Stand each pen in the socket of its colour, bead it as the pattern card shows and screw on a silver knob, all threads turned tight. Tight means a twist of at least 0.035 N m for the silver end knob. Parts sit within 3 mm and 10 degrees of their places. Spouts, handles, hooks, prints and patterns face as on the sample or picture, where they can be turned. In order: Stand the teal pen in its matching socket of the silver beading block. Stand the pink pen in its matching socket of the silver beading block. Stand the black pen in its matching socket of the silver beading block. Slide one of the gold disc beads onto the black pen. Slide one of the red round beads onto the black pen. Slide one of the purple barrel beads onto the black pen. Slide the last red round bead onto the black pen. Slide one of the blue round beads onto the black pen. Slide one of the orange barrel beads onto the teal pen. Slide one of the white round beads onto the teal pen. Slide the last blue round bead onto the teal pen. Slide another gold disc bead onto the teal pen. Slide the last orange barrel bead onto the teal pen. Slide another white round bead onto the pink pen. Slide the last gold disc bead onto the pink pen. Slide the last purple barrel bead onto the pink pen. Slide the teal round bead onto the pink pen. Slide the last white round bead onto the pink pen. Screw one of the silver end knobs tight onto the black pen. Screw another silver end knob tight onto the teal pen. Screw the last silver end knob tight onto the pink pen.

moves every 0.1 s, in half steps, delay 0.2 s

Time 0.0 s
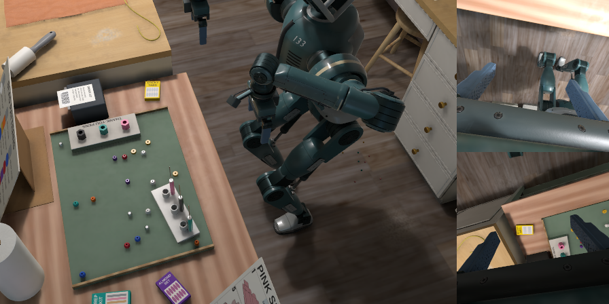C554 R480756548500600499526499403110e498714620 L526762458500600500474500597110e596718436

hold
R500494500 L500494500
R500480500e500482500 L500480500e500482500
R500464500e500464500 L500464500e500464500
R501452499e500454500 L500452500e500452500
R500450500e501454499 L500448500e500452503
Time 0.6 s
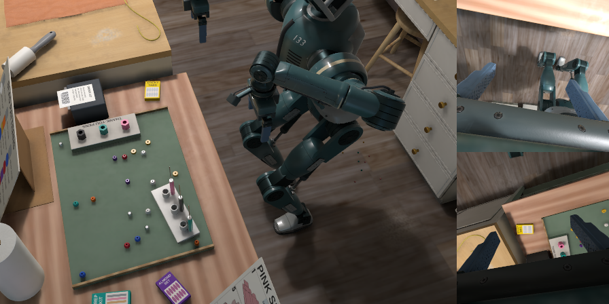C554 R479751548500600499526499403110e498710620 L526758458500600500474500597110e596714436

R500452500e501456499 L500452500e501456501
R500462500e500460500 L500462500e501460499
R500476500e497466503 L500478500e501470496
hold
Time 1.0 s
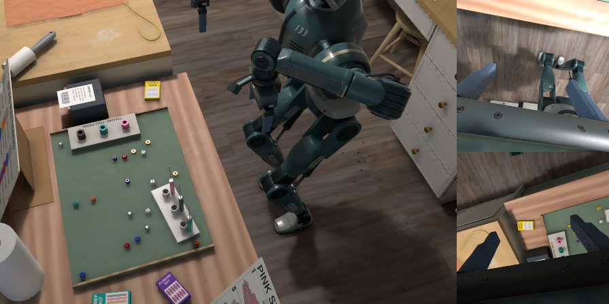C554 R480742548500600499526499403110e498701619 L526748458500600500474500597110e596705436

hold
R500502500
hold
hold
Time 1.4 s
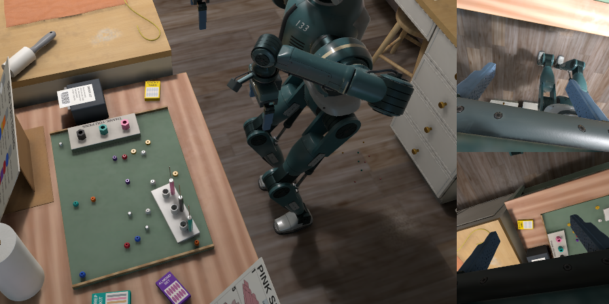C554 R479741548500600499526499403110e498699620 L526747458500600500474500597110e596703436

B501501503
B505503512
B511506524
B517509537
B521512549
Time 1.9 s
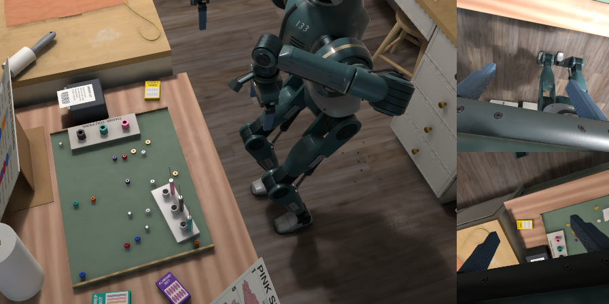C554 R479741545500600499528499404110e494699615 L527747456500600499472500596110e599703434

B525515560
B528517568
B531519574
B533520577
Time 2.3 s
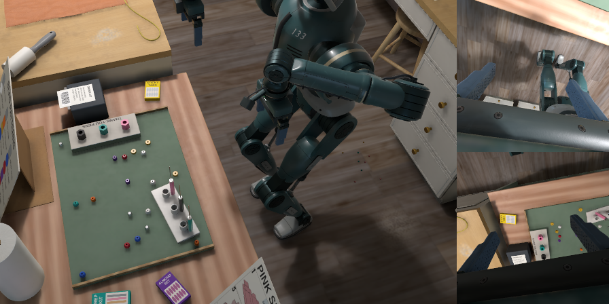C554 R474741522500600499542499409110e478699591 L535747441500600499458500591110e611703430

B534520579
B533520578
B531519576
B529518570
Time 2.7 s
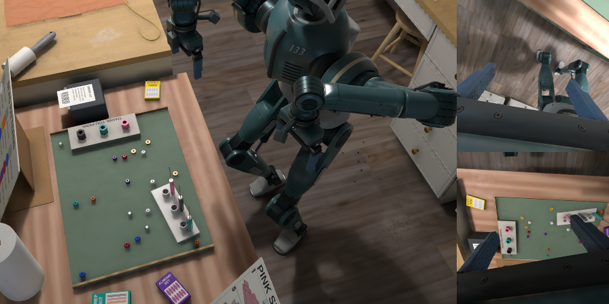C554 R474741485500600499561499421110e462699554 L552747421500600500438500579110e628703427

B526516563
B522513553
B518510542
B513507530
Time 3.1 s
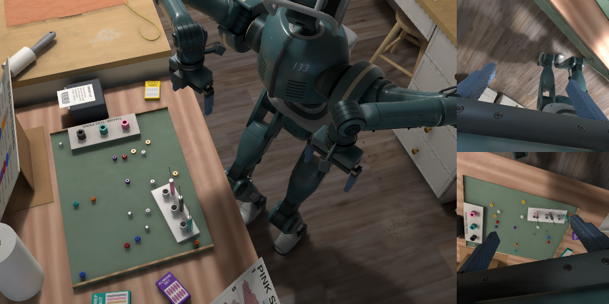C554 R482741455501600500576499435110e456699521 L570747406500600500424500565110e643703428

B507504517
hold
B500500501
B501500502
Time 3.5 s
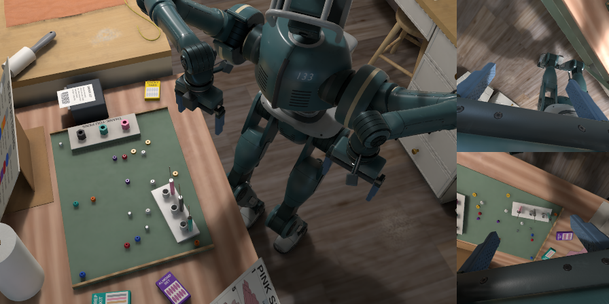C554 R486741443501600500581499441110e456699511 L578747402500600500419500559110e647703429

B502501504
B503501506
B504502508
B504502509
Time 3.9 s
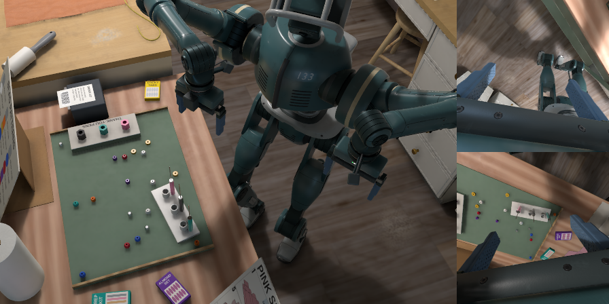C554 R486741442501600499581499442110e456699509 L579747402500600500419500558110e648703429

B505503510
B505503512
B506503513
B506503514
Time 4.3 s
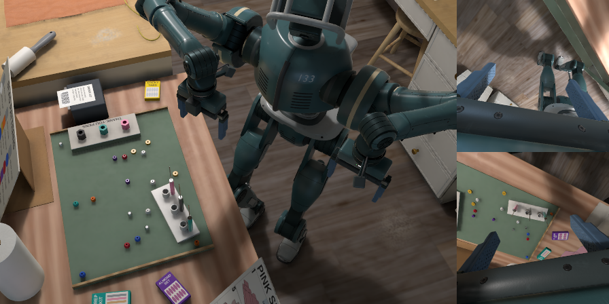C554 R488741438501600499583499444110e456699504 L582747401500600500417500556110e650703429

B506503515
B507504516
B507504516
B508504517
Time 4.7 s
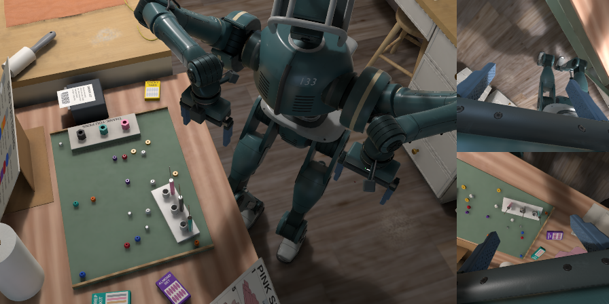C554 R491741433501600499585499447110e456699496 L586747399500600500415500553110e654703430

B508504518
B508504518
B507504518
B508504518
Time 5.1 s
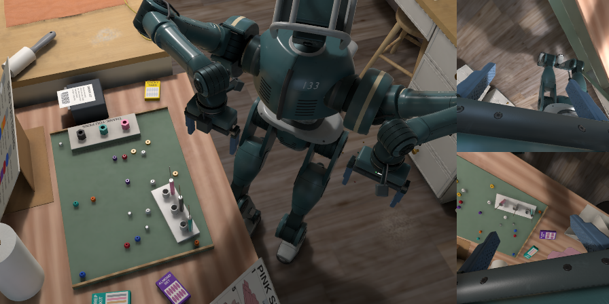C554 R495741425501600499588499452110e456699487 L592747396500600500412500548110e657703431

B508504519
B508504518
B507505518
B507505517
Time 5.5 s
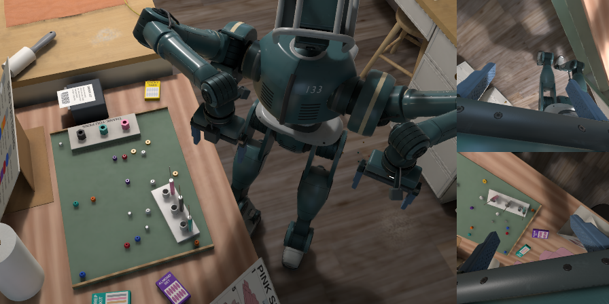C554 R499741418501600500590499456110e457699478 L597747394500600500410500543110e661703433

B507504517
B507503516
B507503515
B506503514
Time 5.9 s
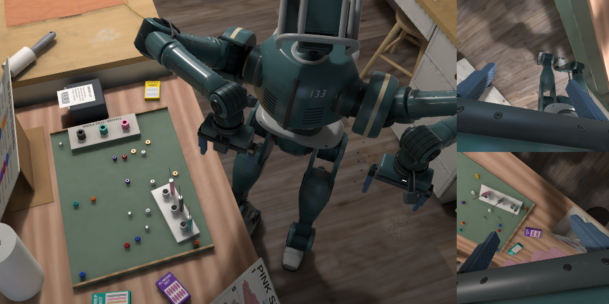C554 R504741412501600500592499461110e459699469 L603747393500600500408500539110e665703435

B506503513
B505503511
B505503510
B504502509
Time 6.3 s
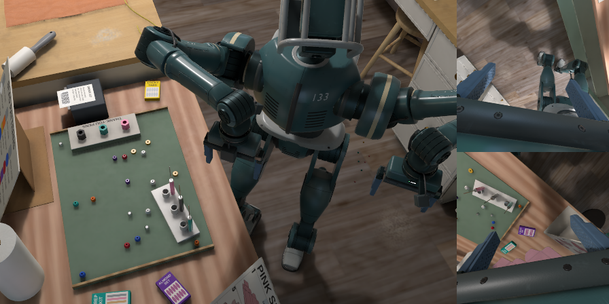C554 R508741407501600500594499465110e461699463 L608747392500600500406500535110e667703436

B503501508
B502501506
B502501504
B502501503
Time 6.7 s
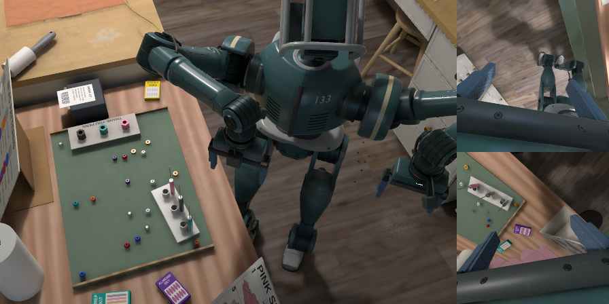C554 R510741403501600500594499467110e462699459 L610747391500600500405500533110e669703437

hold
hold
hold
hold
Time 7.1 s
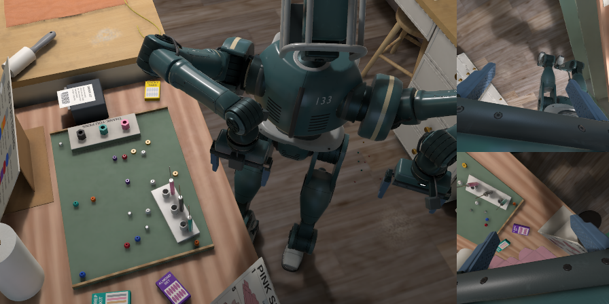C554 R511741402501600500595499468110e462699458 L611747391500600500405500532110e669703437

hold
hold
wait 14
R493512501500502500460
R484526504500504500460
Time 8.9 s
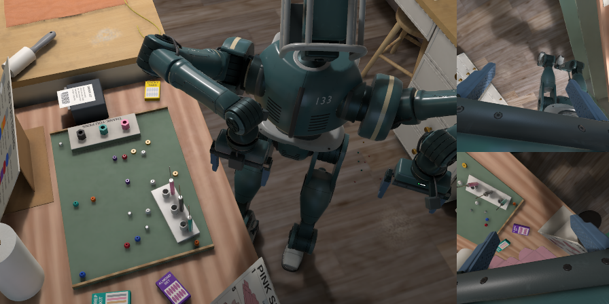C554 R511741403501600500595499468110e462699458 L611747391500600500405500532110e669703437

R467550507500506500460
R455570511500508500460
R446584514500510500460e451534521
R443592514500512500463e452534526
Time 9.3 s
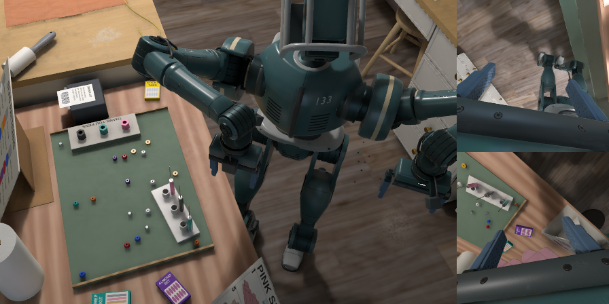C554 R505750404501600500593499464078e455703460 L611747391500600500405500532110e669703437

R442592513500512500500
R442592513500512500500
R441592514500512500500
R442594516500512500500e462542524
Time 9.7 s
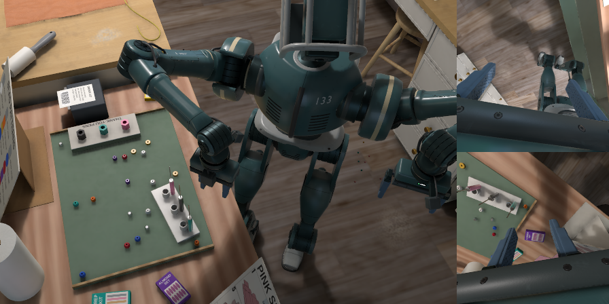C554 R493770407501600500590499456042e445711465 L611747391500600500405500532110e669703437

R445594513500512500500e468540521
R449596511500512500500e475542514
R462596510500510500500e482538507
R475588506499510501500e487536499
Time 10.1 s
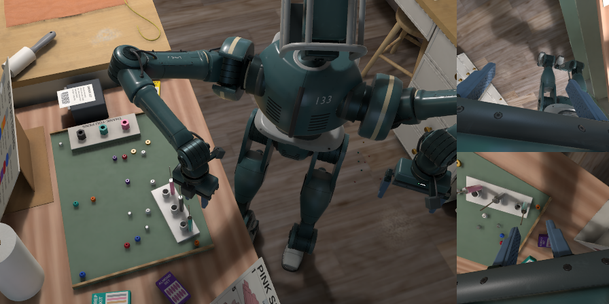C554 R481790410501600500586499448041e438720469 L611747391500600500405500532110e669703437

R489568503499508501500e493528493
R496544501
R500520500500502500500
hold
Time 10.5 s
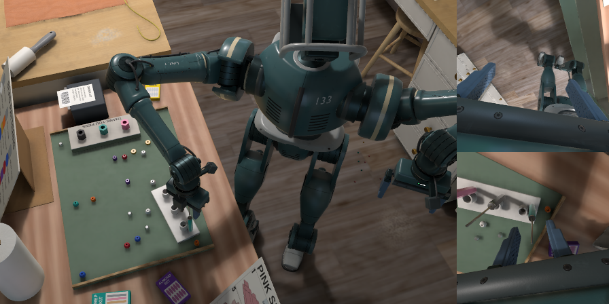C554 R478805411500600500583500444041e436726468 L611747391500600500405500532110e669703437

hold
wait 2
R499508501500504500488
R499520501500508500500
R500532503501512499500
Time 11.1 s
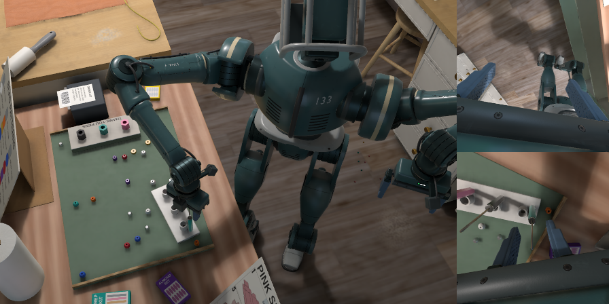C554 R478806411500600500582499443040e436727468 L611747391500600500405500532110e669703437

R501536501503512500500
R500530500500508500500
R500522500500504500500
R499512501
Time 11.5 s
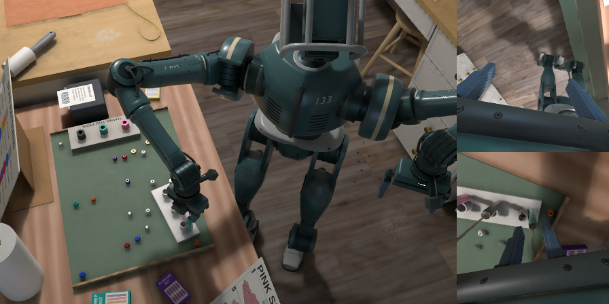C554 R478812411500600501578500437029e436730466 L611747391500600500405500532110e669703437

hold
hold
R500500500500500500481
hold
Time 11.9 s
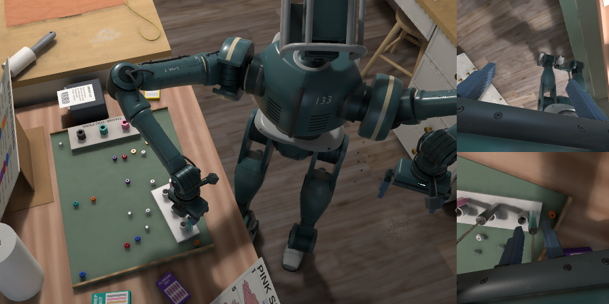C554 R478814411501600501577500436029e436730466 L611747391500600500405500532110e669703437

hold
hold
hold
hold
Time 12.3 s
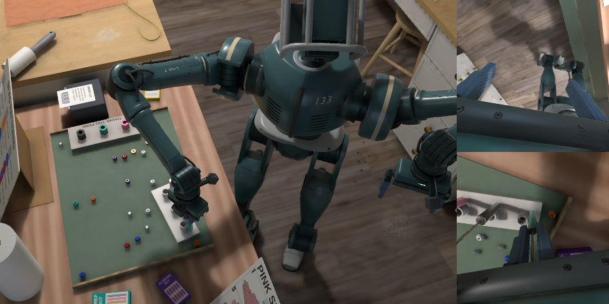C554 R478814411501600501577500436012e436730466 L611747391500600500405500532110e669703437

R501500501500500500497
R501500501500500500497
R500500500500500500497
R499500499500500500497
R500500500500500500497
R500500500500500500497
R500500500500500500497
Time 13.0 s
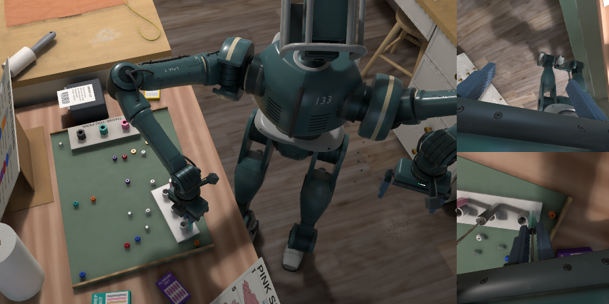C554 R478814411500600501577500436012e436730466 L611747391500600500405500532110e669703437

R500500500500500500497
R500500500500500500497
R500500500500500500497
R500498500500500500497
R500486500500500500497
R499470501500500500497
R484450513500504500497
R465440527500510500497e482476558
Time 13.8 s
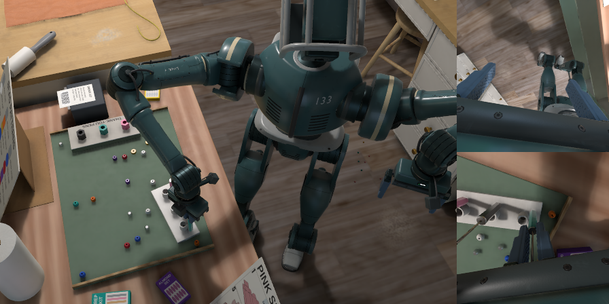C554 R478812411500600500577500436012e436729467 L611747391500600500405500532110e669703437

R441456548500518500497e469504582
R424482562500524500497e461532602
R414498570500528500497
R413498571500528500497
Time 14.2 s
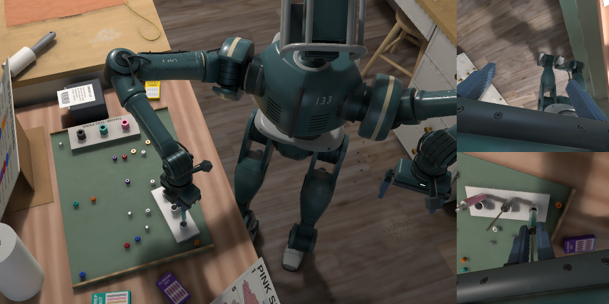C554 R469803419501600500571500429012e430730483 L611747391500600500405500532110e669703437

R414498572501528501497e486554608
R413498571501528501497
R413498571501528501497
R413496571501528501497
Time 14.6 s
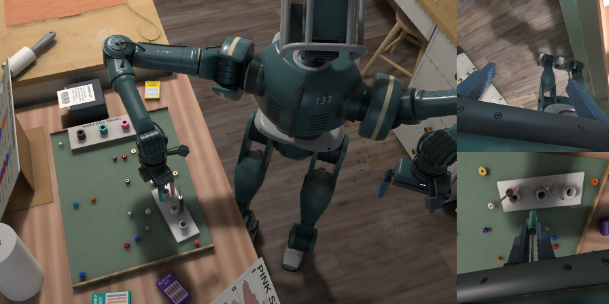C554 R451802434501600500555499416012e427741507 L611747391500600500405500532110e669703437

R415496574501528501497
R420498578501528501497
R428498584501526501497
R435496588501526501497e536556572
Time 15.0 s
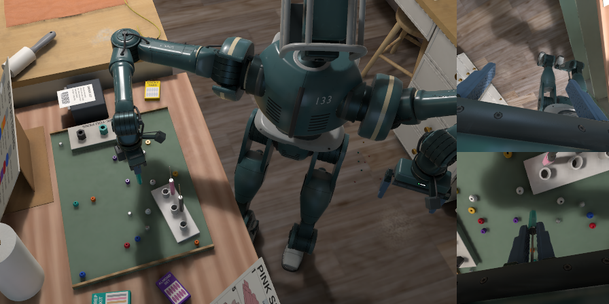C554 R433802449501600500537499407012e430752525 L611747391500600500405500532110e669703437

R439496592500528500497e540550568
R441498594500528500497e541530564
R441500596501528501497e541506564
R441498594501526501497e537484556
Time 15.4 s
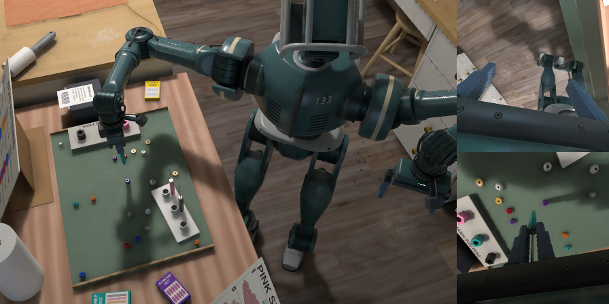C554 R420801467501600499518499402012e439761540 L611747391500600500405500532110e669703437

R442498592501526501497e536474552
R441496591500526500497e533478544
R445498586500526500497e527480532
R449500579501524501497e521486524
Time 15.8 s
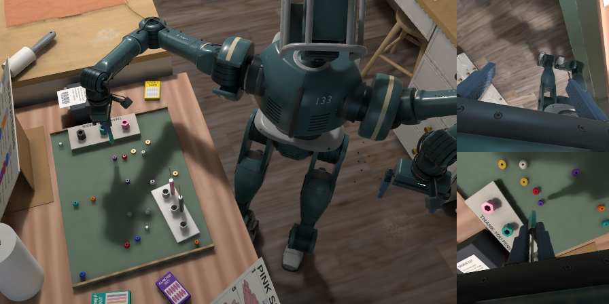C554 R408801488501600500498500400012e446758552 L611747391500600500405500532110e669703437

R466510554501518501497e516488518
R483520528501512501497e509502508
R493514507500508500497e503502503
R497506500500504500497
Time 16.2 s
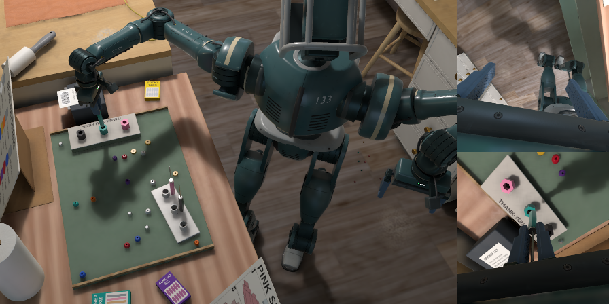C554 R399802502501600500483500401012e450756556 L611747391500600500405500532110e669703437

R500502500500500500497
R500500500501498501497
R500500500500500500497
R501500499500500500497
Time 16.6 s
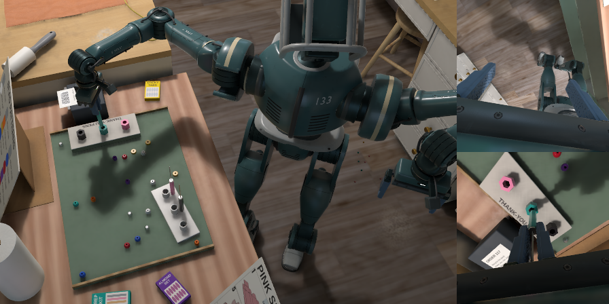C554 R398804502501600500481500402012e450756556 L611747391500600500405500532110e669703437

R501506501500502500497
R503512503500504500497
R501520501500504500497
R501524501500502500497
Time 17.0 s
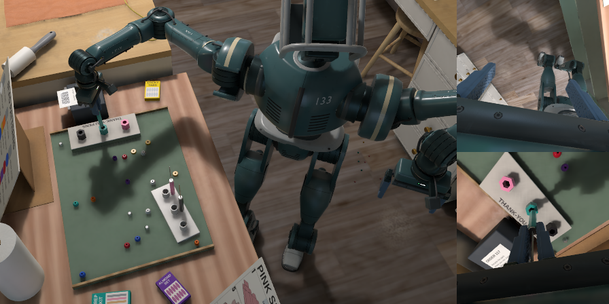C554 R399804502500600500480500402012e450756556 L611747391500600500405500532110e669703437

R500526500500500500497
R500524500500500500497
R500518500500500500505
R500512500
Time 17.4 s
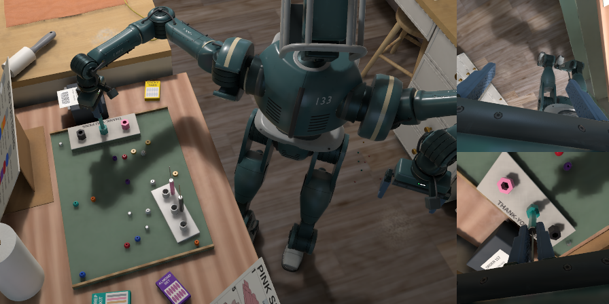C554 R399809503501600500479500402012e450756556 L611747391500600500405500532110e669703437

Re500506500
hold
hold
hold
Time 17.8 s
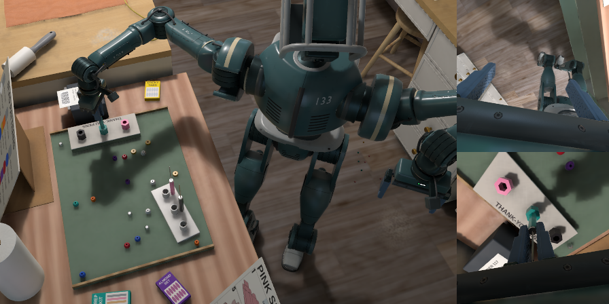C554 R399812503501600500479500402012e450757556 L611747391500600500405500532110e669704437

R500500500500500500522
hold
hold
hold
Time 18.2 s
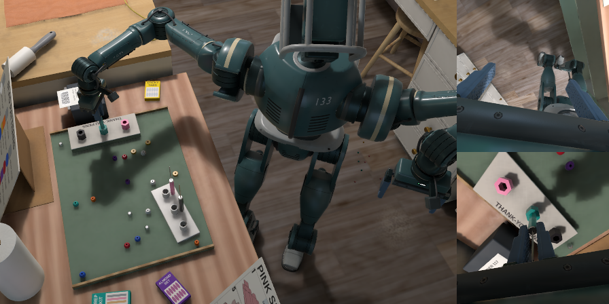C554 R399812503501600500479500402022e450756556 L611747391500600500405500532110e669704437

R500498500
R500486500
R500470500
R501444499
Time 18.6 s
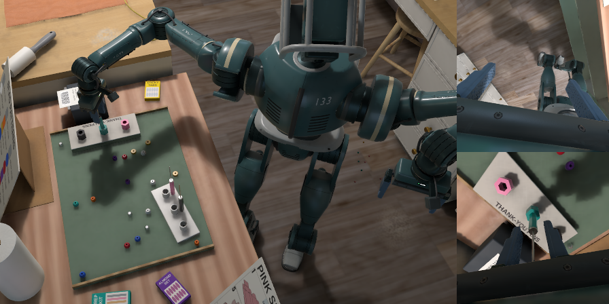C554 R399811503501600500479500402034e450756556 L611747391500600500405500532110e669704437

R503420497
R508406489e491466494
R518412473e489444492 Le500496497
R537448443500500500500e486450486
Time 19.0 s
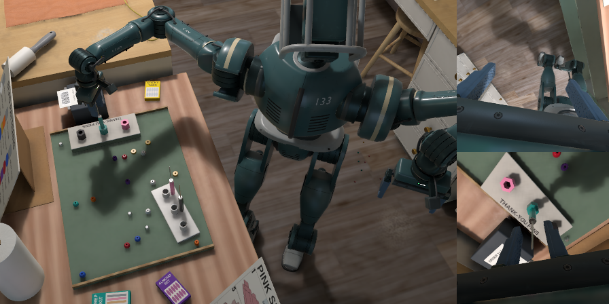C554 R399798502500600500479500402034e449753556 L611747391500600500405500532110e669703437

R553484421
R561504411
R562508409500502500500
R563510408
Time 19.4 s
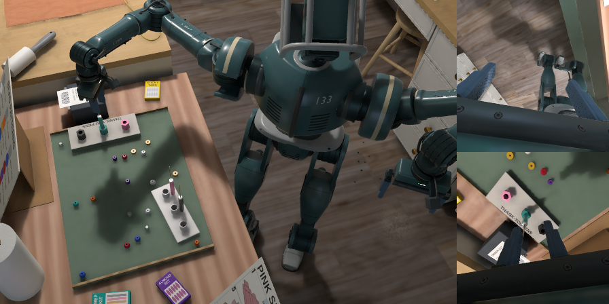C554 R407788490500600500479500402034e445746551 L611747391500600500405500532110e669703437

R562510409
R568508415499500499500
R576508421
R587508432
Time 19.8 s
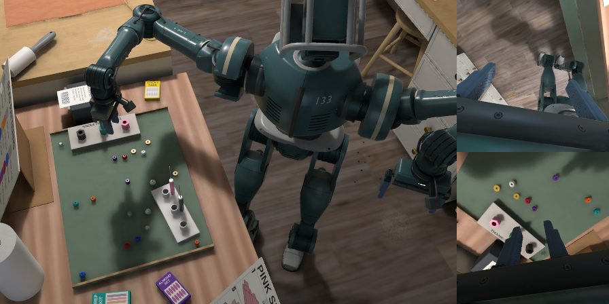C554 R420790471500600501478501403034e437746541 L611747391500600500405500532110e669703437

R593508440
R595508445500502500500
R593510446
R595510445
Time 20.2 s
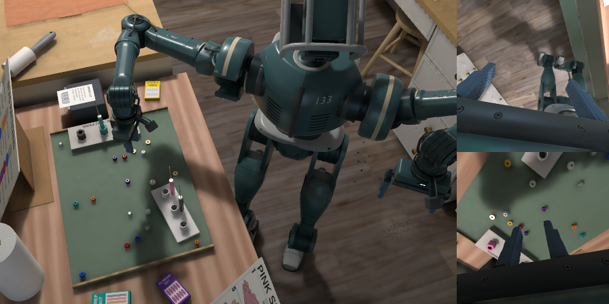C554 R439792457500600500478500403034e431746528 L611747391500600500405500532110e669703437

R592514447
R572536459499502499500
R549558473
R524556487
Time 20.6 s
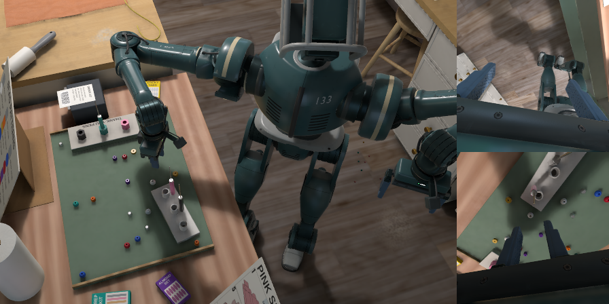C554 R458795445500600501477501403034e427749511 L611747391500600500405500532110e669703437

R507542496
R500520500
hold
hold
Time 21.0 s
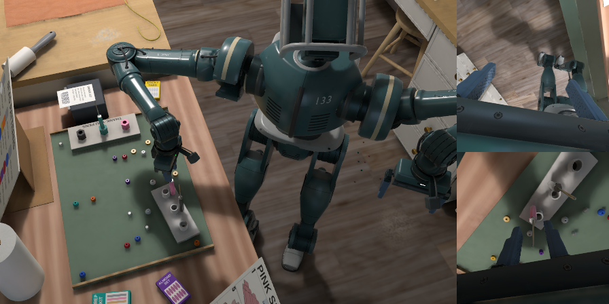C554 R463805443500600501476501403034e426751508 L611747391500600500405500532110e669703437

hold
R497510500500498500495
R497520500
R497532500500498500500
R500536500
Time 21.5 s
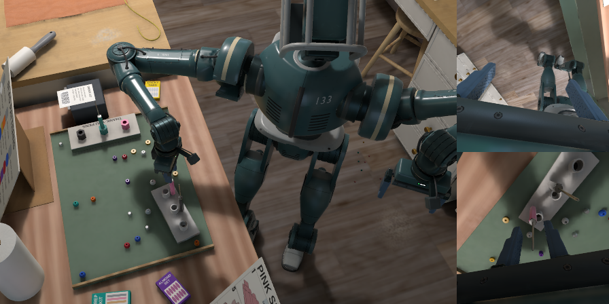C554 R462807443500600501477501403029e427752508 L611747391500600500405500532110e669703437

R500532500
R500524500e497496500
hold
hold
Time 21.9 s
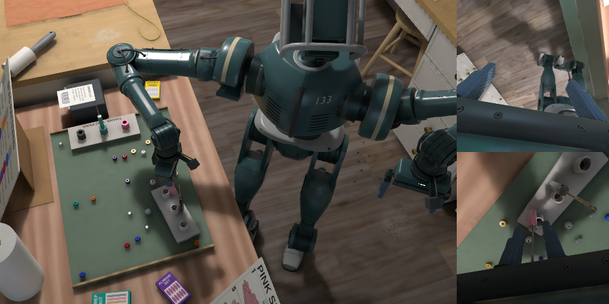C554 R462813443500600501477501403029e427752508 L611747391500600500405500532110e669703437

hold
R500500500500498500480
hold
hold
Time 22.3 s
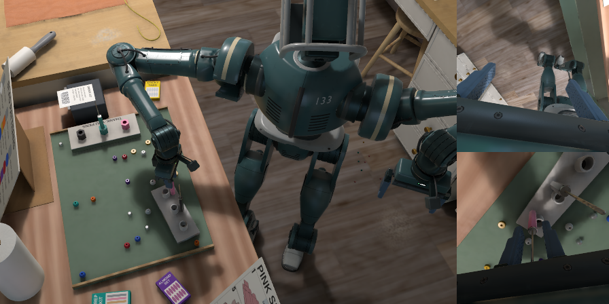C554 R462814443500600500478500402025e426752508 L611747391500600500405500532110e669703437

hold
hold
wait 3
R500486500
R499468504
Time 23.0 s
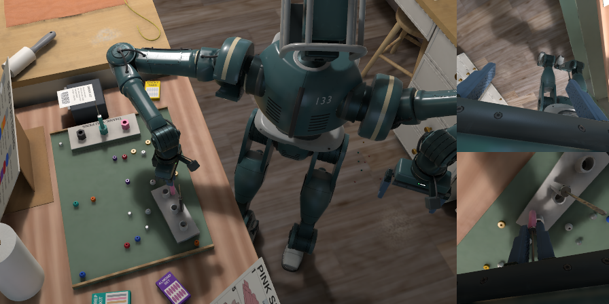C554 R462814443500600500478500402012e426752508 L611747391500600500405500532110e669703437

R486448520
R469442543
R452458568
R439482586
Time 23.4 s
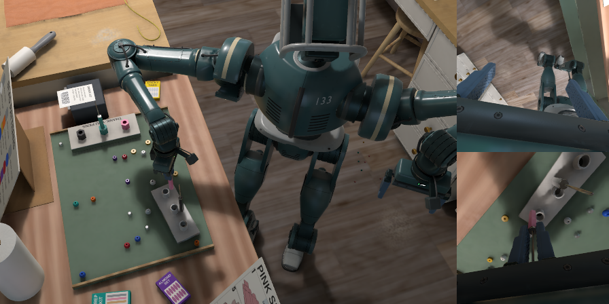C554 R459805447500600500478500402012e427749515 L611747391500600500405500532110e669703437

R434496595
R434496595500498500500
R434496595e568484607
R432496596e571492593
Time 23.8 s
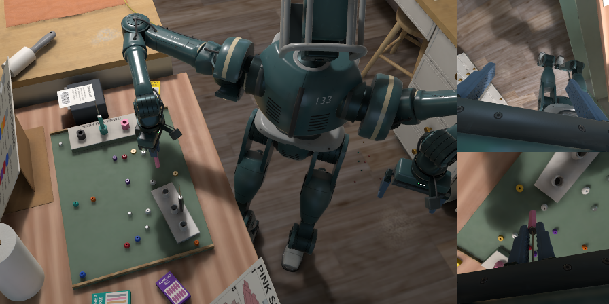C554 R446802466501600499479500402012e437745540 L611747391500600500405500532110e669703437

R432498594
R432498594
R434496595501498501500
R435496594e557500545
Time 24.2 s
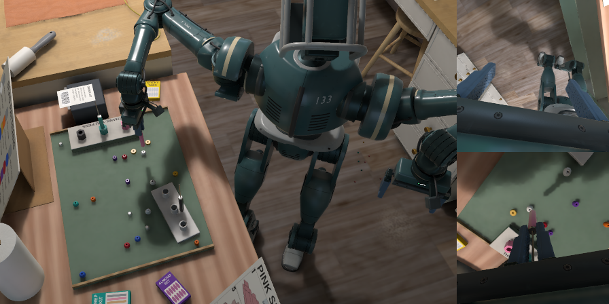C554 R432802486501600499479499402012e452742558 L611747391500600500405500532110e669703437

R435496591
R442500581
R459508555
R479518530501498501500
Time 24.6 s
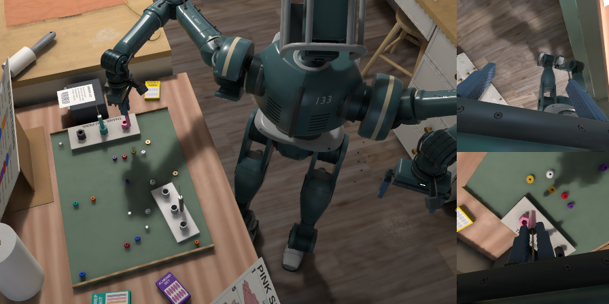C554 R419801505500600499480499402012e462742565 L611747391500600500405500532110e669703437

R493516510
hold
R500500500
hold
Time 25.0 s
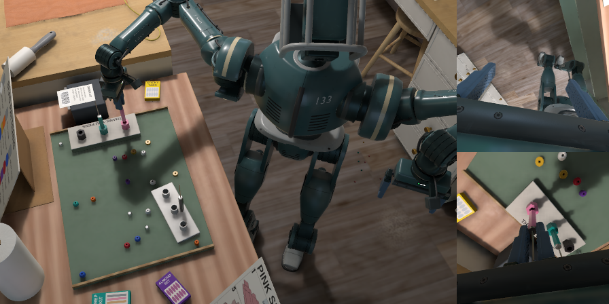C554 R416804509500600500481500402012e463742566 L611747391500600500405500532110e669703437

R500500500
R500506500
R501512499
R501520499
R500524500e499508499
R500526500e499512501
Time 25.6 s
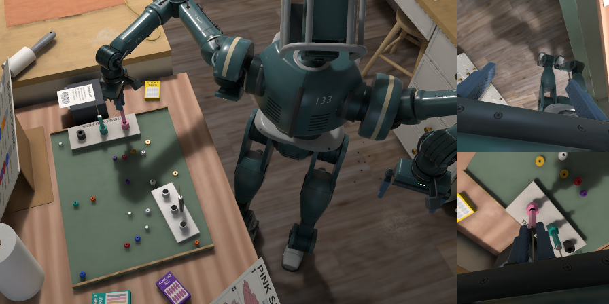C554 R416805509500600500481500402012e463742566 L611747391500600500405500532110e669703437

R500522500
R500516500
R500514500
R500506500
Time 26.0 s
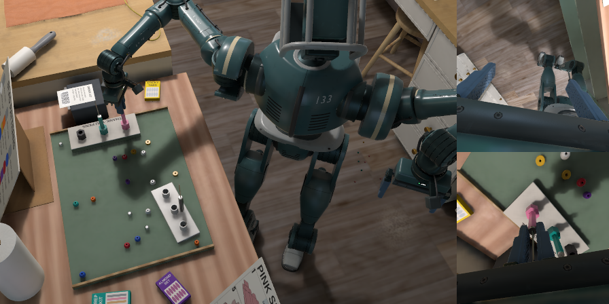C554 R416811509500600500481500402012e463743566 L611747391500600500405500532110e670702437

hold
hold
R500500500500500500518
hold
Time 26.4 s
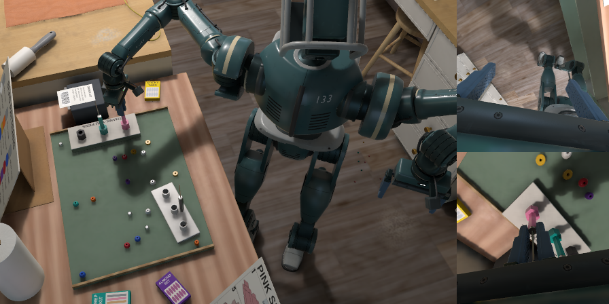C554 R416812509500600499481499402012e463743566 L611747391500600500405500532110e670703437

hold
hold
hold
hold
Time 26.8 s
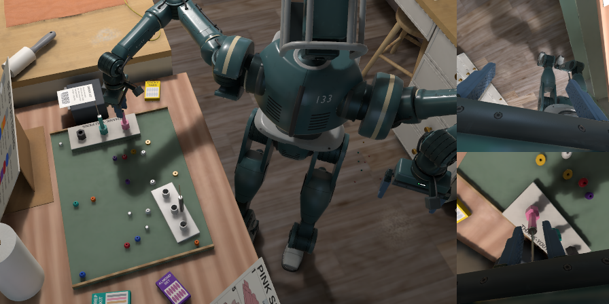C554 R416812509500600500481499402030e463743566 L611747391500600500405500532110e670703437

R500494500
R500480500
R500456500
R500428500500498500500
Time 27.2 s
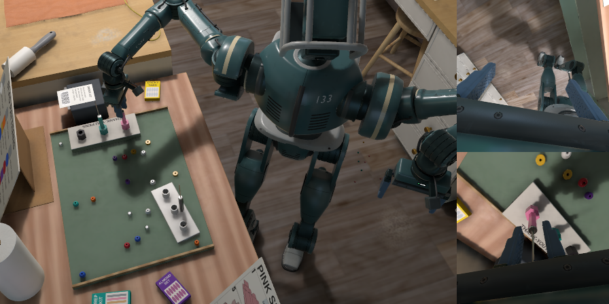C554 R416810509500600499481499402030e463743566 L611747391500600500405500532110e670703437

R506410491e503488500
R514404480500498497500e493494496
R528424457500498497500
R546458431500496500500
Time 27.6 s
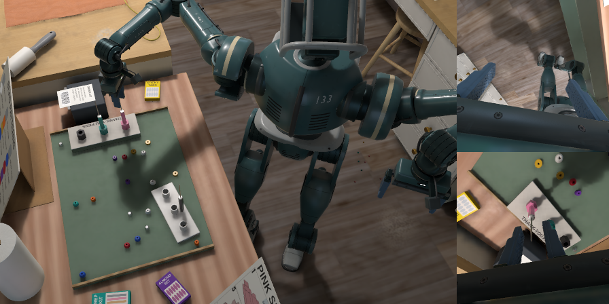C554 R418793507500600499482499402030e463741566 L611747391500600500405500532110e670703437

R559488412
R563500405
R563502405499498499500
R563500408e435512438
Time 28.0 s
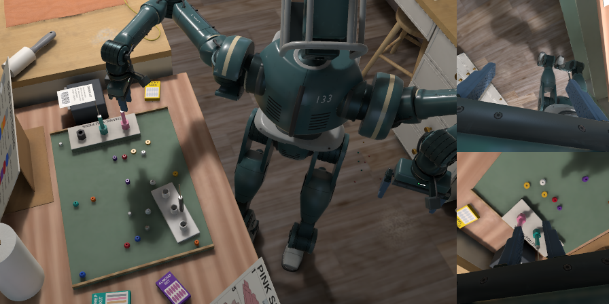C554 R429787490500600500484500401030e455739560 L611747391500600500405500532110e670702437

R563500408499496499500
R562500406
R562500406500498500500
R562500406500498500500
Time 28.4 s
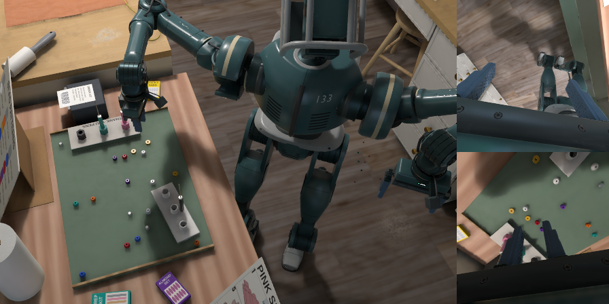C554 R442787471500600500486500401030e441741545 L611747391500600500405500532110e670702437

R562500406
R562500406499498499500
R565500406
R563500408499498499500
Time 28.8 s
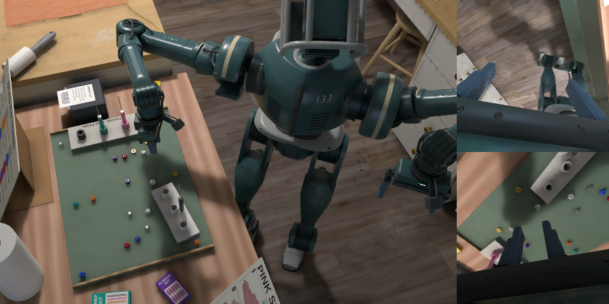C554 R455787451500600500487500401030e429746520 L611747391500600500405500532110e670702437

R561508411500496500500
R556524415
R544548436499496499500
R524574467
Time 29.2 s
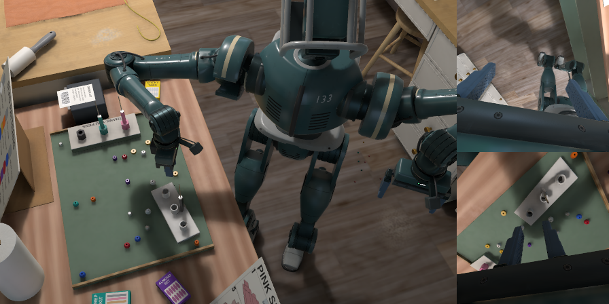C554 R467789432500600501489501401030e427752492 L611747391500600500405500532110e670702437

R507578490
R500560500499498501500e499512510
R499532501e499502507
R499512501
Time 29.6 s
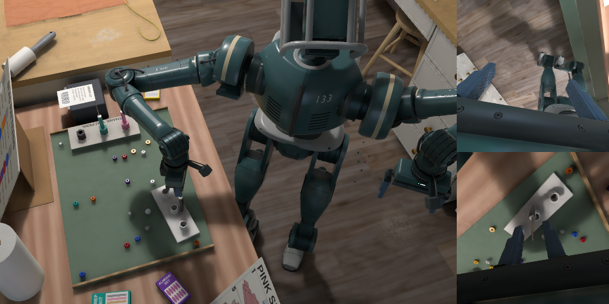C554 R470804428501600500491500400030e427757489 L611747391500600500405500532110e670702437

hold
hold
hold
R500508500501504499500
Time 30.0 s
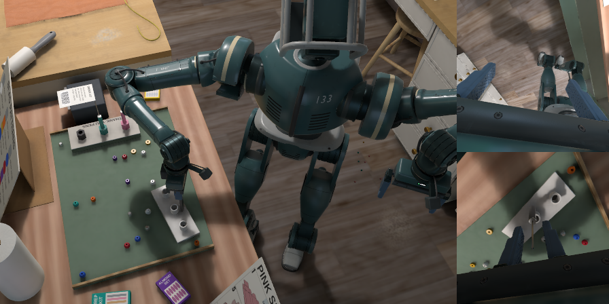C554 R470805428500600500491500400030e427757489 L611747391500600500405500532110e670703437

R500520500501508499500
R500532500500512500500
R500536500500512500500
R500532500500508500500
R500524500
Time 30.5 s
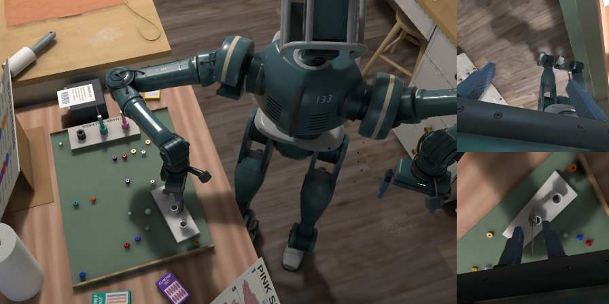C554 R470810428501600500485500401030e428759489 L611747391500600500405500532110e670703437

R500514500
hold
R500500500
R500498500500500500479
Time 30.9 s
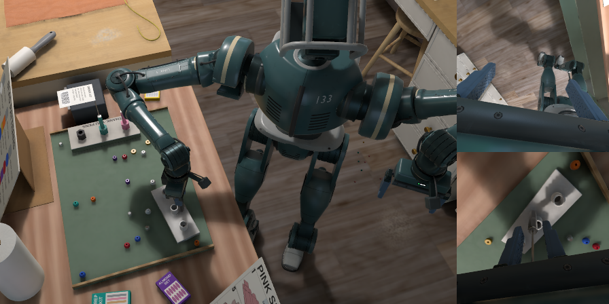C554 R470814428501600500483500402030e428760490 L611747391500600500405500532110e670703437

hold
R500500500
hold
hold
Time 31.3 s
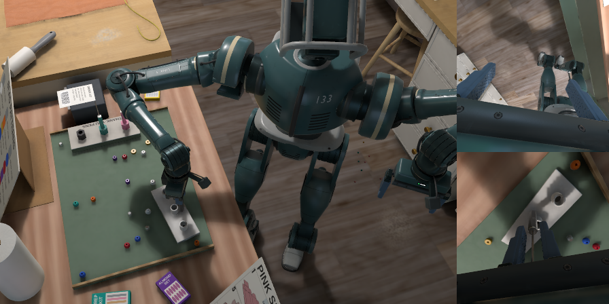C554 R470814428501600500483500402014e428760490 L611747391500600500405500532110e670703437

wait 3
R500486500
R497470503
R482450513
R462442527
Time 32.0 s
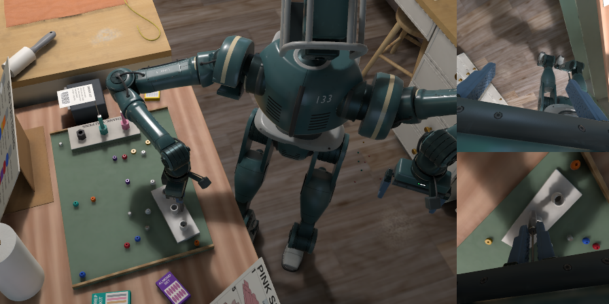C554 R470812428501600500483500402012e428759490 L611747391500600500405500532110e670703437

R438456548
R420482561
R410496568
R410498568
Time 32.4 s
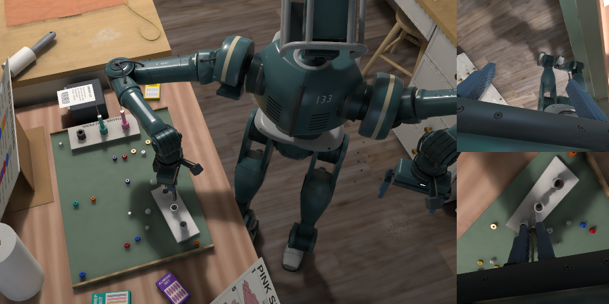C554 R461803436501600500482500402012e426752505 L611747391500600500405500532110e670703437

R411498570501502501500
R411498570
R410498568
R411496567e530476572
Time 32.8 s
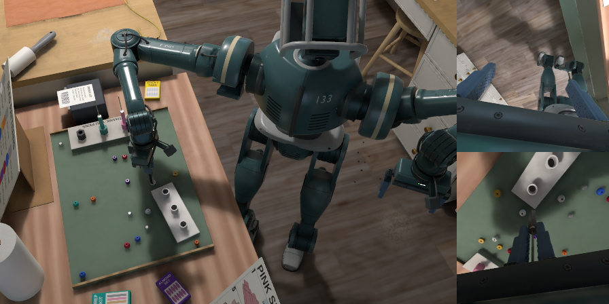C554 R442802450501600500482500402012e430745526 L611747391500600500405500532110e670703437

R410498568
R410498568
R413498568
R411496567
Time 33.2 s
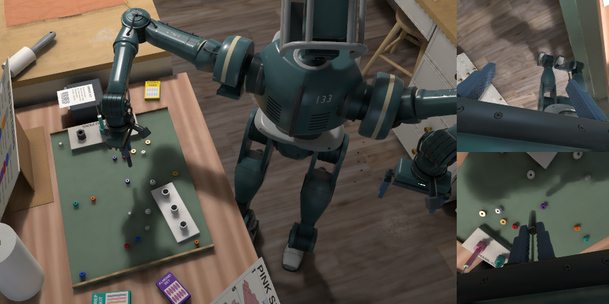C554 R423802464501600500481500402012e437740538 L611747391500600500405500532110e670703437

R410496568e517494525
R410498568500502500500e511500517
R411498567e507500510
R413498568e501498501
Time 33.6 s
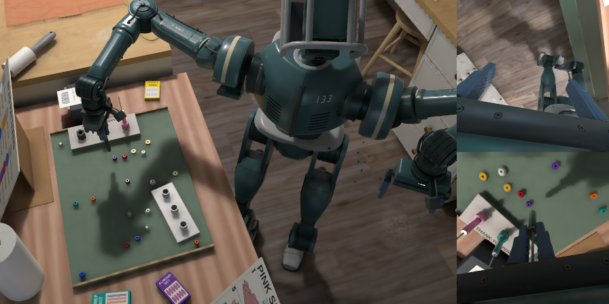C554 R404801479501600500481500402012e440738544 L611747391500600500405500532110e670703437

R415498565e499504499
R422500558
R446510540
R473520518
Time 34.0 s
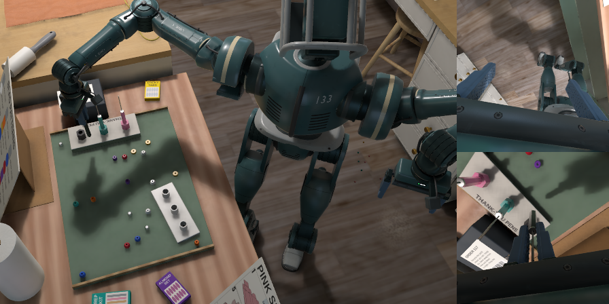C554 R386801493501600500481500402012e440739543 L611747391500600500405500532110e670702437

R492516506
hold
R500500500
hold
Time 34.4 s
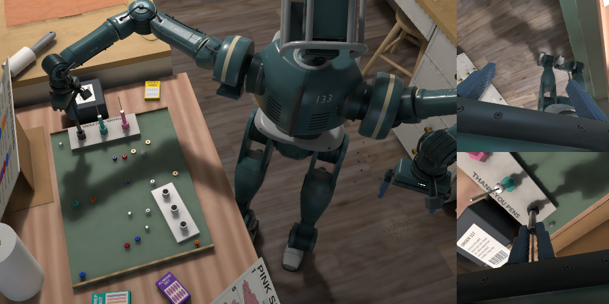C554 R381803497500600500481500402012e439739542 L611747391500600500405500532110e670702437

hold
R501506499499502501500
R501512499499504501500
R500520500
R499524499
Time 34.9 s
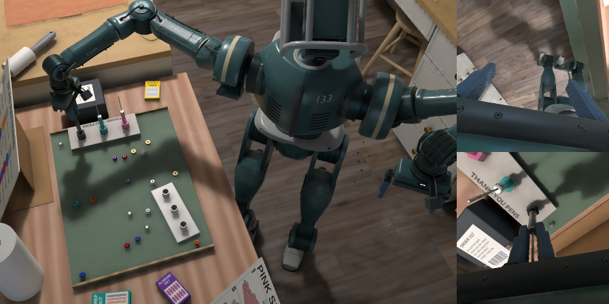C554 R381805497500600500479499402012e439739542 L611747391500600500405500532110e670702437

R500526500
R500522500
R500516500
R500510500
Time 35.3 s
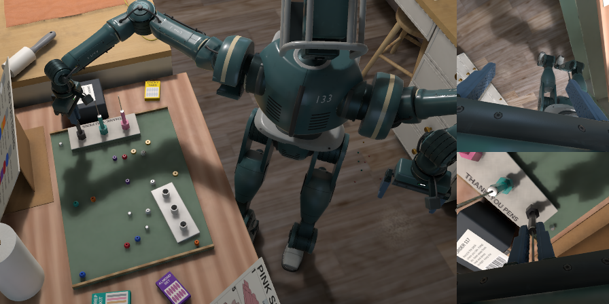C554 R381810497500600500479500402012e439739542 L611747391500600500405500532110e670702437

R500506500
hold
hold
hold
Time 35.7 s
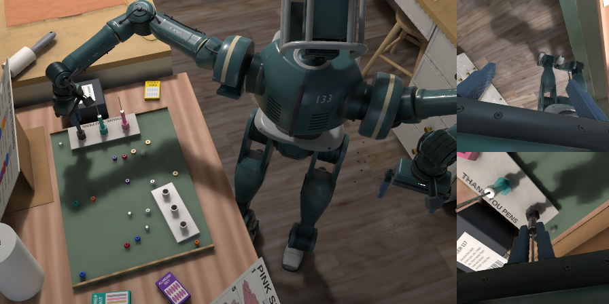C554 R381811497500600500479499402012e438740541 L611747391500600500405500532110e670702437

R500500500500500500516
hold
hold
hold
R500494500
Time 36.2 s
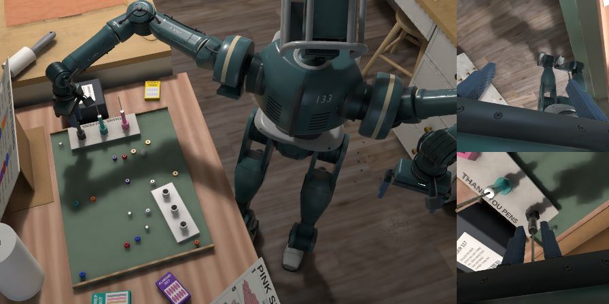C554 R381811497500600500479499402028e438740541 L611747391500600500405500532110e670702437

R500480500
R500456500
R500430500
R499408499500504500500
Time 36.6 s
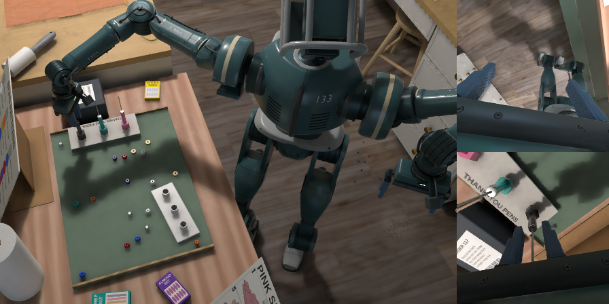C554 R381807497500600499479499402028e439739542 L611747391500600500405500532110e670702437

R491396494499512499500e497500494
R483404489496536493500e486508477
R474424480493570487500e472518458
R469442475490594484500
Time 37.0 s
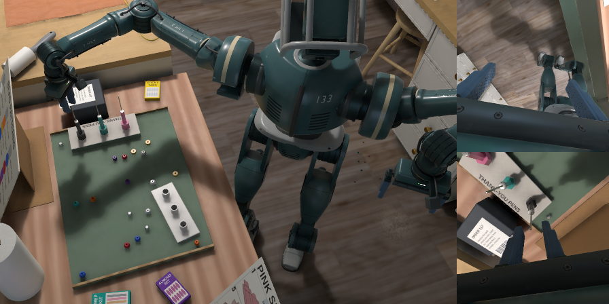C554 R379787496501600498468498405028e438739541 L611747391500600500405500532110e670703437

R465448470489602483500
R462448470486602486500
R457448469483602492500
R456448470482600496500
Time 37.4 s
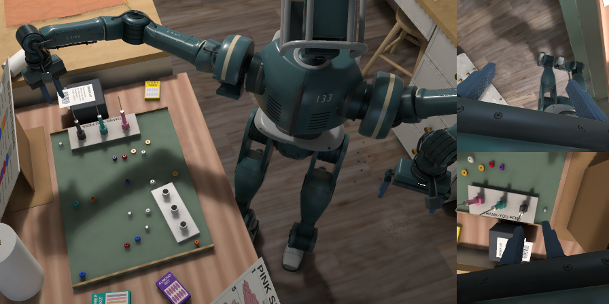C554 R372774490507599485414499449028e432742530 L611747391500600500405500532110e670702436

R453446470482600496500
R452446472482602501500
R449446472483604506500
R452448478484596510500
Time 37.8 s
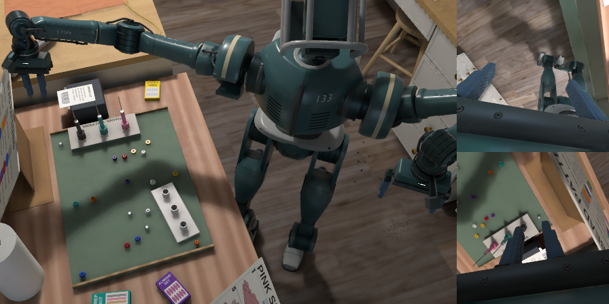C554 R362763484493596471402499520028e429743522 L611747391500600500405500532110e670702436

R458454480484586510500
R465464485487568507500
R476474490492546506500
R487486496496526504500
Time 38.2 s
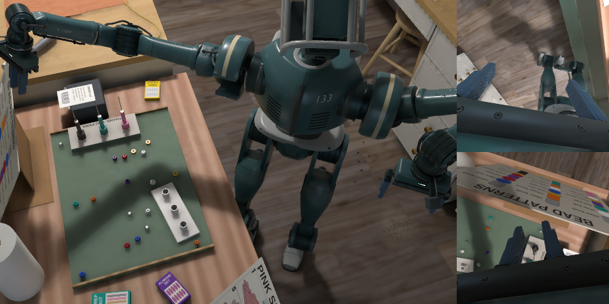C554 R353754480470591473432499573028e428744519 L611747391500600500405500532110e670702436

R494494500499512501500
R499500501
hold
hold
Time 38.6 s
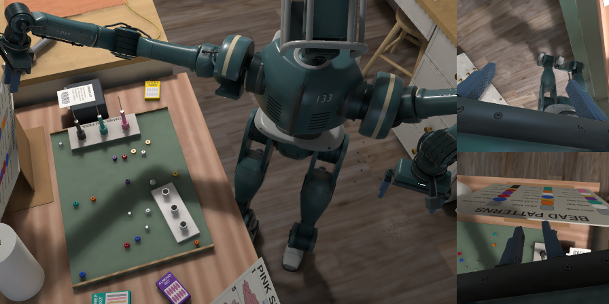C554 R351752480465590475442500581028e428744517 L611747391500600500405500532110e670702436

hold
R508510500501500499500
R520522503503500497500
R538540504504502496500e519494566
R554556505504504493500
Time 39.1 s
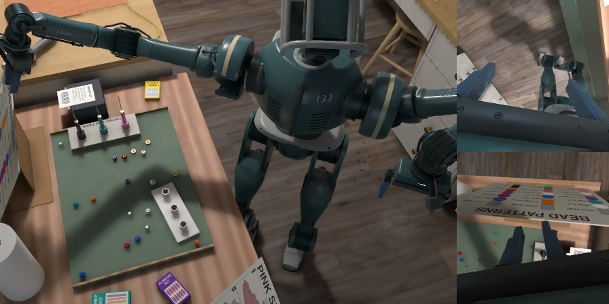C554 R353753479466591476441500581028e429743521 L611747391500600500405500532110e670702436

R568570505506504489500
R575578507506504489500
R578582507506504489500
R578580507507506487500
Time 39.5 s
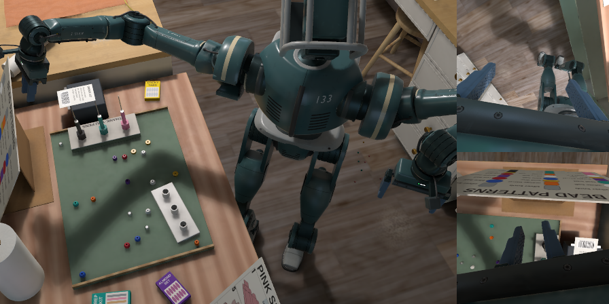C554 R364765480470593480444500583028e436740537 L611747391500600500405500532110e670702437

R578578507506506486500e526494537
R575580507507504487500e523496531
R575580507506504489500e521496527
R575578507506504489500e518492521
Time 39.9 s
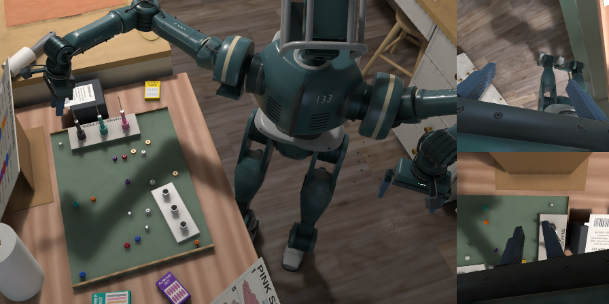C554 R380783482478596486447500585028e442738546 L611747391500600500405500532110e670703437

R576578508507506487500e516496518
R575578507507506487500
R575578507506504489500
R576578505506504489500
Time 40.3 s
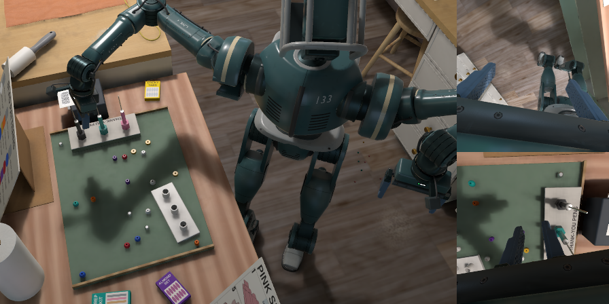C554 R396799483485598491450501587028e445736550 L611747391500600500405500532110e670703437

R576578508508506489500
R575578507508506489500e493502493
R571572505506504489500e491506492
R564564504504504490500e489506489
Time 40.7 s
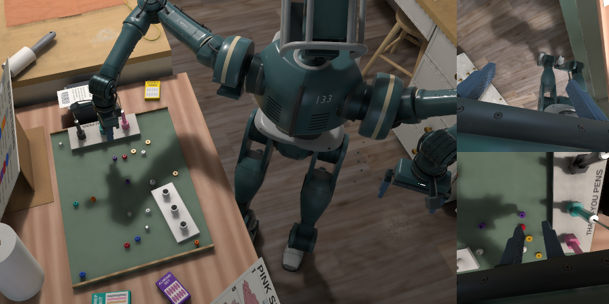C554 R412816485493600497454500589028e445735550 L611747391500600500405500532110e670703437

R547548504504502493500
R528530503
R514514503501500499500
R506504500
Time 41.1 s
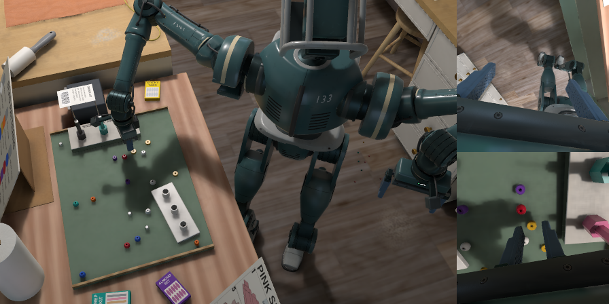C554 R424828485499600500456500590028e443736548 L611747391500600500405500532110e670702437

hold
hold
hold
hold
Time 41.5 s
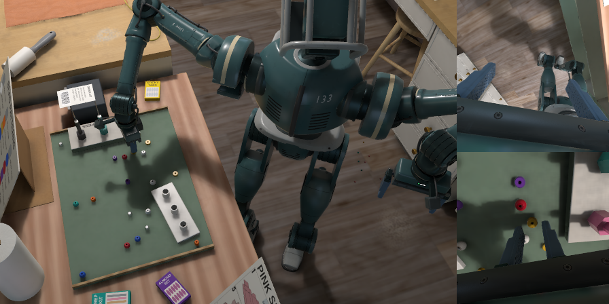C554 R425829486499600500456499590028e443736547 L611747391500600500405500532110e670702437

R500508500
R500516500
R500524500500502497500
R501528501
R500526500
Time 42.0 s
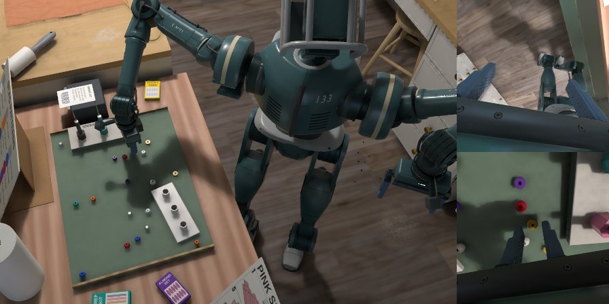C554 R425832486500600500456500590028e442737546 L611747391500600500405500532110e670702437

R501520501
R500510500
hold
hold
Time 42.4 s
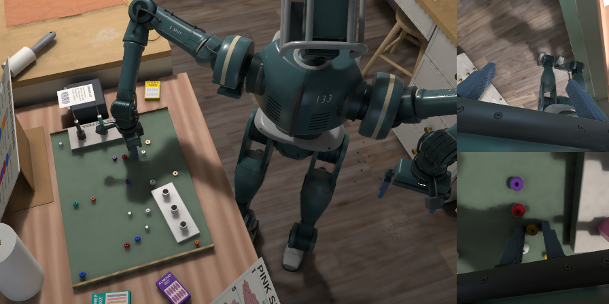C554 R425836486500600500457500590028e440738544 L611747391500600500405500532110e670702437

R500500500500500500486
hold
hold
hold
hold
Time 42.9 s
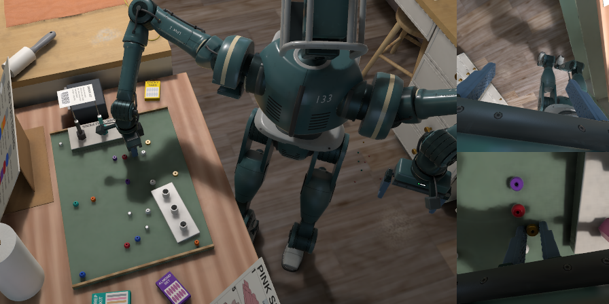C554 R425836486500600500457500590017e440738544 L611747391500600500405500532110e670702437

R500500500500500500496
hold
hold
R500486500
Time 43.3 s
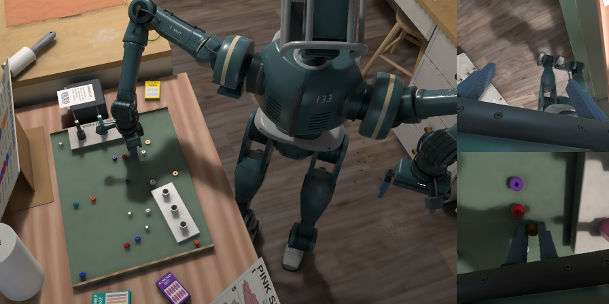C554 R425836486500600500457500590017e440738544 L611747391500600500405500532110e670702437

R497470500
R489446503
R476426507e526492531
R455418511
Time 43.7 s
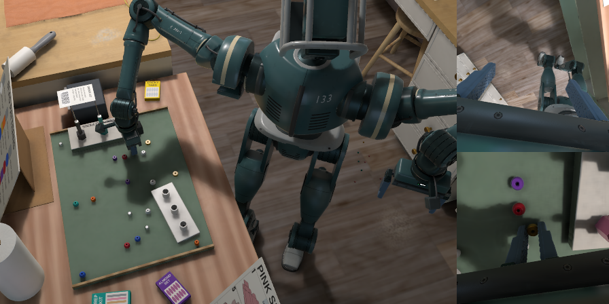C554 R425832486500600500457500590017e443736547 L611747391500600500405500532110e670702437

R438418514
R429420517
R428420519
R429420517
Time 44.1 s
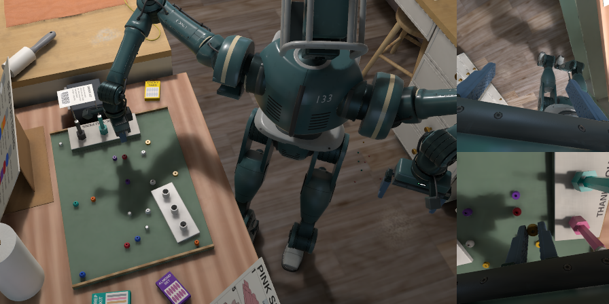C554 R415815488500600500457500590017e446735551 L611747391500600500405500532110e670702437

R429422517e494504494
R429424517e489510489
R428426519
R425436519
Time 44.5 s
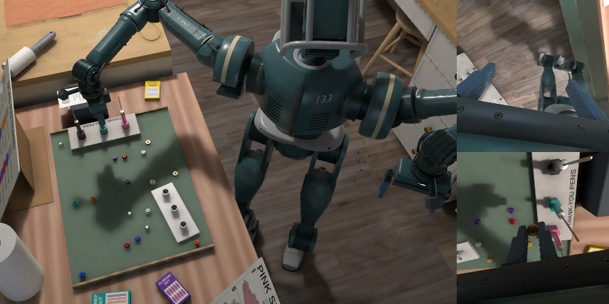C554 R400798492500600500457501590017e445735550 L611747391500600500405500532110e670703437

R428454519
R443476514
R462492510
R480498506
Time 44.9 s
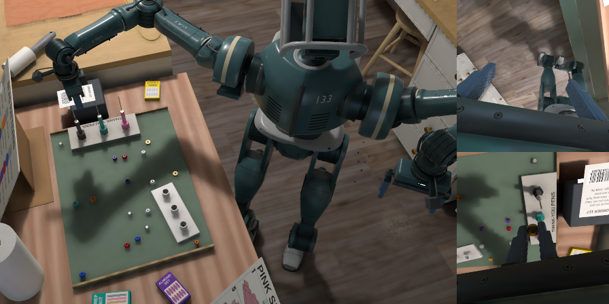C554 R385786496501600500456501590017e441736544 L611747391500600500405500532110e670703437

hold
hold
hold
R499510499
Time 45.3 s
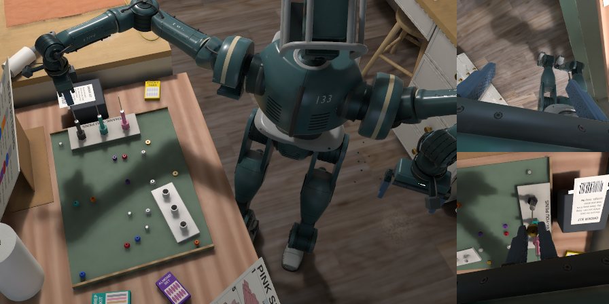C554 R381785497500600500456500590017e440737543 L611747391500600500405500532110e670703437

R496520499
R496524499
R499526499
R499528499
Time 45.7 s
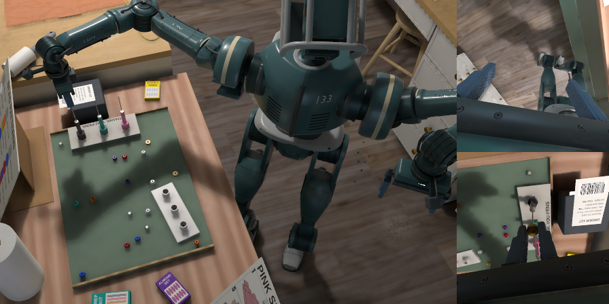C554 R381788497500600500457500590017e439737542 L611747391500600500405500532110e670703437

R500534500
R500548500
R500560500e500508500
R500562500e497510497
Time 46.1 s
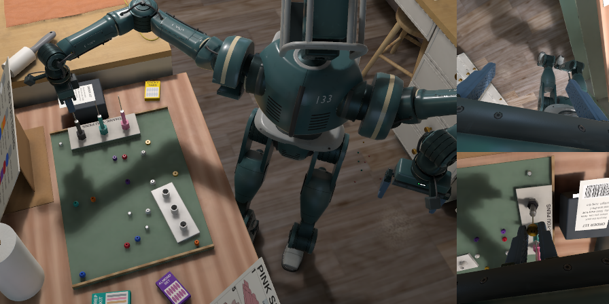C554 R380796497500600500457500590017e439737542 L611747391500600500405500532110e670703437

R499556499e497510497
R500540500
R500524500
R500512500
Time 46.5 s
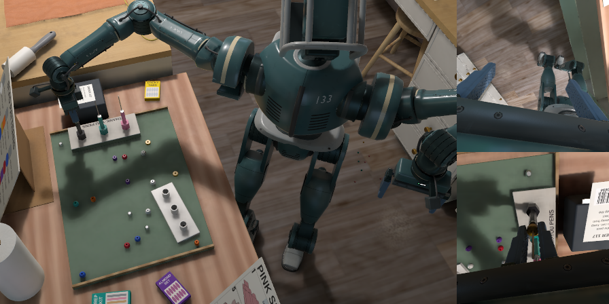C554 R380807497500600500457500590017e438739541 L611747391500600500405500532110e670702437

hold
hold
hold
R500500500500500500512
hold
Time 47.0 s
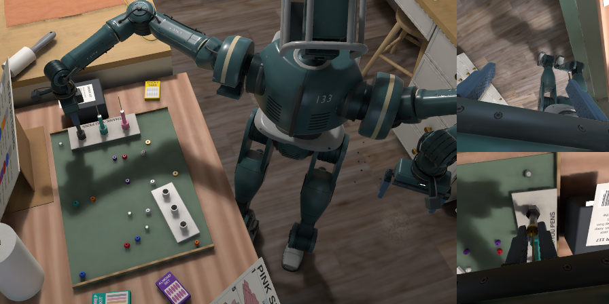C554 R380809497500600500457500590017e438739541 L611747391500600500405500532110e670702437

hold
hold
R500492500
R500480500
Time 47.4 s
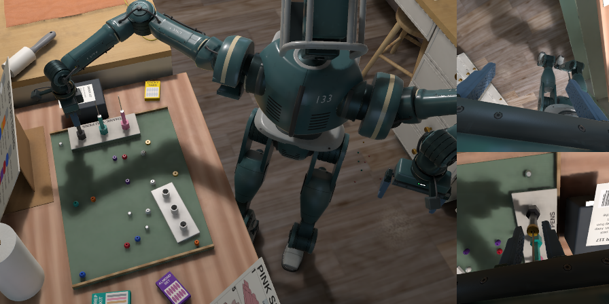C554 R380809497500600500457500590029e438739541 L611747391500600500405500532110e670702437

R500458500
R500434500
R508418497
R520414491499500501500
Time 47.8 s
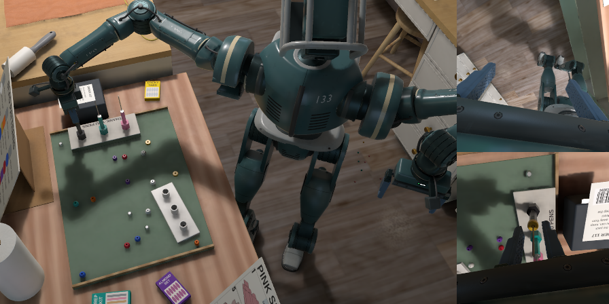C554 R380801497500600500457500590029e439738542 L611747391500600500405500532110e670702437

R540444483
R559500474e516498521
R568550469
R566574470
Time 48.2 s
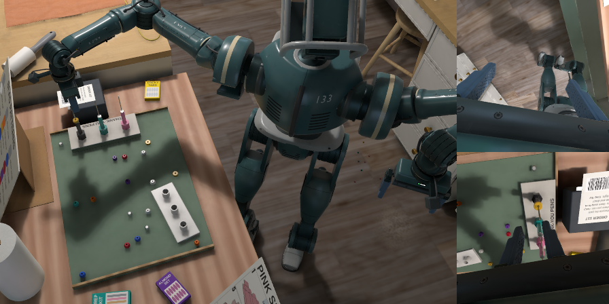C554 R388790493499600499457500590029e442736546 L611747391500600500405500532110e670702437

R562580472
R562582472
R564584470
R562582472e491508492
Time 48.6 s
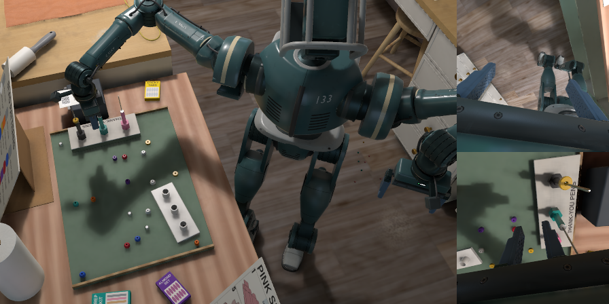C554 R401806487499600500457500590029e443736547 L611747391500600500405500532110e670703437

R561580473e486512483
R556574474e484512482
R545560480
R531540486
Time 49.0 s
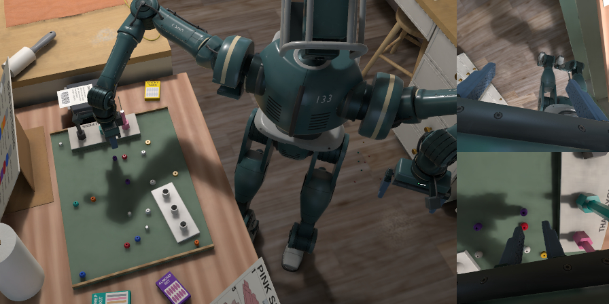C554 R414823481499600500457500590029e440737544 L611747391500600500405500532110e670702437

R516522493
hold
hold
R500500500
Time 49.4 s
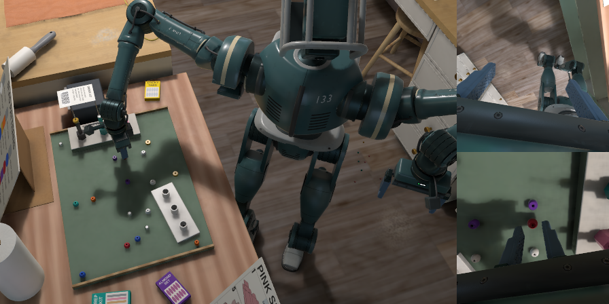C554 R418829479499600499457500590029e439738542 L611747391500600500405500532110e670702437

hold
R500504500
R500510500
R501518501
R501526501
R500526500
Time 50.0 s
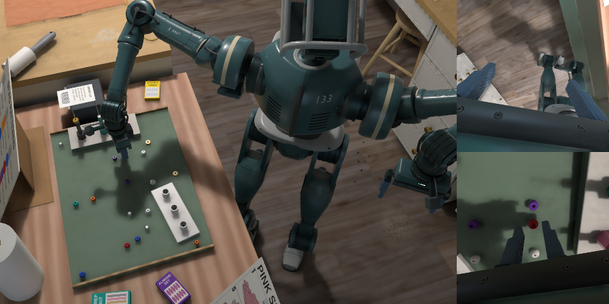C554 R418831479500600499457500590029e438739541 L611747391500600500405500532110e670702437

R500522500
R500514500
hold
hold
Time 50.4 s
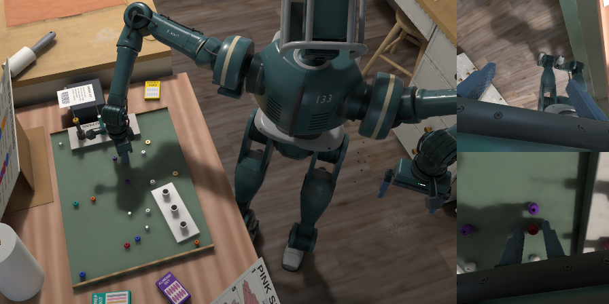C554 R419836479500600499457500590029e437740539 L611747391500600500405500532110e670702437

R500500500501500499486
hold
hold
hold
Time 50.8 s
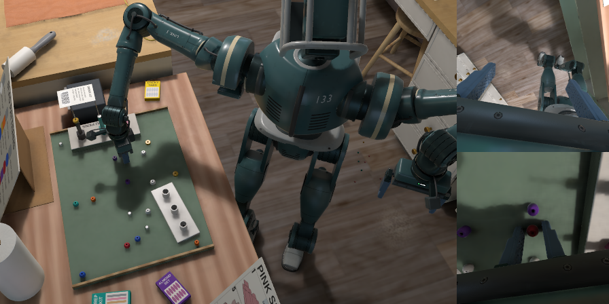C554 R418836479500600500457500590023e437740539 L611747391500600500405500532110e670702437

R500500500500500500496
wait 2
R500488500
R497472500
R486450506
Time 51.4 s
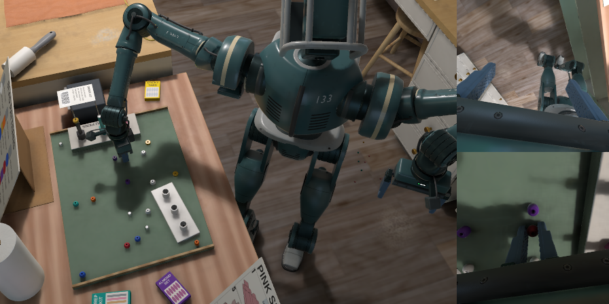C554 R418836479500600500457500590017e437740539 L611747391500600500405500532110e670702437

R473432513
R458422520
R448418524e521494530
R444418526
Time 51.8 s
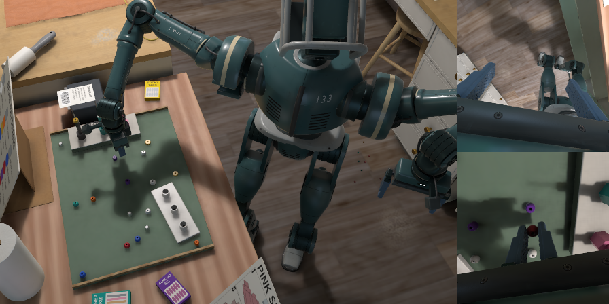C554 R415824481500600500457500590017e440737544 L611747391500600500405500532110e670702437

R442416527
R442418527
R442418527
R444418526
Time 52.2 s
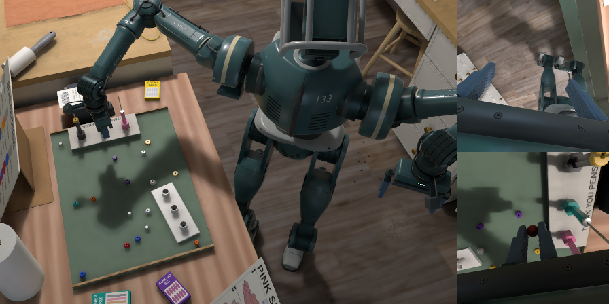C554 R403807487500600500457500590017e443736547 L611747391500600500405500532110e670702437

R441422526
R439436527e487508484
R438454528e483514480
R449476523e484510482
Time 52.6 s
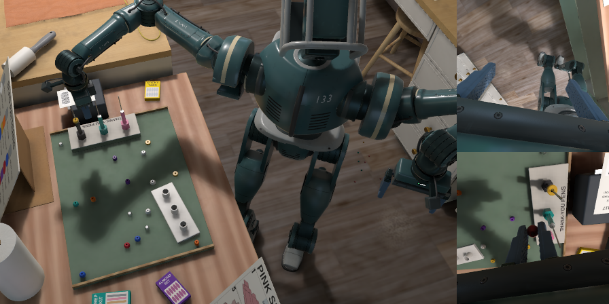C554 R391790492500600500457500590017e442736546 L611747391500600500405500532110e670703437

R465490516
R483500509
hold
R500500500
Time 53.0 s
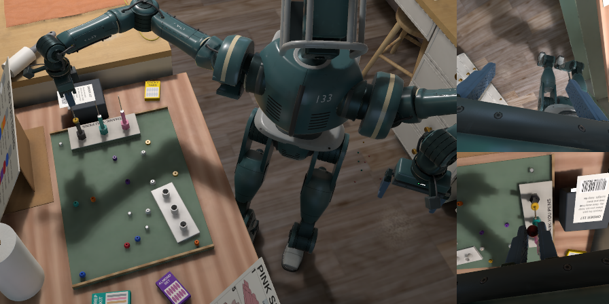C554 R381785497500600500457500590017e439737543 L611747391500600500405500532110e670702436

hold
hold
hold
R497512500
R496522499
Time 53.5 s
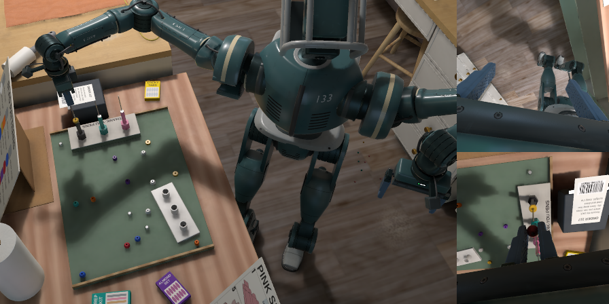C554 R381785497500600500457500590017e439737543 L611747391500600500405500532110e670702436

R496528499
R497530500
R500538500
R500550500
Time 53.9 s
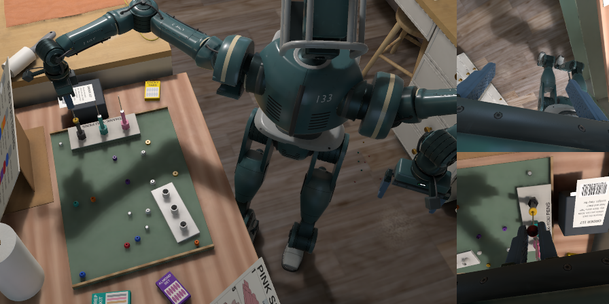C554 R380790497500600500457500590017e439737542 L611747391500600500405500532110e670702436

R500560500
R500564500
R500552500
R500534500
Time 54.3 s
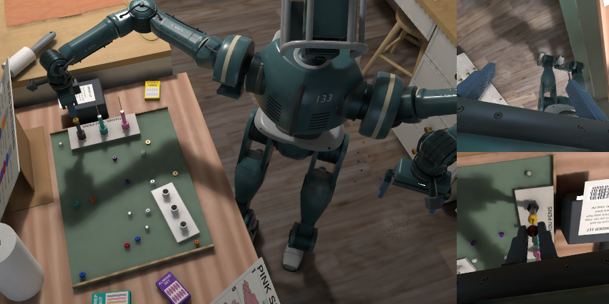C554 R380802497500600500457500590017e439738542 L611747391500600500405500532110e670702436

R500514500
hold
hold
R500500500500500500512
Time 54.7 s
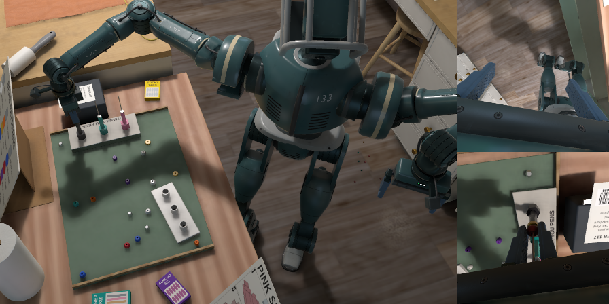C554 R380807497500600500457500590017e438738541 L611747391500600500405500532110e670702436

hold
hold
hold
R500492500
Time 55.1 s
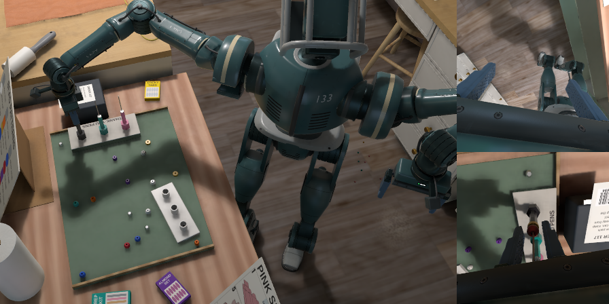C554 R380807497500600500457500590029e438738541 L611747391500600500405500532110e670702436

R500480500
R500460500e506500506
R500434500e504504507
R506416497e504500507
R511408491499500501500
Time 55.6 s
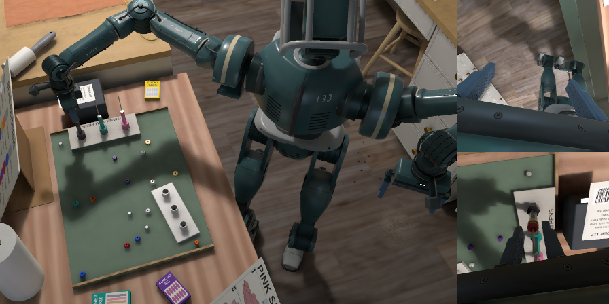C554 R380801497500600500457500590029e439738542 L611747391500600500405500532110e670703437

R530442482
R551496469
R559548463
R556578466
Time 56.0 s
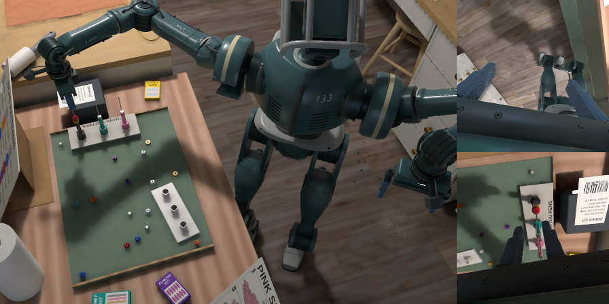C554 R385786494499600499456500590029e441737544 L611747391500600500405500532110e670702436

R551588469500500500500
R548590469e497508497
R548590469
R547590470
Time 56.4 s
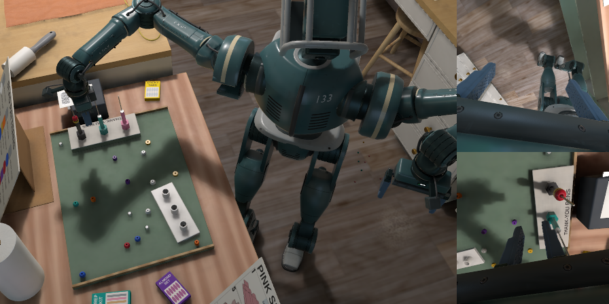C554 R396802487499600500457500590029e441737545 L611747391500600500405500532110e670702436

R547586473
R544580473
R534564477
R524544484
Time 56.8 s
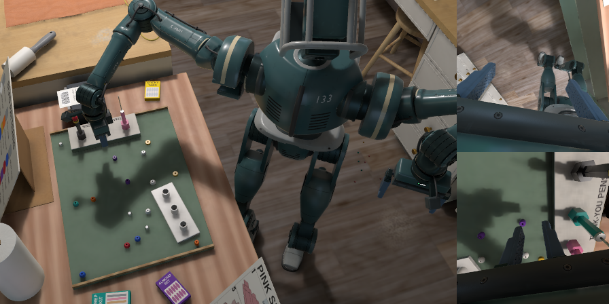C554 R406821481499600500457500590029e438738541 L611747391500600500405500532110e670702437

R513524493
R506510497
hold
hold
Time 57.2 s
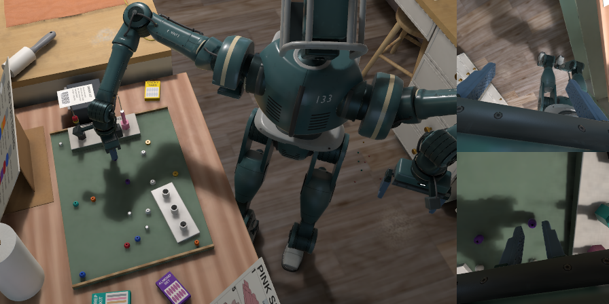C554 R410829478499600500457500590029e437739538 L611747391500600500405500532110e670702437

R500506500
R500514500
R500522500
R500526500
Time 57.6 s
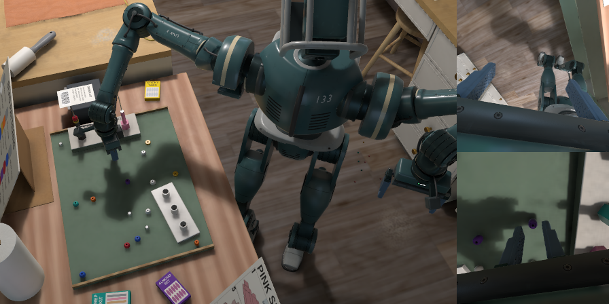C554 R410830478499600500456500590029e436739538 L611747391500600500405500532110e670702437

R499524501
R499520501
hold
hold
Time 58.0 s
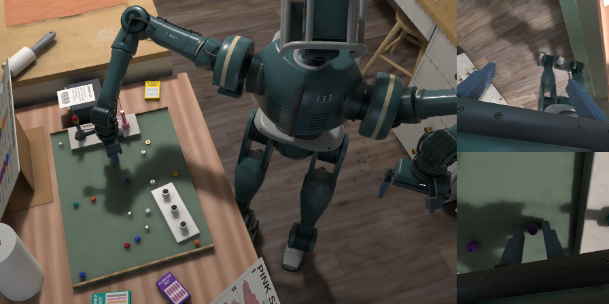C554 R410835478499600500456500590029e435740536 L611747391500600500405500532110e670702437

hold
R500500500501500499483
hold
hold
hold
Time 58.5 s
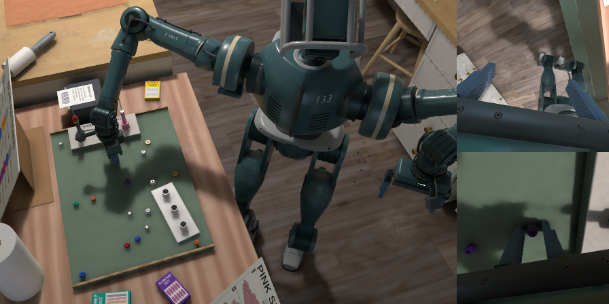C554 R410836478500600500456499590029e435741535 L611747391500600500405500532110e670702437

hold
hold
hold
R500500500499500501496
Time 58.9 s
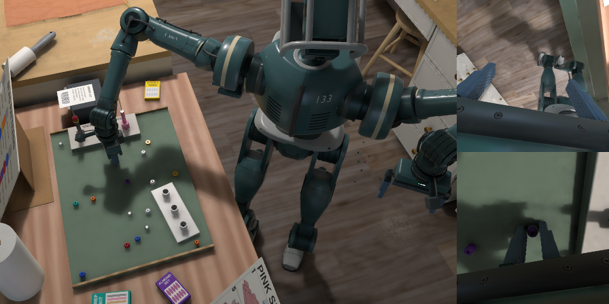C554 R410836478500600500456499590014e435741535 L611747391500600500405500532110e670702437

hold
R500500500500500500500
hold
hold
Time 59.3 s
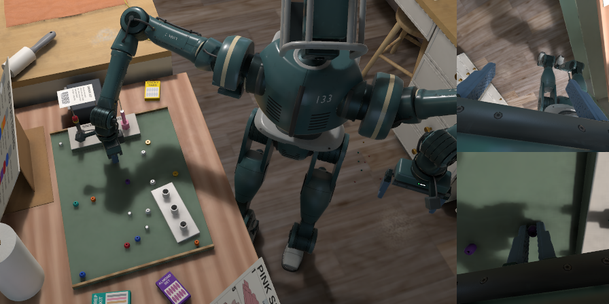C554 R410836478499600500456500590014e435741536 L611747391500600500405500532110e670702437

R500486500
R497468503
R486440509e516494527
R472420517
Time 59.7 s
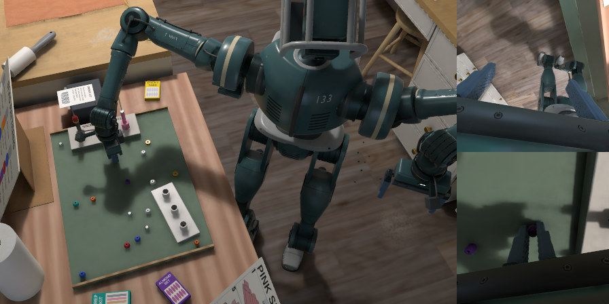C554 R410834478499600500456500590014e436740537 L611747391500600500405500532110e670702437

R460408526
R453406533
R449402534
R448402533
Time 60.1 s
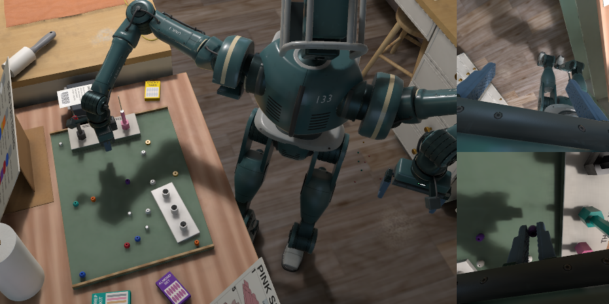C554 R404817482499600500456500590014e440737544 L611747391500600500405500532110e670702437

R449404531e506504508
R448408533e499502499
R444420537e496500493
R442438538e490504487
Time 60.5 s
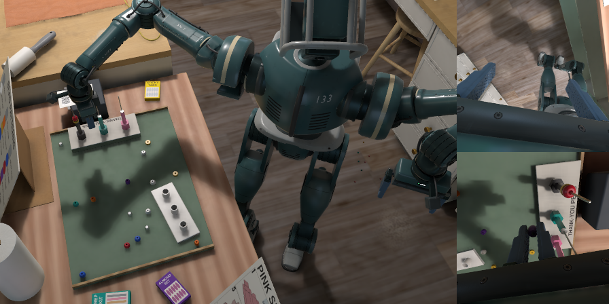C554 R393797489499600500456500590014e442737546 L611747391500600500405500532110e670703437

R451464533e489504486
R465486521
R482498510
hold
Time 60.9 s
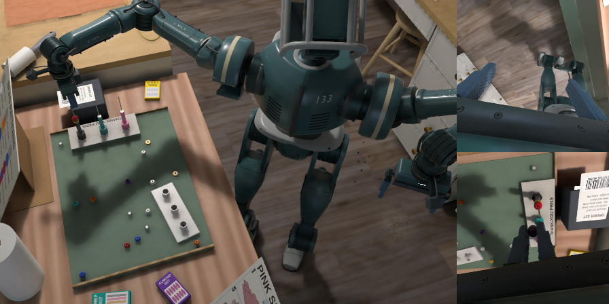C554 R383785496500600500456500590014e440737543 L611747391500600500405500532110e670702437

R500500500
hold
R499502501
R499510501
R497520500
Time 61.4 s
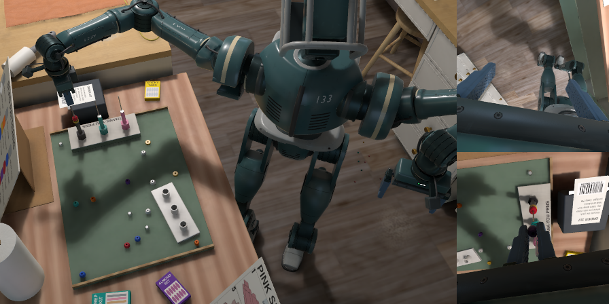C554 R381785497499600500456500590014e440737543 L611747391500600500405500532110e670703437

R497524500
R497526500
R500530500
R500538500
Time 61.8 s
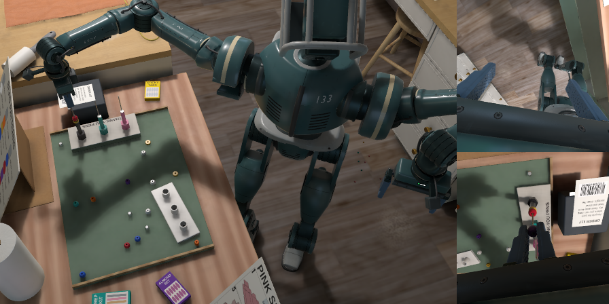C554 R381789497499600500456500590014e440737543 L611747391500600500405500532110e670703437

R500548500
R499552499
R500542500
R500528500
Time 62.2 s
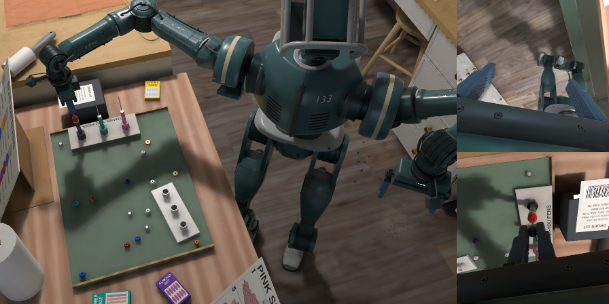C554 R380798497499600500456500590014e439738542 L611747391500600500405500532110e670703437

hold
R500504500
hold
hold
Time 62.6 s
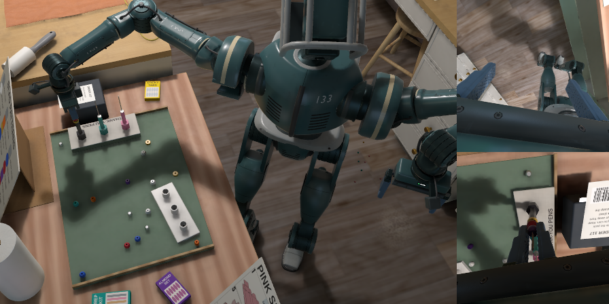C554 R380803497499600500456500590014e439738542 L611747391500600500405500532110e670703437

R500500500500500500515
hold
hold
hold
R500498500
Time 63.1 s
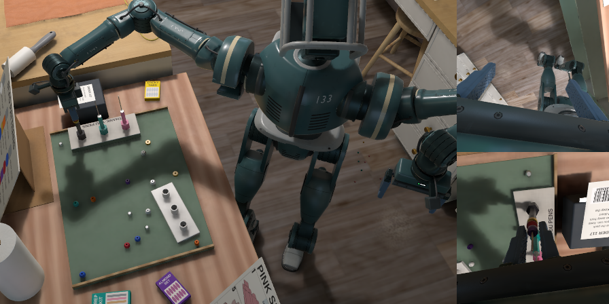C554 R380803497499600500456500590028e439738542 L611747391500600500405500532110e670703437

R500486500
R500468500
R501440499e500504503
R504424493
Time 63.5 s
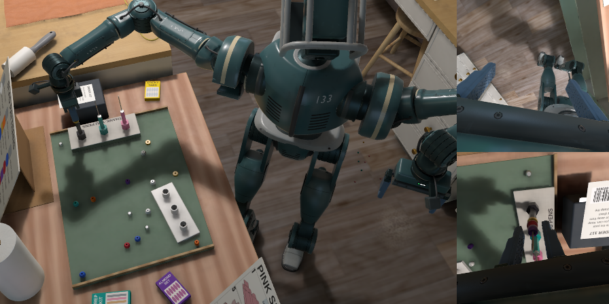C554 R380801497499600500456500590029e439737542 L611747391500600500405500532110e670703437

R518442462
R537478429
R548512409
R548532409
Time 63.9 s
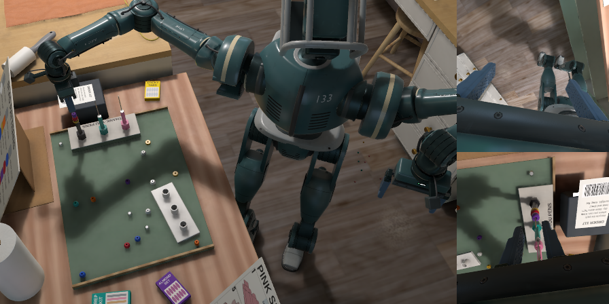C554 R383789492499600500456500590029e438738541 L611747391500600500405500532110e670702437

R546542408
R546544408
R548544407
R548542409
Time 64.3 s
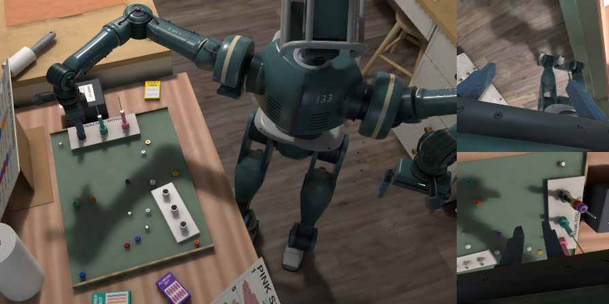C554 R393795473499600500456499590029e434741533 L611747391500600500405500532110e670702436

R548542409
R548540409
R549542408
R546542408
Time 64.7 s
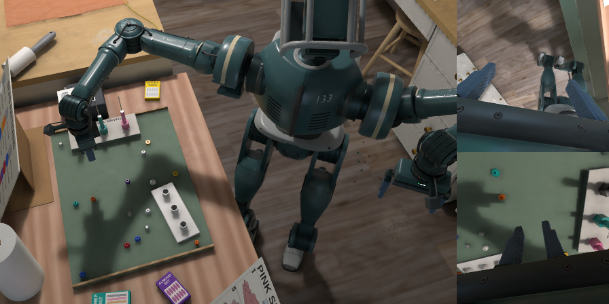C554 R403804453499600500456499590029e429747521 L611747391500600500405500532110e670702437

R546542408
R548542409
R548542409
R548542409
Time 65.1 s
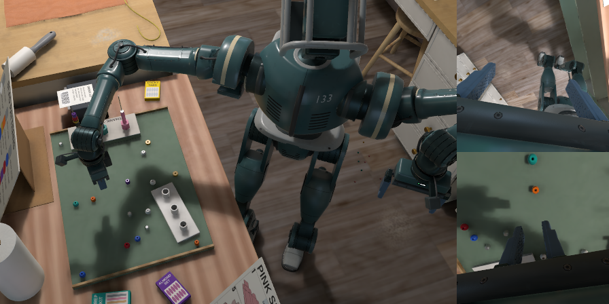C554 R413813434499600500456499590029e427755505 L611747391500600500405500532110e670702437

R546540408
R548540409
R545540412e521526416
R541536422e524522422
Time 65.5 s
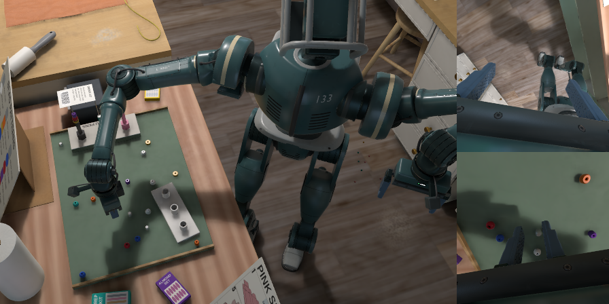C554 R422822415499600501456499590029e429763486 L611747391500600500405500532110e670702437

R530526442e520512443
R520516463e515510465
R508508483e507506484
hold
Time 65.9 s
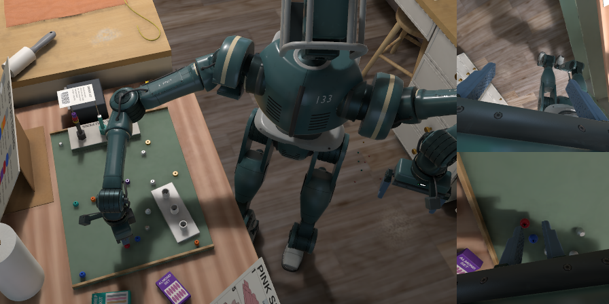C554 R430829400499600501456499590029e433766473 L611747391500600500405500532110e670702437

hold
hold
R499506501
R499514501
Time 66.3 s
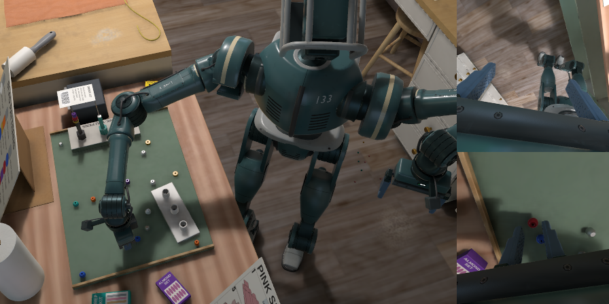C554 R431829399499600500456500590029e433766473 L611747391500600500405500532110e670703437

R500524500
R500528500499500499500
R500524500
R499518501
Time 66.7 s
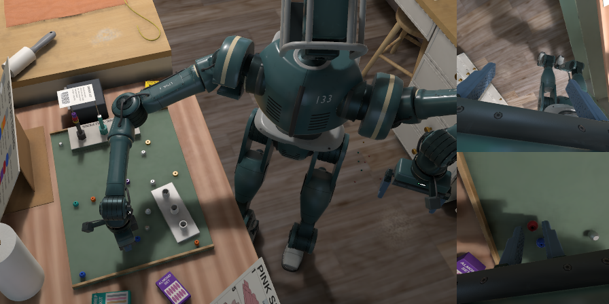C554 R431833399500600500456500590029e434768473 L611747391500600500405500532110e670703437

R500510500
hold
hold
R500500500500500500486
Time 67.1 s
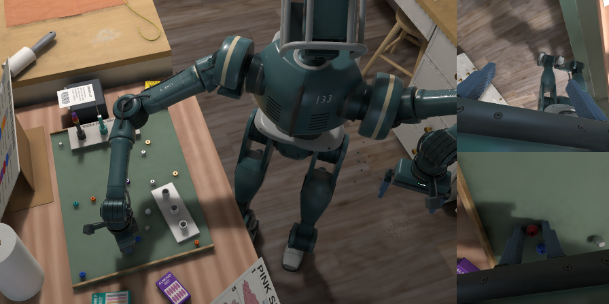C554 R430836399500600500456500590029e434769473 L611747391500600500405500532110e670703437

hold
hold
hold
hold
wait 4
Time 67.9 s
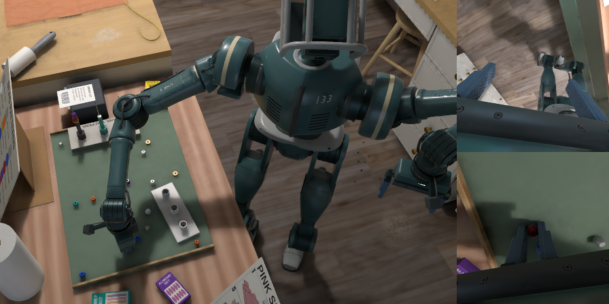C554 R430836399500600500456500590017e434769473 L611747391500600500405500532110e670703437

R500500500500500500496
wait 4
R500486500
R497470506
R485454530
R472448557
R459448578
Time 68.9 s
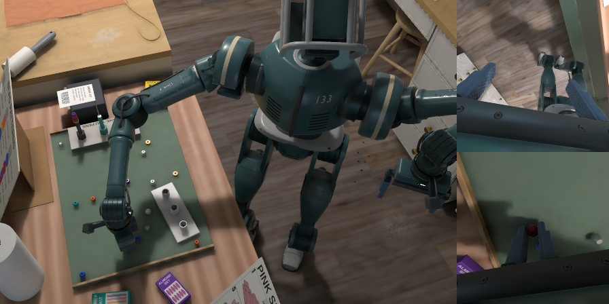C554 R430832400500600499456500590016e433766476 L611747391500600500405500532110e670703437

R454454589
R452458593
R452458593
R452458593
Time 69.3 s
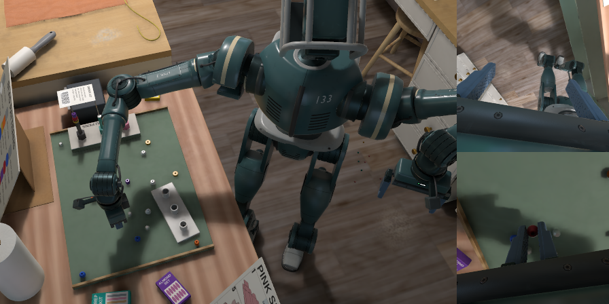C554 R422821417500600499456501590016e427760494 L611747391500600500405500532110e670703437

R452458593
R452458593
R452458593
R451458595
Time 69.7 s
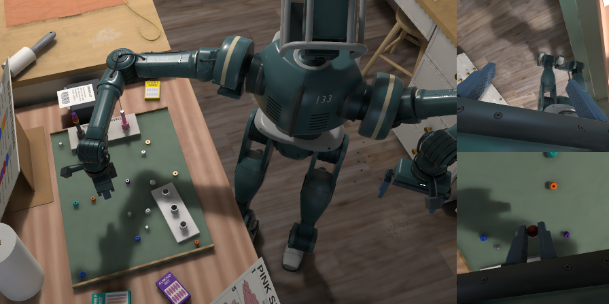C554 R412812436500600499456501590016e427752512 L611747391500600500405500532110e670703437

R452458593
R452458593
R451458592
R451458592
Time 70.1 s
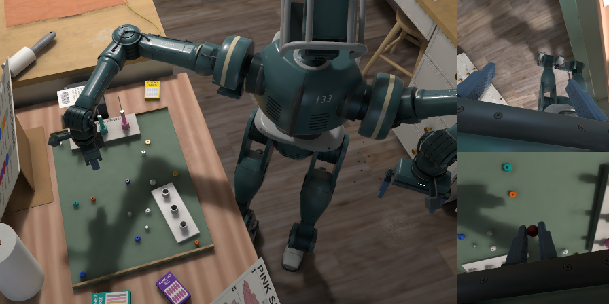C554 R402803456500600499456501590016e431744527 L611747391500600500405500532110e670703437

R452458593e526482551
R451458595
R452460593
R455460588
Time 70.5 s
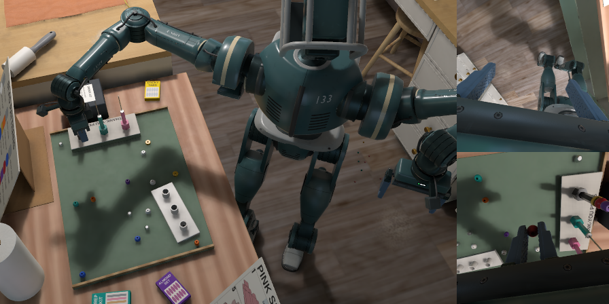C554 R392795476500600499456501590016e436739538 L611747391500600500405500532110e670702437

R458462579
R469472559
R480484540
R492492517
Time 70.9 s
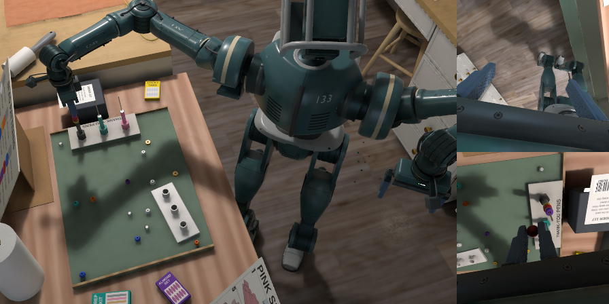C554 R383786494500600499456501590016e439737542 L611747391500600500405500532110e670703437

R496498504
hold
hold
R499512499
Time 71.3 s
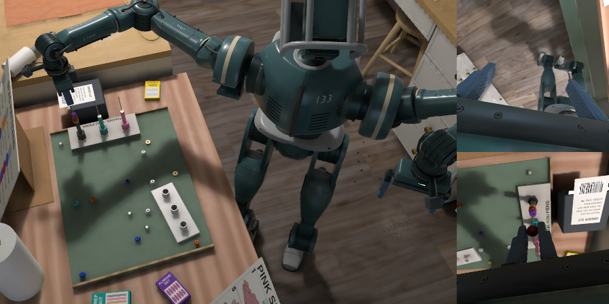C554 R381785497500600499456501590016e440736543 L611747391500600500405500532110e670703437

R499524499
R497528500
R499528501
R500536500
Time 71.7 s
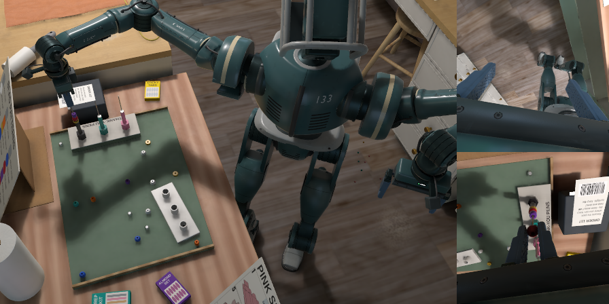C554 R381788497500600499456500590016e439737543 L611747391500600500405500532110e670703437

R500546500
R500542500
R500530500e497512500
R501514499e497510500
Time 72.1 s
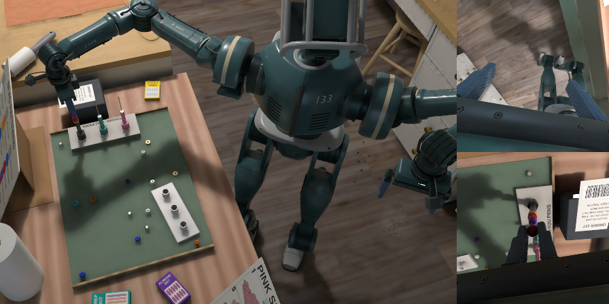C554 R380796497500600500456500590016e439737542 L611747391500600500405500532110e670703437

hold
R500500500
hold
R499500501500500500512
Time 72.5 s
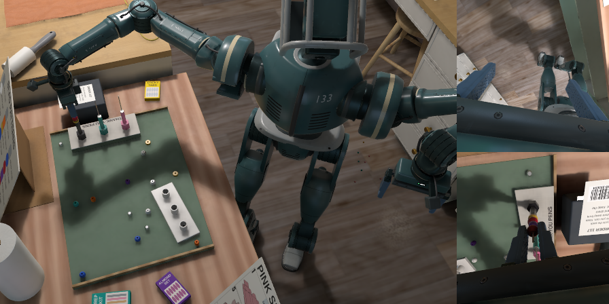C554 R380799497500600499456501590016e439738543 L611747391500600500405500532110e670702436

hold
R500500500
hold
R501498499
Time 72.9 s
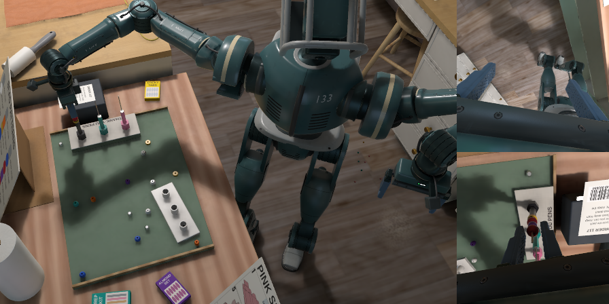C554 R380799497500600499456501590028e439738543 L611747391500600500405500532110e670702436

R500488500
R499472499
R504448493
R514436480
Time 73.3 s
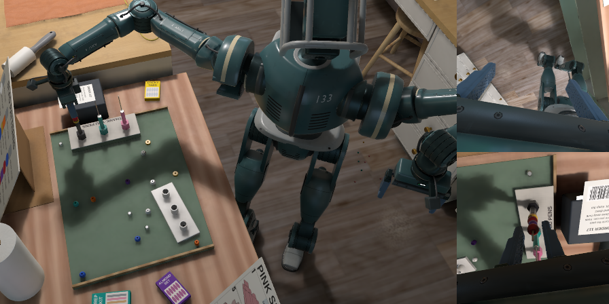C554 R380796497500600499456501590028e439738543 L611747391500600500405500532110e670702436

R530462453
R545502426
R552530414
R555538414
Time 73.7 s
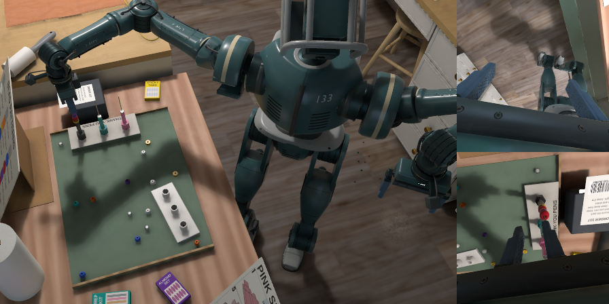C554 R386789488500600499456500590028e438738541 L611747391500600500405500532110e670702437

R555540416500500500500
R553542415
R553542415
R552542416
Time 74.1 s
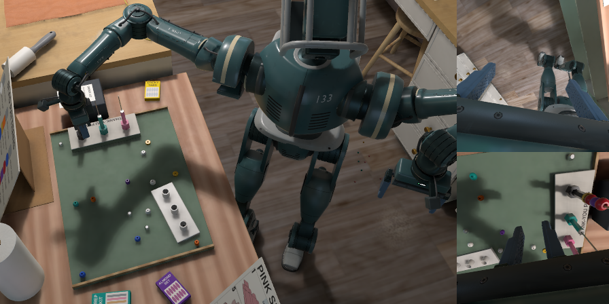C554 R397797470500600500456500590028e434740534 L611747391500600500405500532110e670702436

R552540416
R553540415
R553540415
R553542415
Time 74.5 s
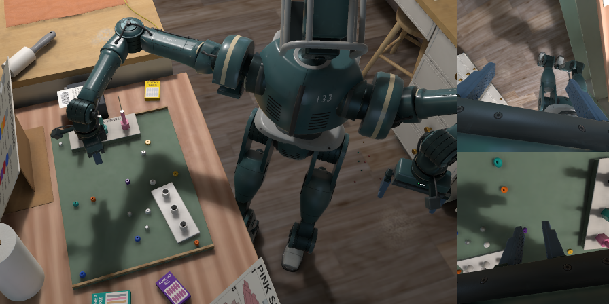C554 R408806452500600500456500590028e430745523 L611747391500600500405500532110e670702436

R552542416
R552540416
R552540416
R553540418
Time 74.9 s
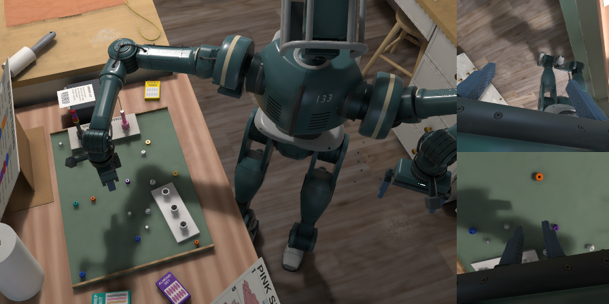C554 R419815434500600500456500590028e427753508 L611747391500600500405500532110e670702437

R553542415
R552540416e511532415
R549538422
R545534429
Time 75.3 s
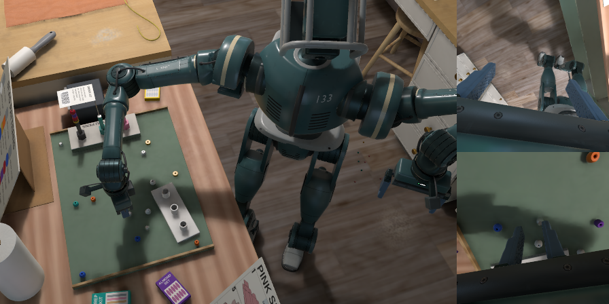C554 R430824417500600500456500590028e428762491 L611747391500600500405500532110e670702437

R534526449
R521516467
R508506486
hold
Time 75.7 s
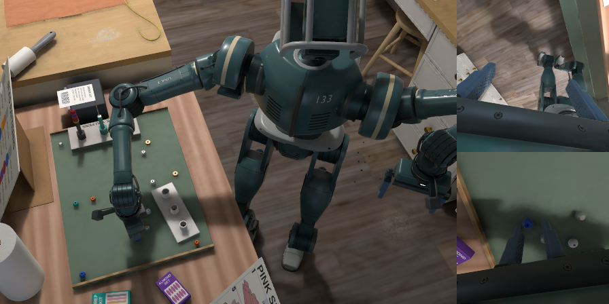C554 R437829405500600500456500590028e431766479 L611747391500600500405500532110e670702437

R500500500
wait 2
R500506500
R500514500
R500524500
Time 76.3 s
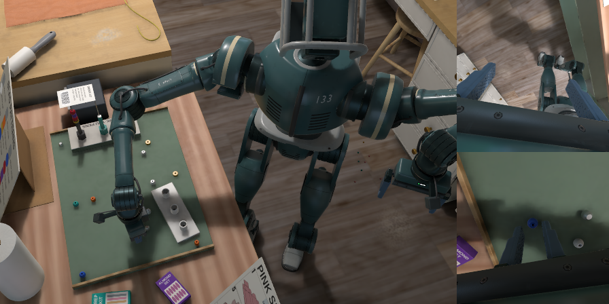C554 R438830404500600500456500590028e432766478 L611747391500600500405500532110e670702437

R500528500
R500524500
R500518500
hold
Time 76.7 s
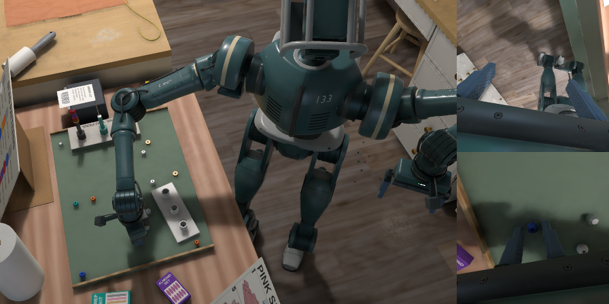C554 R438835405500600500456500590028e432768478 L611747391500600500405500532110e670702437

R500504500
hold
R500500500501500501486
hold
R500500500500500500500
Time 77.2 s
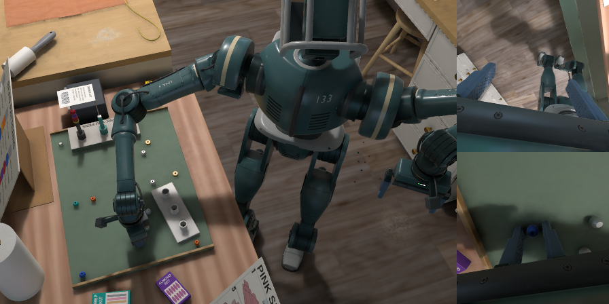C554 R438836405499600500456500590028e432769478 L611747391500600500405500532110e670702437

hold
hold
R500500500
R500500500500500500496
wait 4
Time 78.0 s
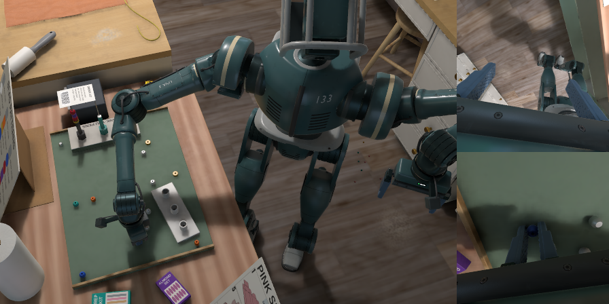C554 R438836404499600500456500590016e432769478 L611747391500600500405500532110e670702437

R500486500
R497470506
R482454527
R468448552
R454450572
R448454584
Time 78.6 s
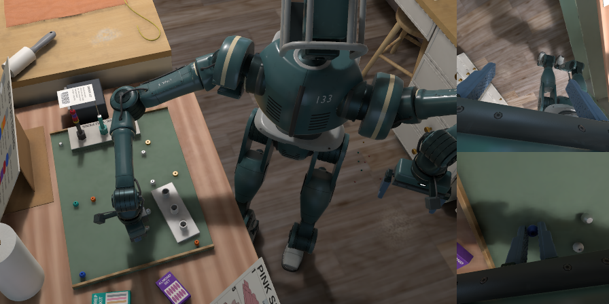C554 R435829408499600500456500590016e430765484 L611747391500600500405500532110e670702437

R447458588
R447458588
R444458588
R444456588
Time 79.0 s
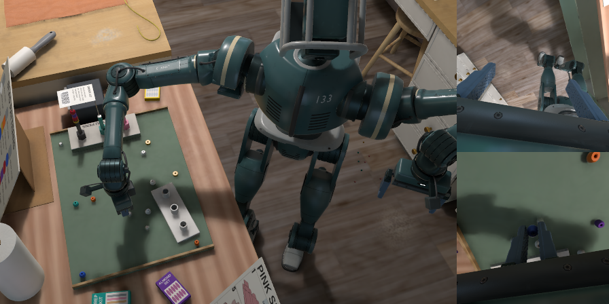C554 R425819426499600500456500590016e427757502 L611747391500600500405500532110e670702437

R445458589
R445456589
R447458588
R445458589
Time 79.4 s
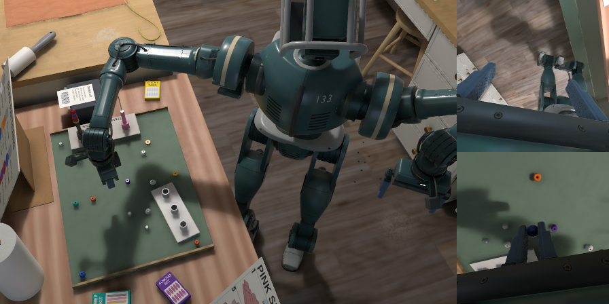C554 R413810444500600500456500590016e428748519 L611747391500600500405500532110e670702437

R444458588
R444456588e524478555
R444456588
R445458589
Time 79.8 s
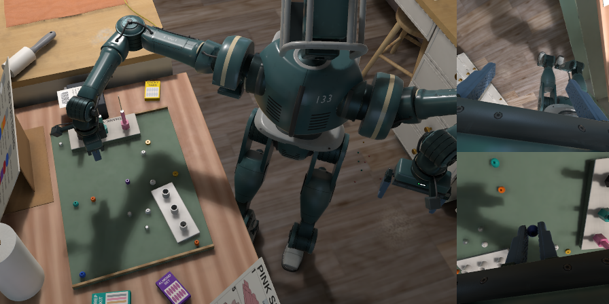C554 R402801463500600500456500590016e433741532 L611747391500600500405500532110e670703437

R447458588
R445456586
R448458584
R452464577
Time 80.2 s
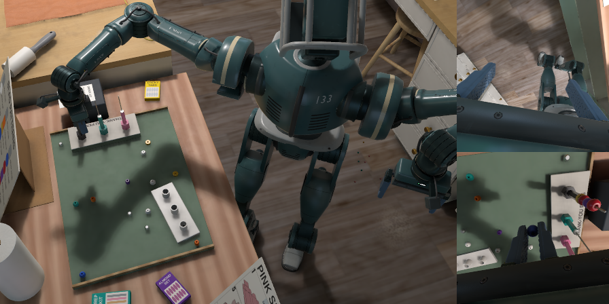C554 R391792481500600500456500590016e438737540 L611747391500600500405500532110e670703437

R465474555
R477484534e501504504
R489492517
hold
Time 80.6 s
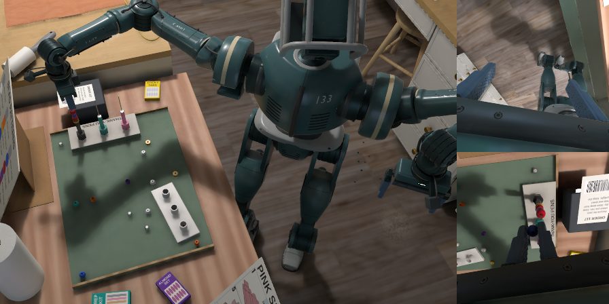C554 R382785495500600500456500590016e440736543 L611747391500600500405500532110e670702437

hold
hold
hold
R500510500
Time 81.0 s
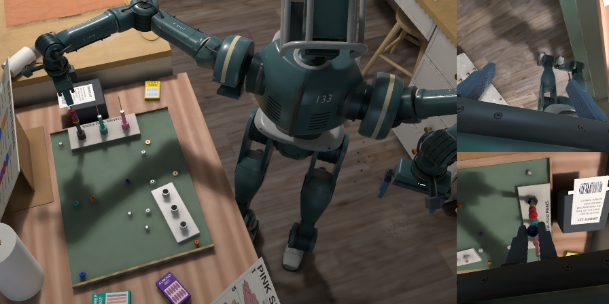C554 R381785497499600500456500590016e440737543 L611747391500600500405500532110e670702437

R497520500
R497524500
R497526500
R499528499
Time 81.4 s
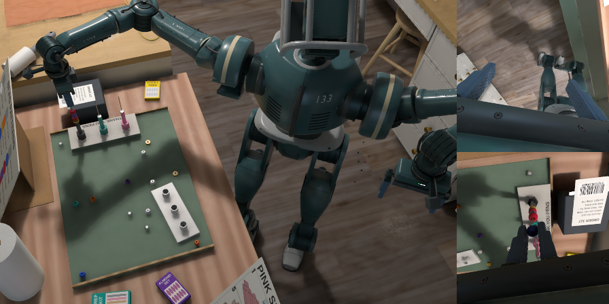C554 R381788497500600500456500590016e439737543 L611747391500600500405500532110e670702437

R500530500
R500526500
R500520500
R500512500
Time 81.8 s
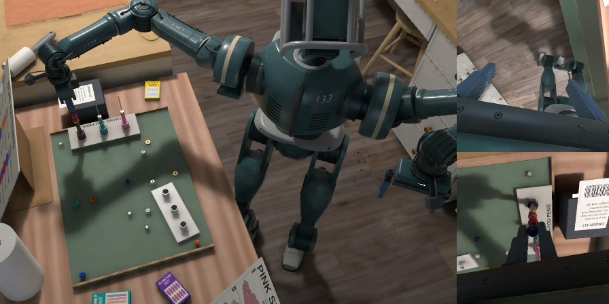C554 R380794497500600500456500590016e439737543 L611747391500600500405500532110e670702437

hold
hold
hold
R500498500500500500512
hold
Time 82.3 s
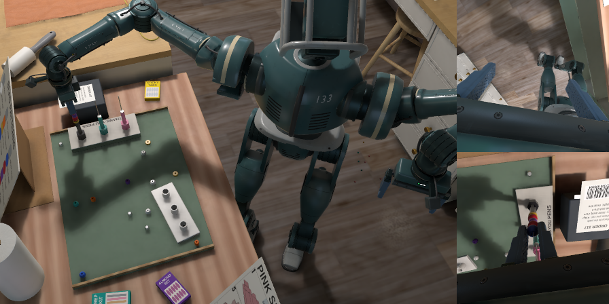C554 R380795497499600500456500590016e439737543 L611747391500600500405500532110e670702437

hold
hold
R500494500
R500482500
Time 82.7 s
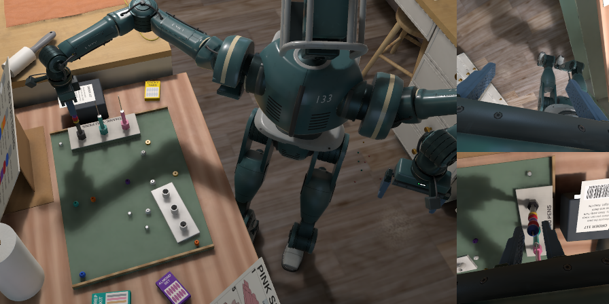C554 R380795497500600500456500590028e439737543 L611747391500600500405500532110e670702437

R504468487
R513460465
R521472436
R528500415
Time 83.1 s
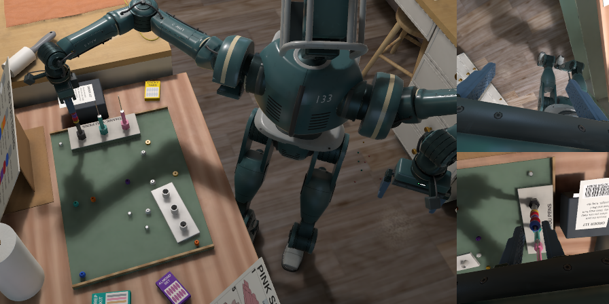C554 R382789494499600500456500590028e439737542 L611747391500600500405500532110e670702437

R529532408
R528554412
R525566418
R525570421
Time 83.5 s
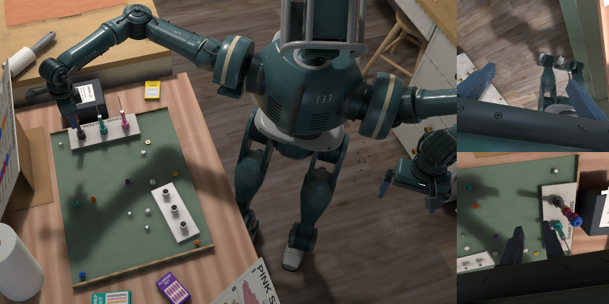C554 R387794476499600500456500590028e434740534 L611747391500600500405500532110e670702437

R524572422
R525572424
R525572424
R527574422
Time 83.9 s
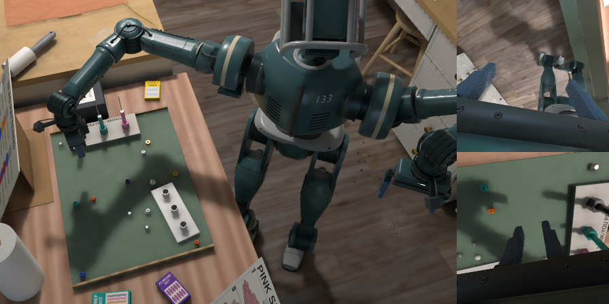C554 R392809459500600500456500590028e430746523 L611747391500600500405500532110e670702437

R524570425
R521566431
R518554442
R513536462
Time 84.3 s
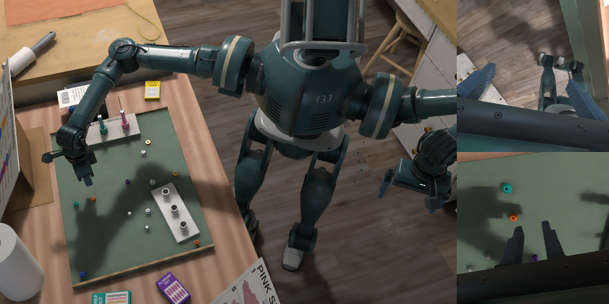C554 R397823443500600500456500590028e427754510 L611747391500600500405500532110e670702437

R507518479
R503506492
hold
hold
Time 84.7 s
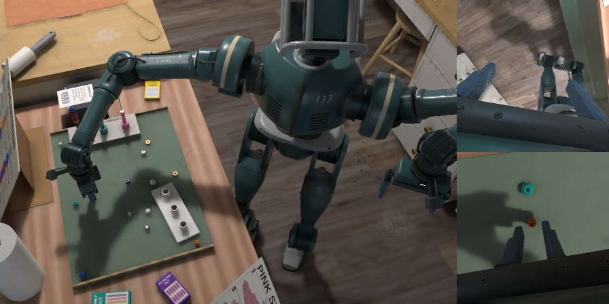C554 R399829438499600500456500590028e427758505 L611747391500600500405500532110e670702437

R499508501
R500516500
R500524500
R500526500
R500524500
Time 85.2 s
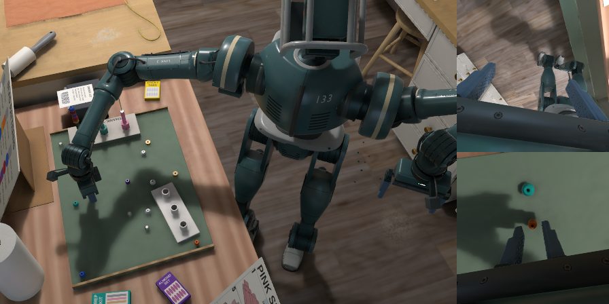C554 R399831438499600500456500590028e427758505 L611747391500600500405500532110e670702437

R500518500
R500510500
R500504500
hold
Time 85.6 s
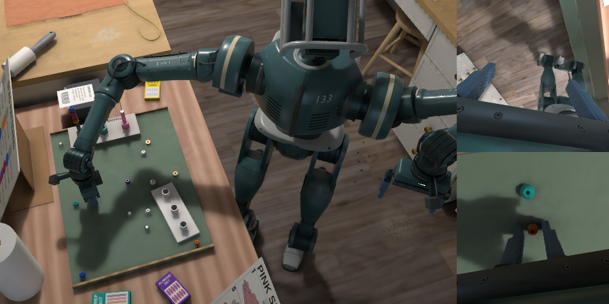C554 R399835438499600500456500590028e427760504 L611747391500600500405500532110e670702437

R500500500500500500483
hold
hold
hold
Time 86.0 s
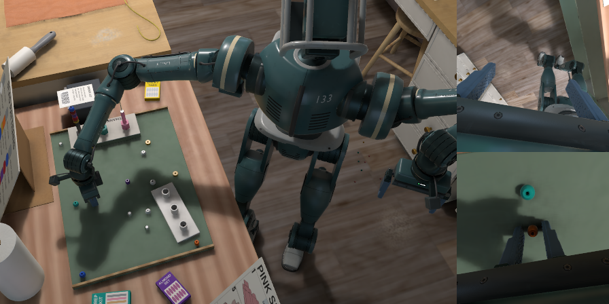C554 R399836438499600500456500590020e427760504 L611747391500600500405500532110e670702437

hold
hold
R500486500500500500496
R499470504
R499450524
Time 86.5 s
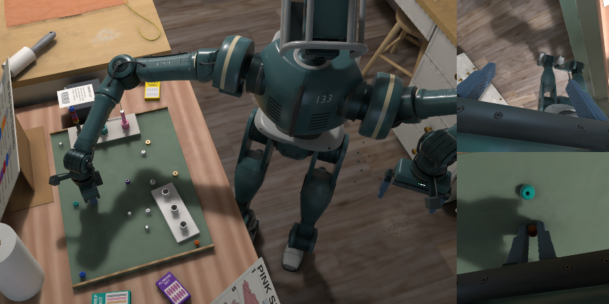C554 R399835438499600500456500590014e427759504 L611747391500600500405500532110e670702437

R500436548
R500430571
R499430583
R499432589
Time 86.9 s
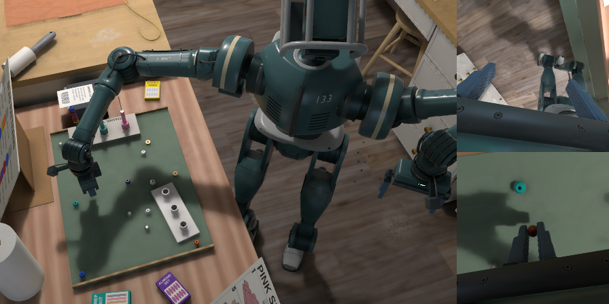C554 R399824444499600500456500590014e427752514 L611747391500600500405500532110e670702437

R500432588e524454581
R500434588
R500432588
R499432589
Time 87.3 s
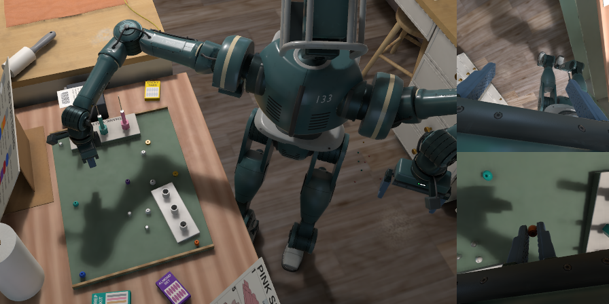C554 R399810463499600500456500590014e433742531 L611747391500600500405500532110e670702437

R499432586500500500500
R497434588
R499436586e547480558
R500446588
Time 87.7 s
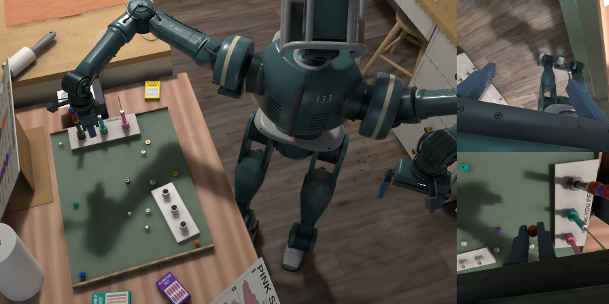C554 R399796481499600499456500590014e442734545 L611747391500600500405500532110e670702437

R500460585
R499478566
R497490542
R497498520
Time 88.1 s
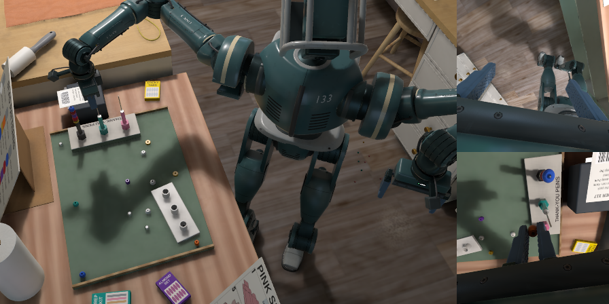C554 R399785499499600499457500590014e451731555 L611747391500600500405500532110e670702437

R500500506
hold
hold
R499510499
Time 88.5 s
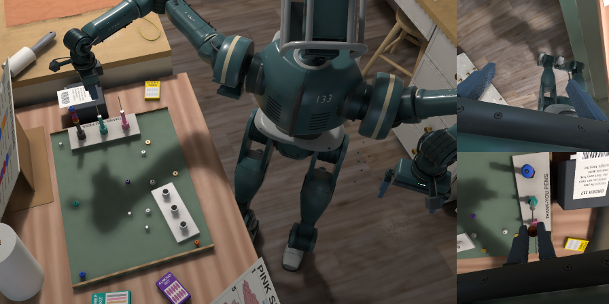C554 R399785503499600500456500590014e452730556 L611747391500600500405500532110e670702437

R496520499
R496526499
R497526500
R500528500
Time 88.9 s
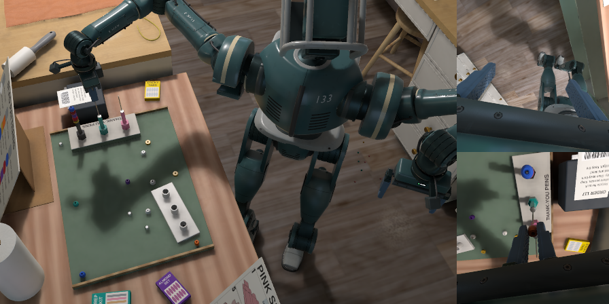C554 R398788503500600500457500590014e452730555 L611747391500600500405500532110e670702437

R500534500
R500546500e496512499
R500558500
R500562500
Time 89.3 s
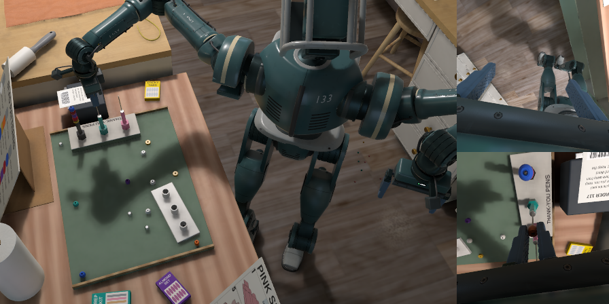C554 R398796503499600500457500590014e451732555 L611747391500600500405500532110e670703437

R500558500
R500542500
R500526500
hold
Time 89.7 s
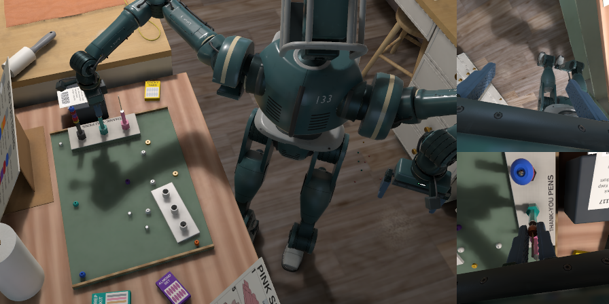C554 R398807503500600500457500590014e449733554 L611747391500600500405500532110e670703437

hold
R500500500
hold
R500500500500500500515
hold
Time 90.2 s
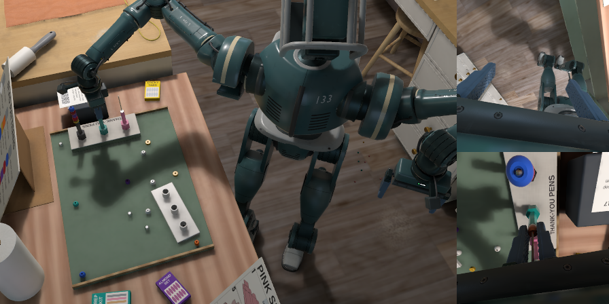C554 R398809503499600500457500590014e449733554 L611747391500600500405500532110e670703437

hold
hold
R500498500
R500488500
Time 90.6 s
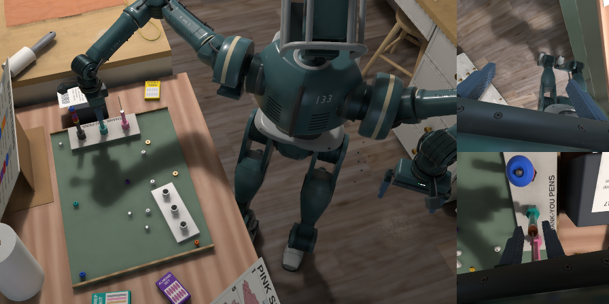C554 R398809503499600500457500590029e449733554 L611747391500600500405500532110e670703437

R500472500
R500446500e509498508
R501426499
R511414494
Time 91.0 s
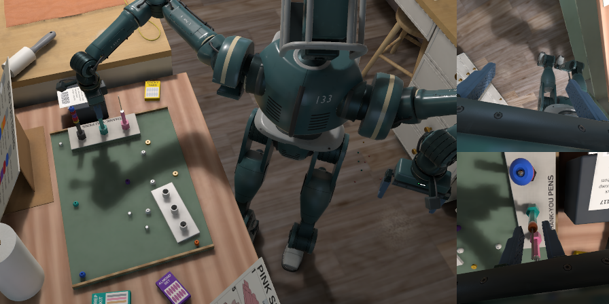C554 R398803503499600500457500590029e450733555 L611747391500600500405500532110e670703437

R527422487
R547472476
R562528466e507502507
R566564464e503510506
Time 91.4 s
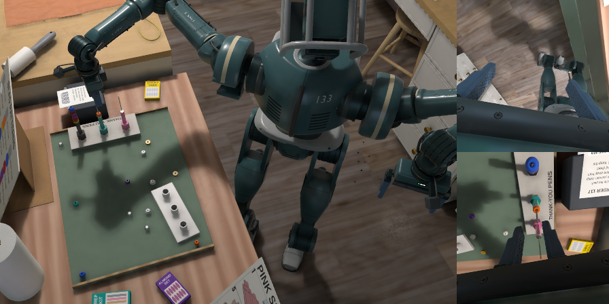C554 R404789500499600500456500590029e453730556 L611747391500600500405500532110e670702437

R561578467
R559584469
R558584470
R556582469
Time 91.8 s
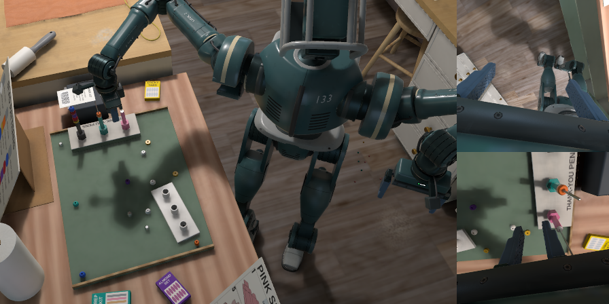C554 R417804493499600500457500590029e452731556 L611747391500600500405500532110e670702437

R556582469
R554576472e470518473
R549568476
R535550482
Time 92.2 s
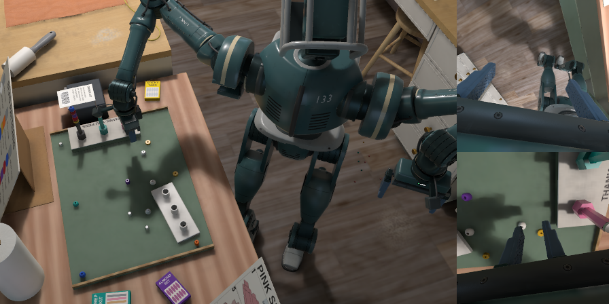C554 R428821487500600500457500590029e447733551 L611747391500600500405500532110e670702437

R523532489
R508514494
hold
hold
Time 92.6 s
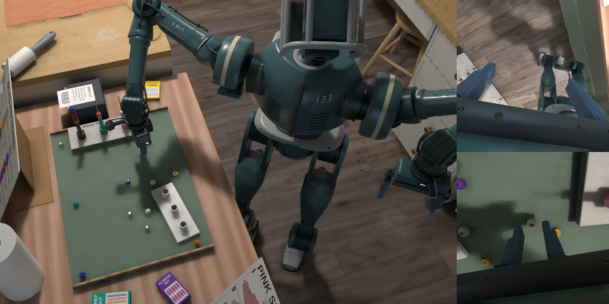C554 R434829484499600500457500590029e443735547 L611747391500600500405500532110e670702437

R500506500
R500514500
R501522501
R500526500
R500524500
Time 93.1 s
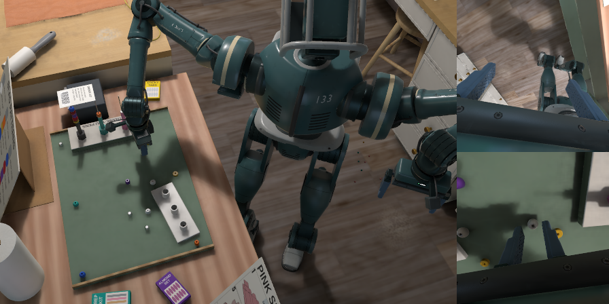C554 R434831484500600500457500590029e442736546 L611747391500600500405500532110e670702437

R500518500
R500510500
hold
hold
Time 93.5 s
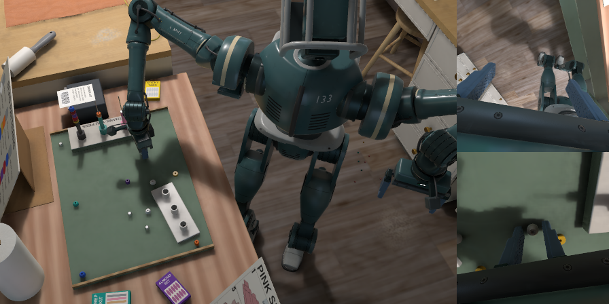C554 R434835484499600500457500590029e440737544 L611747391500600500405500532110e670702437

R500500500500500500485
hold
hold
hold
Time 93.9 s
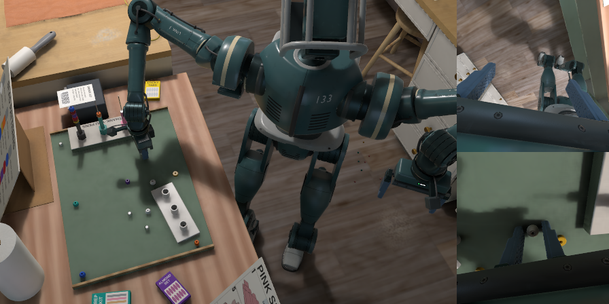C554 R434836484499600500457500590019e440737544 L611747391500600500405500532110e670702437

hold
R500500500500500500496
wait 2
R500488500
R499474501
R487450507
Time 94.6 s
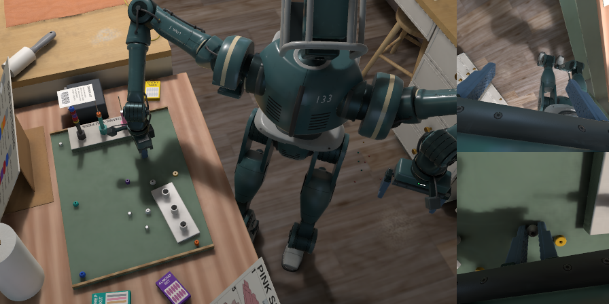C554 R434835484499600500457500590017e441736544 L611747391500600500405500532110e670702437

R475432514e531486534
R462420521e538484541
R452418526e535490535
R446418528
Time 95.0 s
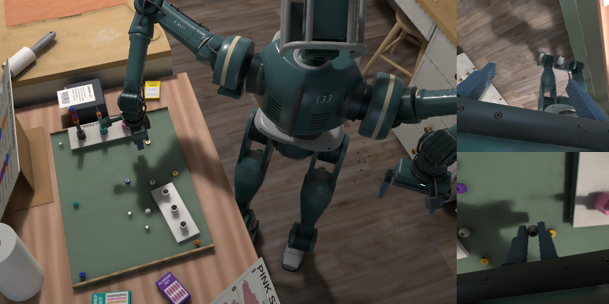C554 R429822486499600500457500590017e447733551 L611747391500600500405500532110e670703437

R445418530
R445418530
R446418528
R446418528e509496506
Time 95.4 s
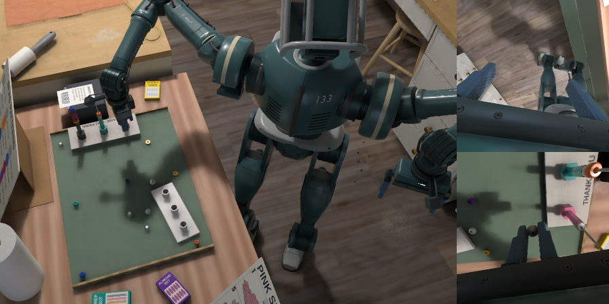C554 R418805493500600499457500590017e453731556 L611747391500600500405500532110e670702437

R445422530e503500503
R441436531e496500496
R441454531e491498492
R452476526e491500492
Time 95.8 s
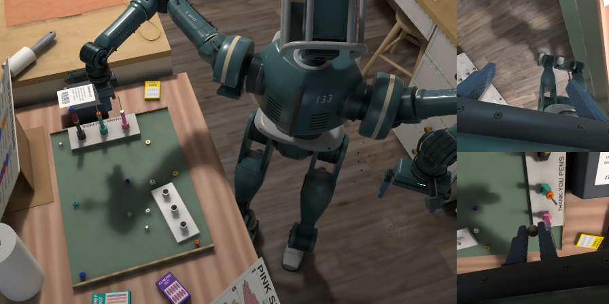C554 R406788499500600499457501590017e454730557 L611747391500600500405500532110e670702437

R469490517e491504494
R486498509e497500497
R494500503e499500499
hold
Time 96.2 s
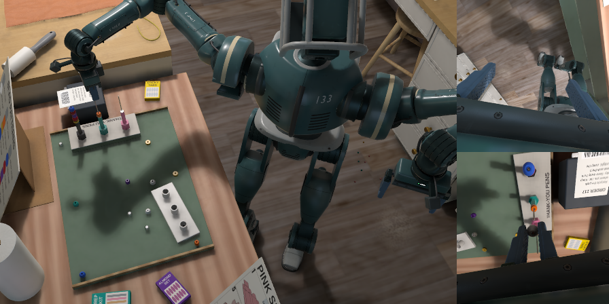C554 R399785503500600500456500590017e452730556 L611747391500600500405500532110e670702437

hold
R499512499
R499522499
R499528499
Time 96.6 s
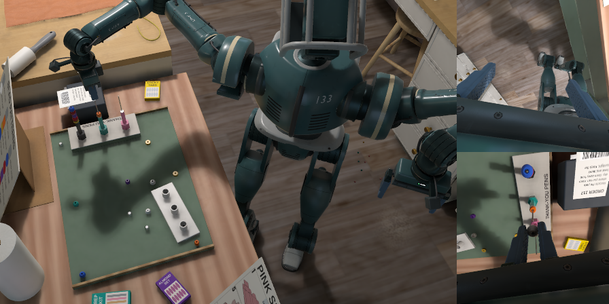C554 R399786503499600500457500590017e452731556 L611747391500600500405500532110e670703437

R497528500
R497534500
R500544500
R500556500
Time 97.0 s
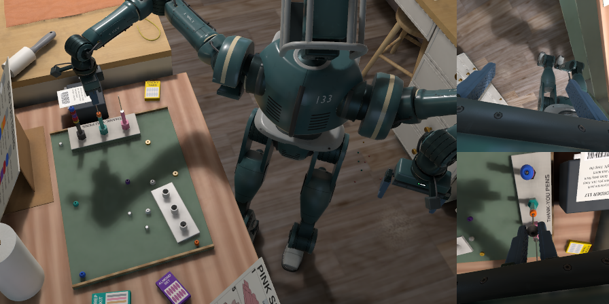C554 R398792503499600500457500590017e451731555 L611747391500600500405500532110e670703437

R500560500
R500548500
R501530501e496510499
R501514501
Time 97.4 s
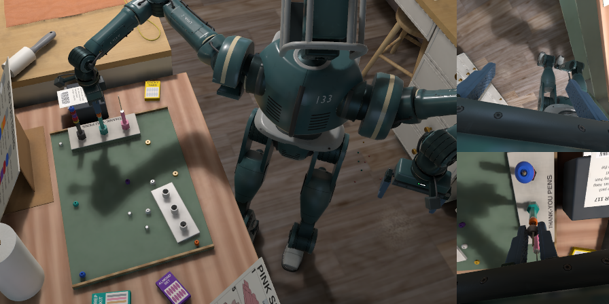C554 R398803503499600500457500590017e450732554 L611747391500600500405500532110e670703437

hold
hold
R500500500500500500512
hold
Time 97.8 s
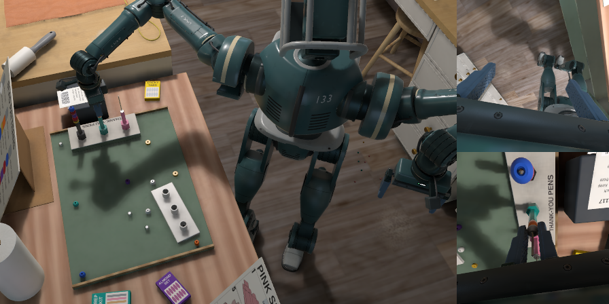C554 R399805503499600500457500590017e450733554 L611747391500600500405500532110e670703437

hold
hold
R500498500
R500486500
R500468500
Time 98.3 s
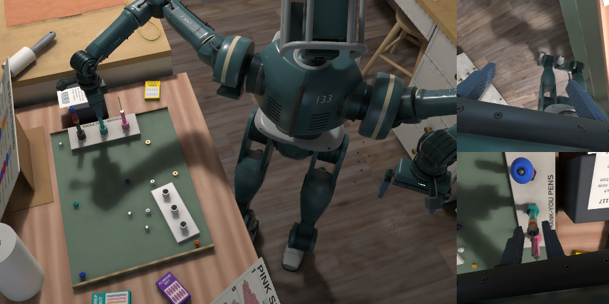C554 R398805503499600500457500590029e450733554 L611747391500600500405500532110e670703437

R500438500
R500418494500498500500
R500430463497490503500
R500462426496482507500e473512476
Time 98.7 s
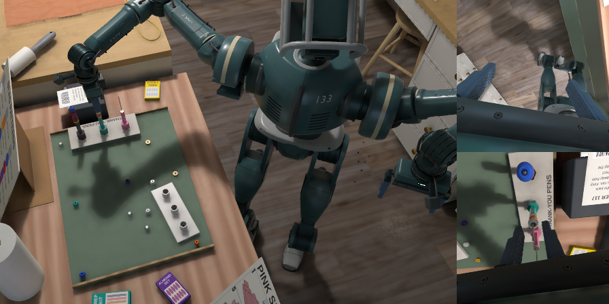C554 R398793503499600500456500590029e451731555 L611747391500600500405500532110e670702437

R500500401494474509500
R501524391493472510500
R501536388490470510500
R502538390489470511500
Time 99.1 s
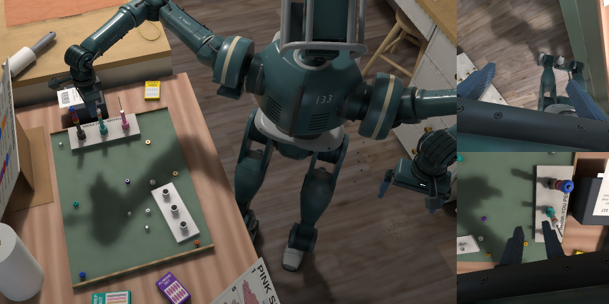C554 R398791484494600495442500581029e444734548 L611747391500600500405500532110e670703437

R502540390489470511500
R501538388490470510500
R501538388490472510500
R502538390489472509500
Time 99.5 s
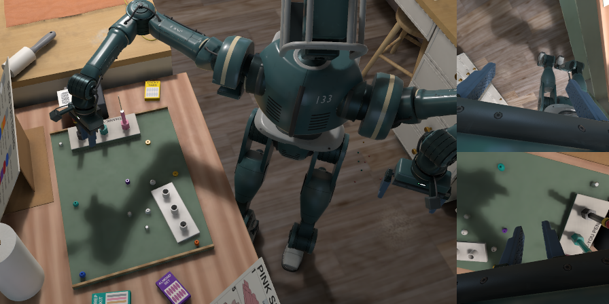C554 R399799461488598486425500567029e435739536 L611747391500600500405500532110e670703437

R504538388487470507500
R504536388487470507500
R502536390486472509500
R502536390486472509500
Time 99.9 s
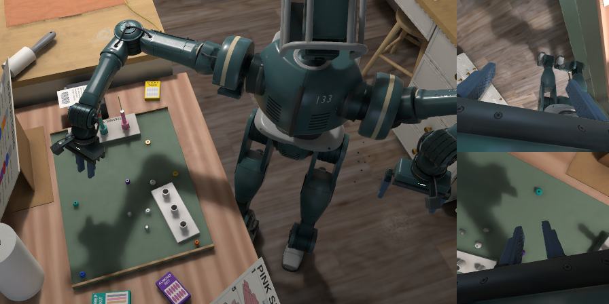C554 R399807437487596476413501549029e429747521 L611747391500600500405500532110e670703437

R504536391487472507500e488534424
R505536390486472506500
R504534388484472504500
R505538390486470503500
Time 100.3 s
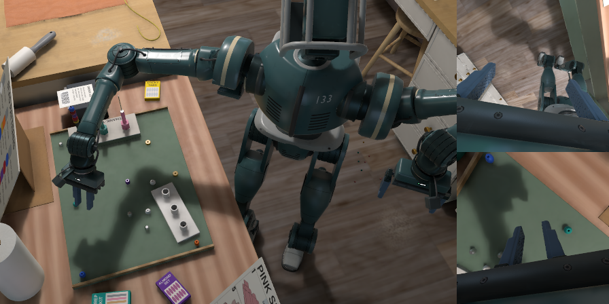C554 R400814414489593464405500530029e427755505 L611747391500600500405500532110e670703437

R505536390486470503500
R505536390486472503500
R505534395486474503500
R504530405487474501500
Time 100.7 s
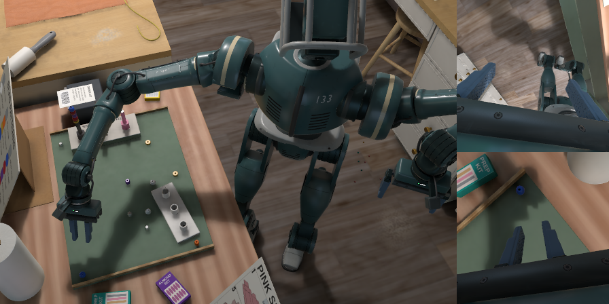C554 R401822391496589454400500509029e429763486 L611747391500600500405500532110e670703437

R503522429490480501500
R501514456493488501500
R500506480
hold
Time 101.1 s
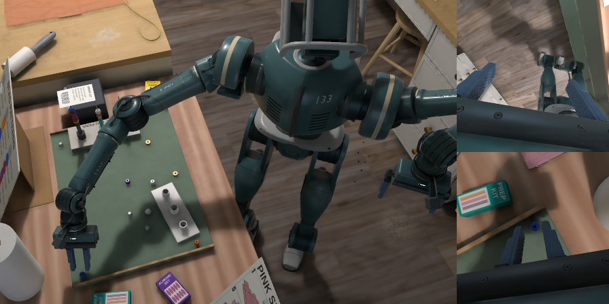C554 R402827375502585448400499495029e436769469 L611747391500600500405500532110e670703437

R497500500
hold
hold
R500506500
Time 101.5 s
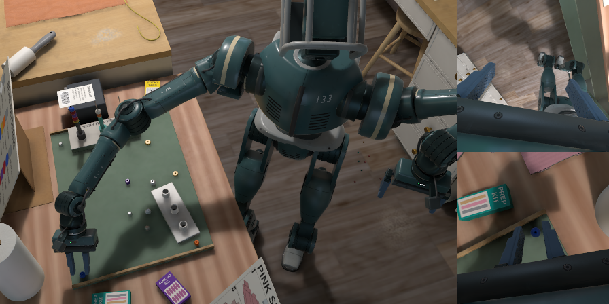C554 R402828374502585447400499494029e436769468 L611747391500600500405500532110e670703437

R500514500
R500524500
R500528500
R500524500
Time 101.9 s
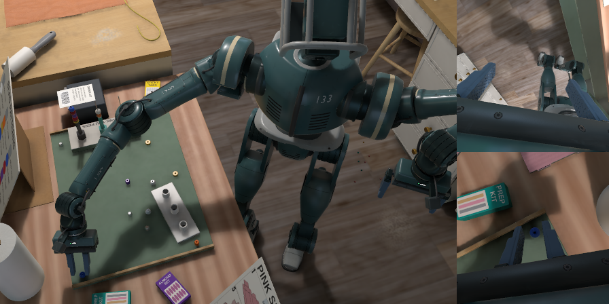C554 R402830374502585447400499494029e437770467 L611747391500600500405500532110e670703437

R500518500
hold
R500504500
hold
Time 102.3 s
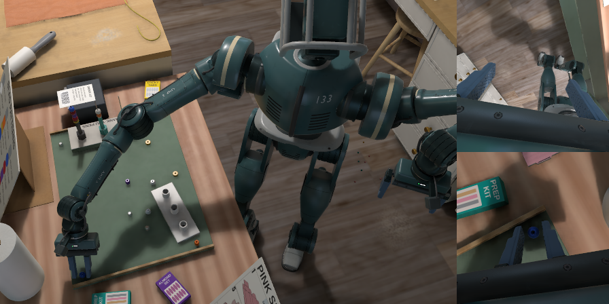C554 R401834375502585447400499494029e438772466 L611747391500600500405500532110e670703437

R500500500500500500486
hold
hold
R500500500500500500496
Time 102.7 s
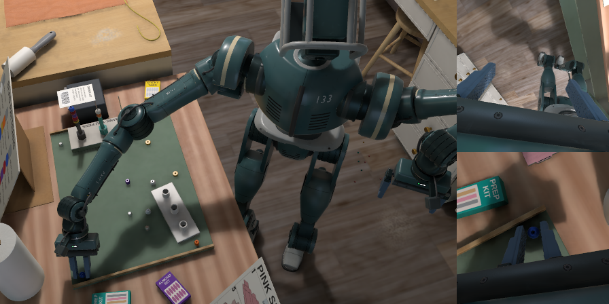C554 R401834374502585447400499494017e438772466 L611747391500600500405500532110e670703437

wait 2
R499486501
R499470507
R497454534
R497450565
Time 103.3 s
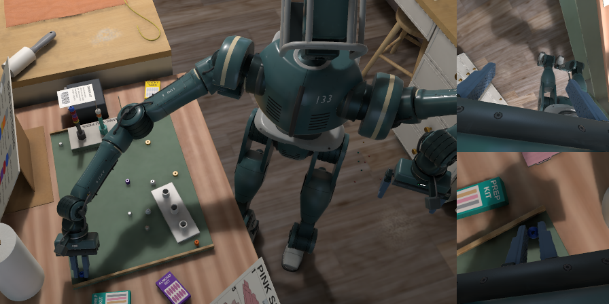C554 R401831375502585447400499494017e437770468 L611747391500600500405500532110e670703437

R496452592500502500500
R498458605
R498460607499502499500
R496462609
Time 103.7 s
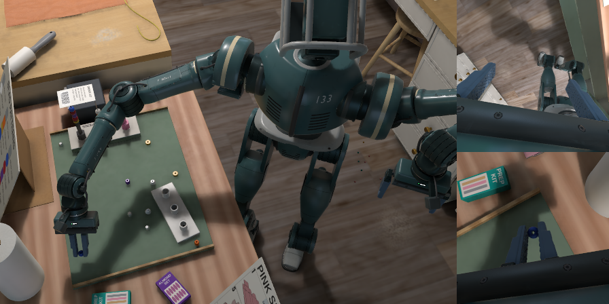C554 R401822392501585447400498496017e429764489 L611747391500600500405500532110e670703437

R496462609501502499500
R496462609501502499500
R498462607
R496460609500502500500
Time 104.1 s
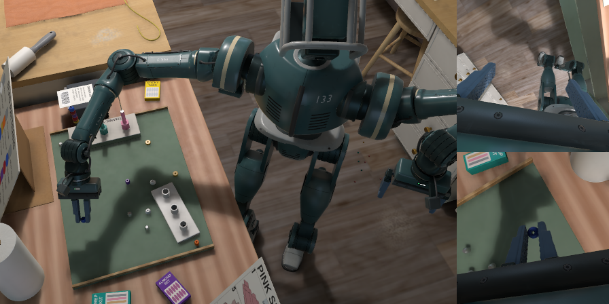C554 R400814414500585447400499497017e427754512 L611747391500600500405500532110e670703437

R496460609
R496462609e536440586
R496462609501502499500
R496462606
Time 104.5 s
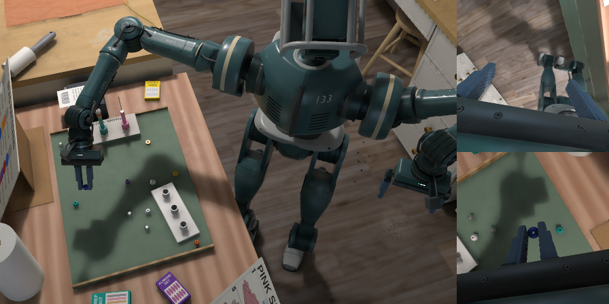C554 R400806437499585447400498499017e433740531 L611747391500600500405500532110e670702437

R496462606
R496462606500502500500
R495462607
R496462609500502500500e560484562
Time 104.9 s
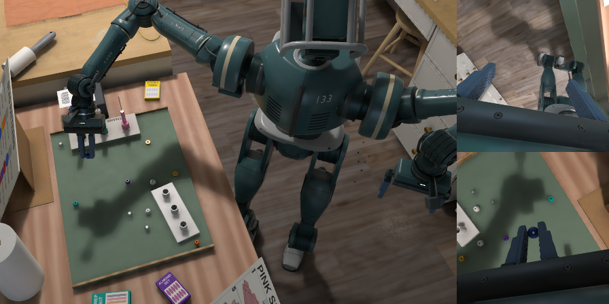C554 R399797460498585447400498501017e443731546 L611747391500600500405500532110e670702437

R498462607
R496462606501502499500
R496464603
R496466592500502500500
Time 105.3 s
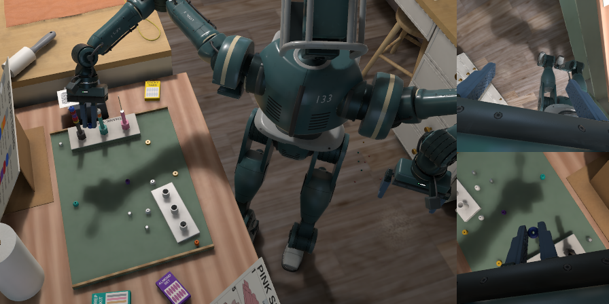C554 R399789483498585447400499502017e456727558 L611747391500600500405500532110e670702437

R496474569500502500500
R499486544
R499494521
hold
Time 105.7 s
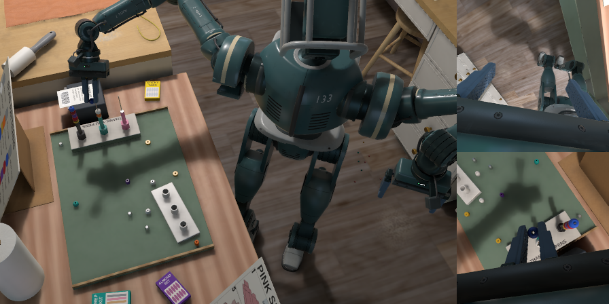C554 R398784498497585447400499503017e464727563 L611747391500600500405500532110e670702437

hold
hold
R500508506
R501516513
R501522516
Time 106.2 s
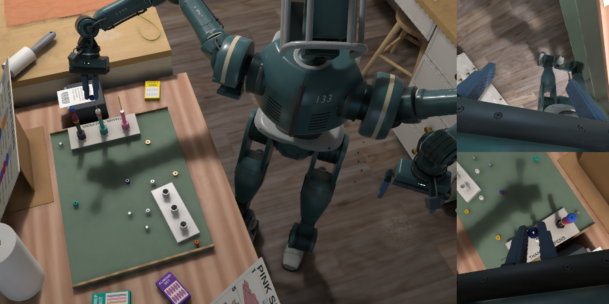C554 R398784499497585447400499503017e464727564 L611747391500600500405500532110e670702437

R499526513
R499528507
R500532503
R500542500
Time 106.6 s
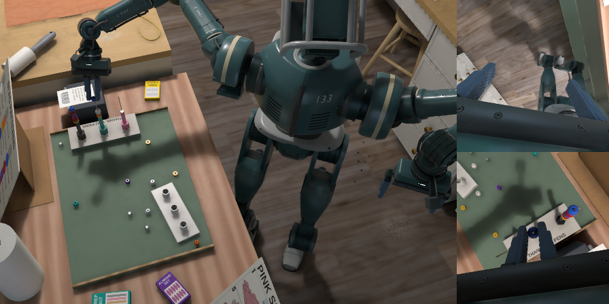C554 R398790502497585447400499503017e464729564 L611747391500600500405500532110e670702437

R500550500
R500542500
R500528500e494516500
R500512500
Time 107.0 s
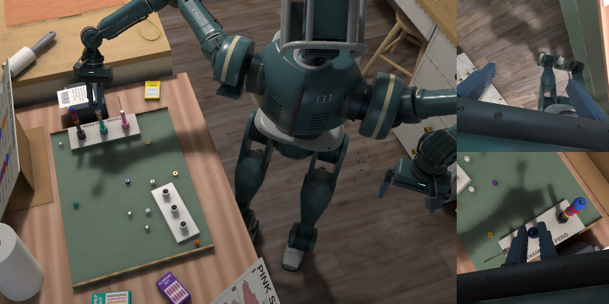C554 R398799502498585447400499503017e463731564 L611747391500600500405500532110e670702437

hold
hold
R500500500500500500512
hold
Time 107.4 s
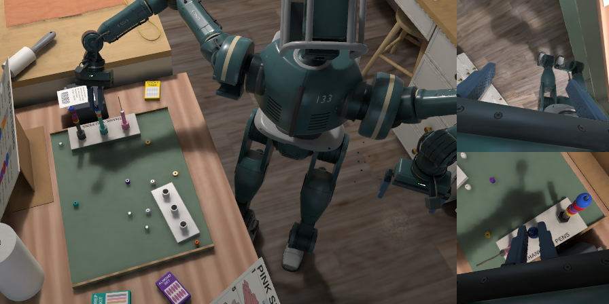C554 R398800502497585447400499503017e463733564 L611747391500600500405500532110e670702437

hold
hold
R500498500
R500486500
R501468499
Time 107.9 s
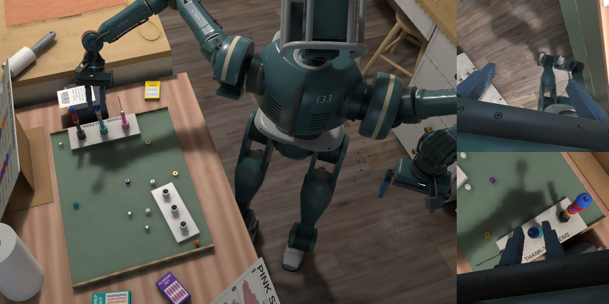C554 R398800501497585447400499503029e463733564 L611747391500600500405500532110e670702437

R504438496
R513424490501500499500
R537456472513500499500
R562506452524500499500
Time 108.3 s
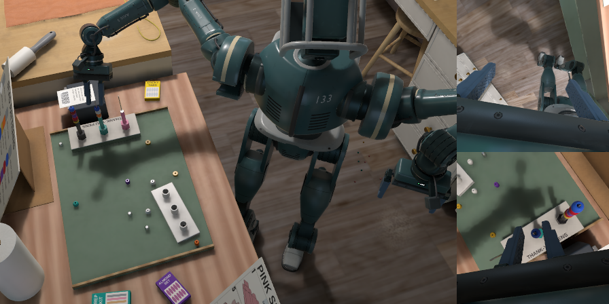C554 R399789501498585447400499503029e465728565 L611747391500600500405500532110e670702437

R575546445530500498500
R576564454530500498500
R573578477530500498500
R568590500527500498500e472472463
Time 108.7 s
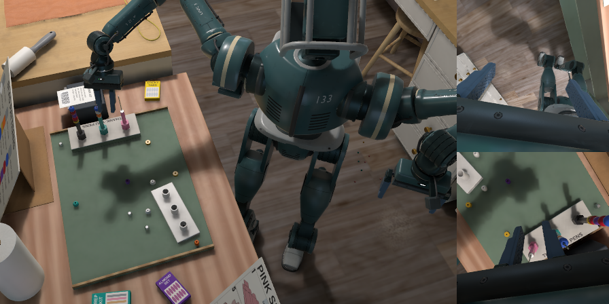C554 R413795491498594465400499503029e463717559 L611747391500600500405500532110e670702437

R565596514527500498500e463480458
R564596518527500498500e453486448
R561592521527500498500e445496442
R555584518525500500500e442512445
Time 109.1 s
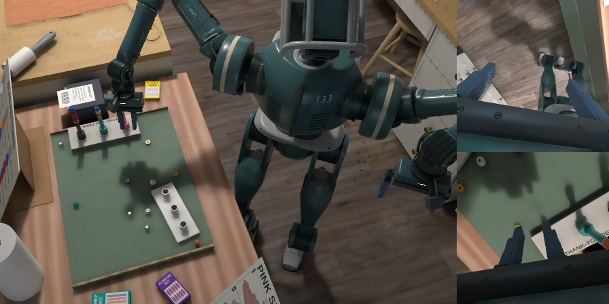C554 R427815492499599484400500503029e456712550 L611747391500600500405500532110e670702437

R541562515520500500500
R525540508511500500500
R511518506506502500500
hold
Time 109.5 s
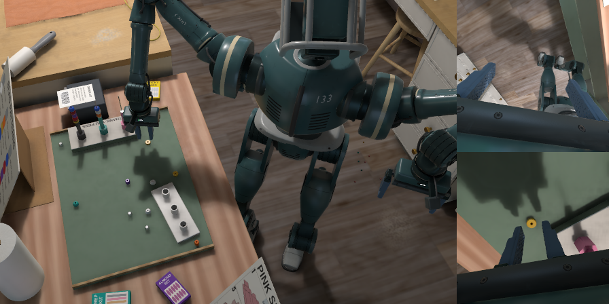C554 R436828495500600499400500503029e446715541 L611747391500600500405500532110e670702437

hold
hold
R497506500
R497516500500498500500
R497524500
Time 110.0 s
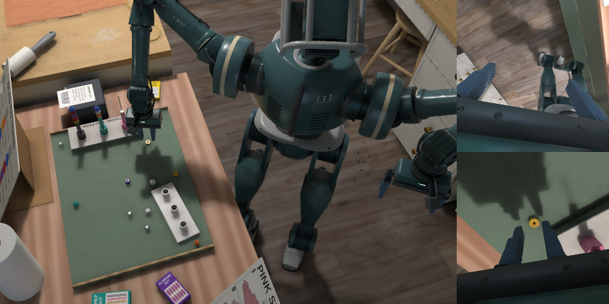C554 R437829495500600499400500503029e445715541 L611747391500600500405500532110e670702437

R497526500501500501500
R499524501
R500518500
R500510500
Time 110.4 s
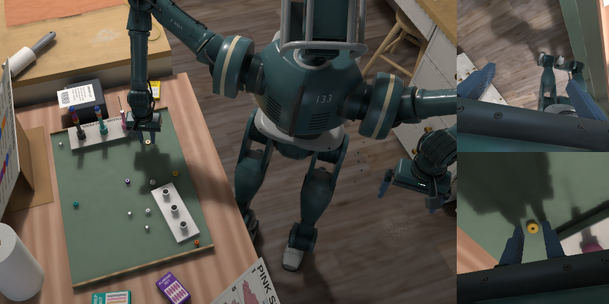C554 R436834495499600500400499503029e442719539 L611747391500600500405500532110e670702437

hold
hold
R500498500500500500485
hold
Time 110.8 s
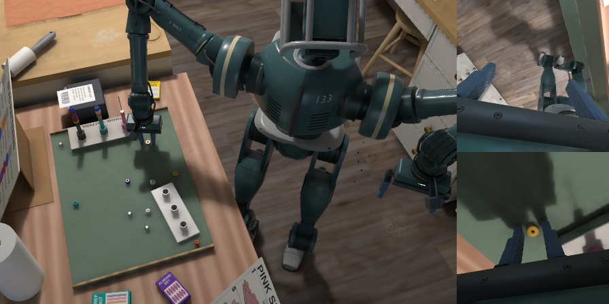C554 R436836495499600500400499503029e442720538 L611747391500600500405500532110e670702437

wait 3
R500500500500500500496
hold
hold
R500486500
R494468500
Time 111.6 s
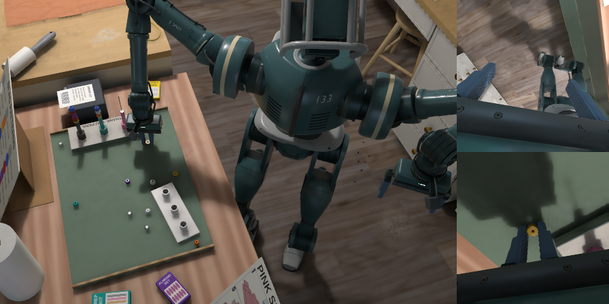C554 R436836495499600500400499503017e442720538 L611747391500600500405500532110e670702437

R480440503
R463418509
R446406511e554458534
R438406512e550474535
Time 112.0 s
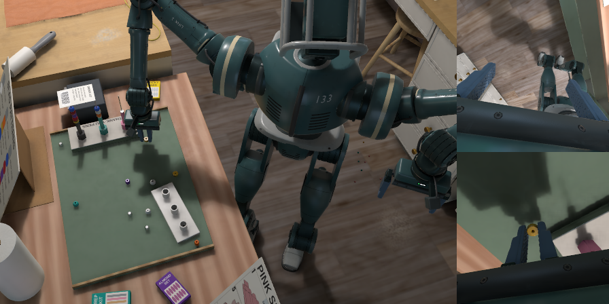C554 R433827496499600500400499503017e448712542 L611747391500600500405500532110e670702437

R435406512
R434404513
R434404516
R432408514
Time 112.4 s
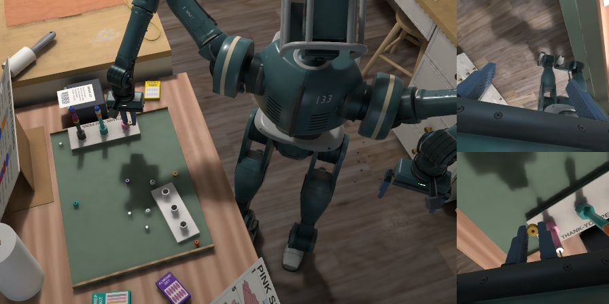C554 R421806498499600500400499503017e457708548 L611747391500600500405500532110e670703437

R428420513
R427436514
R438464512
R456486510
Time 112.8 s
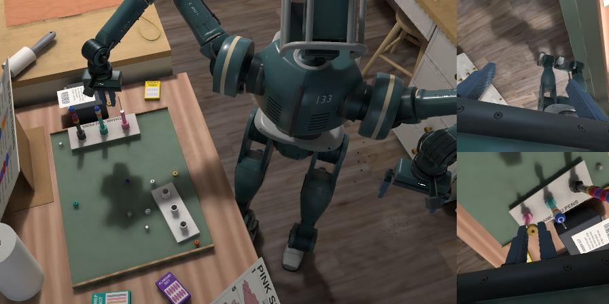C554 R406788501499600500400499503017e458707548 L611747391500600500405500532110e670703437

R477498506
hold
hold
hold
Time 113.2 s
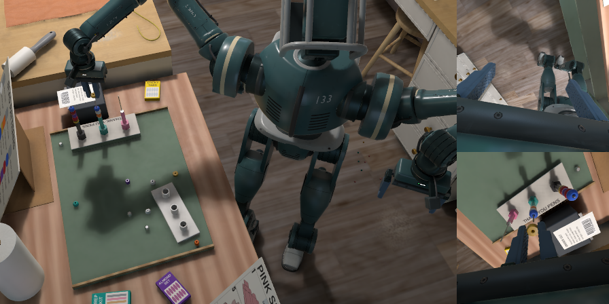C554 R398785503499600500400499503017e455709547 L611747391500600500405500532110e670703437

R500512497
R499522496
R499528496
R499528499
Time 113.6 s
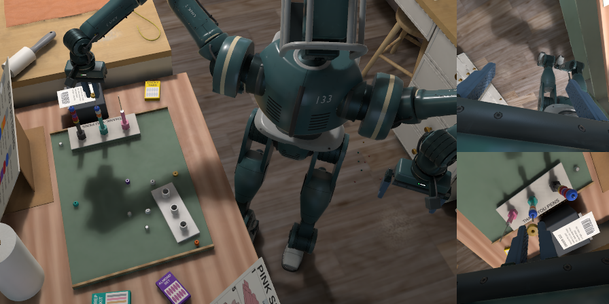C554 R398786503499600500400499503017e455709546 L611747391500600500405500532110e670703437

R500532500
R500538500
R500536500
R500526500
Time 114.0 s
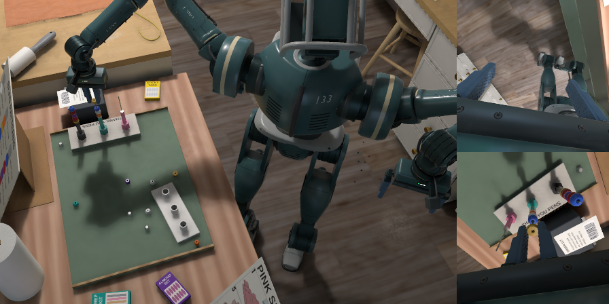C554 R398792502499600500400499503017e452711546 L611747391500600500405500532110e670703437

R501514501
hold
R500500500
hold
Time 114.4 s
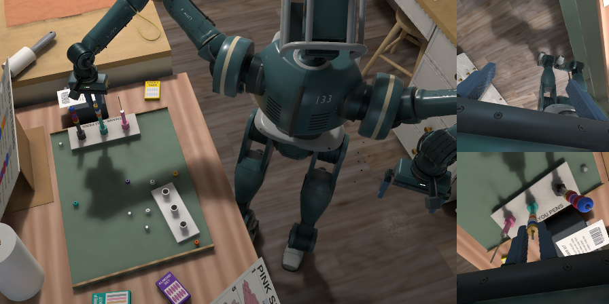C554 R398797503499600500400499503017e452712545 L611747391500600500405500532110e670703437

R499500499500500500512
hold
R500500500
hold
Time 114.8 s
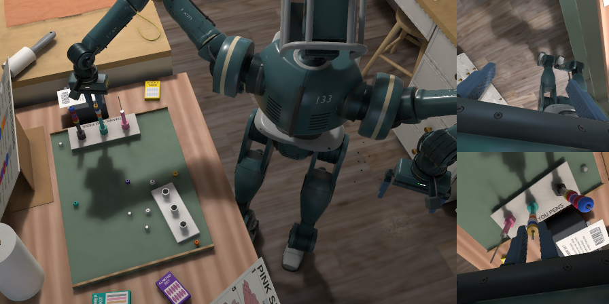C554 R398797503499600500400499503027e451712545 L611747391500600500405500532110e670703437

R500498500
R500486500
R503470497
R514452486499498501500
R528446469499496501500
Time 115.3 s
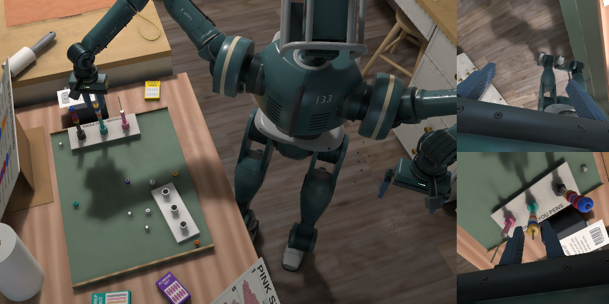C554 R398795502499600500400499503029e452711546 L611747391500600500405500532110e670703437

R546474445500494500500
R563510425501492499500e487498487
R570532418501492499500
R570534415500492500500
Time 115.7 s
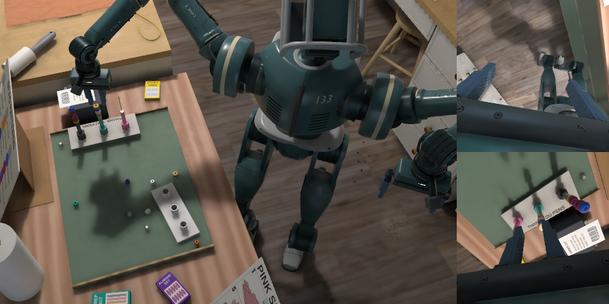C554 R405788494498600500400498500029e454708545 L611747391500600500405500532110e670702437

R572534416499492499500
R572534416499492499500
R570536418500492500500
R569536416500492500500
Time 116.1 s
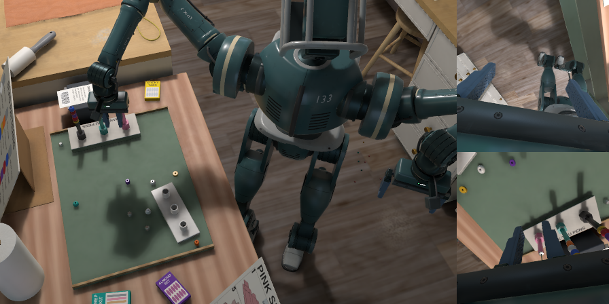C554 R420795476499600500400499494029e446711538 L611747391500600500405500532110e670702437

R569534416499492499500
R568532421497492500500
R556528435497494500500
R544522448500496500500
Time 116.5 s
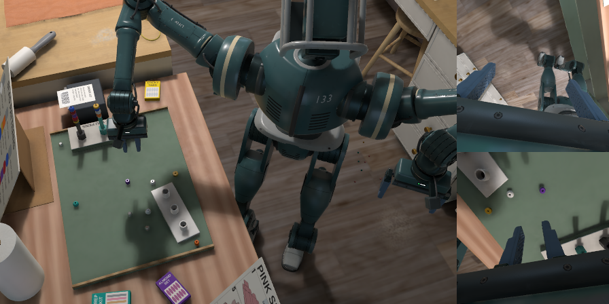C554 R435803459499600500401499487029e435723527 L611747391500600500405500532110e670702437

R537518455500496500500
R537520455499496499500e483668463
R541522450499496499500e498676445
R548524440500494500500e508646421
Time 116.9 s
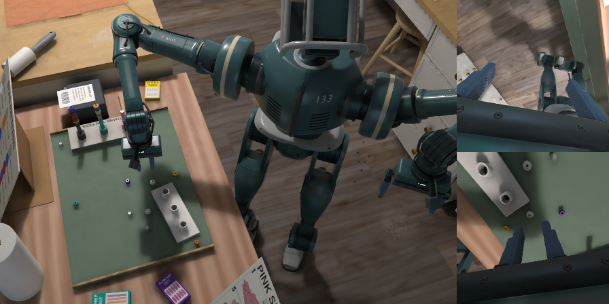C554 R444807448499600500401499484029e428750519 L611747391500600500405500532110e670702437

R556526432501492501500e514612409
R566528425500492500500e518578400
R572532419500492500500e518550397
R572534416500492500500e519526395
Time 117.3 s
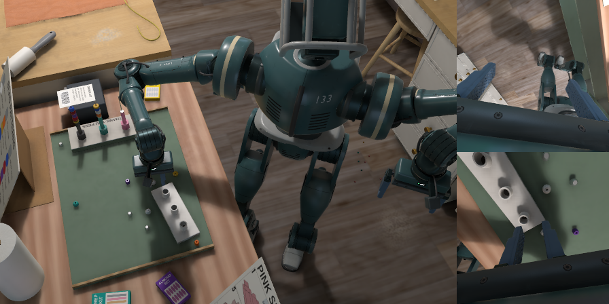C554 R455813435499600500402499479029e431775501 L611747391500600500405500532110e670703437

R572534416500490500500e524518400
R570534418500490500500e531516404
R569534419499492499500
R566534422499492499500
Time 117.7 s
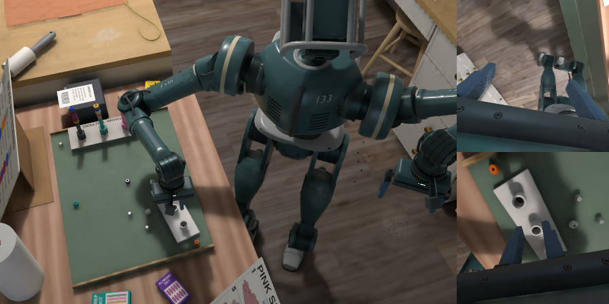C554 R470820417499600501404499473029e437780479 L611747391500600500405500532110e670702437

R552532439
R531530463499496501500
R513526484
R504514496499498499500
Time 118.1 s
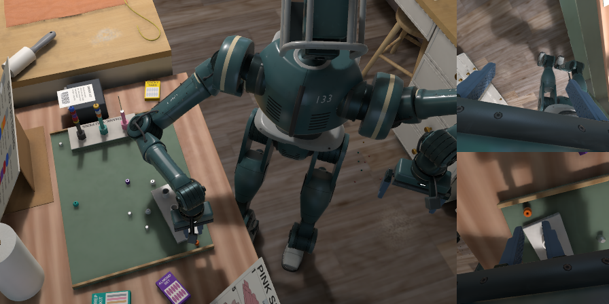C554 R482827403499600501405499469029e445785465 L611747391500600500405500532110e670702437

hold
hold
R499506501
R499516501
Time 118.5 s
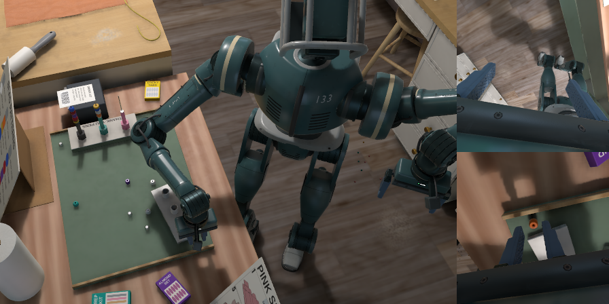C554 R483829402499600500405499468029e446785465 L611747391500600500405500532110e670702437

R499524501
R499526501
R500524500
R500518500
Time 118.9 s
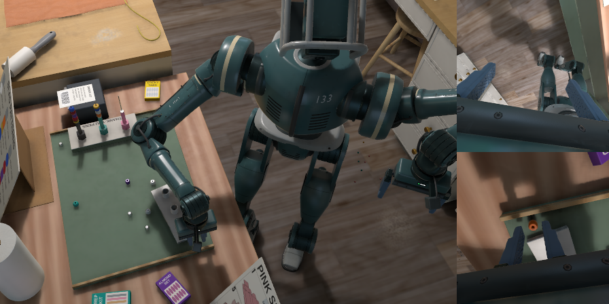C554 R483833402499600500405499468029e446787466 L611747391500600500405500532110e670702437

R500510500
hold
hold
R500500500500500500483
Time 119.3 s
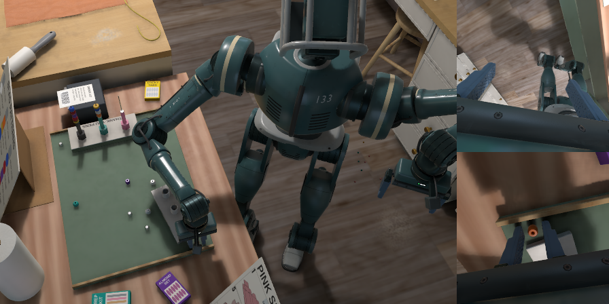C554 R483836402499600500405499468029e446788467 L611747391500600500405500532110e670702437

hold
hold
hold
R500500500500500500496
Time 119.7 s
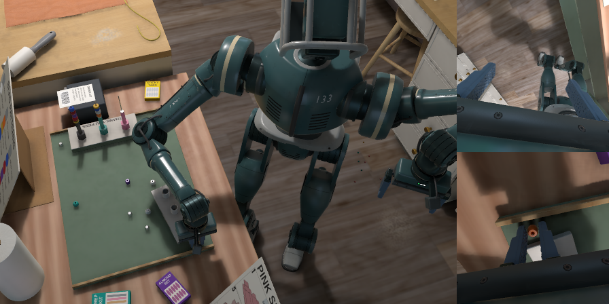C554 R482836402499600500405499468014e446788467 L611747391500600500405500532110e670702437

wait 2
R500486500
R497470503
R485450518
R468438538
R449442560
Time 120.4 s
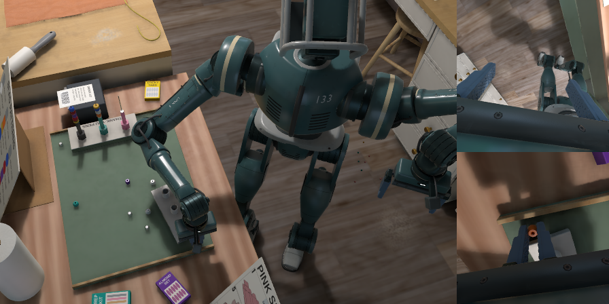C554 R482832403499600500405499468014e445785468 L611747391500600500405500532110e670702437

R438456574
R432466582
R430468582
R430468582
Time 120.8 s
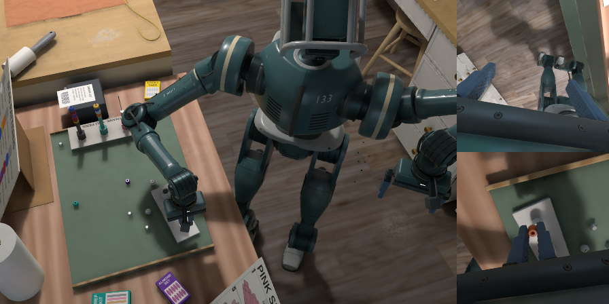C554 R471821416499600499405499468014e434778483 L611747391500600500405500532110e670702437

R432468582
R432466582
R432466582
R430466582
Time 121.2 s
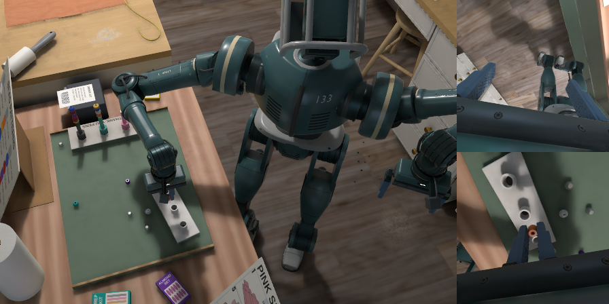C554 R457814433499600500405499468014e428764505 L611747391500600500405500532110e670702437

R430466582
R431466581
R432466582e543390585
R430466582e551406576
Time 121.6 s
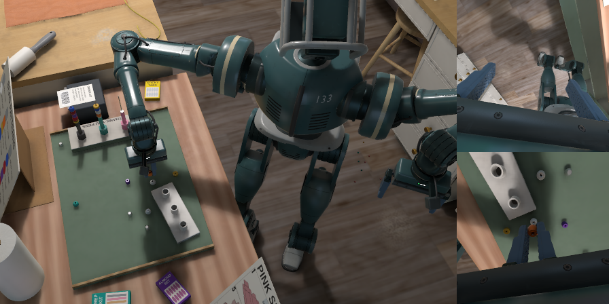C554 R443807450500600500405499468014e431740526 L611747391500600500405500532110e670702437

R430466582e554426568
R430466582
R431466584
R431466581501500501500
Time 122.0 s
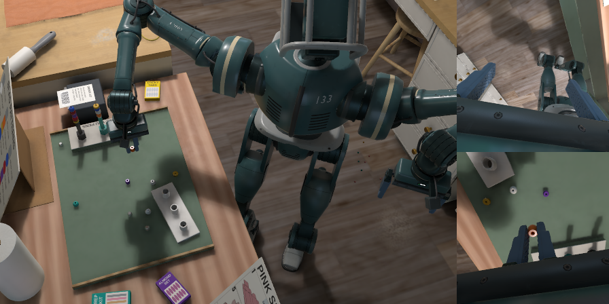C554 R428800467500600499405499468014e442723540 L611747391500600500405500532110e670703437

R431466581
R430466582
R431466584
R435468577
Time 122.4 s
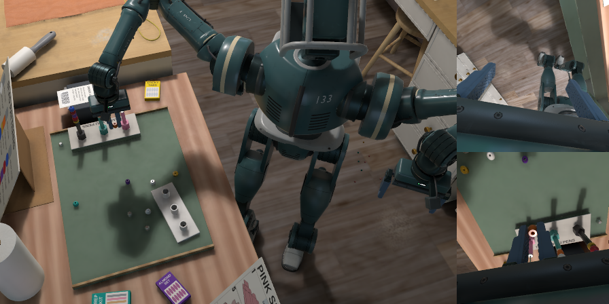C554 R414792485499600499405499468014e451717548 L611747391500600500405500532110e670703437

R442472569e514504517
R456480552
R472486534
R487494516
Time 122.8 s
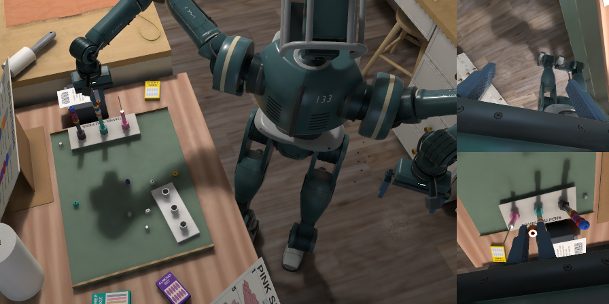C554 R401786500499600499405499468014e454717552 L611747391500600500405500532110e670703437

R496498504
hold
hold
R500510497
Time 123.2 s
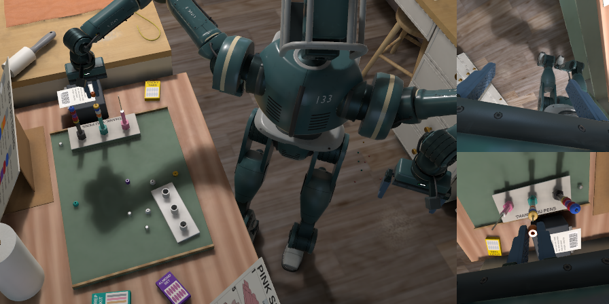C554 R398785503499600500405499468014e454717552 L611747391500600500405500532110e670703437

R499520496
R500524497
R500524497
R501528499
R500530500
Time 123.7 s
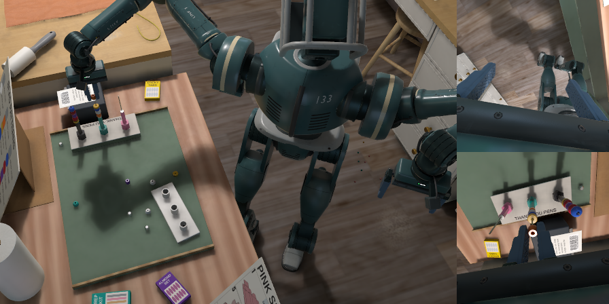C554 R398789503499600500405499468014e453718551 L611747391500600500405500532110e670703437

R500526500
R500520500
R500512500
hold
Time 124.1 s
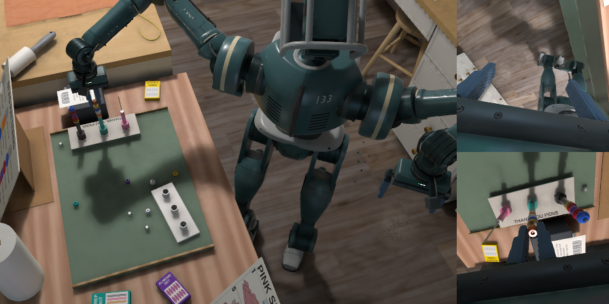C554 R398794503499600500405499468014e452719551 L611747391500600500405500532110e670703437

hold
hold
R500500500500500500515
hold
hold
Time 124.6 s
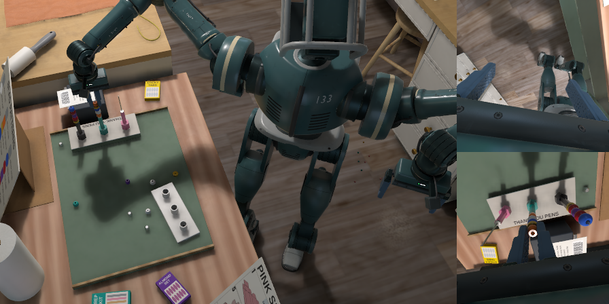C554 R398795503499600500405499468015e452719551 L611747391500600500405500532110e670703437

hold
R500492500
R500478500
R510466490
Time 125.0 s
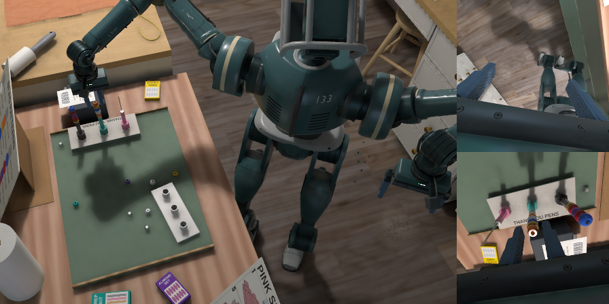C554 R398795503499600500405499468029e452719551 L611747391500600500405500532110e670703437

R528462472
R547482453
R558520439499500499500
R563552433
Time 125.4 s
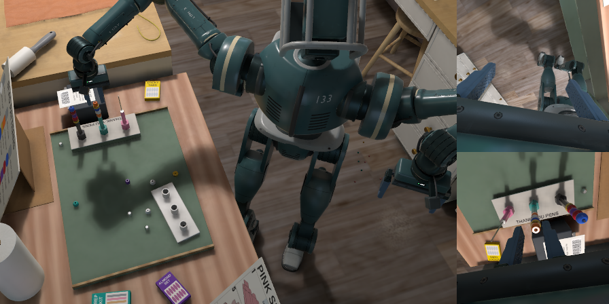C554 R402788499499600500405499468029e453717551 L611747391500600500405500532110e670703437

R565564432e470516479
R565564435e465522473
R565564435500500500500e460526466
R565566435
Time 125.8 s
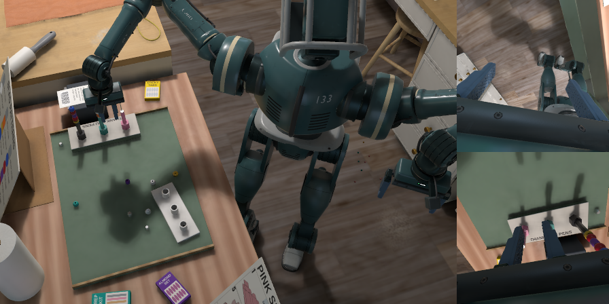C554 R415799485499600499405499468029e448719546 L611747391500600500405500532110e670702437

R563564433
R563564433
R563564433
R562562435
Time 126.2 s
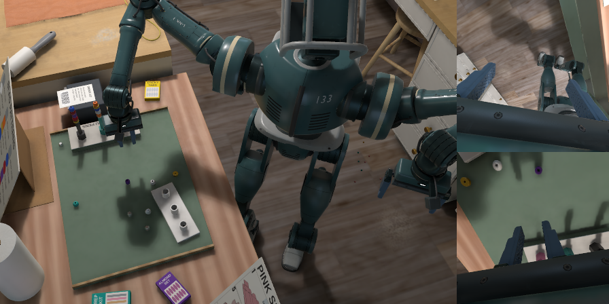C554 R428812471499600500405499468029e438727537 L611747391500600500405500532110e670702437

R559558438
R549548450
R534534466
R517518483
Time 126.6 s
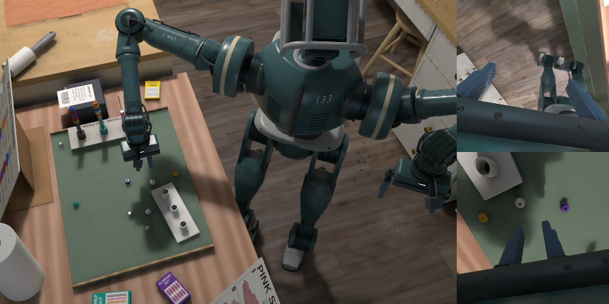C554 R441825458499600500405499468029e430743525 L611747391500600500405500532110e670702437

R507508493
R501502499
hold
hold
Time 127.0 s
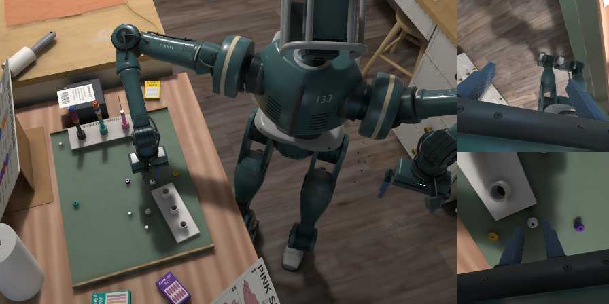C554 R445829454499600500405499468029e429747522 L611747391500600500405500532110e670702437

hold
R500506500
R500514500
R500524500
R499528499
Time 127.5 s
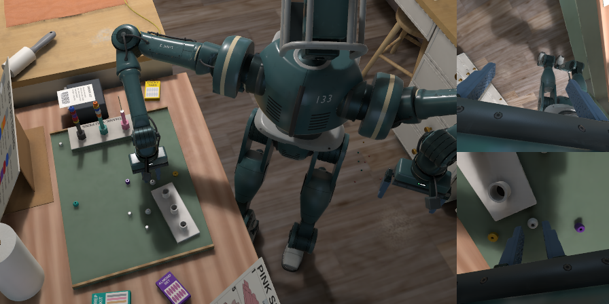C554 R445830455499600500405499468029e429747522 L611747391500600500405500532110e670702437

R500524500
R500518500
R500510500
R500504500
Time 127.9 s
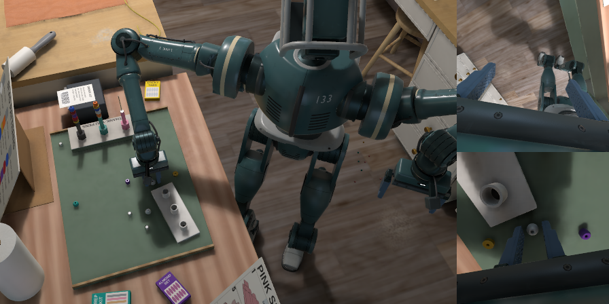C554 R444835455499600500405499468029e429749521 L611747391500600500405500532110e670702437

hold
R500500500500500500485
hold
hold
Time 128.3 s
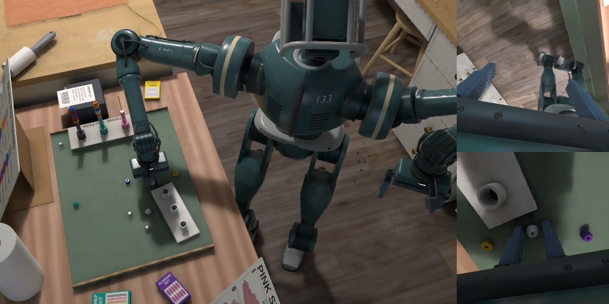C554 R444836455499600500405499468024e429749521 L611747391500600500405500532110e670702437

hold
hold
R500500500500500500496
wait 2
R500486500
R499472504
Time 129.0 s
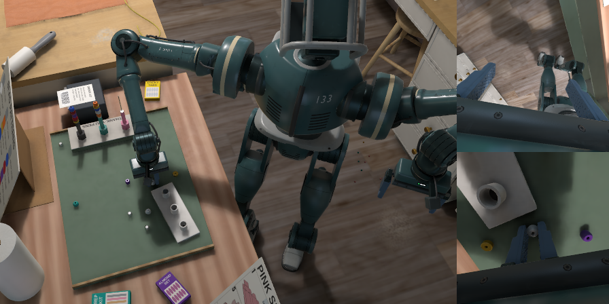C554 R444836454499600500405499468017e429749521 L611747391500600500405500532110e670702437

R489452520
R479438538
R472430557
R465430569e544412569
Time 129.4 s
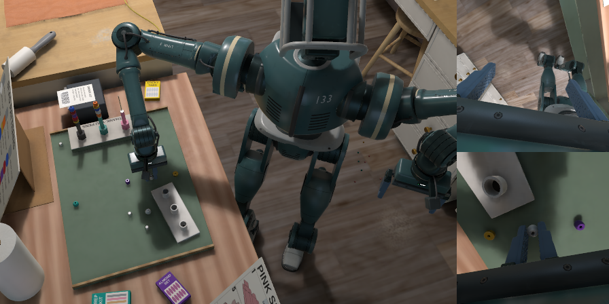C554 R442826458499600500405499468016e431741526 L611747391500600500405500532110e670702437

R461432574
R461432574
R462432575
R461432574
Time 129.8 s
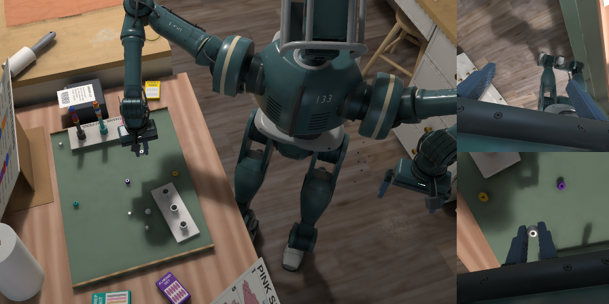C554 R435812473499600499405499468016e441723540 L611747391500600500405500532110e670702437

R461432574
R461432574
R461432574
R461434574e557490539
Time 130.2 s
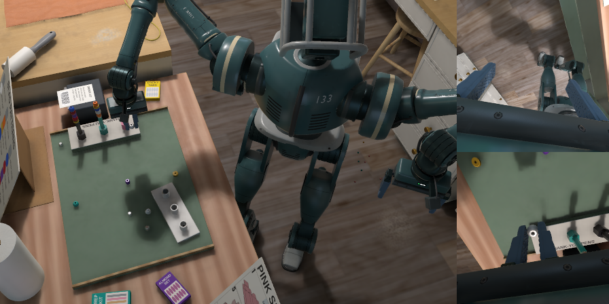C554 R427797489499600499405499468016e456713551 L611747391500600500405500532110e670702437

R461446574
R462462572
R469480557
R480492537
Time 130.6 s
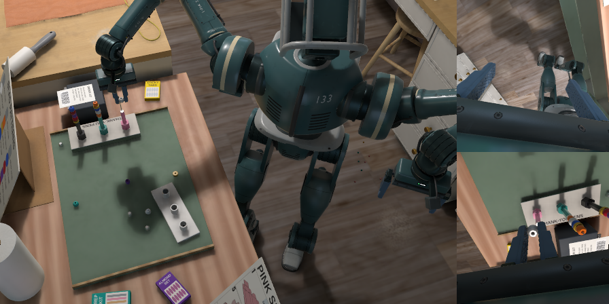C554 R419786504499600499405499468016e467712559 L611747391500600500405500532110e670702437

R492498517
hold
hold
hold
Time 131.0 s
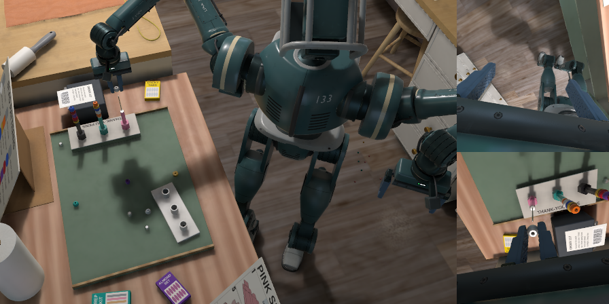C554 R416785509499600499405499468016e469712560 L611747391500600500405500532110e670702437

R500510497
R501520496
R501526496
R500526497
R500528497
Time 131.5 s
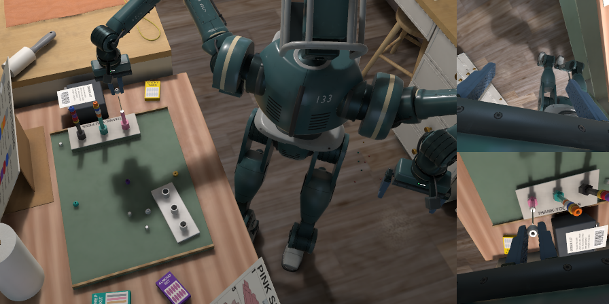C554 R416788509499600499405499468016e468712559 L611747391500600500405500532110e670702437

R501534499
R500548500
R500560500
R500562500
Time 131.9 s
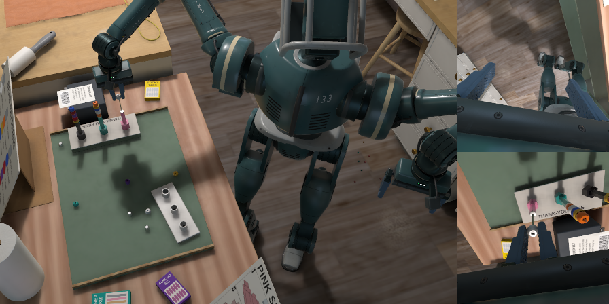C554 R416796509499600499405499468016e465714559 L611747391500600500405500532110e670702437

R500556500
R500542500e484514496
R500526500e492512500
R500512500
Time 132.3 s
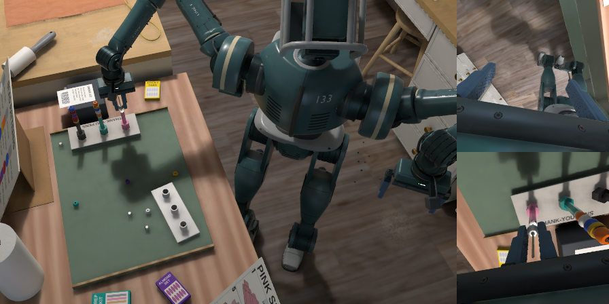C554 R416807509499600499405499468016e461717557 L611747391500600500405500532110e670703437

hold
hold
R500500500500500500512
hold
hold
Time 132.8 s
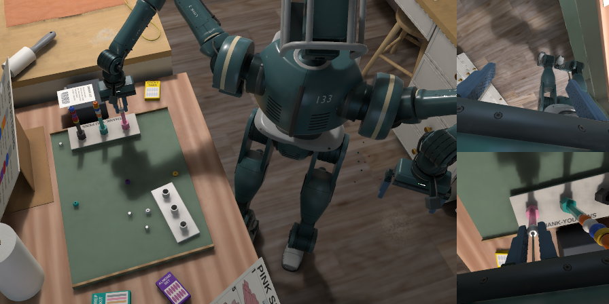C554 R416809509499600499405499468016e460717557 L611747391500600500405500532110e670703437

hold
R500498500
R500486500
R500468500
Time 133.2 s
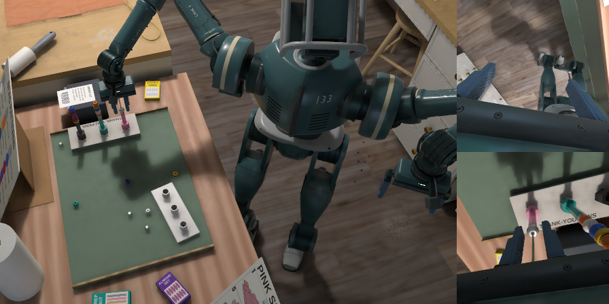C554 R416809509499600499405499468028e460717557 L611747391500600500405500532110e670703437

R500440500
R503418497
R516414487501504501500
R531430472503506500500
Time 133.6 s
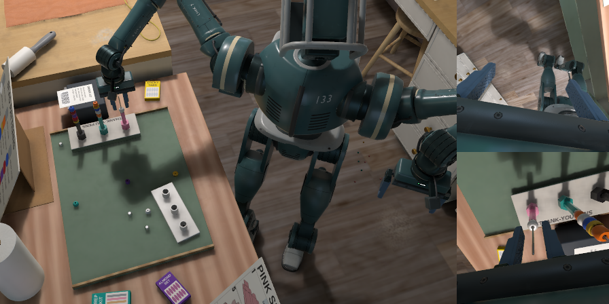C554 R416800509499600499405499468028e465714559 L611747391500600500405500532110e670703437

R549478453506510500500
R562528440506512500500
R565560435506514500500e452500466
R565566435507514501500e439510459
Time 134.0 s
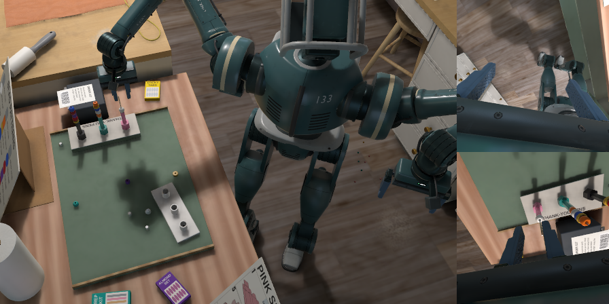C554 R424790501498600502404499474028e465709556 L611747391500600500405500532110e670703437

R565566438507514501500
R566566439506516500500
R565566438506516500500
R565566438506516500500
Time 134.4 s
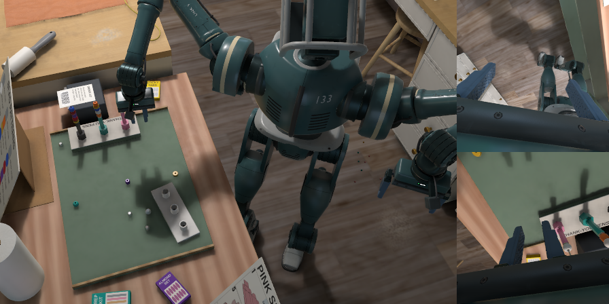C554 R438804488498600508401500483028e451713545 L611747391500600500405500532110e670703437

R565566438507516501500
R563564439507516501500
R562560440506514500500
R555556445506512500500
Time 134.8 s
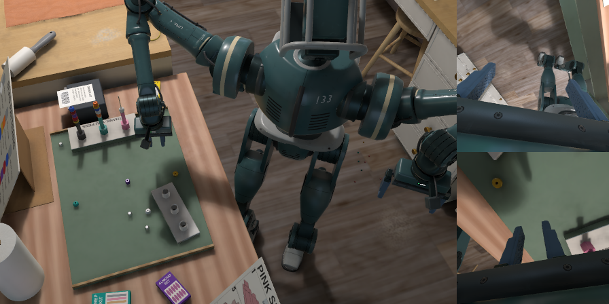C554 R451818475499599513400500494028e434732530 L611747391500600500405500532110e670703437

R541542459504510501500
R528526474503506500500
R514512489
hold
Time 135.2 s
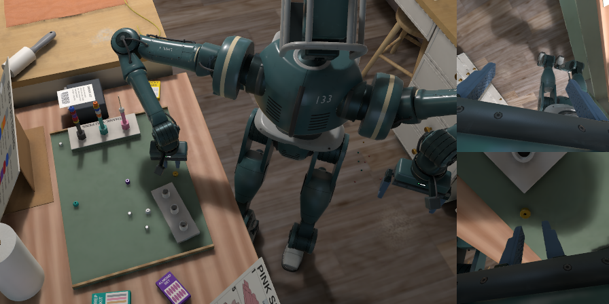C554 R461828465500598517400499502028e428753518 L611747391500600500405500532110e670703437

hold
hold
R500506500
R500514500
R500524500
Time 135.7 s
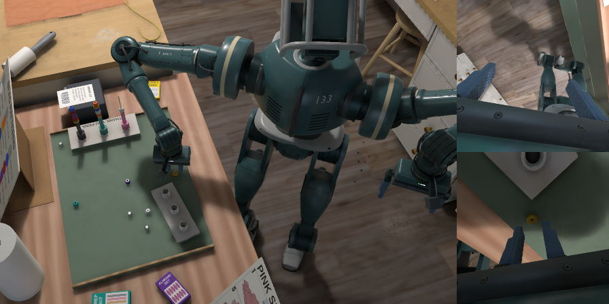C554 R462829464500598518400500502028e428754518 L611747391500600500405500532110e670703437

R500528500
R499524501
R500518500
R500510500499500501500
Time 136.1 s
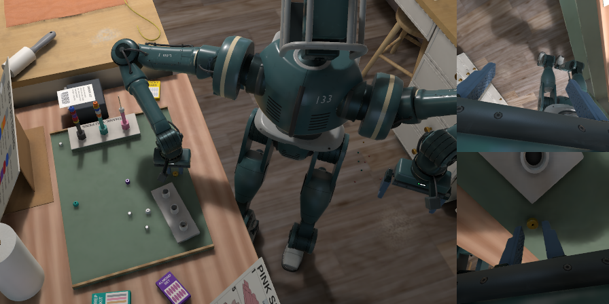C554 R462834464500598518400500502028e428757517 L611747391500600500405500532110e670703437

hold
hold
R500500500500500500486
hold
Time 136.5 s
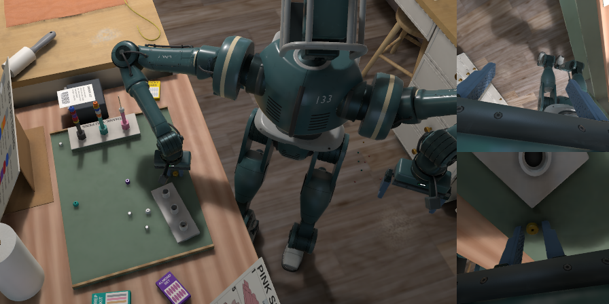C554 R462836464500599517400499502028e428757517 L611747391500600500405500532110e670703437

hold
R500500500500500500496
hold
hold
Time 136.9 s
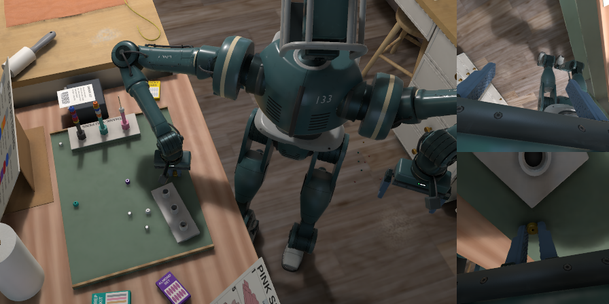C554 R462836464500599517400499502016e428757517 L611747391500600500405500532110e670703437

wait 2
R500486500
R496470504
R483450517
R466436534
R451430547
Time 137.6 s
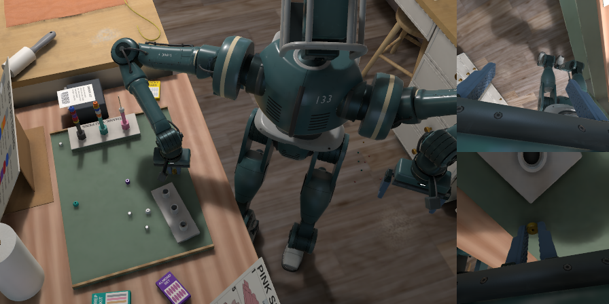C554 R461830466499599517400499502016e429752519 L611747391500600500405500532110e670703437

R444432557e540378568
R439432561e554386571
R438432562
R435432562
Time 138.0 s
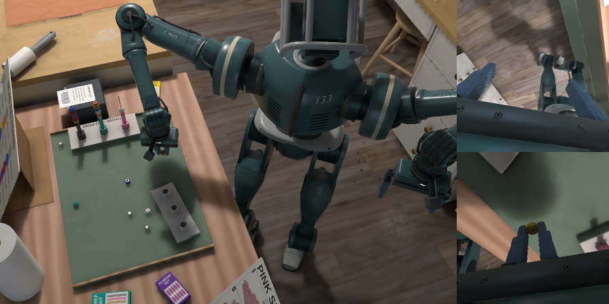C554 R450815477500599517400499502016e436727533 L611747391500600500405500532110e670703437

R437432561
R437432561
R438432562
R438432562
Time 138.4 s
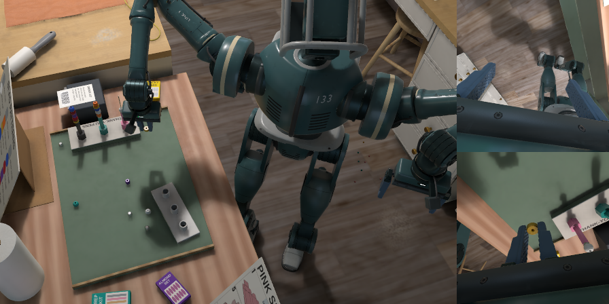C554 R436801490500599516400499503016e451712545 L611747391500600500405500532110e670702437

R437436561e548488534
R437446561e535496527
R442460558e524498518
R453476547e513498510
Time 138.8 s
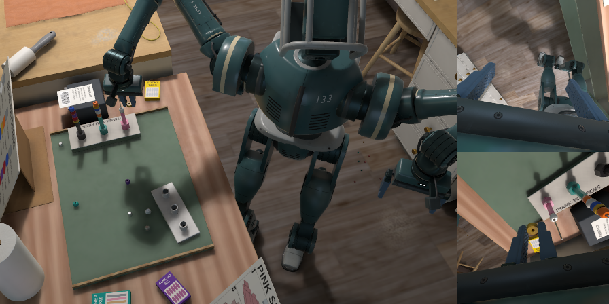C554 R423787503500599516400499503016e462708552 L611747391500600500405500532110e670703437

R470492530e506502506
R484498513
hold
R500500500
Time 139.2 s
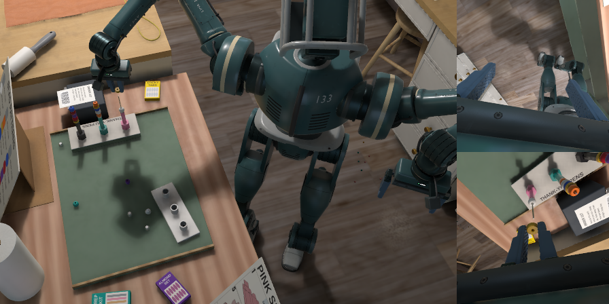C554 R416784510500599516400499503016e464708554 L611747391500600500405500532110e670703437

hold
R500504500
R500512497
R501522496
R500526497
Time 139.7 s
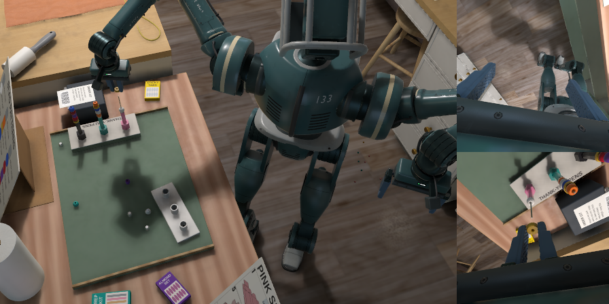C554 R416785510500599516400499503016e463708554 L611747391500600500405500532110e670702437

R499528499
R499536499
R500544497
R500556500
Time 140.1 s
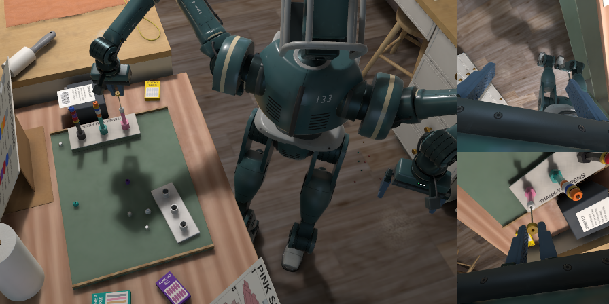C554 R416790509500599517400499503016e461710553 L611747391500600500405500532110e670702437

R500560500
R500548500
R500530500
R500514500
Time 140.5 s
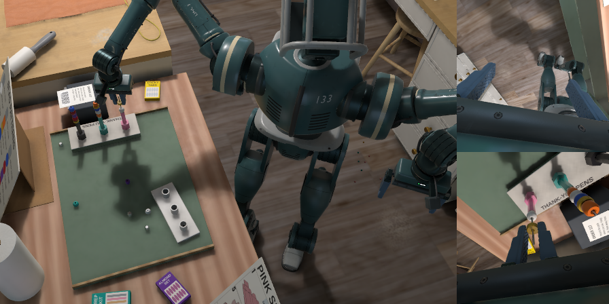C554 R416802509500599517400499503016e457712551 L611747391500600500405500532110e670702437

hold
hold
hold
R500500500500500500512
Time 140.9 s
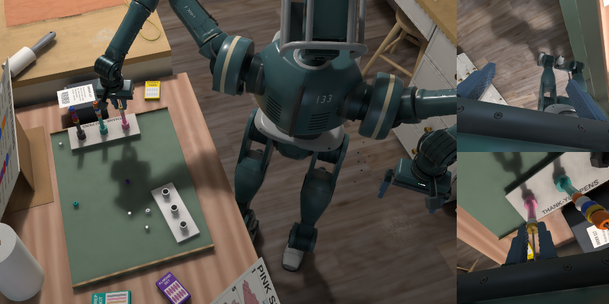C554 R416805509500599517400499503016e456713551 L611747391500600500405500532110e670702437

hold
hold
hold
R500494500
R500482500
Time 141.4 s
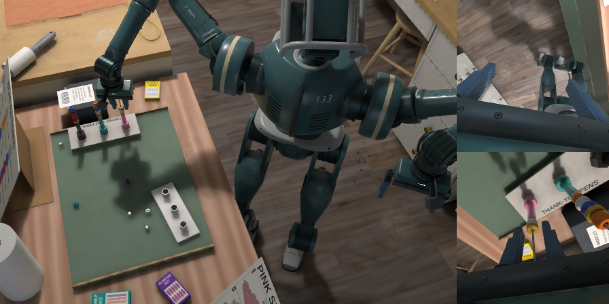C554 R416805509500599517400499503028e456713551 L611747391500600500405500532110e670702437

R500458500
R500432500e527484513
R504440482e516492510
R510474450494500500500
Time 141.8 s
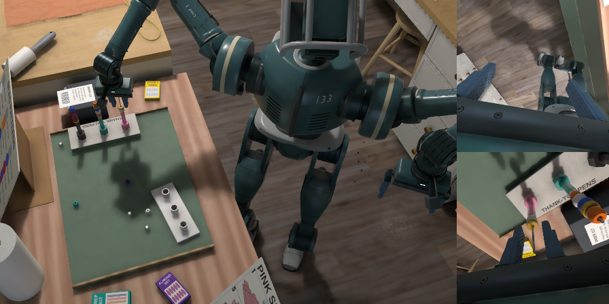C554 R416799509500599517400499503028e459711552 L611747391500600500405500532110e670702437

R511516424493500499500
R511546415493500499500
R512564414492500500500
R514566415492500500500
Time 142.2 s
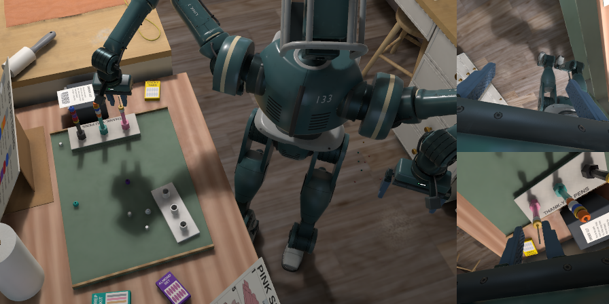C554 R418795498500599513400499503028e453714548 L611747391500600500405500532110e670703437

R514566415493500501500
R511564415493500501500
R511566415492500500500
R512564417492500500500
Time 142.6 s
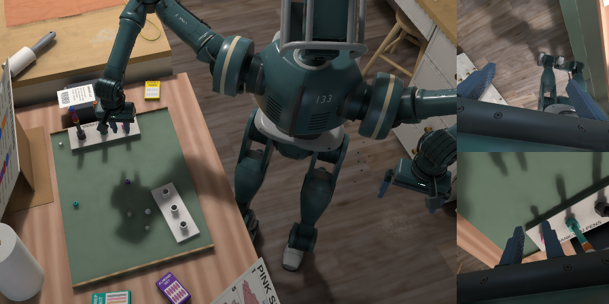C554 R421809480499600508400499503028e440724538 L611747391500600500405500532110e670703437

R512562419492500500500
R511558424490500501500
R508548438493500501500
R507532456
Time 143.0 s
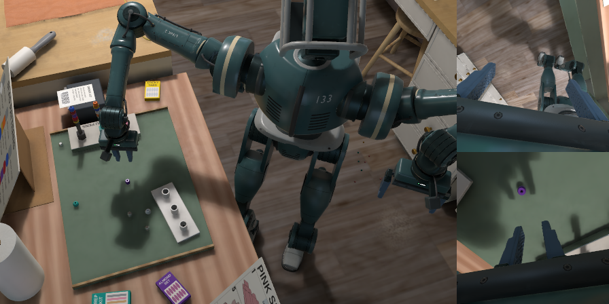C554 R423823463500600503400500503028e432738527 L611747391500600500405500532110e670703437

R503516477497500500500
hold
hold
R500500500
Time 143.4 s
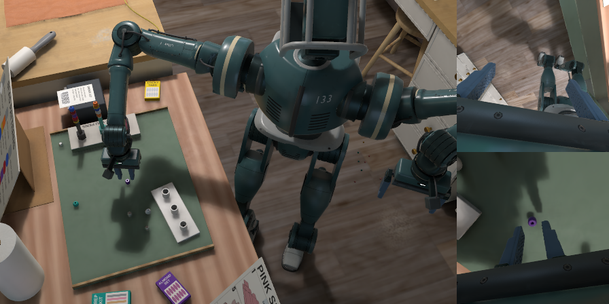C554 R424829455499600500400499503028e430745523 L611747391500600500405500532110e670703437

hold
R500504500
R500510500
R500520500
R501526499
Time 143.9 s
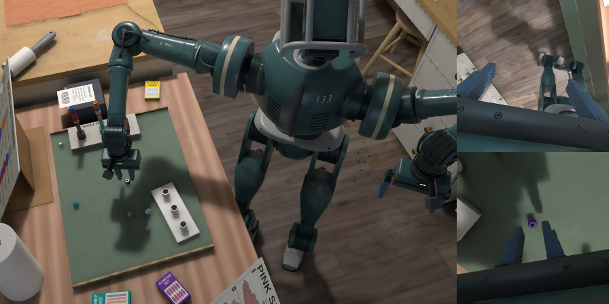C554 R424829455499600500400499503028e430745523 L611747391500600500405500532110e670703437

R501526499
R500522500
R499514501
hold
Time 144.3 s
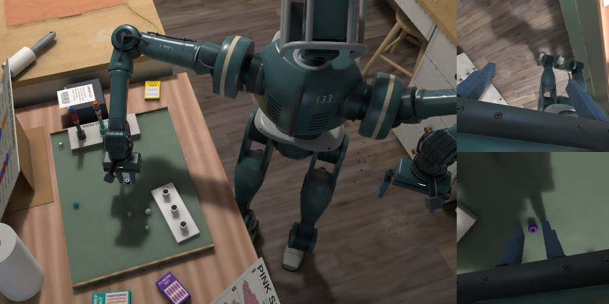C554 R424834455499600500400499503028e429747522 L611747391500600500405500532110e670703437

hold
R500500500500500500483
hold
hold
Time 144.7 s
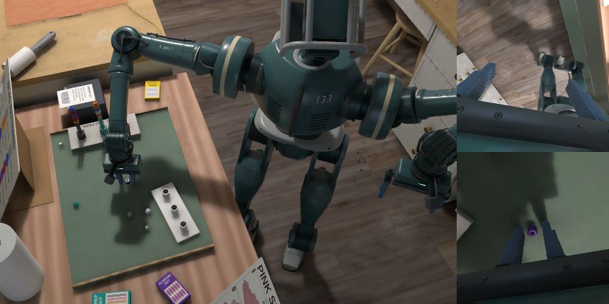C554 R424835455499600500400499503028e429748522 L611747391500600500405500532110e670703437

hold
hold
hold
R501486501500500500496
R500468506
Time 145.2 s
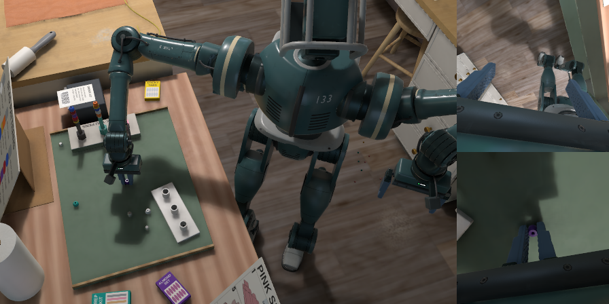C554 R424836455499600500400499503014e429748522 L611747391500600500405500532110e670703437

R496444524
R493428547
R490420566e534418559
R489420579
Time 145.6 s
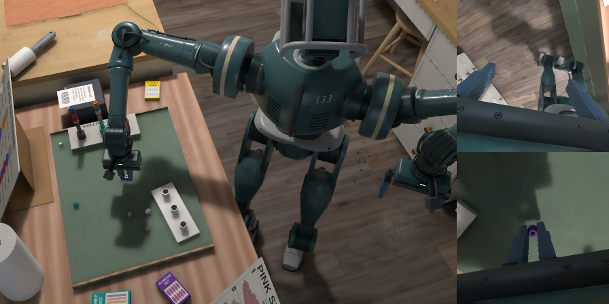C554 R423827458499600500400499503014e431739527 L611747391500600500405500532110e670703437

R488422583
R488422583
R488422583
R489422585
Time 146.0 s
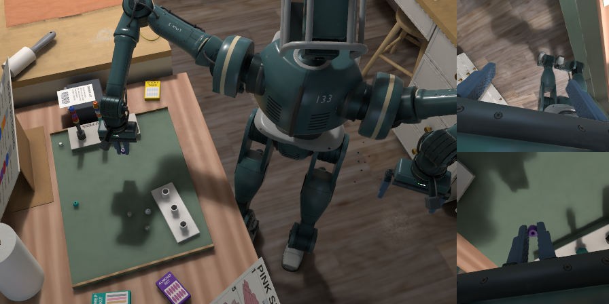C554 R421811474499600499400499503014e443721541 L611747391500600500405500532110e670702437

R488422583501500501500e575464558
R488424583
R486434585
R488448583
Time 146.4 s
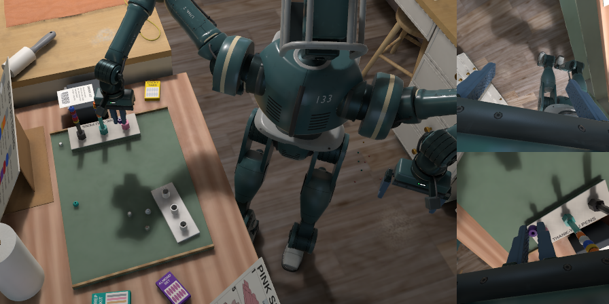C554 R419794492498600499400498503014e459712553 L611747391500600500405500532110e670703437

R490472566
R492488545
R496498521
hold
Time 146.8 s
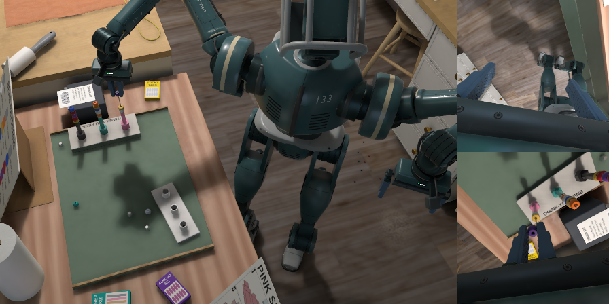C554 R417785508499600499400499503014e469711559 L611747391500600500405500532110e670703437

hold
hold
R499510499
R499520499
R500526497
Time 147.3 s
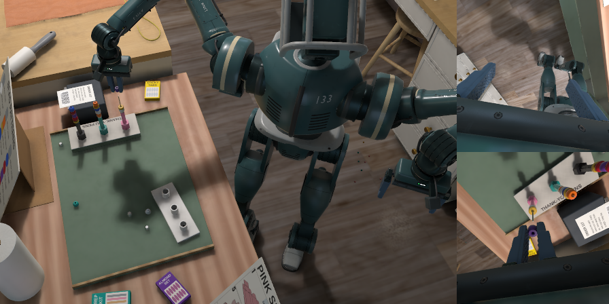C554 R416785509498600500400498503014e469711559 L611747391500600500405500532110e670703437

R500528497
R499532499
R500538500
R500546500
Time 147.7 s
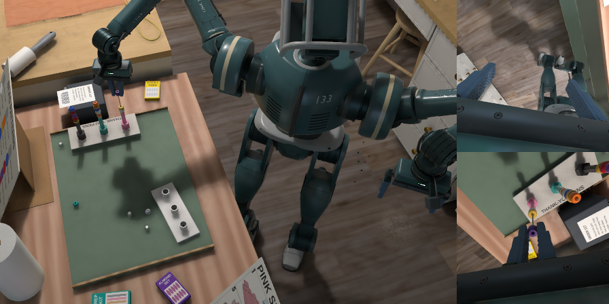C554 R416790509499600500400499503014e467712558 L611747391500600500405500532110e670703437

R500552500
R500544500
R500528500
R500512500
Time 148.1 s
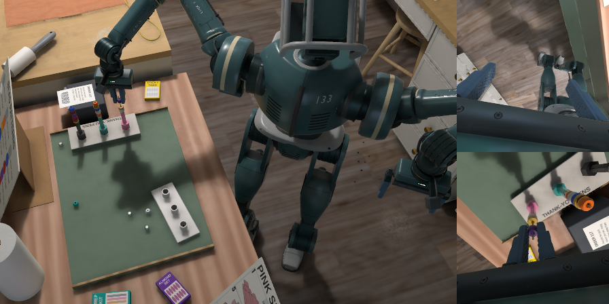C554 R416800509499600500400499503014e463714557 L611747391500600500405500532110e670703437

R500504500
hold
hold
R500500500500500500515
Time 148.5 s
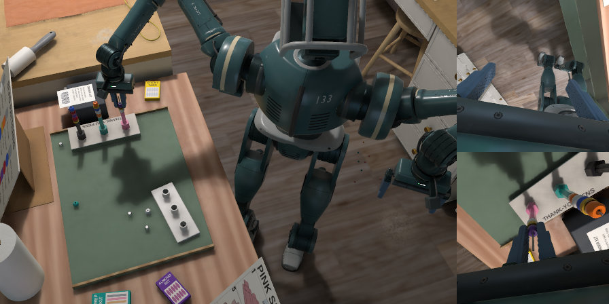C554 R416803509498600500400498503014e463714557 L611747391500600500405500532110e670703437

hold
hold
hold
R500498500
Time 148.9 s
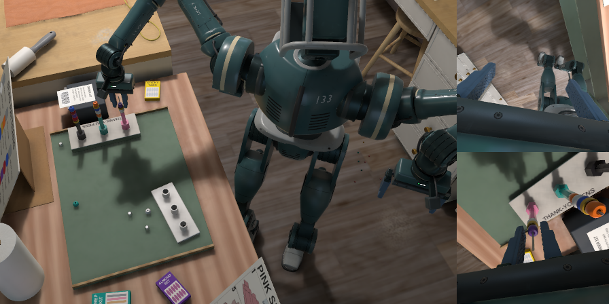C554 R416803509498600500400498503029e463714557 L611747391500600500405500532110e670703437

R500486500
R500470500e511500508
R500444500
R497426494
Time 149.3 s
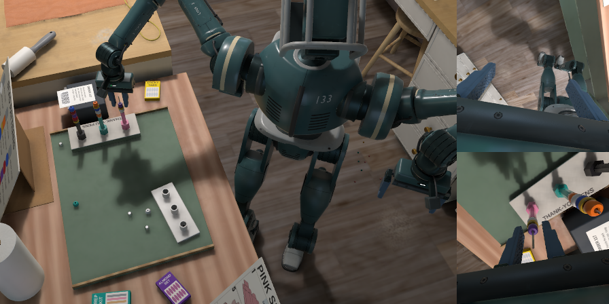C554 R416800509498600500400498503029e464714558 L611747391500600500405500532110e670703437

R487442465499500499500
R474476432
R466516412
R464542408
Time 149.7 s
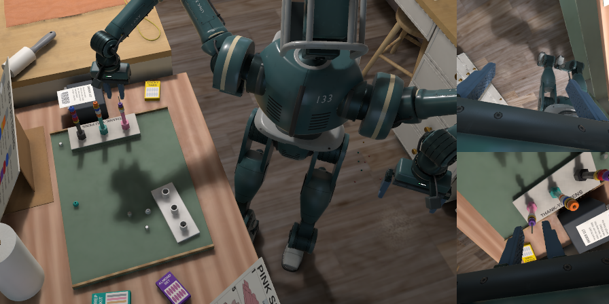C554 R414789502499600499400499503029e462712555 L611747391500600500405500532110e670702437

R466552410
R466554412
R464554411
R464554411
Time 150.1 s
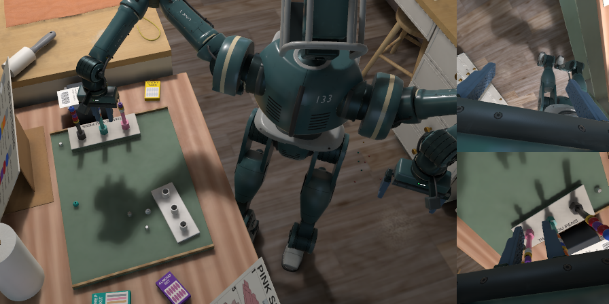C554 R406798483499600499400499503029e445720543 L611747391500600500405500532110e670702437

R466554412
R466554412
R466554412
R466554412
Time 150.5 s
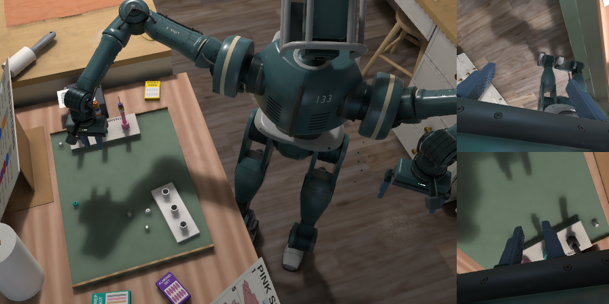C554 R399809464499600500400499503029e432736529 L611747391500600500405500532110e670703437

R464552411
R464552411
R466550415
R470544425
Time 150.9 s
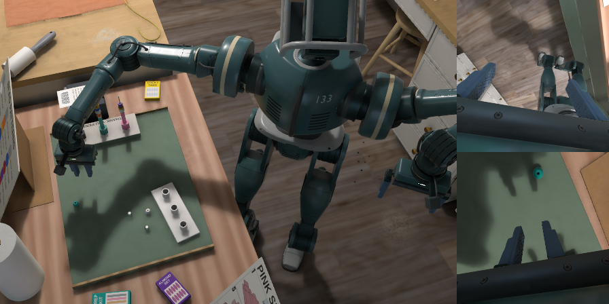C554 R391821446500600499400500503029e428758511 L611747391500600500405500532110e670703437

R477530444
R484518465
R490506484
R497502494
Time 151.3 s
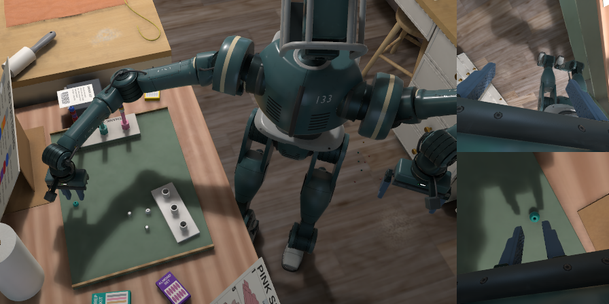C554 R387828434499600500400499503029e429768496 L611747391500600500405500532110e670702437

hold
hold
R499506501
R499514501
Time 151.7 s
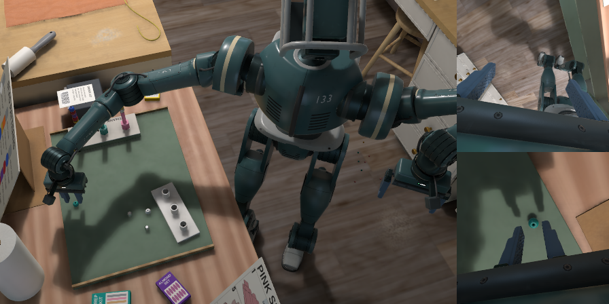C554 R386828433499600499400499502029e429768495 L611747391500600500405500532110e670702437

R499524501501500499500
R500528500
R500526500
R500520500
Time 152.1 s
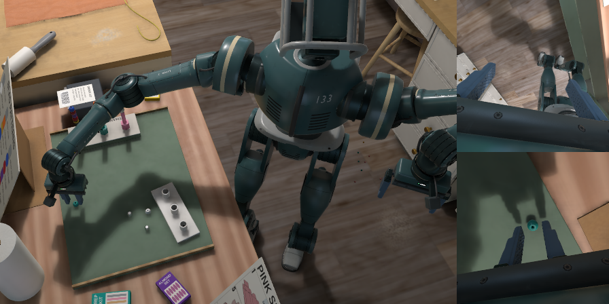C554 R386833433499600500400499503029e430770494 L611747391500600500405500532110e670702437

hold
hold
hold
R500500500500500500485
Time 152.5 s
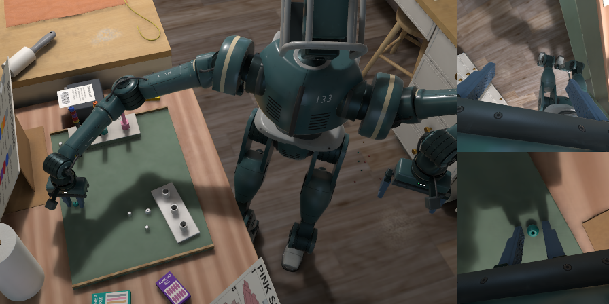C554 R386835433499600500400499502029e430771493 L611747391500600500405500532110e670702437

hold
hold
hold
hold
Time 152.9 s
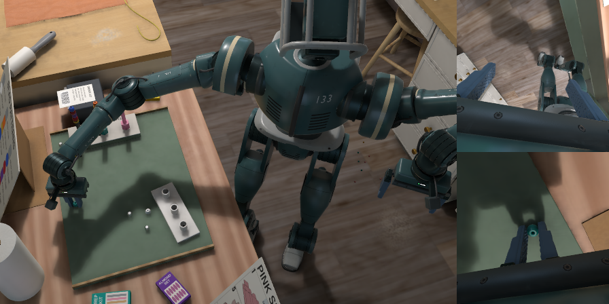C554 R386835433499600500400499502017e430771493 L611747391500600500405500532110e670702437

R500500500500500500496
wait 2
R500486500
R501470504
R510450527
R520440554
R527438575500500500500
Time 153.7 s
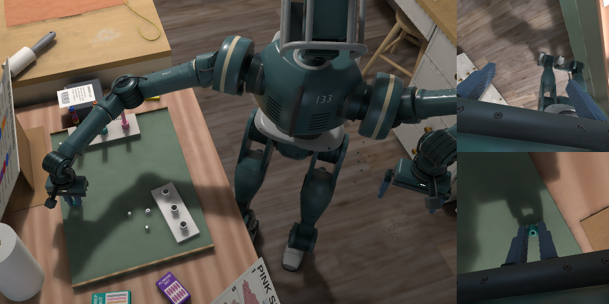C554 R386831434499600500400499502017e429768497 L611747391500600500405500532110e670702437

R534440585
R537440590
R537440590
R536442592e530386581
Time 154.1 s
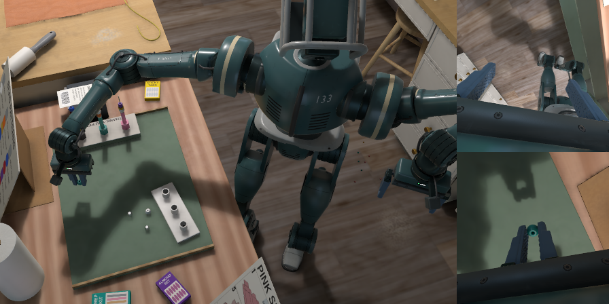C554 R392818450498600500400498502017e428751518 L611747391500600500405500532110e670702437

R537442593e541392575
R537442593e553404575
R536442592
R536440592
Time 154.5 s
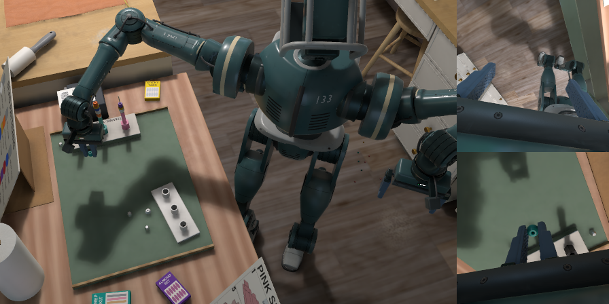C554 R400806468499600500400499502017e436729534 L611747391500600500405500532110e670702437

R536440592
R534442590
R534444590
R534452590e581474558
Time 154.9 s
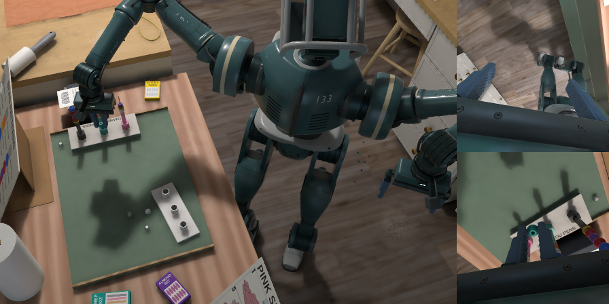C554 R408794487499600500400499503017e451714547 L611747391500600500405500532110e670702437

R533464583
R526480565
R516492541
R506498520
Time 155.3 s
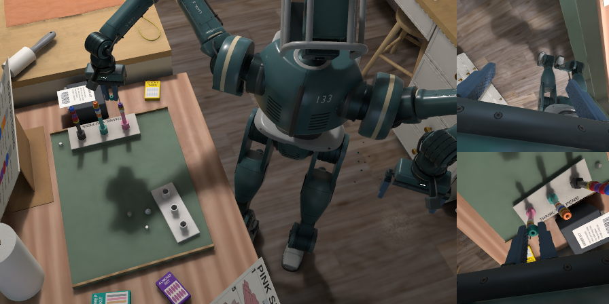C554 R415785506499600499400499503017e467710558 L611747391500600500405500532110e670702437

hold
hold
hold
R500514497
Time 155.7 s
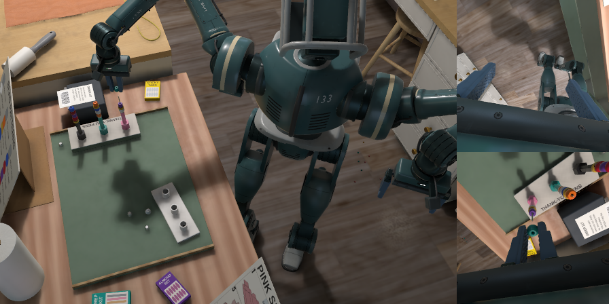C554 R416784509499600500400499503017e469710559 L611747391500600500405500532110e670702437

R500526497
R500530497
R501530499
R500538500
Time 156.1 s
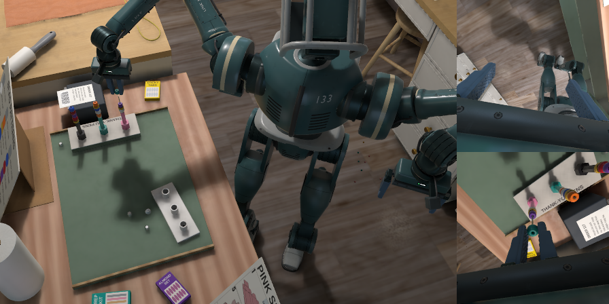C554 R416789509499600500400499503017e467711558 L611747391500600500405500532110e670702437

R500546500
R500540500
R500530500
R500516500
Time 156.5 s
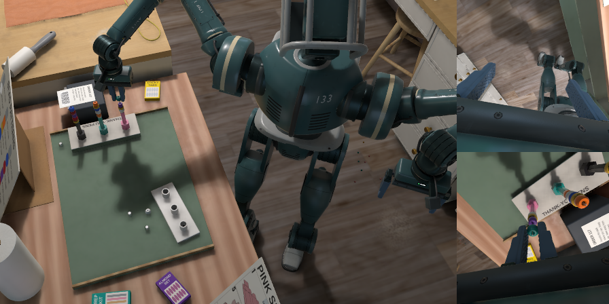C554 R416797509500600500400500503017e465712557 L611747391500600500405500532110e670702437

hold
R500500500
hold
R500500500501500501512
hold
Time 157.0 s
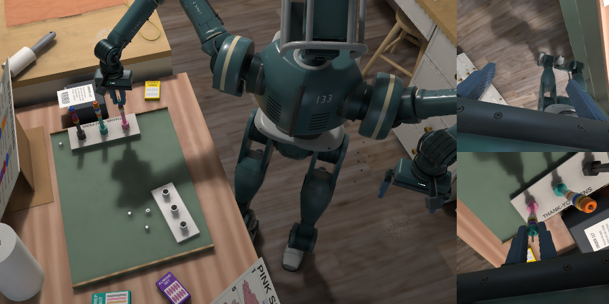C554 R416799509499600500400499503017e464713557 L611747391500600500405500532110e670702437

hold
hold
R500498500
R500488500
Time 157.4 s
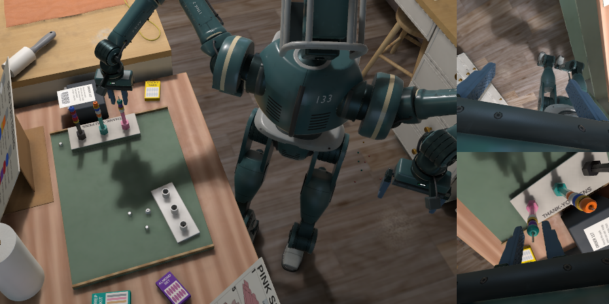C554 R416799509499600500400499503029e464712557 L611747391500600500405500532110e670702437

R500472497
R503448492
R508436477
R518466448499500499500
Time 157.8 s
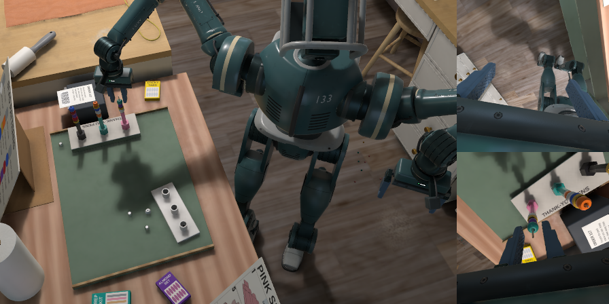C554 R416793508499600500400499503029e466711557 L611747391500600500405500532110e670702437

R527508419e460504475
R532538405e442514465
R532548405e433520456
R532552408
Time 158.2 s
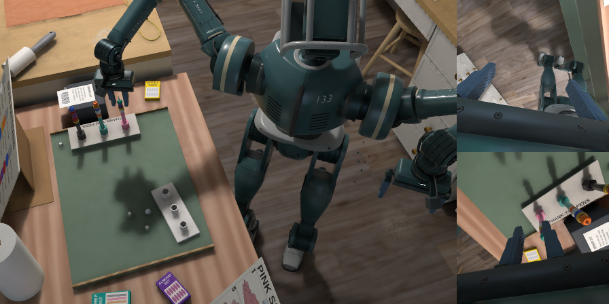C554 R421792494499600500400499503029e459711552 L611747391500600500405500532110e670703437

R531552409
R529552411
R531552409
R532552411
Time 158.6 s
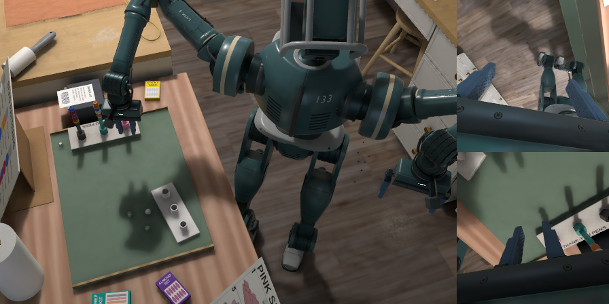C554 R428803474499600500400499503029e444718541 L611747391500600500405500532110e670702437

R531552409
R531550409
R531550409
R531552409
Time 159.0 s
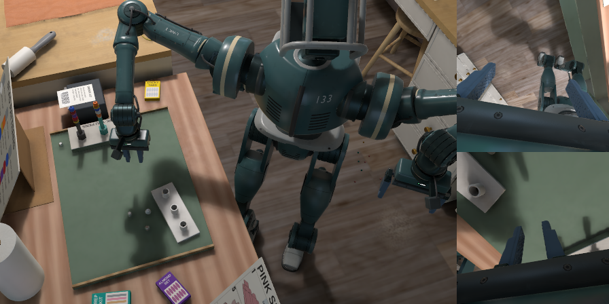C554 R434813455499600500400499503029e431737526 L611747391500600500405500532110e670703437

R531552409
R529548414
R527542422
R521532442
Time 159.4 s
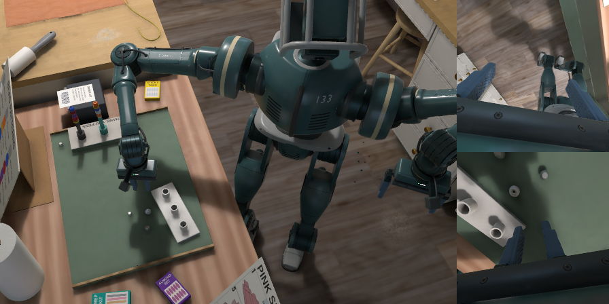C554 R440824437500600500400500503029e428763510 L611747391500600500405500532110e670703437

R513520465
R507510484
hold
hold
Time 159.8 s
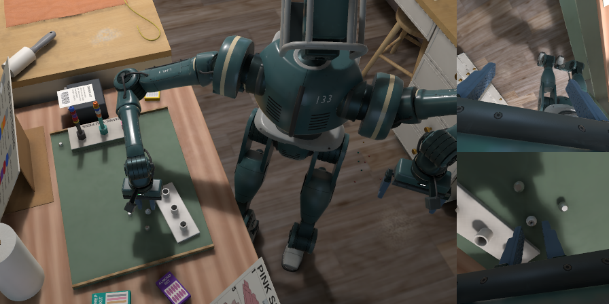C554 R443829428499600500400499502029e430772501 L611747391500600500405500532110e670702437

hold
R500508500
R499516499
R500524500
R500526500
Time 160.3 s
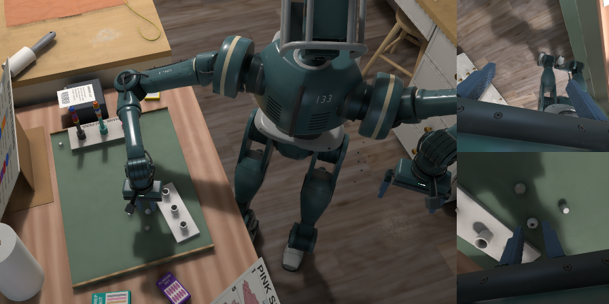C554 R443831428499600500400499502029e430773501 L611747391500600500405500532110e670702437

R500524500
R500518500
R501510499
hold
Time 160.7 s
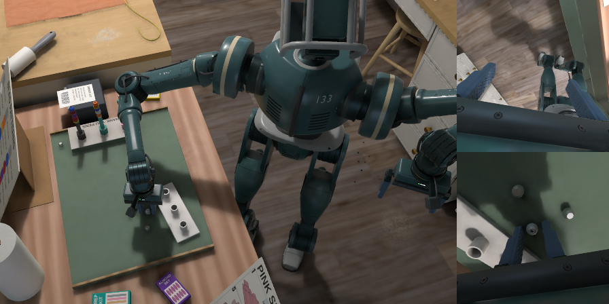C554 R443835428499600500400499502029e431774501 L611747391500600500405500532110e670702437

hold
R499500501500500500486
hold
R500500500
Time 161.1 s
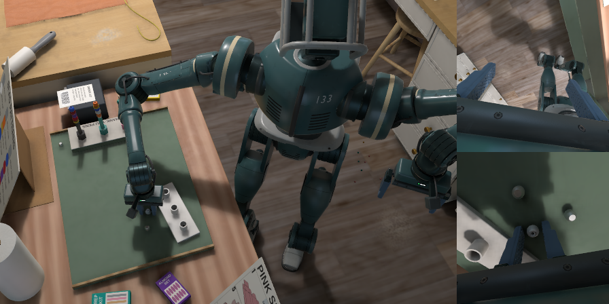C554 R443836428499600500400499502025e431774501 L611747391500600500405500532110e670702437

hold
R500500500500500500496
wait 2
R500484500
R497468506
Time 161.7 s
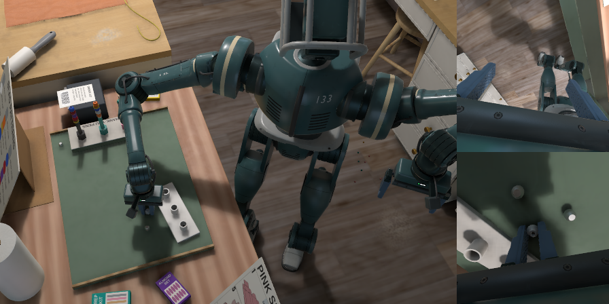C554 R443836428499600500400499502017e431774501 L611747391500600500405500532110e670702437

R490450530
R482442558
R473438581500500500500
R469440591
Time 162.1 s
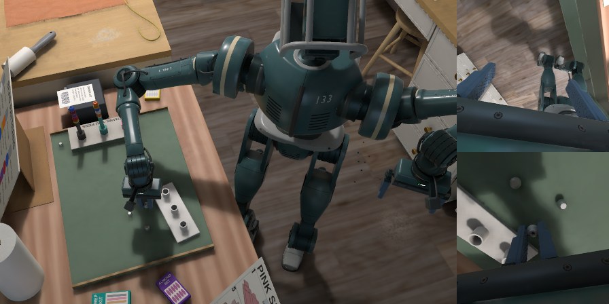C554 R441827434499600500400499502017e429767507 L611747391500600500405500532110e670702437

R468442595
R468442595e527358581
R466442596e544366575
R466442596500500500500e558382572
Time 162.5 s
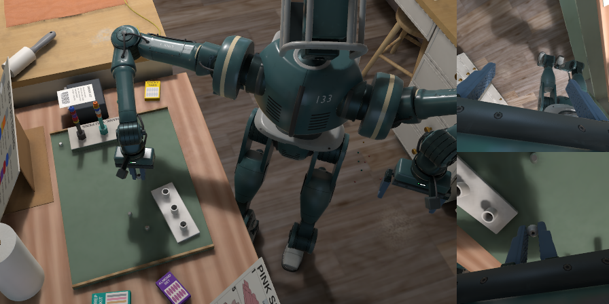C554 R435814453499600500400499502017e431739525 L611747391500600500405500532110e670703437

R468442598
R466442596
R466442596
R466442596
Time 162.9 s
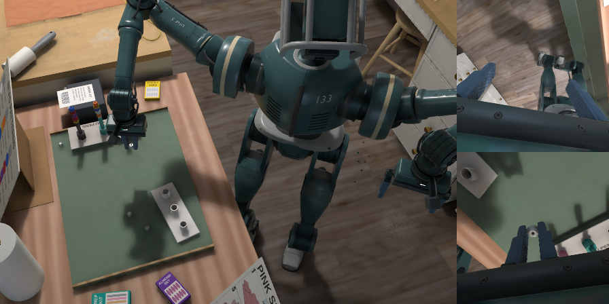C554 R428802473499600499400499502017e445717540 L611747391500600500405500532110e670702437

R466442596
R466444596
R468452595
R471464589e552500538
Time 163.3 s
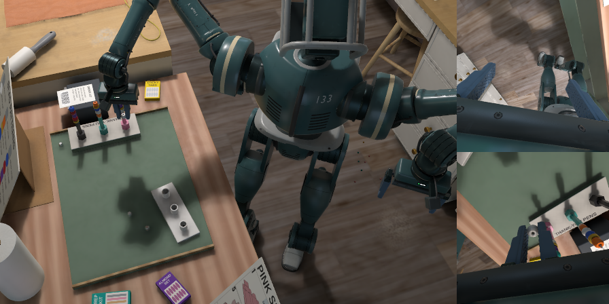C554 R421790494499600499400499503017e461709552 L611747391500600500405500532110e670702437

R476480569
R485492544
R492498520
R497500506501500501500
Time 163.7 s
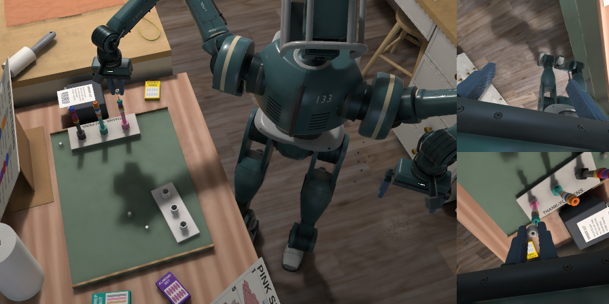C554 R416785508499600499400499503017e469709558 L611747391500600500405500532110e670703437

hold
R500500500
R500502500
R499510499
R500520497
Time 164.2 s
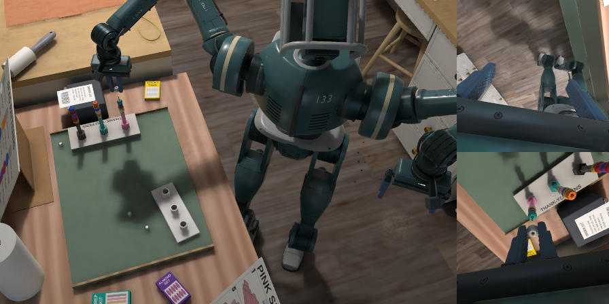C554 R416785509498600500400498503017e469709558 L611747391500600500405500532110e670703437

R500524497
R500524497
R501528499
R500530500
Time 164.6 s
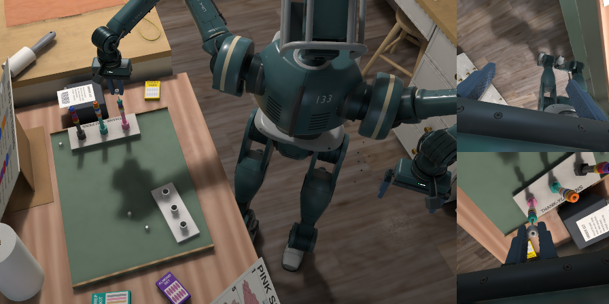C554 R416789509498600500400498503017e468710558 L611747391500600500405500532110e670703437

R500526500
R500520500
R500512500
hold
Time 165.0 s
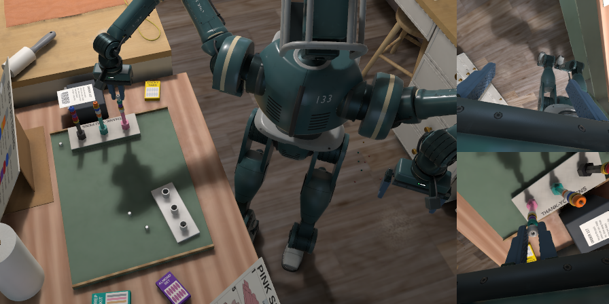C554 R416794509499600500400499503017e466711557 L611747391500600500405500532110e670703437

hold
hold
R500500500500500500512
hold
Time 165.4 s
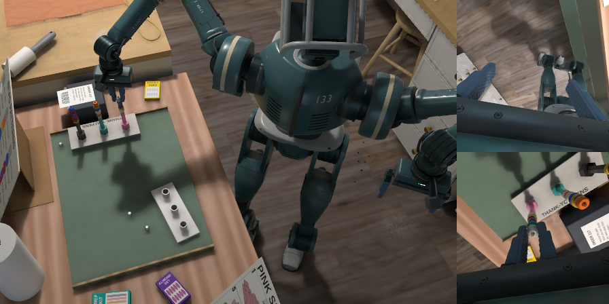C554 R416795509498600500400498503017e465711557 L611747391500600500405500532110e670703437

hold
hold
R500492500
R500480500
R489464506500494500500
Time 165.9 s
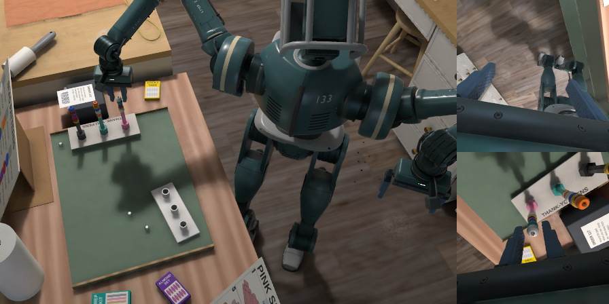C554 R416795509498600500400498503029e466711557 L611747391500600500405500532110e670703437

R469450511500484500500
R441464520499470499500
R410498531500456497500
R390528540501446499500
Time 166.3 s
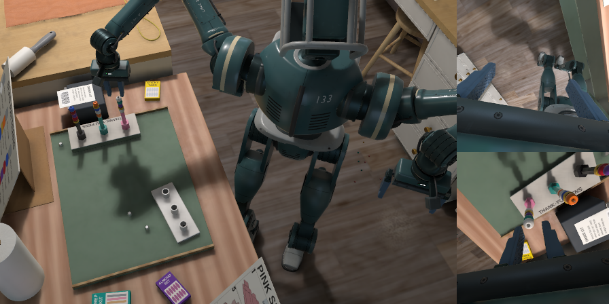C554 R412787510498600499400498495029e465711557 L611747391500600500405500532110e670702437

R384538540501442501500
R393546520500438503500
R405560488501436501500
R419574456501436501500
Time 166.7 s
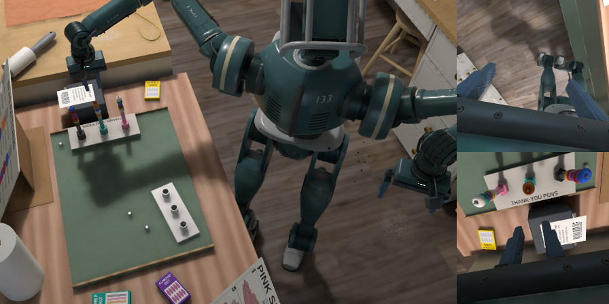C554 R389792518499600499409499458029e452722552 L611747391500600500405500532110e670703437

R435582432501440501500
R445584422501440501500
R447584417500440503500
R452582421500444503500
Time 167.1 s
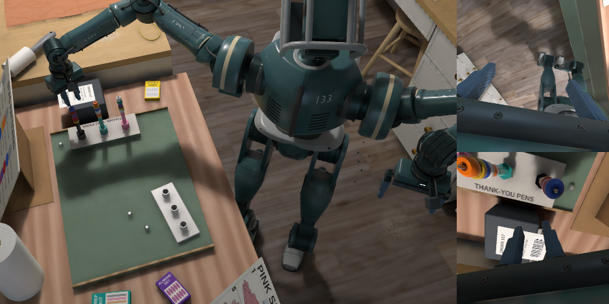C554 R374807508500600499437499423029e437735538 L611747391500600500405500532110e670703437

R457576429501450501500
R467562448501460501500
R482546470500472503500
R493526490500484503500
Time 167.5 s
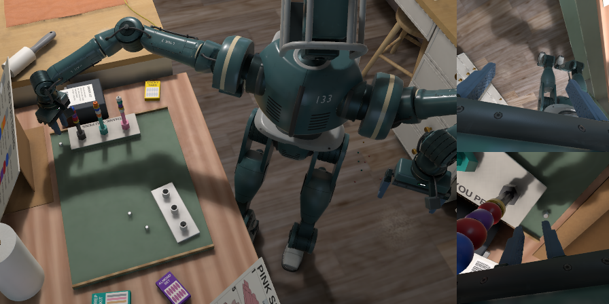C554 R364823493500600500471500404029e429748521 L611747391500600500405500532110e670703437

R499510499
hold
hold
R500508500
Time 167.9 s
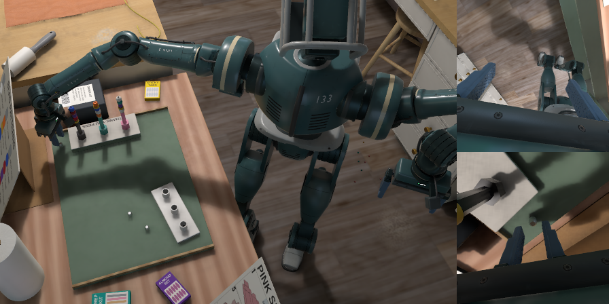C554 R362828491499600500481500402029e428750519 L611747391500600500405500532110e670703437

R500516500
R501526499
R501530499
R501528499499500499500
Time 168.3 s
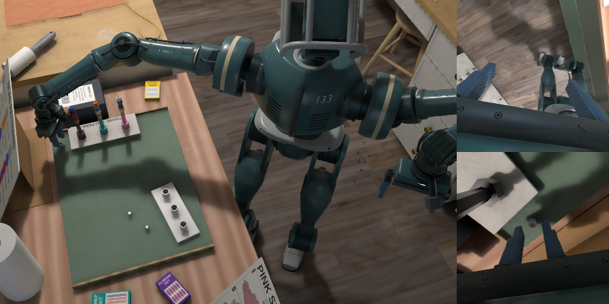C554 R362831491498600500480500402029e428751518 L611747391500600500405500532110e670702437

R500520500
hold
R500504500
hold
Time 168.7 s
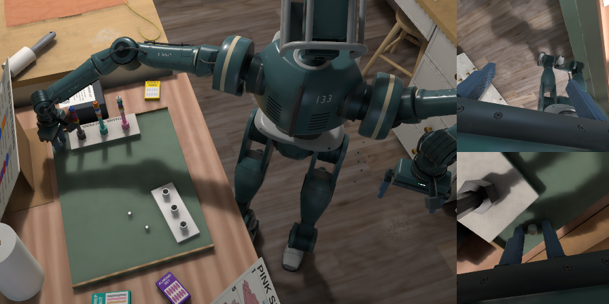C554 R362835491499600500481499402029e428753516 L611747391500600500405500532110e670702437

R500500500500502500482
hold
R500498500500500500500
hold
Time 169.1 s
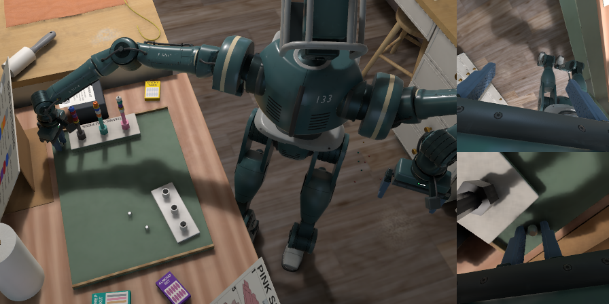C554 R362835491499600500480499402015e428753516 L611747391500600500405500532110e670702437

hold
hold
R500488500500500500496
R501472501
R506448503500494500500
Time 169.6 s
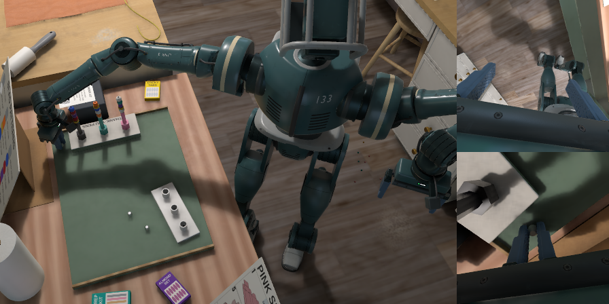C554 R362834491499600500480499402014e428753517 L611747391500600500405500532110e670703437

R511426503500486500500
R517408506500478500500
R521400507500472500500
R523398508500470500500e519470547
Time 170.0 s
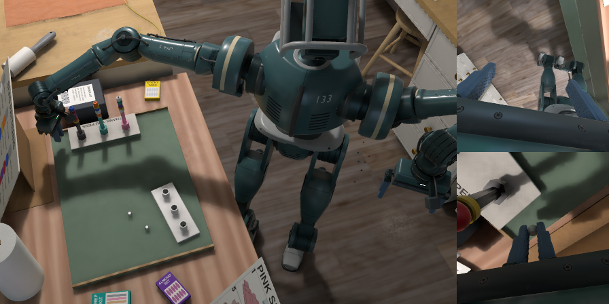C554 R365820491499600500489499401014e430746524 L611747391500600500405500532110e670702437

R523400508500470500500e517478540
R523400508499472499500e516482532
R525404508500472497500e516482527
R537418511501470499500e517484531
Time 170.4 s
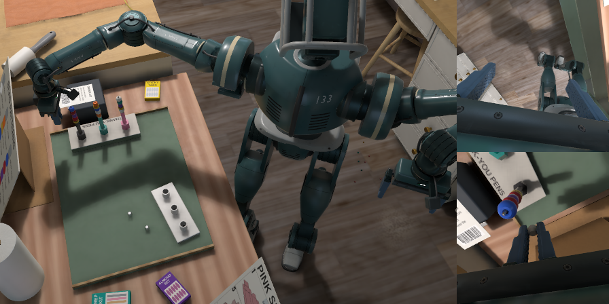C554 R370799493499600499510499401014e434740533 L611747391500600500405500532110e670702437

R547438515500472500500e524480541
R542464517500480500500
R531486511500488500500
R517500503501494499500
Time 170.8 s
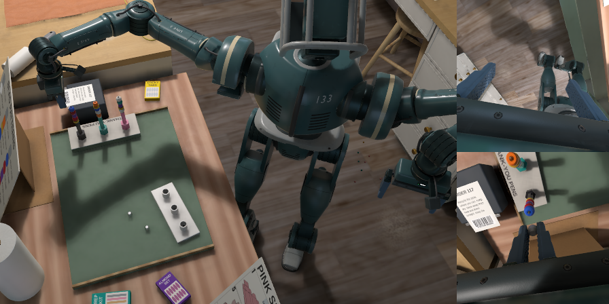C554 R378785496499600499529500404014e438736541 L611747391500600500405500532110e670702437

R506502500
hold
hold
R500508500
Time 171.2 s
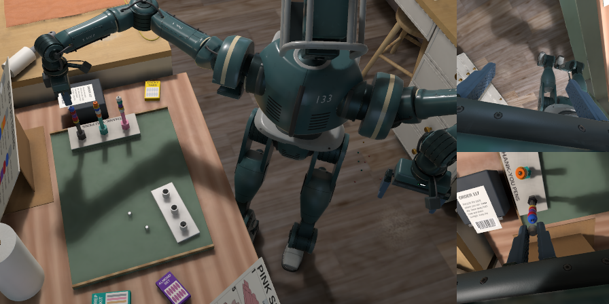C554 R380785497499600500532500405014e439736542 L611747391500600500405500532110e670702437

R501516501
R501522501
R501522501
R501518501
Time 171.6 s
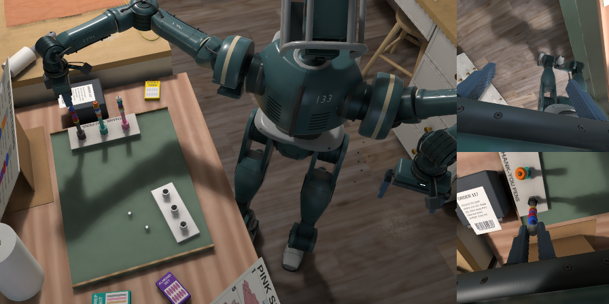C554 R380788497499600500531500405014e440736543 L611747391500600500405500532110e670702437

R500514500
R500510500
R501508499
hold
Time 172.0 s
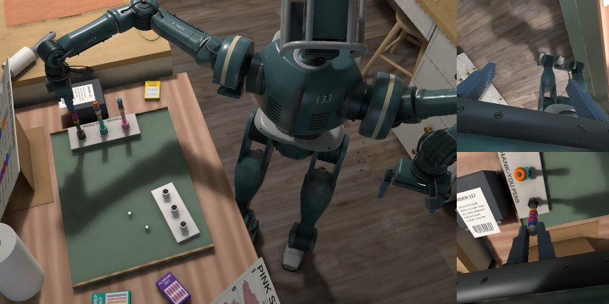C554 R380791497499600500531500405014e440736543 L611747391500600500405500532110e670702437

R500502500
hold
hold
R500502500500524500500
R500502500500552500500
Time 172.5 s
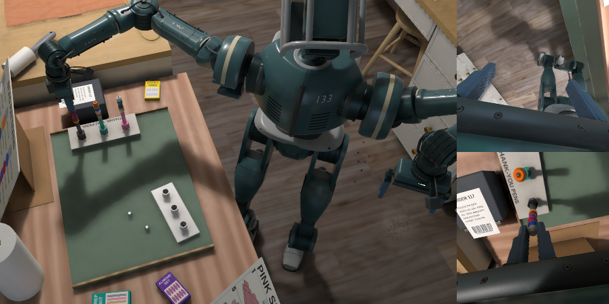C554 R381791497499600500531500405014e440736543 L611747391500600500405500532110e670702437

R500502500499584499500
R499502501499610499500
R499502501500622500500e500500500
R500504500500622500500
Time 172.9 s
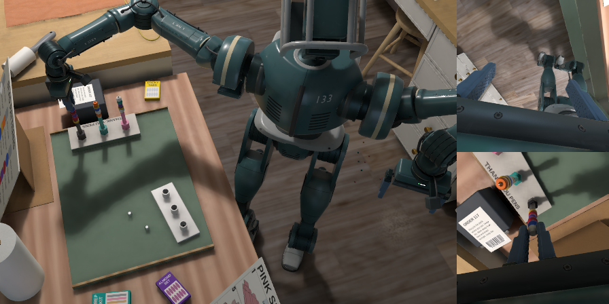C554 R381791497499600499477499403014e440734543 L611747391500600500405500532110e670702437

R500504497500622500500
R500504500500624500500
R500504500499622499500e500498500
R500504500499622499500
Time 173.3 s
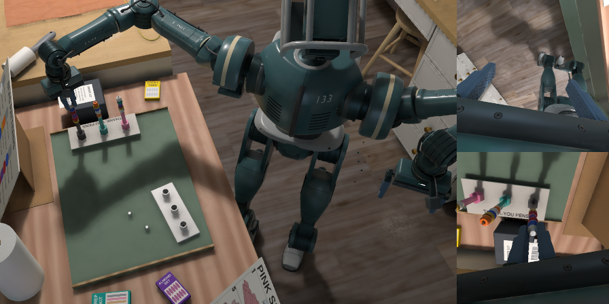C554 R381791497499600500410499457014e440733542 L611747391500600500405500532110e670702437

R500504500500624500500
R500504500500622500500
R500504500499622499500e501494499
R499504499499624499500
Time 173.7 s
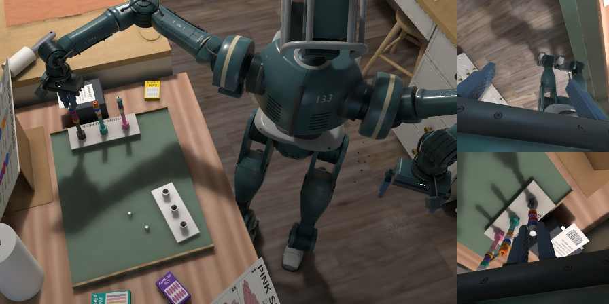C554 R381791497499600499409499542014e440732542 L611747391500600500405500532110e670702437

R499504499499624499500
R500504500501622499500e500494497
R500504500501624499500
R500504500499624499500
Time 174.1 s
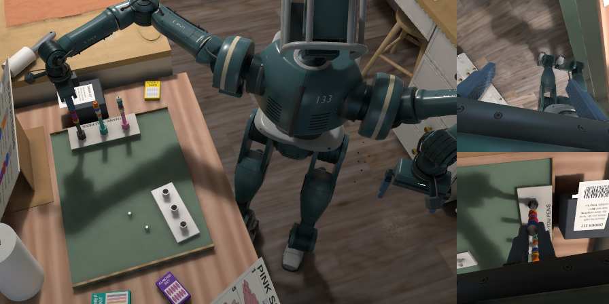C554 R381791497499600499475500597014e440731542 L611747391500600500405500532110e670703437

R500504500499624499500e500496500
R500504500500622500500
R500504497501622499500
R500504500500622497500
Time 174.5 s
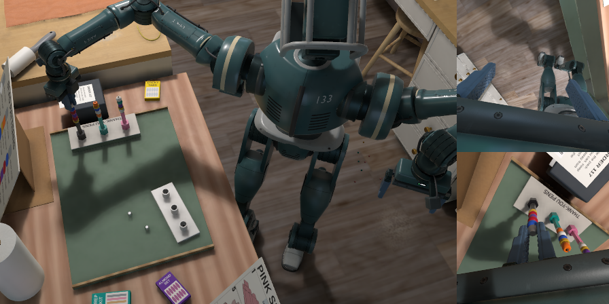C554 R381791497499600499559501580014e441729542 L611747391500600500405500532110e670702437

R500504500499624499500e500494497
R500504500500622500500
R500504500500622500500
R499506499499614499500
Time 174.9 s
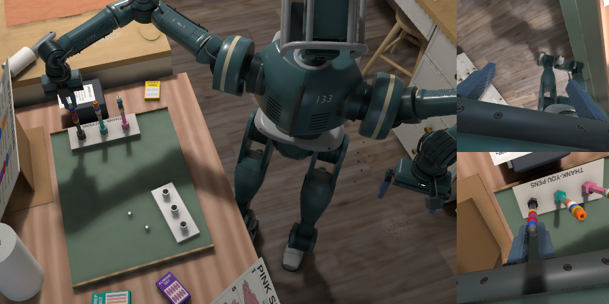C554 R381791497499600499600501505014e441727541 L611747391500600500405500532110e670703437

R500506500500574497500
hold
R500504500500504500500
R499504499500500500500
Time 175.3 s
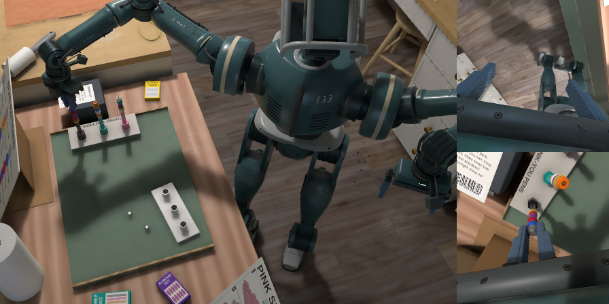C554 R381791497499600499588500452014e441725540 L611747391500600500405500532110e670702437

hold
hold
R500500500500500500500
hold
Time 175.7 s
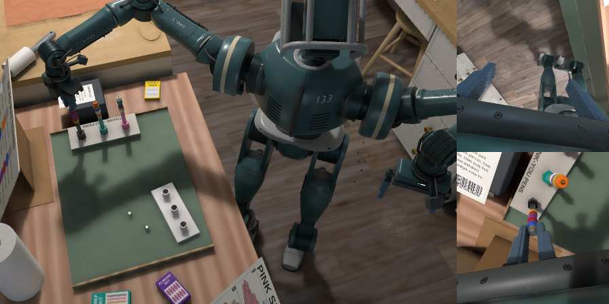C554 R380791497499600499587500451014e441725540 L611747391500600500405500532110e670703437

hold
hold
R499500499500500500510
R499500499500500500508
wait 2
R501500501500496500500
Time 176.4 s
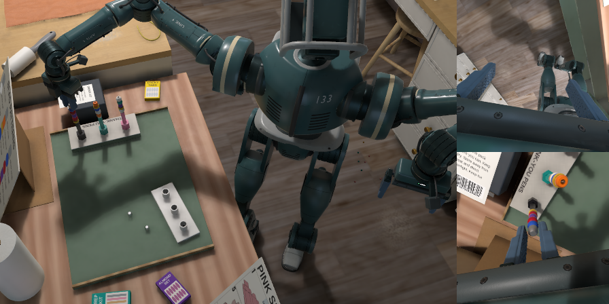C554 R380791497499600499587500451022e441725540 L611747391500600500405500532110e670702437

R501502501500458500500
R501504499500412500500
R501504499500384500500
R500502500500376500500e499514504
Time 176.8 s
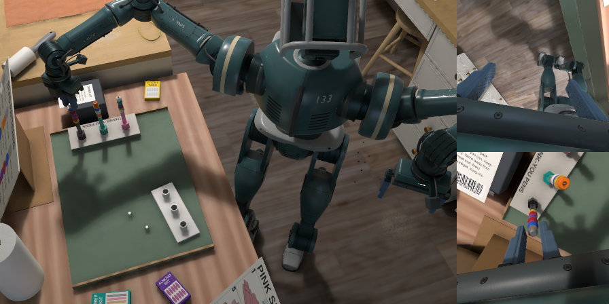C554 R381791497499600499595500470022e441726540 L611747391500600500405500532110e670702437

R500500500501376501500
R500500500500376503500
R500500500500376500500e500514506
R499500501500376500500
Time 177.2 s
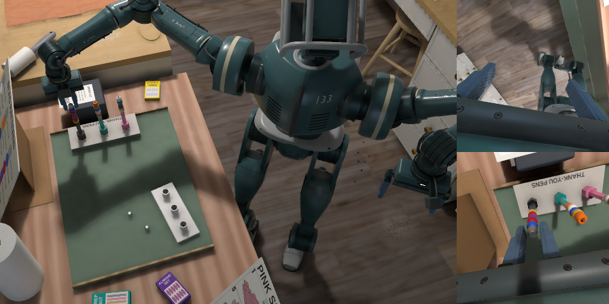C554 R381792497499600500584501554022e441728541 L611747391500600500405500532110e670703437

R499500499500376500500
R500500500500376500500
R500500500500378500500
R500500500499376501500e500512506
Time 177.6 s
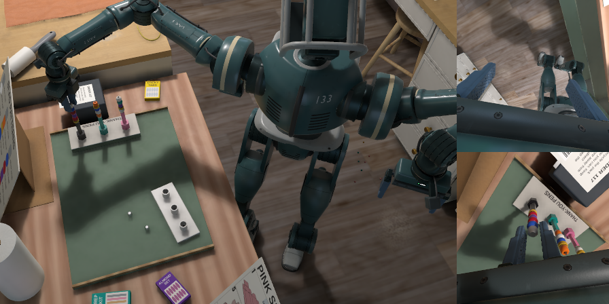C554 R381792497500600499511501599022e440730541 L611747391500600500405500532110e670703437

R500500500499378501500
R500500500501376501500
R500500500501376501500
R500498500500376500500e499510501
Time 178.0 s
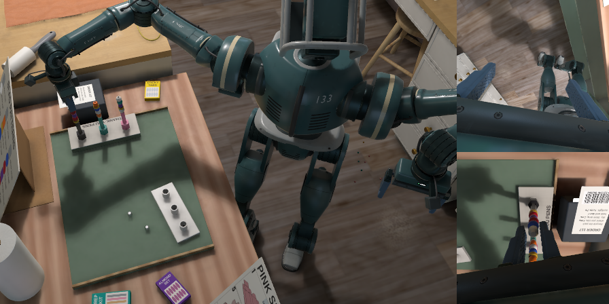C554 R381792497500600499430500571022e440732542 L611747391500600500405500532110e670702437

R500500500500376500500
R500500500500376500500
R500500500500376500500
R500500500500376500500e499510501
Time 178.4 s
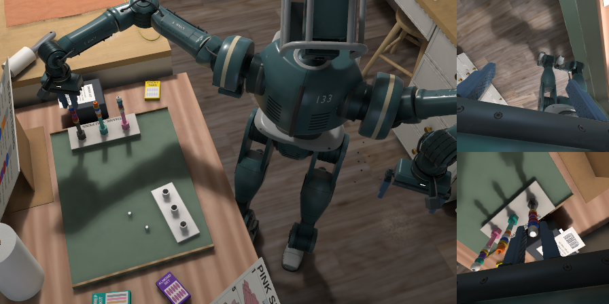C554 R381792497499600499400499490022e440733542 L611747391500600500405500532110e670702437

R500500500500376500500
R500500500500376500500
R500500500501378501500
R500500500501380501500e499510501
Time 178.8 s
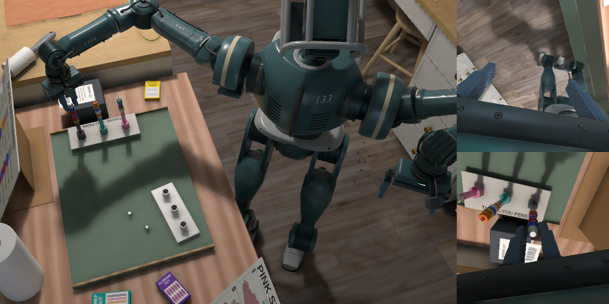C554 R381792497500600499445499416022e440734543 L611747391500600500405500532110e670702437

R500500500500396500500
R499500499500422500489
R500500500500454500500
hold
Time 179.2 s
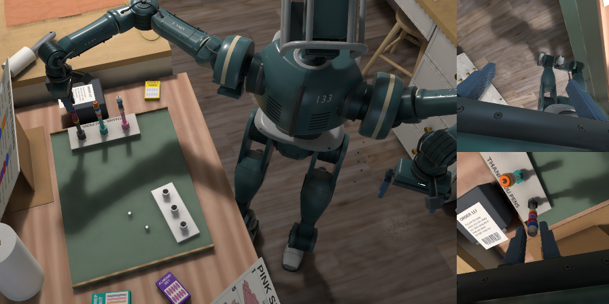C554 R381792497499600499521500402022e440736543 L611747391500600500405500532110e670702437

hold
R500500500500502500500
R500500500500520500496
R500500500500546500500
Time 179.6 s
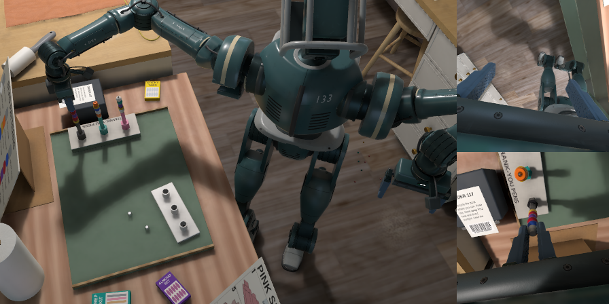C554 R381792497499600499534500406014e440736543 L611747391500600500405500532110e670702437

R500500500500578500500
R500500500499606499500
R500500500499620499500e500500500
R500500500500624500500
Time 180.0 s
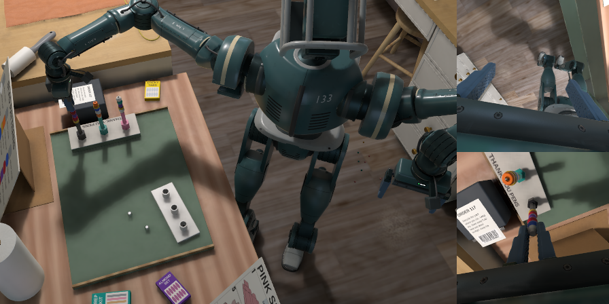C554 R381792497499600500494500400014e440734543 L611747391500600500405500532110e670702437

R500500500500624500500
R500500500500624500500
R500500500499624499500
R500500500499624499500e503496500
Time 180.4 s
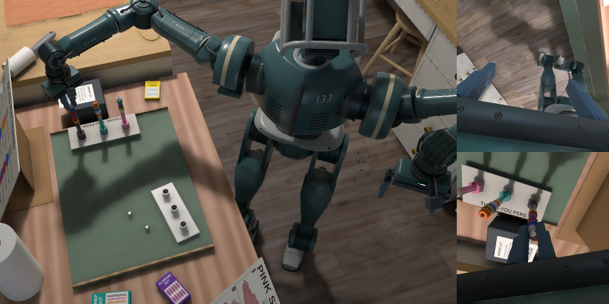C554 R381792497499600500419499442014e440733542 L611747391500600500405500532110e670702437

R500500500500626500500
R501500499500624500500
R501500499500624500500e501496501
R500500500500622500500
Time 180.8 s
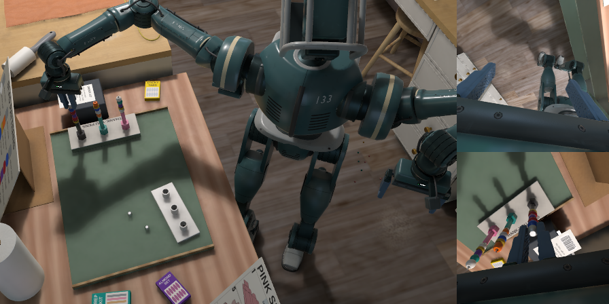C554 R380792497499600500404500527014e440732542 L611747391500600500405500532110e670703437

R500502500499598499500
R500500500499566499500
R500500500500546500500
R500500500500542500500
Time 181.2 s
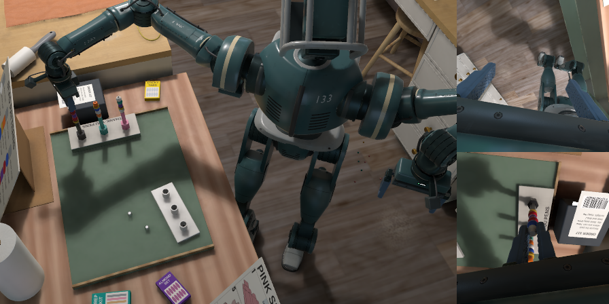C554 R381792497499600499450500587014e440731542 L611747391500600500405500532110e670702437

R500500500500542500500
R500502500500542500500
R500502500500568500500e500502500
R500502500500600500500
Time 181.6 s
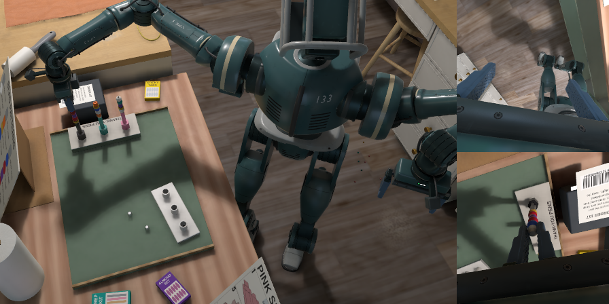C554 R381792497499600500479500598014e440730542 L611747391500600500405500532110e670702437

R500502500499618499500
R500502500499622499500
R500502500499624499500e500492497
R500502500500626500500
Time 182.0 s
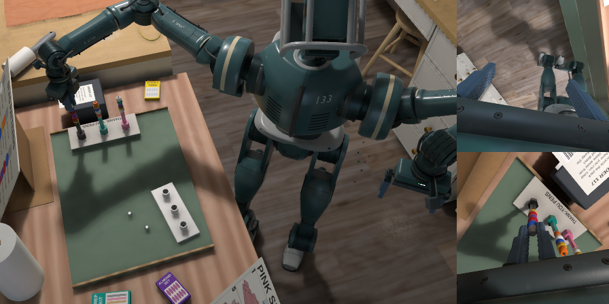C554 R381792497499600499548501588014e441729541 L611747391500600500405500532110e670703437

R500502500500624500500
R500502500499624499500e500492497
R500502500499626499500
R500502500500622497500
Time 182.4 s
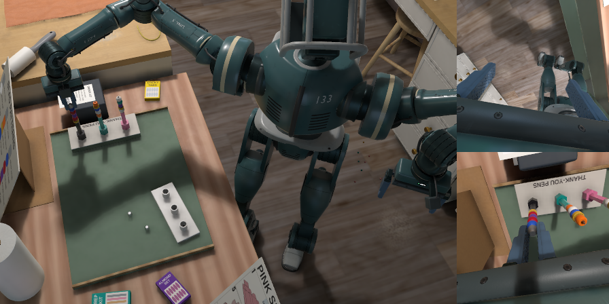C554 R381792497499600499598501518014e441726541 L611747391500600500405500532110e670703437

R500502500501584499500
R500502500500536500500
R500502500500508500500
hold
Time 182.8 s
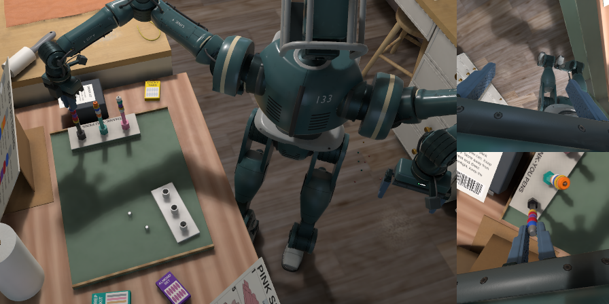C554 R380791497499600500586501450014e441724540 L611747391500600500405500532110e670703437

R500502500500500500510
R500502500500500500508
hold
hold
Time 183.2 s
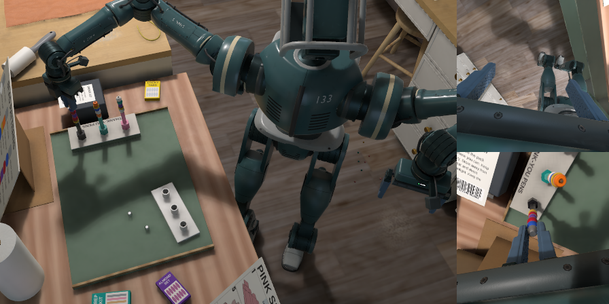C554 R381792497499600499586500448022e441724540 L611747391500600500405500532110e670703437

R500500500500496500500
R500500500500458500500
R500500500500412500500e497516506
R500500500500384500500
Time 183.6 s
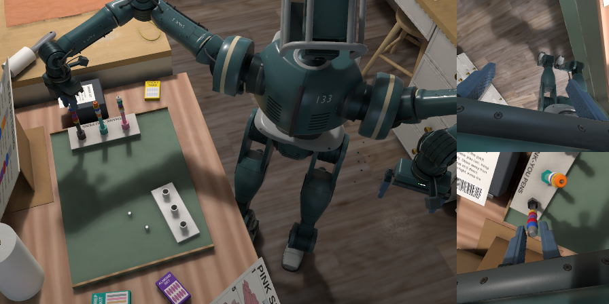C554 R381792497499600499591500458022e441725540 L611747391500600500405500532110e670703437

R500500500500378500500
R500500500501376501500
R500500500500376500500e499516504
R500500500500376500500
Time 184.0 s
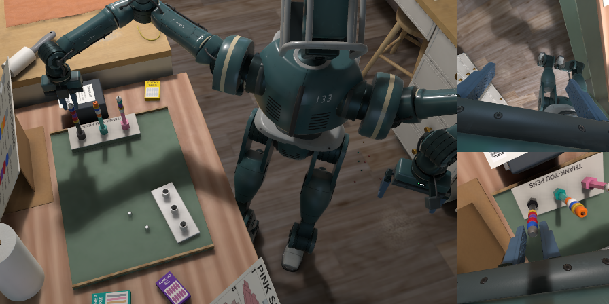C554 R381792497499600500591501541022e441727541 L611747391500600500405500532110e670702437

R500500500499374501500
R500500500499376501500
R500498500501376501500
R500500500501376501500e499510501
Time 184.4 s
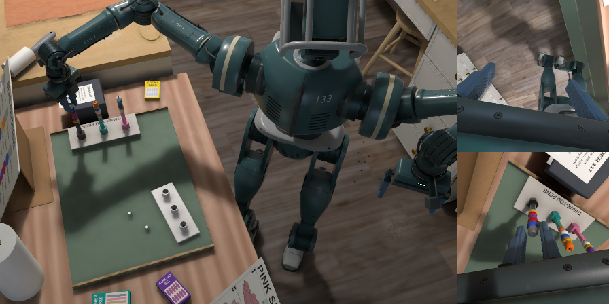C554 R381792497499600499525501597022e440730542 L611747391500600500405500532110e670702437

R500500500500376500500
R500500500500376500500
R500500500500376500500e500510503
R500500500500376500500
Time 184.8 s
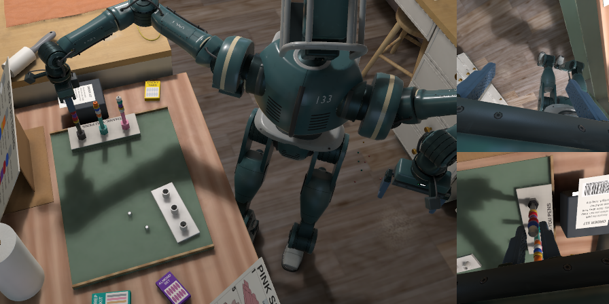C554 R381792497499600499440500580022e440731542 L611747391500600500405500532110e670703437

R499500501500374500500
R500500500499374501500
R500500500499376501500e501508504
R500498500501376501500
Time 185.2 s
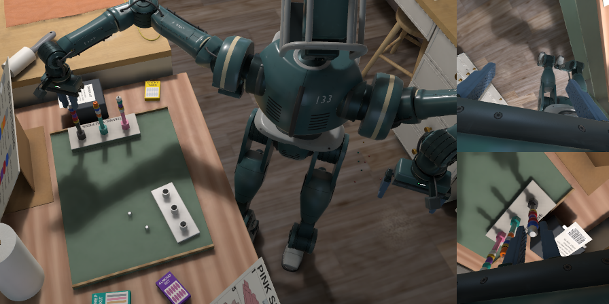C554 R381792497500600499400500503022e440733542 L611747391500600500405500532110e670703437

R499500499501376501500
R500500500500376500500
R500500500500376500500e499508501
R500500500501376501500
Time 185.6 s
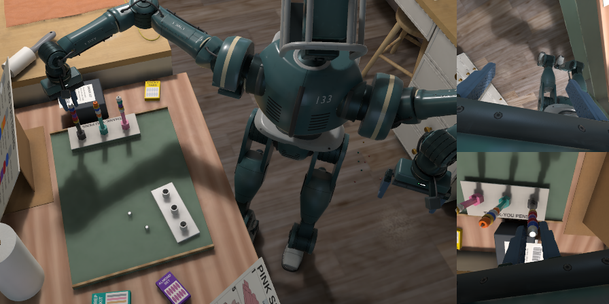C554 R380792497499600499435499424022e440734543 L611747391500600500405500532110e670703437

R500500497501378501500
R500500500500396500500
R500500500500420500489e499510501
R500500500500454500500
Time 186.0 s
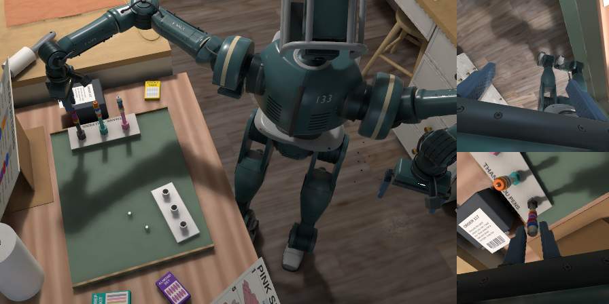C554 R381792497499600499513499401022e440735543 L611747391500600500405500532110e670703437

R500500500500482500500
hold
hold
R500500500500520500496
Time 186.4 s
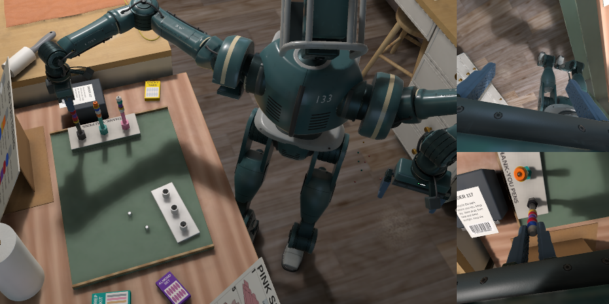C554 R381792497499600499534499406014e440736543 L611747391500600500405500532110e670702437

R500500500500546500500
R500500500501578499500
R500500500500606500500
R500500500500620500500
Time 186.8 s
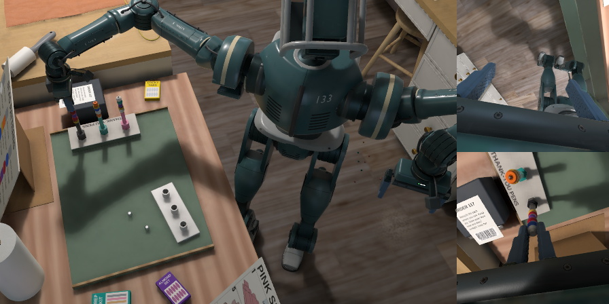C554 R381792497499600499503499400014e440735543 L611747391500600500405500532110e670702437

R501500501499624499500e500498500
R500500500499626499500
R500500500500624500500
R500500500500624500500
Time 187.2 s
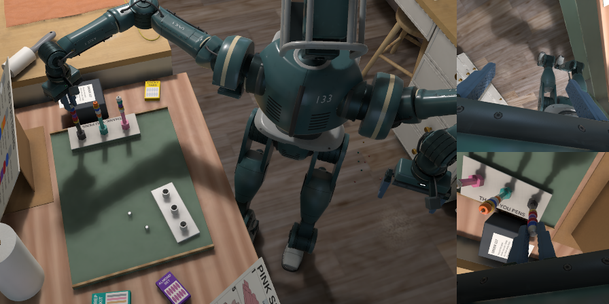C554 R380792497499600499425499434014e440734543 L611747391500600500405500532110e670702437

R500500500499624499500e500500500
R500500500499624499500
R501502499500624500500
R501500499500624500500
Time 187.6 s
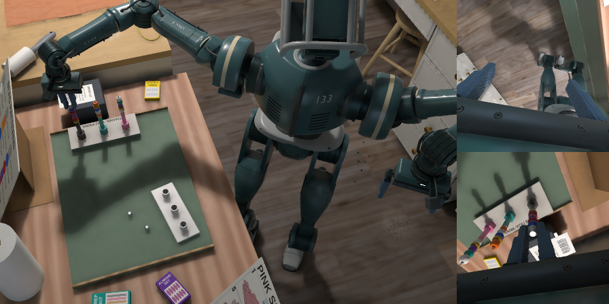C554 R380792497500600499401500517014e440733542 L611747391500600500405500532110e670702437

R500500500500624500500
R500502500499626499500e500500500
R500502500499624499500
R500502500499624499500
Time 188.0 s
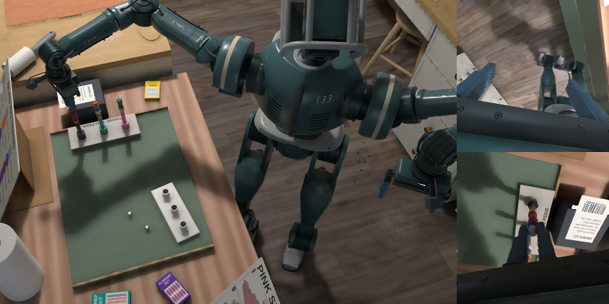C554 R381792497499600499452500588014e440731542 L611747391500600500405500532110e670702437

R500502500500624500500
R500502500500626500500
R500502500499626499500e500494497
R500502500499624499500
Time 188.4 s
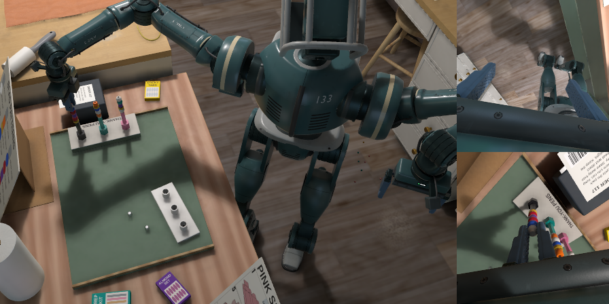C554 R381792497499600500538501592014e441729542 L611747391500600500405500532110e670702437

R500502500499624499500
R500502500500624497500
R500502500500626497500e499494496
R500502500500626500500
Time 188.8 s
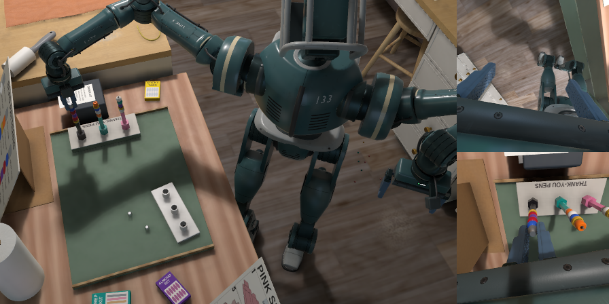C554 R381792497499600499596501528014e441727541 L611747391500600500405500532110e670703437

R500502500500620500500
R500502500500584500500
hold
R500502500500508500500
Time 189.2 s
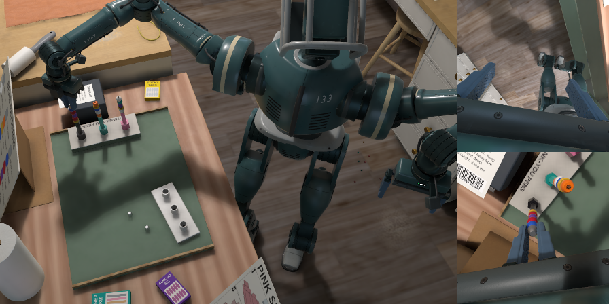C554 R381792497499600499587501451014e441725540 L611747391500600500405500532110e670702437

hold
hold
R500502500499500499510
R500502500499500499508
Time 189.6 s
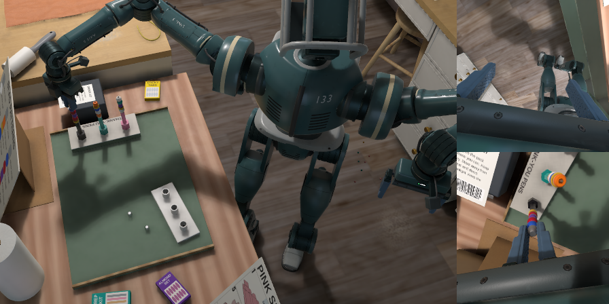C554 R381792497499600499585501448014e441725540 L611747391500600500405500532110e670702437

hold
hold
R500500500500496500500
R500500500501462501500
R500500500501418501500e499512504
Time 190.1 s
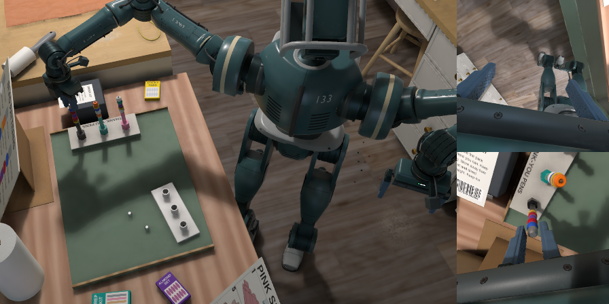C554 R381792497499600499585500448022e441725540 L611747391500600500405500532110e670702437

R500500500500392500500
R500500500500386500500
R500500500501384501500
R500500500501384501500e499514504
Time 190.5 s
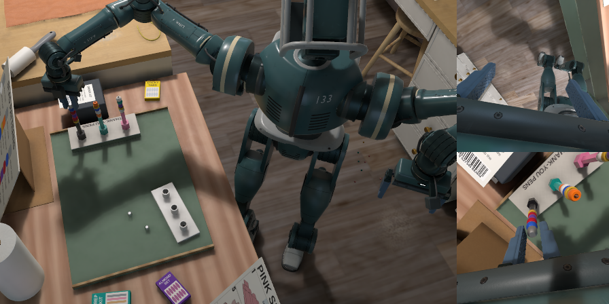C554 R381792497500600499600500504022e441727541 L611747391500600500405500532110e670703437

R500498500500384500500
R500500500500384500500
R500500500500386500500
R500500500500384500500
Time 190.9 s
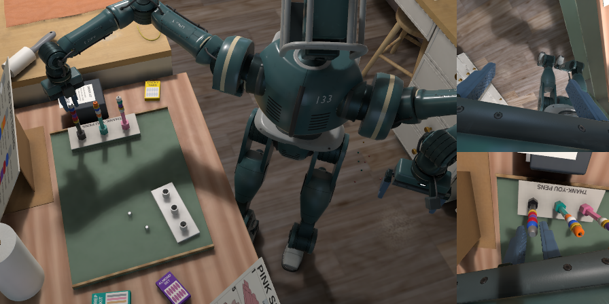C554 R381792497499600499564501577022e441729541 L611747391500600500405500532110e670703437

R500500500500384500500e499514504
R500500500500384500500
R499500499499386501500
R500500500500386503500
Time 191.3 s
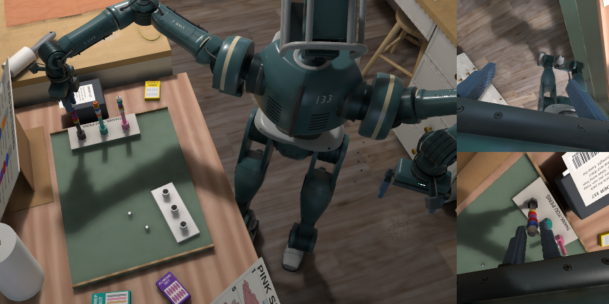C554 R381792497500600499486501599022e440731542 L611747391500600500405500532110e670702437

R500498500501384501500
R499498501500384500500e499512501
R500500500500386500500
R500500500500388500500
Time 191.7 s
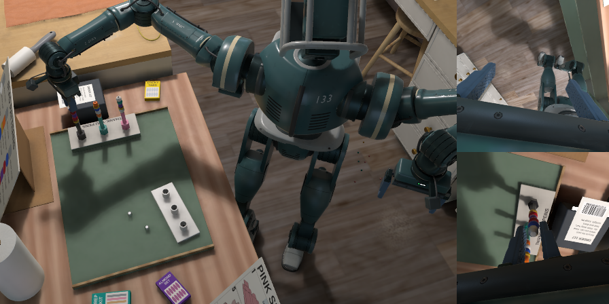C554 R381792497499600500418499557022e440732542 L611747391500600500405500532110e670703437

R500500500500404500500
R499500499500428500487
R500502500500458500500
R500500500500482500500
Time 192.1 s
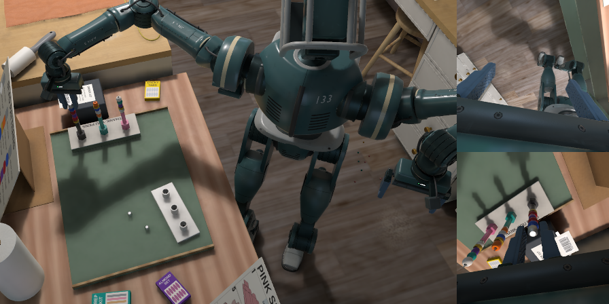C554 R381792497499600499401499487020e440733542 L611747391500600500405500532110e670703437

hold
R500500500500502500500
R500500500500520500495
R500500500500542500500
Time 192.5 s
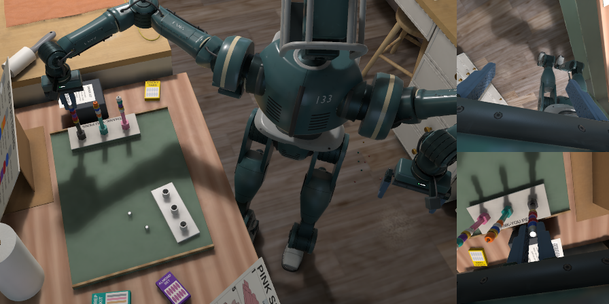C554 R380792497499600499404499474014e440733542 L611747391500600500405500532110e670703437

R500500500500572500500e500500500
R500500500500598500500
R500500500500612500500
R500500500500616500500e500498500
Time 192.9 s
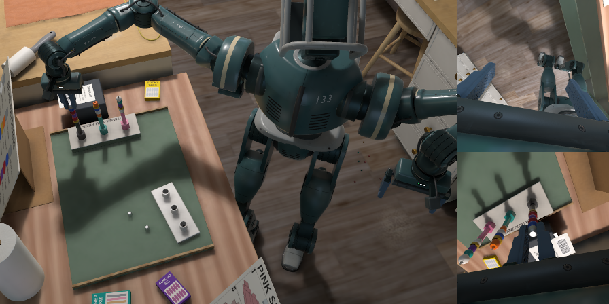C554 R380792497499600499401499511014e440733542 L611747391500600500405500532110e670703437

R500500500500616500500
R500502500499614499500
R500502500499614499500
R500502500500614500500
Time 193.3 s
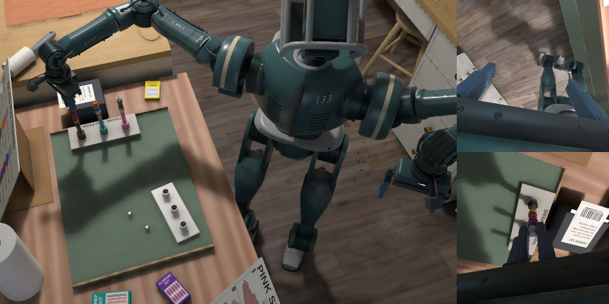C554 R380792497499600500442500581014e440731542 L611747391500600500405500532110e670702437

R501502499500616500500e500498500
R501502499499616499500
R500502500499616499500
R500502500499616499500
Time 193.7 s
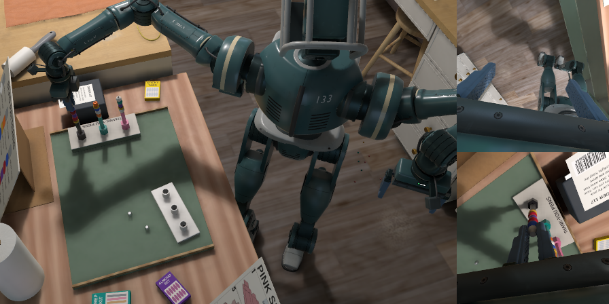C554 R381792497499600500520501598014e440730542 L611747391500600500405500532110e670702437

R500502500500616500500
R500502500500614500500
R500502500499590499500e499500499
R500502500499562499500
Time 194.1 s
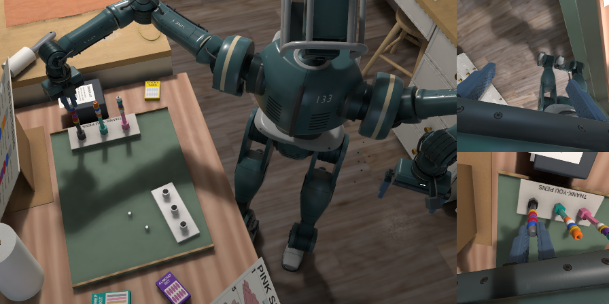C554 R381792497499600500586501551014e441727541 L611747391500600500405500532110e670702437

R500502500500544500500
R500500500500484500500
hold
hold
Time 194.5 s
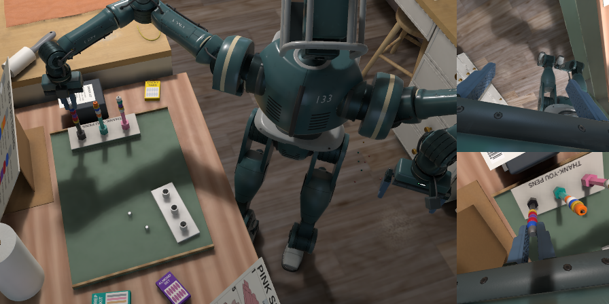C554 R381792497499600499599501513014e441727541 L611747391500600500405500532110e670702437

hold
hold
R500500500500486500500
R500500500500476500500
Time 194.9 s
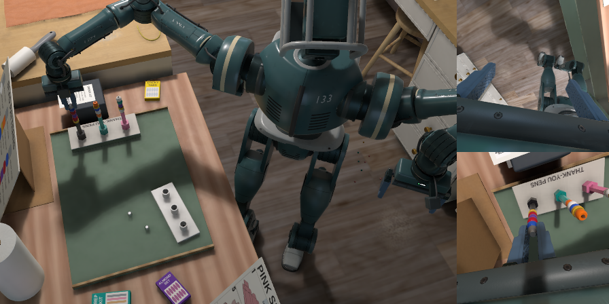C554 R381792497499600499596501527014e441728541 L611747391500600500405500532110e670702437

R500500500500480500500
hold
hold
R500500500500500500515
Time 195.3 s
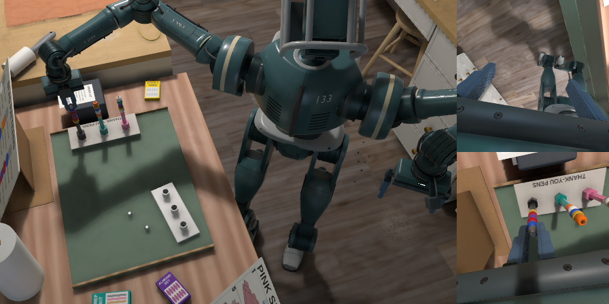C554 R381792497499600499592501538014e441728541 L611747391500600500405500532110e670702437

hold
hold
hold
R500498500
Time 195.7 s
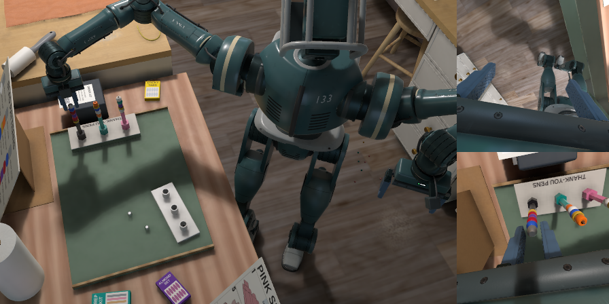C554 R381792497499600499592501539029e441728541 L611747391500600500405500532110e670702437

R500488500
R503478497500496500500
R514478480501478501500
R528490460503454500500
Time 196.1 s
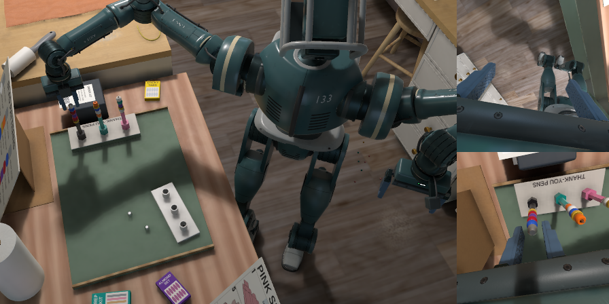C554 R381789497499600499592501539029e441727541 L611747391500600500405500532110e670702437

R545518435501428499500
R556544418501408499500
R562556409500400500500e479532479
R562556409500398500500
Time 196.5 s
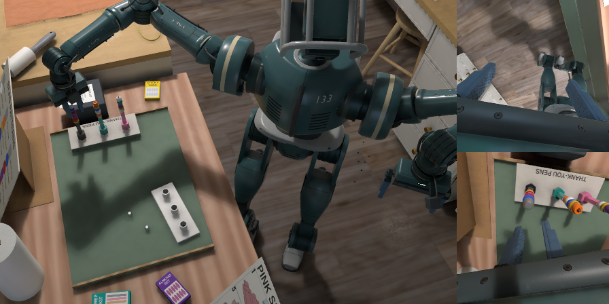C554 R389792484499600500563500577029e439729539 L611747391500600500405500532110e670702437

R562554409499398499500
R562556409499398499500
R562556409499398499500
R562556409500398500500
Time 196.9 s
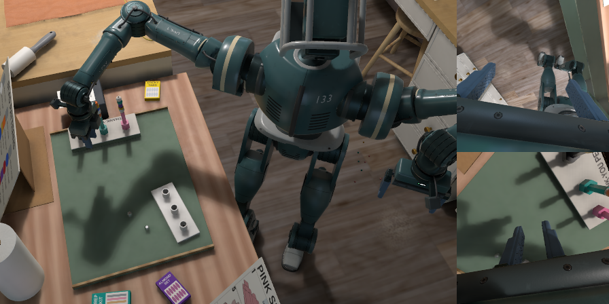C554 R402804465500600500495500600029e434737532 L611747391500600500405500532110e670702437

R562556409500398500500
R562554409500400500500
R563556411499400499500
R561554414499402499500
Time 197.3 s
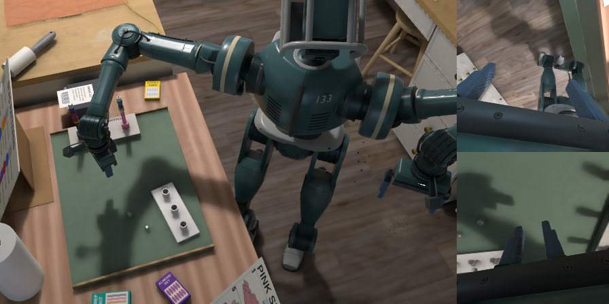C554 R415816446500600501428499570029e428750518 L611747391500600500405500532110e670702437

R555550422500410500500
R548542432499422501500e501542434
R534530452499444501500e503526455
R520516469499464501500
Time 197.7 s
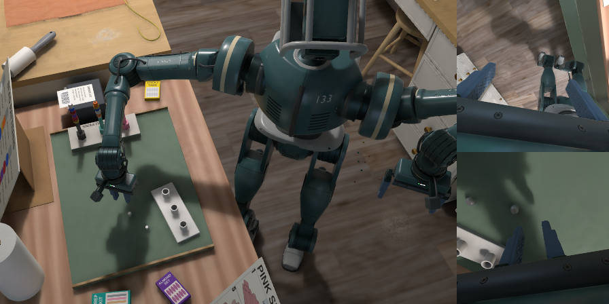C554 R427827430500600501401500512029e427762503 L611747391500600500405500532110e670702437

R508508486499484499500
hold
hold
hold
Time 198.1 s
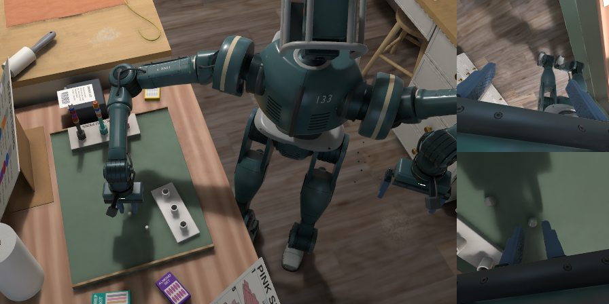C554 R429829425500600500400500495029e428764499 L611747391500600500405500532110e670702437

R501506501
R501516501
R500524500
R500528500501500501500
R500524500
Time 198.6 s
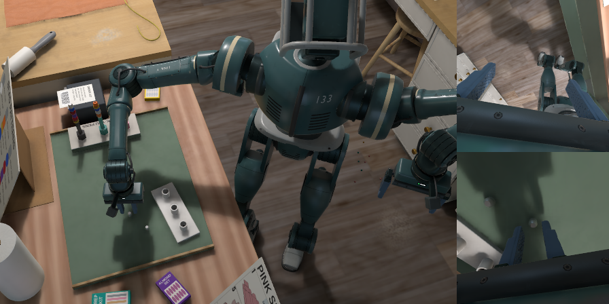C554 R430831425500600500400500495029e428765499 L611747391500600500405500532110e670702437

R500518500
R499510501
hold
R500500500
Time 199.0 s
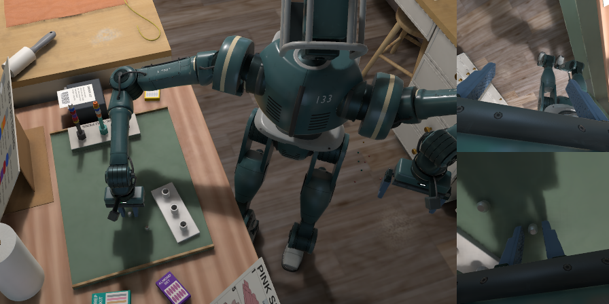C554 R429835425499600500400499495029e428767498 L611747391500600500405500532110e670702437

R500500500500500500482
hold
hold
hold
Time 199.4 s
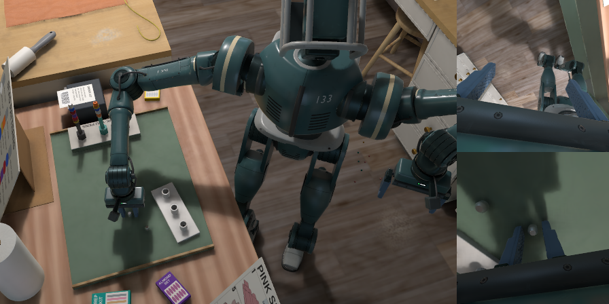C554 R429836425499600500400499495021e428767499 L611747391500600500405500532110e670702437

hold
hold
R500484500500500500496
R497468506500496500500
R487448530500478500500
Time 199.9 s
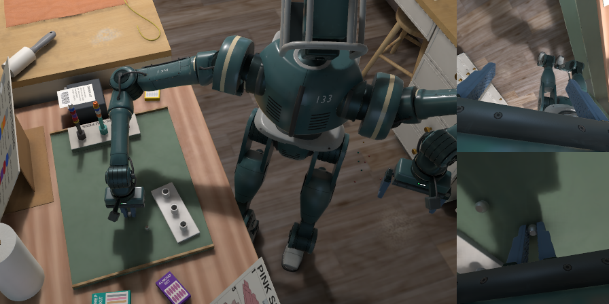C554 R430836426499600500400499495014e428766499 L611747391500600500405500532110e670702437

R476438558500458500500
R465430584500440500500
R459432601501428499500
R457432606501422499500
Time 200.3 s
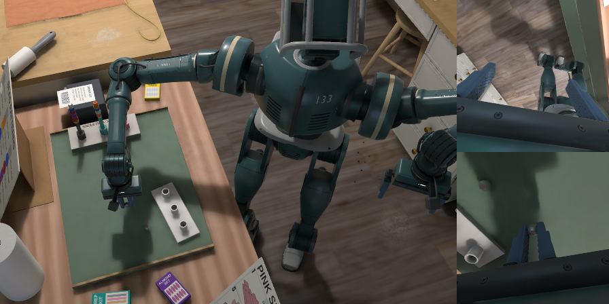C554 R426824434499600500403499475014e427757510 L611747391500600500405500532110e670702437

R457434606501422499500
R455432608500422500500
R455432608500422500500
R457432606500422500500e551440576
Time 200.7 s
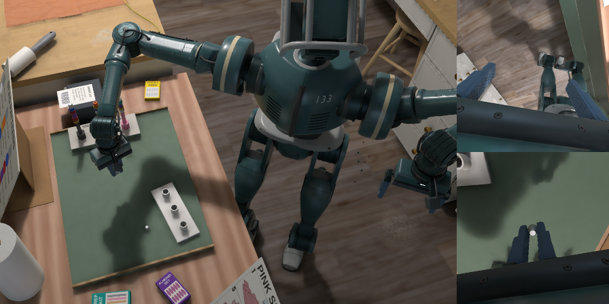C554 R417810456499600500431499428014e433738530 L611747391500600500405500532110e670702437

R455432608503420500500e553454569
R457434606503420500500e553466563
R455434608503422500500e551474556
R458444602501426499500
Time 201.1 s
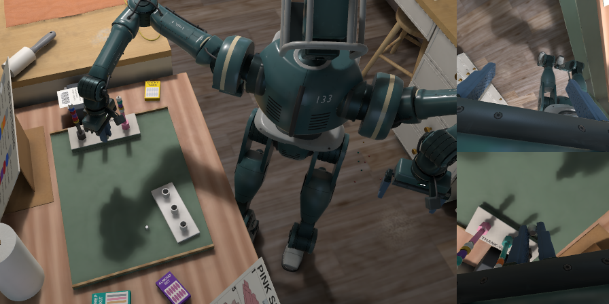C554 R408796478499600499480499402014e444727545 L611747391500600500405500532110e670702437

R462458592500434500500
R472478568501452501500
R482492544501470501500
R490500521503484500500
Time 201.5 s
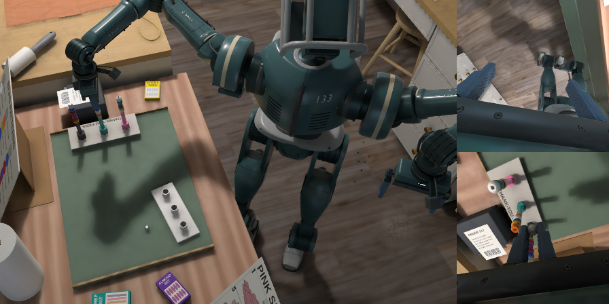C554 R400785499499600499529499404014e452725554 L611747391500600500405500532110e670702437

R496500507
hold
hold
hold
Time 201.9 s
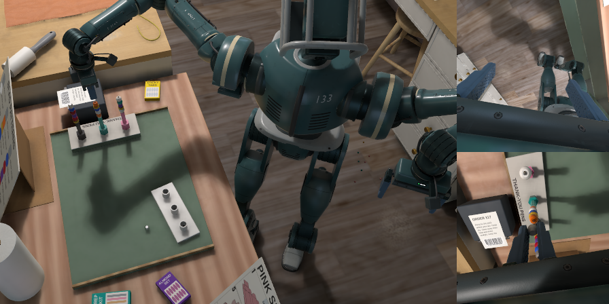C554 R398785503499600500538500408014e452725554 L611747391500600500405500532110e670702437

R501508499
R501518499
R501522499
R500522500
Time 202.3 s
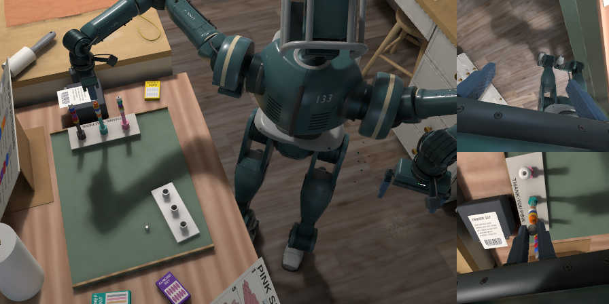C554 R398786503499600500538500408014e452725554 L611747391500600500405500532110e670702437

R500518500
R500514500
R500512500
R500508500
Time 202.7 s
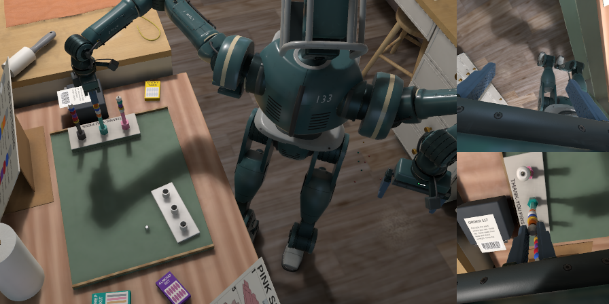C554 R398790503499600500538500408014e452726554 L611747391500600500405500532110e670702437

R500504500
hold
hold
hold
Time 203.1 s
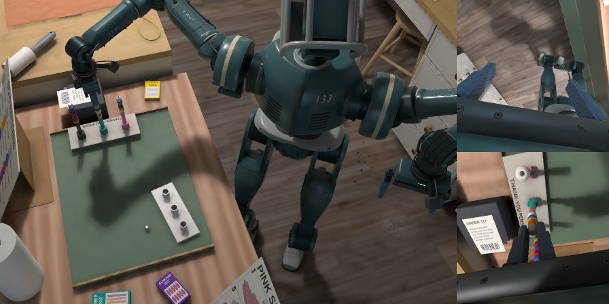C554 R398791503499600500538500408014e452726554 L611747391500600500405500532110e670702437

R500502500
hold
R500504500
R500500500
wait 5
R500500500500524500500
R500500500500552500500
R500500500499584499500
R500500500497608500500
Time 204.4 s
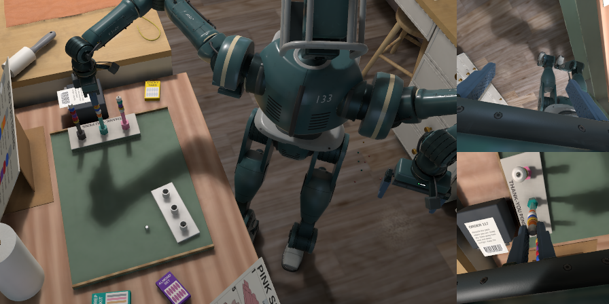C554 R398791503499600500521500402014e452725554 L611747391500600500405500532110e670702437

R501500501499618501500
R501502501500620500500e503484494
R501502501499622499500
R500502500499622499500
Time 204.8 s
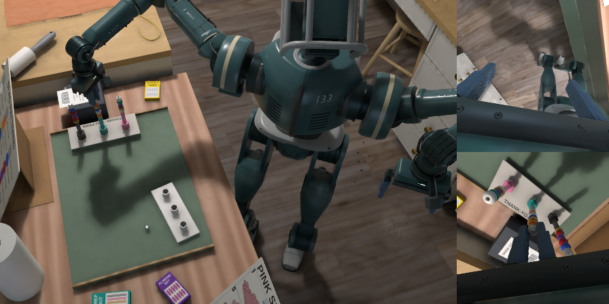C554 R399791503499600500444499417014e453721552 L611747391500600500405500532110e670702437

R500502500500622500500
R500502500500622500500e501480490
R503502500499622499500
R501502501499622499500
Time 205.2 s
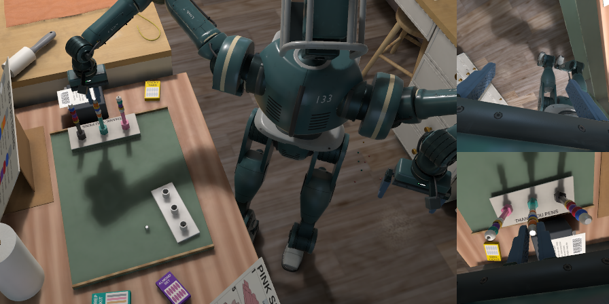C554 R399791503499600500400499491014e453716550 L611747391500600500405500532110e670702437

R501502501500622500500
R501502499500622500500
R501502499500622500500e500476483
R501504499499622499500
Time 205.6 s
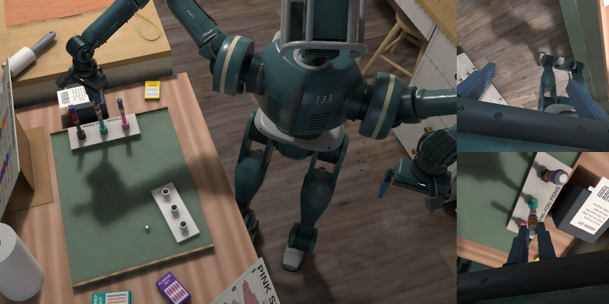C554 R399791503499600500429499571014e454710547 L611747391500600500405500532110e670702437

R500504500499622499500
R500504500500622497500
R500504500501622499500
R500504500501622499500
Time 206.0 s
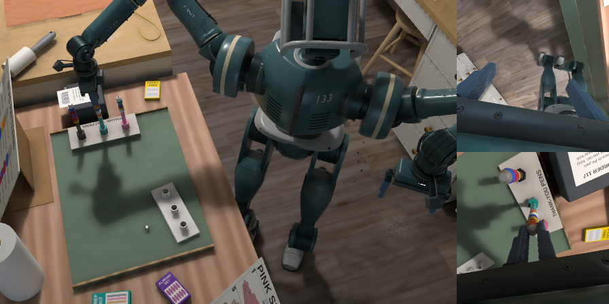C554 R399791503499600499510501600014e454705542 L611747391500600500405500532110e670702437

R500504500500622500500
R500504500500622500500
R500504500500622497500e501472459
R500504500500622497500
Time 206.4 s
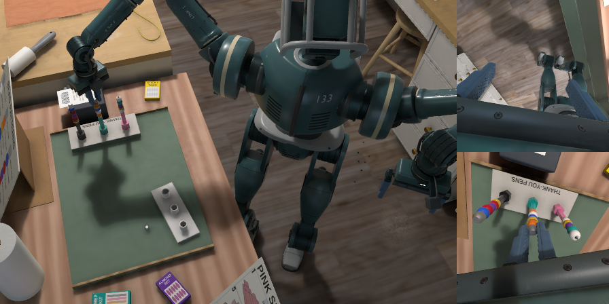C554 R399791502498600500583502556014e455697534 L611747391500600500405500532110e670702437

R500506500500622497500
R501506501501614499500
R501506501500574500500
R501506501500530500500
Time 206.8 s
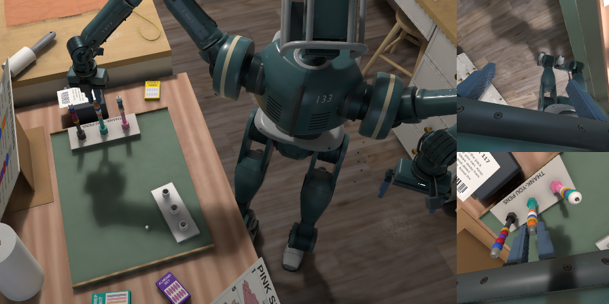C554 R398791502499600500597501474014e455692524 L611747391500600500405500532110e670702437

hold
hold
R500500500500500500500
hold
hold
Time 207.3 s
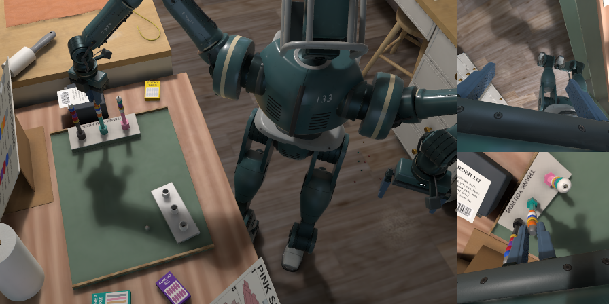C554 R399791502498600500592501461014e455690522 L611747391500600500405500532110e670702437

hold
R500502500500500500510
R500502500500500500508
hold
hold
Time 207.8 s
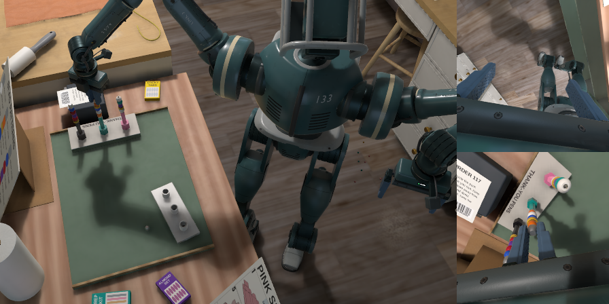C554 R399791502498600499592501461022e455691522 L611747391500600500405500532110e670702437

R500500500500496500500
R500500500501458499500
R500502500501410499500
R500502500500382500500
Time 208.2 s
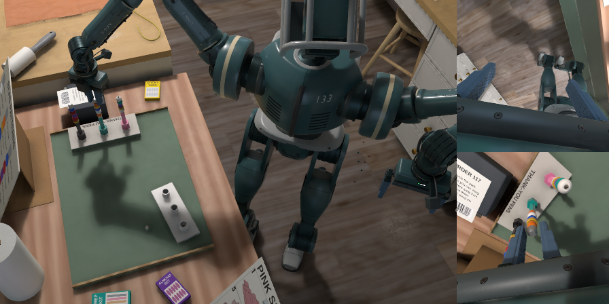C554 R399791502499600500596501471022e455691523 L611747391500600500405500532110e670702437

R500502500500376500500
R501500499500376500500
R501500499500378500500e499536550
R500500500500376500500
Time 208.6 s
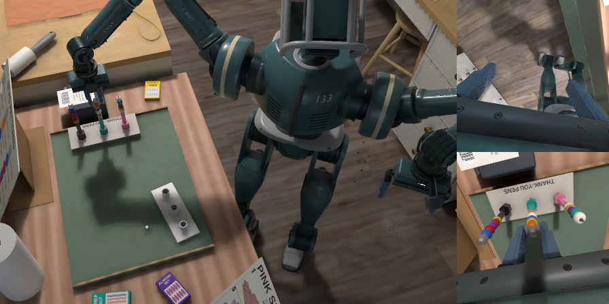C554 R399791502499600500584501554022e454697533 L611747391500600500405500532110e670702437

R499500501500376500500
R499498501500376500500
R500500500500378500500
R500500500500378500500
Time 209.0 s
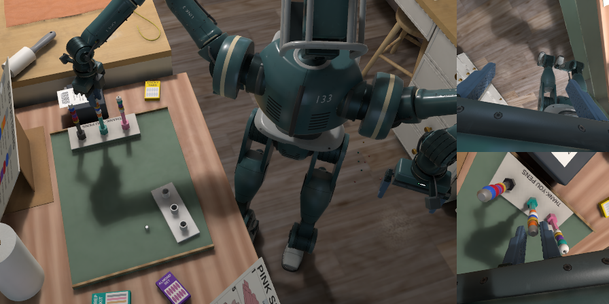C554 R399791503499600500510500600022e454704542 L611747391500600500405500532110e670702437

R500500500500376500500
R499500501500374500500
R499500501500374500500e499534524
R499500501500376500500
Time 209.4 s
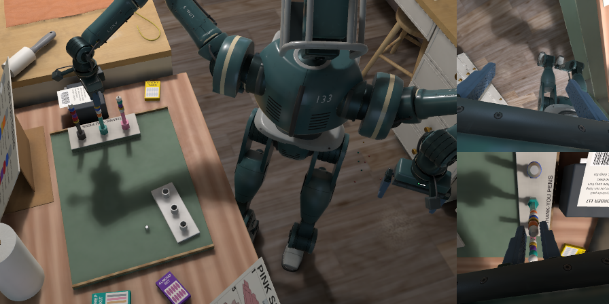C554 R399792503499600500429500570022e453711547 L611747391500600500405500532110e670702437

R499500499500376500500
R499498499500376500500
R500498500500376500500
R499500501500376500500
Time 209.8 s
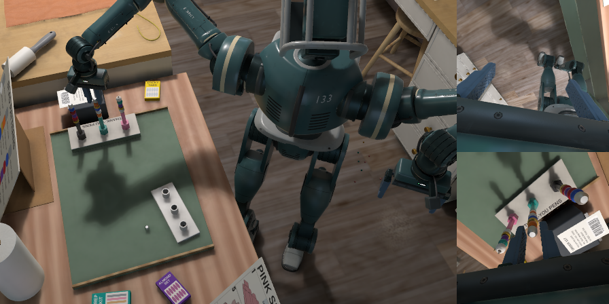C554 R399791503499600500401499488022e453717550 L611747391500600500405500532110e670702437

R499500499500376500500e496530513
R499500499501376501500
R499500499501378501500
R500500500501396499500
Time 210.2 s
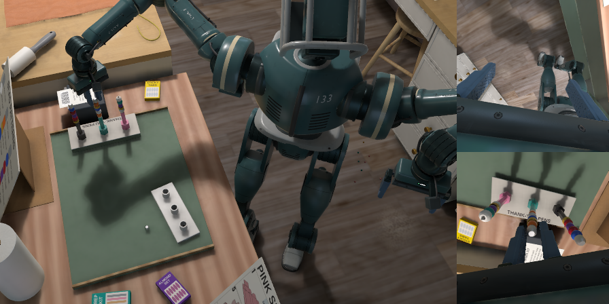C554 R398791503499600499447499415022e452722553 L611747391500600500405500532110e670702437

R499500499500422500489
R500500500500454500500
hold
hold
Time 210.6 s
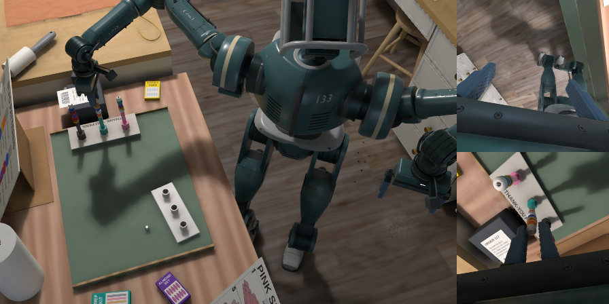C554 R398792503499600499503500400014e452724553 L611747391500600500405500532110e670702437

R500500500500502500500
R500500500500520500496
R500500500500546500500
R500500500500578500500e500494497
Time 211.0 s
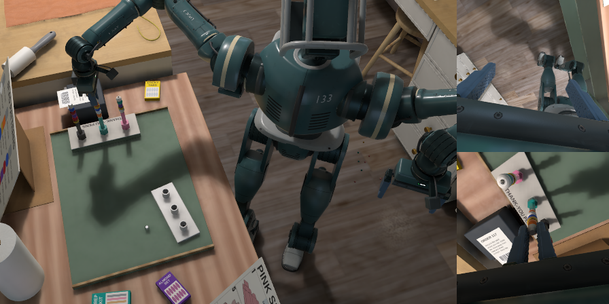C554 R398792503499600500499500400014e452724553 L611747391500600500405500532110e670702437

R501500501500606500500
R501500501500620500500
R501500501500624500500
R501500501499624499500
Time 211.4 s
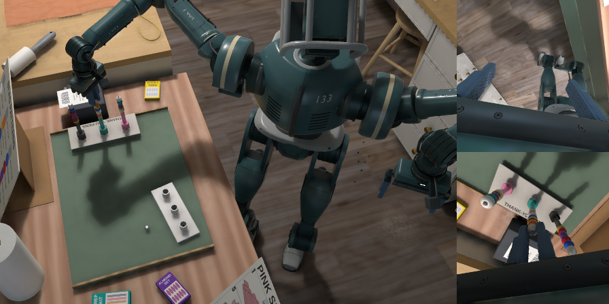C554 R398792503499600500436499424014e452721552 L611747391500600500405500532110e670702437

R501500501499624499500
R501500499500626500500e501480490
R501500499500624500500
R501502499500624500500
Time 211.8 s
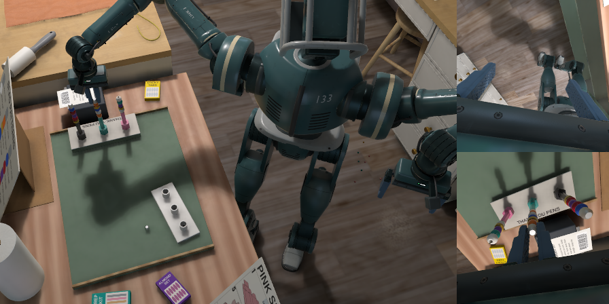C554 R399791503499600500400499503014e453716550 L611747391500600500405500532110e670702437

R501502501500626500500
R503502500500626500500
R501502499499624499500
R501502499499624499500
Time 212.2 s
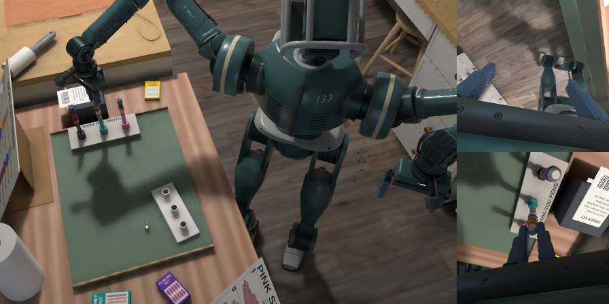C554 R399791503499600500440499580014e454710547 L611747391500600500405500532110e670702437

R500502500500624500500
R500502500500624500500e501472473
R500502500500624500500
R500502500500624500500
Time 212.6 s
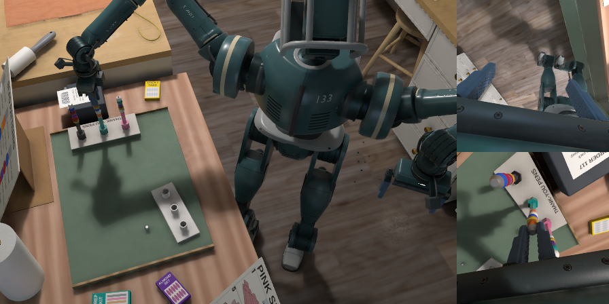C554 R399791503499600500524500597014e454703541 L611747391500600500405500532110e670702437

R500504500500622500500
R500504500499598499500
R500504500500566497500
R499504501501546499500
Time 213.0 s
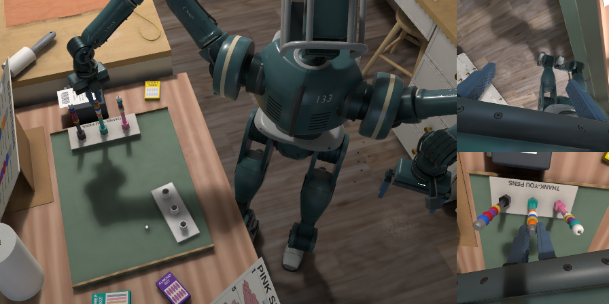C554 R399791502498600499588502547014e455697534 L611747391500600500405500532110e670702437

R500504500501542499500
R501504501500540500500
R501504501500542500500e500494492
R501504501499568499500
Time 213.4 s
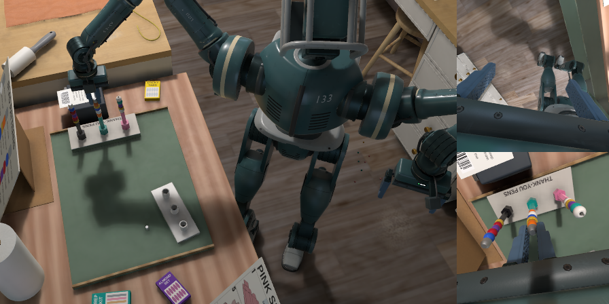C554 R399791502499600500599501517013e455694529 L611747391500600500405500532110e670702437

R500504500500598497500
R499504501500618497500
R501504501501620499500
R500504503500584500500
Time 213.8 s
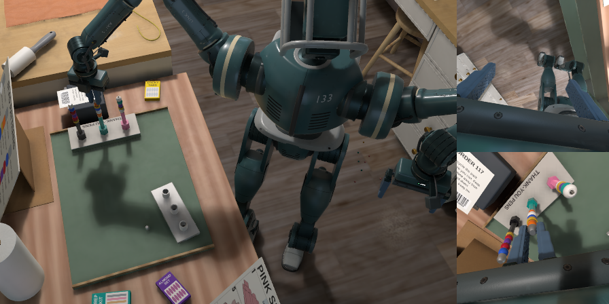C554 R398791502499600500589501455014e455691522 L611747391500600500405500532110e670702437

R500504500500536500500
R500504500
hold
R500500500500500500500
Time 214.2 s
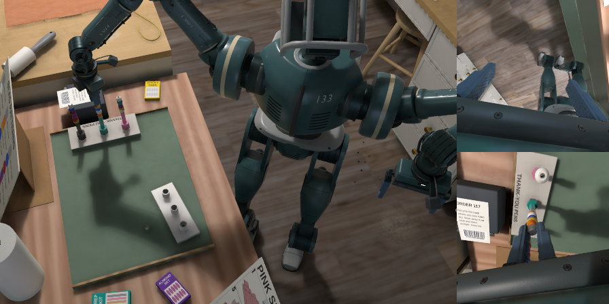C554 R398791502499600500566501425013e455689516 L611747391500600500405500532110e670702437

hold
hold
hold
R500500500500498500510
R500500500500500500508
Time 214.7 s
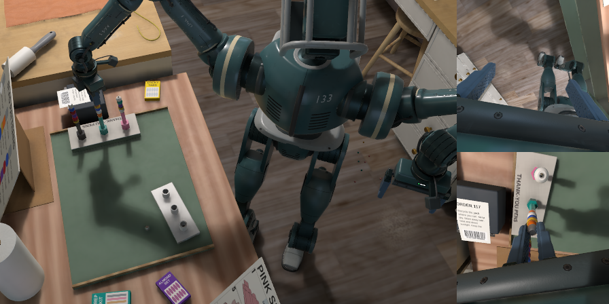C554 R398791502499600500566501425013e455689516 L611747391500600500405500532110e670702437

hold
hold
R500500500500498500500
R500502500500468500500
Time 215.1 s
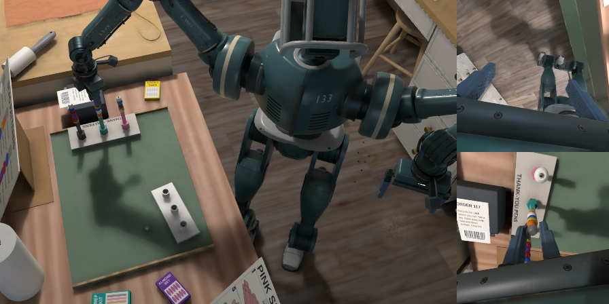C554 R398791502499600500566501424021e455689516 L611747391500600500405500532110e670702437

R500504500499422499500
R500504500499388499500
R500500500500378500500
R501498499501378501500e500528557
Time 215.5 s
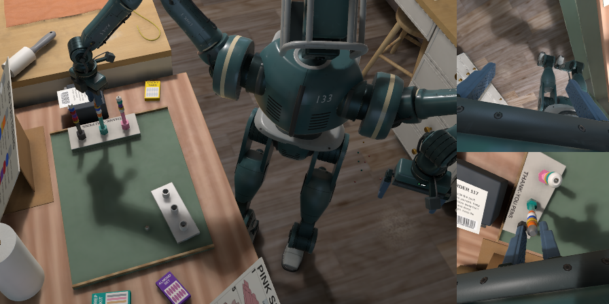C554 R399792502500600499593500463021e454691523 L611747391500600500405500532110e670702436

R501500499501378501500
R500500500499378501500
R500500500500378500500
R500500500500380500500
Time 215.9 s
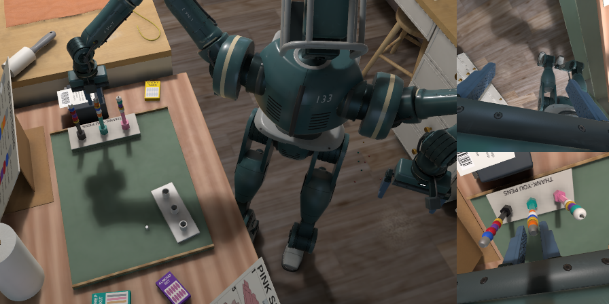C554 R399792502499600500588501548021e454697534 L611747391500600500405500532110e670702437

R500500500500378500500
R500500500500378500500
R500500500500378500500
R499500501500378500500
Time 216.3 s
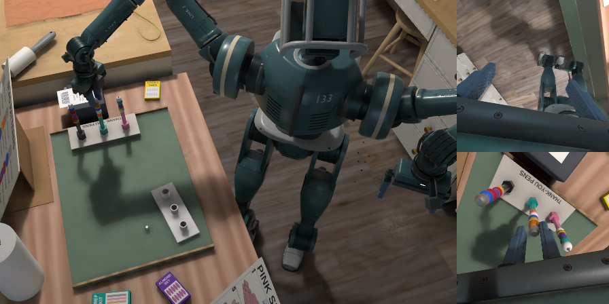C554 R399792502499600500519501598021e454704541 L611747391500600500405500532110e670702437

R500500503500378500500e499534530
R500500500500378500500
R500498500500378500500
R499500501501378501500
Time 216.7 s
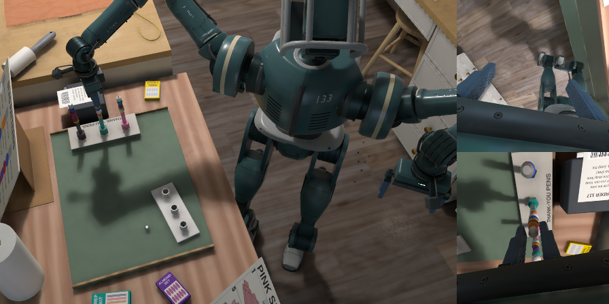C554 R399792503500600500436500577021e453711547 L611747391500600500405500532110e670702437

R499500501501378501500
R500500500500378500500
R499500499500378500500e497530514
R497500500500378500500
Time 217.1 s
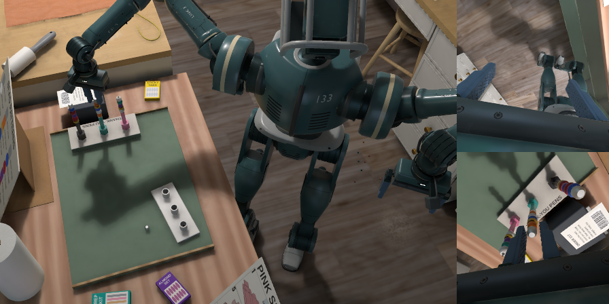C554 R399792503499600500400499500021e453716550 L611747391500600500405500532110e670702436

R499500499500378500500
R500498500500378500500
R500500500501378499500
R499500499503392500500
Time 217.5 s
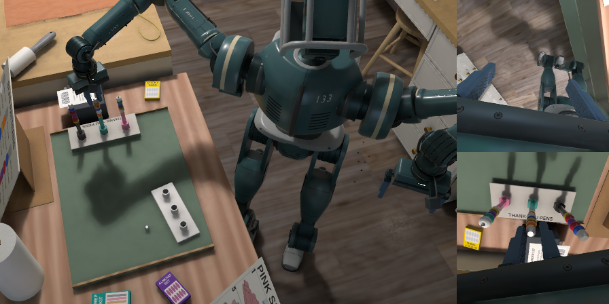C554 R399792503499600499436499423021e453721552 L611747391500600500405500532110e670702437

R499500499500418500489e497518506
R500500500500450500500
R500500500500478500500
hold
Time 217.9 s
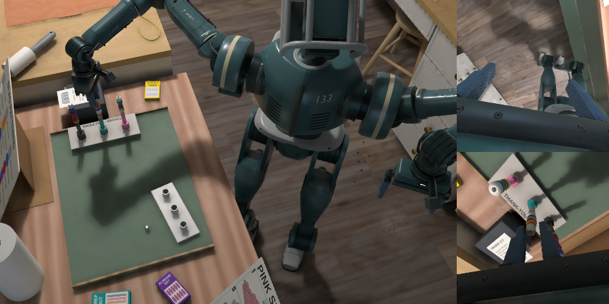C554 R398792503499600499492499400014e452724553 L611747391500600500405500532110e670702437

hold
R500500500500516500496
R500500500500540500500
R500500500500572500500
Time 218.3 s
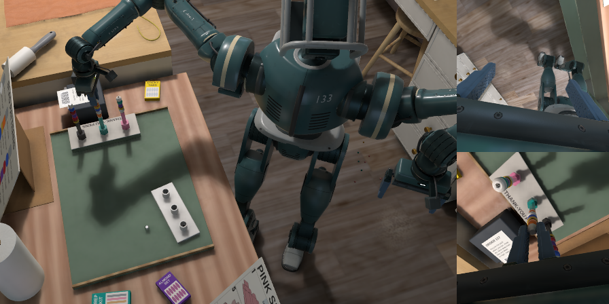C554 R398792503499600500490500400014e452724553 L611747391500600500405500532110e670702437

R501500501500600500500
R501500501500618500500e503484494
R501500501500624500500
R501500501500624500500
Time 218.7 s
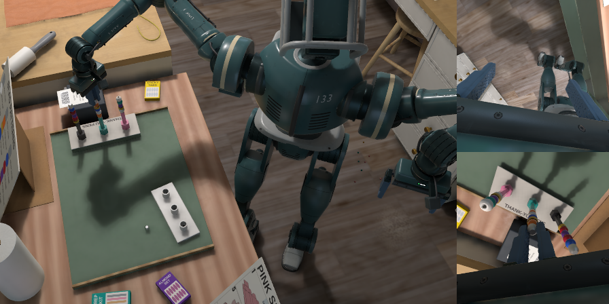C554 R399792503499600500431499427014e452721552 L611747391500600500405500532110e670702437

R501502501500624500500
R500502500499624501500
R501502499499624499500e501480490
R503502500499624499500
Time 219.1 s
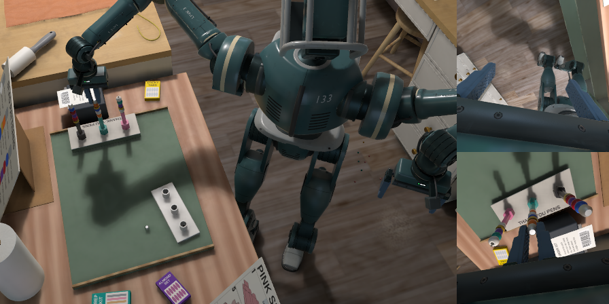C554 R399791503499600500400499508014e453715550 L611747391500600500405500532110e670702437

R501502499500624500500
R501502501500626500500
R501502499500624500500
R501502499500624500500
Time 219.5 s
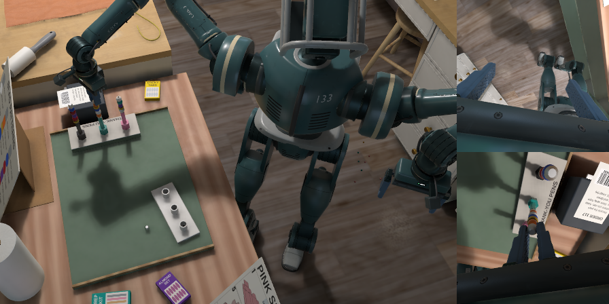C554 R399791503499600500445499583014e453710546 L611747391500600500405500532110e670702437

R500502500500624500500e501474476
R500504500499624499500
R500504500499624499500
R500504500500624500500
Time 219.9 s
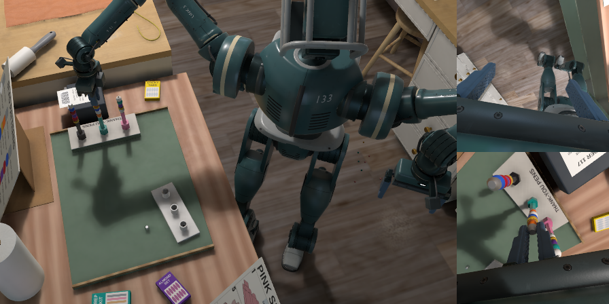C554 R399791503499600500530501595014e454704541 L611747391500600500405500532110e670702437

R500504500501624499500
R500504500500624497500
R499504501499624499500
R500504503500626500500e498472453
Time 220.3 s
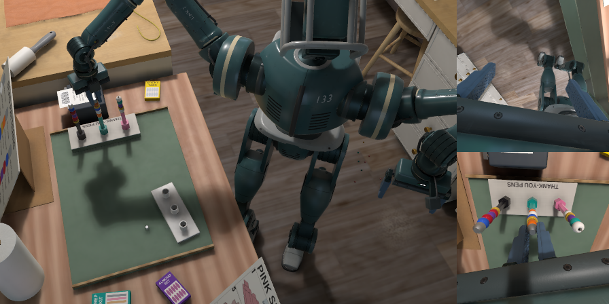C554 R399791502499600500593501537014e454697533 L611747391500600500405500532110e670702437

R501504501501624499500
R500504500500624497500
R500504500500624497500
R500504503500594500500
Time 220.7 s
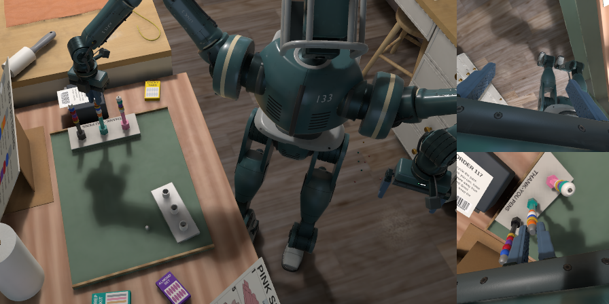C554 R399791502499600500586501450014e454690522 L611747391500600500405500532110e670702436

R500506503500544500500
hold
R500504500
R500500500500500500500
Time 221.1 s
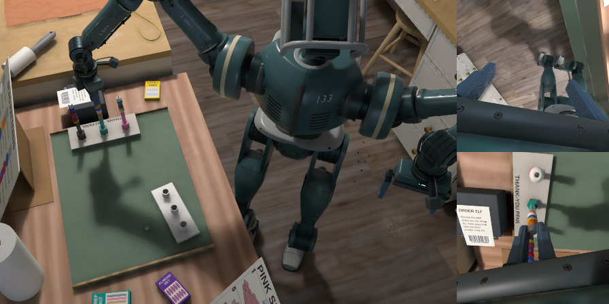C554 R398791503499600500558501419014e455688516 L611747391500600500405500532110e670702436

hold
hold
hold
hold
R500502500500500500510
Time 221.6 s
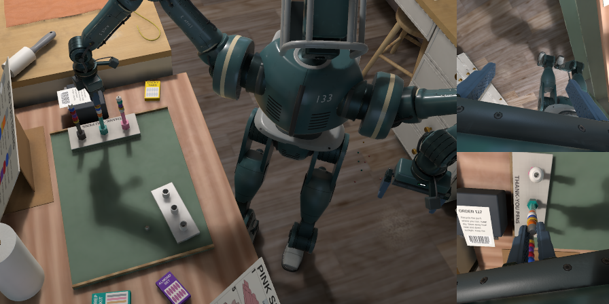C554 R398791503499600500558501419014e455688516 L611747391500600500405500532110e670702436

R500502500500500500508
hold
hold
R500500500500478500500
R500502500500434500500
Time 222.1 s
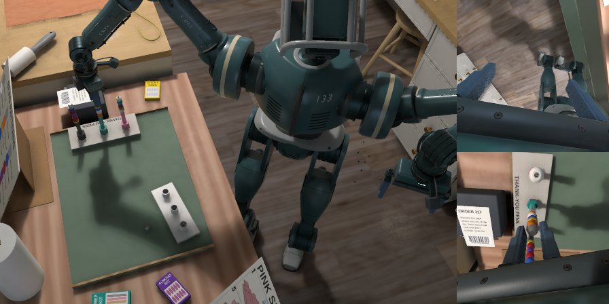C554 R398791503499600500558501419022e455688516 L611747391500600500405500532110e670702436

R501502499500400500500
R501500499500386500500
R501500499500384500500e499526555
R500500500500386500500
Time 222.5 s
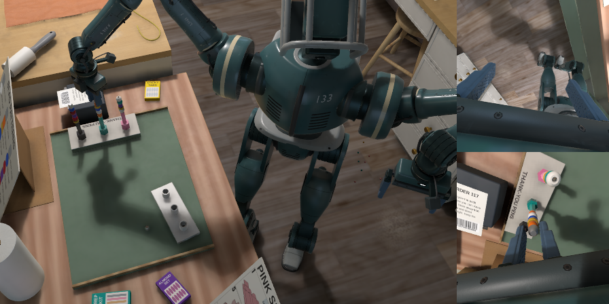C554 R399792503499600500590501457022e454691524 L611747391500600500405500532110e670702436

R500500500500386500500
R500500500500386500500
R500500500500384500500
R500500500501386501500
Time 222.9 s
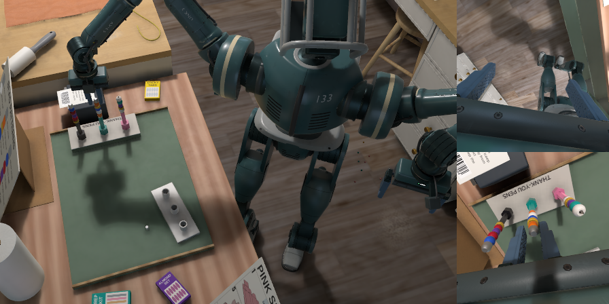C554 R399792503499600499592501538022e454697534 L611747391500600500405500532110e670702436

R500500500500386503500e499534538
R500498500500386500500
R500500500500384500500
R500500500500384500500
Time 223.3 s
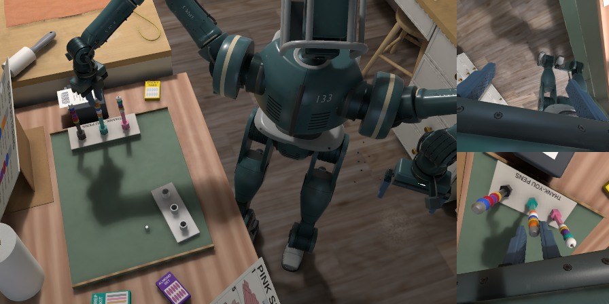C554 R399792503499600500534501594022e454704542 L611747391500600500405500532110e670702436

R500500500500384500500
R499500501500386500500
R499500501500386500500
R500500500501384501500
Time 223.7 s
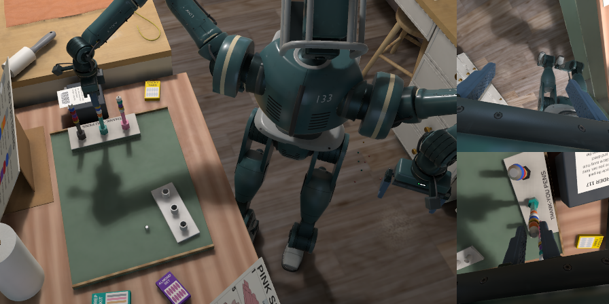C554 R399792503499600500453500588022e453710546 L611747391500600500405500532110e670702437

R500500500500394500500e497528517
R500500500500416500500
R499500501500446500488
R500500500500474500500
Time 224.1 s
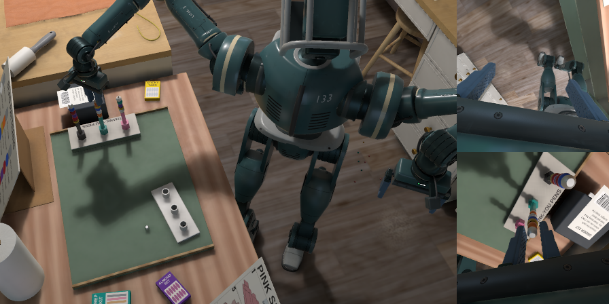C554 R399792503499600500405499530022e453715550 L611747391500600500405500532110e670702436

hold
R500500500500500500494
R500500500500512500500
R500500500500534500500
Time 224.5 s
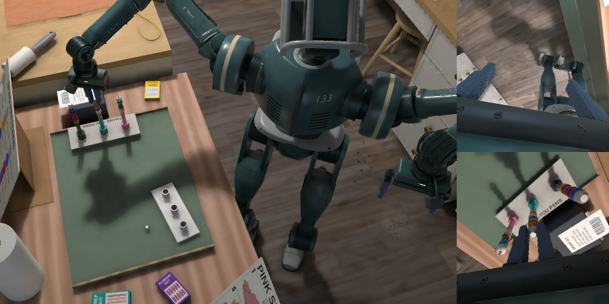C554 R399792503499600499401499513013e453716550 L611747391500600500405500532110e670702436

R500500500500562500504
R501500499500588500500
R501500499500608500500e501480487
R500500500500616500500
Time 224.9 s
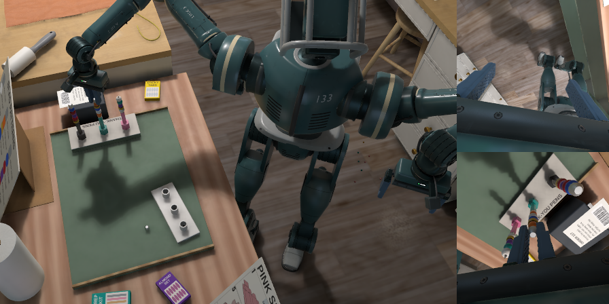C554 R399792503499600499410499543013e453713548 L611747391500600500405500532110e670702436

R500500500500602500500
R500500500500572500500
R501500499500548500500
R501500501500540500500
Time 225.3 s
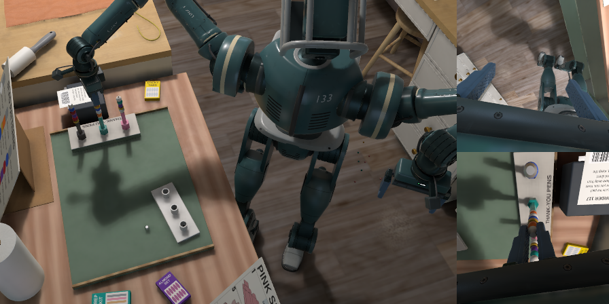C554 R399792503499600500464500593013e453708545 L611747391500600500405500532110e670702436

R501500501500538500500
R500500500499538499500
R501500499499552499500
R500500500501580499500
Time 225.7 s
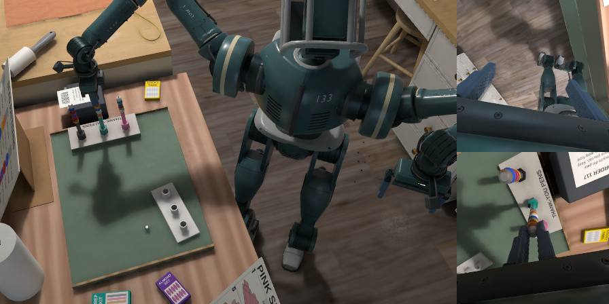C554 R399792503499600500492500600013e454706544 L611747391500600500405500532110e670702436

R501502499501604499500
R500502500500614500500e500474472
R500502500500616500500
R500502500500616500500
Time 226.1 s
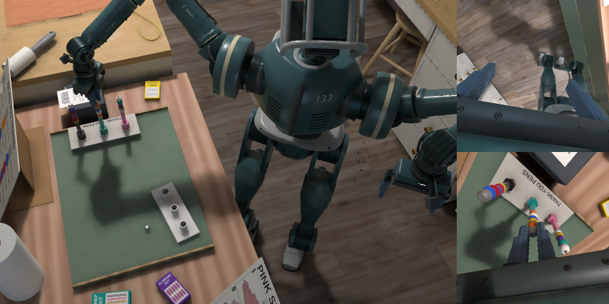C554 R399792502499600500551501586013e454701538 L611747391500600500405500532110e670702437

R500502500501602499500
R500502500500574497500
R500500500500490500500
hold
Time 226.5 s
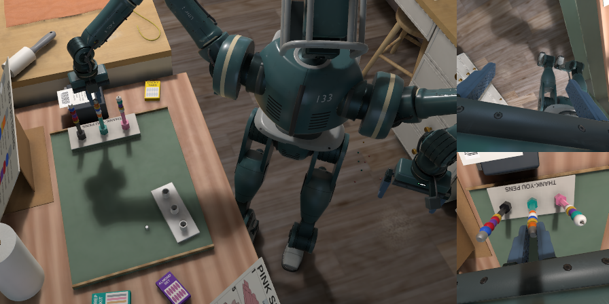C554 R399792502499600500596501527013e454695531 L611747391500600500405500532110e670702436

hold
hold
hold
R500500500500522500500
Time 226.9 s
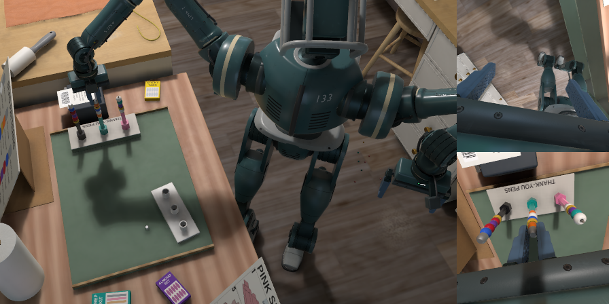C554 R399792502499600500593501537013e454696533 L611747391500600500405500532110e670702436

R500500500500550500500
R500500500500580500500
R499502501500602500500
R499502501500614500500e500478455
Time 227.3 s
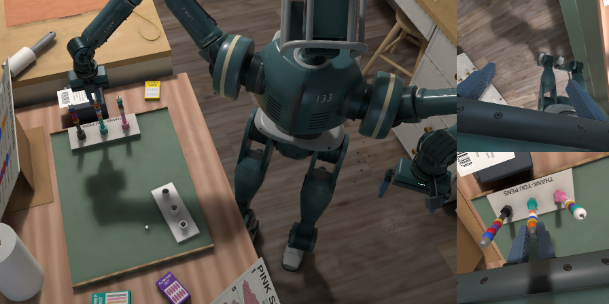C554 R399791502498600500599501515013e454694529 L611747391500600500405500532110e670702436

R501500499500462500500
hold
hold
hold
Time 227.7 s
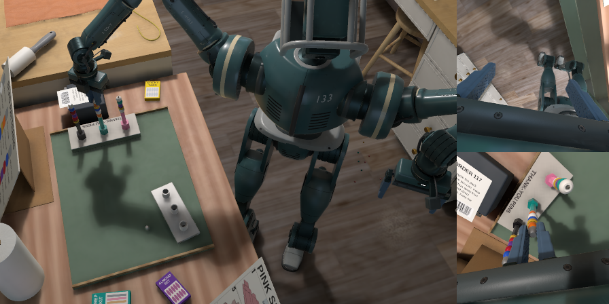C554 R399791502498600500600502494013e455694529 L611747391500600500405500532110e670702436

hold
R500500500500488500500
R500500500500476500500
R500500500500480500500
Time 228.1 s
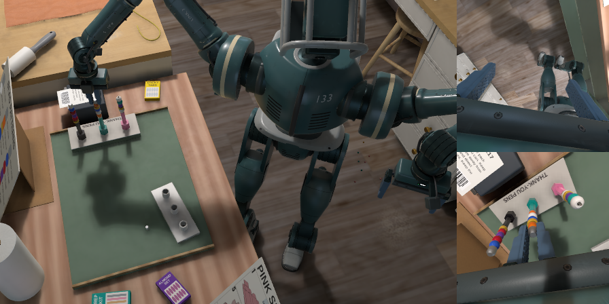C554 R399791502498600500600502503013e454694529 L611747391500600500405500532110e670702436

hold
R500500500500498500500
hold
R500500500500500500500
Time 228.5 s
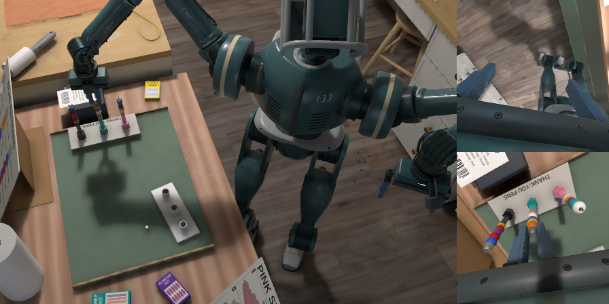C554 R399792502498600500599502514013e454694530 L611747391500600500405500532110e670702436

R500500500500508500500
R500500500500518500500
R500500500500524500500
R500500500500524500500
hold
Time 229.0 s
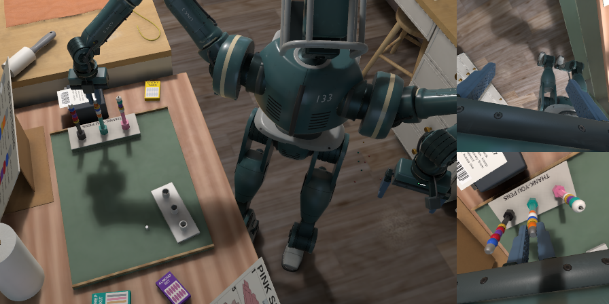C554 R399792502498600500600502505013e454694529 L611747391500600500405500532110e670702436

hold
hold
R500500500500500500515
hold
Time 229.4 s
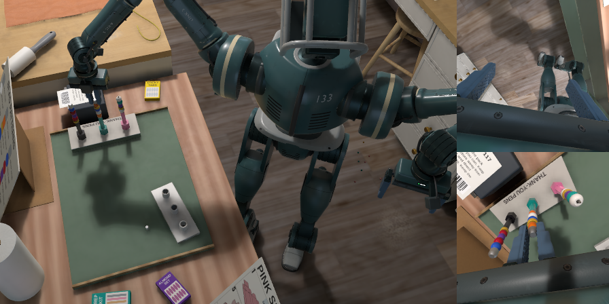C554 R399791502498600500600502497013e454693528 L611747391500600500405500532110e670702436

hold
hold
R500492500
R501478499
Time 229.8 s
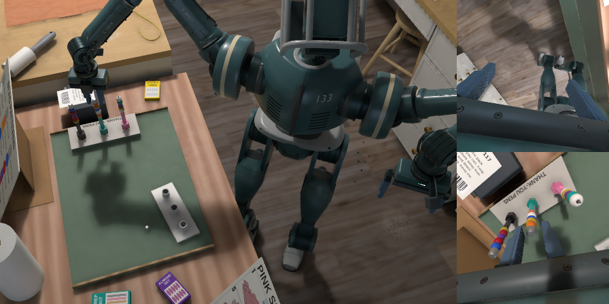C554 R399792502498600500600502497028e454693528 L611747391500600500405500532110e670702436

R510474482500486500500
R524486453501460499500
R538512425501432499500
R548536404501414499500
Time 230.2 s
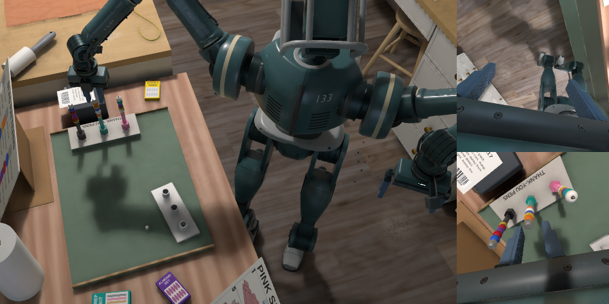C554 R401788498498600500600501510028e456692528 L611747391500600500405500532110e670702436

R555550394499404499500
R556554392499400499500
R556556392499400499500
R556554392500402500500
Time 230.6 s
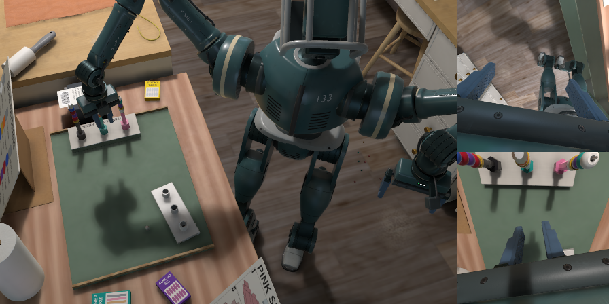C554 R412797477499600500572500570028e449696523 L611747391500600500405500532110e670702436

R556554392499404499500
R553554392499404499500
R553554395499406499500
R548550401497410500500
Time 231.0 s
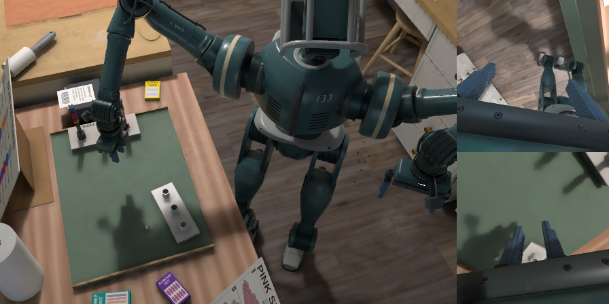C554 R424808454500600501508499600028e437709512 L611747391500600500405500532110e670702436

R545546404497412500500
R546546402499412501500
R549550399500410500500
R549550402499412499500
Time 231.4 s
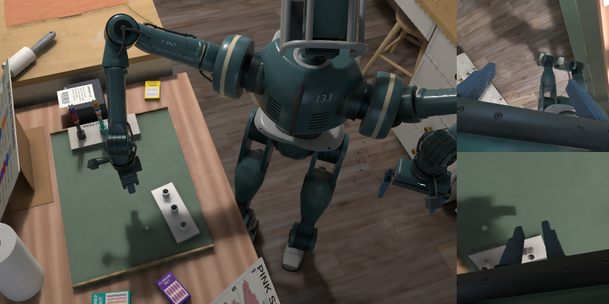C554 R434819433499600501446499584028e432719493 L611747391500600500405500532110e670702436

R544544414499424499500
R531530438499444499500
R520518460499466499500
R507508482499484501500
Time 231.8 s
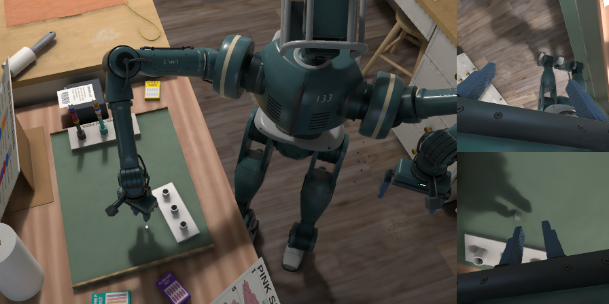C554 R443828416500600501410499543028e435724472 L611747391500600500405500532110e670702436

hold
hold
hold
hold
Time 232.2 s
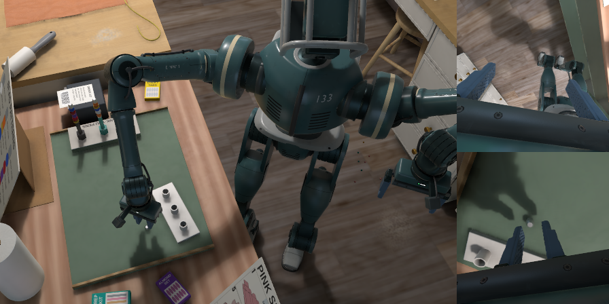C554 R444829413499600500407499536028e436724469 L611747391500600500405500532110e670702436

R501508499
R503516497499500499500
R504524496
R504526496
R503524497
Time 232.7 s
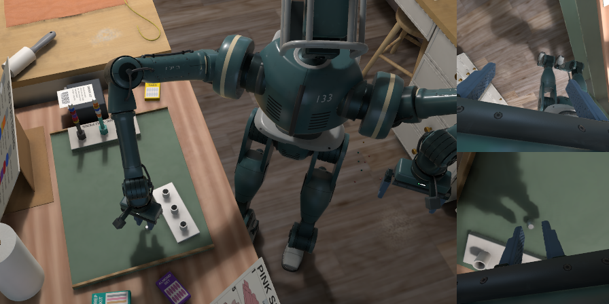C554 R445832413500600500407500537028e436726468 L611747391500600500405500532110e670702436

R500518500
R499510501
hold
hold
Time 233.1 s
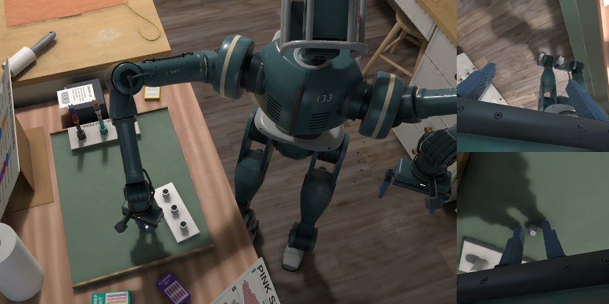C554 R445836413500600500407500536028e436728466 L611747391500600500405500532110e670702436

R500500500500498500483
hold
R500500500500500500500
hold
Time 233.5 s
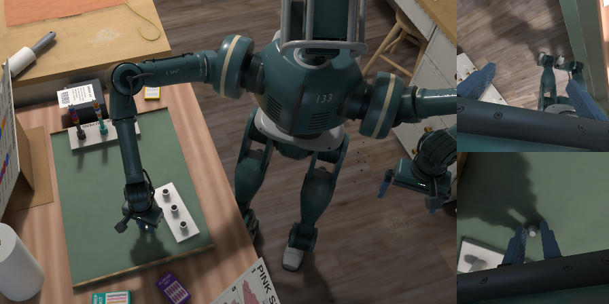C554 R445836413500600500407500536014e436728466 L611747391500600500405500532110e670702436

R500500500500500500496
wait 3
Re510488487
Re517480480
R500494500
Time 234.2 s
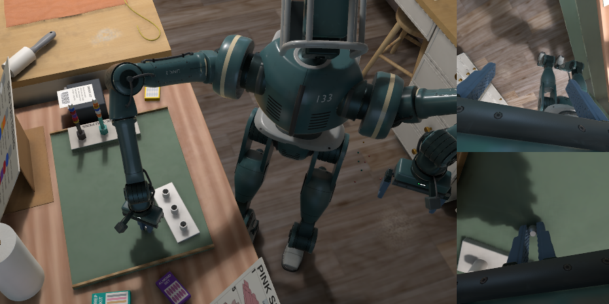C554 R445836413500600500407500536014e437727465 L611747391500600500405500532110e670702436

R501480501
R496464516500490500500
R486448545500468500500
R478442576500446500500e476462592
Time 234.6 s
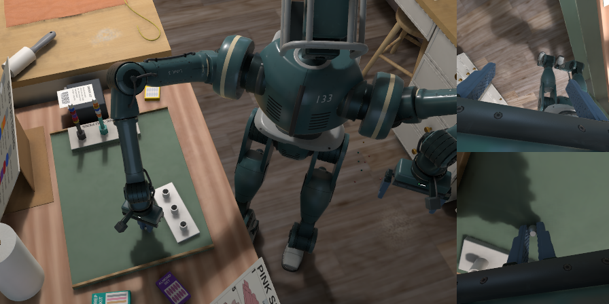C554 R445833413500600500406500535014e438723466 L611747391500600500405500532110e670702437

R471442601500428500500e475466619
R468448606501424499500e476484634
R472456599503428500500e483500633
R475460591501434501500e499496615
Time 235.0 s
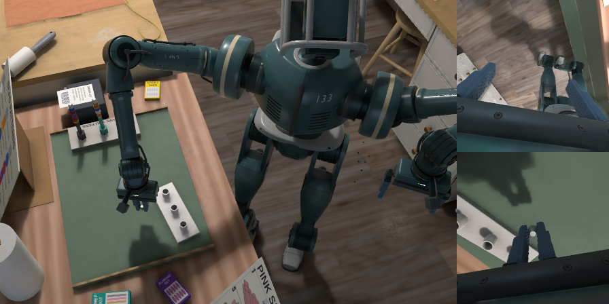C554 R439821430500600499400500495014e433717490 L611747391500600500405500532110e670702436

R475462585501438501500e512488602
R476462584503438500500e522476592
R475462585503438500500e533464581
R468454595501430501500e550446580
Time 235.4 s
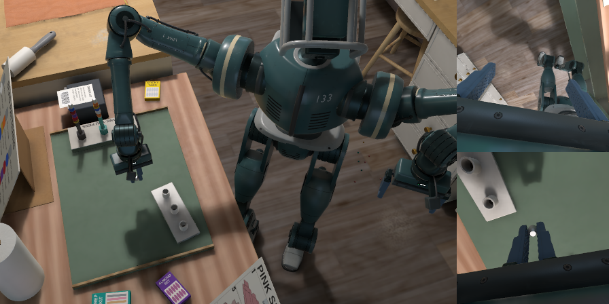C554 R434812448500600499413499450014e434715513 L611747391500600500405500532110e670702436

R462448609501422501500
R461442619501416501500
R461442619503416500500
R461444619503416500500
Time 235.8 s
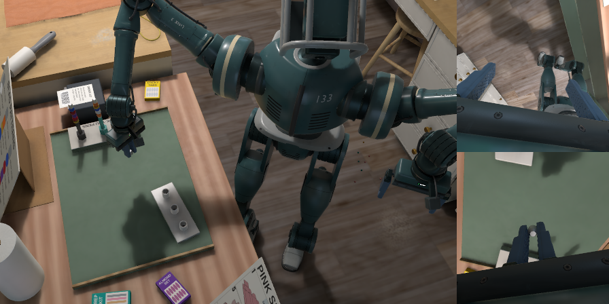C554 R428803469499600499450499413014e446704531 L611747391500600500405500532110e670702436

R459444618501416501500
R462446612501422501500
R465450601501432501500e555532572
R473462575503448500500e537544562
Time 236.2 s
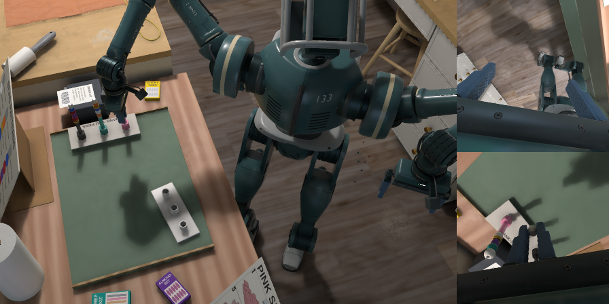C554 R420791493499600499508499400014e462703549 L611747391500600500405500532110e670702436

R483478548503468500500e519544544
R492488525501484501500e509526523
hold
R499498501501500501500
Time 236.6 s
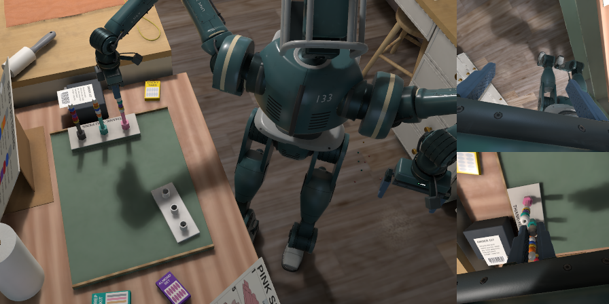C554 R416785507500600499540499408014e467712559 L611747391500600500405500532110e670702436

hold
hold
R500506503e500510506
R501514507e500518508
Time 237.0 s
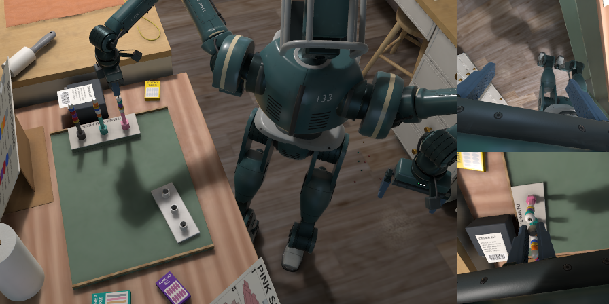C554 R416785507499600500541500409014e467711559 L611747391500600500405500532110e670702436

R503520508e500522511
R504522507e499520510
R501520504e497514506
R501516501
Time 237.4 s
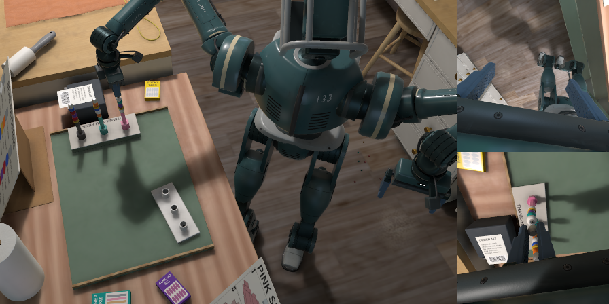C554 R416788508499600500541500409014e467715561 L611747391500600500405500532110e670702436

R500512500
R500508500
R500506500
hold
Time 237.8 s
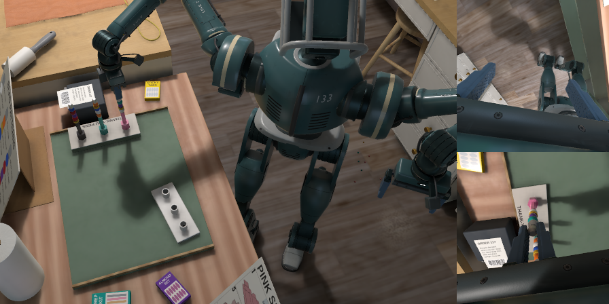C554 R416791509499600500541500409014e466716561 L611747391500600500405500532110e670702436

hold
R500502500500524500500
R500502500500552500500
R500502500500584500500
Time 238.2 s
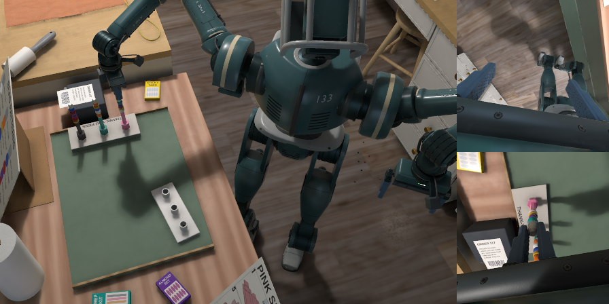C554 R416791509499600500535500406014e466716561 L611747391500600500405500532110e670702436

R500502500500608500500
R500502500500620500500
R500502500500622500500
R500502500500624500500
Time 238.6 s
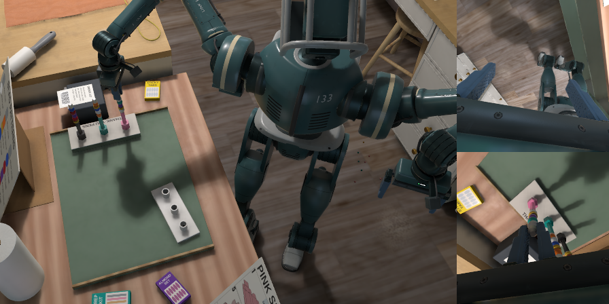C554 R416791509499600500466500406014e466711558 L611747391500600500405500532110e670702436

R500502500499624501500
R500504500499624501500
R500504500499622499500
R500504500499622499500
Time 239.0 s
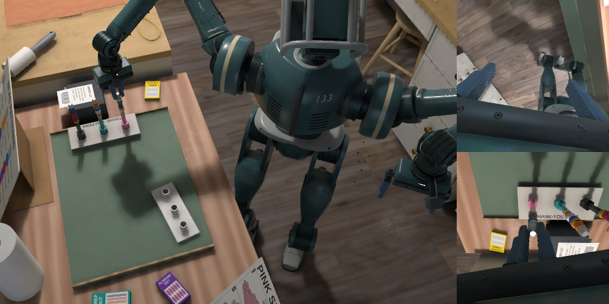C554 R416791509499600500406499466014e467703553 L611747391500600500405500532110e670702436

R500504500500622500500
R500504500500624500500
R500504500500624500500
R501504501500624500500
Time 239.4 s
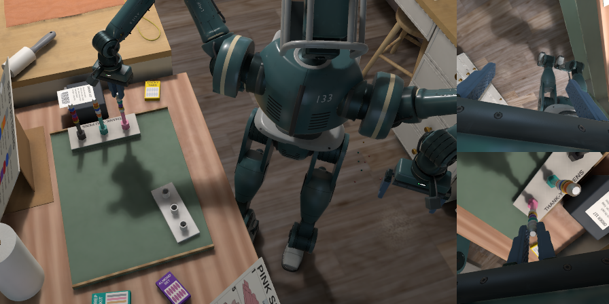C554 R416791509499600500414499550014e467695545 L611747391500600500405500532110e670702437

R501504501500624500500e497476466
R501504501500622500500e497490486
R500504500500622500500e499498496
R500504500500624500500e499502499
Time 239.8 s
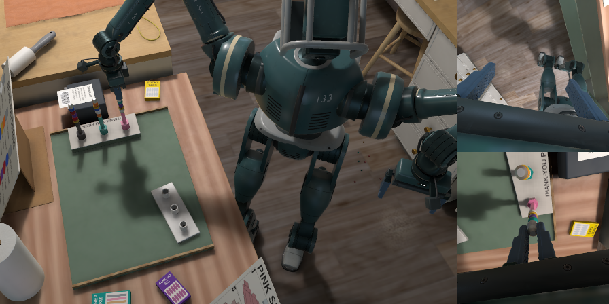C554 R416791509499600500484500599014e467690538 L611747391500600500405500532110e670702436

R500504500500624500500e497502500
R499504501500624500500e497500500
R501504501499622499500e499500499
R501504501500622500500e499502499
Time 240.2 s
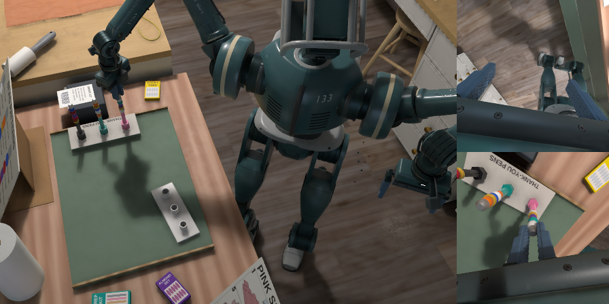C554 R416791509499600500566501575014e467690538 L611747391500600500405500532110e670702436

R501504501500624500500e497502500
R500504500500624500500e497502500
R500504500499616499500e497502500
R500504500500574497500
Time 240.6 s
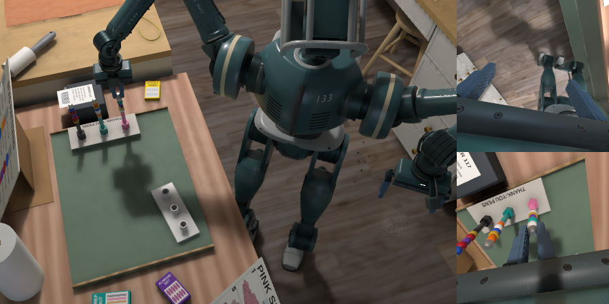C554 R416791509498600500600502497014e467690538 L611747391500600500405500532110e670702436

R500504500501530499500e497502500
hold
hold
R500500500
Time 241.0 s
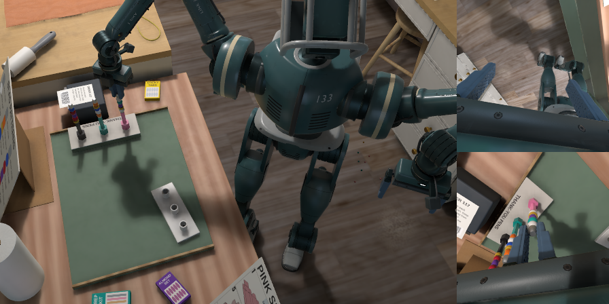C554 R416791509499600500594501465014e467690538 L611747391500600500405500532110e670702436

hold
hold
hold
R500500500500500500510
R500500500500500500508
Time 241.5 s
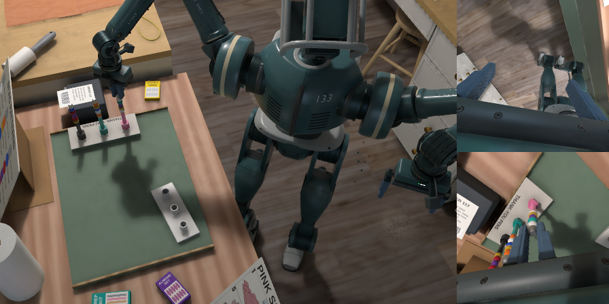C554 R416791509499600500594501465014e467690538 L611747391500600500405500532110e670702436

hold
hold
R500500500500496500500
R500502500500462500500
R500504500500416500500
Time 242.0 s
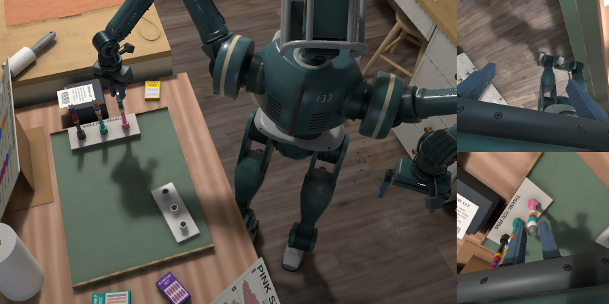C554 R416791509499600500594501465022e467690538 L611747391500600500405500532110e670702436

R500504500500390500500
R500502500500384500500e500542548
R500500500500382500500
R500500500500382500500
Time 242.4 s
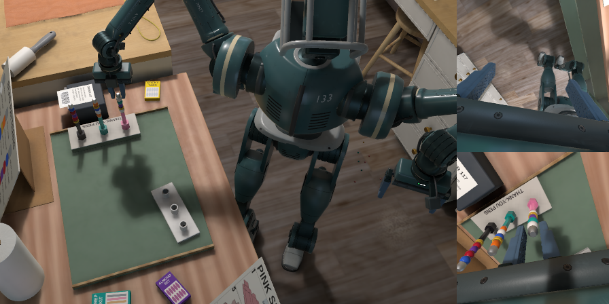C554 R416792509499600500597501524022e467696546 L611747391500600500405500532110e670702436

R499498501500382500500
R499498499500382500500e499540533
R499500499500382500500
R500500500500382500500
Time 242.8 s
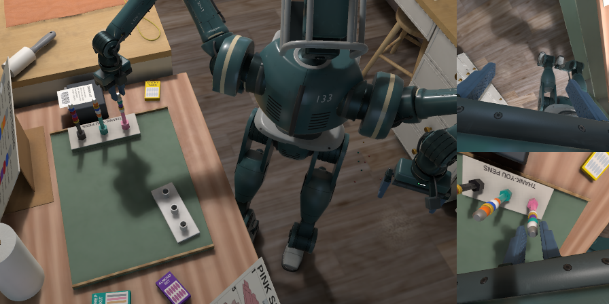C554 R416791509499600500546501589022e467705554 L611747391500600500405500532110e670702436

R500500500500382500500
R500500500500382500500
R500500500501382501500e497534520
R500500500501382501500
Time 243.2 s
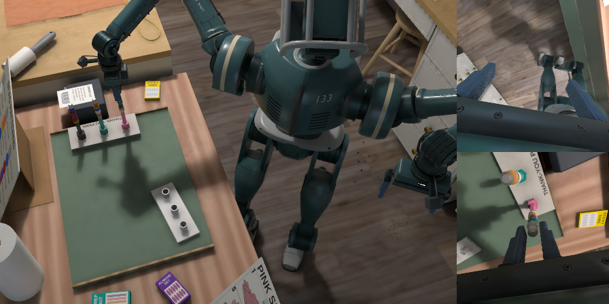C554 R416792509499600499463500593022e466711558 L611747391500600500405500532110e670702437

R500500500500382500500
R500500500501382499500
R499500499501384499500e497528511
R500500500500382500500
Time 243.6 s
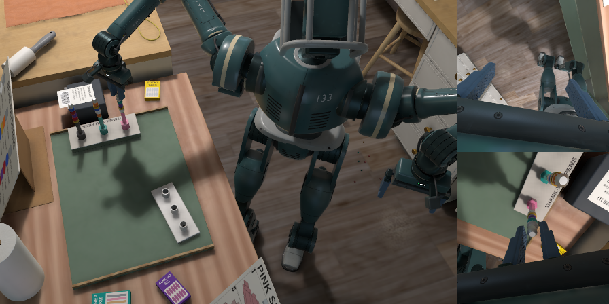C554 R416792509499600500406499533022e466717561 L611747391500600500405500532110e670702436

R500500500500382500500
R500498500500382500500e497526508
R500500500501380499500
R500500500500382500500
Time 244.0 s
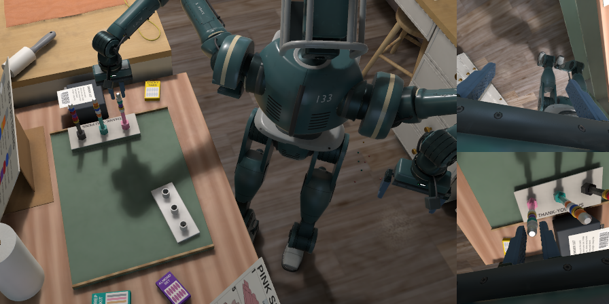C554 R416792509499600500413499451022e465723563 L611747391500600500405500532110e670702436

R500500500501382501500
R500500500501384501500e499518504
R500500500501402499500
R500500500501426499489
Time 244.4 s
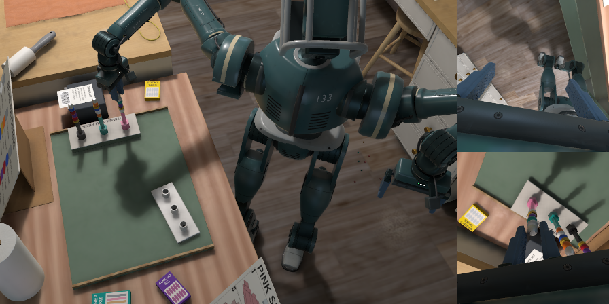C554 R416792509499600500479499402022e465727565 L611747391500600500405500532110e670702436

R500500500500456500500
R500500500500482500500
hold
R500500500500502500500
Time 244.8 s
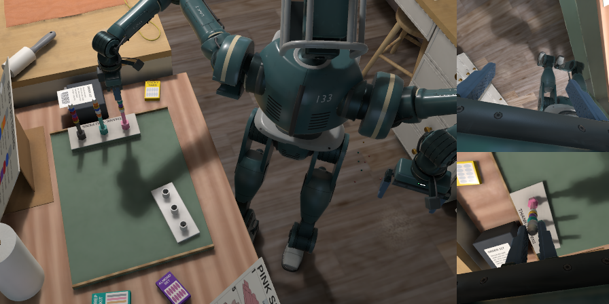C554 R416792509499600500525500403014e465728565 L611747391500600500405500532110e670702436

R500500500500520500496e500506503
R501500501500546500500
R500500500500578500500
R500500500500606500500
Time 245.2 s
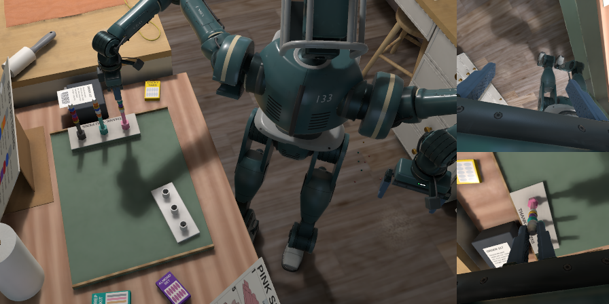C554 R416792509499600500516500401014e465728565 L611747391500600500405500532110e670702436

R500500500500620500500
R501500499499624501500e503482494
R501500499499624501500
R500500500497624500500
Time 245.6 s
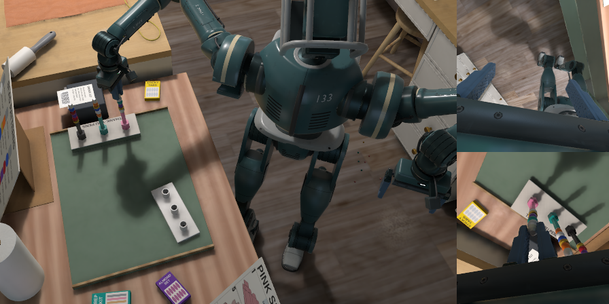C554 R416792509499600500444500417013e465724564 L611747391500600500405500532110e670702436

R500500500497624500500e503476492
R500500500500624500500
R499502499500624500500e500478492
R499502499499626501500
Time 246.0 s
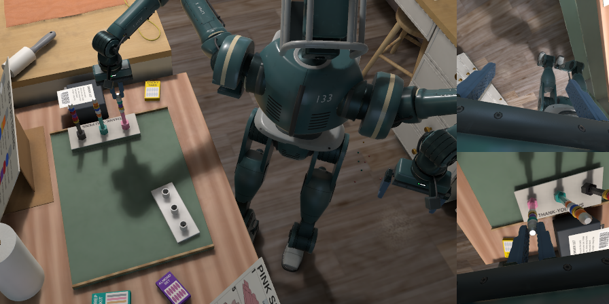C554 R416791509499600500400499492013e466719562 L611747391500600500405500532110e670702436

R500502500499624501500
R500502500500624500500
R500502500500624500500e501472484
R500502500500624500500
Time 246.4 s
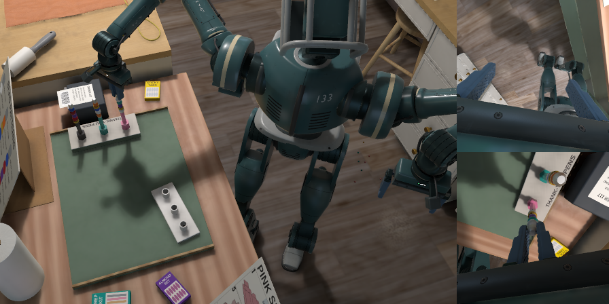C554 R416791509499600500432500573013e466712559 L611747391500600500405500532110e670702436

R501502501500624500500
R501502501500624500500
R500502500497624500500e503468477
R500502500497624500500
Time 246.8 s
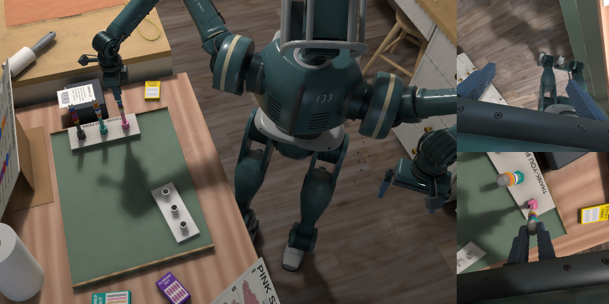C554 R416791509499600500515500599013e466705554 L611747391500600500405500532110e670702436

R499504501500624500500
R500504500501624499500
R500504500500626500500e498464462
R501504501500626500500
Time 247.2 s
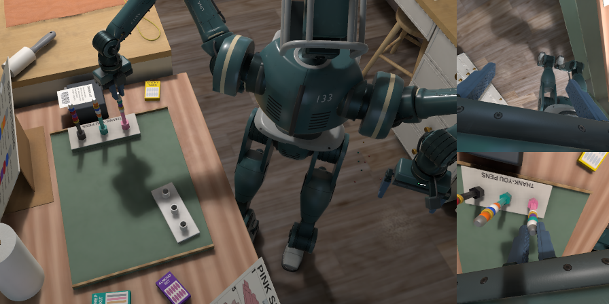C554 R416791509499600500586501551013e467697547 L611747391500600500405500532110e670702436

R501504501499624499500
R501504501499620499500e498472459
R500504500500584500500e497488480
R500504500500536500500
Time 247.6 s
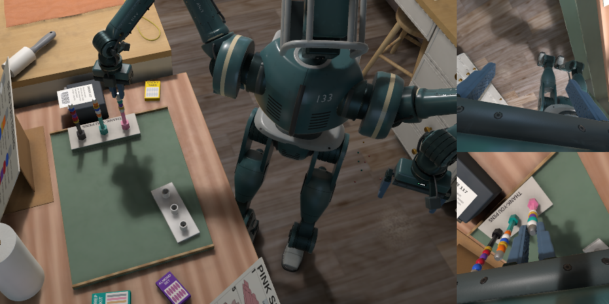C554 R416791509499600500593501464013e467690539 L611747391500600500405500532110e670702436

hold
hold
R500500500500500500500
hold
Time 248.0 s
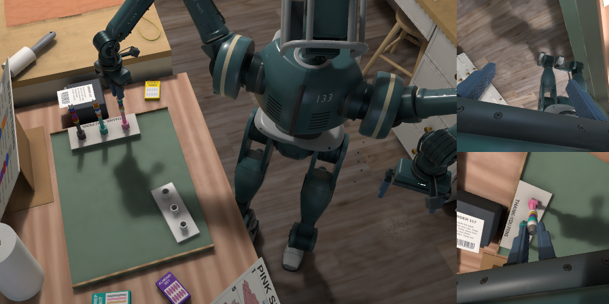C554 R416791509499600500580501440013e467690538 L611747391500600500405500532110e670702436

hold
hold
R500500500500500500510
R500500500500500500508
hold
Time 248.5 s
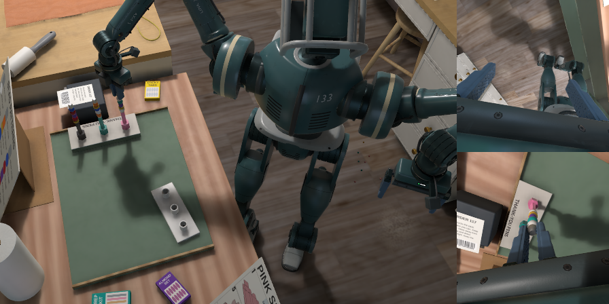C554 R416791509499600500580501440016e467689538 L611747391500600500405500532110e670702436

hold
R500500500500498500500
R500502500500468500500
R500504500500420500500
R500504500500388500500e499538547
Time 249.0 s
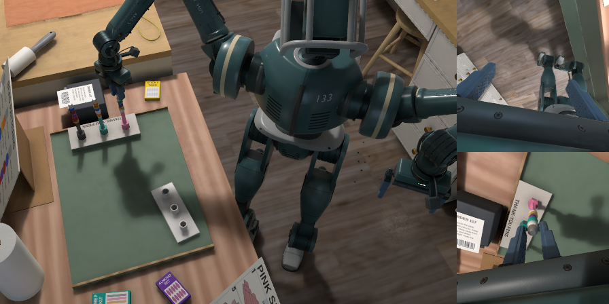C554 R416791509499600500582501442021e467690539 L611747391500600500405500532110e670702436

R500500500500376500500
R500498500500376500500
R499500499501376501500e497542540
R499500499501376501500
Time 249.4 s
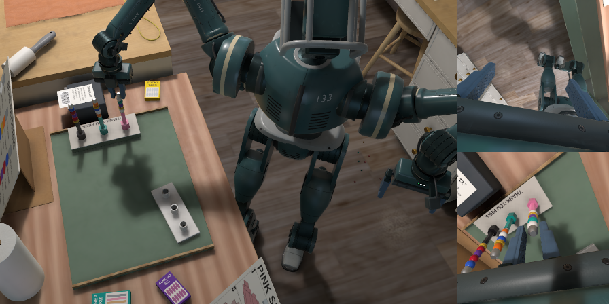C554 R416792509499600499598501518021e467698548 L611747391500600500405500532110e670702436

R500500500500376500500
R500500500500376500500
R499500499501376501500e497538525
R499500499501378501500
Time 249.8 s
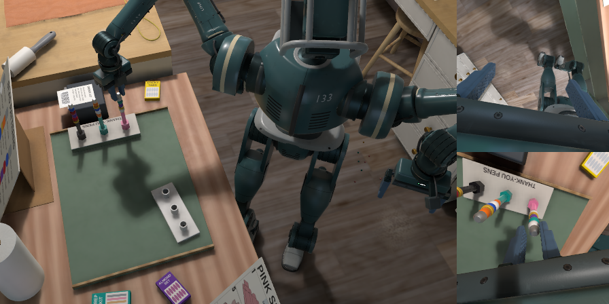C554 R416792509499600499547501588021e466706555 L611747391500600500405500532110e670702436

R500500500501376499500
R500500500501376499500e499532518
R500500500500376500500
R500500500500376500500
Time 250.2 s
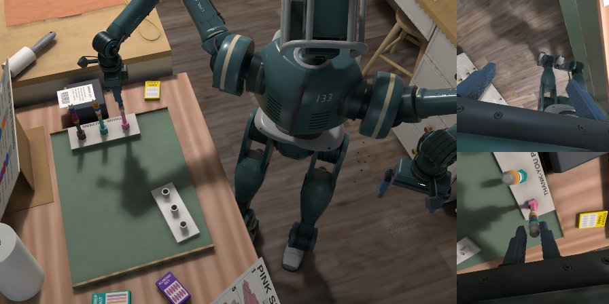C554 R416792509499600500461500592021e466713559 L611747391500600500405500532110e670702436

R500498500500376500500e499528513
R500500500500376500500
R500500500500376500500
R500500500503376500500e497524508
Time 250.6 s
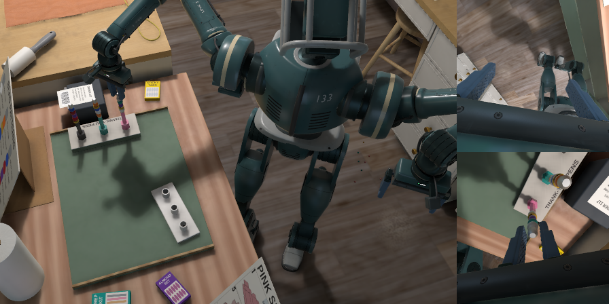C554 R416792509499600499404499528021e466719562 L611747391500600500405500532110e670702436

R500500500503376500500
R500500500501376499500
R500500500500376500500e500524508
R500500500500376500500
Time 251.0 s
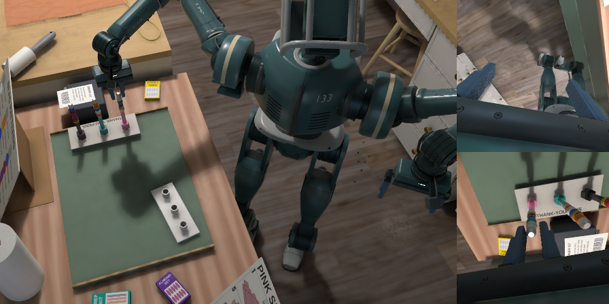C554 R416792509499600500418499442021e465724564 L611747391500600500405500532110e670702436

R500500500500376500500
R500500500501392499500e497520506
R500500500501416499489
R500500500500446500500
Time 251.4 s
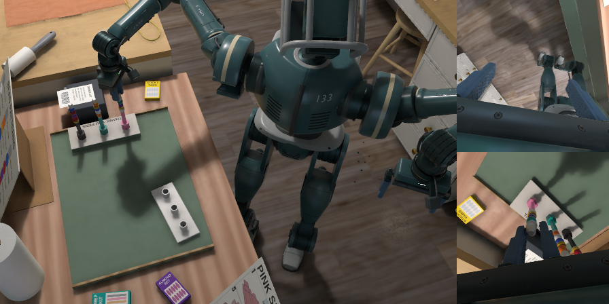C554 R416792509499600499493499400021e465728565 L611747391500600500405500532110e670702436

hold
hold
hold
R500500500500516500496
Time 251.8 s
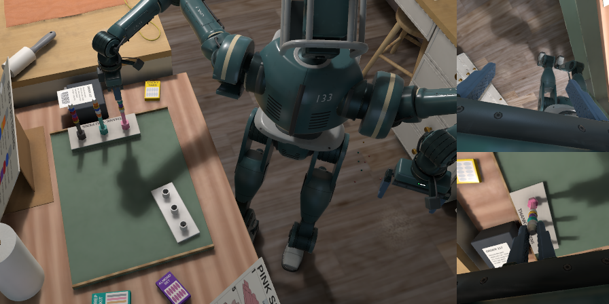C554 R416792509499600499525500403014e465729565 L611747391500600500405500532110e670702436

R500500500500540500500
R500500500500572500500
R500500500500600500500e501490499
R500500500500618500500
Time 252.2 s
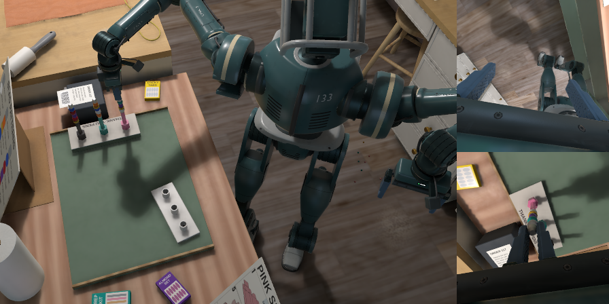C554 R416792509499600500506500400013e465728565 L611747391500600500405500532110e670702436

R500500500499624501500
R500500500499624501500
R500500500499624501500e503482494
R499500499499624501500
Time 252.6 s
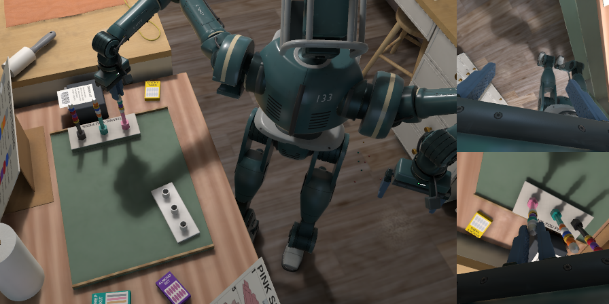C554 R416792509499600500429500429013e465724564 L611747391500600500405500532110e670702436

R499500499499624501500
R500500500499624501500
R500500500499626501500e503478492
R500500500500624500500
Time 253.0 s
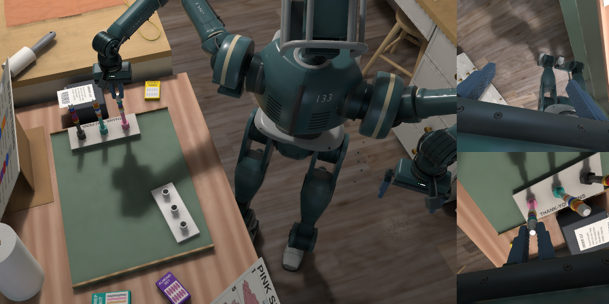C554 R416792509499600500401499510014e466719562 L611747391500600500405500532110e670702436

R500502500500624500500
R500502500499624501500
R500502500499624501500e503472486
R500502500499624499500
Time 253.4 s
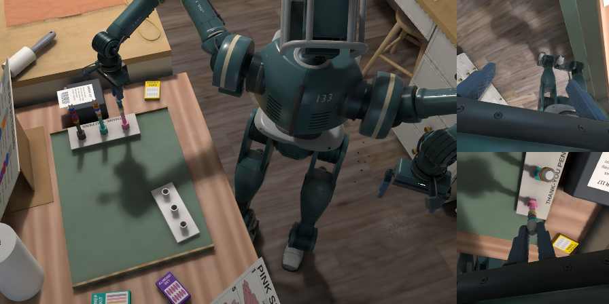C554 R416792509499600500446499584013e466713559 L611747391500600500405500532110e670702436

R500502500499624499500
R501502501500626500500e503468480
R501502501500624500500
R500502500500624500500
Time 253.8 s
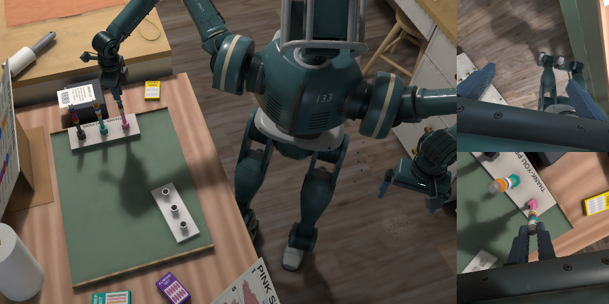C554 R416792509499600500533500594013e466706555 L611747391500600500405500532110e670702436

R500502500500626500500
R500502500500624500500
R501504501499624499500e501464465
R501504501500624500500
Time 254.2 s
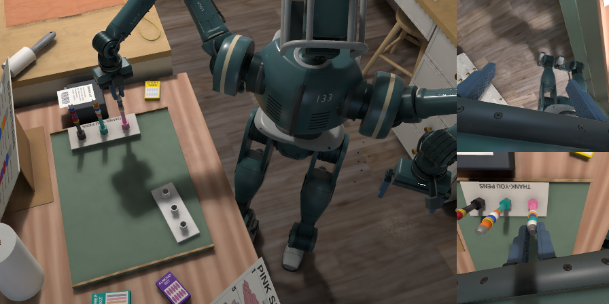C554 R416791509499600500594501533013e467698548 L611747391500600500405500532110e670702436

R501504501500624500500e498464456
R501504499500592500500
R500504500500544500500
R500504500500512500500
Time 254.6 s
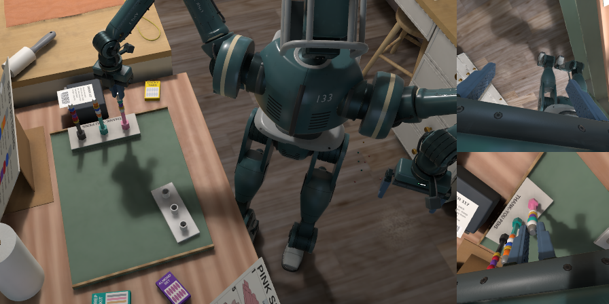C554 R416791509499600500586501449013e467691540 L611747391500600500405500532110e670702436

hold
R500500500500500500500
hold
hold
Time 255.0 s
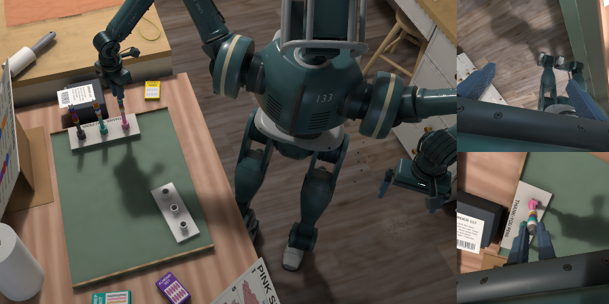C554 R416791509499600500579501439013e467690539 L611747391500600500405500532110e670702436

hold
hold
R500500500500500500510
R500500500500500500508
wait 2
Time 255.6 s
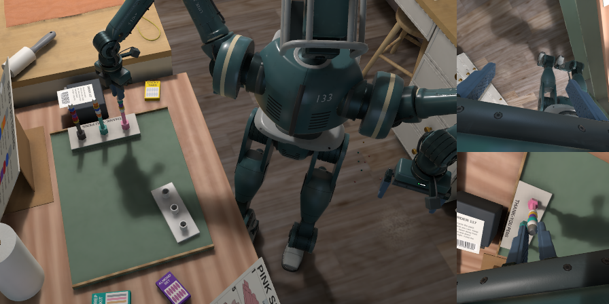C554 R416791509499600500580501440022e467690539 L611747391500600500405500532110e670702436

R500502500500478500500
R500502500500432500500
R500502500499398499500
R499502501500384500500e499542550
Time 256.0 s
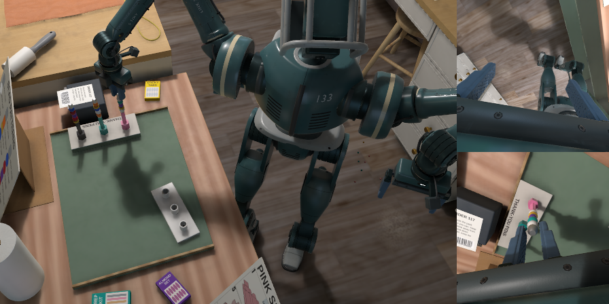C554 R416792509499600500591501458021e467692541 L611747391500600500405500532110e670702436

R499500501500382500500
R500500500500382500500
R499500499500384500500e499538533
R499500499501384501500
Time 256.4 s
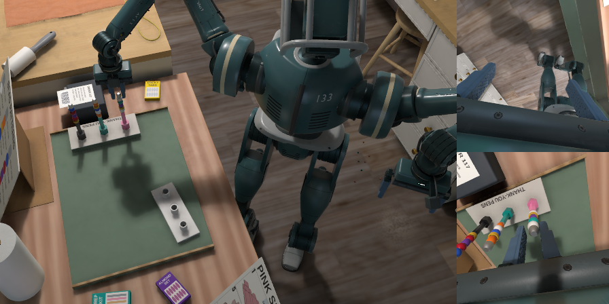C554 R416792509499600499592501539021e467700550 L611747391500600500405500532110e670702436

R499500499501382501500
R500498500500382500500e500536525
R500500500500384500500
R500500500500384500500
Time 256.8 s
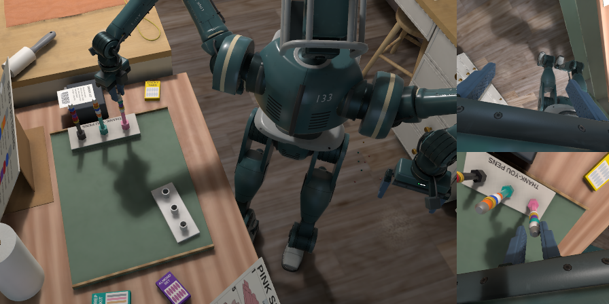C554 R416792509499600500532501595021e466707556 L611747391500600500405500532110e670702436

R500500500500384500500
R500500500500384500500e497532517
R500500500501384501500
R500500500501382501500
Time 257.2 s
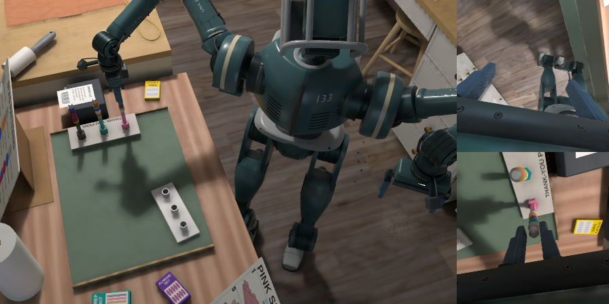C554 R416792509499600499451500587021e466714560 L611747391500600500405500532110e670702436

R500500500501382499500e497528511
R500500500501384499500
R500500500500394500500
R500498500500416500500
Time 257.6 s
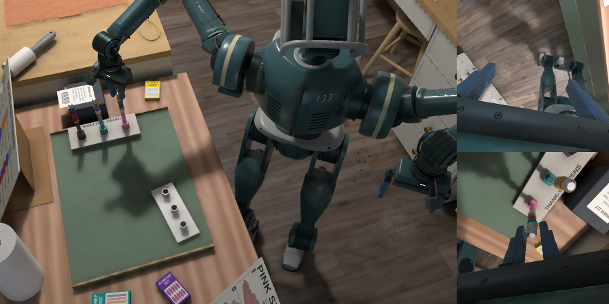C554 R416792509499600500402499521021e465720562 L611747391500600500405500532110e670702436

R500498500500444500488
R500500500500474500500
hold
R500500500500500500500
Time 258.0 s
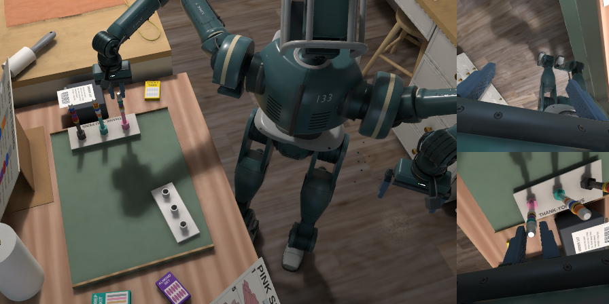C554 R416792509499600499403499477014e466721563 L611747391500600500405500532110e670702436

R500500500500500500494
hold
R500500500500510500500e499504501
R500500500500532500504e499500499
R500500500500562500500
R500500500500590500500
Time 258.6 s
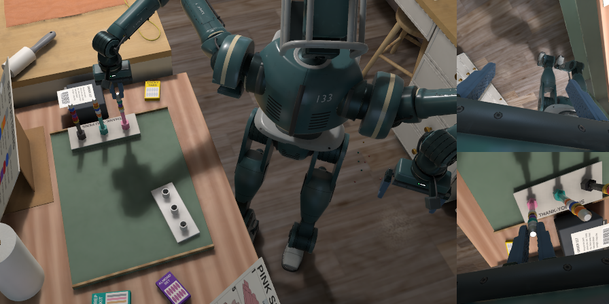C554 R416792509499600499402499482013e465722563 L611747391500600500405500532110e670702436

R500502500500608500500e500480492
R500502500500614500500
R500502500500616500500
R500502500500618500500
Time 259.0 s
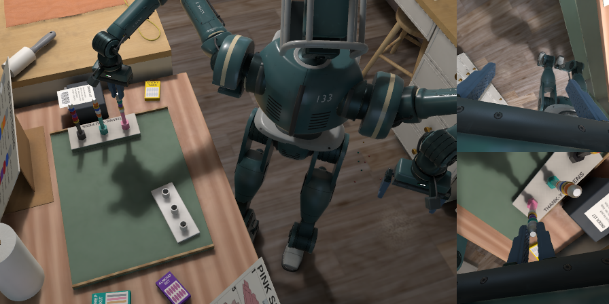C554 R416792509499600500412499547013e466717561 L611747391500600500405500532110e670702436

R500502500499616501500e503476489
R500502500499616501500
R500502500499616501500
R500502500500616500500
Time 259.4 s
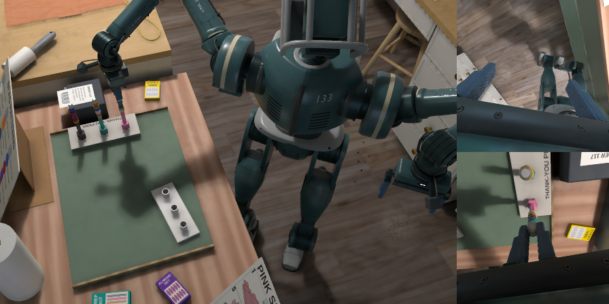C554 R416792509499600500476500597013e466711558 L611747391500600500405500532110e670702436

R500502500499616499500e501472482
R500502500499616499500
R500504500500618500500
R500504500500616500500e501466473
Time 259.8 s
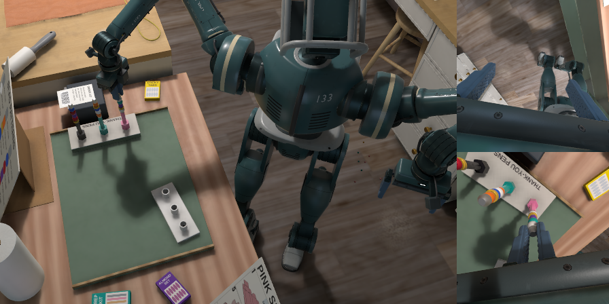C554 R416792509499600500556500583013e466705554 L611747391500600500405500532110e670702436

R501504499500602500500
R500500500500496500500
hold
hold
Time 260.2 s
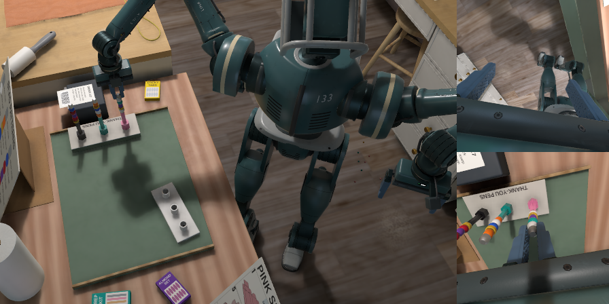C554 R416791509499600500597501526013e467700550 L611747391500600500405500532110e670702436

hold
hold
R500500500500500500515
hold
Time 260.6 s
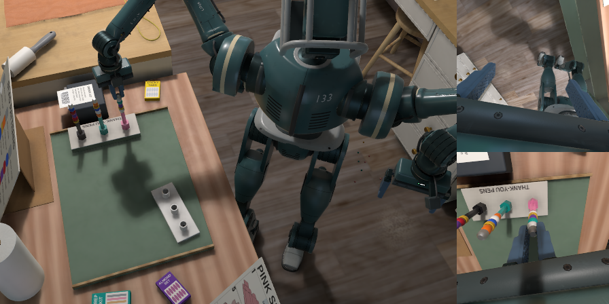C554 R416791509499600500589501545013e467701551 L611747391500600500405500532110e670702436

hold
hold
hold
R500492500
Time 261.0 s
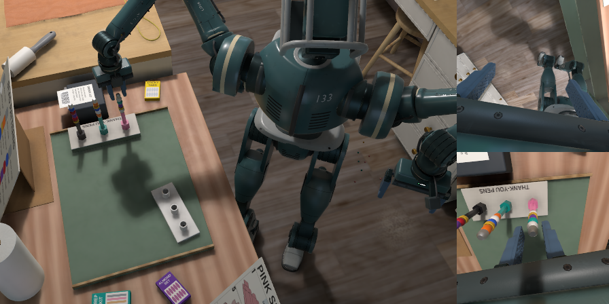C554 R416791509499600500589501545028e467701551 L611747391500600500405500532110e670702436

R500478500
R503452500e520496511
R510428499500500500532e530512530
R530424496e536536549
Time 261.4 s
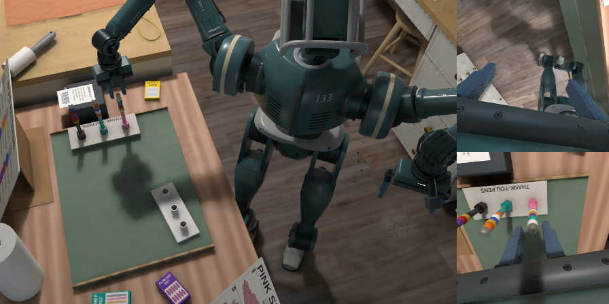C554 R416787509499600500589501545028e469700552 L611747391500600500405500532110e670702436

R555436496e534566565
R558456496e524570558
R542476497e511554537
R523492497e503530517
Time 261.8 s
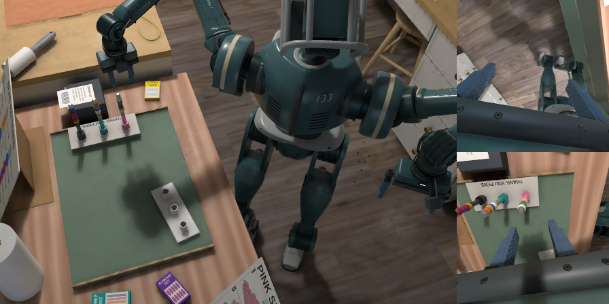C554 R426773508499600499589501545055e476711563 L611747391500600500405500532110e670702436

hold
hold
R500500500
hold
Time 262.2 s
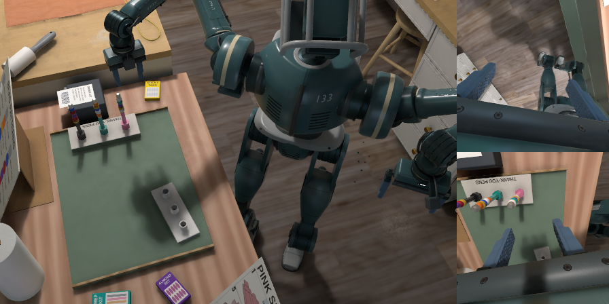C554 R428772508499600500589501545060e476714565 L611747391500600500405500532110e670702436

hold
hold
hold
hold
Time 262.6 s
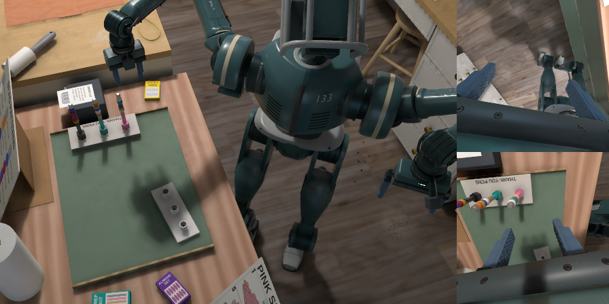C554 R428772508500600500589500545060e476714565 L611747391500600500405500532110e670702436

hold
hold
hold
hold
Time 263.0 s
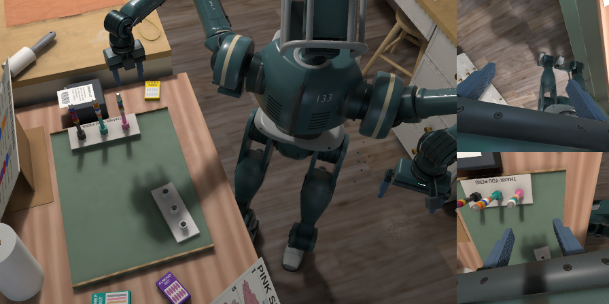C554 R428772508500600500589500545060e476714565 L611747391500600500405500532110e670702436

done
